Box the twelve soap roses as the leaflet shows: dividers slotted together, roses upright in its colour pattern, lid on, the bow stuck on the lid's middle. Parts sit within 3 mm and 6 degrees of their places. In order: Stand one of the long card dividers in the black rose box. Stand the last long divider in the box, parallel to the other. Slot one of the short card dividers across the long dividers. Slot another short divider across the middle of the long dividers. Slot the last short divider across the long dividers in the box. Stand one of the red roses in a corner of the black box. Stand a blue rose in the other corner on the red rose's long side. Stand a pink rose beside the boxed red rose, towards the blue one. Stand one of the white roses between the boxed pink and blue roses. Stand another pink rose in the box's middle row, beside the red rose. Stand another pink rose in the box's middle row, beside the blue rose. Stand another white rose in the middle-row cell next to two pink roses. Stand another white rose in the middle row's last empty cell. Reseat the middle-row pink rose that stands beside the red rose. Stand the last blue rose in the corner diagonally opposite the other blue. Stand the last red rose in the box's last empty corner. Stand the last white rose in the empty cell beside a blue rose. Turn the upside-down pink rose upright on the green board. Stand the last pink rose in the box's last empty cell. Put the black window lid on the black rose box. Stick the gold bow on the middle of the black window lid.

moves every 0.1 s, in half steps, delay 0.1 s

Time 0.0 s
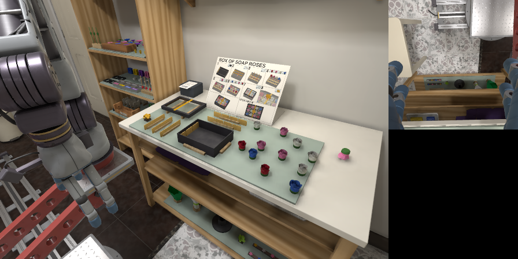C533 R436580325500600500422500563126t518426647i518574647m482574647r482426647e398467395

hold
B500497500
B500488500
B500476500
B500463500
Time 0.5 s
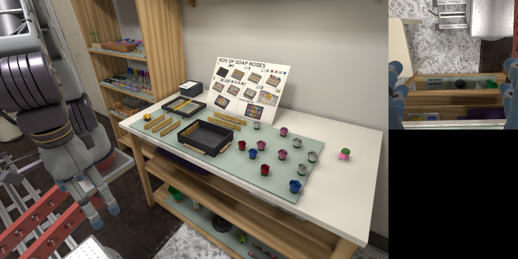C533 R439580323500600500422501563126t518426647i518574647m482574647r482426647e399467394

B501453500
B501445499
B500440499
B500436499
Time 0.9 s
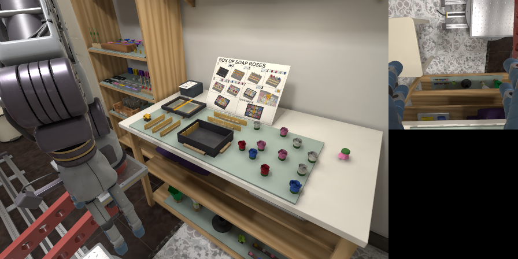C533 R455580310500600500422501563126t518426647i518574647m482574647r482426647e414467383

B501434500
B501435500
B501438500
B500444500
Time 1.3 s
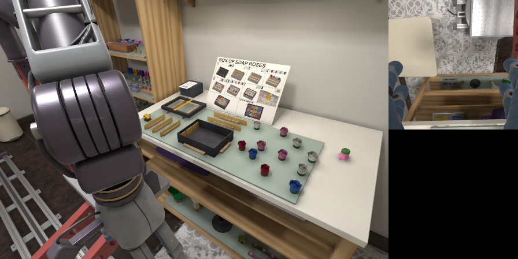C533 R477580292500600500423500563126t518426647i518574647m482574647r482426647e436467365

B500452500
B501461499
B501472499
B500484500
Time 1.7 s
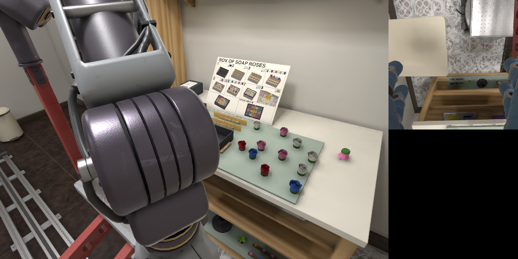C533 R492580280500600500423500563126t518426647i518574647m482574647r482426647e453467351

hold
hold
hold
hold
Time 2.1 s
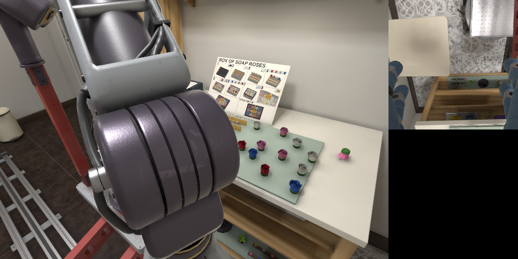C533 R494580279500600500423500563126t518426647i518574647m482574647r482426647e456467349

hold
R524502512500482500500t500503500i500498500m500498500r500502500
R553502526500462500500t500506500i500494500m500494500r500506500
R581504541500442500500t500509500i500491500m500491500r500509500
R597504550500428500500t500510500i500489500m500489500r500511500
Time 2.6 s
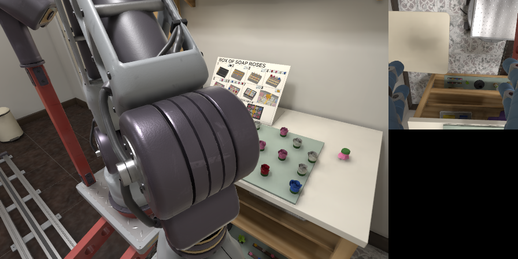C533 R499581281500600500415500552126t518429647i518571647m482571647r482429647e457467349

R605506562500420500500t500509500i500489500m500489500r500511500
R604506572502416499500t500507500i500489500m500489500r500511500
R601506582502416499500t500506500i500489500m500489500r500511500
R597506589501416497500t500505500i500489500m500489500r500511500
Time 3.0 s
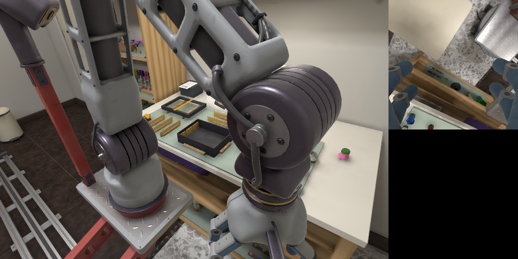C533 R521582294499600499400499498101t518441647i518558647m482558647r482442647e463468348

R591508599501416497500t500506500i500489500m500489500r500511500
R583508605502416499500t500507500i500489500m500489500r500511500
R575506612502418499500t500508500i500489500m500489500r500511500
R568508615502418499500t500509500i500489500m500489500r500511500
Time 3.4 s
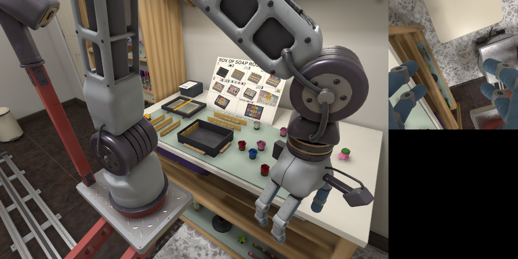C533 R541583314500600499420499440081t518448647i518545647m482545647r482455647e470469350

R559508620502418499500t500509500i500488500m500488500r500512500
R551508625504420500500t500509500i500488500m500488500r500512500
R542508630504422500500t500509500i500488500m500488500r500512500
R534508632502422499500t500509500i500488500m500488500r500512500
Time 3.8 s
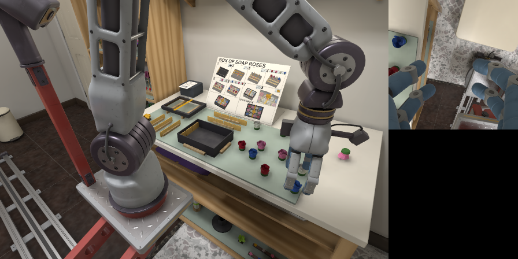C533 R554585340500600499468499405057t518459647i518532647m482532647r482468647e477470354

R524508634502422499500t500510500i500494500m500494500r500506500
R515508635502422499500t500511500i500494500m500494500r500506500
R503508634503422501500t500511500i500496500m500496500r500504500
R497510635503424501500t500511500
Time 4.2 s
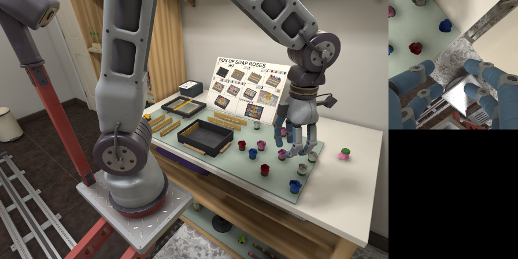C533 R560587368500600499525499403036t518471647i518522647m482522647r482478647e482471362

R488510635503426501500t500508498i500487496m500487496r500513496
R478510634502426499500t500502500i500499500m500499500r500501500
R469508630502426499500t500502500i500501500m500501500r500499500
R462508629503426501500
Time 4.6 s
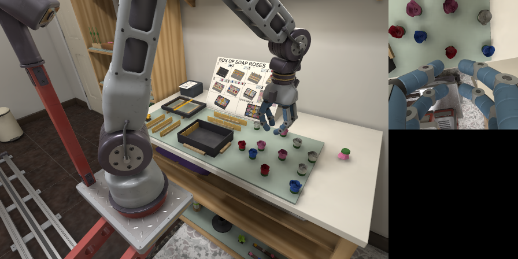C533 R558589397500600499572499431016t518481646i518513645m482513645r482487645e484473372

R454510626503426501500
R446510624503428501500i500501500m500501500r500499500
R437508620503428501500
R430510616501430502500
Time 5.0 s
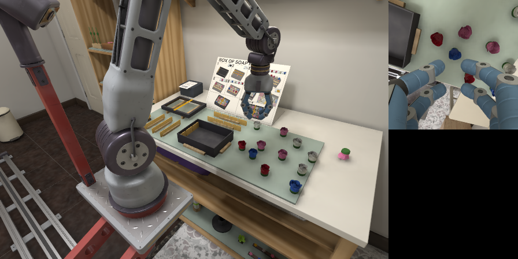C533 R548591425500600499598499478020t518482647i518518647m482518647r482482647e484474382

R423510611501430502500
R417510608501430502500
R411510602503430501500
R408512595503432501500
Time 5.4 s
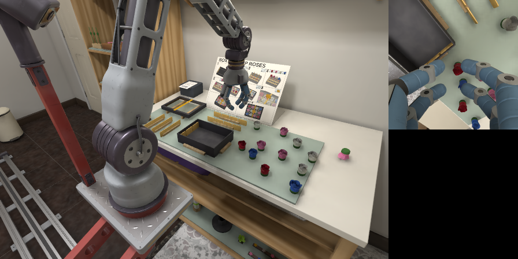C533 R532593449500600499596500530020t518482647i518518647m482518647r482482647e480476392

R408510583501438502500
R416508572501446502500
R436506554501458502500
R456504537501470502500
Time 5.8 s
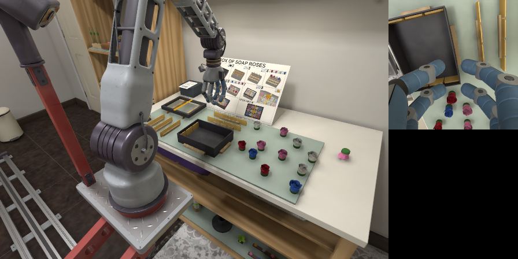C533 R513595467500600499572500569020t518482647i518518647m482518647r482482647e474478401

R478502518
R492500506503496501500
hold
R500500500500500500500
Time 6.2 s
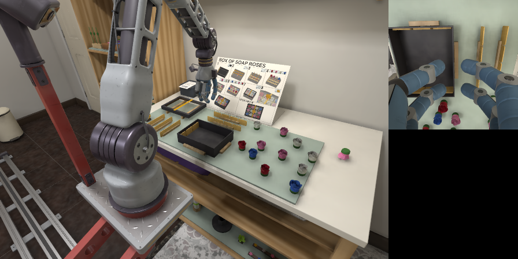C533 R507596473500600500562500578020t518482647i518518647m482518647r482482647e472478404

hold
R503502501
R515516503
R530532509
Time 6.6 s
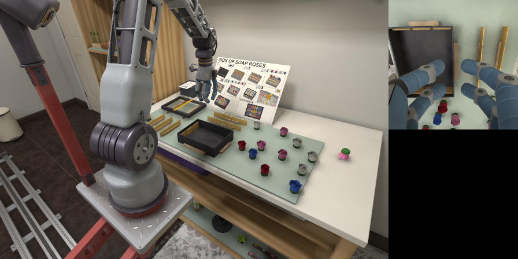C533 R507596473500600500562500579020t518482647i518518647m482518647r482482647e473478404

R543548518
R554560521
R562570523
R562570523500502500500
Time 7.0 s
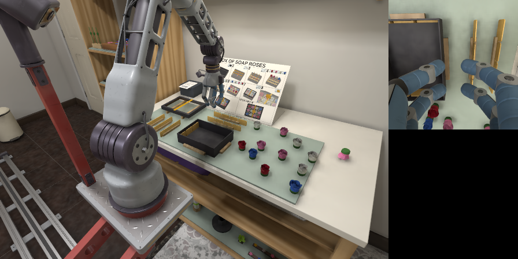C533 R516605476500600500562500578020t518482647i518518647m482518647r482482647e480484411

R554570521
R540566515
R523554508
R509538504
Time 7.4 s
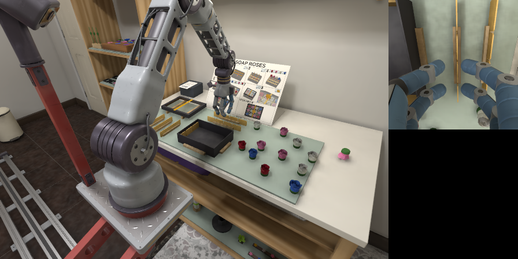C533 R527620480499600499563501578020t518482647i518518647m482518647r482482647e490495421

R503520501
hold
R499500498
hold
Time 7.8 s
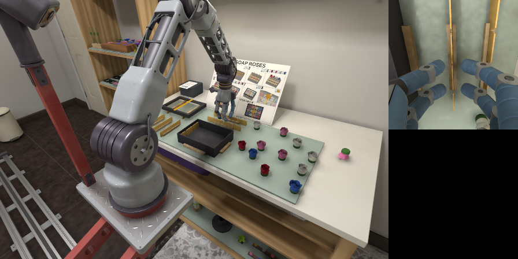C533 R529625480500600500563500578020t518482647i518518647m482518647r482482647e492498423

hold
hold
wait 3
R494512506
R489522508
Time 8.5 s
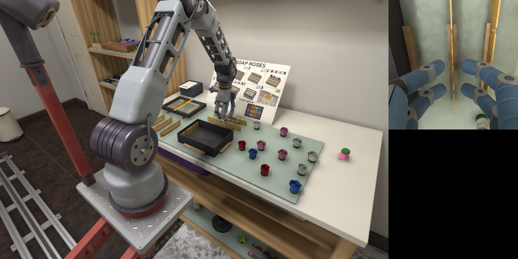C533 R529626480500600500563500578020t518482647i518518647m482518647r482482647e491498423

R490526507
R495522503
R498522501
R500520500
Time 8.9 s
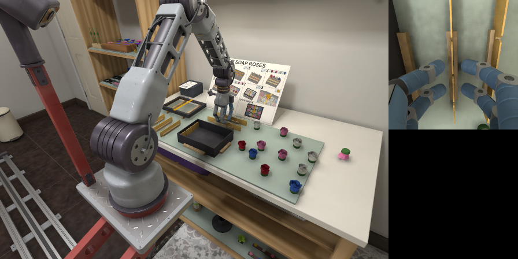C533 R527631482500600500563500578020t518482647i518518647m482518647r482482647e492500426

hold
R500504500
hold
Rt500504500i500497500m500497500r500503500
Rt500505500i500495500m500495500r500505500
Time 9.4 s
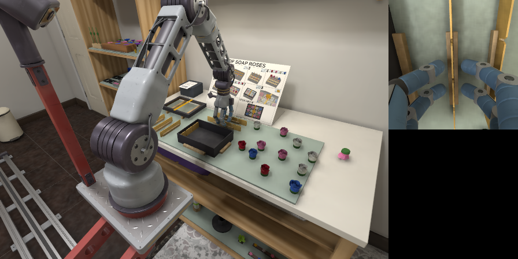C533 R527633482500600500563500578020t518482647i518518647m482518647r482482647e493502427

Rt500505500
Rt500505500i500495500m500495500r500505500
Rt500505500i500495500m500495500r500505500
Rt500505500i500495500m500495500r500505500
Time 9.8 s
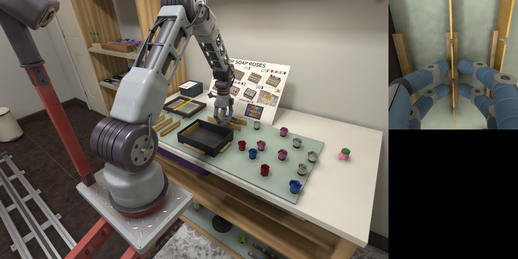C533 R527633482500600500563500578010t518488647i518513647m482513647r482487647e492502427

Rt500505500i500495500m500495500r500505500
Rt500505500i500495500m500495500r500505500
Rt500502500i500495500m500495500r500505500
Rt500511494i500484492m500484492r500515492
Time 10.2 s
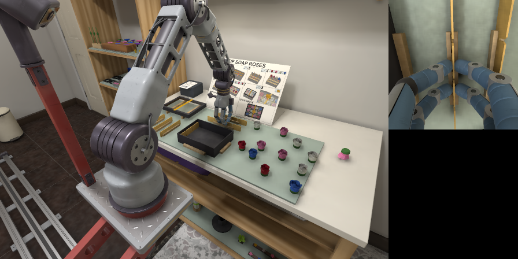C533 R527633482500600500563500578000t518493647i518509647m482509647r482492647e492502427

Rt500522486i500469480m500469480r500530480
Rt500531478i500459467m500459467r500540467
Ri500461469m500461469r500539470
R500490500t500529480r500538471
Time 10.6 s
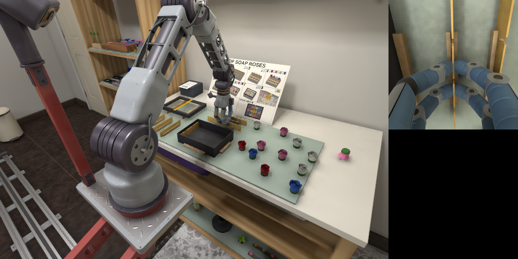C533 R527633482500600500563500578000t518495646i518506646m482506646r482495645e492502427

R500470500
R500450500
R499438498
R487440484
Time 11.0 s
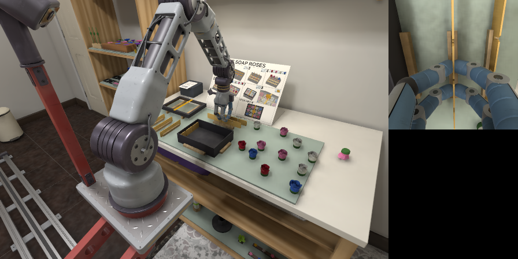C533 R527627482500600500563500578000t518495646i518506646m482506646r482495645e491499424

R466452457
R448470432
R439486419500498500500
R434498415
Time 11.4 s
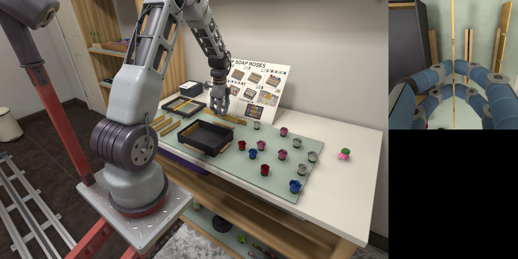C533 R520617473500600500563500578000t518495646i518506646m482506646r482495645e485489415

R433500413500500500500
R436500418
R442500425
R455506440
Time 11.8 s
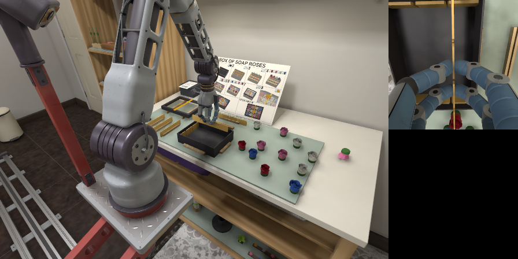C533 R506617456501600501562499578000t518495646i518506646m482506646r482495645e476480404

R470514461
R485516481
R494508492
hold
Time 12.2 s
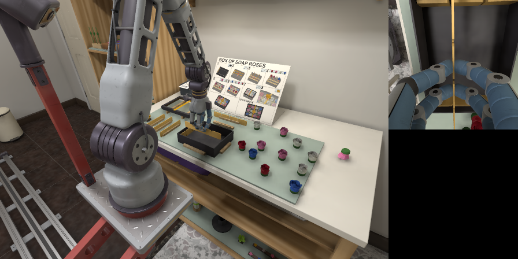C533 R499619446500600500562499578000t518495646i518506646m482506646r482495645e473477401

hold
hold
R501502502
R500506504
R500510504
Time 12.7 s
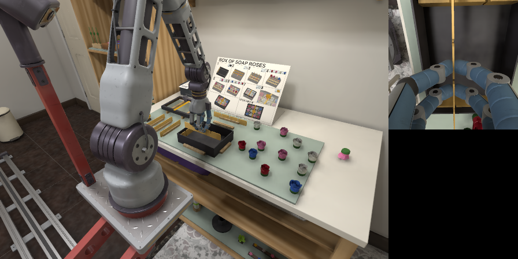C533 R499619446500600500562500578000t518495646i518506646m482506646r482495645e474477401

R501512502
R500512500
R499510498
R500510500
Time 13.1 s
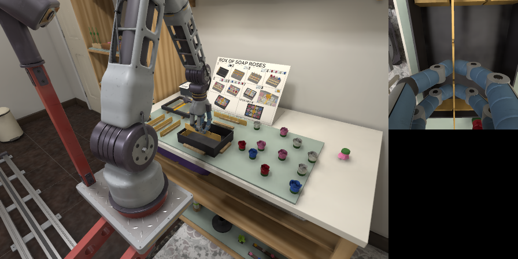C533 R499622447500600500562500578000t518495646i518506646m482506646r482495645e475479403

R500512500
R500512500i500460468r500537472
R500510500
R500510500
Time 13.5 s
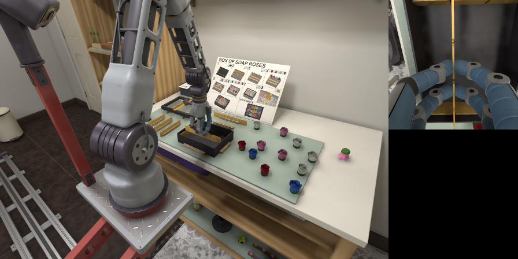C533 R499624447500600500562500578000t518495646i518506646m482506646r482495645e476480405

R500512500
R500512500
R500512500
R500510500
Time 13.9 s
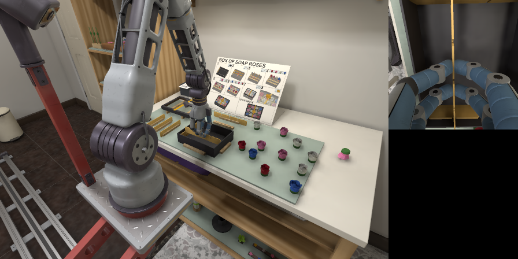C533 R499626447500600500562500578000t518495646i518506646m482506646r482495645e477481407

R500510500
R500510500
R500512500
R500512500
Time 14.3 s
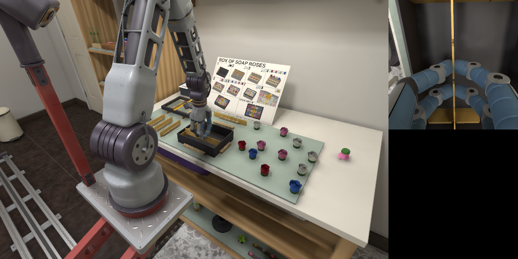C533 R499629447500600500562500578000t518495646i518506646m482506646r482495645e478482408

R501512502
R501510502
R500510500
R500512500
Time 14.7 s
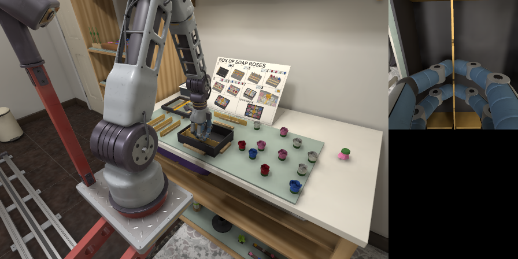C533 R499631447500600500562500578000t518495646i518506646m482506646r482495645e479484410

R500512500
R500508500
R500500500
hold
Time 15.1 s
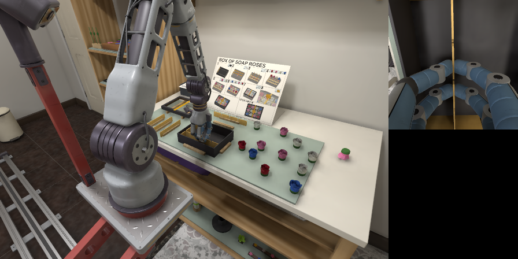C533 R499633447500600500562500578000t518495646i518506646m482506646r482495645e479484411

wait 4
Rt500519489i500472482m500473483r500526485
Rt500505498i500492497m500493497r500507497
Rt500499500i500500501m500500501r500500501
Ri500501500m500501500r500499500
Rt500500499
Rt500500499i500500499m500500499r500500499
Rt500497499i500503499m500503499r500497499
Rt500492500i500508500m500508500r500492500
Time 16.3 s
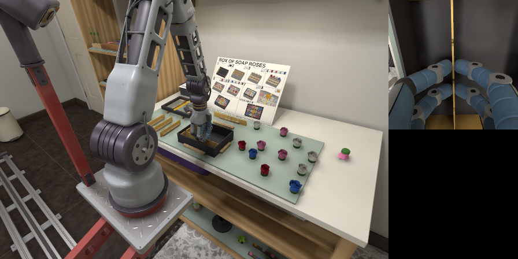C533 R499632447500600500562500578000t518492646i518508646m482508646r482492646e479484411

Rt500491500i500509500m500509500r500490500
Rt500494501i500506501m500506501r500494501
Rt500498501
hold
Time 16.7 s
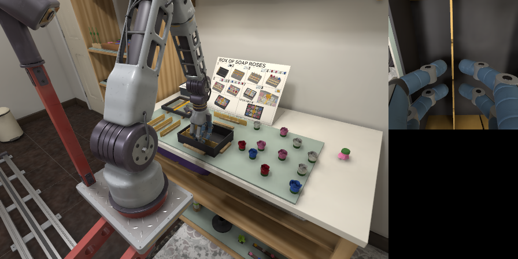C533 R499633447500600500562500578016t518484646i518516646m482516646r482484646e479484411

R498494501t500498500i500501500m500502500r500498500
R498476501t500498500
R501458502
R506442506i500501500
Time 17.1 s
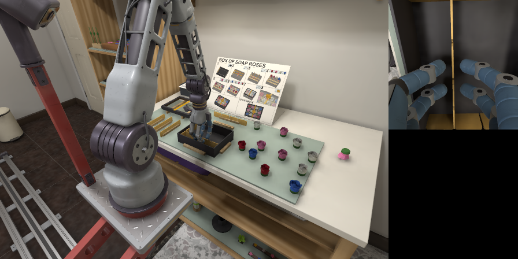C533 R499630447500600500562500578019t518482647i518517647m482518647r482483646e478483410

R515440519
R540462549
R561486576
R569500588
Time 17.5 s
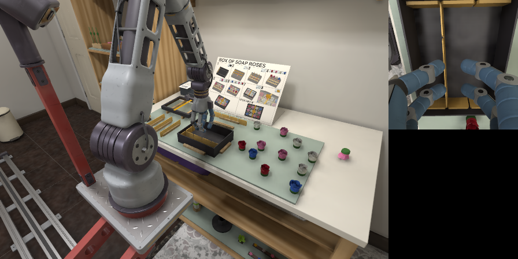C533 R503619452500600500562499578020t518482647i518518647m482518646r482482646e476480404

R569500588
R569502588
R569500588
R569502588
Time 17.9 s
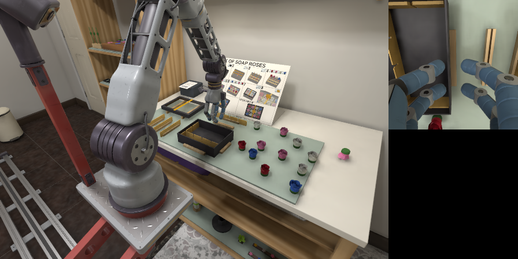C533 R518619470500600500562500578020t518482647i518518647m482518646r482482646e484488415

R568502586
R563508580
R550518564
R530530539
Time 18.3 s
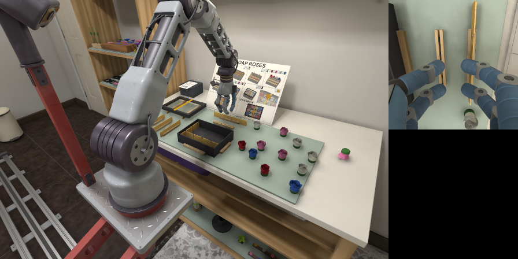C533 R532620488500600500562500578020t518482647i518518647m482518646r482482646e492500425

R513532516
R504520503
R500508500
hold
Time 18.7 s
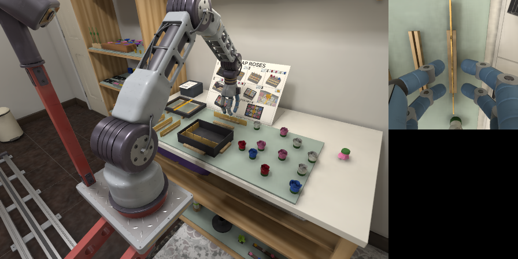C533 R537625494500600500562500578020t518482647i518518647m482518646r482482646e496507430

hold
R497516499
R496530497
R497536499
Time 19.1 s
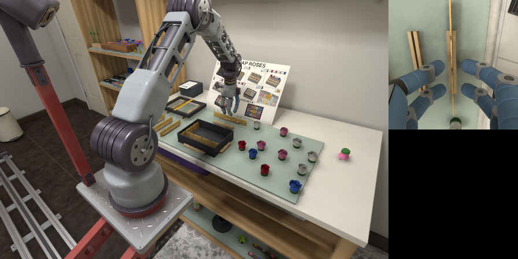C533 R536627494500600500562500578020t518482647i518518647m482518646r482482646e496507430

R500528500
R500520500
hold
hold
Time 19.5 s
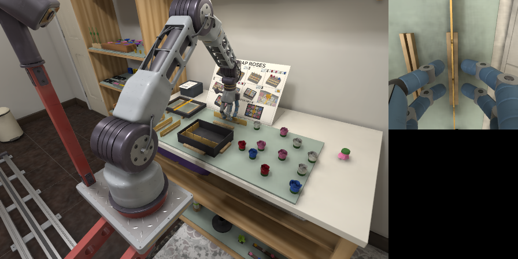C533 R536633493500600500562500578020t518482647i518518647m482518646r482482646e497510432

Rt500502500i500498500m500499500r500501500
Rt500505500i500495500m500495500r500504500
hold
Rt500505500i500495500m500495500r500504500
Rt500505500i500495500m500495500r500504500
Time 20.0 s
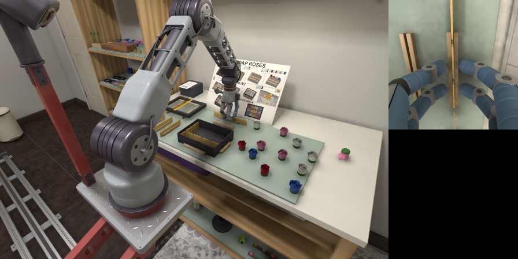C533 R536633493500600500562500578013t518486647i518515647m482515647r482484646e497510432

Rt500505500i500495500m500495500r500504500
Rt500505500i500495500m500495500r500504500
Rt500505500i500495500m500495500r500505500
Rt500504500i500495500m500495500r500505500
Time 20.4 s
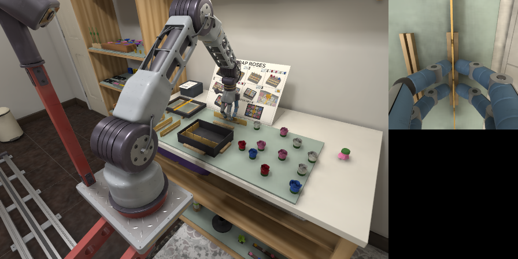C533 R536633493500600500562500578002t518492647i518509647m482510647r482488646e497510432

Rt500500499i500499500m500495500r500505500
Rt500500499i500500499m500500499r500505500
Rt500513494i500482491m500483492r500515493
Rt500525486i500467479m500468479r500530480
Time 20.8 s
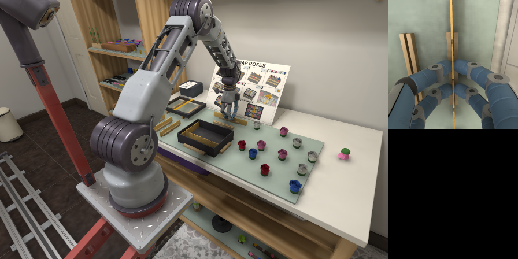C533 R536633493500600500562500578000t518492647i518508647m482508647r482492647e497510432

Rt500532479i500457467m500458467r500540468
Rt500530480r500539469
Rm500459468r500538470
R502500499
hold
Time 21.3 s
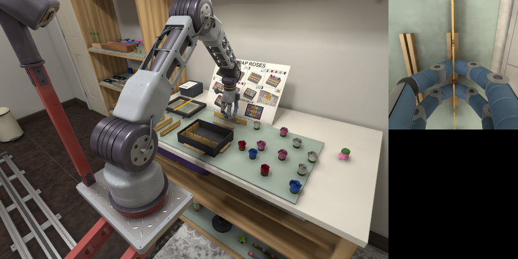C533 R536633493500600500562500578000t518495646i518506646m482506646r482495645e497510432

hold
hold
R500480500
R500458500
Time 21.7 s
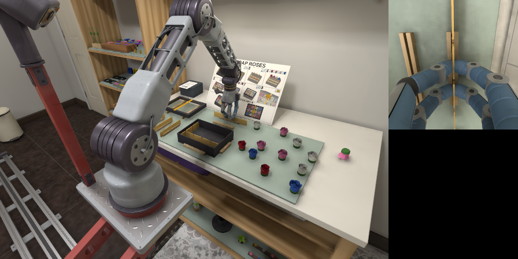C533 R536633493500600500562500578000t518495646i518506646m482506646r482495645e497510432

R499440498
R494436494
R473442467
R452462439
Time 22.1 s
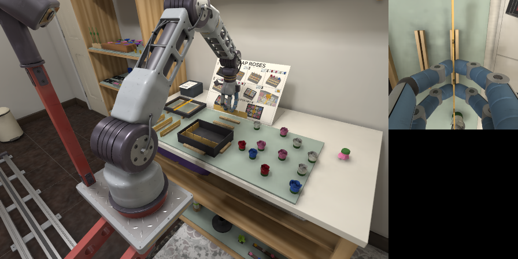C533 R535620492500600500562499578000t518495646i518506646m482506646r482495645e494504428

R437480420
R432494414498500501500
R431498412
R433500413
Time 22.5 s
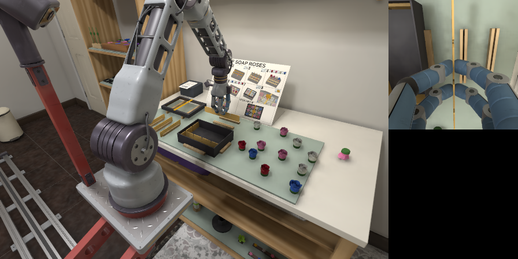C533 R522617475500600500562500578000t518495646i518506646m482506646r482495645e486491417

R438500417
R444502428
R459508449498502501500
R475516470
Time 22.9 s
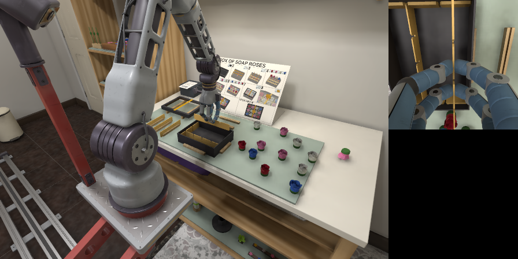C533 R509617459500600500562500578000t518495646i518506646m482506646r482495645e479482407

R491514487
hold
R500500500
hold
hold
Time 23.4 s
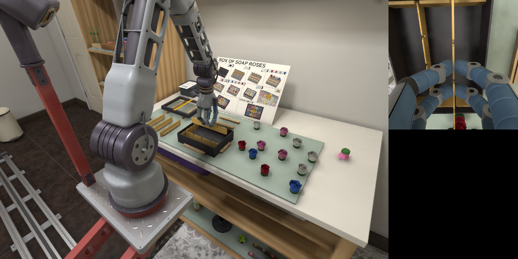C533 R506619456500600500563500578000t518495646i518506646m482506646r482495645e478481407

R501504502
R501508502500498500500
R501510502
R501510502
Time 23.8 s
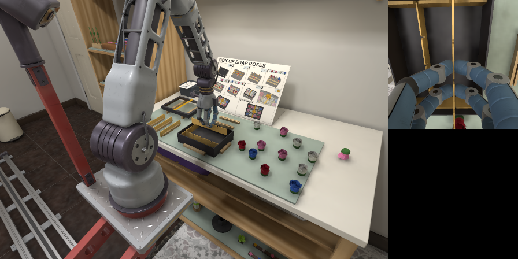C533 R507620456500600499562500578000t518495646i518506646m482506646r482495645e478482407

R501512502502500499500
R500510500
R499510498
R500510500
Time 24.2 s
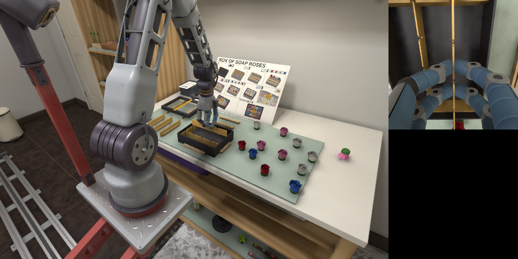C533 R507622457500600500562500578000t518495646i518506646m482506646r482495645e479483409

R500510500
R500510500
R500510500
R500512500
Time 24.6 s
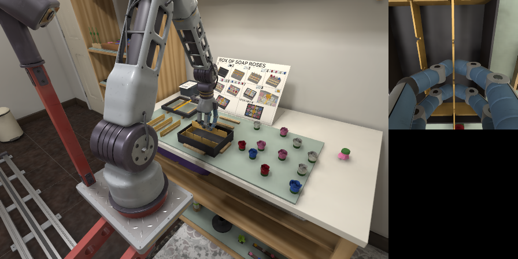C533 R507625457500600500562500578000t518495646i518506646m482506646r482495645e480484410

R500510500
R500510500
R500510500
R500510500
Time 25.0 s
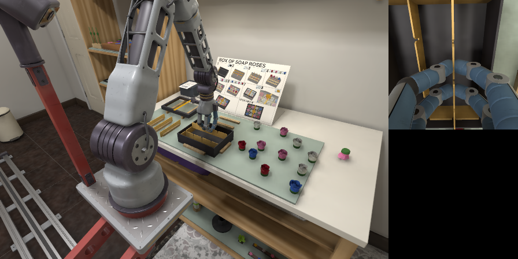C533 R507627457500600500562500578000t518495646i518506646m482506646r482495645e480485411

R500510500
R500510500
R500512500
R500510500
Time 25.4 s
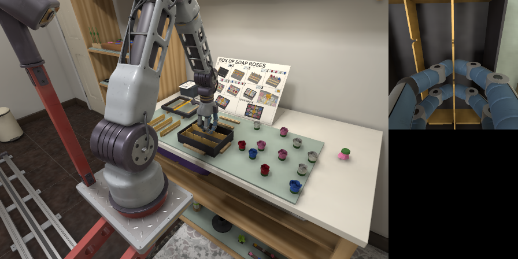C533 R507629457500600500562500578000t518495646i518506646m482506646r482495645e481486413

R500510500
R500510500
R500512500
R500510500
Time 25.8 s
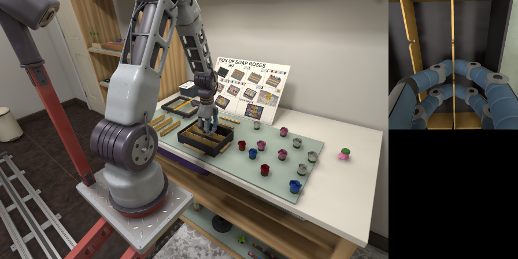C533 R507631457500600500562500578000t518495646i518506646m482506646r482495645e482487414

R501510502
R501510502
hold
R500500500
hold
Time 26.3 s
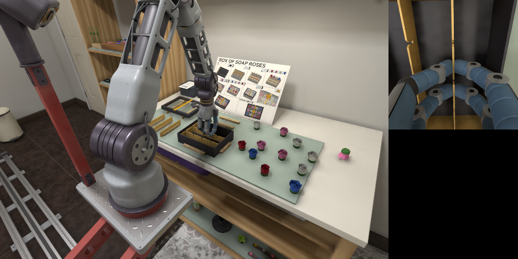C533 R507633457500600500562500578000t518495646i518506646m482506646r482495645e483488415

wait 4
Rt500515492i500476487m500477487r500522487
Rt500499500i500499500m500499500r500501500
Ri500501500m500501500r500499500
hold
Rt500500499i500500499m500500499r500500499
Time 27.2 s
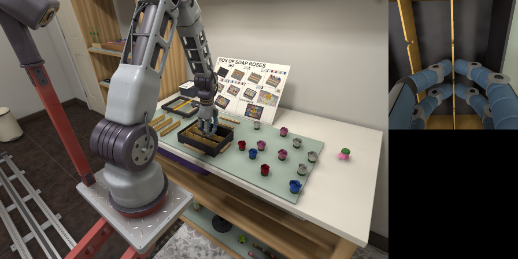C533 R507632457500600500562500578000t518493646i518508647m482508647r482492646e483488415

Ri500500499m500500499
Rt500496500i500504500m500504500r500496500
Rt500491500i500509500m500509500r500491500
Rt500490500r500491500
Rt500495500i500505500m500505500r500494500
Rr500498501
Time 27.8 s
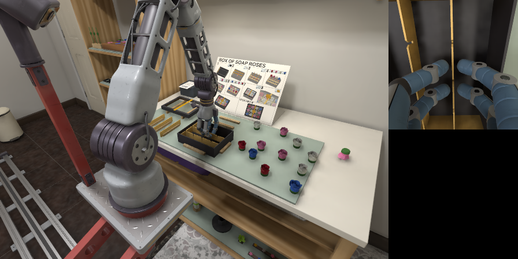C533 R507633457500600500562500578014t518485646i518515646m482515646r482486646e483488415

Rt500501501
R501488502t500498501i500502501m500502501r500498501
R501470502i500502500
R496450502500496500500
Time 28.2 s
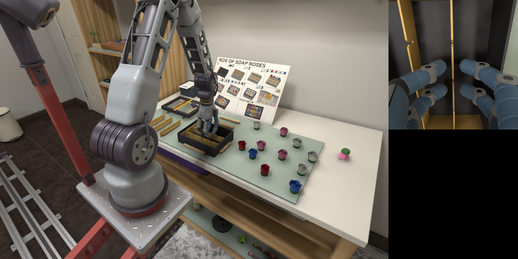C533 R507632457500600500562500578017t518484647i518517646m482516646r482483647e482488415

R486436503500488500500m500501500
R464444510500470500500
R438472519498444501500
R420494524498426501500
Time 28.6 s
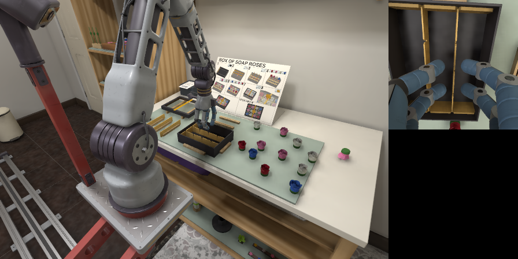C533 R503620458501600501553499585021t518482647i518518646m482518647r482482647e476481408

R414500525498420501500
R412500526501420502500
R413500528501422502500
R415500527501422502500
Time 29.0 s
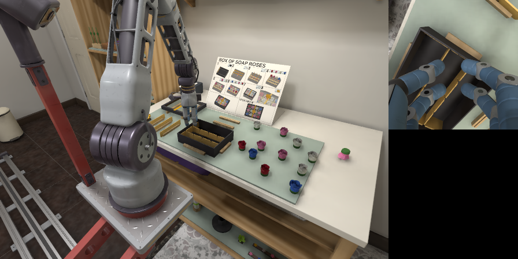C533 R485619464500600500499500600021t518482647i518518646m482518647r482482647e467481410

R415500527498420501500
R414504525498422501500
R416510525501426502500
R436520520501440502500
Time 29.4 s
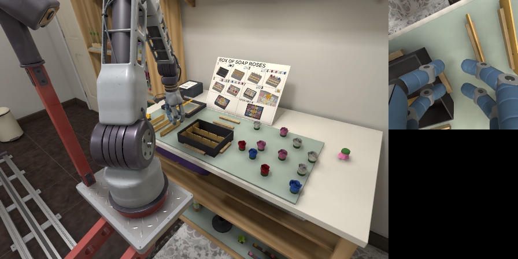C533 R467619469501600499444501583021t518482647i518518646m482518647r482482647e458481413

R465532512501466502500
R487532505501488502500
R496516500500496500500
hold
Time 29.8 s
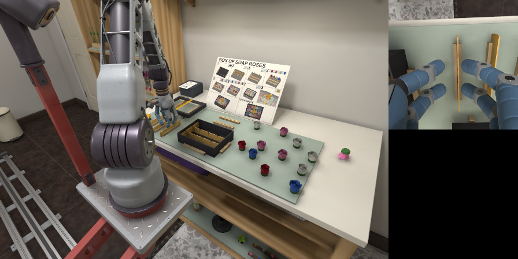C533 R457625472500600500422500563021t518482647i518518646m482518647r482482647e454484419

hold
hold
R495512503501502502500
R489524506
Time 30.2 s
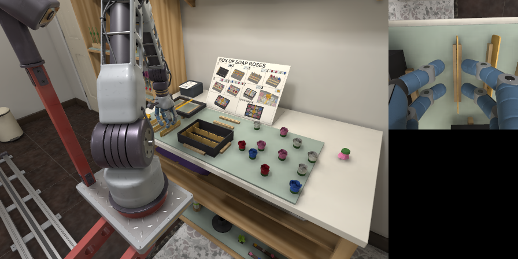C533 R457626472500600500422500563021t518482647i518518646m482518647r482482647e454485419

R491526505
R495522503
R498520501
R500520500
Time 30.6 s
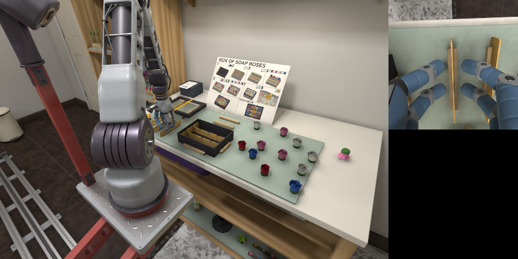C533 R456631473500600500422500563021t518482647i518518646m482518647r482482647e453487423

R502512499
hold
R500500500
Rt500503500i500499501m500498500r500502500
Rt500506500i500496500m500494500r500506500
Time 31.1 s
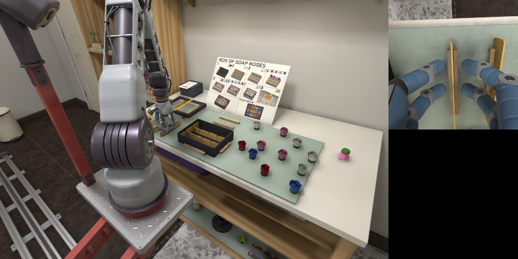C533 R456633473500600500422500563021t518482647i518518646m482518647r482482647e454489425

Ri500495500
Rt500506500i500494500m500494500r500506500
Rt500506500i500495500m500494500r500506500
Rt500506500i500495500m500494500r500506500
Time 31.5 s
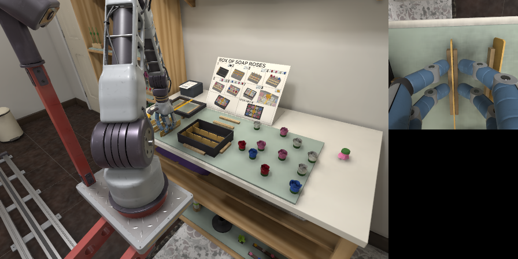C533 R456633473500600500422500563009t518489647i518513647m482512647r482488647e454489425

Rt500506500i500494500m500494500r500506500
Ri500495500m500494500r500506500
Rt500501499i500495499m500499499
Rt500508496i500491496m500489495r500510495
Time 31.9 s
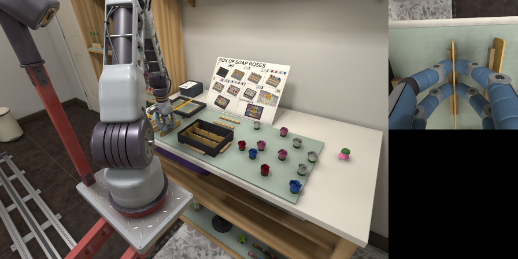C533 R456633473500600500422500563000t518493648i518509647m482508648r482493648e454489425

Rt500520489i500475486m500473484r500526484
Rt500529481i500462472m500460470r500539470
Rt500531478i500459468m500457466r500540467
Rt500530479i500460469m500458467r500540468
Rt500529480r500539469
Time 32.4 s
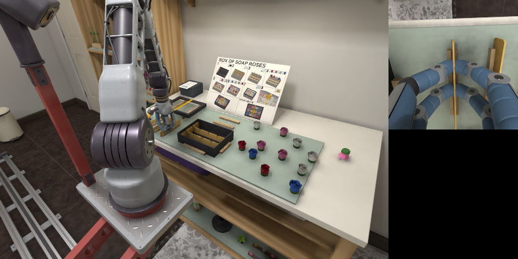C533 R456633473500600500422500563000t518496646i518507646m482507646r482496646e454489425

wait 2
R498478501
R500456500
R502436499
R511432494
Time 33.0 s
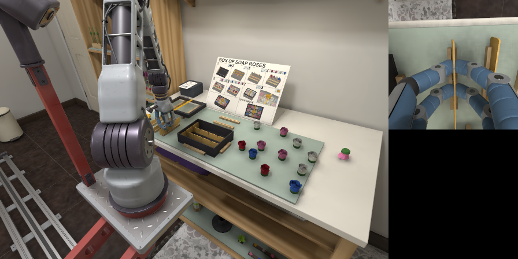C533 R456628473500600500422500563000t518496646i518507646m482507646r482496646e453486422

R541444476
R573466454
R592486442
R596496438
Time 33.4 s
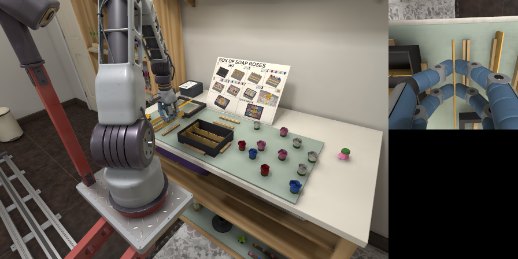C533 R464617468499600500422499563000t518496646i518507646m482507646r482496646e457480410

R597500439
R596500438
R597500439
R597500439
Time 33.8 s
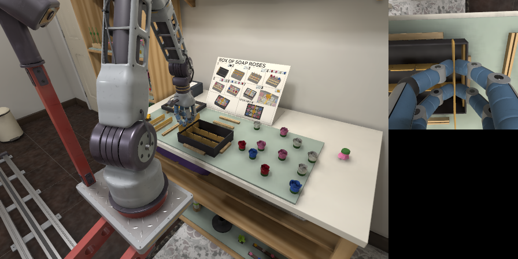C533 R485616455499600501422499563000t518496646i518507646m482507646r482496646e466477403

R592500442
R581502448
R559510462
R536518479497500499500
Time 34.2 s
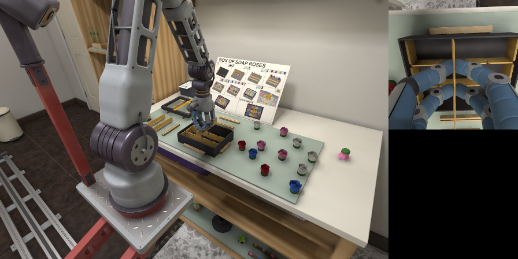C533 R504617442499600501422499563000t518496646i518507646m482507646r482496646e475476397

R516514492
hold
hold
hold
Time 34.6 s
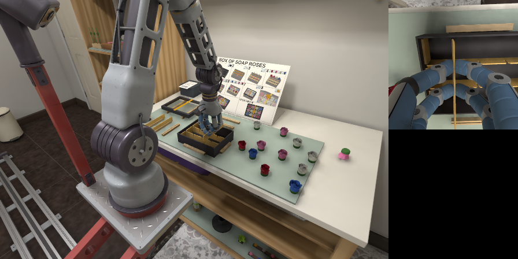C533 R509619439499600500422500563000t518496646i518507646m482507646r482496646e478477398

R499504498501500497500
R501508497
R501510497
R502510499500498500500
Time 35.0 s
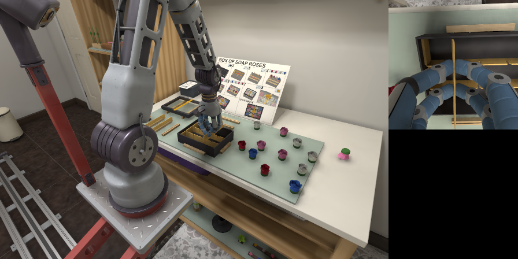C533 R509620439501600500422500563000t518496646i518507646m482507646r482496646e478477398

R500510500
R500510500
R500510500
R500510500
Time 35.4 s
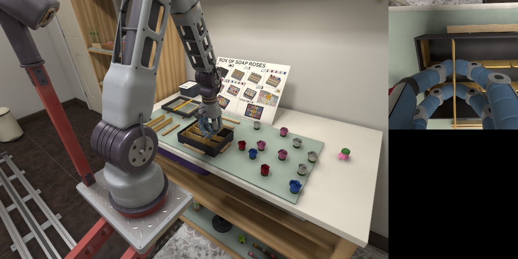C533 R509622439501600500422500562000t518496646i518507646m482507646r482496646e480478399

R500510500
R500510500t500528481i500459468
R500510500
R500510500
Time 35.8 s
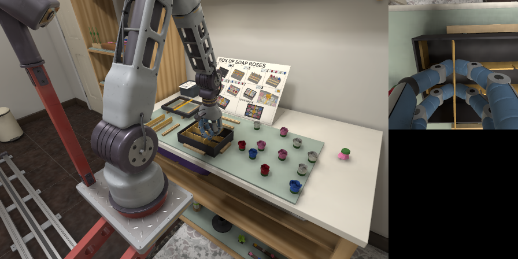C533 R509624439501600500422501562000t518496646i518507646m482507646r482496646e481480401

R500512500
R500512500
R500510500
R500510500
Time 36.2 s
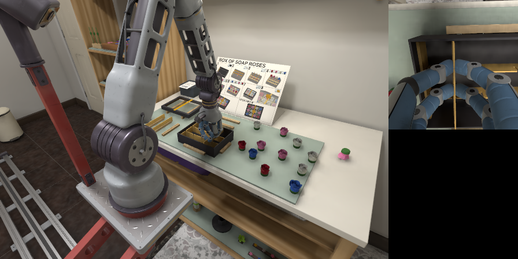C533 R509627439500600500422501562000t518496646i518507646m482507646r482496646e482481403

R500510500
R500510500
R500510500
R500510500
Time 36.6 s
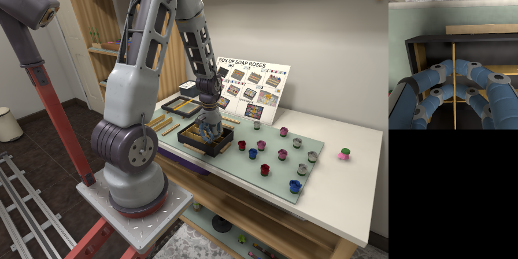C533 R509629439501600500422501562000t518496646i518507646m482507646r482496646e483482404

R500510500
R500510500
R500510500
R500510500
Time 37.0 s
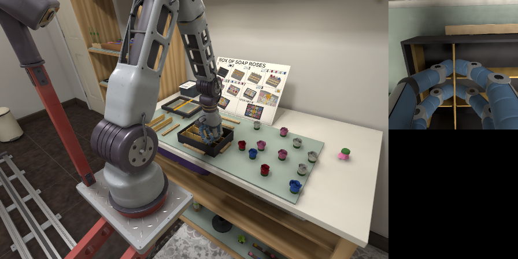C533 R509631439501600500422501562000t518496646i518507646m482507646r482496646e484483406

R500512500
R500510500
R500500500
hold
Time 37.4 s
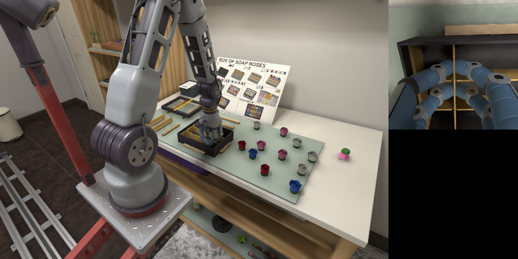C533 R509633439500600500422501562000t518496646i518507646m482507646r482496646e485484407

hold
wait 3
Rt500524485i500464474m500463474r500534475
Rt500511495i500483492m500483492r500516492
Rt500499500i500499500m500499500r500501500
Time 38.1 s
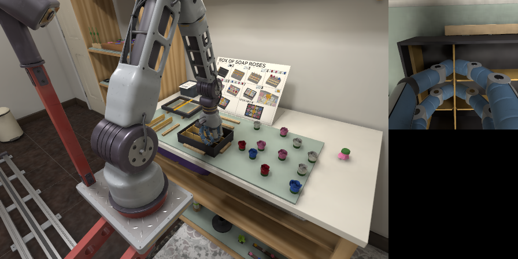C533 R509632439500600500422501562000t518496646i518507646m482507646r482496646e485484407

Ri500501500m500501500r500499500
hold
Rt500500499i500500499m500500499r500500499
Rt500498499i500501499m500501499r500499499
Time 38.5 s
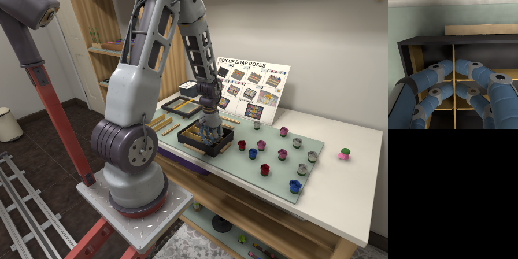C533 R509632439501600500422501562000t518493646i518509646m482509647r482493647e485484407

Rt500494500i500506500m500505500r500494500
Rt500490500i500509500m500509500r500490500
Rt500492501m500507501
Rt500496500i500503500m500503500r500495500
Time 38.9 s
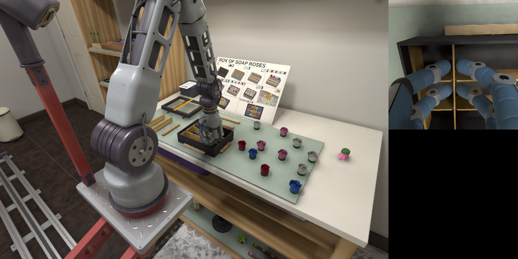C533 R509633439501600500422501562009t518488646i518513646m482513646r482489646e485484407

hold
R500498500t500498501i500501501m500502500r500498501
R500482500t500498501m500502500
R500462500t500498500r500498500
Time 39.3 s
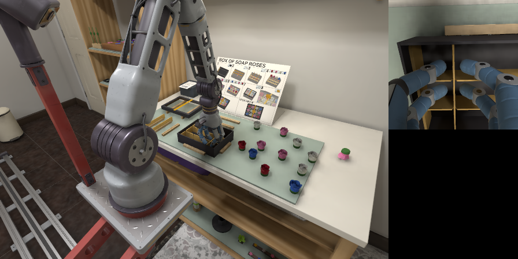C533 R509632439501600500422501562018t518483647i518517646m482517647r482483647e485484407

R493444504
R482436512
R452452533
R422480553
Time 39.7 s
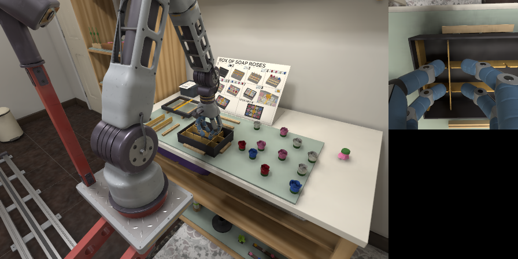C533 R506620441501600500422501563020t518482646i518518647m482518647r482482646e478478400

R403498565
R401502566
R401502566
R400500567
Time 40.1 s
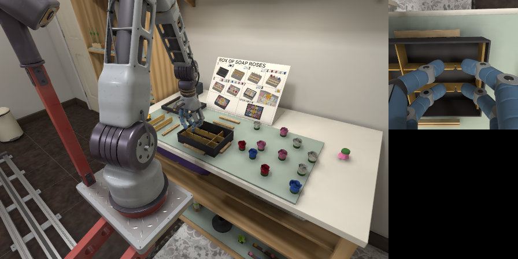C533 R486619454501600499422501562020t518482646i518518647m482518647r482482646e468478404

R400500567
R401500566
R401500566
R401502564
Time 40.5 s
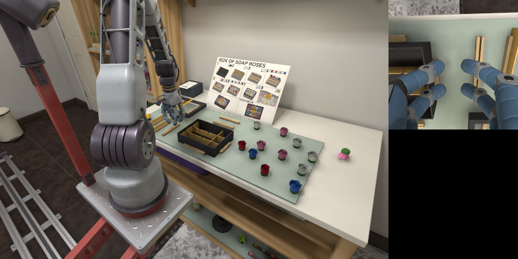C533 R465619469501600500422501562020t518482646i518518647m482518647r482482646e458480412

R407506563
R415512557
R442524540
R470534520
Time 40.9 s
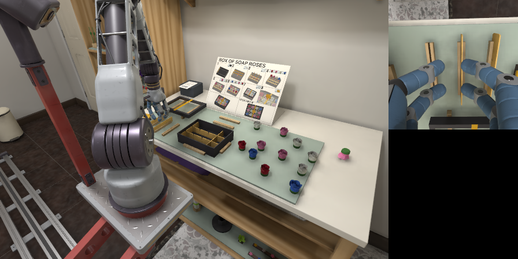C533 R445621482501600500422501562020t518482646i518518647m482518647r482482646e449485420

R492528506
hold
R500500500503500501500
hold
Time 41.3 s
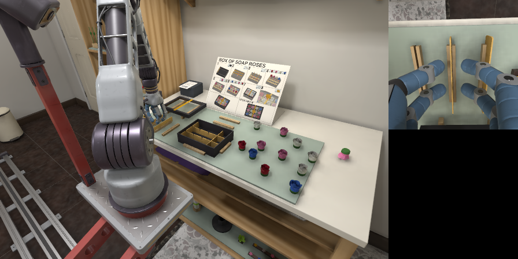C533 R443625483500600500422500562020t518482646i518518647m482518647r482482646e447489425

hold
R503518496498500501500
R506534494
R504538495
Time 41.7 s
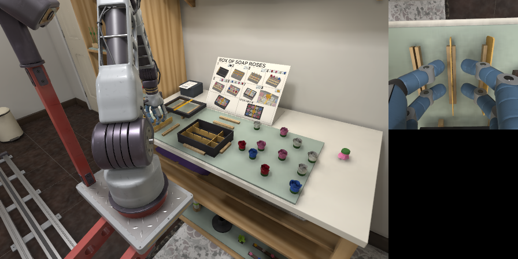C533 R444628483500600500422500562020t518482646i518518647m482518647r482482646e447489425

R501530497
R500518500
hold
hold
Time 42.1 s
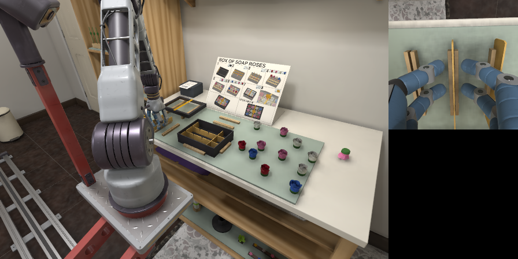C533 R444633482500600500422500562020t518482646i518518647m482518647r482482646e447492429

R500500500t500501500i500498500m500498500r500501500
Rt500504500i500494500m500495500r500504500
hold
Rt500504501i500494500m500495500r500504501
Rt500504501i500494500m500495500r500504501
Rt500505500i500494500m500495500r500505500
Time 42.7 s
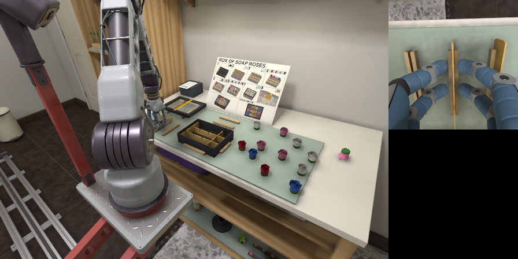C533 R444633482500600500422500562011t518486646i518513647m482514647r482485646e447492429

Rt500506500i500494500m500495500r500506500
Rt500506500i500495500m500495500r500506500
Rt500505500m500495500r500506500
Rt500506498i500491496m500492497r500508497
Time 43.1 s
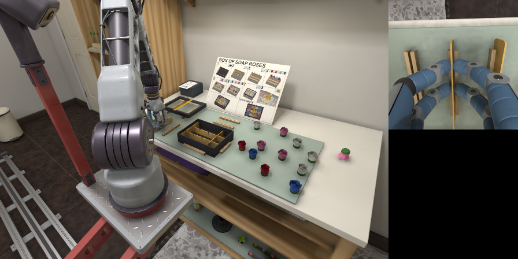C533 R444633482500600500422500562000t518491647i518507648m482508647r482491647e447492429

Rt500517490i500473484m500476486r500524486
Rt500527482i500460470m500463472r500537473
Rt500530479i500457465m500460468r500540468
R500496500t500529480i500458466r500539470
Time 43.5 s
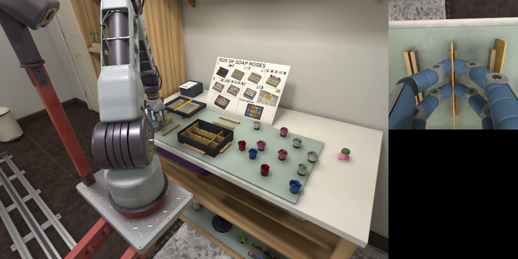C533 R444633482500600500422500562000t518494646i518506647m482506646r482494646e447492429

R500480500m500461470
R500458500r500538471
R504436498t500528481
R512426493
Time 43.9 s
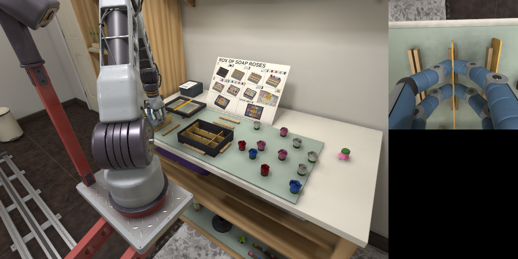C533 R444629482500600500422500562000t518495646i518506646m482505646r482494646e447490426

R544444472
R578470451
R595490440
R598496437
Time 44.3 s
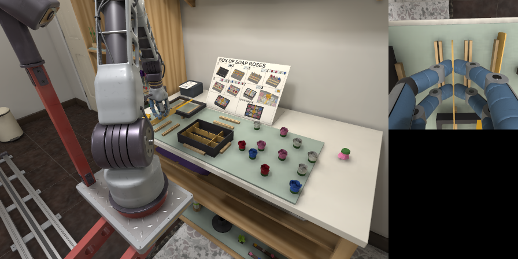C533 R453617477500600500422500562000t518495646i518506646m482505646r482494646e452482416

R599500436
R599500436
R600500437
R599500438
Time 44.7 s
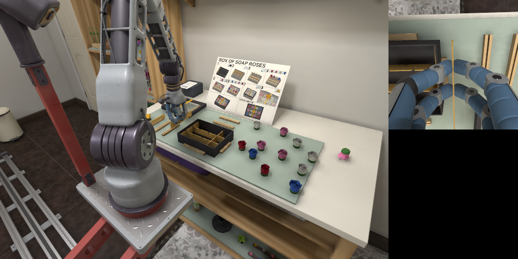C533 R474617463499600500422499563000t518495646i518506646m482505646r482494646e462478407

R595500440
R585502446
R561510461
R536518479
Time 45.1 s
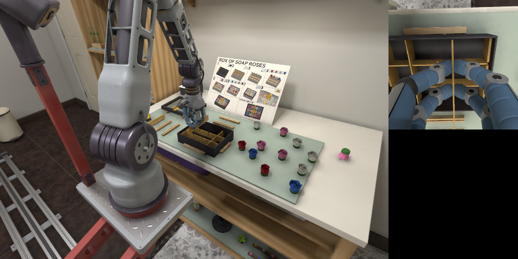C533 R494617450499600500422499563000t518495646i518506646m482505646r482494646e471477401

R517514489
hold
hold
hold
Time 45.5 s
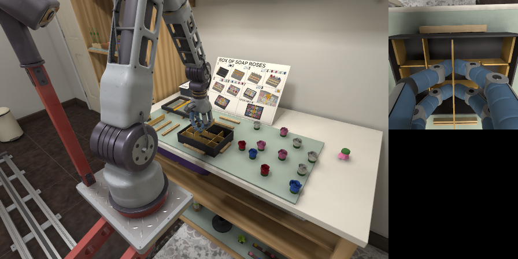C533 R499619447500600500422500562000t518495646i518506646m482505646r482494646e474478401

hold
R499504503
R497508504
R496512502
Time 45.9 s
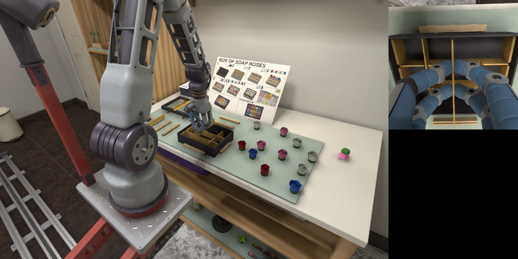C533 R499620447500600500422500562000t518495646i518506646m482505646r482494646e474478402

R498512501
R500512500
R500510500
R500510500
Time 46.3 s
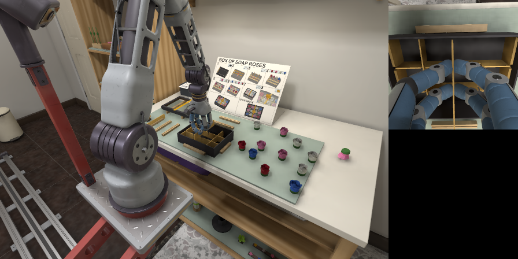C533 R499622447500600500422500562000t518495646i518506646m482505646r482494646e475479404

R500512500
R500512500
R500510500
R500510500
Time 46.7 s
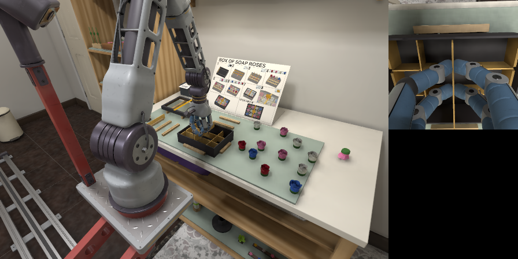C533 R499625447500600500422500562000t518495646i518506646m482505646r482494646e476480405

R500512500
R500512500
R500510500
R500510500
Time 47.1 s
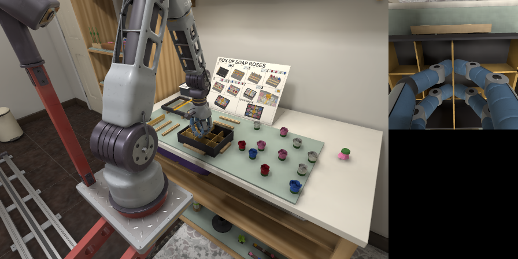C533 R499627447500600500422500562000t518495646i518506646m482505646r482494646e477481407

R500512500
R500512500i500457465r500537472
R500512500
R500510500
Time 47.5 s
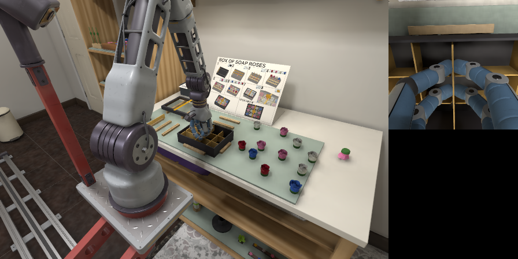C533 R499629447500600500422500562000t518495646i518506646m482505646r482494646e478483409

R500510500
R500512500
R500512500
R500512500
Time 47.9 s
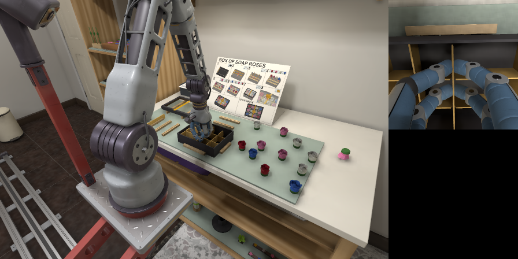C533 R499632447500600500422500562000t518495646i518505646m482505646r482494646e479484411

R500510500
R500500500i500458466
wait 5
Rt500526483i500461470m500464473r500534476
Rt500512493i500480489m500482490r500517491
Rt500499500i500499500m500499500r500501500
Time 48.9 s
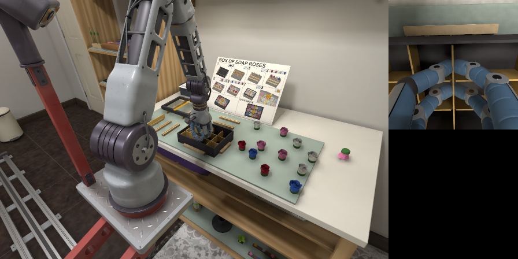C533 R499633447500600500422500562000t518495646i518506646m482505646r482494646e479485412

Ri500501500m500501500r500499500
hold
Rt500500499i500500499m500500499r500500499
Rt500499499i500501499m500501499r500499499
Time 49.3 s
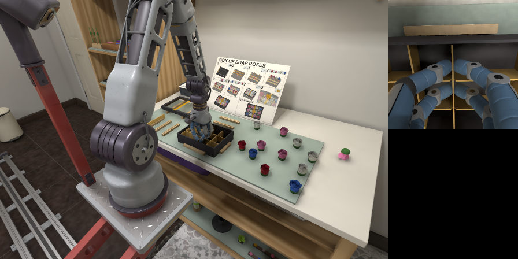C533 R499632447500600500422500562000t518492646i518508647m482508646r482492646e479484412

Rt500495500i500506500m500505500r500495500
Rt500491500i500510500m500509500r500491500
Rm500508501r500492501
Rt500496501i500504500m500505501r500496501
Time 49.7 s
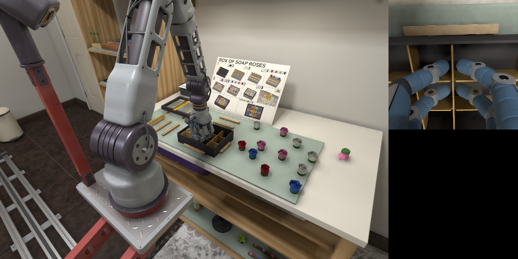C533 R499633447500600500422500562012t518486646i518514646m482513646r482486646e479485412

hold
Rt500499500i500501500m500502500r500498500
R500484500t500499500
R500464500
R493444504
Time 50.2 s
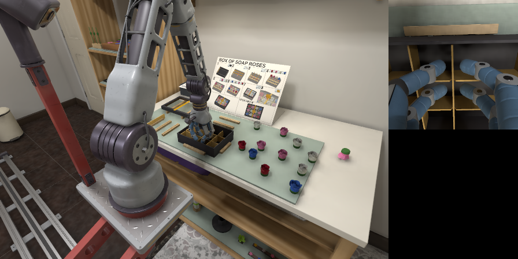C533 R499632447500600500422500562019t518483646i518517646m482517646r482483647e479484411

R482436512
R455450531
R425478551
R405496564
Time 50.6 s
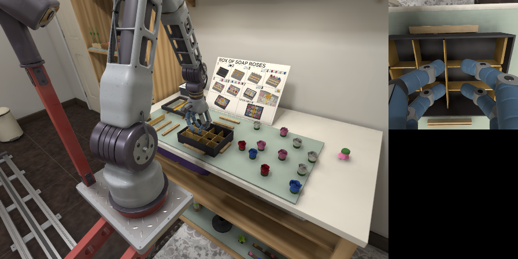C533 R494620450500600500422500563019t518482647i518518646m482518646r482482646e471478403

R400500567
R401502566
R401500566
R402500568
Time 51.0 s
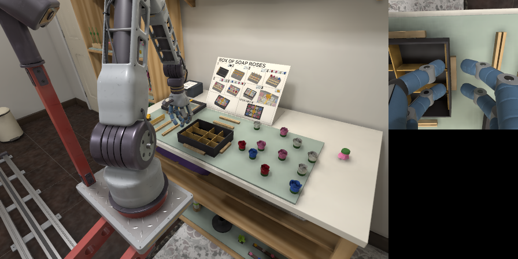C533 R473619464501600500422501562020t518482647i518518646m482518646r482482646e461480410

R401500569
R401500566
R401500566
R407504563
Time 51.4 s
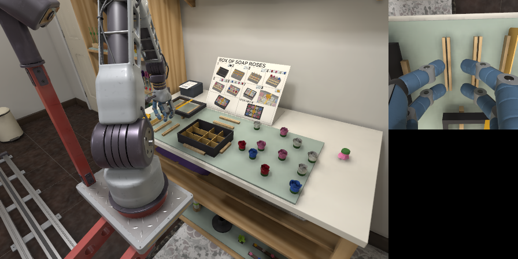C533 R452619479501600500422501563020t518482647i518518646m482518646r482482646e451484418

R413510558
R437522543
R467536522
R490530507
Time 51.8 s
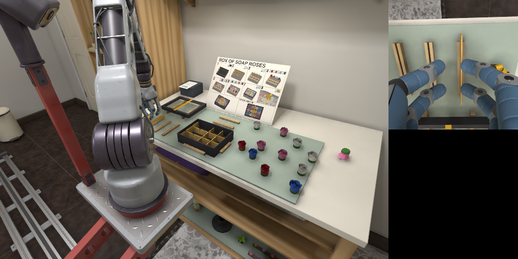C533 R434621491500600499422501562020t518482647i518518646m482518646r482482646e442490426

hold
hold
R497518499503500501500
R493534499
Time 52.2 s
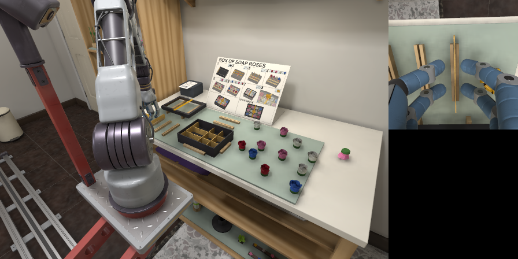C533 R433625492500600500422500562020t518482647i518518646m482518646r482482646e441493429

R495538498
R498530501
R500518500
R500506500
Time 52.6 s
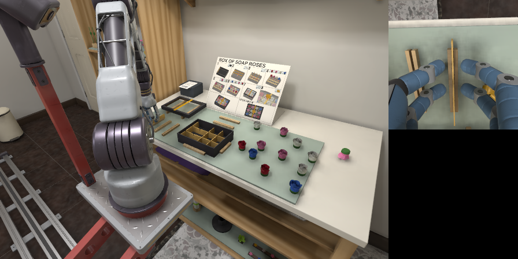C533 R432632492500600501422499562020t518482647i518518646m482518646r482482646e440496433

hold
Rt500502500i500499500m500499500r500501500
Rt500505500i500495500m500496500r500505500
Rt500505500
Rt500505500i500495500m500496500r500505500
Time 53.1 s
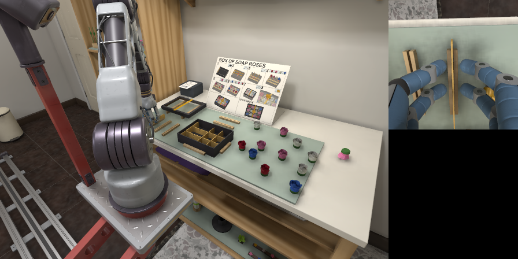C533 R432633492500600501422499562014t518485647i518516647m482516646r482484646e440496433

Rt500505500i500495500m500496500r500505500
Rt500505500i500495500m500496500r500505500
Rt500505500i500495500m500496500r500505500
Rt500505500i500495500m500495500r500505500
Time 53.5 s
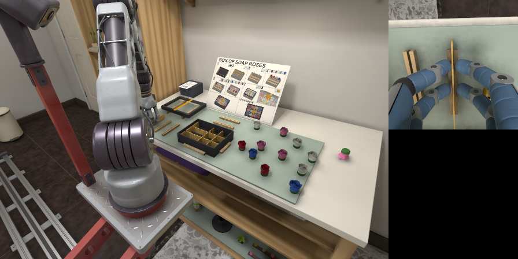C533 R432633492500600501422499562003t518491647i518510647m482511646r482489647e440496433

Rt500504500i500495500r500505500
Rt500500499i500500499m500495500r500505500
Rt500506497i500491496m500493497r500507497
Rt500518490i500475485m500476486r500523486
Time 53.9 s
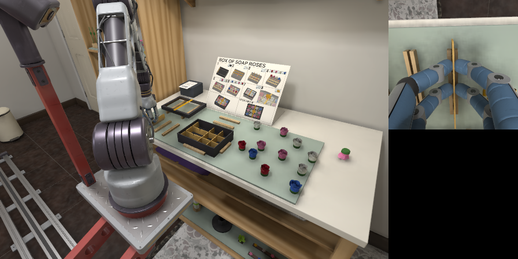C533 R432633492500600501422499562000t518493647i518509647m482508647r482493647e440496433

Rt500528482i500461473m500463473r500537472
R500496500t500531479i500458468m500460469r500540468
R500478500t500530480i500459469r500539470
R500456500m500461471
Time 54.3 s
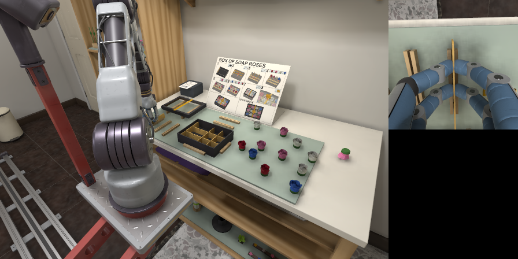C533 R432632492500600501422499562000t518495646i518506646m482506645r482495645e440496433

R504434498
R516426492
R549444469
R581474448
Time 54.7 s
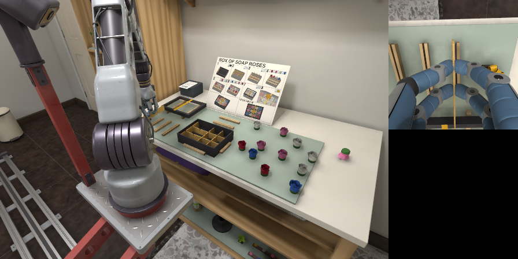C533 R435619491500600501422499562000t518496646i518507646m482506645r482495645e442490425

R599492438
R602498437
R603500434
R601500435
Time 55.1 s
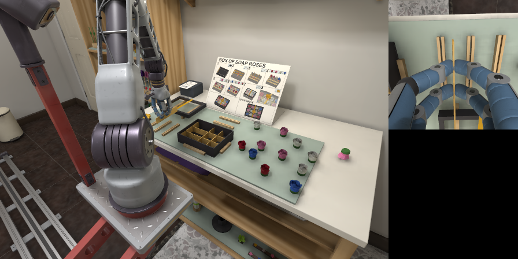C533 R456617477499600501422499562000t518496646i518507646m482506645r482495645e452483416

R602500437
R602500437
R597500439
R588500444
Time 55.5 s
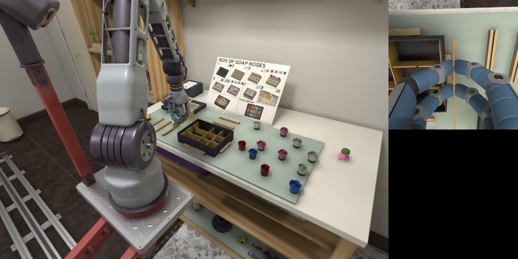C533 R477617463499600501422499562000t518496646i518506646m482506645r482495645e462479408

R564510459
R537516476
R516514492
R505504497497500499500
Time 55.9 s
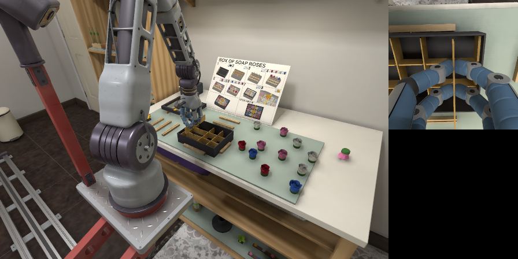C533 R489619455499600501422499562000t518496646i518506646m482506645r482495645e469478405

hold
R500500500499500498500
hold
hold
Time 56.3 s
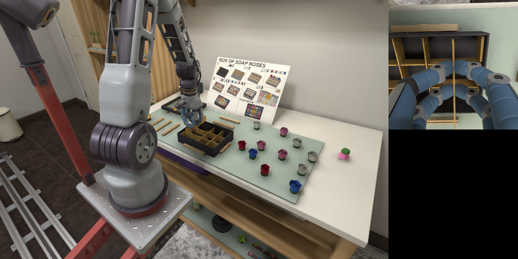C533 R490619455500600500422500562000t518496646i518506646m482506645r482495645e469479405

hold
R497504499
R497508499
R499512498
R500512500
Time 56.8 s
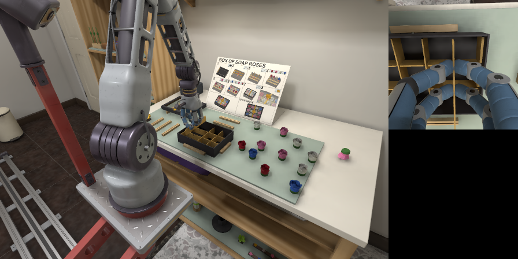C533 R489620455500600500422500562000t518496646i518506646m482506645r482495645e469479406

R500510500
R500510500
R500512500
R500512500
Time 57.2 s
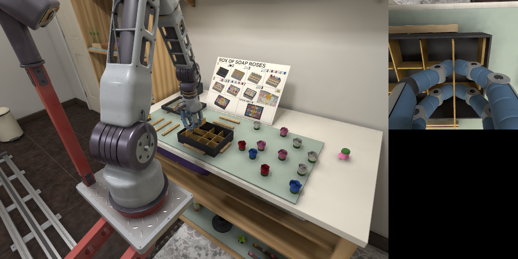C533 R489622455500600500422500562000t518496646i518506646m482506645r482495645e470480408

R500510500
R500510500
R500512500
R500512500
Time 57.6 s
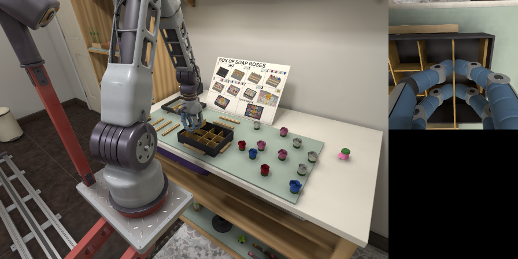C533 R489625455500600500422500562000t518496646i518506646m482506645r482495645e471481410

R500510500
R500510500
R500512500
R500512500
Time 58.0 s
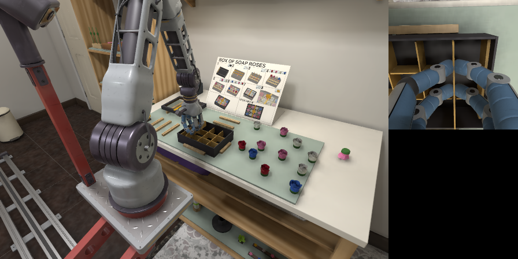C533 R489627455500600500422500562000t518496646i518506646m482506645r482495645e471482412

R500510500
R500510500
R500510500
R500512500
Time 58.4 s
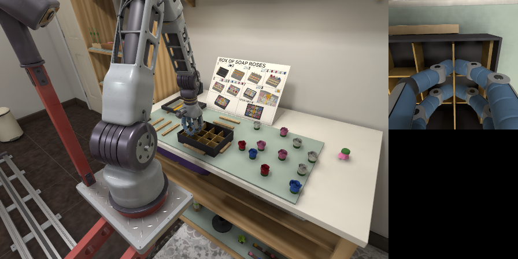C533 R489630455500600500422500562000t518496646i518506646m482506645r482495645e472484413

R500512500
R500510500
R500510500
R500510500
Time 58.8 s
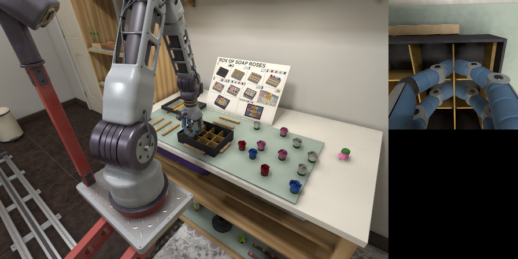C533 R489632455500600500422500562000t518496646i518506646m482506645r482495645e473485415

R500500500
hold
hold
hold
hold
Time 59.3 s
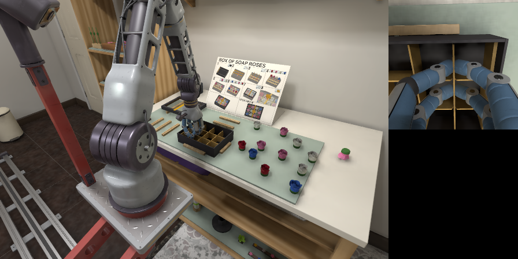C533 R489632455500600500422500562000t518495646i518507646m482506645r482495646e473485416

hold
Rt500527482i500461471m500462472r500537472
Rt500514493i500479489m500480489r500520489
Rt500499500i500499500m500499500r500501500
Ri500501500m500501500r500499500
hold
Rt500500499i500500499m500500499r500500499
Rt500499499i500501499m500501499r500500499
Rt500495500i500505500m500505500r500495500
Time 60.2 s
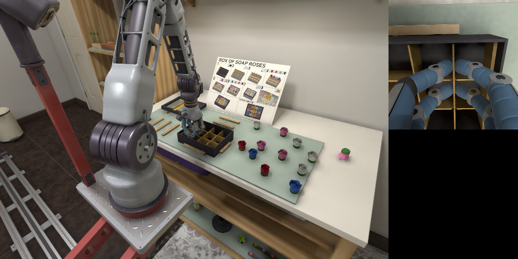C533 R489632455500600500422500562000t518493646i518509646m482509646r482493646e473485416

Rt500491500i500508500m500509500r500491500
Rt500492501m500508501r500491501
Ri500504501m500504501r500495501
hold
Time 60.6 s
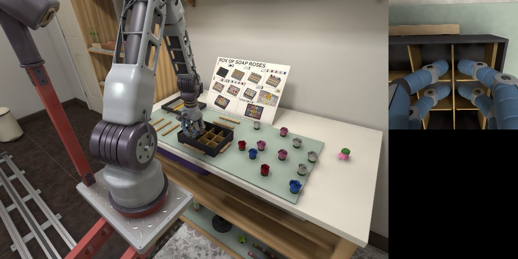C533 R489632455500600500422500562014t518485646i518515646m482515646r482486646e473485416

Rt500499500i500501500r500499500
R500488500t500495500i500504500m500504500r500495500
R500468500t500493500i500506500m500506500r500493500
R505446497i500506500m500506500
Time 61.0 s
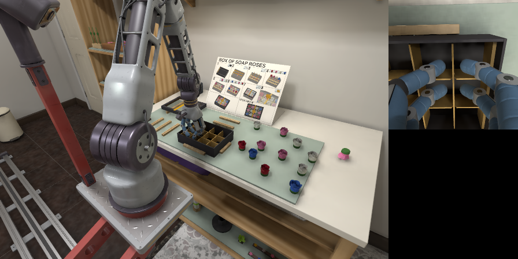C533 R489631455500600500422500562021t518481646i518518646m482518647r482482646e473485415

R516436492
R543450479
R578478463
R599500452
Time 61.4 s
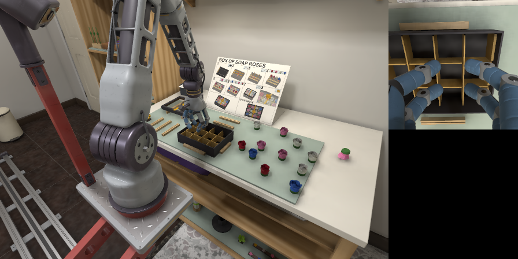C533 R496620452500600500422500562030t518477647i518523646m482523647r482477647e471479405

R604506449
R606506448500502500500
R607504450
R601504451500500500500
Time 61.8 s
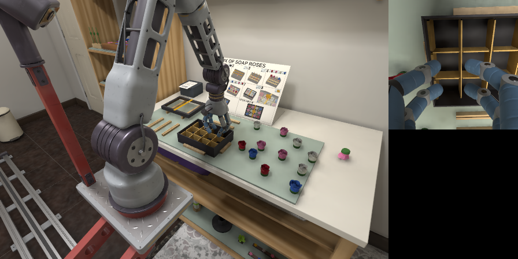C533 R518620440499600501422499563030t518477647i518523646m482523647r482477647e482480400

R595504454
R580504462
R558504473
R532502483
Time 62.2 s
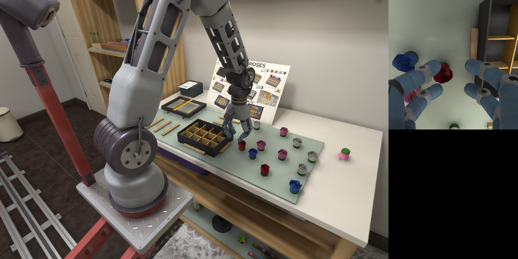C533 R537621431499600501422499563030t518477647i518523646m482523647r482477647e493482395

R512500493
hold
hold
R501502502
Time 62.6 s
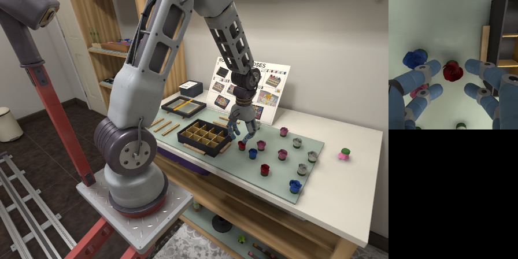C533 R540621430499600500422499563030t518477647i518523646m482523647r482477647e495483395

R506514506
R511524512
R510526510499500498500
R506520506
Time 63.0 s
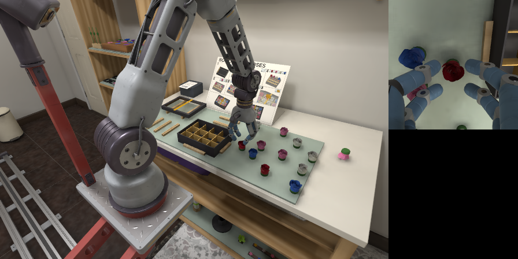C533 R541625431500600500422500563030t518477647i518523646m482523647r482477647e498485397

R501518502
R500516500
R500510500
R500504500
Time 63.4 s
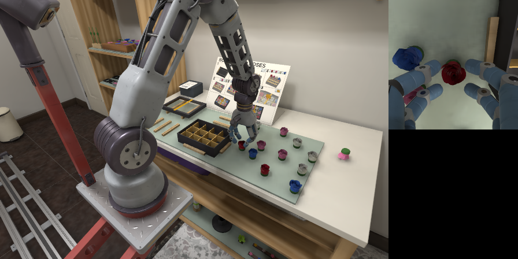C533 R541628432500600500422500563030t518477647i518523646m482523647r482477647e500487399

hold
Rt500502500i500499500m500498500r500502500
Rt500505500i500495500m500495500r500505500
hold
Rt500505500i500495500m500495500r500505500
Rt500505500i500495500m500495500r500505500
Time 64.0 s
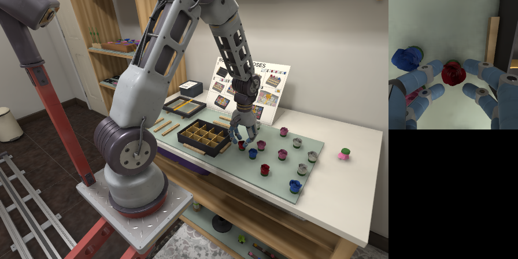C533 R541629432500600500422500563023t518481647i518520647m482519647r482480647e500487399

Rt500505500i500495500m500495500r500505500
Rt500505500i500495500m500495500r500505500
Rt500505500i500495500m500495500r500505500
Rt500502500i500495500m500495500r500505500
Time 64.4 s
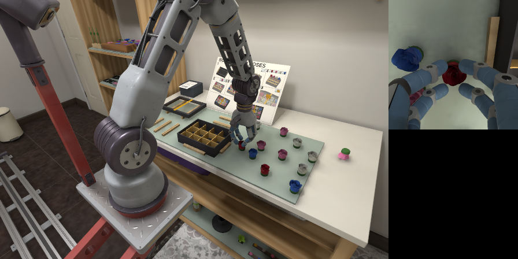C533 R541629432500600500422500563012t518486647i518515647m482514647r482486647e500487399

Ri500498499m500498499r500502499
Rt500505498i500493497m500492497r500508497
Rt500508497i500489495m500489495r500512495
Rt500509497i500488495m500488495r500513495
Rt500508497i500487495m500487495r500514495
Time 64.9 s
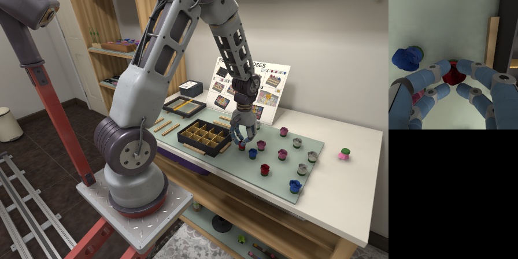C533 R541628432500600500422500563006t519490646i518512646m482512647r482488647e500487399

Ri500486494m500486494r500515494
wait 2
R500484500
R500462500
R498440501
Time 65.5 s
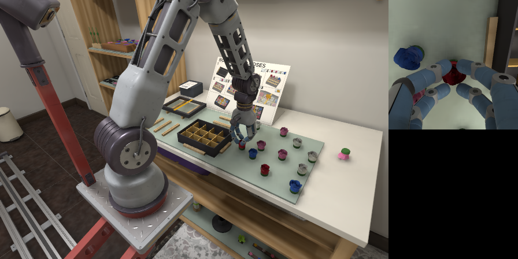C533 R541626432500600500422500563005t519491646i518512646m482511647r482488647e499487398

R492434506
R468446529501500502500
R441468554504500503500
R423486568505500504500
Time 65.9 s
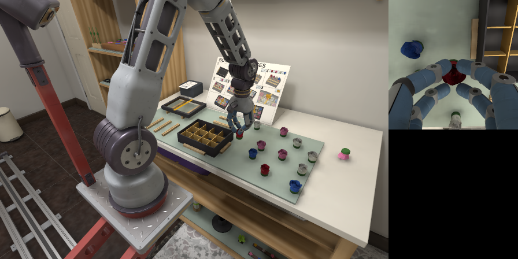C533 R537614436500600501422499563005t519491646i518512646m482511647r482488647e491481394

R419496570505500504500
R419500573506500503500
R417500574
R416500572506500503500
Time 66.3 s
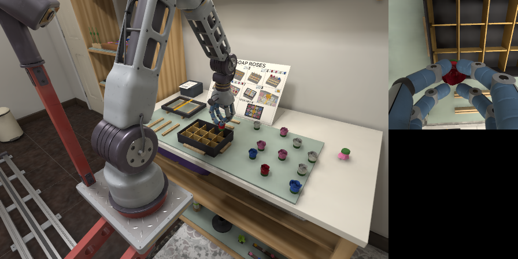C533 R519613452498600504422496563005t519491646i518512646m482511647r482488647e483480399

R418500571
R424500565505500504500
R433502561505500504500
R451504544
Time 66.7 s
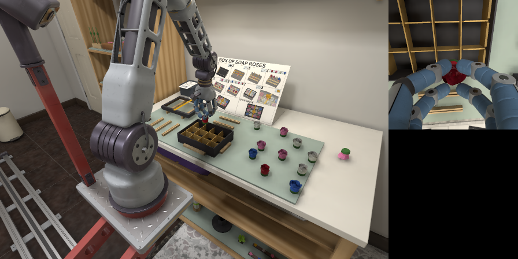C533 R502613467496600507422493562005t519491646i518512646m482511647r482488647e476480406

R468508529504500503500
R484506513
hold
hold
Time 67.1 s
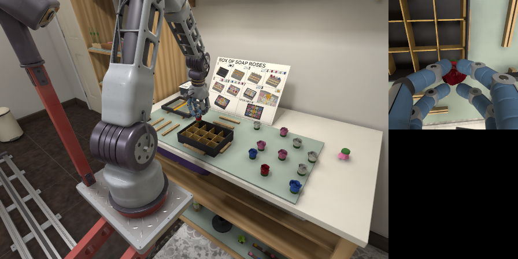C533 R496614472495599509422491562005t519491646i518512646m482511647r482488647e473481409

hold
R500516500501500497500
R500534500501502493500
R500542500
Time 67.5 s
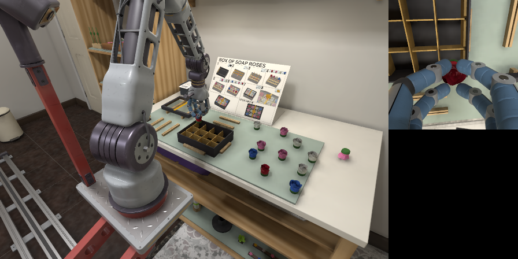C533 R496617472496599509422491563005t519491646i518512646m482511647r482488647e473482410

R500540500501500497500
R500534500
R500526500
R500518500
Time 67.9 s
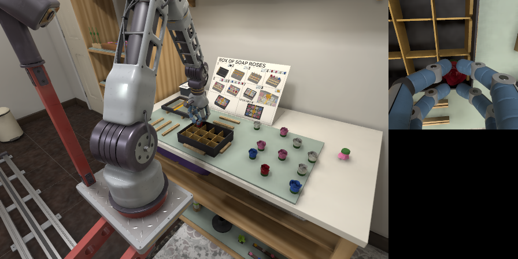C533 R497624472498600510422493563005t519491646i518512646m482511647r482488647e475485415

R500516500
hold
hold
hold
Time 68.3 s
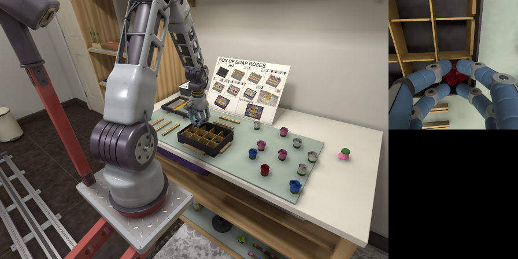C533 R497627472498600510422493563005t519491646i518512646m482511647r482488647e476487417

hold
Rt499506497i500488495m500488495r500513494
Rt499500499i500495498m500496498r500505497
Rt499493500i500504499m500505499r500497499
Rt499490501i500507500m500508500r500493500
Rt499490501i500508501m500509501r500493500
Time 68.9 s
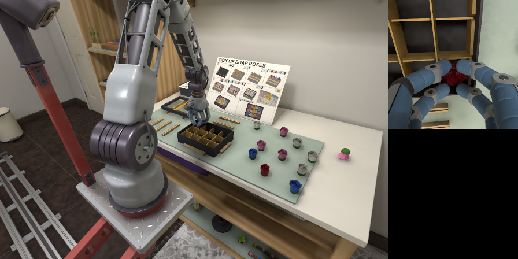C533 R497627472498600510422493563007t519489646i518512646m482511646r482487647e476487417

Rt500495501m500506501
Rt500499500r500498500
Rm500501500
R500494500
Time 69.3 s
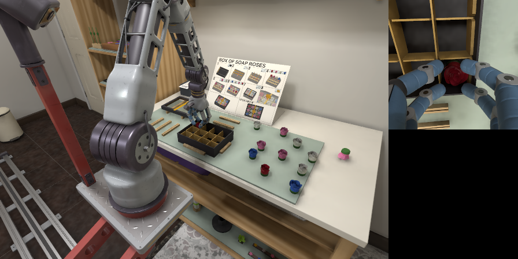C533 R497627472498600510422493563021t518481647i518517646m482519647r482481647e476487417

R500480500
R503468496t500497500i500505500m500503500r500497500
R510462488t500496500m500504500r500496500
R527472470498500501500
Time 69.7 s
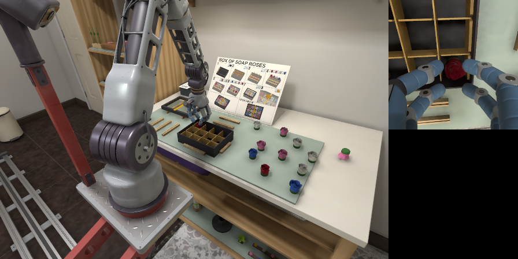C533 R497622472499600510422493563025t518480647i518521647m482520647r482480647e475485414

R550488444496500500500
R568500428
R573502420497500499500
R574504418495500498500
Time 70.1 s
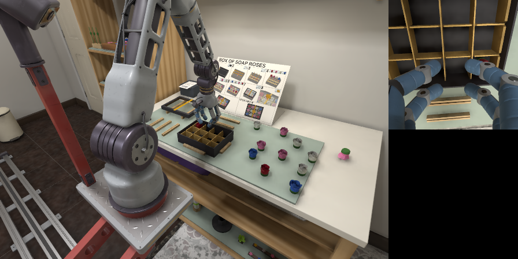C533 R508620459498600508422494563030t518477647i518523647m482523647r482477647e478482407

R574502418495500498500
R577502418495500498500
R577502418495500498500
R574504418495500498500
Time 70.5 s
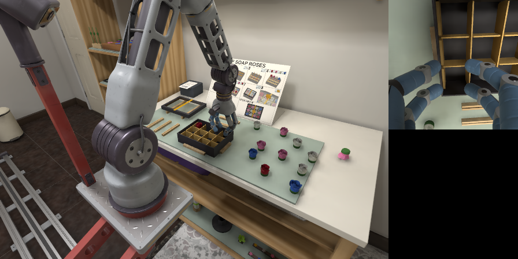C533 R524620441499600505422496563031t518477647i518523647m482523647r482477647e486481399

R574504418495500498500
R573504420
R568502428495500498500
R556502439
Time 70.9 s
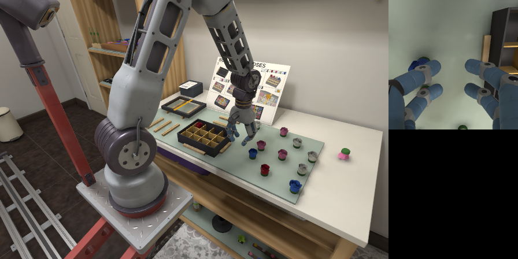C533 R540621423499600502422498563031t518477647i518523647m482523647r482477647e494481391

R542502455
R526502472
R510500490
hold
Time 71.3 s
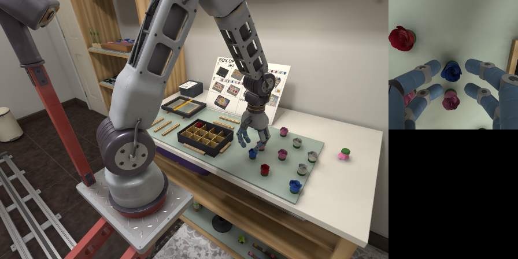C533 R548621415499600501422499563031t518477647i518523647m482523647r482477647e499482387

hold
hold
R506514508497500499500
R512526514
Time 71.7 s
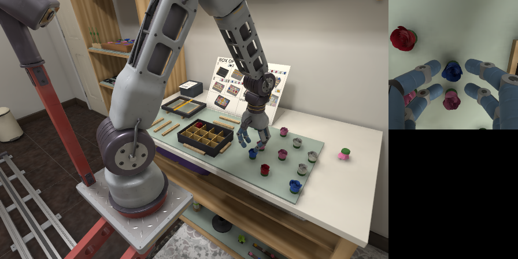C533 R548621415500600500422500563031t518477647i518523647m482523647r482477647e499482387

R509528513
R504522507
R502520504
R501518502
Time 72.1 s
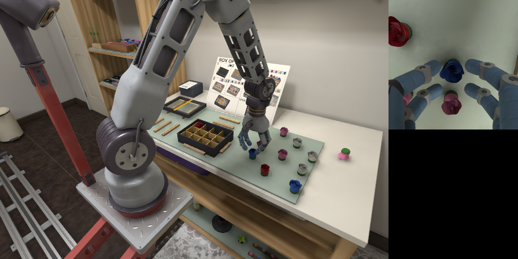C533 R549627417500600499422500563031t518477647i518523647m482523647r482477647e503486390

R500510500
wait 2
Rt500502500i500498500m500498500r500502500
Rt500505500i500495500m500495500r500505500
Rt500505500
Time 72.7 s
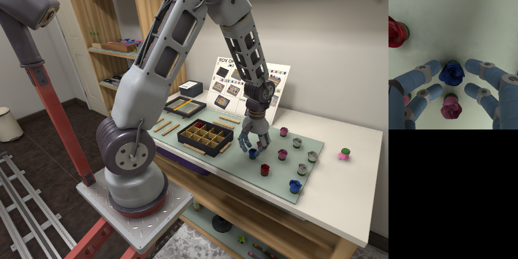C533 R549629417500600499422500563030t518477647i518523647m482523647r482477647e505487391

Rt500505500i500495500m500495500r500505500
Rt500505500i500495500m500495500r500505500
Rt500505500i500495500m500495500r500505500
Rt500505500i500495500m500495500r500505500
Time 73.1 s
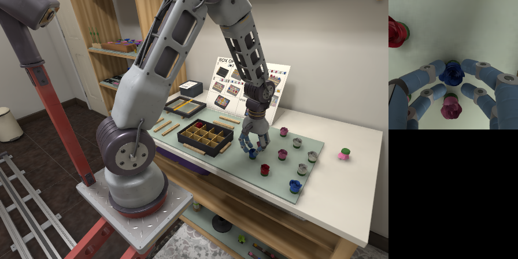C533 R549629417500600499422500563018t518483647i518517647m482517647r482483647e505487391

Rt500505500i500495500m500495500r500505500
Rt500500499i500494500m500499500r500501500
Rt500503499i500495498m500495498r500504498
Rt500506497i500491496m500491496r500509496
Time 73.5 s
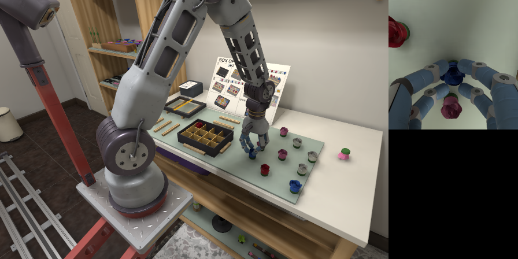C533 R549629417500600499422500563010t518487647i518513647m482514647r482486647e505487391

hold
Rm500492497
Rt500505498i500491496m500491496r500510496
Ri500490496m500490496r500512496
Rt500506497i500489495m500488495r500513495
hold
R500498500
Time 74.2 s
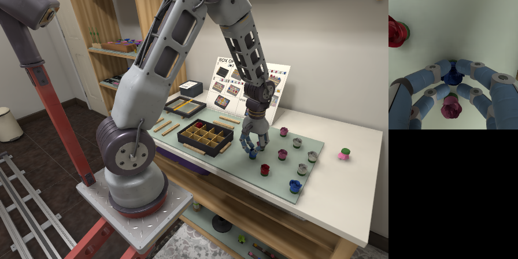C533 R550629417500600499422500563005t519490645i518511646m482512646r482487647e505487391

R500480500
R500458500
R499436503
R490430512
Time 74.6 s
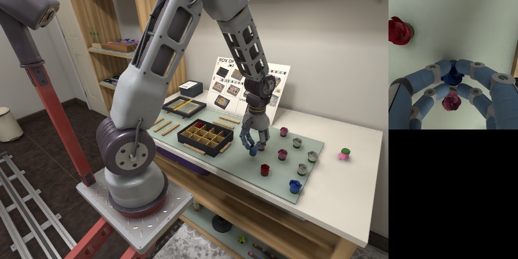C533 R549623417500600499422500563005t519490645i518511646m482512646r482487647e502485390

R466446543501500497500
R444474573500500496500
R429492588499500494500
R428498590501500493500
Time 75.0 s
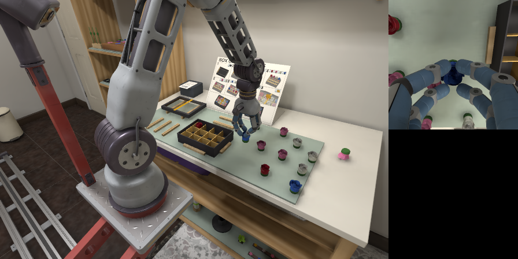C533 R541613428503600499422503563005t519490645i518511646m482512646r482487647e492479390

R431500587502500495500
R437502577501500497500
R451506558501500497500
R471508538
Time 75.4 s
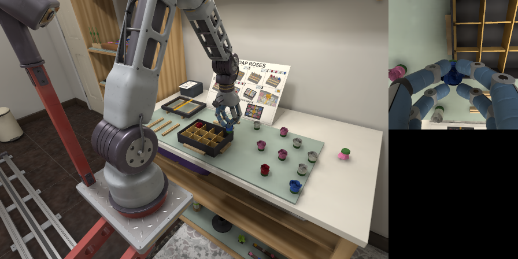C533 R527613446507600499423506563005t519490645i518511646m482512646r482487647e484479398

R487506518502500499500
hold
hold
R500500500
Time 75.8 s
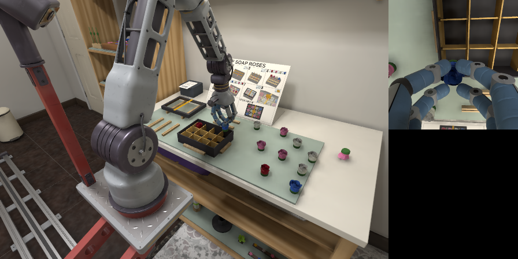C533 R525614449508600500423506563005t519490645i518511646m482512646r482487647e482480401

R500504500
R498518501
R498532501502498499500
R498540501
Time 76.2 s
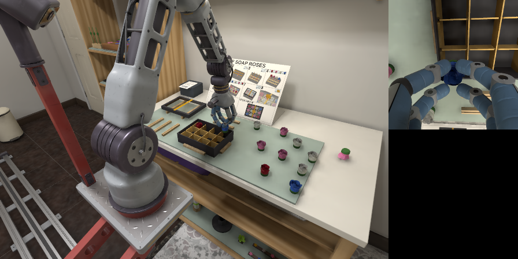C533 R524617450508600500423506563005t519490645i518511646m482512646r482487647e483481402

R500540500
R500536500
R499528498
R499520498
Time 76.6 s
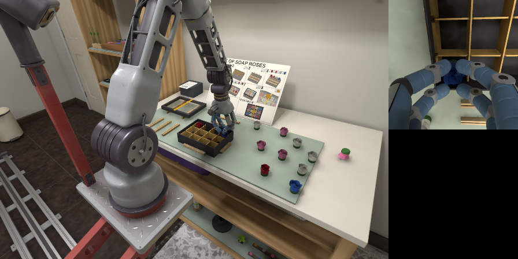C533 R524625450508600501422506562005t519490645i518511646m482512646r482487647e486484406

R500514500
R500508500
hold
hold
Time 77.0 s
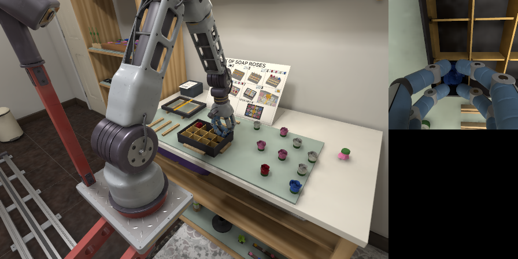C533 R524627449508600501422506562005t519490645i518511646m482512646r482487647e488486408

Rt499505498i500490496m500490496r500512495
Rt499499500i500497498m500497498r500505497
Rt499493501i500505500m500505500r500497499
Rt499491502i500508501m500507501r500494500
Rt500491501i500509501m500509501r500494500
Rt500496501i500506501m500505501r500495501
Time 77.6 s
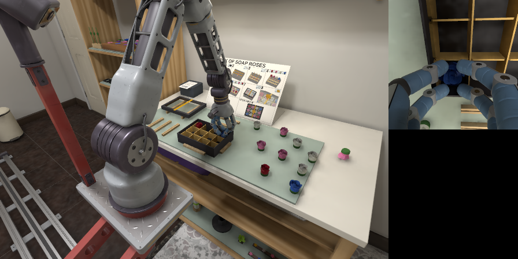C533 R524627450508600501422506562013t518485646i518514646m482514646r482485646e488486408

Ri500502500
hold
R502494499
R502480499r500497501
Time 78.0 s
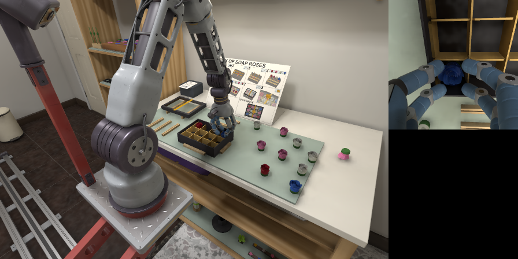C533 R524627450508600501422506562022t518481647i518519647m482519647r482482646e488486408

R505468497t500497500i500503500m500503500r500495501
R512460493t500496500i500504500m500504500r500496500
R536468479499500503500
R565488461500500504500m500502500
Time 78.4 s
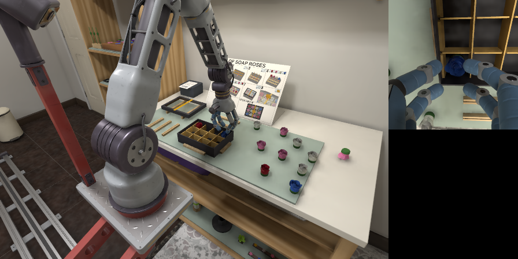C533 R526620448508600501422506562028t518478647i518522647m482522647r482478647e486483404

R587502447499500507500
R596506442499502507500
R596506442498502505500
R589506446498500505500
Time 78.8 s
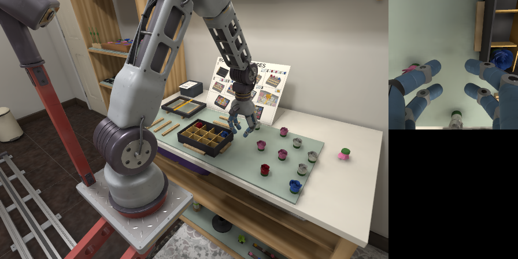C533 R545620437503600501422502563030t518477647i518523647m482523647r482477647e495484398

R573504454500500504500
R555504466499500503500
R533502480
R514502492
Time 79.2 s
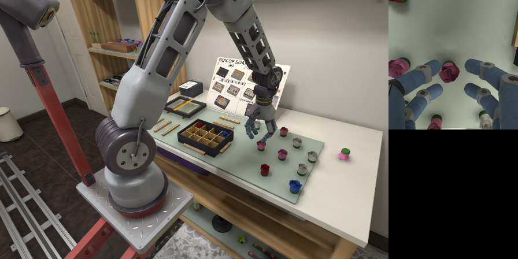C533 R559621428500600500422500563030t518477647i518523647m482523647r482477647e505488394

hold
R500500500
hold
R502506504
R506520511
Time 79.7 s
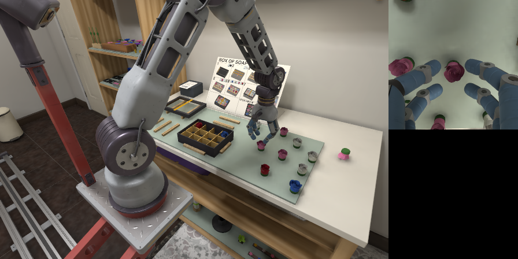C533 R560621427500600500422500563030t518477647i518523647m482523647r482477647e506489394

R509526513
R507524510
R503518505
R501518502
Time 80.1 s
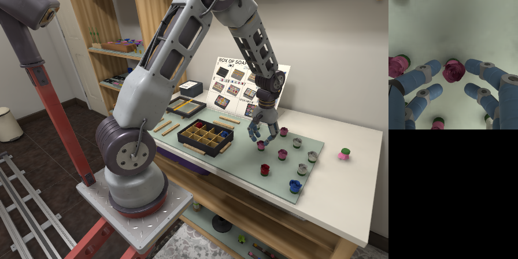C533 R561626429500600500422500563030t518477647i518523647m482523647r482477647e509492396

R500514500
hold
hold
Rt500503500i500498500m500498500r500502500
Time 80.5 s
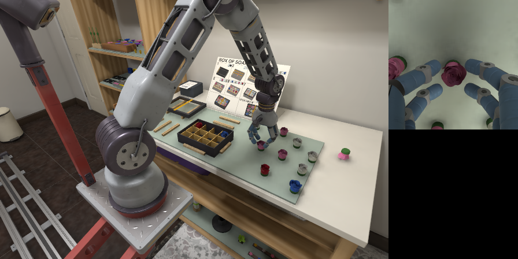C533 R561629430500600500422500563030t518477647i518523647m482523647r482477647e510493397

Rt500506500i500495500m500495500r500505500
hold
Rt500506500i500495500m500495500r500505500
Rt500506500i500495500m500495500r500505500
Rt500506500i500495500m500495500r500505500
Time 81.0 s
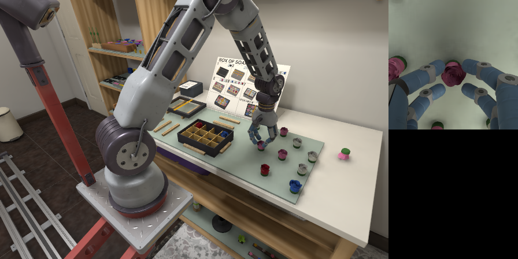C533 R561629430500600500422500563020t518483647i518518647m482518647r482481647e510493397

Rt500506500i500495500m500495500r500505500
Rt500506500i500495500m500495500r500505500
Rt500506500i500495500m500495500r500506500
Rt500506500i500494500m500494500r500506500
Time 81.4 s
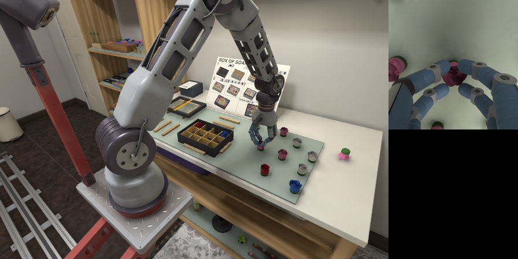C533 R561628430500600500422500563008t518490647i518513647m482514647r482486647e510493397

Rt500505499i500494499m500498499r500503499
Rt500503499i500493499r500501499
Rt500504498i500495498m500495498r500505498
Rt500507497i500490496m500489496r500510496
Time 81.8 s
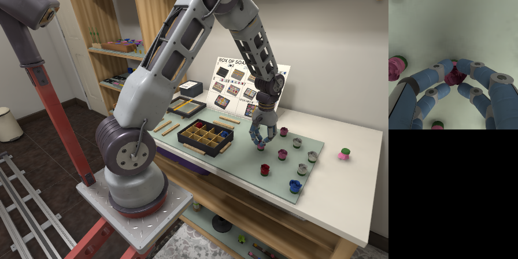C533 R561628430500600500422500563003t519493648i518512648m482514648r482487648e510493397

Rt500511495i500485493m500484494r500516494
Rt499512494i500483492m500482492r500518492
Rm500482493
hold
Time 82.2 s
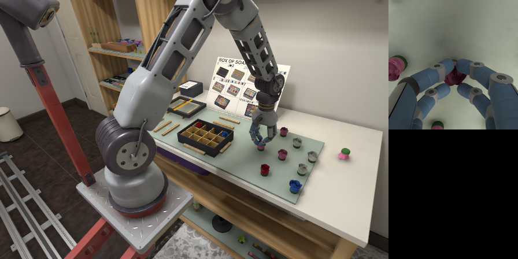C533 R561628430500600500422500563001t520494647i518512648m482513647r482488648e510493397

hold
R500482500
R500460500
R496438502t498508497i500487495m500488495r500513495
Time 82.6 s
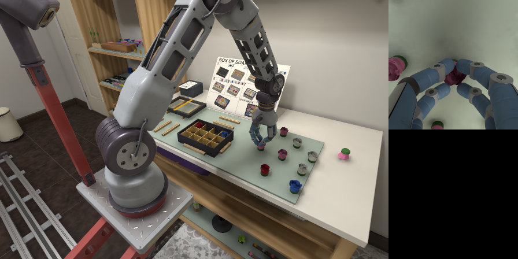C533 R561627430500600500422500563001t520495647i518512648m482512648r482488647e509492397

R486432508
R456446528
R423474548503500501500
R404492558
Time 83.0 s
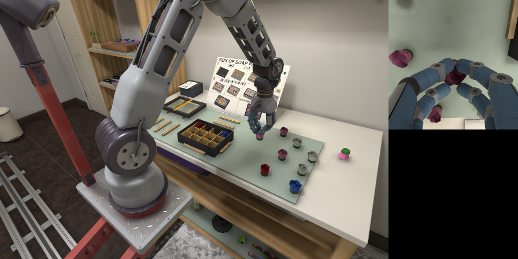C533 R557614432500600500422500563001t520495647i518512648m482512648r482488648e501486394

R400496560503500501500t498508496i500487494m500487494r500514494
R401500562503500501500m500488495r500513495
R401500562504500500500t498509496i500486494m500486494r500514494
R401500562t498508496i500487494m500488495r500513495
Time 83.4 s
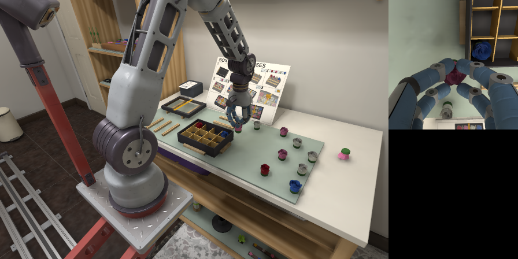C533 R536613445500600502422499563001t520495647i518512648m482512648r482488648e490482398

R402500559503500501500t498509496i500486494m500486494r500514494
R407500556503500501500t498510495i500484493m500485493r500516493
R416502551503500501500t498511495i500483492m500483493r500517493
R437504538
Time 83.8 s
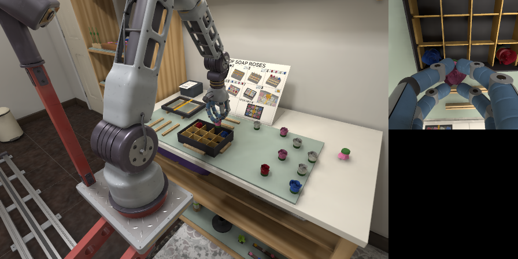C533 R516613458501600504422498563001t520495647i518512648m482512648r482488648e480480403

R460506526t498510495i500484493m500485493r500516493
R482504512t498509496i500486494m500486494r500514494
Rt498508496i500487494m500488494r500513494
R500500500
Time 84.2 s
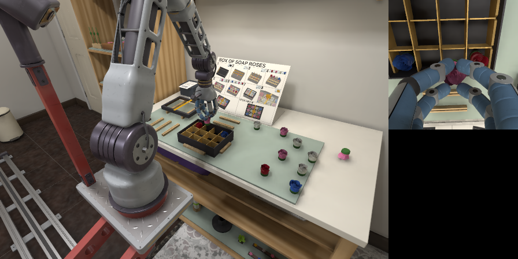C533 R506614465501600505422498563001t520495647i518512648m482512648r482488648e476481407

hold
R500502500r500513495
R500516500502500499500
R500532500501500497500
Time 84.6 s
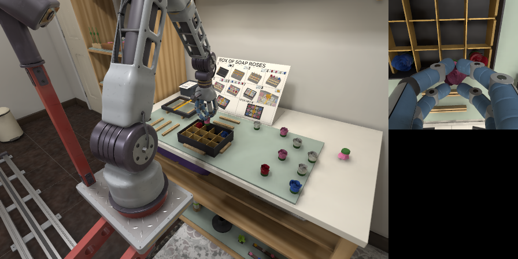C533 R506615465501600505422497563001t520495647i518512648m482512647r482488648e476481407

R500540500
R499542498
R500534500
R500526500
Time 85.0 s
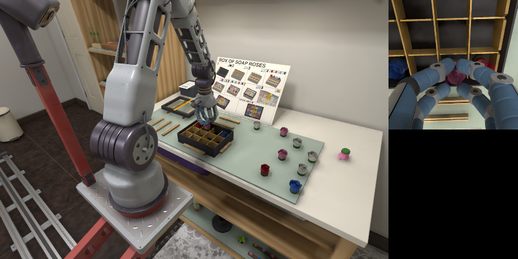C533 R506623465502600505422498563001t520495647i518512648m482512647r482488648e478484411

R500518500
R499516498
hold
hold
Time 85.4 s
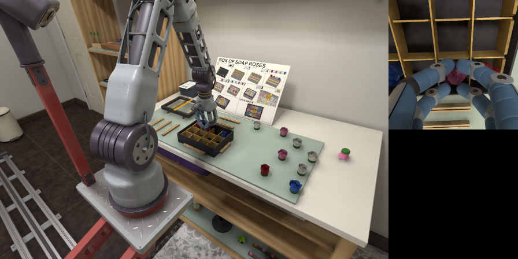C533 R506627465502600505422498563001t520495647i518512648m482512647r482488648e479486414

hold
Rt498506497i500489495m500489496r500511495
Rt499498498i500496497m500496497r500504497
Rt498489500i500504499m500504499r500496499
Rt499487500i500507499m500507499r500493499
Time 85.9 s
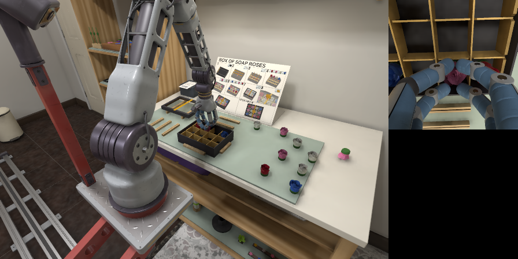C533 R506627465502600505422498563002t520493646i518511647m482512647r482487647e479486414

Rt498487500i500509500m500509500r500493499
Rt499494500i500506500m500506500r500495500
Rt500498500i500502500m500502500
Rt500501500
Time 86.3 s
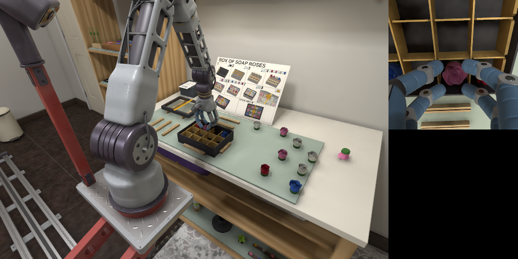C533 R506627465502600505422498563023t518480646i518519646m482519646r482481646e479486414

R500492500t500497500i500504500m500504500r500496500
R500478500
R508468502
R524464503
R554472503497500499500
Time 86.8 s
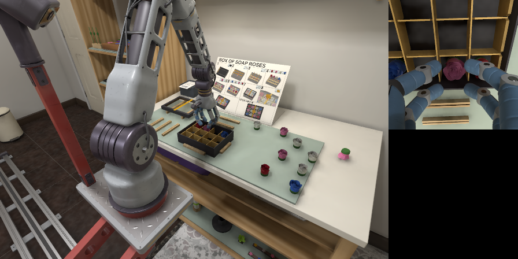C533 R506623465502600505422498563029t518477646i518523647m482523646r482478646e478484412

R587490506
R611504509496500502500
R620504509
R621504510497500499500
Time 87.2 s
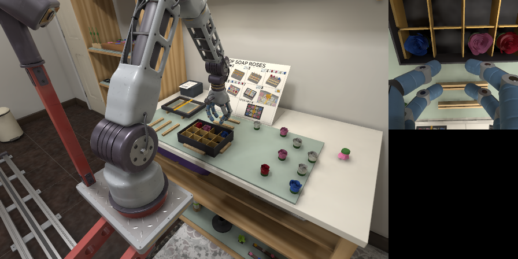C533 R523620466501600504422499563030t518477646i518523647m482523646r482477646e486487411

R620504509497500499500
R617504508497500499500
R613502508497500499500
R595502508497500499500
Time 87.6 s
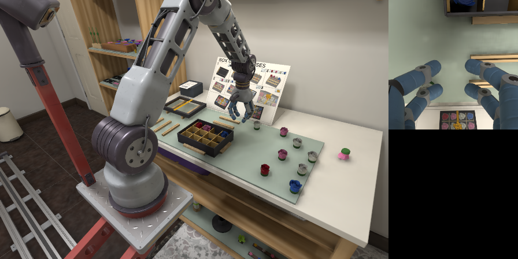C533 R549620467501600502422500563030t518477646i518523647m482523646r482477646e500496414

R569502506
R540502503500500500500
R517502502
hold
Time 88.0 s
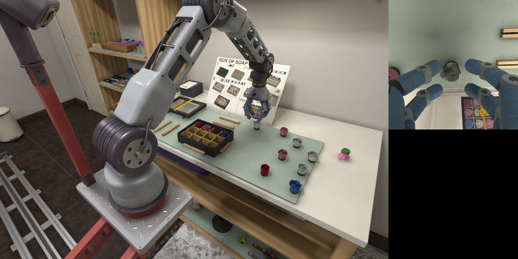C533 R564621468500600500422500563030t518477646i518523647m482523646r482477646e509503415

hold
hold
R505514504
R510528510
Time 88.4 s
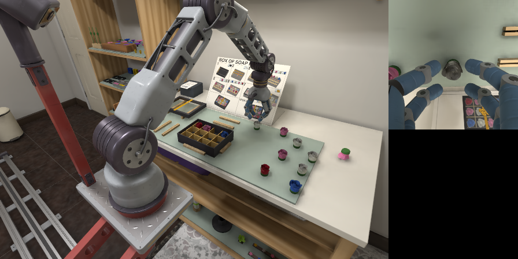C533 R565621468500600500422500563030t518477646i518523647m482523646r482477646e509503415

R507532510498500501500
R503522505
R502520504
R503516501
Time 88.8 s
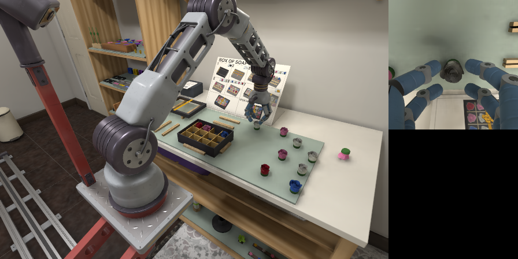C533 R566626470500600499422500563030t518477646i518523647m482523646r482477646e511508418

R500512500
hold
hold
Rt500501500i500498500m500499500r500501500
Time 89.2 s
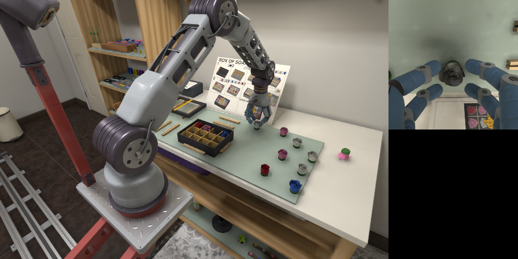C533 R566629470500600500422500563030t518477646i518523647m482523646r482477646e512509418

Rt500505500i500495500m500496500r500504500
hold
Rt500505500i500495500m500496500r500504500
Rt500505500i500495500m500496500r500505500
Rt500505500i500495500m500496500
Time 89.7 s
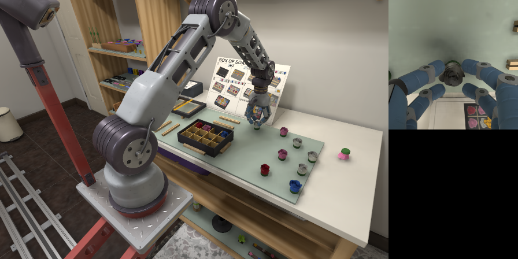C533 R566629470500600500422500563020t518483646i518518647m482519646r482481646e512509418

Rt500505500i500495500m500496500r500504500
Rt500505500i500495500m500496500r500505500
Rt500502500i500495500m500496500
Rt500499500i500500499m500501500r500502500
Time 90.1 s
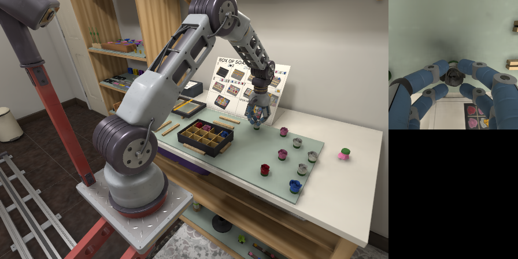C533 R566629470500600500422500563010t518488647i518514647m482516647r482485647e512509418

Rt500503498i500495497m500496498r500504498
Rt500506497i500492496m500492497r500508497
Ri500492497
Rt500505499i500492498m500492498r500508497
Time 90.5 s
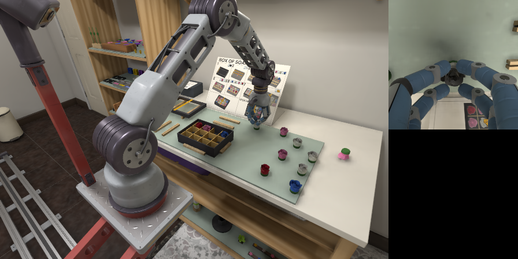C533 R566629470500600500422500563005t518491645i518512645m482514646r482487646e512509418

hold
Rt500504499i500491497m500491497r500510496
Rt500505498i500489496m500490496r500511496
R500498500t500506497i500488495m500489495r500512495
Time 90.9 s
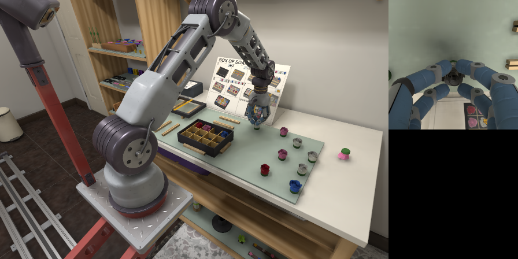C533 R566628470500600500422500563004t518491646i518511646m482513646r482487646e512509418

R500482500
R500460500t500505498i500491496m500491497r500510496
R497436499t499503499i500493497m500494498r500509497
R486428496t499502499
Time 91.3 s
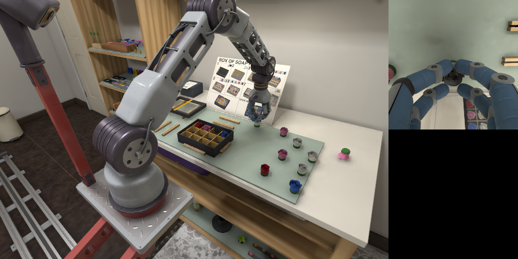C533 R566623470500600500422500563002t519492645i518510646m482513646r482486647e511507417

R450446486502500499500m500494497
R413472476r500509496
R391488470502500499500
R386498470502500499500
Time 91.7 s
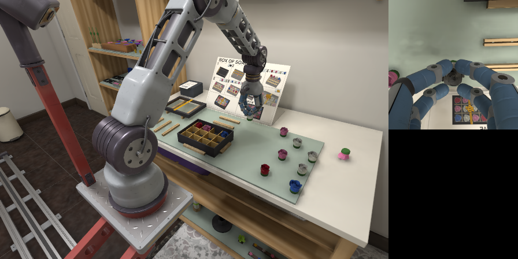C533 R553613467501600501422500563002t519492645i518510646m482512646r482486647e502496412

R386500468504500498500t499503498i500492496m500493497r500510495
R388500469t499504498i500491496m500491497r500512495
R394500470502500499500i500490495m500491496
R404502474t499505498i500489495m500490496r500513495
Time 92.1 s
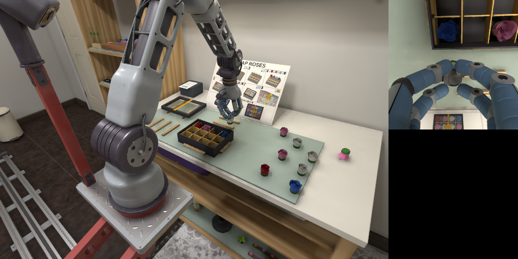C533 R529613460503600503422500563002t519492645i518510646m482512645r482486646e488485406

R430504479
R455510488501500502500
R478508493
hold
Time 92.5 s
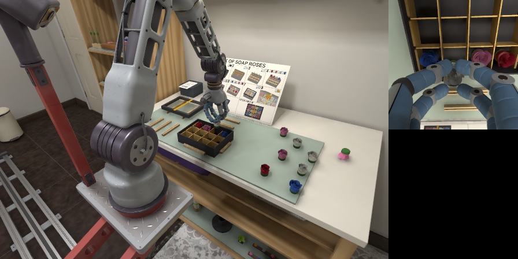C533 R515614457503600504422500563002t519492645i518510646m482512645r482486646e480480403

hold
hold
R501518502497500499500
R500534504493500499500
R500542504
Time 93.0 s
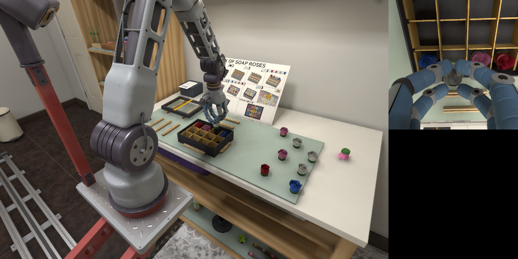C533 R515616457503600503422500563002t519492645i518510646m482512645r482486646e480481404

R500540500
R500534500
R500526500
R500520500
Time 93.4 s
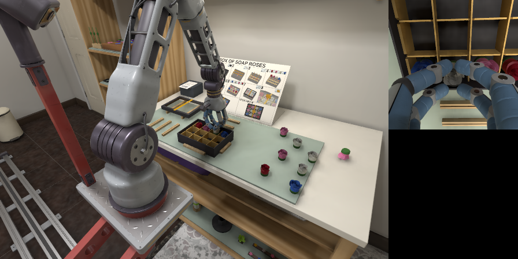C533 R515624457503600501422502563002t519492645i518510646m482512645r482486646e483485410

R499516498
R500508500
hold
hold
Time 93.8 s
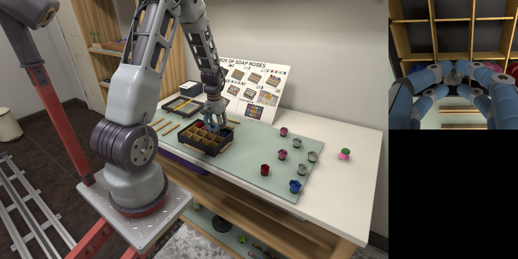C533 R515628457503600501422502563002t519492645i518510646m482512645r482486646e484487412

hold
hold
R499500498
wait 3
Rt499503498i500491496m500492496r500512495
Rt499498500i500498499m500498499r500505498
Rt499491502i500506501m500504501r500498500
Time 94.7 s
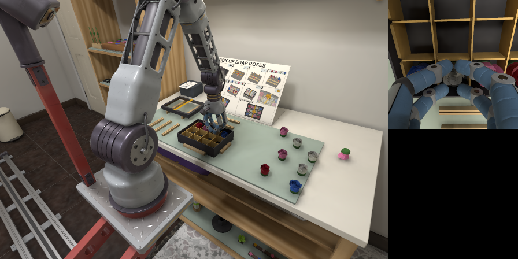C533 R515628457503600501422502563002t519492645i518510646m482512645r482486646e484487412

Rt499489502i500509501m500507501r500496500
Rt499490502i500510501m500508501r500495500
Ri500506501m500505501
Rt500499500i500502500
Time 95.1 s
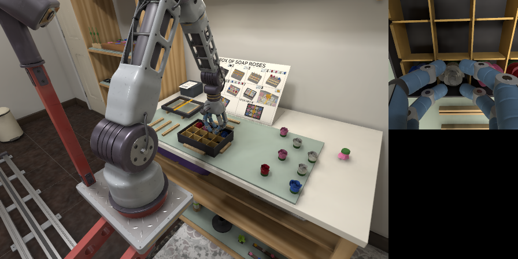C533 R515628457503600501422502563019t518482647i518517646m482518646r482483646e484487412

hold
R500492500m500499500
R500480500
R504466498t500496500i500504500m500503500r500497500
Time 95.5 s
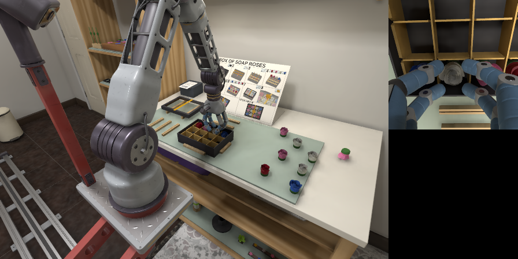C533 R515626457503600501422502563022t518481647i518519646m482519647r482481646e484486412

R510458493r500496500
R531466477
R559486457
R578500443
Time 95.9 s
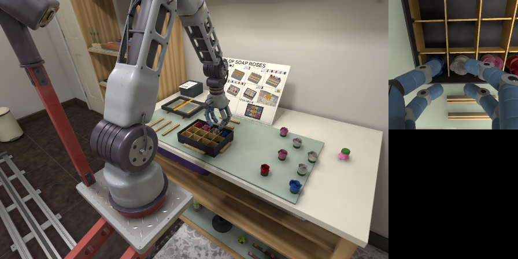C533 R520619453503600501422502563030t518477647i518523647m482522647r482477646e483483406

R586502436499500503500
R590502434
R591504433
R590504434
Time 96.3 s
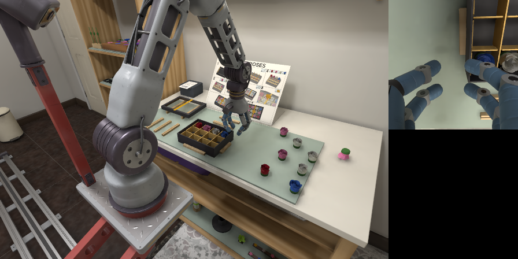C533 R538620439501600501422501563030t518477647i518523647m482523647r482477646e492483399

R590504434
R591502433500500500500
R590504434
R586504436498500501500
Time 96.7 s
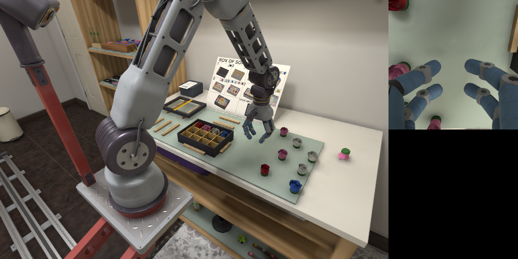C533 R558620425501600501422500563030t518477647i518523647m482523647r482477646e502486393

R582502441
R567502451
R549502465
R530502480
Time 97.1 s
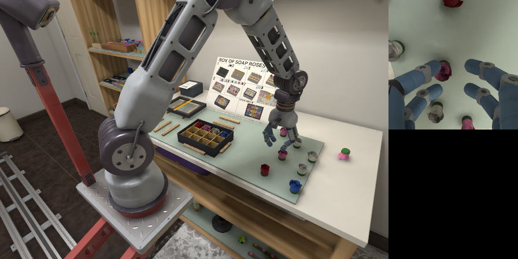C533 R573621413500600501422500563030t518477647i518523647m482523647r482477646e512490387

R513500491
hold
hold
hold
R506514508
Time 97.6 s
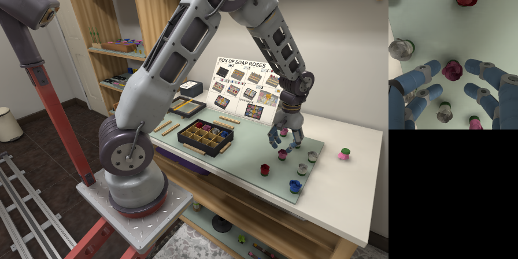C533 R576621411501600500422500563030t518477647i518523647m482523647r482477646e514491385

R509528513499500503500
R508530511
R506522506
R502518504
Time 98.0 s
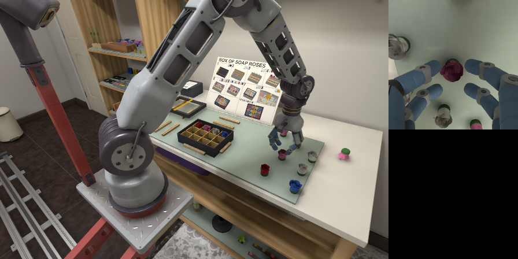C533 R577625413499600500422500563030t518477647i518523647m482523647r482477646e517495387

R501516502
R500510500
hold
hold
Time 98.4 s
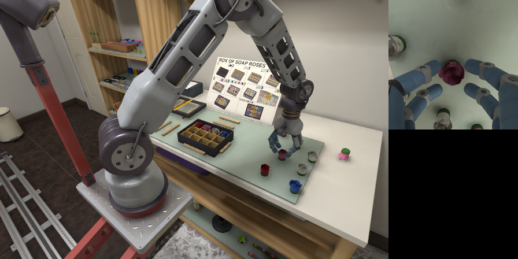C533 R578629413499600500422500563030t518477647i518523647m482523647r482477646e519497388

Rt500504500i500497500m500496500r500503500
Rt500505500i500495500m500495500r500504500
Rt500505500m500495500r500504500
Rt500505500i500495500m500494500r500504500
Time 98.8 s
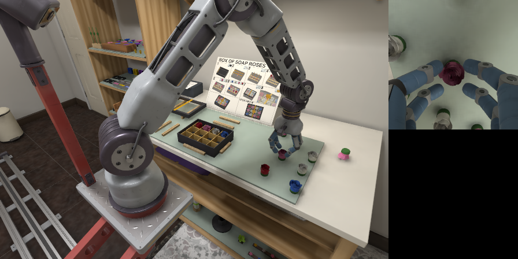C533 R578629413499600500422500563023t518481647i518520647m482519647r482479646e519497388

Rt500505500i500495500m500495500r500504500
Rt500505500i500495500m500494500r500504500
Rt500505500i500495500m500494500r500504500
Rt500505500i500495500m500494500r500504500
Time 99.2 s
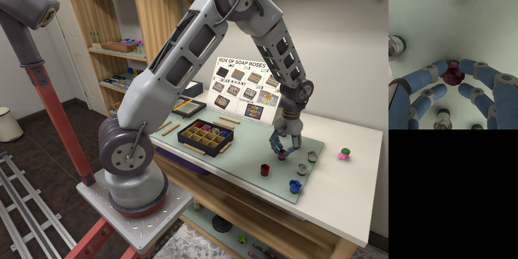C533 R578629413499600500422500563013t518486647i518515647m482514647r482484646e519497388

Rt500506500i500495500m500494499r500504500
Rt500506500i500495500m500493499r500505500
Rt500504499i500494500m500493499r500505500
Rt500501499i500499499m500493499r500502500
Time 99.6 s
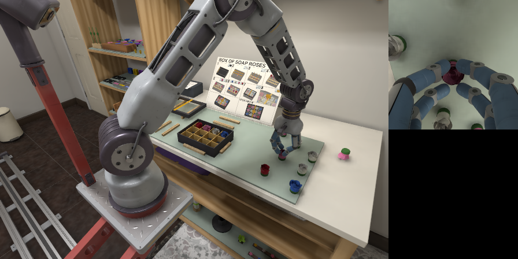C533 R578628413500600500422500563006t519489648i518512648m482511648r482488647e519496388

Rt500506497i500493497m500492496r500505498
Rt500510496i500488494m500488494r500510495
Rt499513495i500484493m500484492r500514494
hold
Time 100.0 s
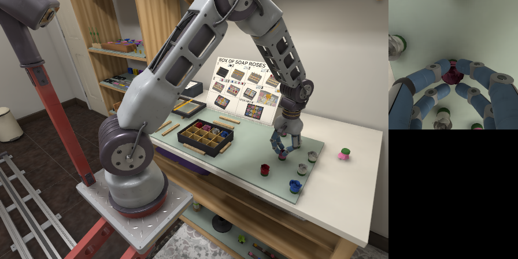C533 R578628413500600500422500563006t519489647i518512647m482510647r482488647e519496388

Rm500485493r500513494
hold
hold
R498484501
R498462501
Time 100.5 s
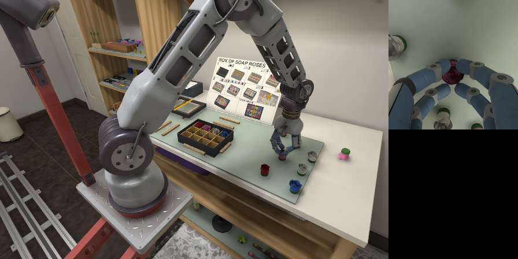C533 R578628413499600500422500563006t520490648i518512648m482509647r482488647e519496388

R496438502
R488430507
R456446523
R421474542
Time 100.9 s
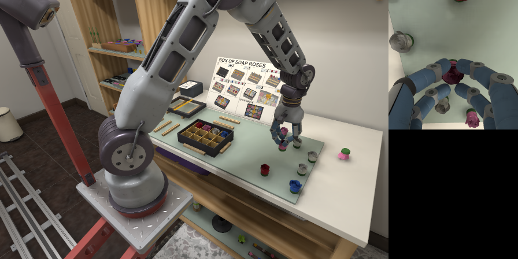C533 R575615414500600500422500563006t520490648i518512648m482509647r482488647e512491386

R404492553501500502500
R400496555
R399500554502500504500
R398500555
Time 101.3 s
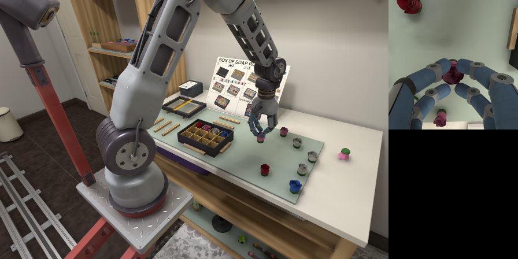C533 R555613426499600500422499563006t520490648i518512648m482509647r482488647e501484390

R399500554
R399500554
R400500555504500503500
R400500555
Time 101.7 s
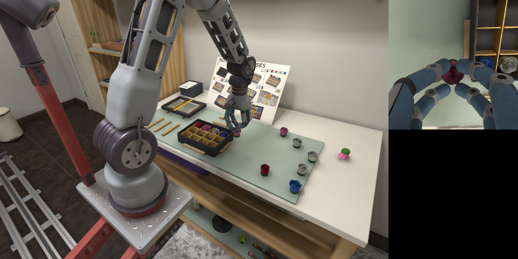C533 R533613438498600501422498563006t520490648i518512648m482509647r482488647e490480394

R399500554
R399500554502500504500
R399500554
R400500555
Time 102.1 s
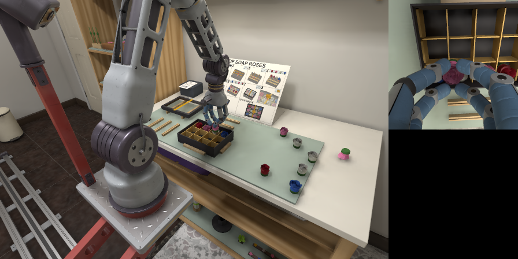C533 R512613450497600502422496563006t520490648i518512648m482509647r482488647e480478399

R406500553502500504500
R416500547
R436504534
R458506523
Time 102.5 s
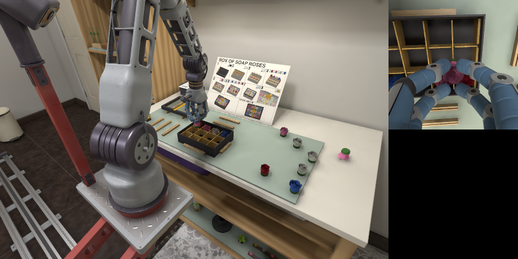C533 R492613461496600503422495563006t520490648i518512648m482509647r482488647e471478403

R479504511
hold
hold
hold
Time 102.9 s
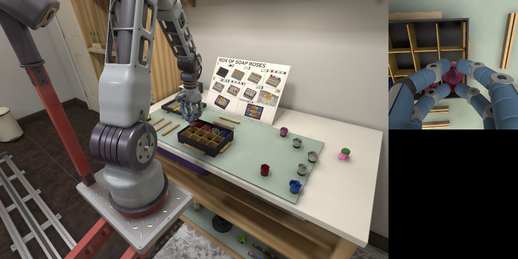C533 R488614463496600503422494563006t520490648i518512648m482509647r482488647e469478405

R502518499504500503500
R502534499505500502500
R502542499
R500538500503500501500
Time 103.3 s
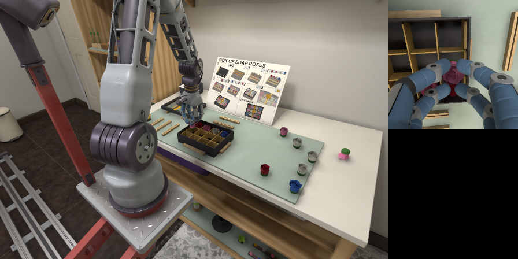C533 R489619463495600506423492563006t520490648i518512648m482509647r482488647e470480407

R500534500
R499526498
R500520500
R498514501
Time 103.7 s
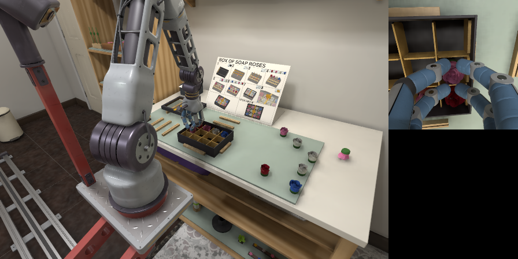C533 R489626463494600506423492563006t520490648i518512648m482509647r482488647e473483412

hold
R500502500
hold
hold
R499500498497500499500
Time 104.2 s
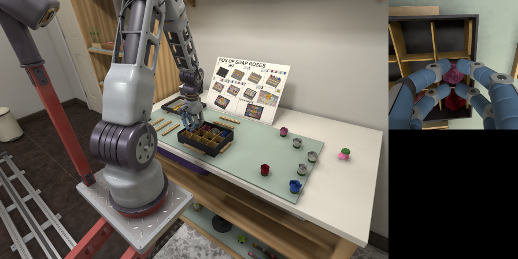C533 R489627463494600506423491563006t520490648i518512648m482509647r482488647e473484413

hold
hold
hold
Rt499510495i500486493m500488494r500511495
Rt499503497i500494496m500496496r500504497
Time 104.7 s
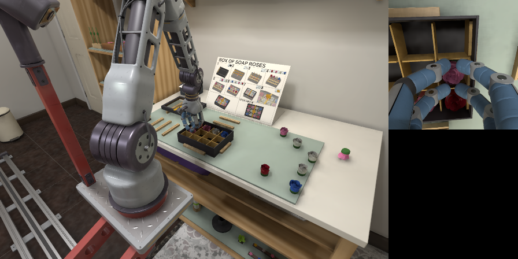C533 R488627463494600505423492563006t520490648i518512648m482509647r482488647e473484414

Rt499494499i500504499m500506499r500496500
Rt499491499i500507499m500510499r500493500
Rt499491500i500508500m500511501r500492501
Rt499495500i500506500m500507501
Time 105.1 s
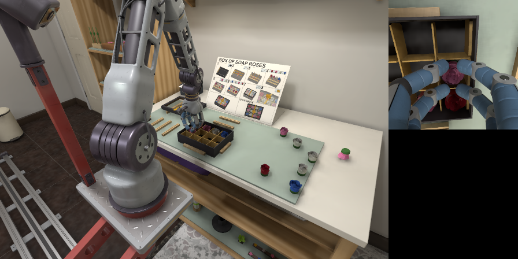C533 R488627463494600505423492563013t519485646i518514646m482513646r482486646e473484414

Ri500503500r500498500
hold
R500492500i500502501
R500480500
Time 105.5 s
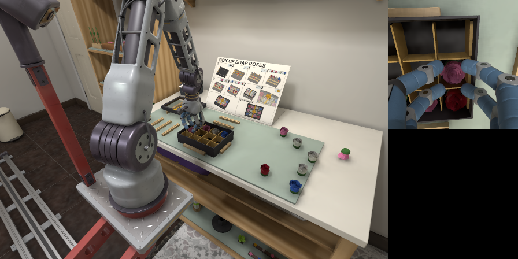C533 R489627463494600505423492563022t518480646i518518646m482518646r482481647e473484414

R506468499t500497500i500505500m500505500r500496500
R517462498i500504500m500504500
R541470496499500498500i500503500
R576488494
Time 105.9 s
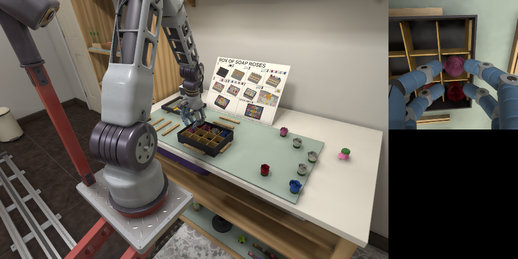C533 R490621462495600505423492563028t518478646i518522646m482522647r482479646e472481409

R602500491497500499500
R612502488497500499500
R612502490498500496500
R614502489498500496500
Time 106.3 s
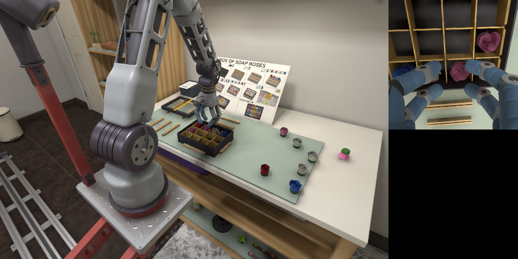C533 R510619460495600504422494563030t518478646i518523647m482523647r482477646e481483408

R612502490
R612502488498500496500
R612502488
R614502489498500496500
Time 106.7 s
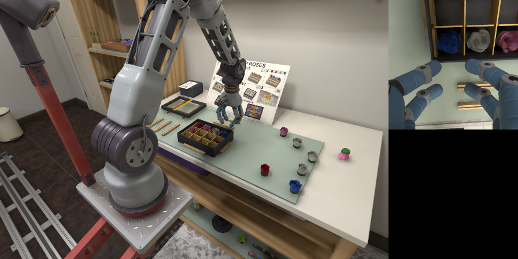C533 R534620458497600503422496563030t518478646i518523647m482523647r482477646e493488408

R614502489
R612502490498500496500
R612502490
R612504490498500496500
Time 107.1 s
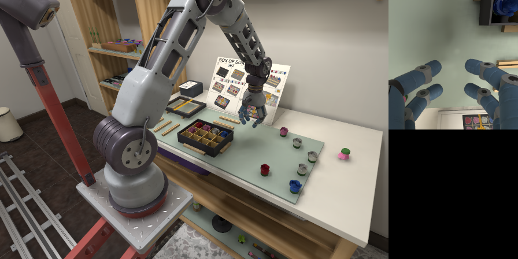C533 R558620455498600502422497563030t518478646i518523647m482523647r482477646e506495407

R610504489
R601502489498498496500
R586500491
R562500494499500498500
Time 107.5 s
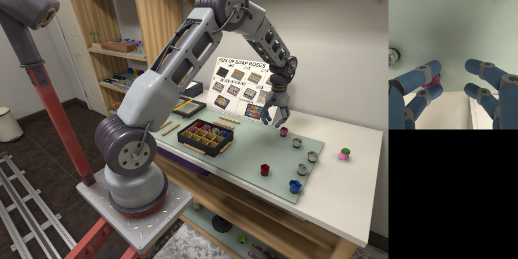C533 R582621452499600500422499562030t518478646i518523647m482523647r482477646e518505407

R538502495
R515502499
R504500500
hold
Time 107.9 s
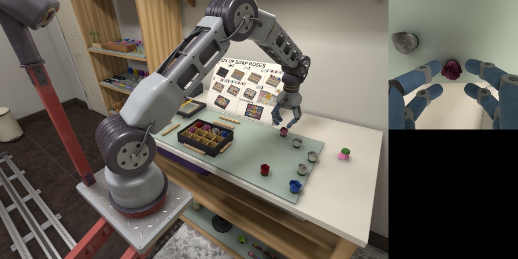C533 R591621451500600500422500562030t518478646i518523647m482523647r482477646e523510406

hold
R503514505
R507528510500502500500
R506532508
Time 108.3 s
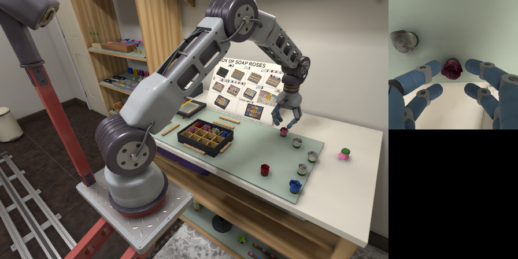C533 R592623452500600500422500562030t518478646i518523647m482523647r482477646e523511407

R505524504
R504520503
R501518502
R500510500
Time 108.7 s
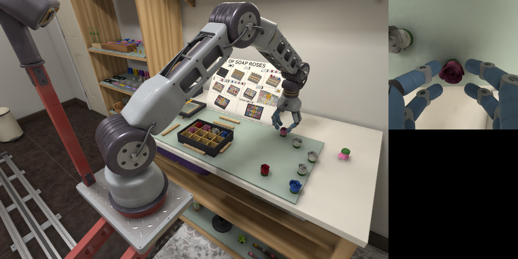C533 R593628453500600500422500563030t518478646i518523647m482523647r482477646e525515408

hold
hold
Rt500503500i500496500m500497500r500503500
Rt500504500i500495500m500495500r500505500
Rt500504500i500495500
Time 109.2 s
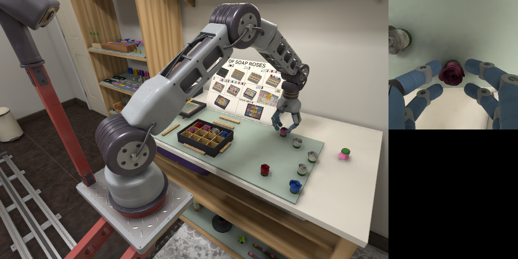C533 R593629453500600500422500563027t518479646i518522647m482522647r482478646e526516409

Rt500504500i500495500m500495500r500505500
Rt500504500i500495500m500495500r500505500
Rt500504500i500495500m500495500r500505500
Rt500504500i500495500m500495500r500505500
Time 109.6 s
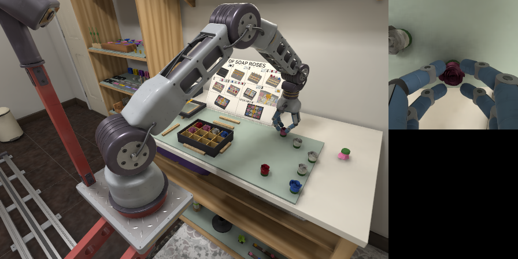C533 R593629453500600500422500563016t518484646i518516647m482516647r482484647e526516409

Rt500504500i500495500m500495500r500505500
Rt500501500i500498499m500498499r500502499
Rt500503498i500493497m500494497r500506497
Rt500505498i500491496m500492496r500508496
Rt500506498i500491497m500492497r500508497
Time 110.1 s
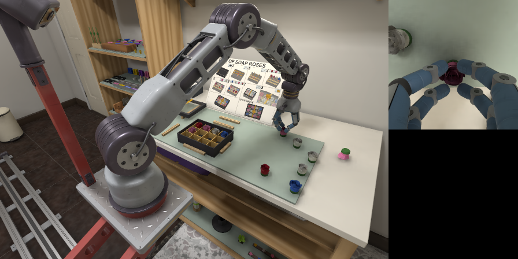C533 R593629453500600500422500563009t518487646i518512646m482512646r482487646e525516409

Ri500490497m500491497r500510497
Rt500505498i500489496m500490496r500511496
Rt500506498i500488495m500489496r500512496
Rt500506497i500487494m500488495r500513494
hold
R500492500
R500472500
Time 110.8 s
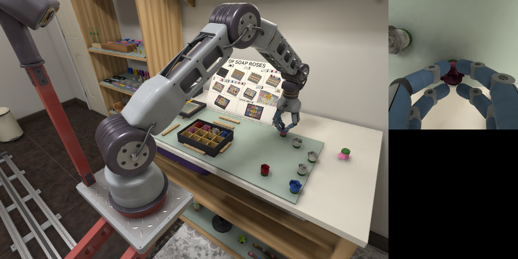C533 R593628453500600500422500563006t519489645i518512646m482511646r482487646e525516409

R497448499
R495430498
R469436494
R430458487499500498500
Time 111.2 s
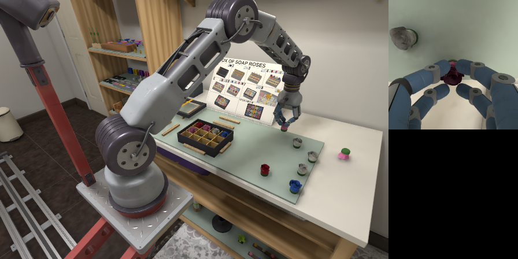C533 R592619452500600500422500563006t519489645i518511646m482511646r482487646e522511407

R398482484
R388494480497500499500
R387498479497500499500
R385498480497500499500
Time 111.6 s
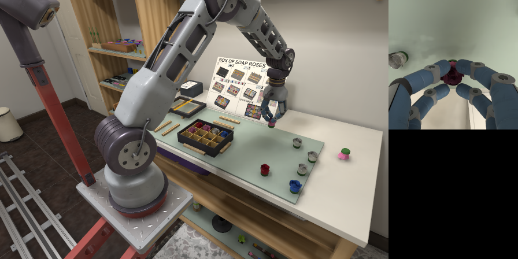C533 R573613449502600499422502563006t519489645i518511646m482511646r482487646e510496404

R385500480497500499500
R387500479497498499500
R387500479497498499500
R386500481499500498500
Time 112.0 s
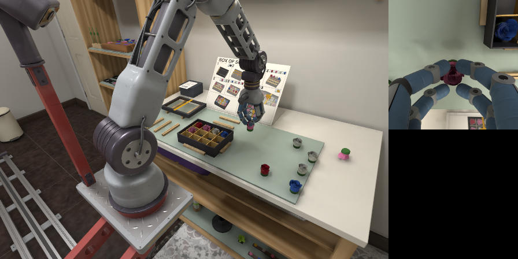C533 R549613445503600498422504563006t519489645i518511646m482511646r482487646e496486400

R390500481499500498500
R397498480497500499500
R415502484
R442508490
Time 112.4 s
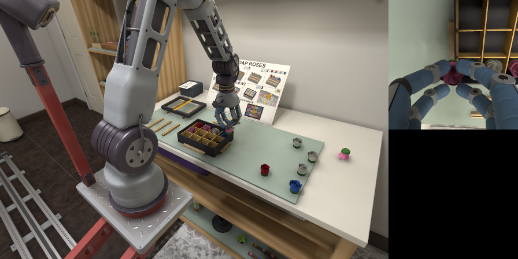C533 R525613441505600497422506562006t519489645i518511646m482511646r482487646e482478397

R468510495
hold
hold
hold
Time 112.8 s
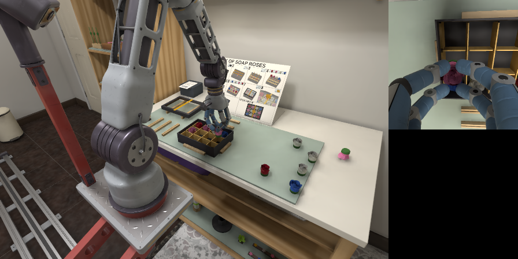C533 R516614440505600496422506562006t519489645i518511646m482511646r482487646e478477396

R501518502500500500500
R501534502501500497500
R501542502
R500540500
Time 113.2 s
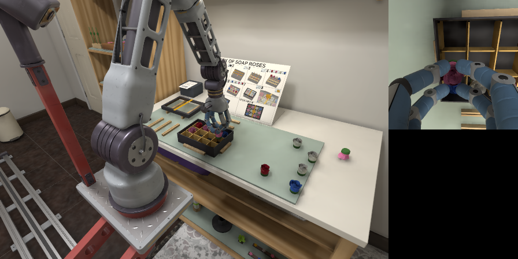C533 R517618440505600496422507562006t519489645i518511646m482511646r482487646e480478399

R500536500
R500526500
R500518500
R500514500
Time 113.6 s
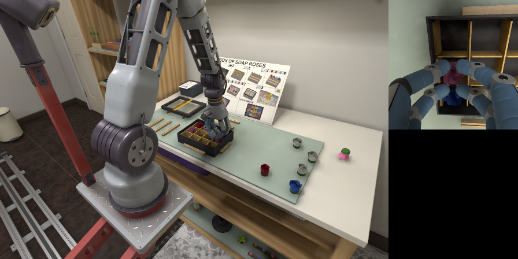C533 R517626440506600496422507563006t519489645i518511646m482511646r482487646e484482404

R500508500
hold
hold
hold
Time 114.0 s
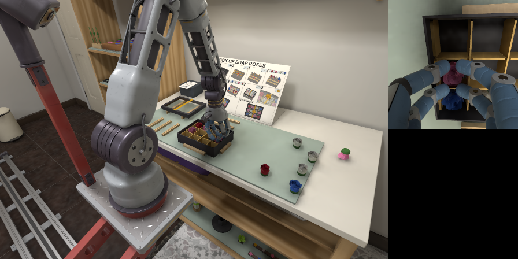C533 R517628440506600496422507563006t519489645i518511646m482511646r482487646e485483405

Rt500505498i500490495m500490496r500512495
Rt499500500i500497498m500497498r500505498
Rt500494501i500505500m500505500r500497500
Rt499492502i500508501m500508501r500494501
Rt500492501i500509501m500509501r500493500
Ri500506501m500506501r500495500
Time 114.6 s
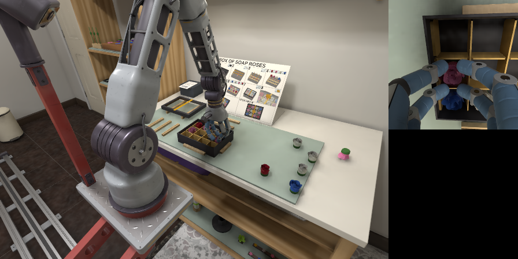C533 R517627440506600496422507563014t519485646i518514646m482514646r482485646e485483405

Rt500499500i500502500m500502500
Rr500496501
R500494500t500496500i500503500m500503500r500491501
R500480500m500504500r500490501
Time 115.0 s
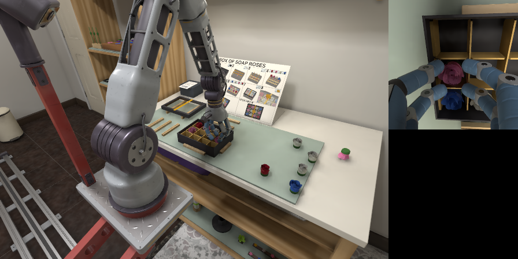C533 R517627440506600496422507562022t518481647i518519647m482519646r482483646e485483405

R506466499r500490501
R519460497i500502500r500497500
R546468493r500502500
R581486491501500502500
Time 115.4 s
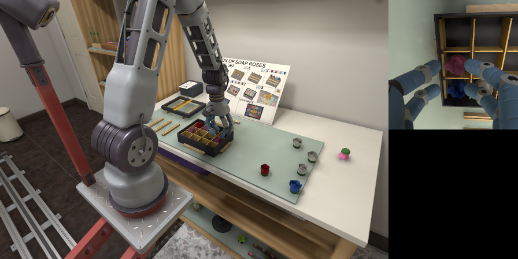C533 R519620440506600497422507562030t518477646i518523647m482523646r482474647e482480401

R606500487
R615504486502500504500
R617504485
R617504485501500502500
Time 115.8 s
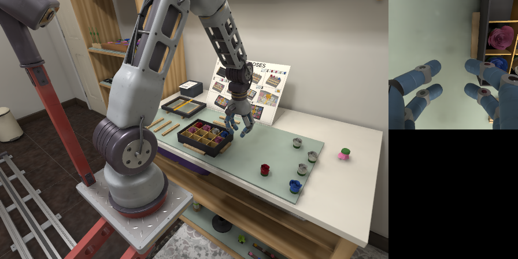C533 R542620437504600498422504563030t518477646i518523647m482523646r482477646e493483398

R617502485
R617502485501502502500
R617504485
R617504485503500501500
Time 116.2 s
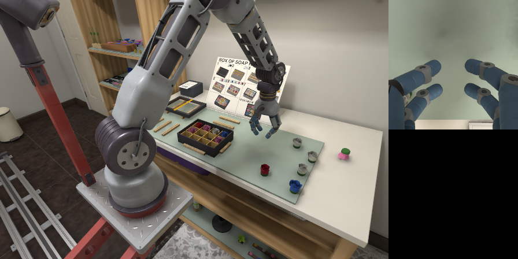C533 R567620433502600498422502563030t518477646i518523647m482523646r482477646e507491397

R612504486
R608502486501500502500
R589502489
R566502492
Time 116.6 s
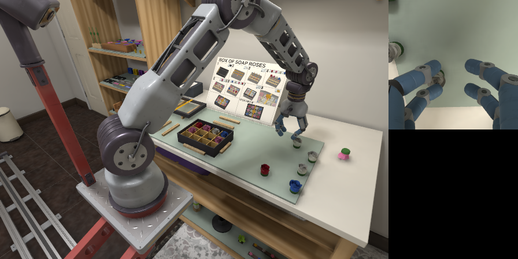C533 R590621430500600499422500563030t518477646i518523647m482523646r482477646e521501396

R538502495
R517502498
R504500500
hold
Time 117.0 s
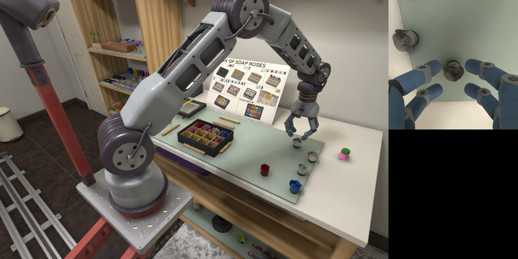C533 R598621429500600499422500563030t518477646i518523647m482523646r482477646e526507395

hold
R504514507503500501500
R509526513
R508528511
R504522507
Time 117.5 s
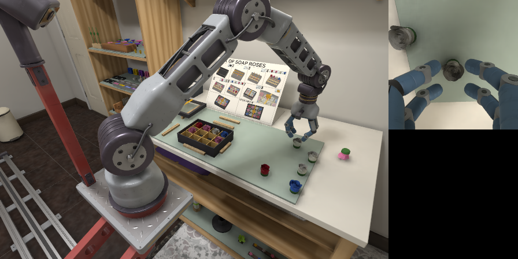C533 R599624430500600500422499563030t518477646i518523647m482523646r482477646e527509396

R501520502
R500516500
R500510500
hold
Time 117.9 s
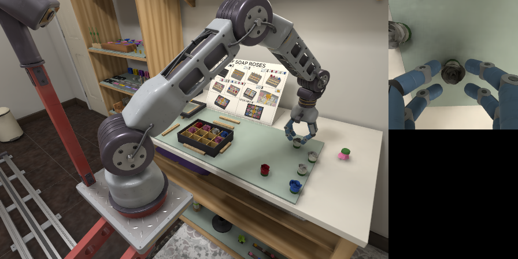C533 R599628431500600501422500563030t518477646i518523647m482523646r482477646e529512397

hold
Rt500501500i500498500m500499500r500501500
Rt500504500i500495500m500496500r500505500
hold
Rt500504500i500495500m500496500r500505500
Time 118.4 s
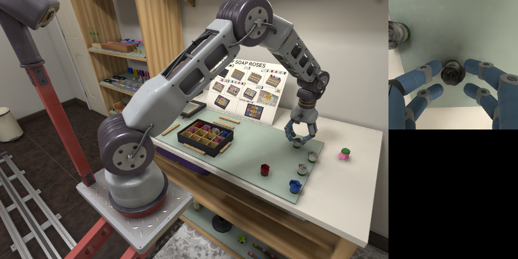C533 R599629431500600501422500563025t518479646i518521647m482521646r482479647e529512397

Rt500504500i500495500m500495500r500505500
Rt500504500i500495500r500505500
Rt500504500i500495500m500496500r500505500
Rt500504500i500495500m500495500r500505500
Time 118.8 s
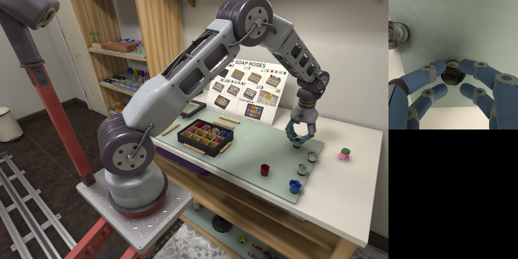C533 R599629431500600501422500563015t518484646i518515647m482516646r482484647e529512397

Rt500504500i500499500r500505500
Rt500504500m500495500r500505500
Rt500505500m500495500r500506499
Rt500505500m500495500r500507499
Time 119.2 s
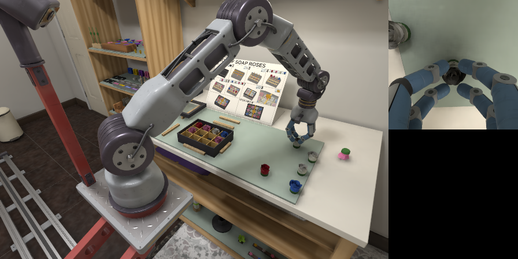C533 R599628431500600501422500563010t518488647i518514647m482512647r482488647e529512397

Rt500505500m500495500
Rt500503500m500500499r500506500
Rt500503499i500495498m500495498r500504498
Rt499506497i500490497m500490496r500509496
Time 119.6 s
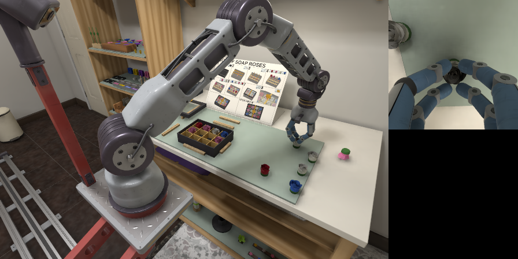C533 R599628431500600501422500563008t519491647i518515647m482511647r482491648e529512397

Rt499509495i500485494m500485494r500513493
Rt499510495i500484494m500484493r500514493
Rm500485493
Rr500514493
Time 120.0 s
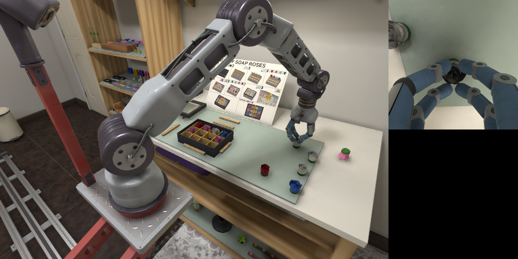C533 R599628431500600501422500563008t519491647i518514647m482510647r482491647e529512397

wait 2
R500482500
R500460500
R496436500
R484430504
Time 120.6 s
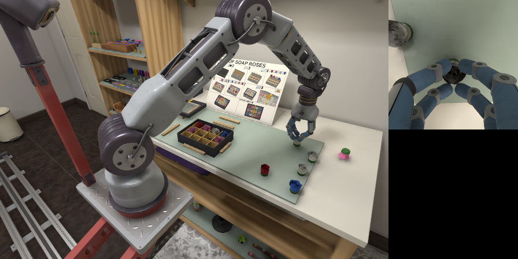C533 R599624431500600501422500563008t520491647i518514647m482509647r482491647e528510396

R446446513
R409476521
R389492525
R386498524
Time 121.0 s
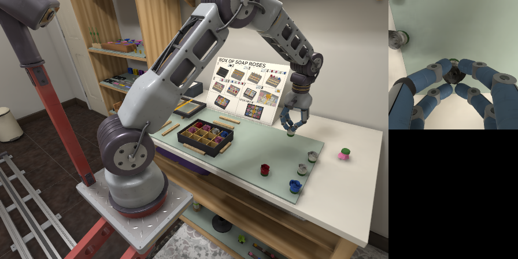C533 R588614434500600501422500563008t520491647i518514647m482509647r482491647e518499396

R386500524501500502500
R387500526
R385500527
R384500525
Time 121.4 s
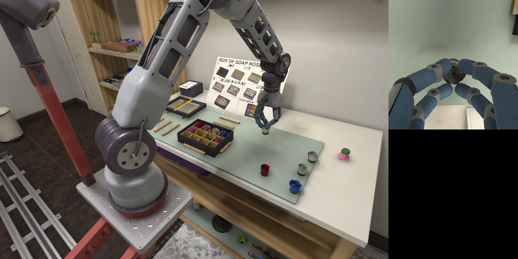C533 R564613439500600501422499563008t520491647i518514647m482509647r482491647e505490397

R386500524
R387498526
R387500526
R386500524
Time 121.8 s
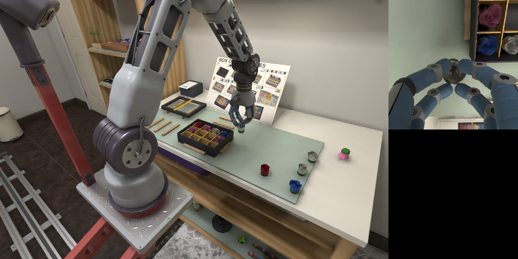C533 R539613445500600501422499563008t520491647i518514647m482509647r482491647e492483399

R386500524502500504500
R387500526
R393500525
R403500522
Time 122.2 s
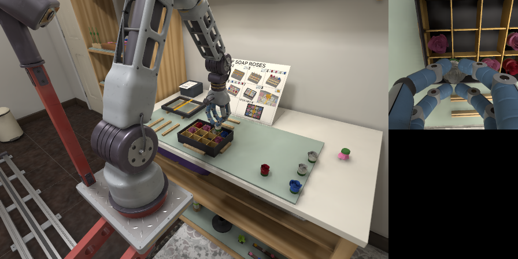C533 R515614451499600502422498563008t520491647i518514647m482509647r482491647e480479400

R429504515
R454508511
R478506505
R492502502
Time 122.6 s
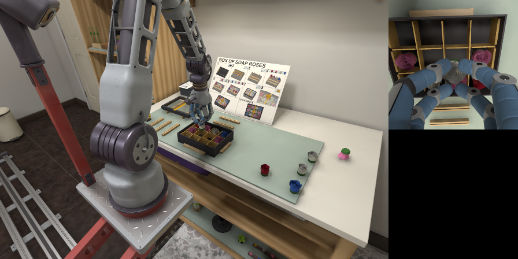C533 R499614455499600502422498563008t520491647i518514647m482509647r482491647e472478402

hold
hold
R500516500501500497500
R500532500503500496500
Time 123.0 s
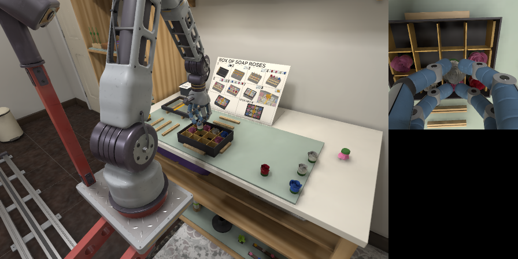C533 R498615455499600502422498563008t520491647i518514647m482509647r482491647e472478402

R500542500503500496500
R500540500
R500534500
R500524500
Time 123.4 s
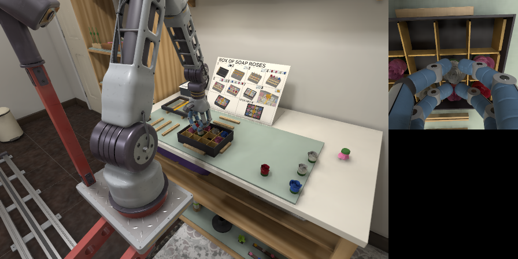C533 R498623455501600503422499563008t520491647i518514647m482509647r482491647e474481407

R500518500
R500514500
R499508498
hold
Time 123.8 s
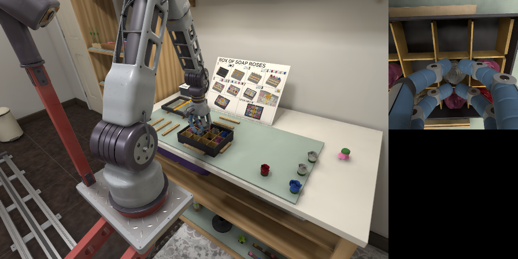C533 R498627455501600503422499563008t520491647i518514647m482509647r482491647e476483410

R500500500
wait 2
Rt499505497i500489495m500492496r500508496
Rt499497499i500498498m500502499r500498499
Rt499491500i500504499m500509500r500491500
Rt499490500i500505499m500511500r500489500
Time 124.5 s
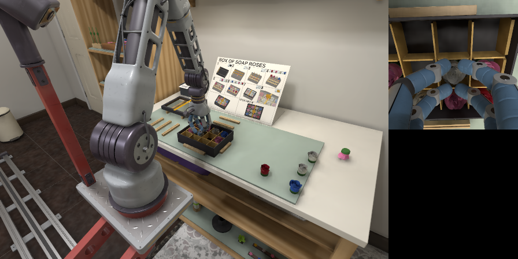C533 R498627455501600503422499563009t520489646i518514647m482509646r482490646e476483410

Rt499491501i500506501m500509501
Rt499497500r500495500
Ri500501500m500501500r500499500
R500498500t500499500i500502500m500502500r500498500
R500486500t500497500i500504500m500504500r500497500
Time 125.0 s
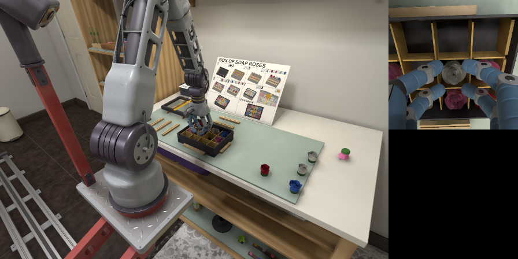C533 R498627455501600503422499563023t518480647i518519647m482519647r482480646e476483410

R502472499
R513462491
R528464480
R556478461r500499500
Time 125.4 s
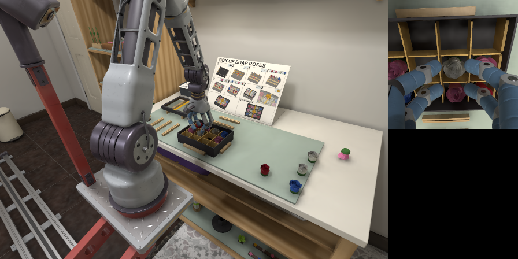C533 R499622454501600503422499563029t518478647i518523647m482523647r482478646e474480406

R581496443498500501500
R593502432
R597502430
R598502429
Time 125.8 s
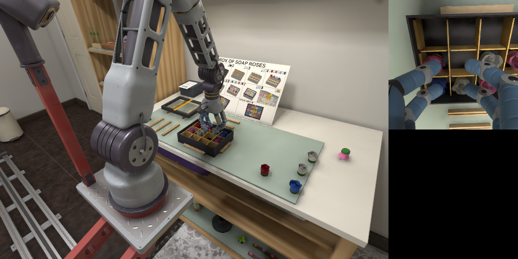C533 R514619443500600503422498563030t518477647i518523647m482523647r482477646e481479399

R598504429497498499500
R597502430
R597502430
R597504430
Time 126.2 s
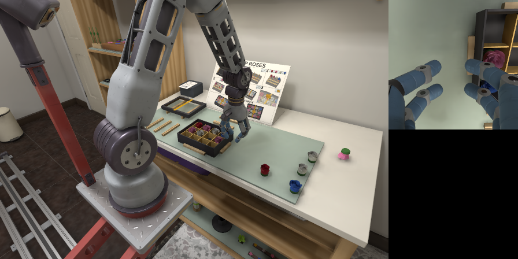C533 R535620428500600502422498562030t518477647i518523647m482523647r482477646e492480392

R598504432
R597502430497500499500
R598502429
R597502430
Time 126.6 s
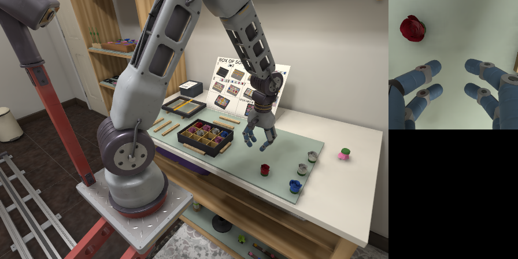C533 R556620413500600502422499562030t518477647i518523647m482523647r482477646e503484385

R598502432497500499500
R592502435
R583504440
R565502452
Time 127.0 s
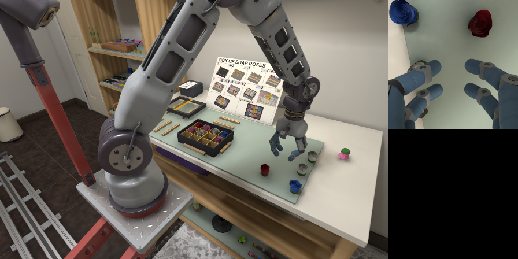C533 R576621398499600501422499562030t518477647i518523647m482523647r482477646e514490378

R546502467
R523500483
hold
hold
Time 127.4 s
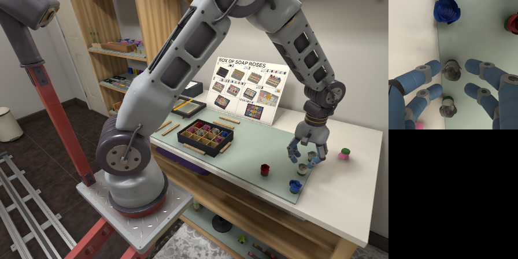C533 R586621390500600500422500562030t518477647i518523647m482523647r482477646e520493375

hold
R506514506500502500500
R510528510
R507530510
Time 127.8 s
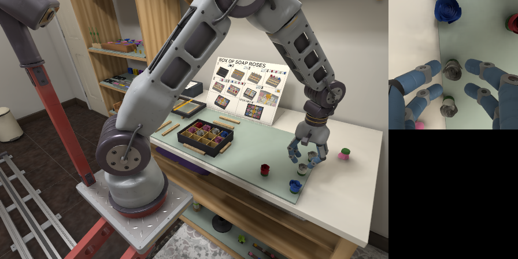C533 R587622390500600500422500563030t518477647i518523647m482523647r482477646e520494375

R503520505499500498500
R501518502
R500518500
hold
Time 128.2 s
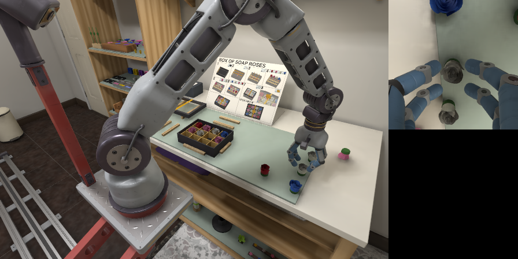C533 R588627392500600500422500563030t518477647i518523647m482523647r482477646e523497377

R500504500
R500500500t500502500i500498500m500498500r500501500
Rt500505500i500494500m500495500r500505500
hold
Rt500505500i500494500m500495500r500505500
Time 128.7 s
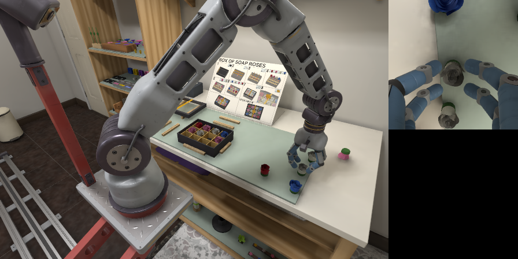C533 R588629392500600500422501563027t518479647i518522647m482522647r482478646e524498377

Rt500505500i500494500m500495500r500505500
Rt500505500i500494500m500495500r500505500
Rt500505500i500494500m500495500r500505500
Rt500503500i500494500m500495500r500505500
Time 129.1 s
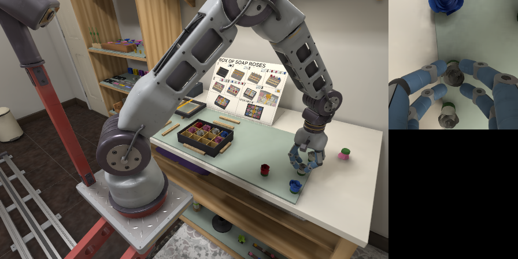C533 R588629392500600500422501563013t518485647i518515647m482516647r482484647e524498377

Rt500499500i500499499m500500499r500505500
Rt500504498i500494497m500495497r500504498
Rt500507497i500490495m500491496r500508496
hold
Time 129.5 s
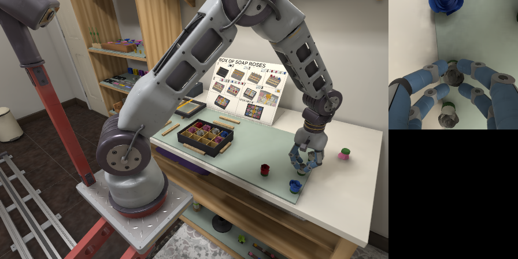C533 R588629392500600500422501563010t518486647i518512647m482514646r482487647e524498377

Ri500490496m500491497r500509496
hold
Rt500505498i500489496m500490497r500510496
Rt500506497i500488495m500489496r500511495
Rt500507497i500487494m500488495r500513494
R500498500m500488495r500513495
R500480500
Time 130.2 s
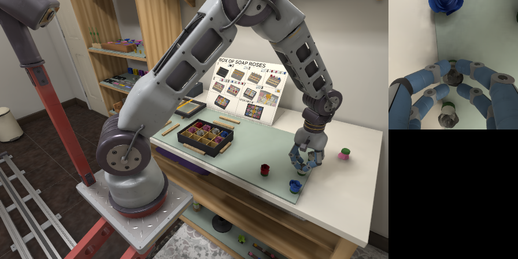C533 R588629392500600500422500563005t519490645i518511646m482512646r482487646e524498377

R500456500t500504498i500491496m500492497r500509496
R494432506
R482426514
R449446536
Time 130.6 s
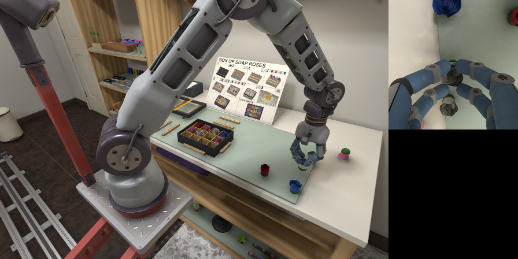C533 R587620392501600500422501563005t519490645i518511646m482512646r482486646e519493376

R416478559
R399494570
R398500568
R398500568t499506498i500489496m500491496r500511496
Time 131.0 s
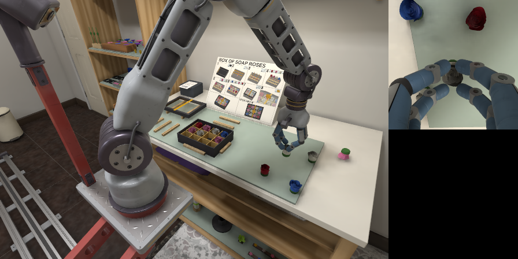C533 R572613403501600500422501563005t519490645i518511646m482511646r482486646e507485380

R397500571t499504499i500491496m500492497r500510496
R397498571t499505498i500489495m500491496r500512495
R399500570t499506498i500488495m500489496r500513495
R398500568t499506497m500489495
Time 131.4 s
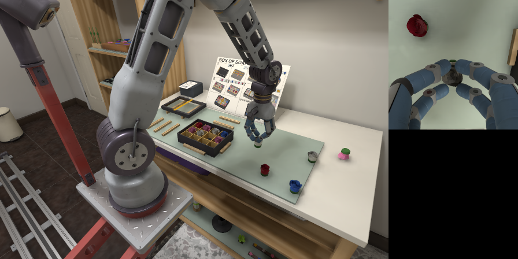C533 R550613418501600499422501563004t519490645i518510646m482511646r482486646e495480386

R399500570
R398500568498500501500r500514494
R398500568
R402498568
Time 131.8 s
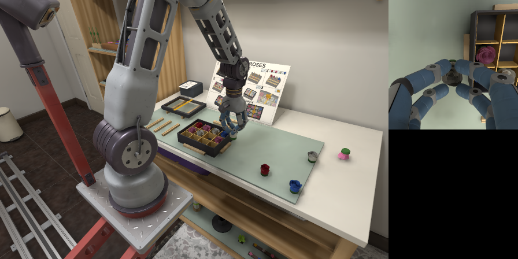C533 R528613433501600499422502563004t520490645i518510646m482511646r482486647e484477392

R412500560
R434506546
R457510530
R481508515
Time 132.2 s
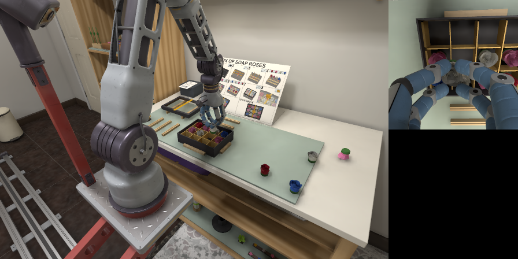C533 R510613446501600498422502563004t520490645i518510646m482511646r482486647e476477398

Rt499503499i500492497m500493498r500510497
R500502500
R500500500m500493497r500510496
R500502500
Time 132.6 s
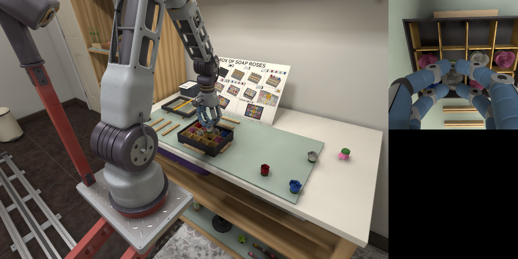C533 R508614448501600499422501563004t520490645i518510646m482511646r482486647e476477399

R498516501502500499500
R497534499
R497542499502500499500
R497542499
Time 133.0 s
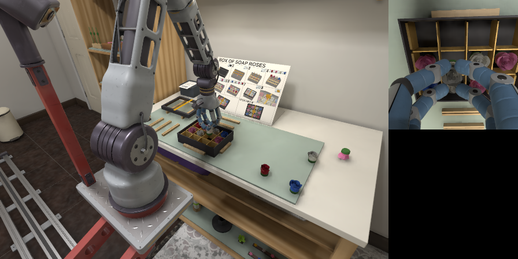C533 R507618448501600499422501563004t520490646i518510646m482511646r482486647e477479402

R500534500
R500528500
R500520500
R500516500
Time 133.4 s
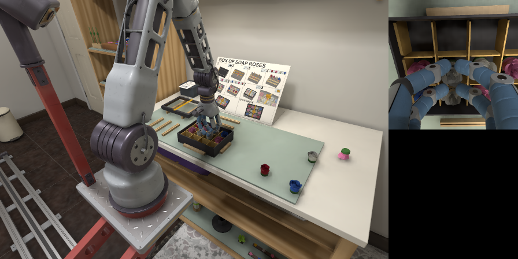C533 R507626448501600500422501563004t520490646i518510646m482511646r482486647e480482407

hold
hold
hold
hold
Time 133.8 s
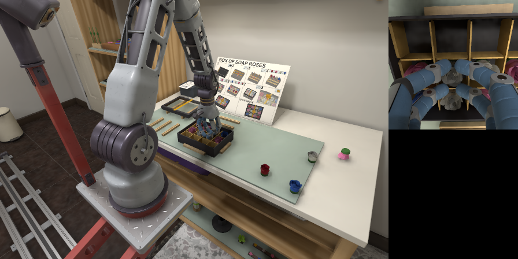C533 R507628448501600500422501563004t520490645i518510646m482511646r482486647e481483408

Rt499500499i500496497m500497498r500506497
Rt499495501i500503500m500503500r500500499
Rt499491501i500509501m500508501r500496500
Rt499491501i500510501m500509501r500495500
hold
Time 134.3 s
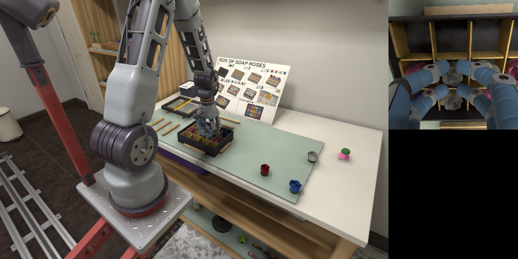C533 R507628448501600500422501563010t519486646i518512646m482513646r482485646e481483408

Ri500503500m500503500
Rr500499500
R500498500
R500488500
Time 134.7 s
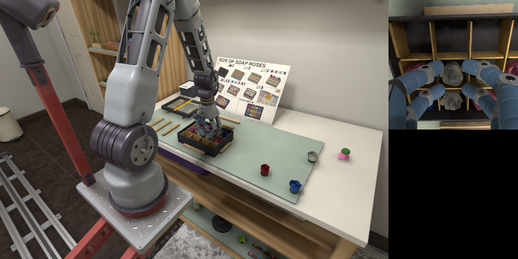C533 R507628448501600500422501563023t518481646i518519647m482519646r482481646e481483408

R498476501t500499500i500501500m500501500r500499500
R494470506
R484472513
R461482530
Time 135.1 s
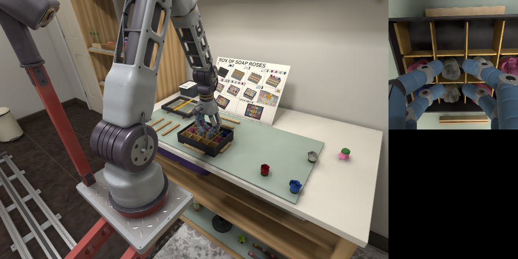C533 R506623449501600500422501563024t518480646i518520647m482520646r482480646e479481405

R439492544
R431500550
R437500547
R452500537499500503500
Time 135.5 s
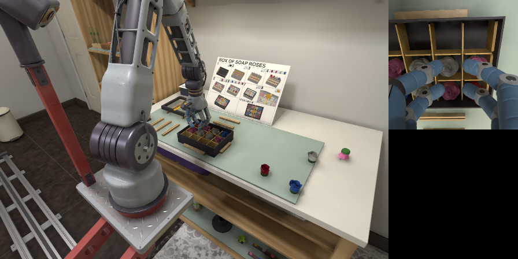C533 R494621458501600500422501563025t518480646i518520647m482520646r482480646e472480408

R467500527
R483500516
hold
hold
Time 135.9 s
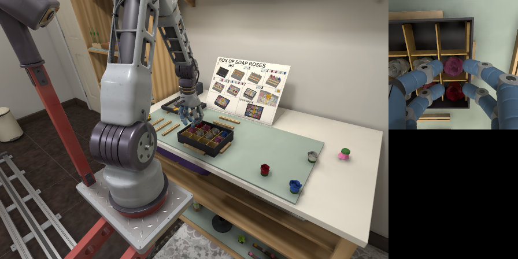C533 R488621463500600499422501563025t518480646i518520647m482520646r482480646e469482411

R499510498
R499518498
R502522499
R502522499
R500522500503500501500
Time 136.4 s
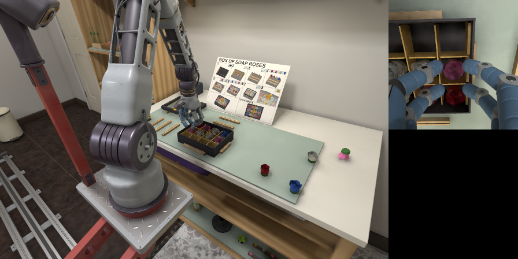C533 R488624463500600499422501563025t518480646i518520647m482520646r482480646e470483413

R500520500
R499514498
hold
Rt500503500i500500501m500500501r500503500
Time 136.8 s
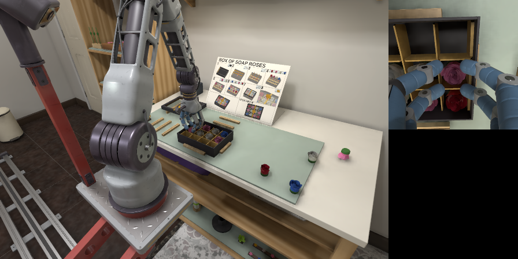C533 R488627463500600501422499563021t518480646i518517645m482517645r482480646e471484415

Rt500504500i500498501m500499501r500504500
Rr500504500
Rt500504500i500498501m500499501r500504500
R500504500t500504500i500498501m500499501r500504500
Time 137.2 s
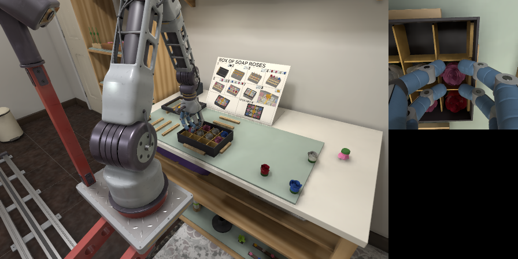C533 R488627463500600501422499563015t518483646i518514645m482514645r482483646e471484415

Rt500504500i500497501m500498501r500504500
Rt500504500i500497501m500498501r500505500
Rt500504500i500496500m500503501r500505500
Rt500504500i500501500r500505500
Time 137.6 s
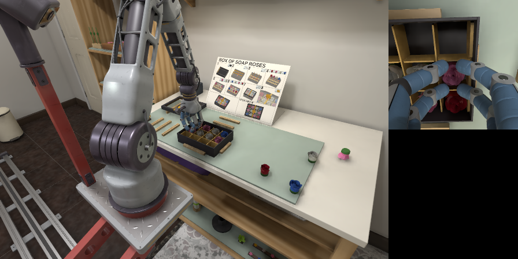C533 R488628463500600501422499563008t518487646i518511647m482512646r482486647e471484415

Rt500504500r500501499
Rt500505500r500500499
Rt500505500
Rt500503500i500499500m500501501r500501500
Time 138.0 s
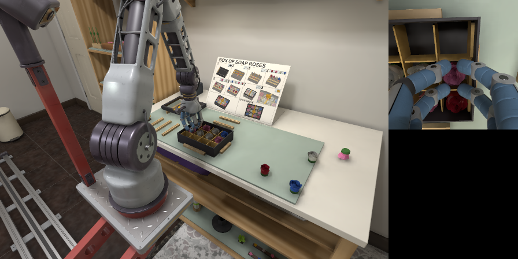C533 R488627462500600501422499563006t519491647i518512647m482513646r482488647e471484415

Rt500504498i500494498m500496499r500506498
Rt500507496i500488495m500490496r500511496
Rt500509495i500485494m500487495r500513495
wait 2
R500486500r500514494
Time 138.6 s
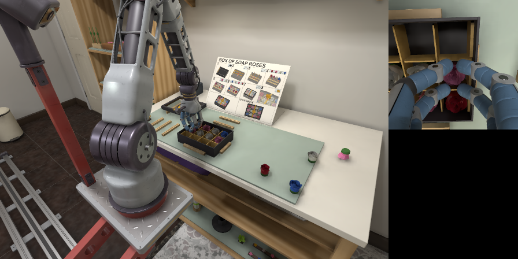C533 R488627463500600501422499563003t520493646i518512647m482513646r482488647e471484415

R500468500
R501454502503500505500t498505497i500489495m500491496r500512495
R504452503505500509500t498504498i500491496m500493497r500510496
R505456502506500508500
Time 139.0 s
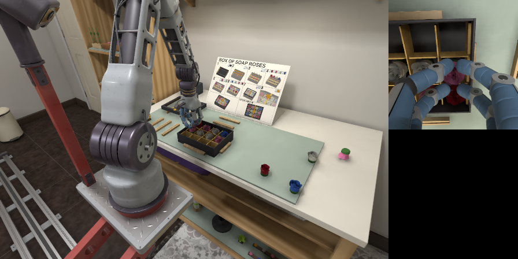C533 R488622463499600501422498563002t520494646i518512647m482512646r482488647e470482411

R504464500506500508500
R502480499
hold
hold
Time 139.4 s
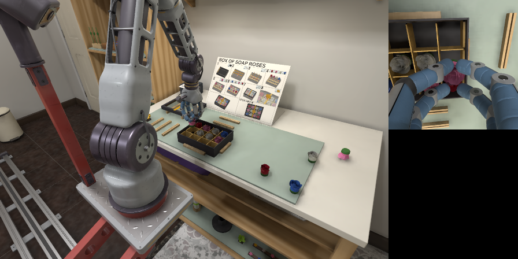C533 R489614463493600506423491563002t520494646i518512646m482512646r482488647e470478405

hold
R500516500
R502534499
R502544499
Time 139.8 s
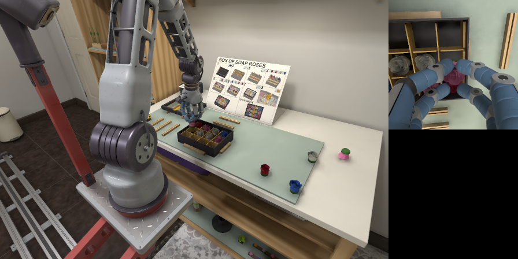C533 R489617463493600505423492563002t520494646i518512646m482512646r482488647e470479406

R500540500
R500534500
R500526500
R499520498
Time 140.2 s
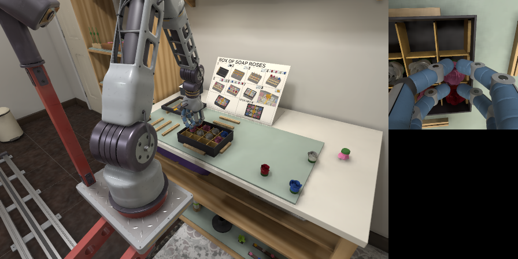C533 R489625463493600505423492563002t520494646i518512646m482512646r482488647e472483412

R500514500
R500508500
hold
hold
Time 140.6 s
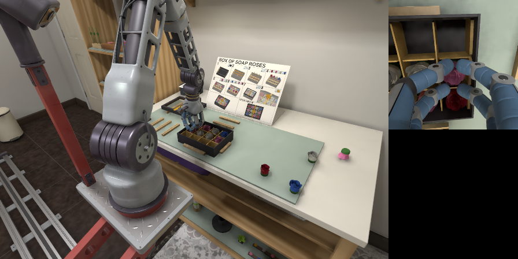C533 R489627463493600505423492563002t520494646i518512646m482512646r482488647e473484414

Rt499503498r500509496
Rt499497500i500498498m500499499r500503498
Rt499490501i500505500m500505500r500496499
Rt499488502i500508501m500507501r500494500
Rt499489501i500509501m500507501r500493500
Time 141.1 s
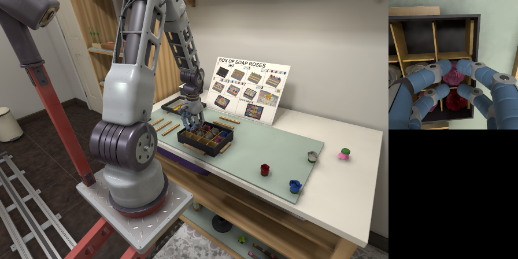C533 R489627463493600505423492563009t519488646i518513646m482514646r482486646e473484414

Rt499495501i500505501r500495501
Rt499499500i500502500r500498500
hold
R500492500t500497499i500505500m500505500r500497500
R500478500t500496500i500506500m500506500r500496500
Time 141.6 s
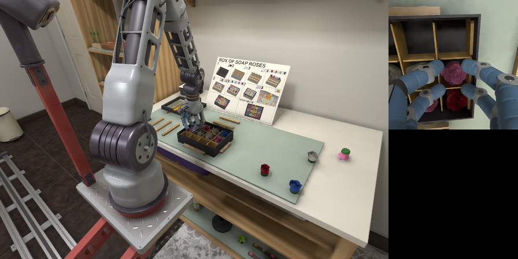C533 R489627463493600505423492563022t518481647i518518647m482518646r482481647e474484414

R505466493i500504500m500504500
R516462483
R536472461
R561488436499500498500
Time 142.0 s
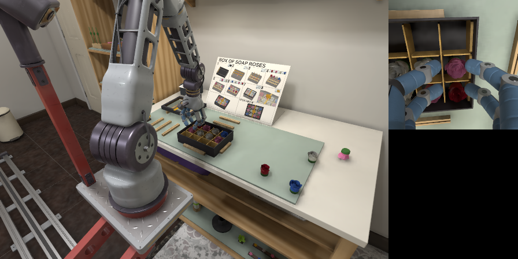C533 R490621461493600505423491563030t518477647i518523647m482523647r482477647e472481408

R576498417
R582502411499500498500
R584504410498500496500
R584502410
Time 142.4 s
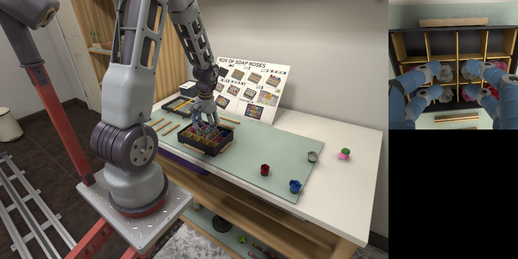C533 R505619445494600505423492563030t518477647i518523647m482523647r482477647e479478399

R581502409496500497500
R584502410496500497500
R584502410
R584502410498500496500
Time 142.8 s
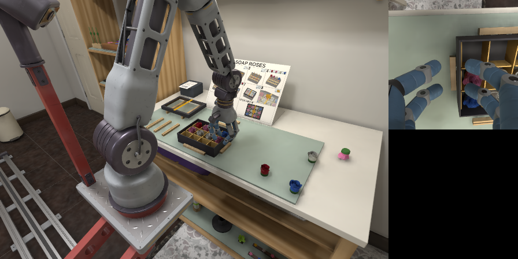C533 R522620425495600504422494563030t518477647i518523647m482523647r482477647e487477390

R584504410
R584502410496500497500
R584502410495500496500
R584502410
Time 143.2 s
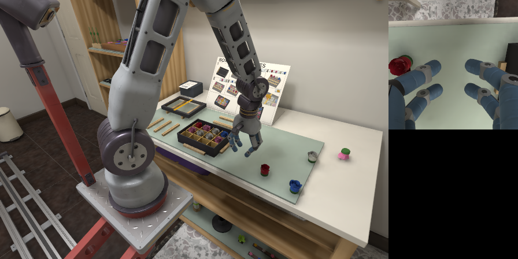C533 R540620405497600503422495563030t518477647i518523647m482523647r482477647e495479381

R584504410
R584504410496500497500
R583502413
R578502417496498497500
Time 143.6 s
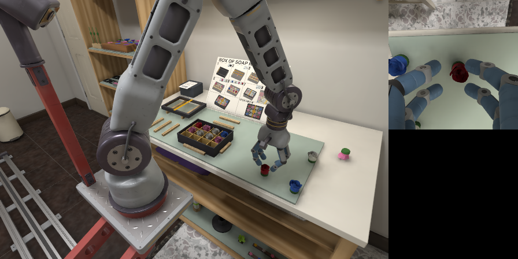C533 R558621386498600502422497563030t518477647i518523647m482523647r482477647e504482372

R567502430498500496500
R550502449498500496500
R530500468
R511502487
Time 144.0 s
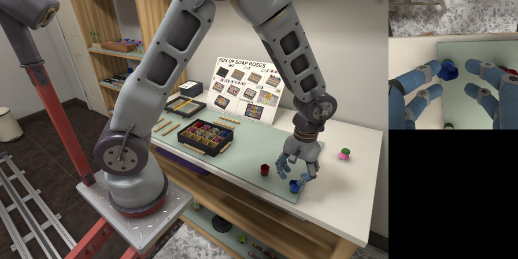C533 R572621371500600501422499563030t518477647i518523647m482523647r482477647e511486365

hold
hold
hold
R503512510
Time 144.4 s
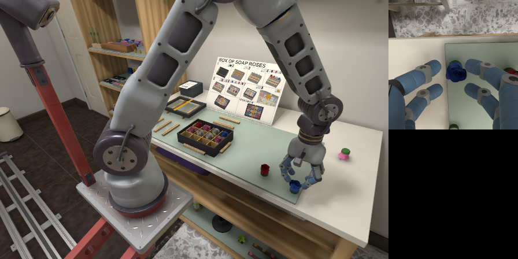C533 R573621369500600500422500562030t518477647i518523647m482523647r482477647e512486364

R505524518
R504528516498502501500
R502522508
R502518504
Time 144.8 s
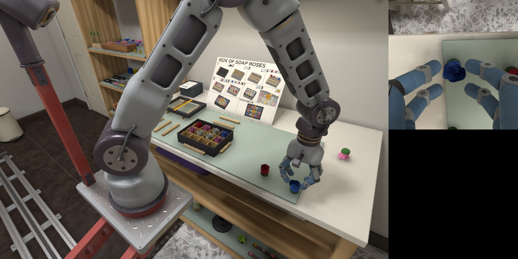C533 R574625371500600500422500563030t518477647i518523647m482523647r482477647e515489366

R501516502
R500512500
R500504500
hold
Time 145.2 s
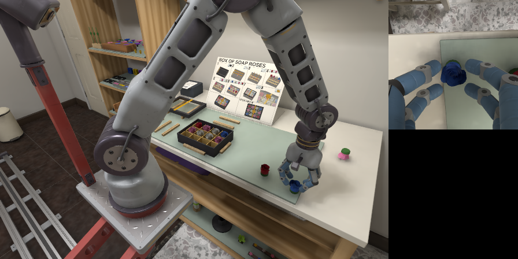C533 R574629372500600500422500563030t518477647i518523647m482523647r482477647e518491366

Rt500503500i500498500m500498500r500502500
Rt500506500i500495500m500495500r500505500
hold
Rt500506500i500495500m500495500r500505500
Rt500506500i500495500m500495500r500505500
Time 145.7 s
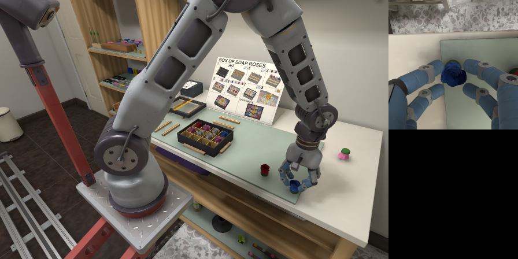C533 R574629372500600500422500563022t518482647i518520647m482520647r482480647e517490366

Rt500506500i500495500m500495500r500505500
Rt500506500i500495500m500495500r500505500
Rt500506500i500495500m500495500r500505500
Rt500500499i500495500m500501500r500505500
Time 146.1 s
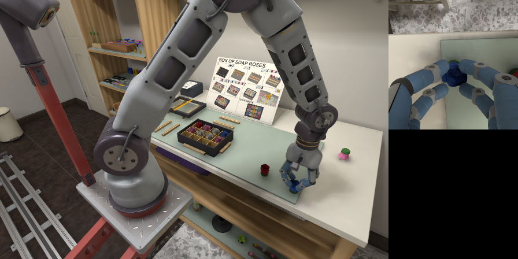C533 R574629372500600500422500563011t518488647i518515647m482515647r482486647e517490366

Rt500499499i500494500m500501500r500501500
Ri500494499
Ri500493499
Rt500503499i500494497m500494498r500507498
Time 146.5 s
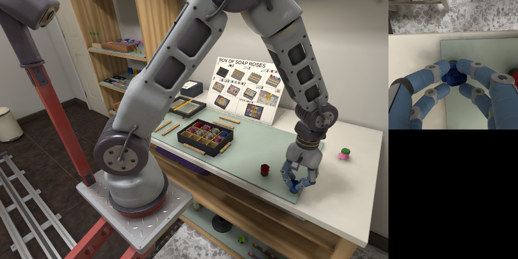C533 R574628372500600500422500563007t518489646i518512648m482515647r482487647e517490366

Rt500507497i500490495m500489496r500512495
Rt500510496i500486493m500486494r500516493
hold
Rt500507497
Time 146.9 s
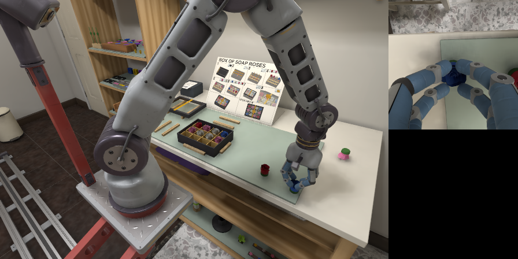C533 R574628372500600500422500563004t519492645i518511647m482513646r482487647e517490366

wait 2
R500480500
R498456501
R494434506t499504499i500490496m500492497r500512496
R483428516
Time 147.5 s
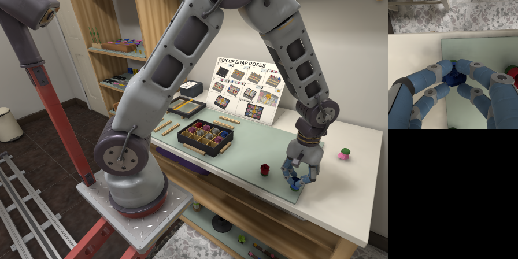C533 R574624372500600500422500563003t519492645i518511647m482513646r482487647e514488366

R453448539
R424478565501500502500r500512495
R411494579502500504500
R408498578500500504500
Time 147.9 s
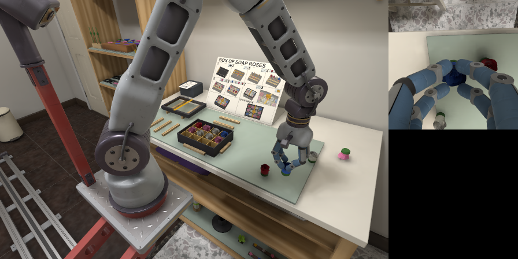C533 R564613380500600500422500563003t519492646i518511647m482513646r482487648e502480369

R406500579t499505497i500488495m500490496r500514494
R406502579502500504500t499506497i500486494m500488495r500516493
R406500579
R408500578502500504500
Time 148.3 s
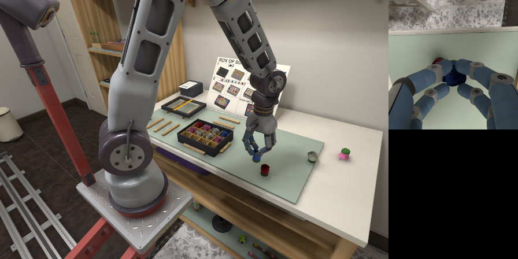C533 R545613398498600500422498563003t519492646i518511647m482513646r482487648e492476376

R408500578502500504500
R408500578503500505500
R407500581
R407502581500500504500
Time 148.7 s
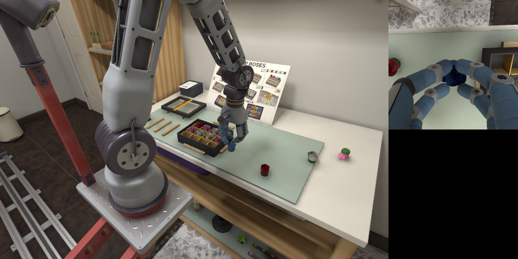C533 R525613415496600501422496563003t519492646i518511647m482513646r482487648e482474382

R407500581500500504500
R409500580503500505500
R409500580
R409502580502500504500
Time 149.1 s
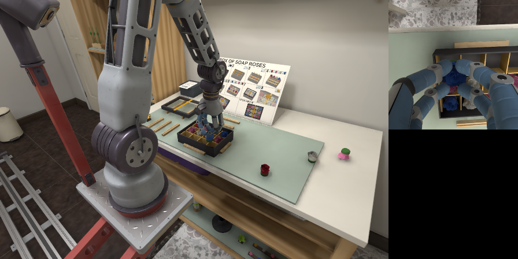C533 R505613432494600501422495563003t519492646i518511647m482513646r482487648e475473389

R412500577502500504500
R420500572503500505500
R439504555
R461508537
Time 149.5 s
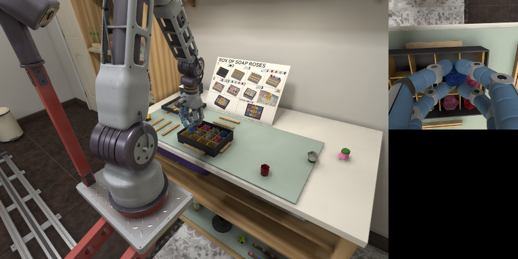C533 R486613448492600501423493563003t519492646i518511647m482513646r482487648e468475397

R481506519
Rt499504498i500490496m500492497r500512495
hold
hold
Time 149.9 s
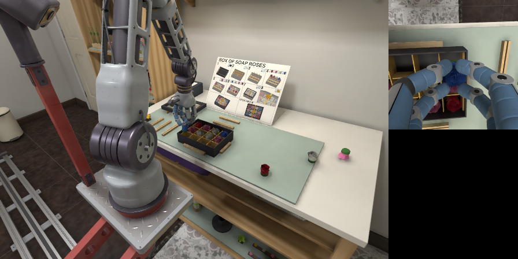C533 R481615453491600502423492563003t519492646i518511647m482513646r482487648e466476400

R501516502498500501500
R501532502494498501500
R501542502
R502540499
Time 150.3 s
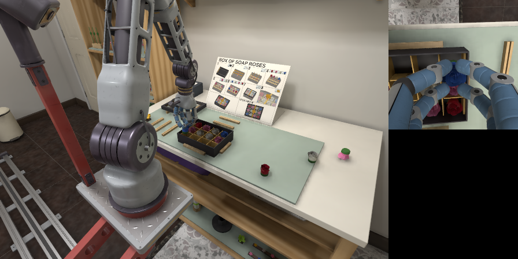C533 R481618453490600500422493563003t519492646i518511647m482513646r482487648e468478404

R502534499
R500524500
R498518501
R500514500
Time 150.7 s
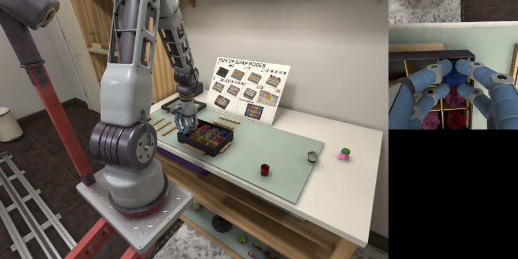C533 R481625453490600499422493562003t519492646i518511647m482513646r482487648e470481410

R500508500
hold
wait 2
Rt500503498i500491496m500493497r500511495
Rt500497500i500498498m500498499r500504497
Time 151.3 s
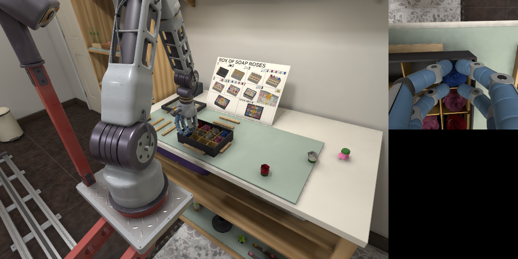C533 R481627454490600499422493562003t519492646i518511647m482513646r482487648e471482411

Rt499491501i500505499m500504500r500497499
Rt499490501i500508500m500506500r500495499
Rt500491501i500509501m500507501r500494500
Ri500506501m500504501
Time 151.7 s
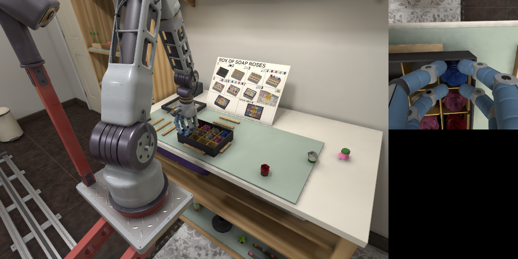C533 R481627453490600499422493562017t518483646i518515646m482516646r482484646e470482411

Rt500499500i500502500m500503501r500498500
Rm500503501
R500494500t500497500i500503500m500508501r500497500
R500480500t500496500i500504500m500509501r500496500
R504468495499500498500m500509500
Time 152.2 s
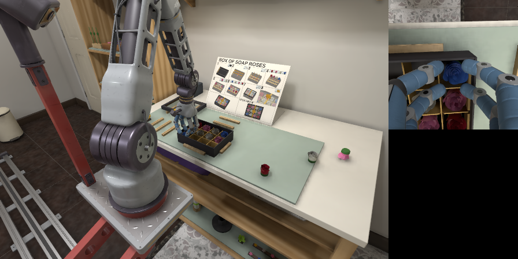C533 R481627453490600499422493562023t518480646i518519646m482518646r482481646e470482411

R516462487m500503500
R538470469m500499500
R562486447501500497500
R581500430
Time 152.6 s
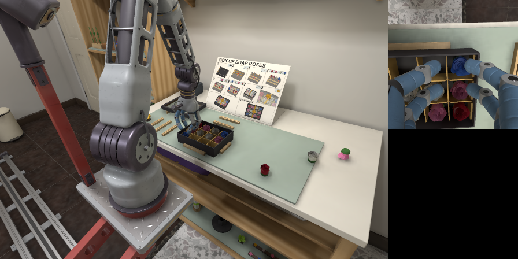C533 R485620450491600499422494562030t518477646i518523647m482525647r482477647e470478404

R588502426500500496500
R590502423m500499500
R588500423500502496500
R590502423500502496500
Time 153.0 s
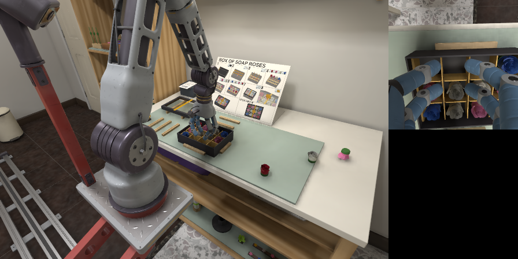C533 R503620434493600500422495562030t518477646i518523647m482524647r482477647e478476395

R590502423499500494500
R591504424
R589502425500500496500
R590502423500500496500
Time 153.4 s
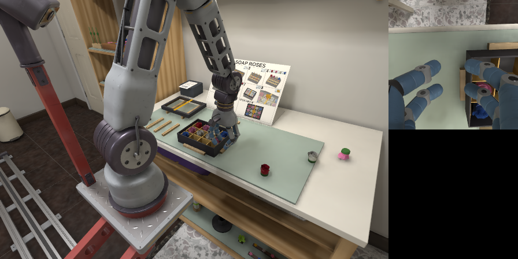C533 R522620418496600500422497563030t518477646i518523647m482523647r482477647e486477388

R590502423499500494500
R588504426
R583502431497500495500
R571502442
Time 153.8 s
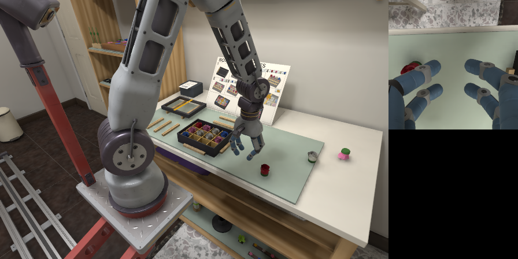C533 R541620401498600501422498563030t518477646i518523647m482523647r482477647e495478380

R552500457500500496500
R532500474
R514500488
hold
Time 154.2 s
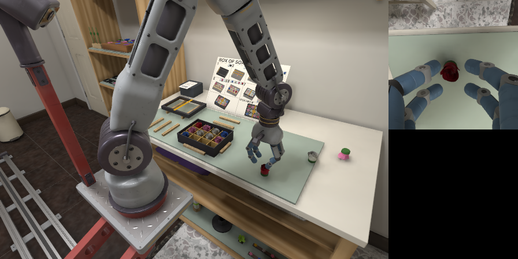C533 R552621391501600500422500563030t518477646i518523647m482523647r482477647e501480375

hold
hold
R505516509498500501500
R510530515
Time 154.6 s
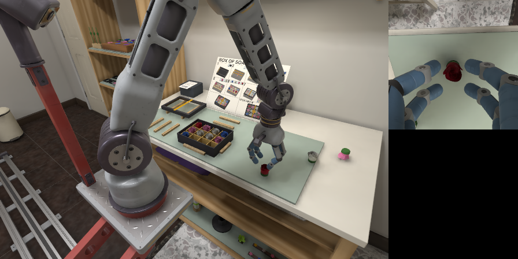C533 R553621391501600500422501563030t518477646i518523647m482523647r482477647e501480375

R512532514
R506524508
R505520504
R501518502501500502500
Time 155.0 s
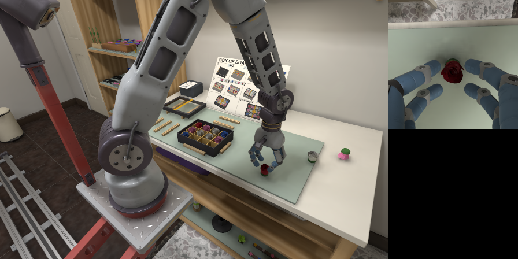C533 R555627393500600499422501563030t518477646i518523647m482523647r482477647e506484378

R500510500
hold
hold
Rt500503500i500497500m500496500r500503500
Rt500505500i500495500m500495500r500505500
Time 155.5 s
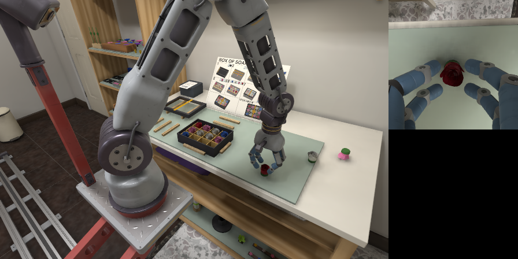C533 R555629393499600500422500563030t518477646i518523647m482523647r482477647e508486378

Rm500494500
Rt500505500i500495500m500494500r500505500
Rt500505500i500495500m500494500r500505500
Rt500505500i500495500m500494500r500505500
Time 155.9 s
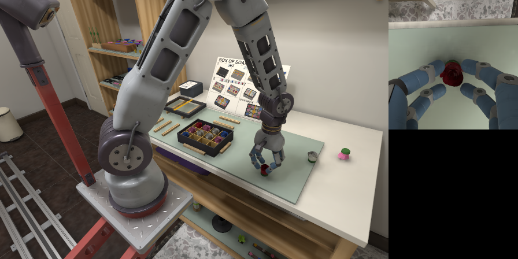C533 R555629393499600500422500563019t518483646i518517647m482516647r482482647e508486378

Rt500505500i500495500m500494500r500505500
Rt500499500i500495500m500499500r500505500
Rt500499500i500498500m500500499r500501500
R500502500t500504498i500495498m500493497r500505498
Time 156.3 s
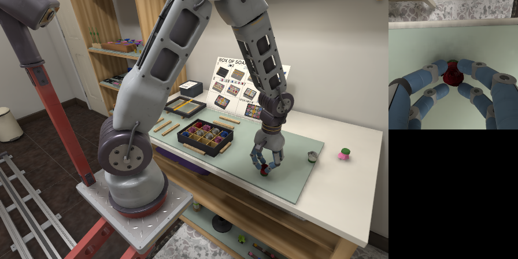C533 R555629393499600500422500563012t518485647i518513647m482514648r482486647e508485378

Rt500508497i500492496m500489495r500509496
Rm500489496
Ri500492497
Rt500505498i500491496m500490496r500510496
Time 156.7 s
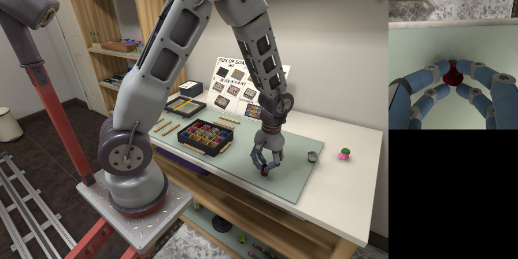C533 R555629393500600500422500563007t519489645i518512646m482511646r482487646e508485378

Rt500506498i500490495m500488495r500511495
Ri500488495m500487495r500512495
Rt499507498r500513495
R500490500
R500468500
R496444502
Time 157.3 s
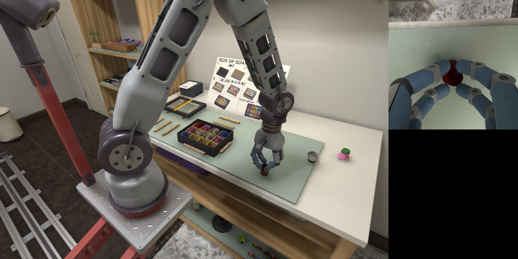C533 R555627393499600500422500563006t519489646i518511646m482511646r482487647e508485378

R489424508
R465432528497500499500
R433464554
R410490573495498498500
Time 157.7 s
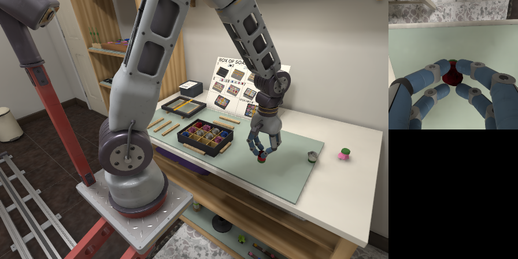C533 R550614398500600499422501563006t519489646i518511646m482511646r482487647e496478376

R401498578
R401500578497500499500
R403502577496500500500
R404500576496500500500
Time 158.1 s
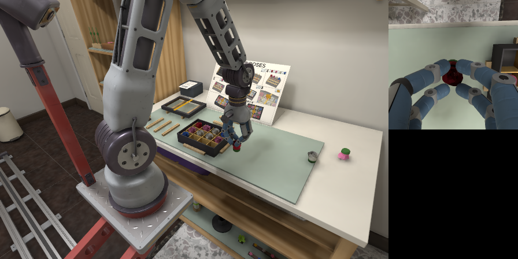C533 R529613414502600495422504563006t519489646i518511646m482511646r482487647e484475383

R408500574497500499500
R423504559
R446510543498500501500
R470510525
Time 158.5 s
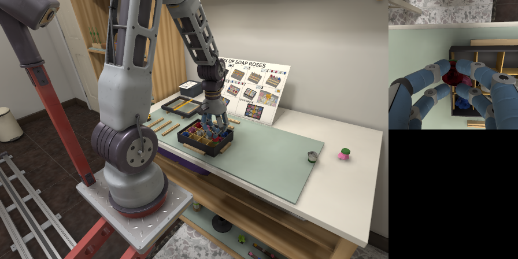C533 R511614428503600493422507562006t519489646i518511646m482511646r482487647e476474390

R488506511
hold
hold
hold
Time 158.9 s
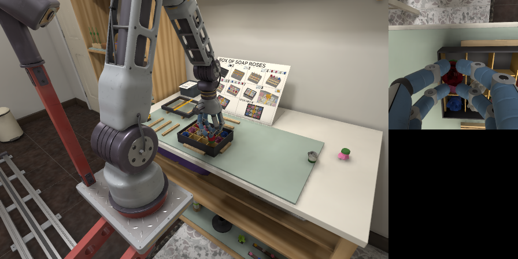C533 R509615431502600492422507562006t519489646i518511646m482511646r482487647e475475392

R502516499502500499500
R503534501504500498500
R501542502
R500540500
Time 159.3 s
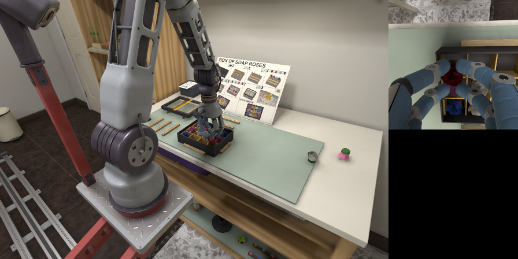C533 R509619431503600494422506562006t519489646i518511646m482511646r482487647e477476395

R500534500
R500526500
R499520498
R500516500
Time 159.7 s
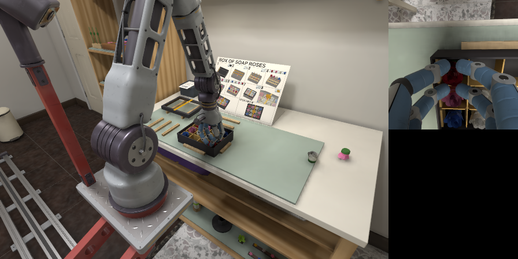C533 R509626431503600494422506562006t519489646i518511646m482511646r482487647e481479400

R500508500
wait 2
Ri500489495
Rt499503498i500493497m500492496r500508496
Rt499497500i500501499m500501499r500500499
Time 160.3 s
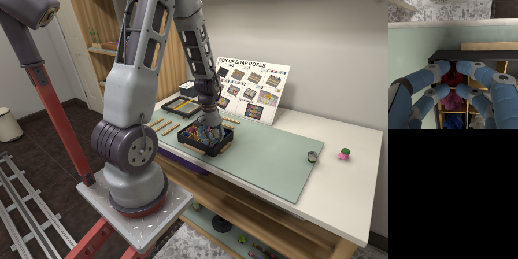C533 R509628431503600494422506562006t519489646i518511646m482510646r482487647e482480401

Rt499492501i500507501m500508501r500495500
Rt499492501i500508501m500509501r500494500
Rt500493501i500508501r500494501
Rt500497500i500504500r500494501
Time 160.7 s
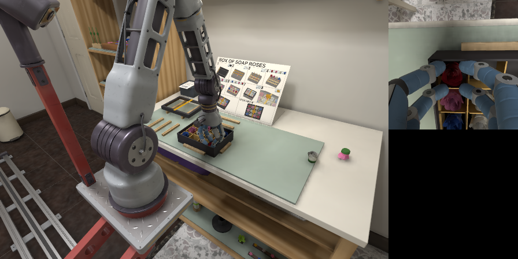C533 R509628431503600494422506562019t518482647i518517646m482517647r482485646e482480401

Rt500499500m500501500r500494501
R500498500t500499500i500501500m500501500r500492501
R500486500t500497500i500504500m500504500r500488501
R502472499r500488501
R513462495
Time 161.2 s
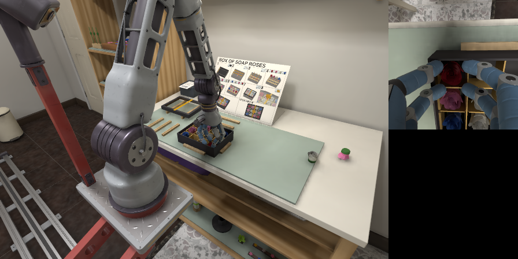C533 R509626431503600494422506562025t518479647i518520646m482520647r482480646e481480401

R532462492r500501500
R566476483502500499500r500504500
R596494476
R611502470503500501500
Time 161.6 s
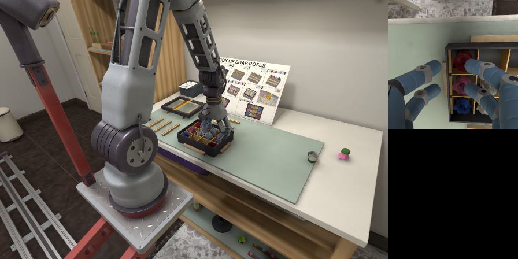C533 R516619429503600495422506562030t518477647i518523646m482523647r482474647e481477394

R616502470
R617502469
R618502471502500499500
R617502469503500501500
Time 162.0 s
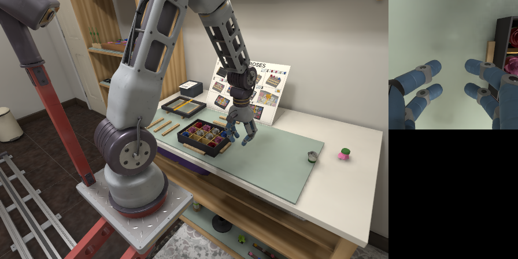C533 R541620422502600496422504562030t518477647i518523646m482523647r482477647e494481391

R616502470
R616502470502500499500
R616502470502500499500
R617502469
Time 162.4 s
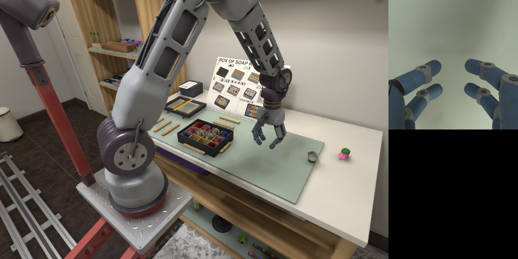C533 R566620416502600498422503562030t518477647i518523646m482523647r482477647e508488388

R616502470503500501500
R609502471
R601502473
R580502480
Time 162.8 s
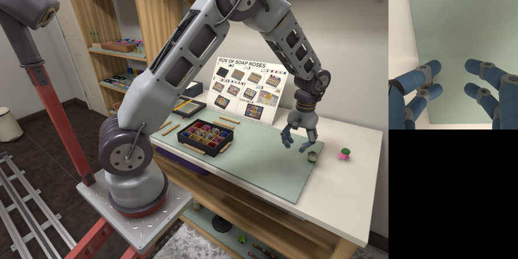C533 R590620409500600500422501562030t518477647i518523646m482523647r482477647e521497384

R554502487502500499500
R527500495
R510500497
hold
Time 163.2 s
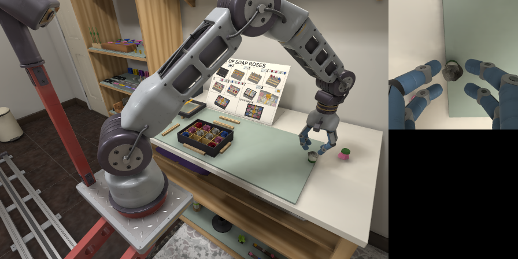C533 R603620405500600500422500562030t518477647i518523646m482523647r482477647e528504383

hold
R504516507500502500500
R509530513
R508532511
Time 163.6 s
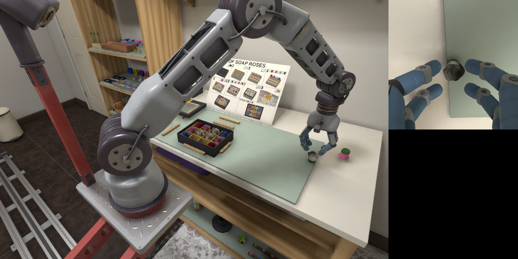C533 R603623406500600500422500563030t518477647i518523646m482523647r482477647e529505383

R506522506
R502520504
R500518500
hold
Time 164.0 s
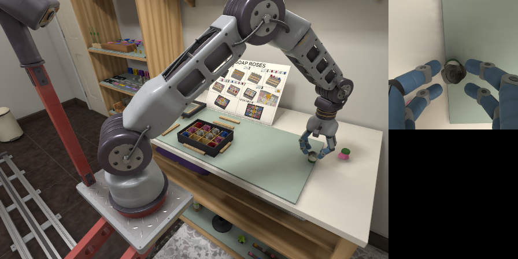C533 R604628408500600500422500563030t518477647i518523646m482523647r482477647e531509385

hold
R500500500498500501500
Rt500504500i500497500m500496500r500504500
Rt500505500i500495500m500494500r500505500
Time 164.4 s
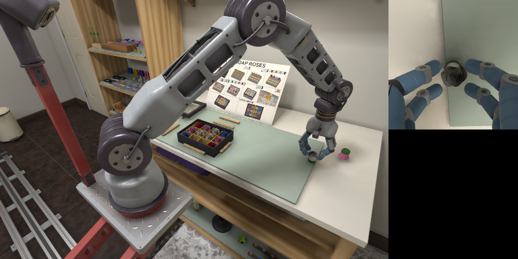C533 R604629407500600500422500563030t518477647i518523646m482523647r482477647e532509385

Rt500505500r500505500
Rt500505500i500495500m500494500r500505500
Rt500505500i500495500m500494500r500505500
Rt500505500m500494500r500505500
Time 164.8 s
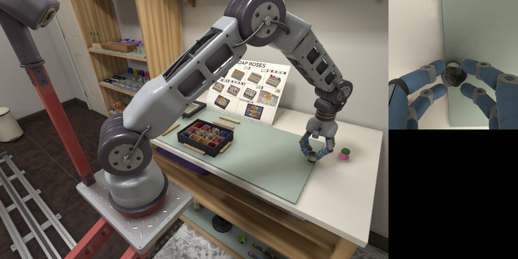C533 R604629407500600499422500563018t518484647i518518646m482517647r482482647e532510385

Rt500505500i500495500m500494499r500505500
Rt500499500i500495500m500499499r500501500
Ri500495500
Ri500495500
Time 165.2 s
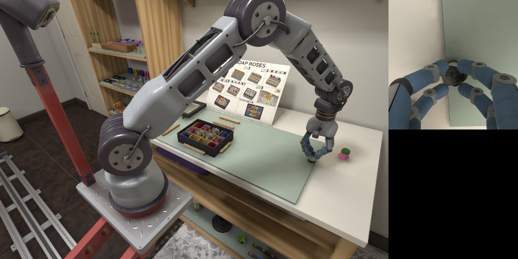C533 R604629407500600500422500563011t518486647i518513647m482514647r482485647e532510385

Ri500495500
Ri500495500
Ri500494500
Rt500503499i500496498m500497499r500504498
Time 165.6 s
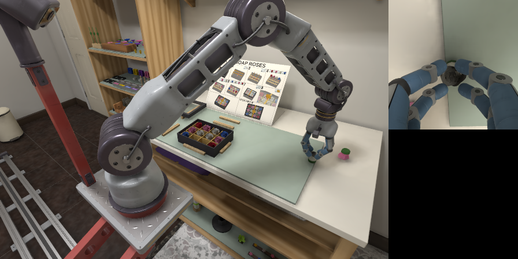C533 R604628407500600499422500563010t518485647i518510647m482514647r482485647e532509385

Rt500507497i500491495m500492497r500510496
Rt500510496i500487493m500487495r500515494
Rt500507497i500488494m500490496r500513495
Rt500504499i500489495m500492497r500512496
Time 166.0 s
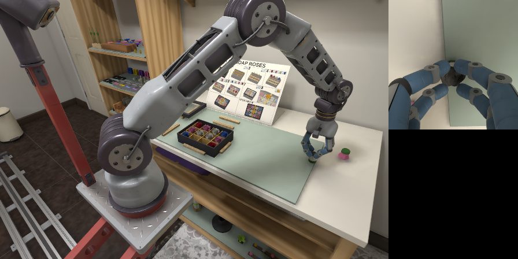C533 R604629407500600500422500563004t519489645i518509647m482511646r482485647e532510385

Rt500504498i500488494m500491496r500513495
Rt500505498i500487494m500489496r500515494
Ri500486494
R500490500t499505498r500516494
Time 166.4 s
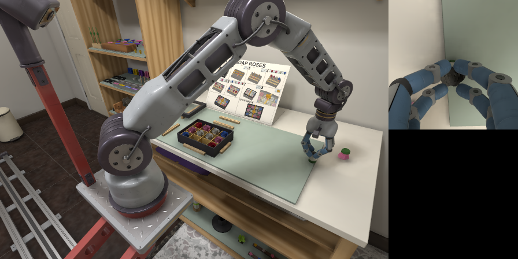C533 R604628407500600500422500563002t519490645i518508646m482511646r482485647e532509385

R500470500
R496444502t499502499i500491496m500493497r500512496
R490428503
R465434512
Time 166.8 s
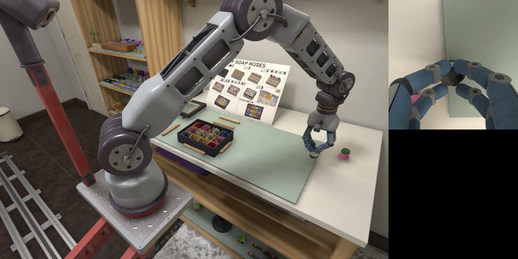C533 R604620408500600500422501563002t519490645i518508646m482511646r482484647e530506384

R425462524
R394484536498500501500
R385496539
R385500539498500501500t499503499i500490495m500492497r500514495
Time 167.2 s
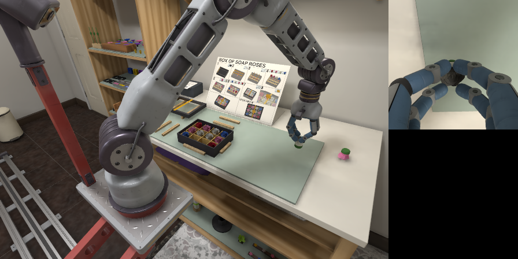C533 R587613413500600499422501563002t519490645i518508646m482510646r482484647e518495385

R384500537498500501500t499502499i500491496m500494497r500512495
R384500537498500501500t499503499i500490496m500492497r500514495
R386500538498500501500t499504499i500488495m500491496r500515494
R386498538498500501500t499505498i500487494m500490495r500516493
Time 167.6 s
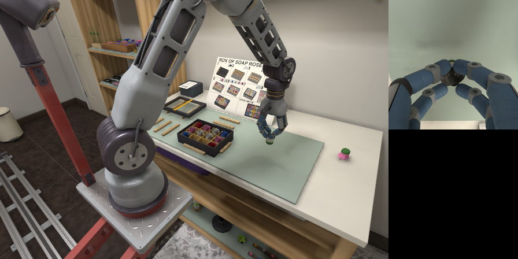C533 R562613422501600498422502563002t519490645i518508646m482510646r482484647e504486389

R386498538498500501500
R386500538t499502499i500491496m500494497r500512495
R386500538498500501500t499503499i500490495m500492497r500514495
R384500537m500493497r500513495
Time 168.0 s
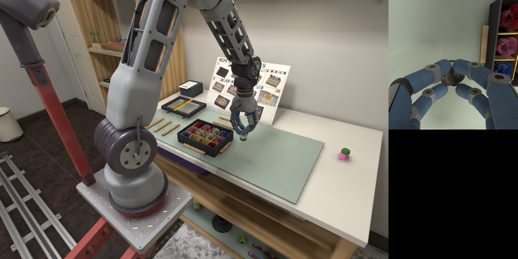C533 R538613430501600496422503563002t519490645i518508647m482510645r482484647e491480392

R384500537498500501500i500489495m500492497r500514495
R386500538t499505498i500488494m500490496r500516494
R386500538i500487494
R390500536499500503500
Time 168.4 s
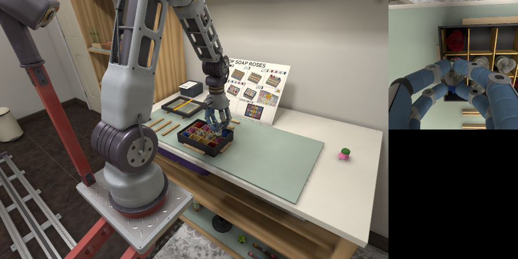C533 R513613439501600495423504563002t519490645i518508646m482510645r482484647e479476395

R394500536
R413502528498500501500
R439506521
R465510512
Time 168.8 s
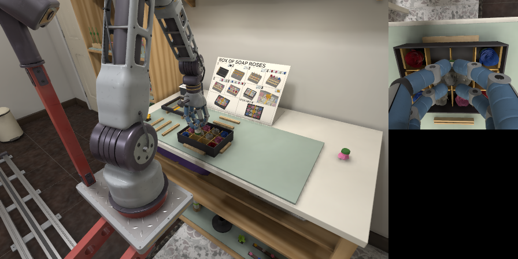C533 R493613445502600494422505563002t519490645i518508646m482510646r482484648e469475398

R487506505t499502499i500491496m500494497r500512495
hold
hold
hold
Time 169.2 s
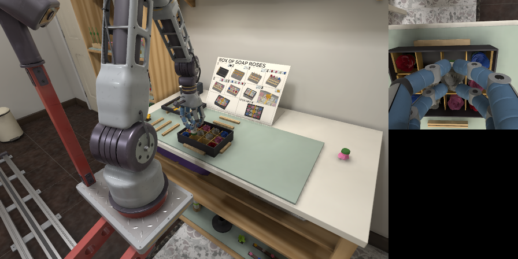C533 R490614447501600494422505563002t519490645i518508646m482510645r482484647e467475399

R500518500498498501500
R498534501496498502500
R498542501
R497540499
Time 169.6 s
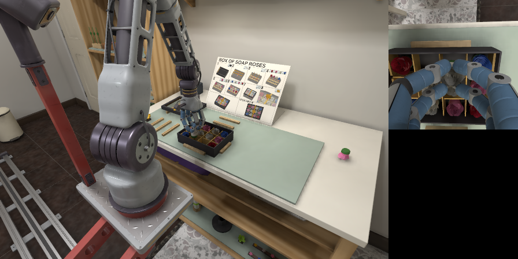C533 R489619447500600492422505562002t519490645i518508646m482510645r482484647e469477403

R500536500
R500528500
R500520500
R500514500
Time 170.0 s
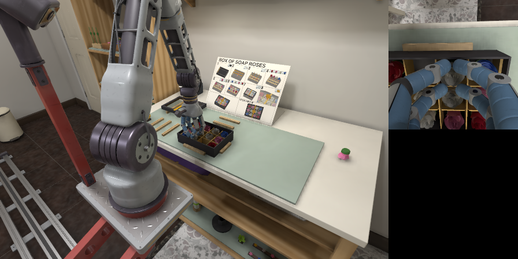C533 R489626447500600492422505562002t519490645i518508646m482510645r482484647e471481409

R500508500
hold
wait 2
Rt499500499i500496497m500497498r500509496
Rt499495500i500505499m500504500r500502498
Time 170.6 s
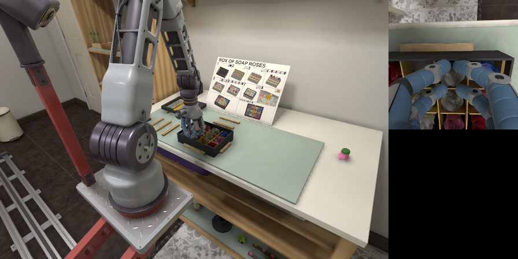C533 R489628447500600492422505562002t519490645i518508646m482510645r482484647e472482410

Rt499491501i500511500m500508501r500498499
Rt499491502i500511501m500509502r500496500
Ri500510501
R500498500t500498501i500504501m500503501
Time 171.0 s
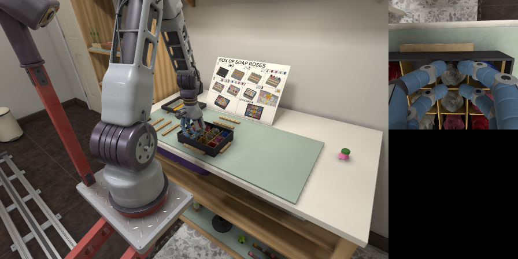C533 R489628447500600492422505562017t518483646i518515646m482516646r482483646e472482410

R500484500i500501500r500499500
R502470499501500502500t500498500i500502500m500502500r500498500
R512460496505502504500t500495500i500505500m500505500r500495500
R528458494506506506500t500492500i500508500m500508500r500492500
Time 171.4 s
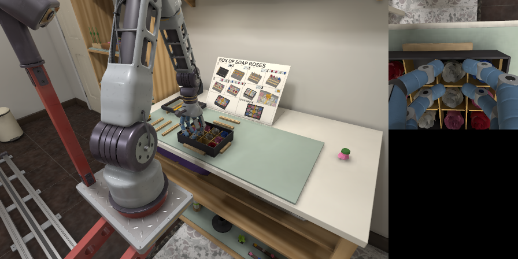C533 R489624447500600493422504562023t518481647i518520647m482519647r482481647e471480408

R562472485506514503500t500490500i500510500m500511500r500489500
R595490479504524500500t500491500i500510500m500510500r500490500
R613500474502528499500
R615502473501528497500t500497500
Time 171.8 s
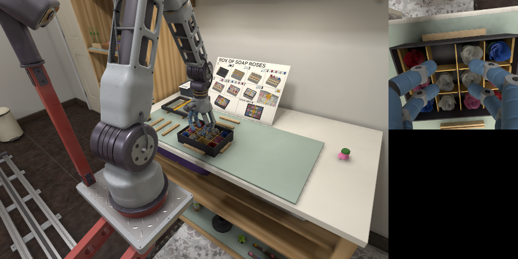C533 R502619444497600497429500570043t518470647i518529647m482530647r482470647e476478400

R615502473502528495500
R616500475502528495500
R617500474502528495500
R617502474502528495500
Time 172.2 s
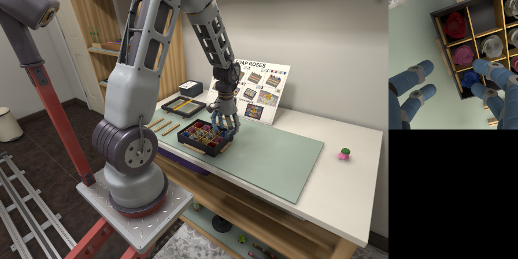C533 R527619438498600499445500583050t518467647i518533647m482533647r482467647e488481397

R616502475502528495500
R617502476500528496500
R616502475500528496500
R616502475502530495500
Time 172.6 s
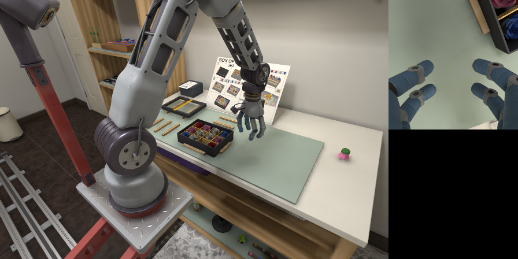C533 R552619432501600500463500593050t518467647i518533647m482533647r482467647e500486395

R617500476502528495500
R617500476500528496500
R617502476500528496500
R617502476500528496500
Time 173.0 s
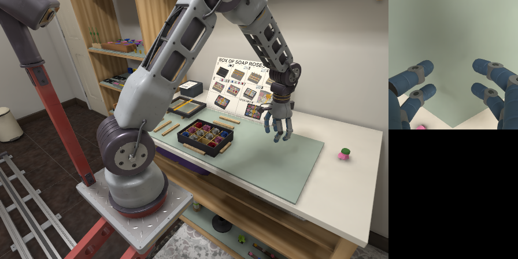C533 R577619426503600501484500599050t518467647i518533647m482533647r482467647e513493393

R617502476500528496500
R616500475499528494500
R617500474499528494500
R617502476500528496500
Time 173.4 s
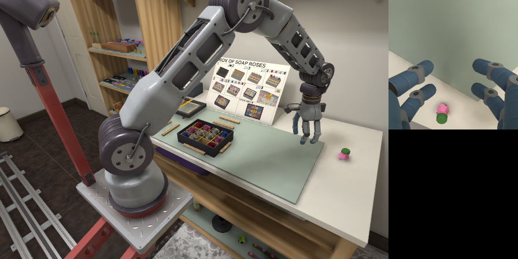C533 R602619420506600499505500600050t518467647i518533647m482533647r482467647e526504391

R610502478500526496500
R601502480499524494500
R578500485500518496500
R555502489501512497500
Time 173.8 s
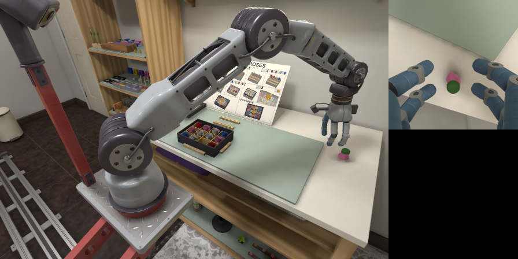C533 R626619415508600498524500597050t518467647i518533647m482533647r482467647e538520389

R528500494501506497500
hold
hold
hold
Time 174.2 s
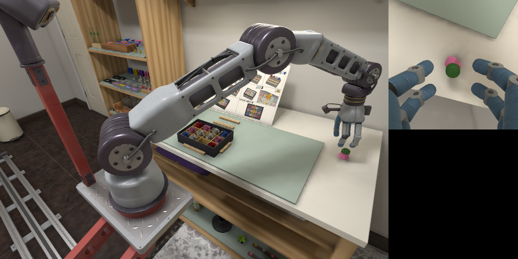C533 R633619414509600497530500595050t518467647i518533647m482533647r482467647e542527388

R500524500
R502548499
R502554499499502498500
R501544497
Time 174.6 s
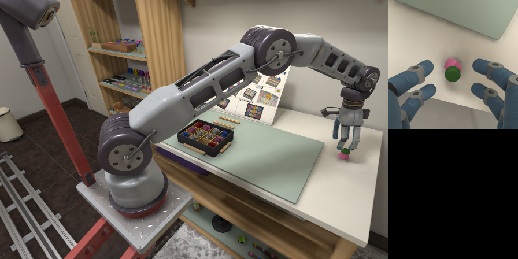C533 R633624414509600497530500595050t518467647i518533647m482533647r482467647e543529389

R500538500
R500536500
R500536500
R500532500
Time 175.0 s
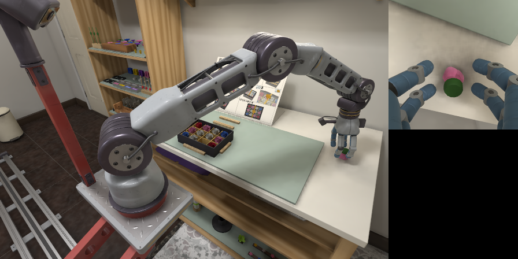C533 R633633413510599497531500595050t518467647i518533647m482533647r482467647e544533389

R500518500
hold
hold
Rt500502500i500498500m500498500r500502500
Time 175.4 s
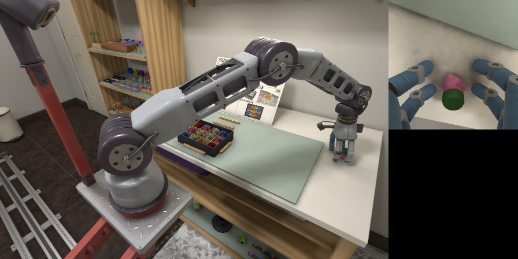C533 R633637413510599497531500595050t518467647i518533647m482533647r482467647e545535389

Rt500505500i500495500m500494500r500505500
Rt500509500i500491500m500491500r500509500
Rt500511500i500489500m500489500r500511500
Rt500503499i500496499m500496499r500504499
Rt500507498i500489497m500489497r500511497
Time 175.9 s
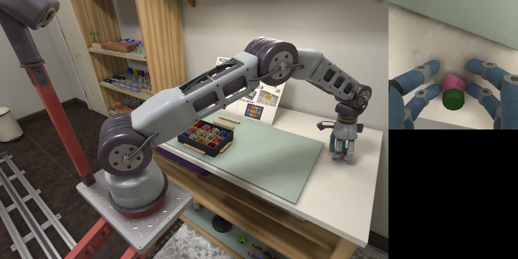C533 R633637413510599497531500595031t518477647i518524647m482524647r482476647e545535389

Rt500510496i500484495m500483494r500517494
Rt500513496i500482494m500479493r500520493
Rm500480493
Rt500504499i500494498
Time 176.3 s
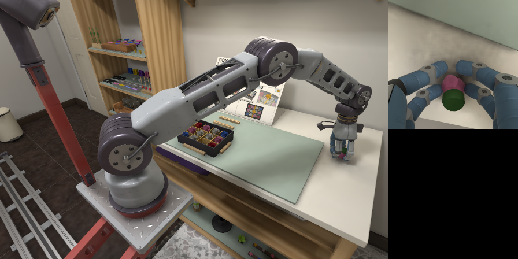C533 R633637413510599497531500595005t518488643i518509642m482523646r482477646e545535389

Rt500491505i500513506m500497501r500503501
Rt500490505r500504501
Rm500496500
Rm500495499r500506499
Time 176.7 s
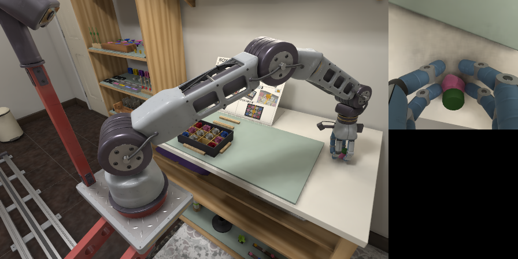C533 R633637413510599497531500595019t518481647i518517646m482524648r482476647e545535389

R500502500t500499500m500494499r500507499
Rm500493499
Rr500508499
R500488500m500492498r500509498
R500464500m500491498
R500442500m500491497r500510497
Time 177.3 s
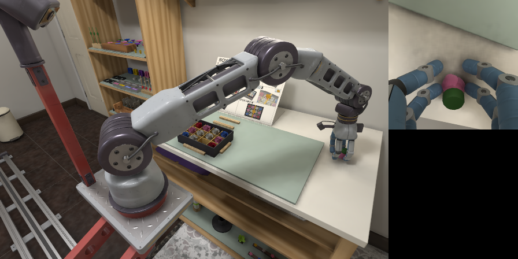C533 R633637413510599497531500595024t518480647i518520647m482524648r482477648e545535389

R502432499m500490497
R498432501500500504500m500489497r500511497
R493432504503500510500m500489496r500511496
R477446508507506521500m500488496r500512496
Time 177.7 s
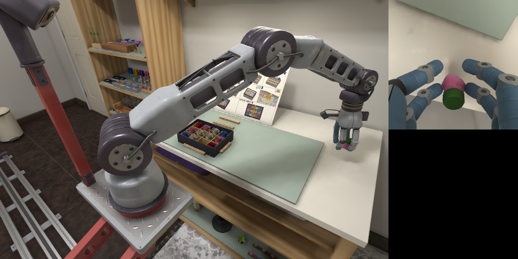C533 R633623413509600497530500595024t518480647i518520647m482523648r482477648e543529388

R456466515513512536500
R442486519517514550500m500487496r500513496
R438492519520516555500
R435496519523516556500m500486495r500514495
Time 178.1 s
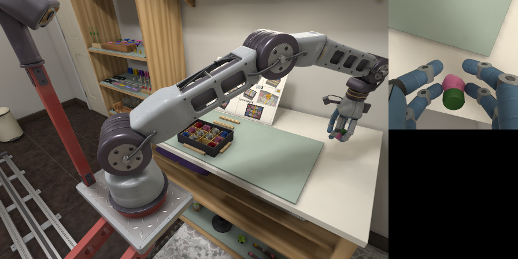C533 R624615417486599506537500593024t518480647i518520647m482523647r482477647e545532387

R435496519525516555500
R437498518525516552500m500485495
R436500516527516551500m500484495r500515495
R436500516530516552500
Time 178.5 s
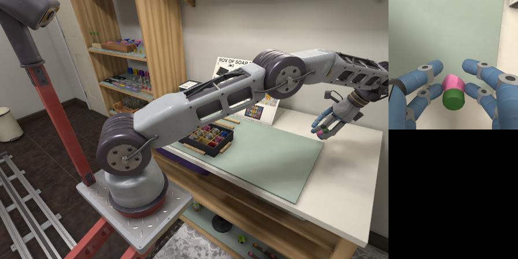C533 R610613421452584526547500588024t518480647i518520647m482523647r482477647e550543383

R437502513532518551500m500483494r500516494
R437506513533516548500
R439510512532516547500m500482494r500517494
R450524513525512539500
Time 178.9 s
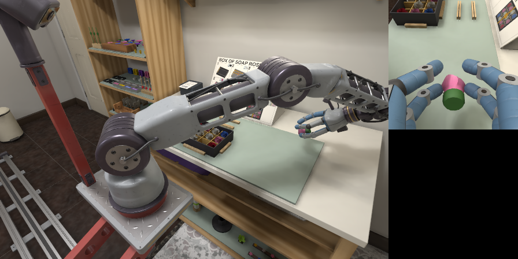C533 R596612425432555548557500582024t518480647i518520647m482523647r482477647e551546378

R472540506516508521500m500482494r500518494
R489552501507504510500m500481494
R497556499r500519494
R500556500m500480493
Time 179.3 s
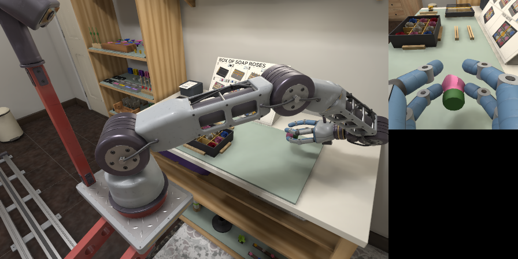C533 R589619427427534559563500578024t518480647i518520647m482523647r482477647e553552377

R500550500r500520493
R500536500m500479493
R500516500
Rm500478493r500521493
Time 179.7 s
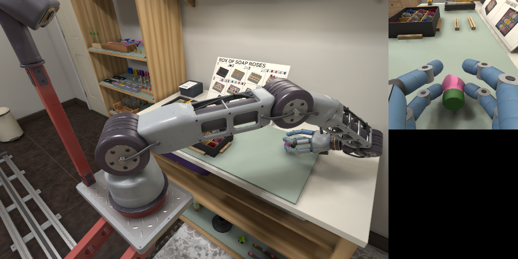C533 R589630427426534559562500578024t518480647i518520647m482523647r482477647e554560377

Rm500478492
Rr500522493
R500502500m500477492
R498504501r500523492
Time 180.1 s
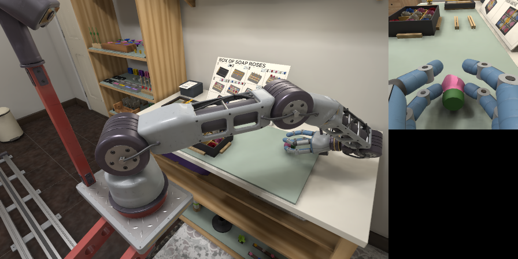C533 R589630427427534559563500578024t518480647i518520647m482522647r482477647e554560377

R498506501
R500506500499500498500m500476491r500524491
R500508500
R500508500m500475491r500525491
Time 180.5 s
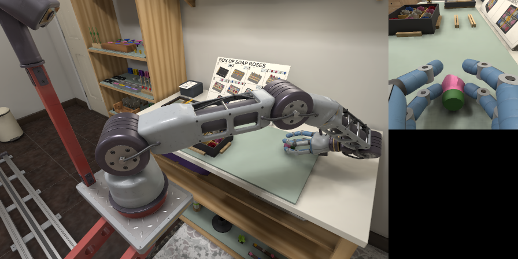C533 R588631427427535559563500578024t518480647i518520647m482522647r482477647e555561377

R500500500
Rr500525491
Rm500474490r500526490
hold
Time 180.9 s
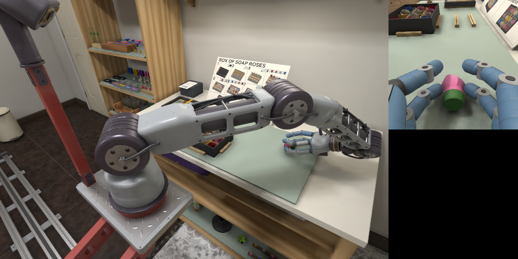C533 R588631427427535559563500578024t518480647i518520647m482522647r482477647e554560377

Rm500473490r500527490
hold
Rt500499500i500502500m500474490r500526490
Rt500495500i500505500m500478491r500522491
Rt500492500i500509500m500482491r500518492
Rt500489500i500511500m500487493r500513493
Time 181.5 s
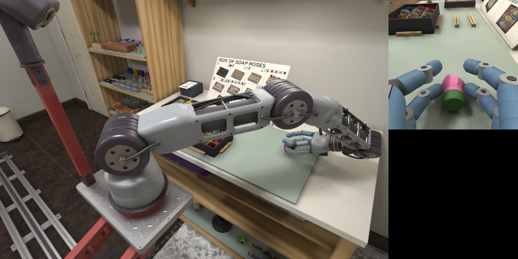C533 R588631427427535559563500578029t518477647i518522647m482522647r482477647e554561377

Rt500489500i500511500m500491494r500509494
Rm500494495r500507495
Rm500496497r500504497
Rm500498498r500502498
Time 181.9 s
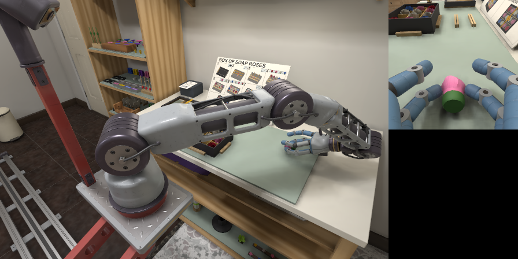C533 R588631427427535559563500578052t518465647i518534647m482523644r482477644e554561377

Rm500499500r500500499
Rm500501501r500498501
Rm500503502r500497502
Rm500505502r500495502
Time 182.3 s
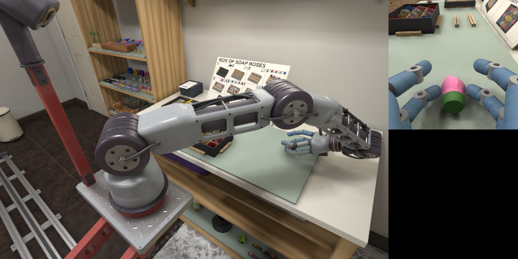C533 R588631427427535559563500578054t518465647i518534647m482525644r482475644e555561377

Rm500508502r500493502
Rm500508502r500493502
Rm500506501r500494501
hold
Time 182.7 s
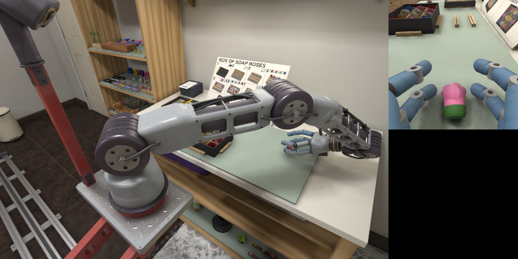C533 R588631427427535559563500578054t518465647i518534647m482533646r482468646e555561377

hold
hold
R500478500
R500456500
R500444500
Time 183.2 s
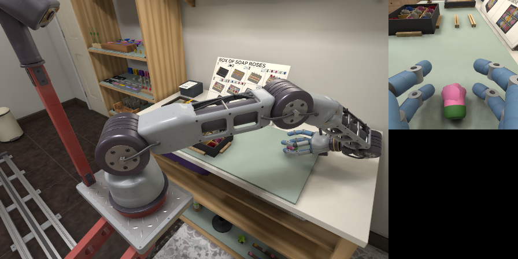C533 R588630427427535559563500578054t518465647i518534647m482535647r482465646e554559377

R500448500
R499450503493500490500
R496460505483500477500
R492472506475500466500
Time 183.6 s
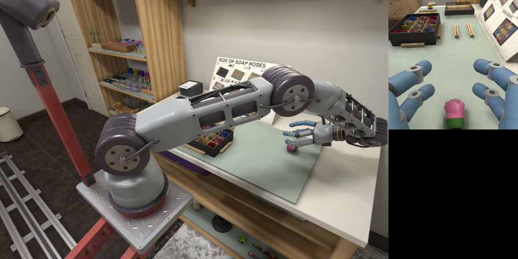C533 R588619427428538558563500578054t518465647i518534647m482535647r482465646e552549377

R490488507467500459500
R490494507462500454500
R490496507462500454500
R490496507464498453500
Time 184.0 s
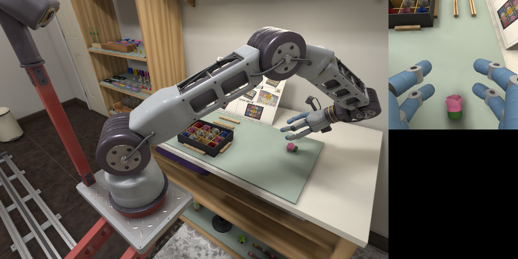C533 R587616429443568546563500578054t518465647i518534647m482535647r482465646e543526381

R490496507464498453500
R490498507464500453500
R492500506464500453500
R491502505462500454500
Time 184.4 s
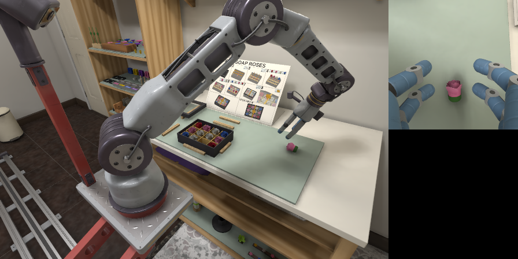C533 R586616430470592524563500578054t518465647i518534647m482535647r482465646e529507387

R492504506463500456500t500502500i500499500m500498500r500502500
R490510510469500462500t500504499i500495499m500495499r500505499
R488514511477500469500t500502500i500499500m500499500r500501500
R490512507486500482500
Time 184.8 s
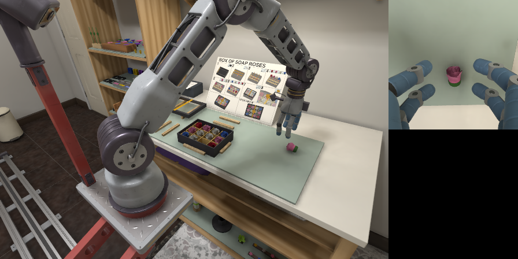C533 R585617430500600500563500578051t518466647i518533647m482533646r482467646e518498395

hold
hold
hold
R510520493500494500500
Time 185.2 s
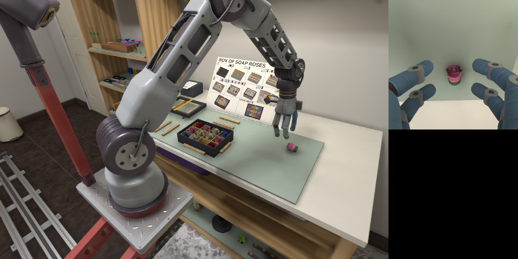C533 R584619431508599494563500578050t518467647i518533647m482533647r482467646e515498398

R517538484501490502500
R515544485501492502500
R510538493
R504536498
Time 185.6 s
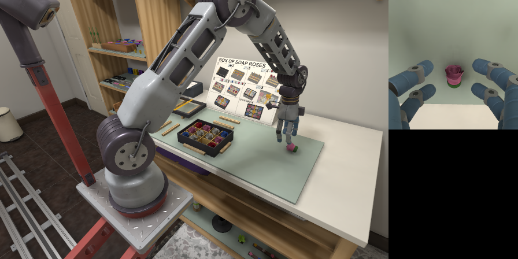C533 R586625429507600494559500581050t518467647i518533647m482533647r482467646e519501397

R500536500
R498534501
R500532500
R500516500
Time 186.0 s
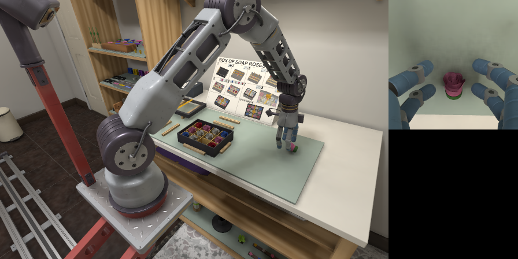C533 R587633429507600494559500581050t518467647i518533647m482533647r482467646e522505399

R500506500
hold
Rt500502500i500498500m500498500r500501500
Rt500506500i500494500m500495500r500505500
Rt500509500i500491500m500491500r500508500
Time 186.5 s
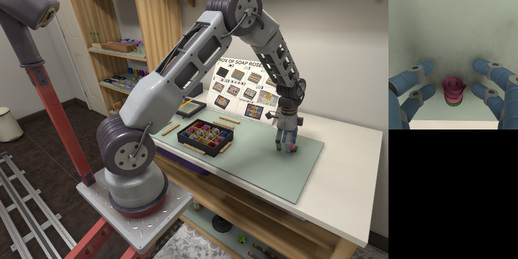C533 R587635429508600494559500581050t518467647i518533647m482533647r482467646e523506400

Rt500511500i500489500m500489500r500511500
Rt500506500i500495500m500495500r500510500
Rt500504500i500495500m500495500r500505500
Rt500502499i500497499m500497499r500502499
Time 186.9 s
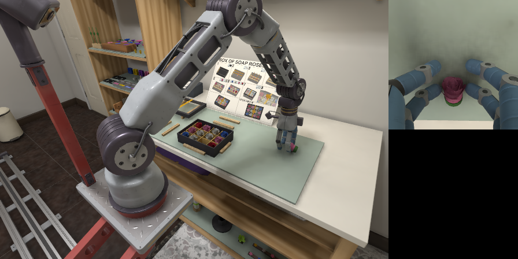C533 R587635429508600494559500581029t518478647i518523647m482524647r482476647e523506400

Rt500506498i500491497m500490497r500508497
Rt500510496i500486495m500484495r500515495
Rt500511496i500484494m500481493r500518494
Rt500507497i500490496m500482494
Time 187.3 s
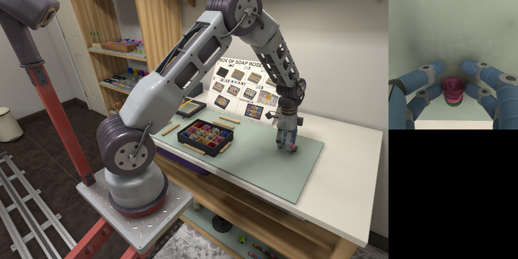C533 R587635429508600494559500581016t518484645i518515644m482523646r482477646e523506400

Rt500492503i500510504m500497500r500503500
Rr500504501
R500496500m500496501r500505501
R500478500m500495500r500506500
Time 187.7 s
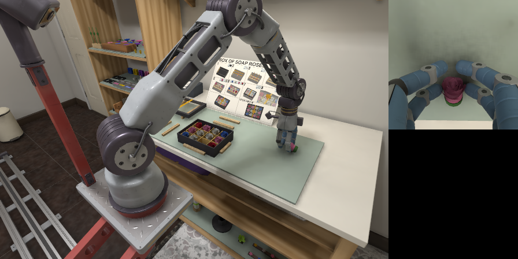C533 R587635429508600494559500581016t518483645i518515645m482524647r482476647e523506400

R500456500m500494499r500507499
R502442499502498504500m500493498r500507498
R501442497506500508500m500492498r500508498
R503460496517502523500m500492498
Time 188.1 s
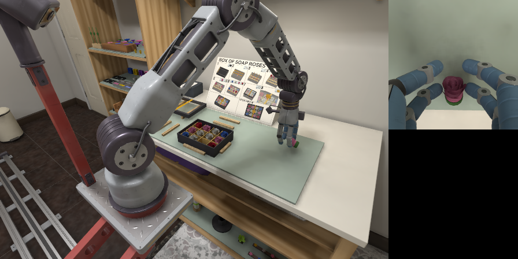C533 R587627429507600495558500581024t518480646i518520646m482524648r482477648e520502398

R503478496524502537500m500491497r500509497
R505492497531502545500m500490497
R506492499532502544500r500510497
R507496496532502544500m500489497
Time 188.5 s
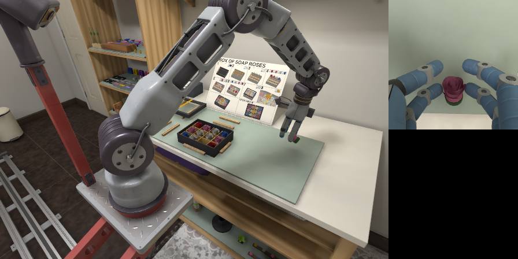C533 R587621428484598511559501580024t518480646i518520646m482523648r482477648e525504391

R507498496533502546500r500511497
R509498495535502545500m500488496r500512496
R508500494535502545500
R506500494532502544500m500487496r500513496
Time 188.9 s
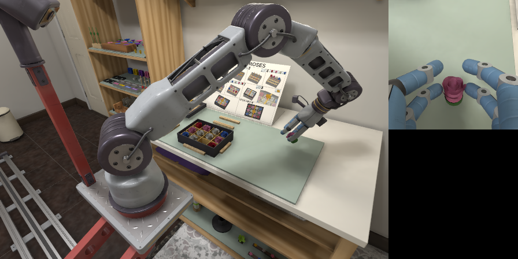C533 R587619428456583534560500580024t518480646i518520646m482523647r482477648e538518385

R506504494532502544500r500513496
R506504494533504546500m500486495
R506510494532504544500r500514495
R504524495527502533500m500485495
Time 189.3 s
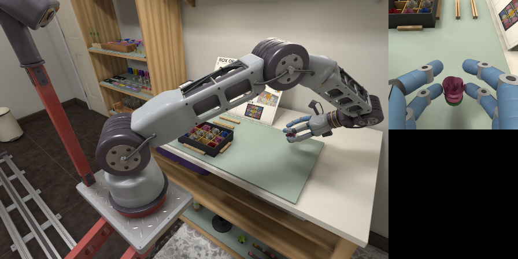C533 R588618428434555552562500579024t518480646i518520646m482523647r482477647e549537379

R501540497517502523500m500485495r500515495
R500546500508502511500m500484495
R500540500r500516494
R500524500m500483495
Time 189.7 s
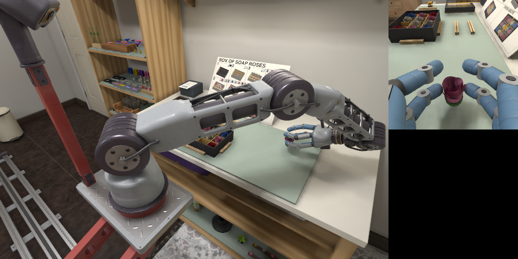C533 R588624427427535559563500578024t518480646i518520646m482523647r482477647e554555377

Rr500517494
Rm500482494
Rr500518494
R500502500m500481494
R500504500m500480494
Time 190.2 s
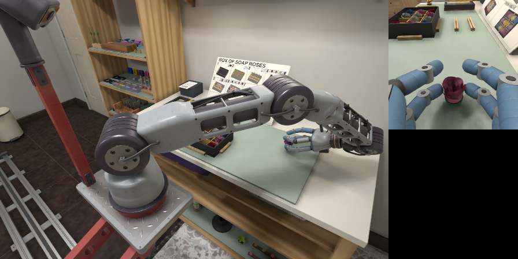C533 R588627427427535559563500578024t518480646i518520646m482523647r482478647e554557377

R500506500r500519494
R500508500501498502500
R500508500m500479493r500520494
R500508500
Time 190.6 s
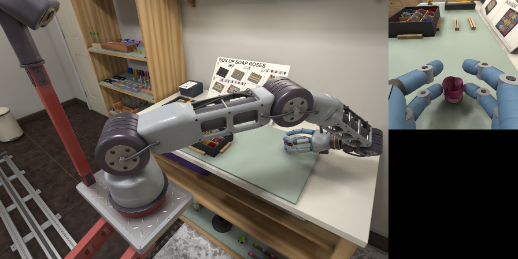C533 R588629427426534558562500578024t518480646i518520646m482523647r482477647e554559377

R500500500r500521493
Rm500478492r500522493
hold
Rr500523492
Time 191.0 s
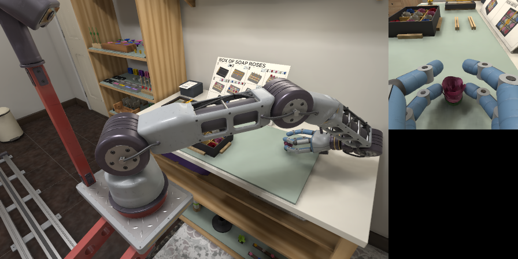C533 R588629427426534558562500578024t518480646i518520646m482522647r482477647e554560377

Rm500477491
Rr500524492
Rt500498500i500502500m500478491r500522492
Rt500495500i500505500m500482492r500519492
Rt500492500i500508500m500486493r500515493
Rt500490500i500511500m500491494r500510494
Rt500489500i500511500m500495496r500505496
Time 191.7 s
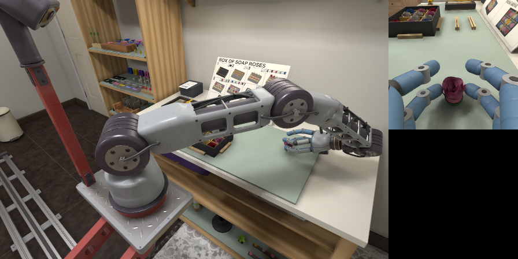C533 R588629427426534558562500578035t518474646i518525647m482523646r482477646e554560377

Rm500497497r500503497
Rt500496500m500499498r500501498
Rm500501499r500499499
Rm500503500r500497500
Rm500505501r500495501
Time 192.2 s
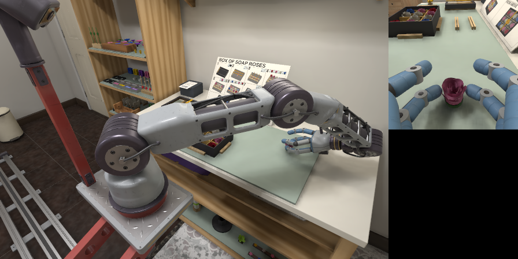C533 R588629427426534558562500578053t518465646i518534647m482524643r482476644e554560377

Rm500507502r500493502
Rm500508502r500492502
Rm500506502r500493502
hold
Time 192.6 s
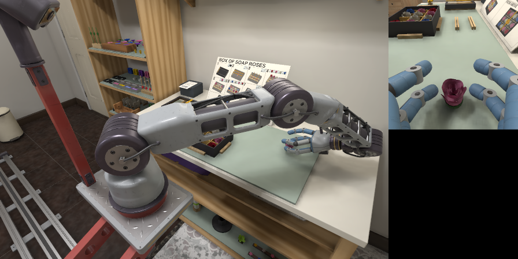C533 R588629427426534558562500578054t518465646i518534647m482531645r482469645e554560377

Rm500502501
R500498500
R500482500
R500462500500502500500
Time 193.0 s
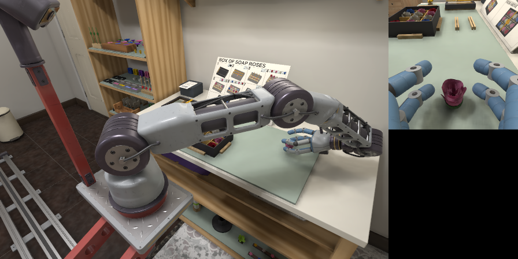C533 R588629427426534558562500578054t518465646i518534647m482535647r482465647e554560377

R500448500
R499446498497498499500
R498456501492486489500
R497470504486470478500
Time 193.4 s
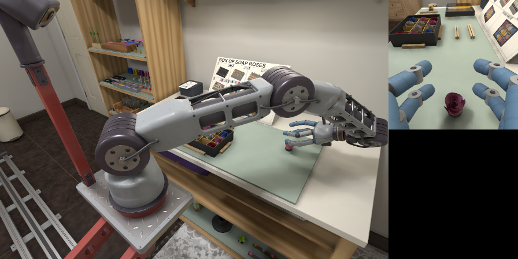C533 R588618427426536557561500579054t518465646i518534647m482535647r482465647e553552377

R495484507484460470500
R495492507485456467500
R494494506486454465500
R493496504487454464500
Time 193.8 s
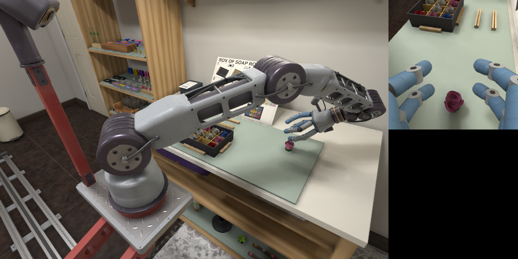C533 R587616428424558530536499593054t518465646i518535647m482535647r482465647e550546385

R492496502492454464500
R492498502494454463500
R493498499497456461500
R492498498500456462500
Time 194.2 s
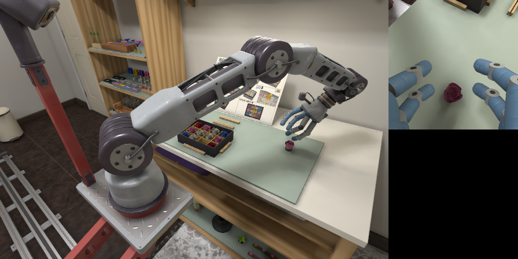C533 R586616427438578502503499600054t518465646i518535647m482535647r482465647e544535393

R493500495504454461500
R492500498507454462500
R493498495511456465500
R494500494513456466500
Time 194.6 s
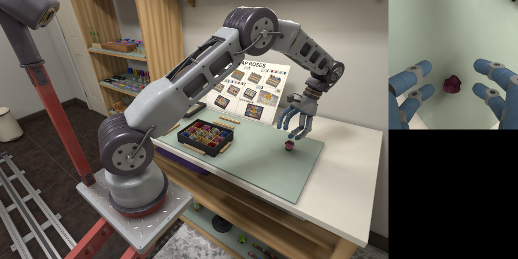C533 R585616426463592489470499595054t518465646i518535647m482535647r482465647e533518397

R496500493517456464500
R496502493519456467500
R498500492522456470500
R500504491523456472500t500501500i500499500m500499500r500501500
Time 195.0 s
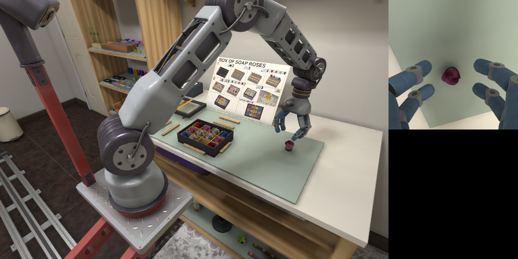C533 R585617425490599494440499580054t518465646i518535647m482535647r482465647e522503395

R504514495516464483500t500504500i500496500m500495500r500504500
R510528506503474496500t500508500i500492500m500492500r500508500
R509526509496486502500t500510500i500489500m500489500r500511500
Rt500503499i500496499m500496499r500504499
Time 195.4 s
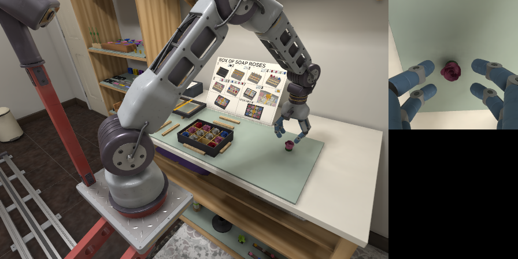C533 R587621425500600501423500563044t518470647i518530647m482530647r482470647e519499392

Rt500501500i500499500m500499500r500501500
Rt500502500i500499500m500498500r500501500
Rt500501500i500498500m500497500r500502500
R504506503t500506499i500490498m500490498r500510498
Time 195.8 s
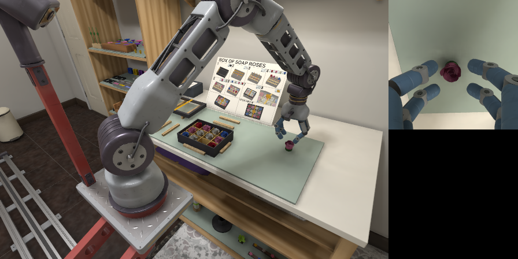C533 R587621425500600500422500563036t518474646i518526646m482526647r482473646e520500393

R511518508t500501500i500498500m500499500r500502500
R515526510t500501500i500498500m500498500r500502500
R511526508t500505499i500494499m500493499r500506499
R506520506t500499500i500501500m500500501r500499500
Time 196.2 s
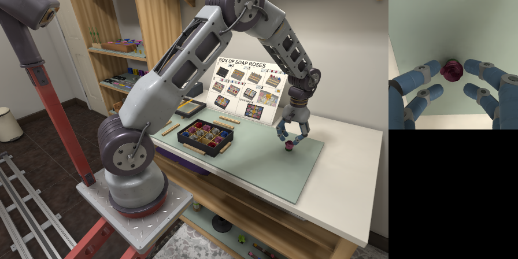C533 R589625426500600500422500563030t518476646i518522646m482522646r482478646e522503394

R502518504t500500501i500502501m500502501r500498501
R500514500m500505501r500496501
R499508498
hold
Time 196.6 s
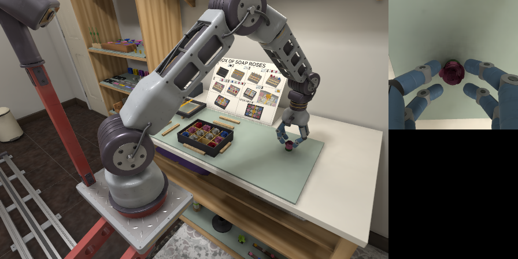C533 R589628427500600500422500563030t518477647i518522647m482522647r482477646e524505395

hold
Rt500504500i500497500m500497500r500503500
Rt500506500i500495500m500495500r500504500
Ri500495500r500504500
Rt500506500i500495500m500495500r500504500
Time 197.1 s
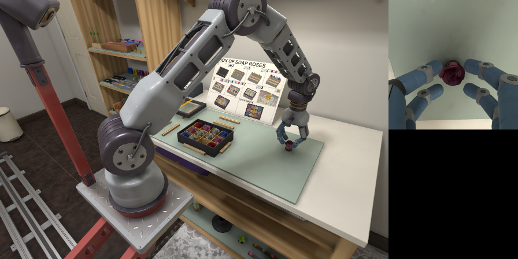C533 R589629427500600500422500563025t518480647i518521647m482521647r482479646e524505395

Rt500506500i500495500m500495500r500504500
Rt500506500i500495500m500495500r500504500
Rt500506500i500495500m500495500r500504500
Rt500506500i500495500m500495500r500504500
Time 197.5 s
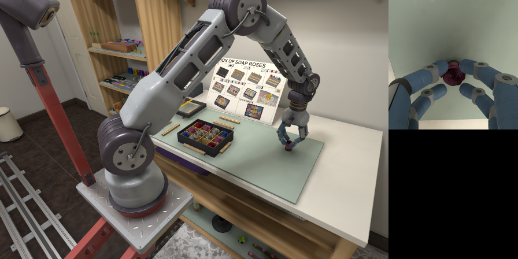C533 R589629427500600500422500563012t518487647i518515647m482516647r482483646e524505395

Rt500506500i500494500m500494500r500504501
Rt500506499i500494499m500493499r500505500
Rt500505499i500494499m500493499r500505500
Ri500499499m500497499r500503500
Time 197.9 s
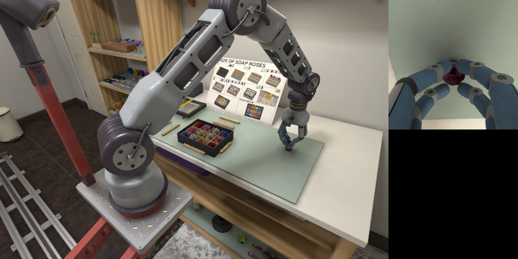C533 R589628427500600500422500563004t519492648i518511648m482513648r482487647e524505395

Rt500506497i500493497m500492496r500506497
Rt499509496i500488495m500487494r500511495
Rt499511495i500483493m500482492r500515493
Rt499510495m500483493
Ri500484493
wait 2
R500482500
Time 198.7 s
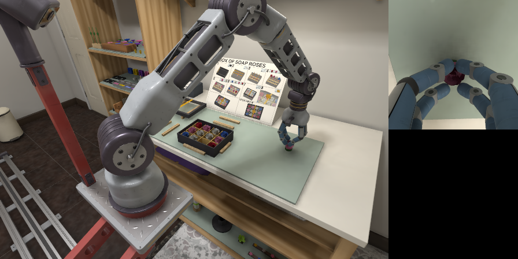C533 R589628427500600500422500563000t520494646i518511647m482513648r482487647e524505395

R500460500
R496438500
R485432501
R448446505498500501500
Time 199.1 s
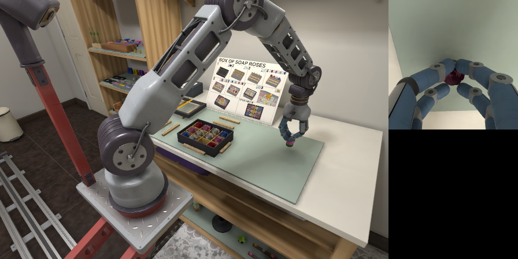C533 R589621427500600500422500563000t520495646i518510647m482512648r482487647e521501394

R411474511
R389492514
R385498514499500503500
R384500512
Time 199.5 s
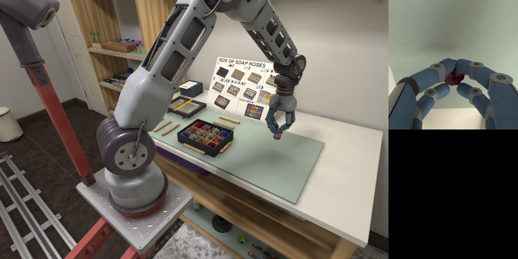C533 R573613429500600499422500563000t520495646i518510647m482512648r482487647e509491393

R386500511
R386500511499500503500
R385500514
R385500514499500503500
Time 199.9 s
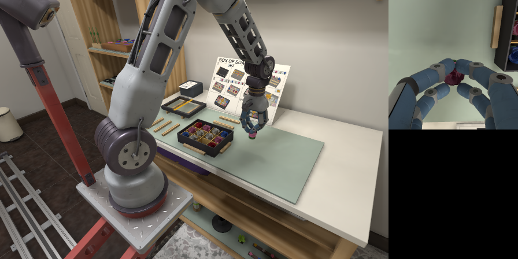C533 R548613432499600499422500563000t520495646i518510647m482512648r482487647e496483393

R387500513499500503500
R387500513497500504500
R386500511
R393500512
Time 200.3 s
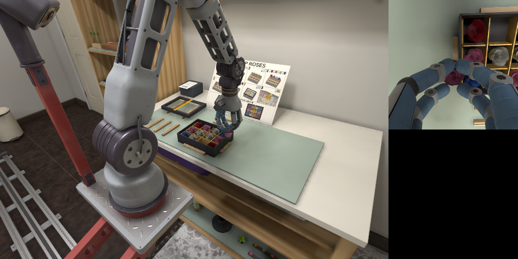C533 R523614435498600498422500563000t520495646i518510647m482512648r482487647e483477394

R404500511
R427504507500498504500
R453506505
R477504503
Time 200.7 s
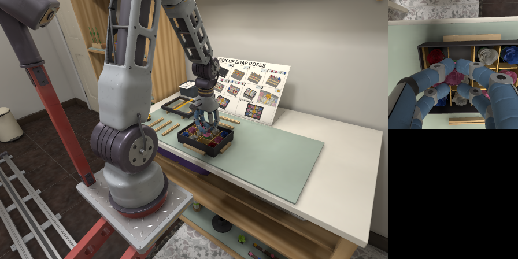C533 R503614437497600497422499563000t520495646i518510647m482512648r482487647e474475393

hold
hold
hold
R503518501498502501500
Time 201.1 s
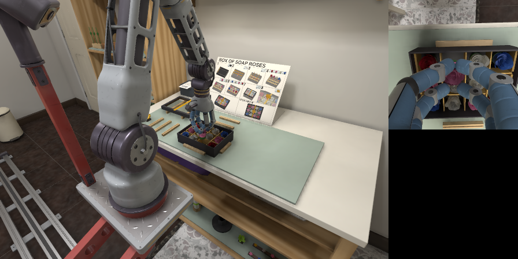C533 R500614438496600497422498562000t520495646i518510647m482512648r482487647e473474394

R503534501496502502500
R501542502
R500538500
R500534500
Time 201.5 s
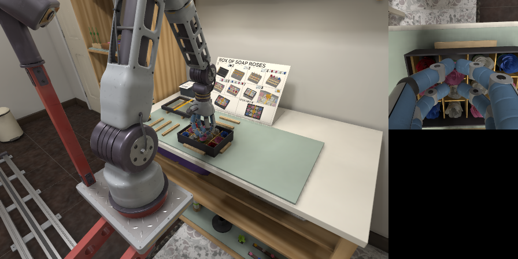C533 R500620438495600496423499563000t520495646i518510647m482512648r482487647e476477399

R500524500
R500518500
R500514500
hold
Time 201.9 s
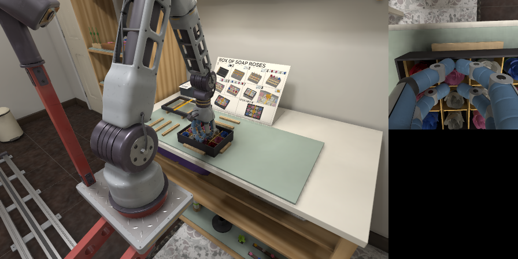C533 R500626438495600496422499563000t520495646i518510647m482512648r482487647e479480403

hold
hold
Rt499507497i500487494m500485494r500514494
Rt499498499i500495497m500494497r500506497
Rt499489500i500505499m500503499r500497499
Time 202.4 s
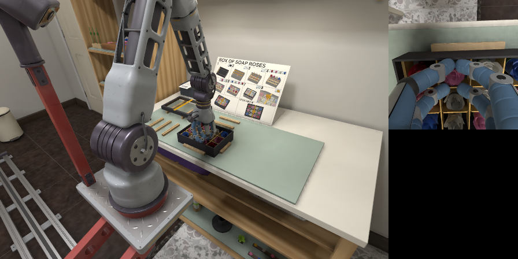C533 R500627438495600496422499563000t520495646i518510647m482512648r482487647e480481404

Rt499486500i500509499m500507499r500494499
Rt498486501i500511500m500508499r500494499
Rt499490501i500507501m500506500r500495500
Ri500502500r500498500
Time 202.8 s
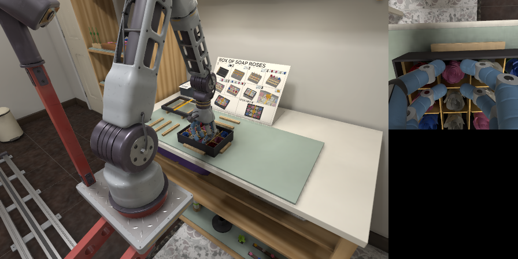C533 R500627438495600496422499563021t519481646i518518646m482518646r482482646e479481404

Rt500500501
R500494500t500503500i500499500
R500480500
R498464505499500498500
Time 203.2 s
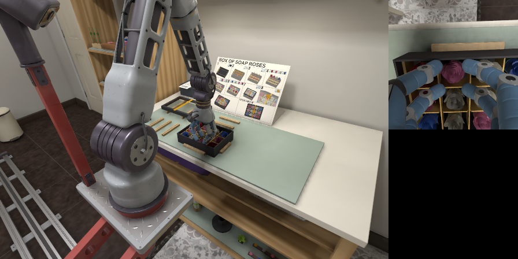C533 R500626438495600496422499563023t518480647i518519646m482519646r482481646e479480404

R493450513501500497500
R490436519503500496500
R486422525504498495500
R488426524506498494500
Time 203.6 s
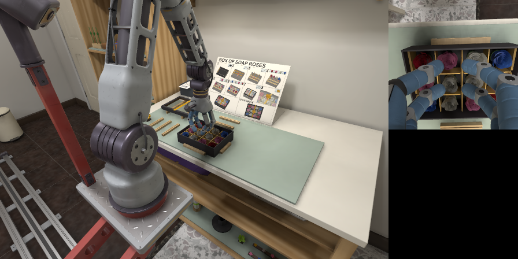C533 R499614441497600497422500563022t518481647i518519646m482519646r482481646e473476397

R490442519504500495500
R493464513
hold
hold
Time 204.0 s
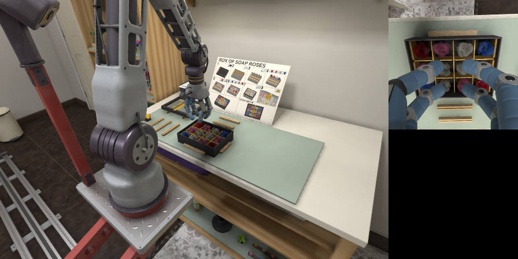C533 R497603445500600500422500563022t518481647i518519646m482519646r482481646e466471388

hold
Rt500496501i500505501m500504501r500496501
Rt500475504i500526504m500525504r500475504
Rt500446498i500556498m500555498r500445498
Rt500432486i500571486m500568487r500428485
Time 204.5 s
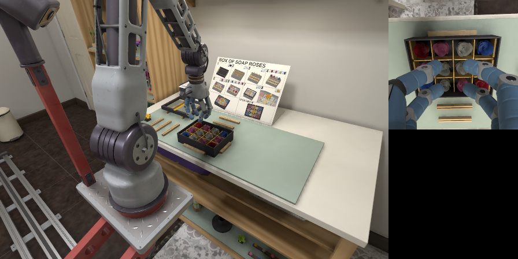C533 R497603445500600499422500563034t518475648i518525648m482525648r482475648e466471388

Rt500443478i500561478m500562478r500438478
Rt500467480
Rt500486490
hold
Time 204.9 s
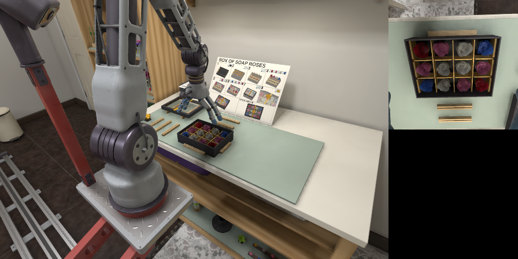C533 R497603445500600499422500563126t518408635i518597633m482597633r482402632e466471388

Rt500495495
Rt500499497
hold
R498500508500504500500
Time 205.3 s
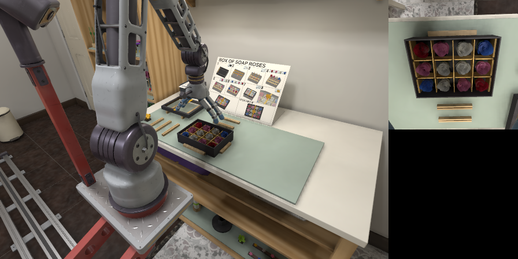C533 R497603445500600499422500563126t518401629i518602629m482602629r482398629e466471388

R490502532500516500500
R480504560500528500500
R473506585499540498500
R467508599502548499500
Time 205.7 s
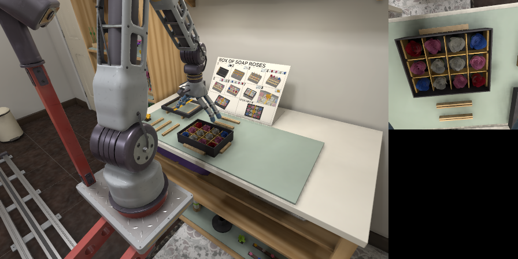C533 R495603451500600499430500571126t518400627i518602629m482602629r482398629e466473393

R462510608502552499500
R462508611502554499500
R463508613502554499500
R463508610503554501500
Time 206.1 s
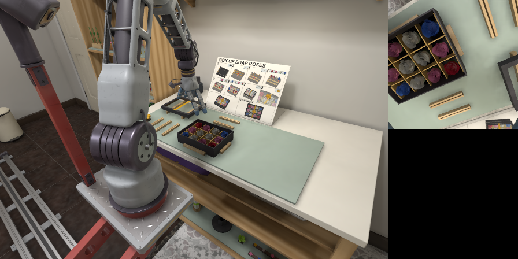C533 R487605474501600499461501592126t518400627i518602629m482602629r482398629e466479408

R463508610503554501500
R463508610503554501500
R463508613502554499500
R463508613502554499500
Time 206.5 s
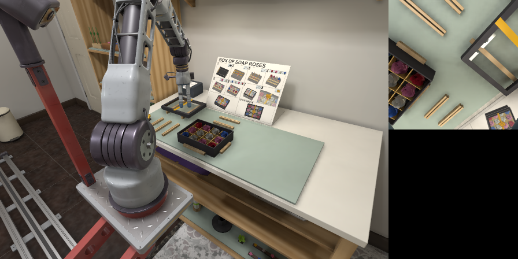C533 R480607498500600500500500600126t518400627i518602629m482602629r482398629e464488423

R462508611503554501500
R464508607503554501500
R466508602502550499500
R470508588502544499500
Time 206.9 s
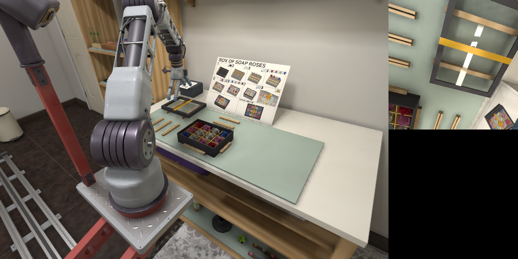C533 R472608522500600500540500592126t518400627i518602629m482602629r482398629e461502439

R477506567503534501500
R487504543503522501500
R492502520
hold
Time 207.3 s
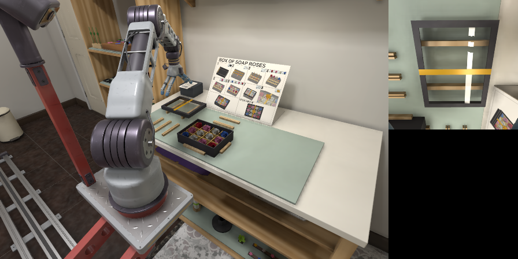C533 R467609537500600500562500578126t518400627i518602629m482602629r482398629e459514448

R500498500
R500498500500500500500
R500500500
hold
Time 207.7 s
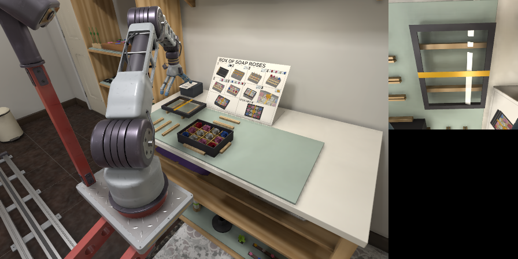C533 R467609537500600500563499578126t518400627i518602629m482602629r482398629e458515448

R505508497t500502502i500497502m500497502r500503502
R513526491t500503503i500497503m500496503r500504503
R521546484t500501501i500499500m500499500r500501500
R527560479t500501501i500499501m500501500r500500499
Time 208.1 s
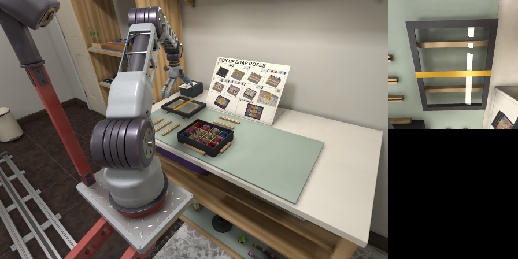C533 R468613536500600500563499578126t518402629i518600631m482600631r482400631e459515449

R528560480i500499500m500499500r500501500
R523552483
R512544489498498501500m500498501
R506538494
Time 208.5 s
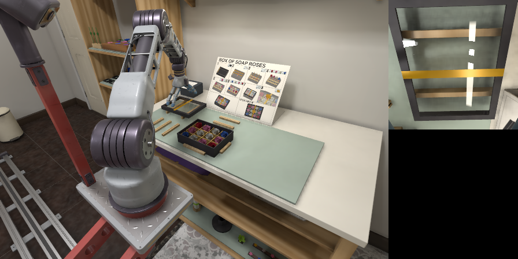C533 R473625532500600500562500578126t518402630i518599631m482598631r482403632e462517449

R504534498500500500500
R502528499
R500524500
R500514500
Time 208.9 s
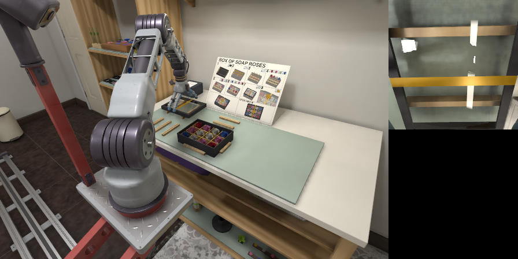C533 R474632532500600500562500578126t518402630i518598631m482599631r482403632e463521451

hold
hold
Rt500504503i500497502m500497501r500503502
Rt500507506i500493504m500493504r500507504
Rt500510508i500490507m500490506r500510507
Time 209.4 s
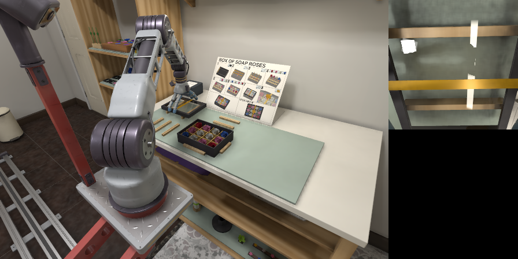C533 R474633532500600500562500578126t518404631i518597632m482597632r482404632e463521452

Rt500511509i500488508m500490507r500512508
Rt500505504i500490507m500490507
Rt500500499i500497502m500499501r500503502
Rt500503500i500492503m500495502r500507503
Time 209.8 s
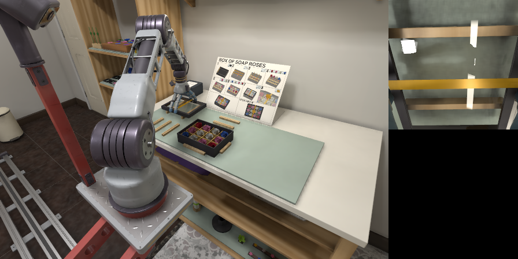C533 R474633532500600500562500578126t518411638i518590638m482589637r482411638e463521452

Rt500507503i500488506m500491504r500512506
Rt500508504i500486506m500488505r500514506
hold
Rm500490505r500513506
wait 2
R500478500
R501454497
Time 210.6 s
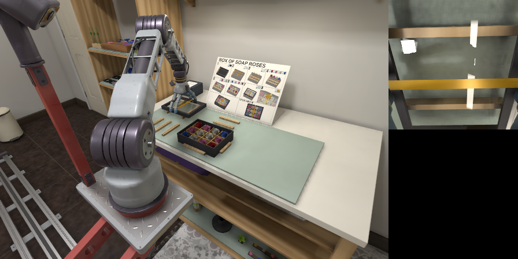C533 R474633532500600500562500578126t518413638i518588638m482588637r482412638e463521452

R507434478
R517438455
R529456423
R537486399
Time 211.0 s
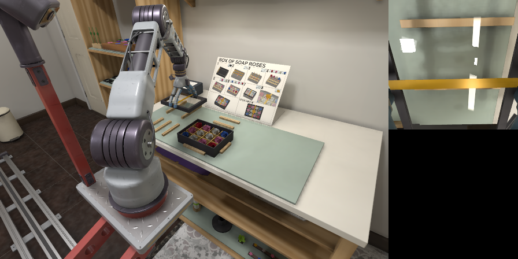C533 R476621527500600500562500578126t518413638i518588638m482588637r482412638e463512446

R540498388
R542500387
R542498387
R541498385
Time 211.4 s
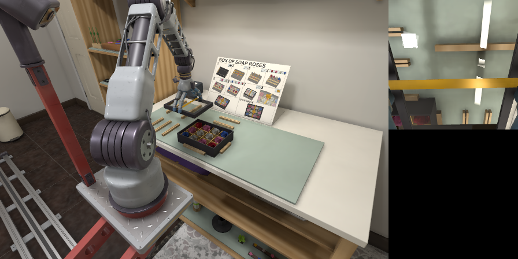C533 R484620504500600501562499578126t518413638i518588638m482588637r482412638e467497433

R541498385t500507504i500488506m500492504r500513506
R542500387
R542500387
R540500388
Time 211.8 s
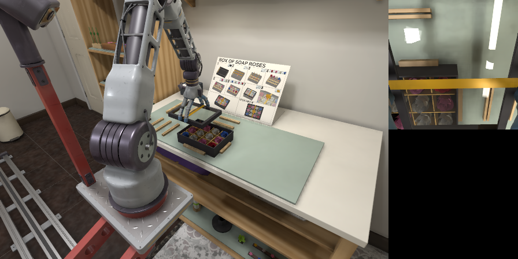C533 R492620480500600501562499578126t518413638i518588638m482588637r482413638e471487419

R538498393
R535500404
R524510430
R514518458
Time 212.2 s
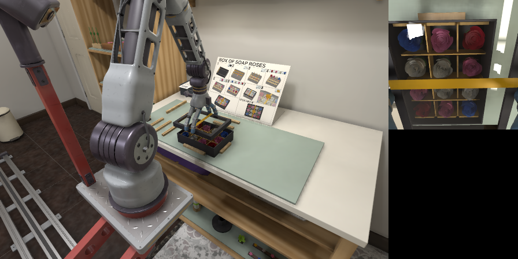C533 R501620457500600501562499578126t518413638i518588637m482588637r482413638e475481407

R507516483
hold
R500500500
hold
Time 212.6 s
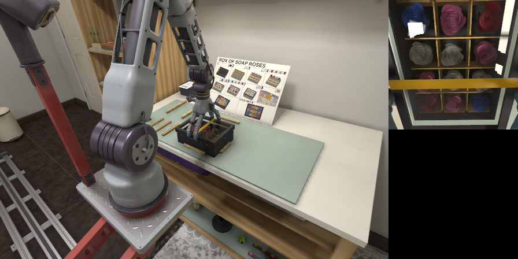C533 R502622451500600500562500578126t518413638i518588637m482588637r482413638e477481406

R500500500
R500504500
R500508500500502500500
R500510500
R500510500
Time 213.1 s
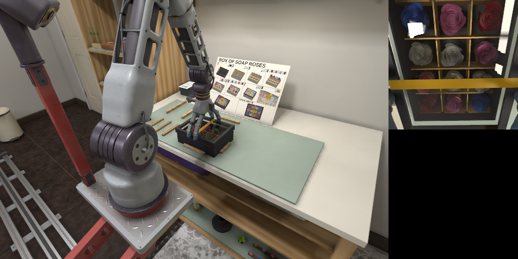C533 R502623451500600500563500578126t518413638i518588637m482588637r482413638e477481407

R500510500
R500510500
R500510500
R500510500
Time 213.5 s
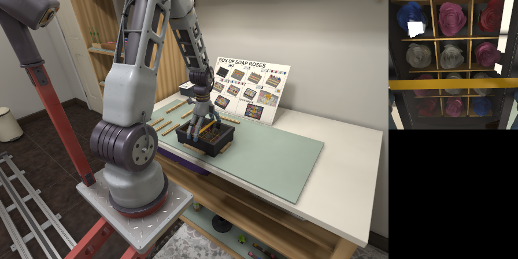C533 R502625451500600500563500578126t518413638i518588637m482588637r482413638e478482408

R500510500
R500510500
R500510500
R500510500
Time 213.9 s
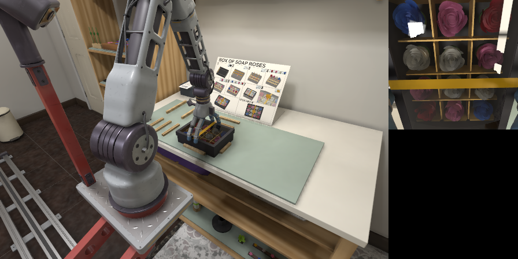C533 R502628451500600500563500578126t518413638i518588637m482588637r482413638e479483410

R500510500
R500508500
R500506500
hold
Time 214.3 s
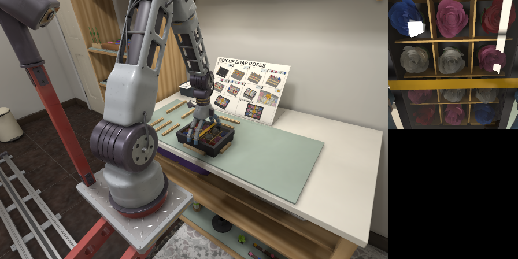C533 R502629451500600500563500578126t518413638i518588637m482588637r482413638e479484411

R500500500
hold
hold
hold
hold
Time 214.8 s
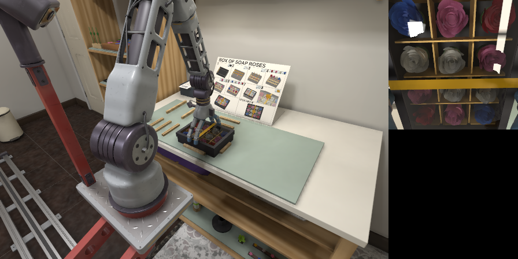C533 R502629452500600500563500578126t518412638i518590637m482589636r482411637e479484411

hold
Rt500505503i500491505m500494504r500509505
Rt500501501i500497502m500498501r500502502
Rt500499500i500501500m500500499r500499500
Rt500499499i500500499m500500499r500500499
Ri500500499m500501499r500500499
Rt500499499i500500499r500500499
Rt500497497i500503498m500504498r500497498
Rt500494495i500506497m500506497r500494497
Rt500495496r500494497
Ri500503499m500502499r500497498
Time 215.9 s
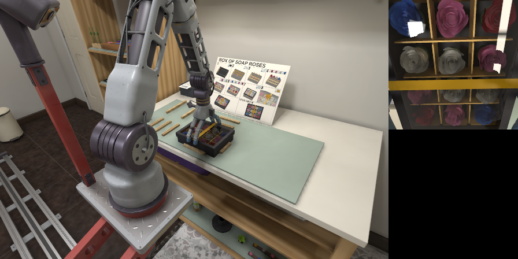C533 R502629451500600500563500578126t518408634i518593634m482593634r482408635e479484411

R500494500t500502502i500497501m500497501r500502500
R500476500t500507506i500493505m500493505r500507504
R498456501t500510508i500490507m500490507r500509507
R489444508t500511508i500489508m500489508r500511508
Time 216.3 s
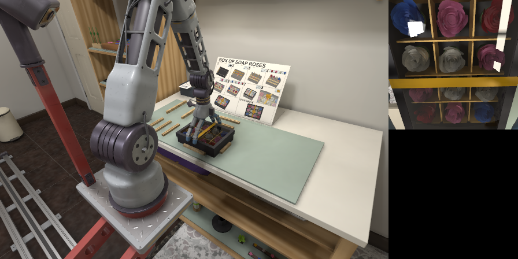C533 R502627451500600500563500578126t518408635i518593634m482593634r482408634e479483409

R471444522t500511507i500490507m500488508r500512508
R439464544t500511506i500489506m500488507r500512507
R416488563t500510504i500489505m500488505r500512505
R402500571t500508503i500488504m500488503r500512503
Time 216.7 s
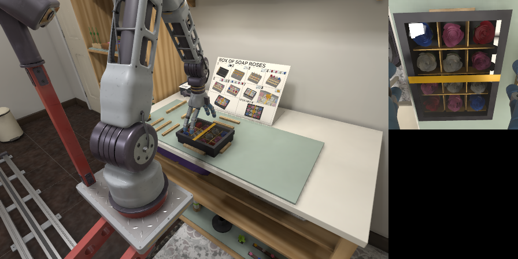C533 R496617456501600500563500578126t518421644i518581643m482580643r482420643e471479405

R402500571t500505501i500489502m500489501r500511501
R402500571t500503501i500490501m500491501r500509501
R401502573t500504500i500491500m500491500r500509500
R401500573t500506500i500491500m500490500r500510500
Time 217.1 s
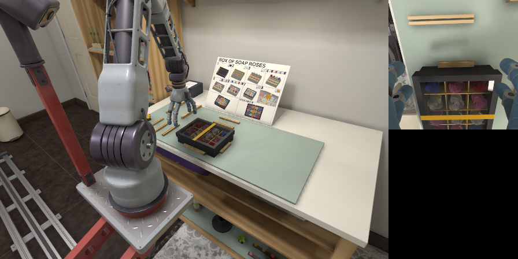C533 R475617472501600500563500578122t518430647i518567647m482566646r482434646e462481413

R403500572t500508500i500490500m500489500r500511500
R402500571t500510500i500489500m500489500r500511500
R402500571t500510500i500488500m500488500r500511500
R401500573t500509500i500488500m500488500r500512500
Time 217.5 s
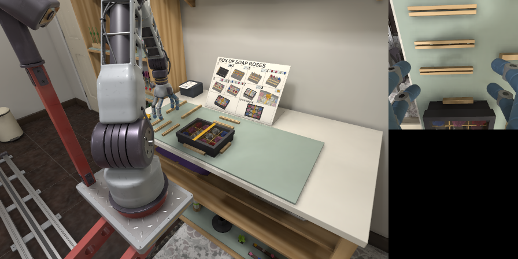C533 R454616488501600500563500578101t518439647i518556647m482554647r482446646e452486422

R403500572t500508500i500488500m500488500r500512500
R407500568t500508500i500489500m500495500r500505500
R417504558t500509500i500495500m500495500r500505500
R442516540t500509500i500496500m500497500r500503500
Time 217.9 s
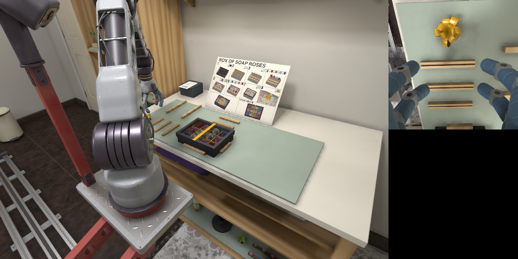C533 R433616503500600500563500578076t518450647i518542647m482541647r482459646e442494430

R469524523t500510500
R490518510t500500499i500493500m500494500r500506500
Rt500504499i500489499m500489499r500512499
Rt500502500i500501500m500500501r500501500
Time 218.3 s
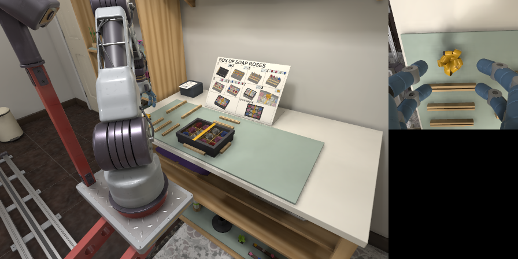C533 R425620509500600500563500578062t518460647i518538647m482538647r482462646e437499436

Rt500505500i500499500m500499500r500502500
R499504498t500502500i500506500m500506500r500494500
R496522497r500496500
R494540497i500503500m500503500
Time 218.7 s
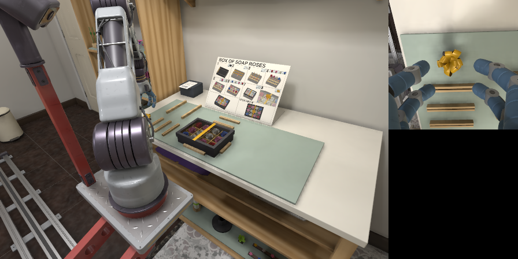C533 R425620509500600500563500578057t518462646i518535646m482535647r482466646e437499436

R495546498501498502500
R496540497
R499536498
R500530500
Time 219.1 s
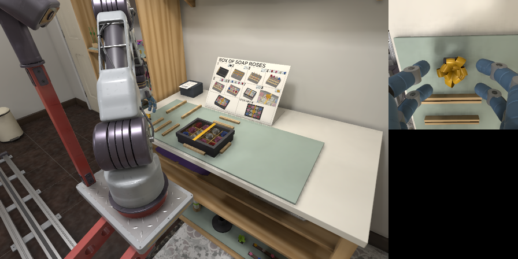C533 R424629508499600500562500578059t518462646i518538646m482538647r482462646e436503439

R500518500
hold
hold
Rt500502500i500498500m500498500r500502500
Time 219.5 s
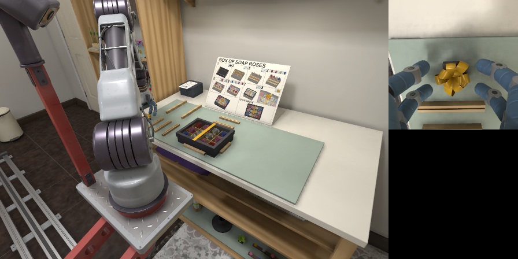C533 R423633508499600500562500578059t518462646i518538646m482538647r482462646e436505441

Rt500505500i500495500m500494500r500505500
Rt500509500i500491500m500491500r500509500
Rt500511500i500489500m500489500r500511500
Rt500511500i500488500m500488500r500512500
Rt500511500i500488500m500488500r500512500
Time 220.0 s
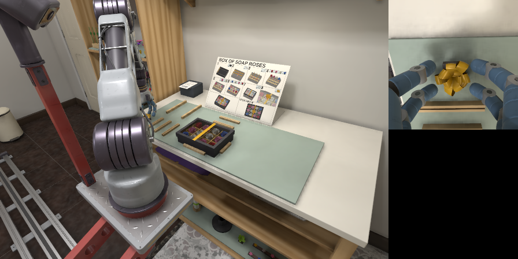C533 R423633508499600500562500578041t518472646i518529647m482529647r482471646e436505441

Rt500503499i500496499m500496499r500503499
Rt500507497i500490496m500491496r500508497
Rt500512495i500483493m500484493r500515494
Rt500511496i500485495m500487495r500513495
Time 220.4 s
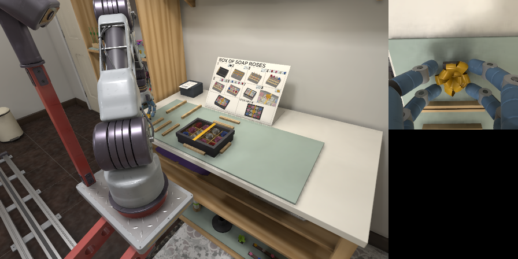C533 R423633508499600500562500578036t518474646i518526646m482524646r482475646e436505441

Ri500487496r500513496
Rt500509497
Rm500488497r500512497
hold
hold
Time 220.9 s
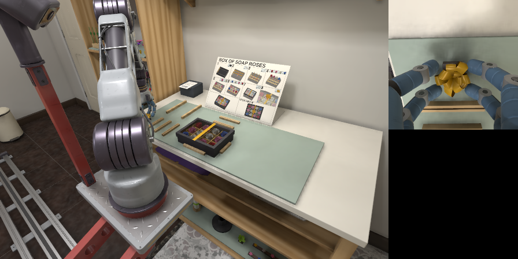C533 R423633508499600500562500578034t519475646i518525646m482524646r482476646e436505441

R500476500
R502450499
R511424492
R526420481
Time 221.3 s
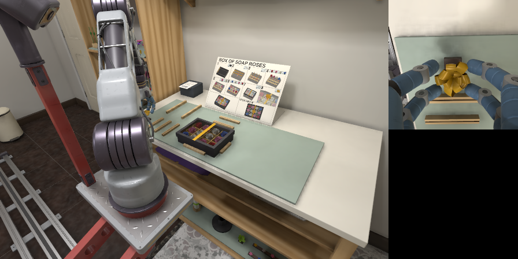C533 R424626508499600501562500578034t519475646i518525646m482524646r482476646e436502438

R556442461
R584476441t499510497i500486496m500487496r500514496
R598494429499502498500t499509497i500487496m500488496r500512496
R600498429
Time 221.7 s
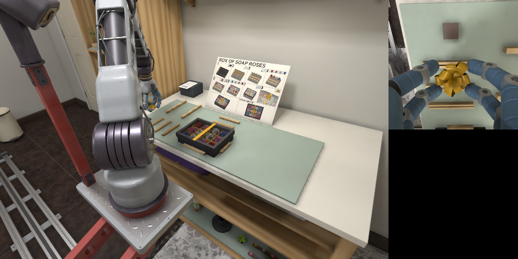C533 R437616498499600501562500578034t519475646i518525646m482524646r482476646e443492428

R600500429t500510497i501486496m501487496r501513496
R598500429t500509498i501487497m501488497r501512497
R598500429t500511497i501485496m501486496r501514496
R601500430t499509497i501487496m501489496r501512496
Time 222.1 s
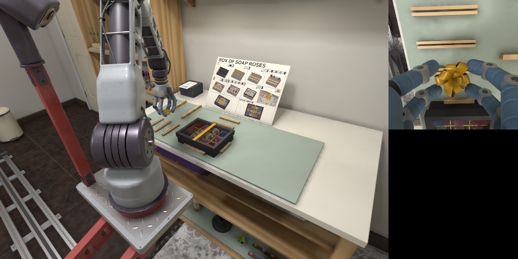C533 R459616483500600501563500578034t519475646i518525646m482524646r482476646e453485419

R601498430t499510497i501485496m501487496r501513496
R598498429t499512496i501483494m501485495r501516495
R598500429t500513496i501481494m501482494r501518494
R599500431t500514496i501480493m501481494r501519494
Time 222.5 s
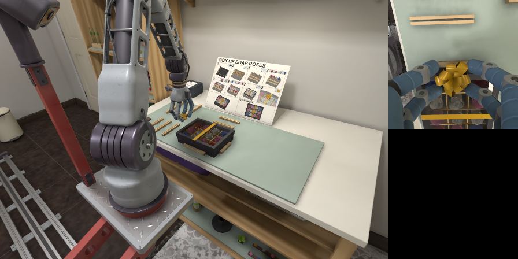C533 R480616467500600501563500578034t519475646i518525646m482524646r482476645e463480410

R594500434m501481494r501519494
R585500439i501480493m501482494r501519494
R562510455
R537518476
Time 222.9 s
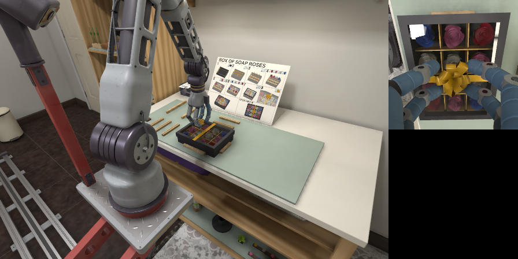C533 R499616454500600501563500578034t519475646i518525646m482523646r482477645e472478403

R515516490t499511496i501483494m501485495r501515495
Rt499508497i501487496m501489496r501511496
R500500500499500498500i501487497m501489497r501511497
Ri501487497m501489497r501512497
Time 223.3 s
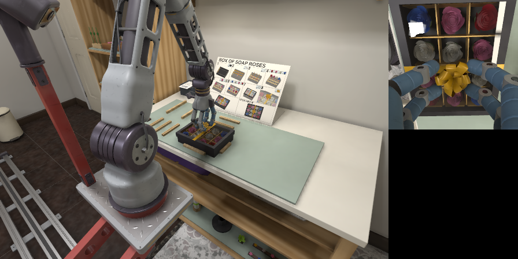C533 R502618451500600500563500578034t519475646i518525646m482524646r482476645e475479403

Ri501487496m501489497r501512496
hold
R500504500
R503508501
R503510501
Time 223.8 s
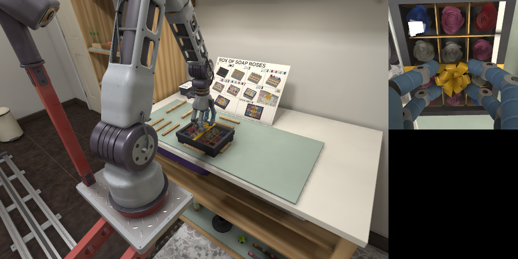C533 R502619451501600500563500578034t519475646i518525646m482524646r482476645e475479403

R503508501
R500508500i501487496m501488497r501512497
R500510500
R500510500
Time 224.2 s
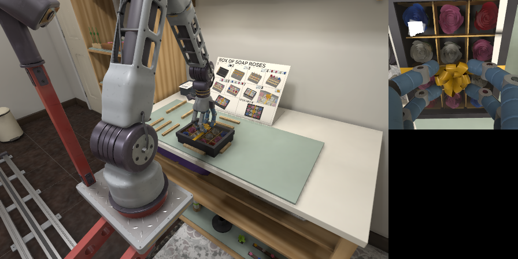C533 R503620452501600500563500578034t519475646i518525646m482524646r482476645e476480405

R500510500
R500510500i501487496m501489497r501512497
R500510500i501487496m501489497r501512497
R500510500i501487496m501489497r501512497
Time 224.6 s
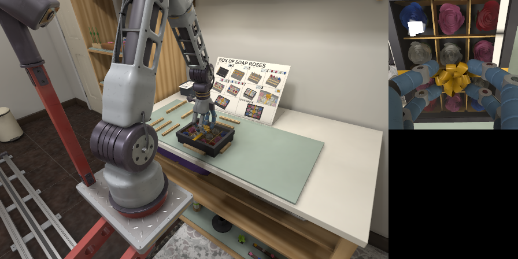C533 R503623452501600500563500578034t519475646i518525646m482524646r482476645e477481406

R500512500t500511497i501485495m501486496r501514496
R500500500t500513496i501482494m501483494r501518494
Ri501482494m501483494r501518494
Rt499513496i501481494m501483494r501518494
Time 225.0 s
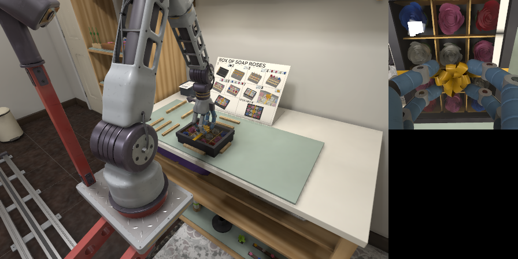C533 R503623452501600500563500578034t519475645i518525645m482523645r482476645e477481406

Ri501482494m501483495r501518494
Ri501482494m501484495r501518494
Ri501482494m501484495r501518494
Rt500509498i501488497m501489497r501512497
Rt500502499i500497499m500497499r500503499
Rt500499500i500501500m500501500r500499500
hold
Rt500499500r500499500
Rt500499500i500501500m500501500r500499500
Rt500496500i500503500m500503500r500496500
Rt500491500i500509500m500511500r500490500
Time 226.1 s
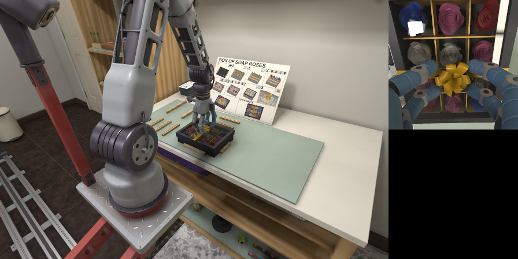C533 R503623452501600500563500578038t519473645i518527646m482525646r482474645e477481406

Rt499487501i500513501m500515501r500486501
Rt500492501i500510501m500511501r500491501
Rt500497501i500505501m500505501
hold
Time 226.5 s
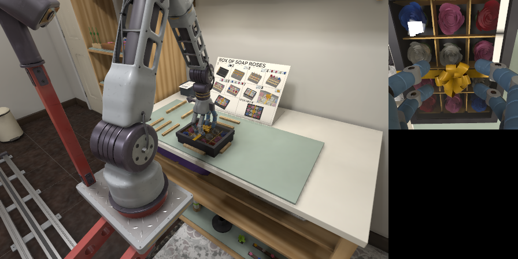C533 R503623452501600500563500578060t518461646i518538646m482538647r482462646e477481407

R500494500m500499500
R500476500
R500458500
R500446500
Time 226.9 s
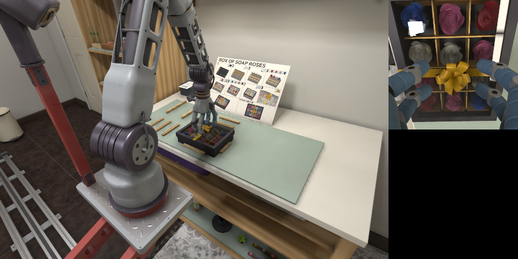C533 R503621452501600500563500578061t519462647i518539647m482538647r482462646e476480405

R500440500
R500430500
R500426500
R502438499
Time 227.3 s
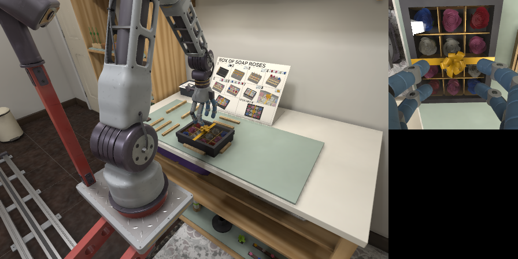C533 R503608452501600500563499578061t519462647i518539647m482538647r482462646e471475396

R503458501
R501480502
hold
R500500500
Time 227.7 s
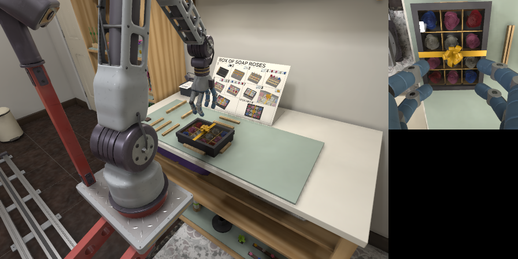C533 R503598452501600500563499578061t519462647i518539647m482538647r482462646e468472390

hold
hold
hold
hold
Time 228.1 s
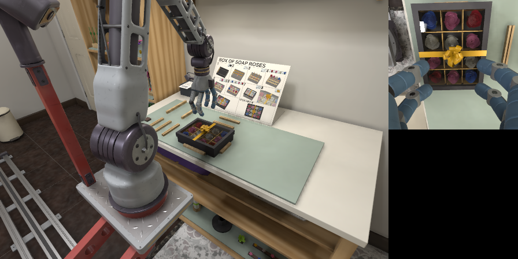C533 R503598451501600500563500578061t519462647i518539647m482538647r482462646e468472390

hold
hold
hold
hold
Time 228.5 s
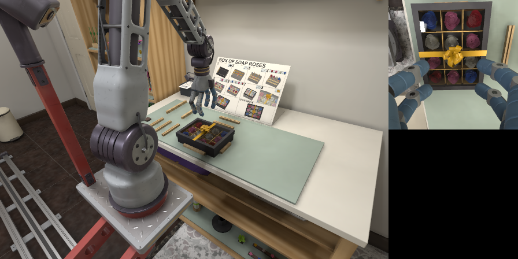C533 R503598451501600500563500578061t519462647i518539647m482538647r482462646e468472390

done
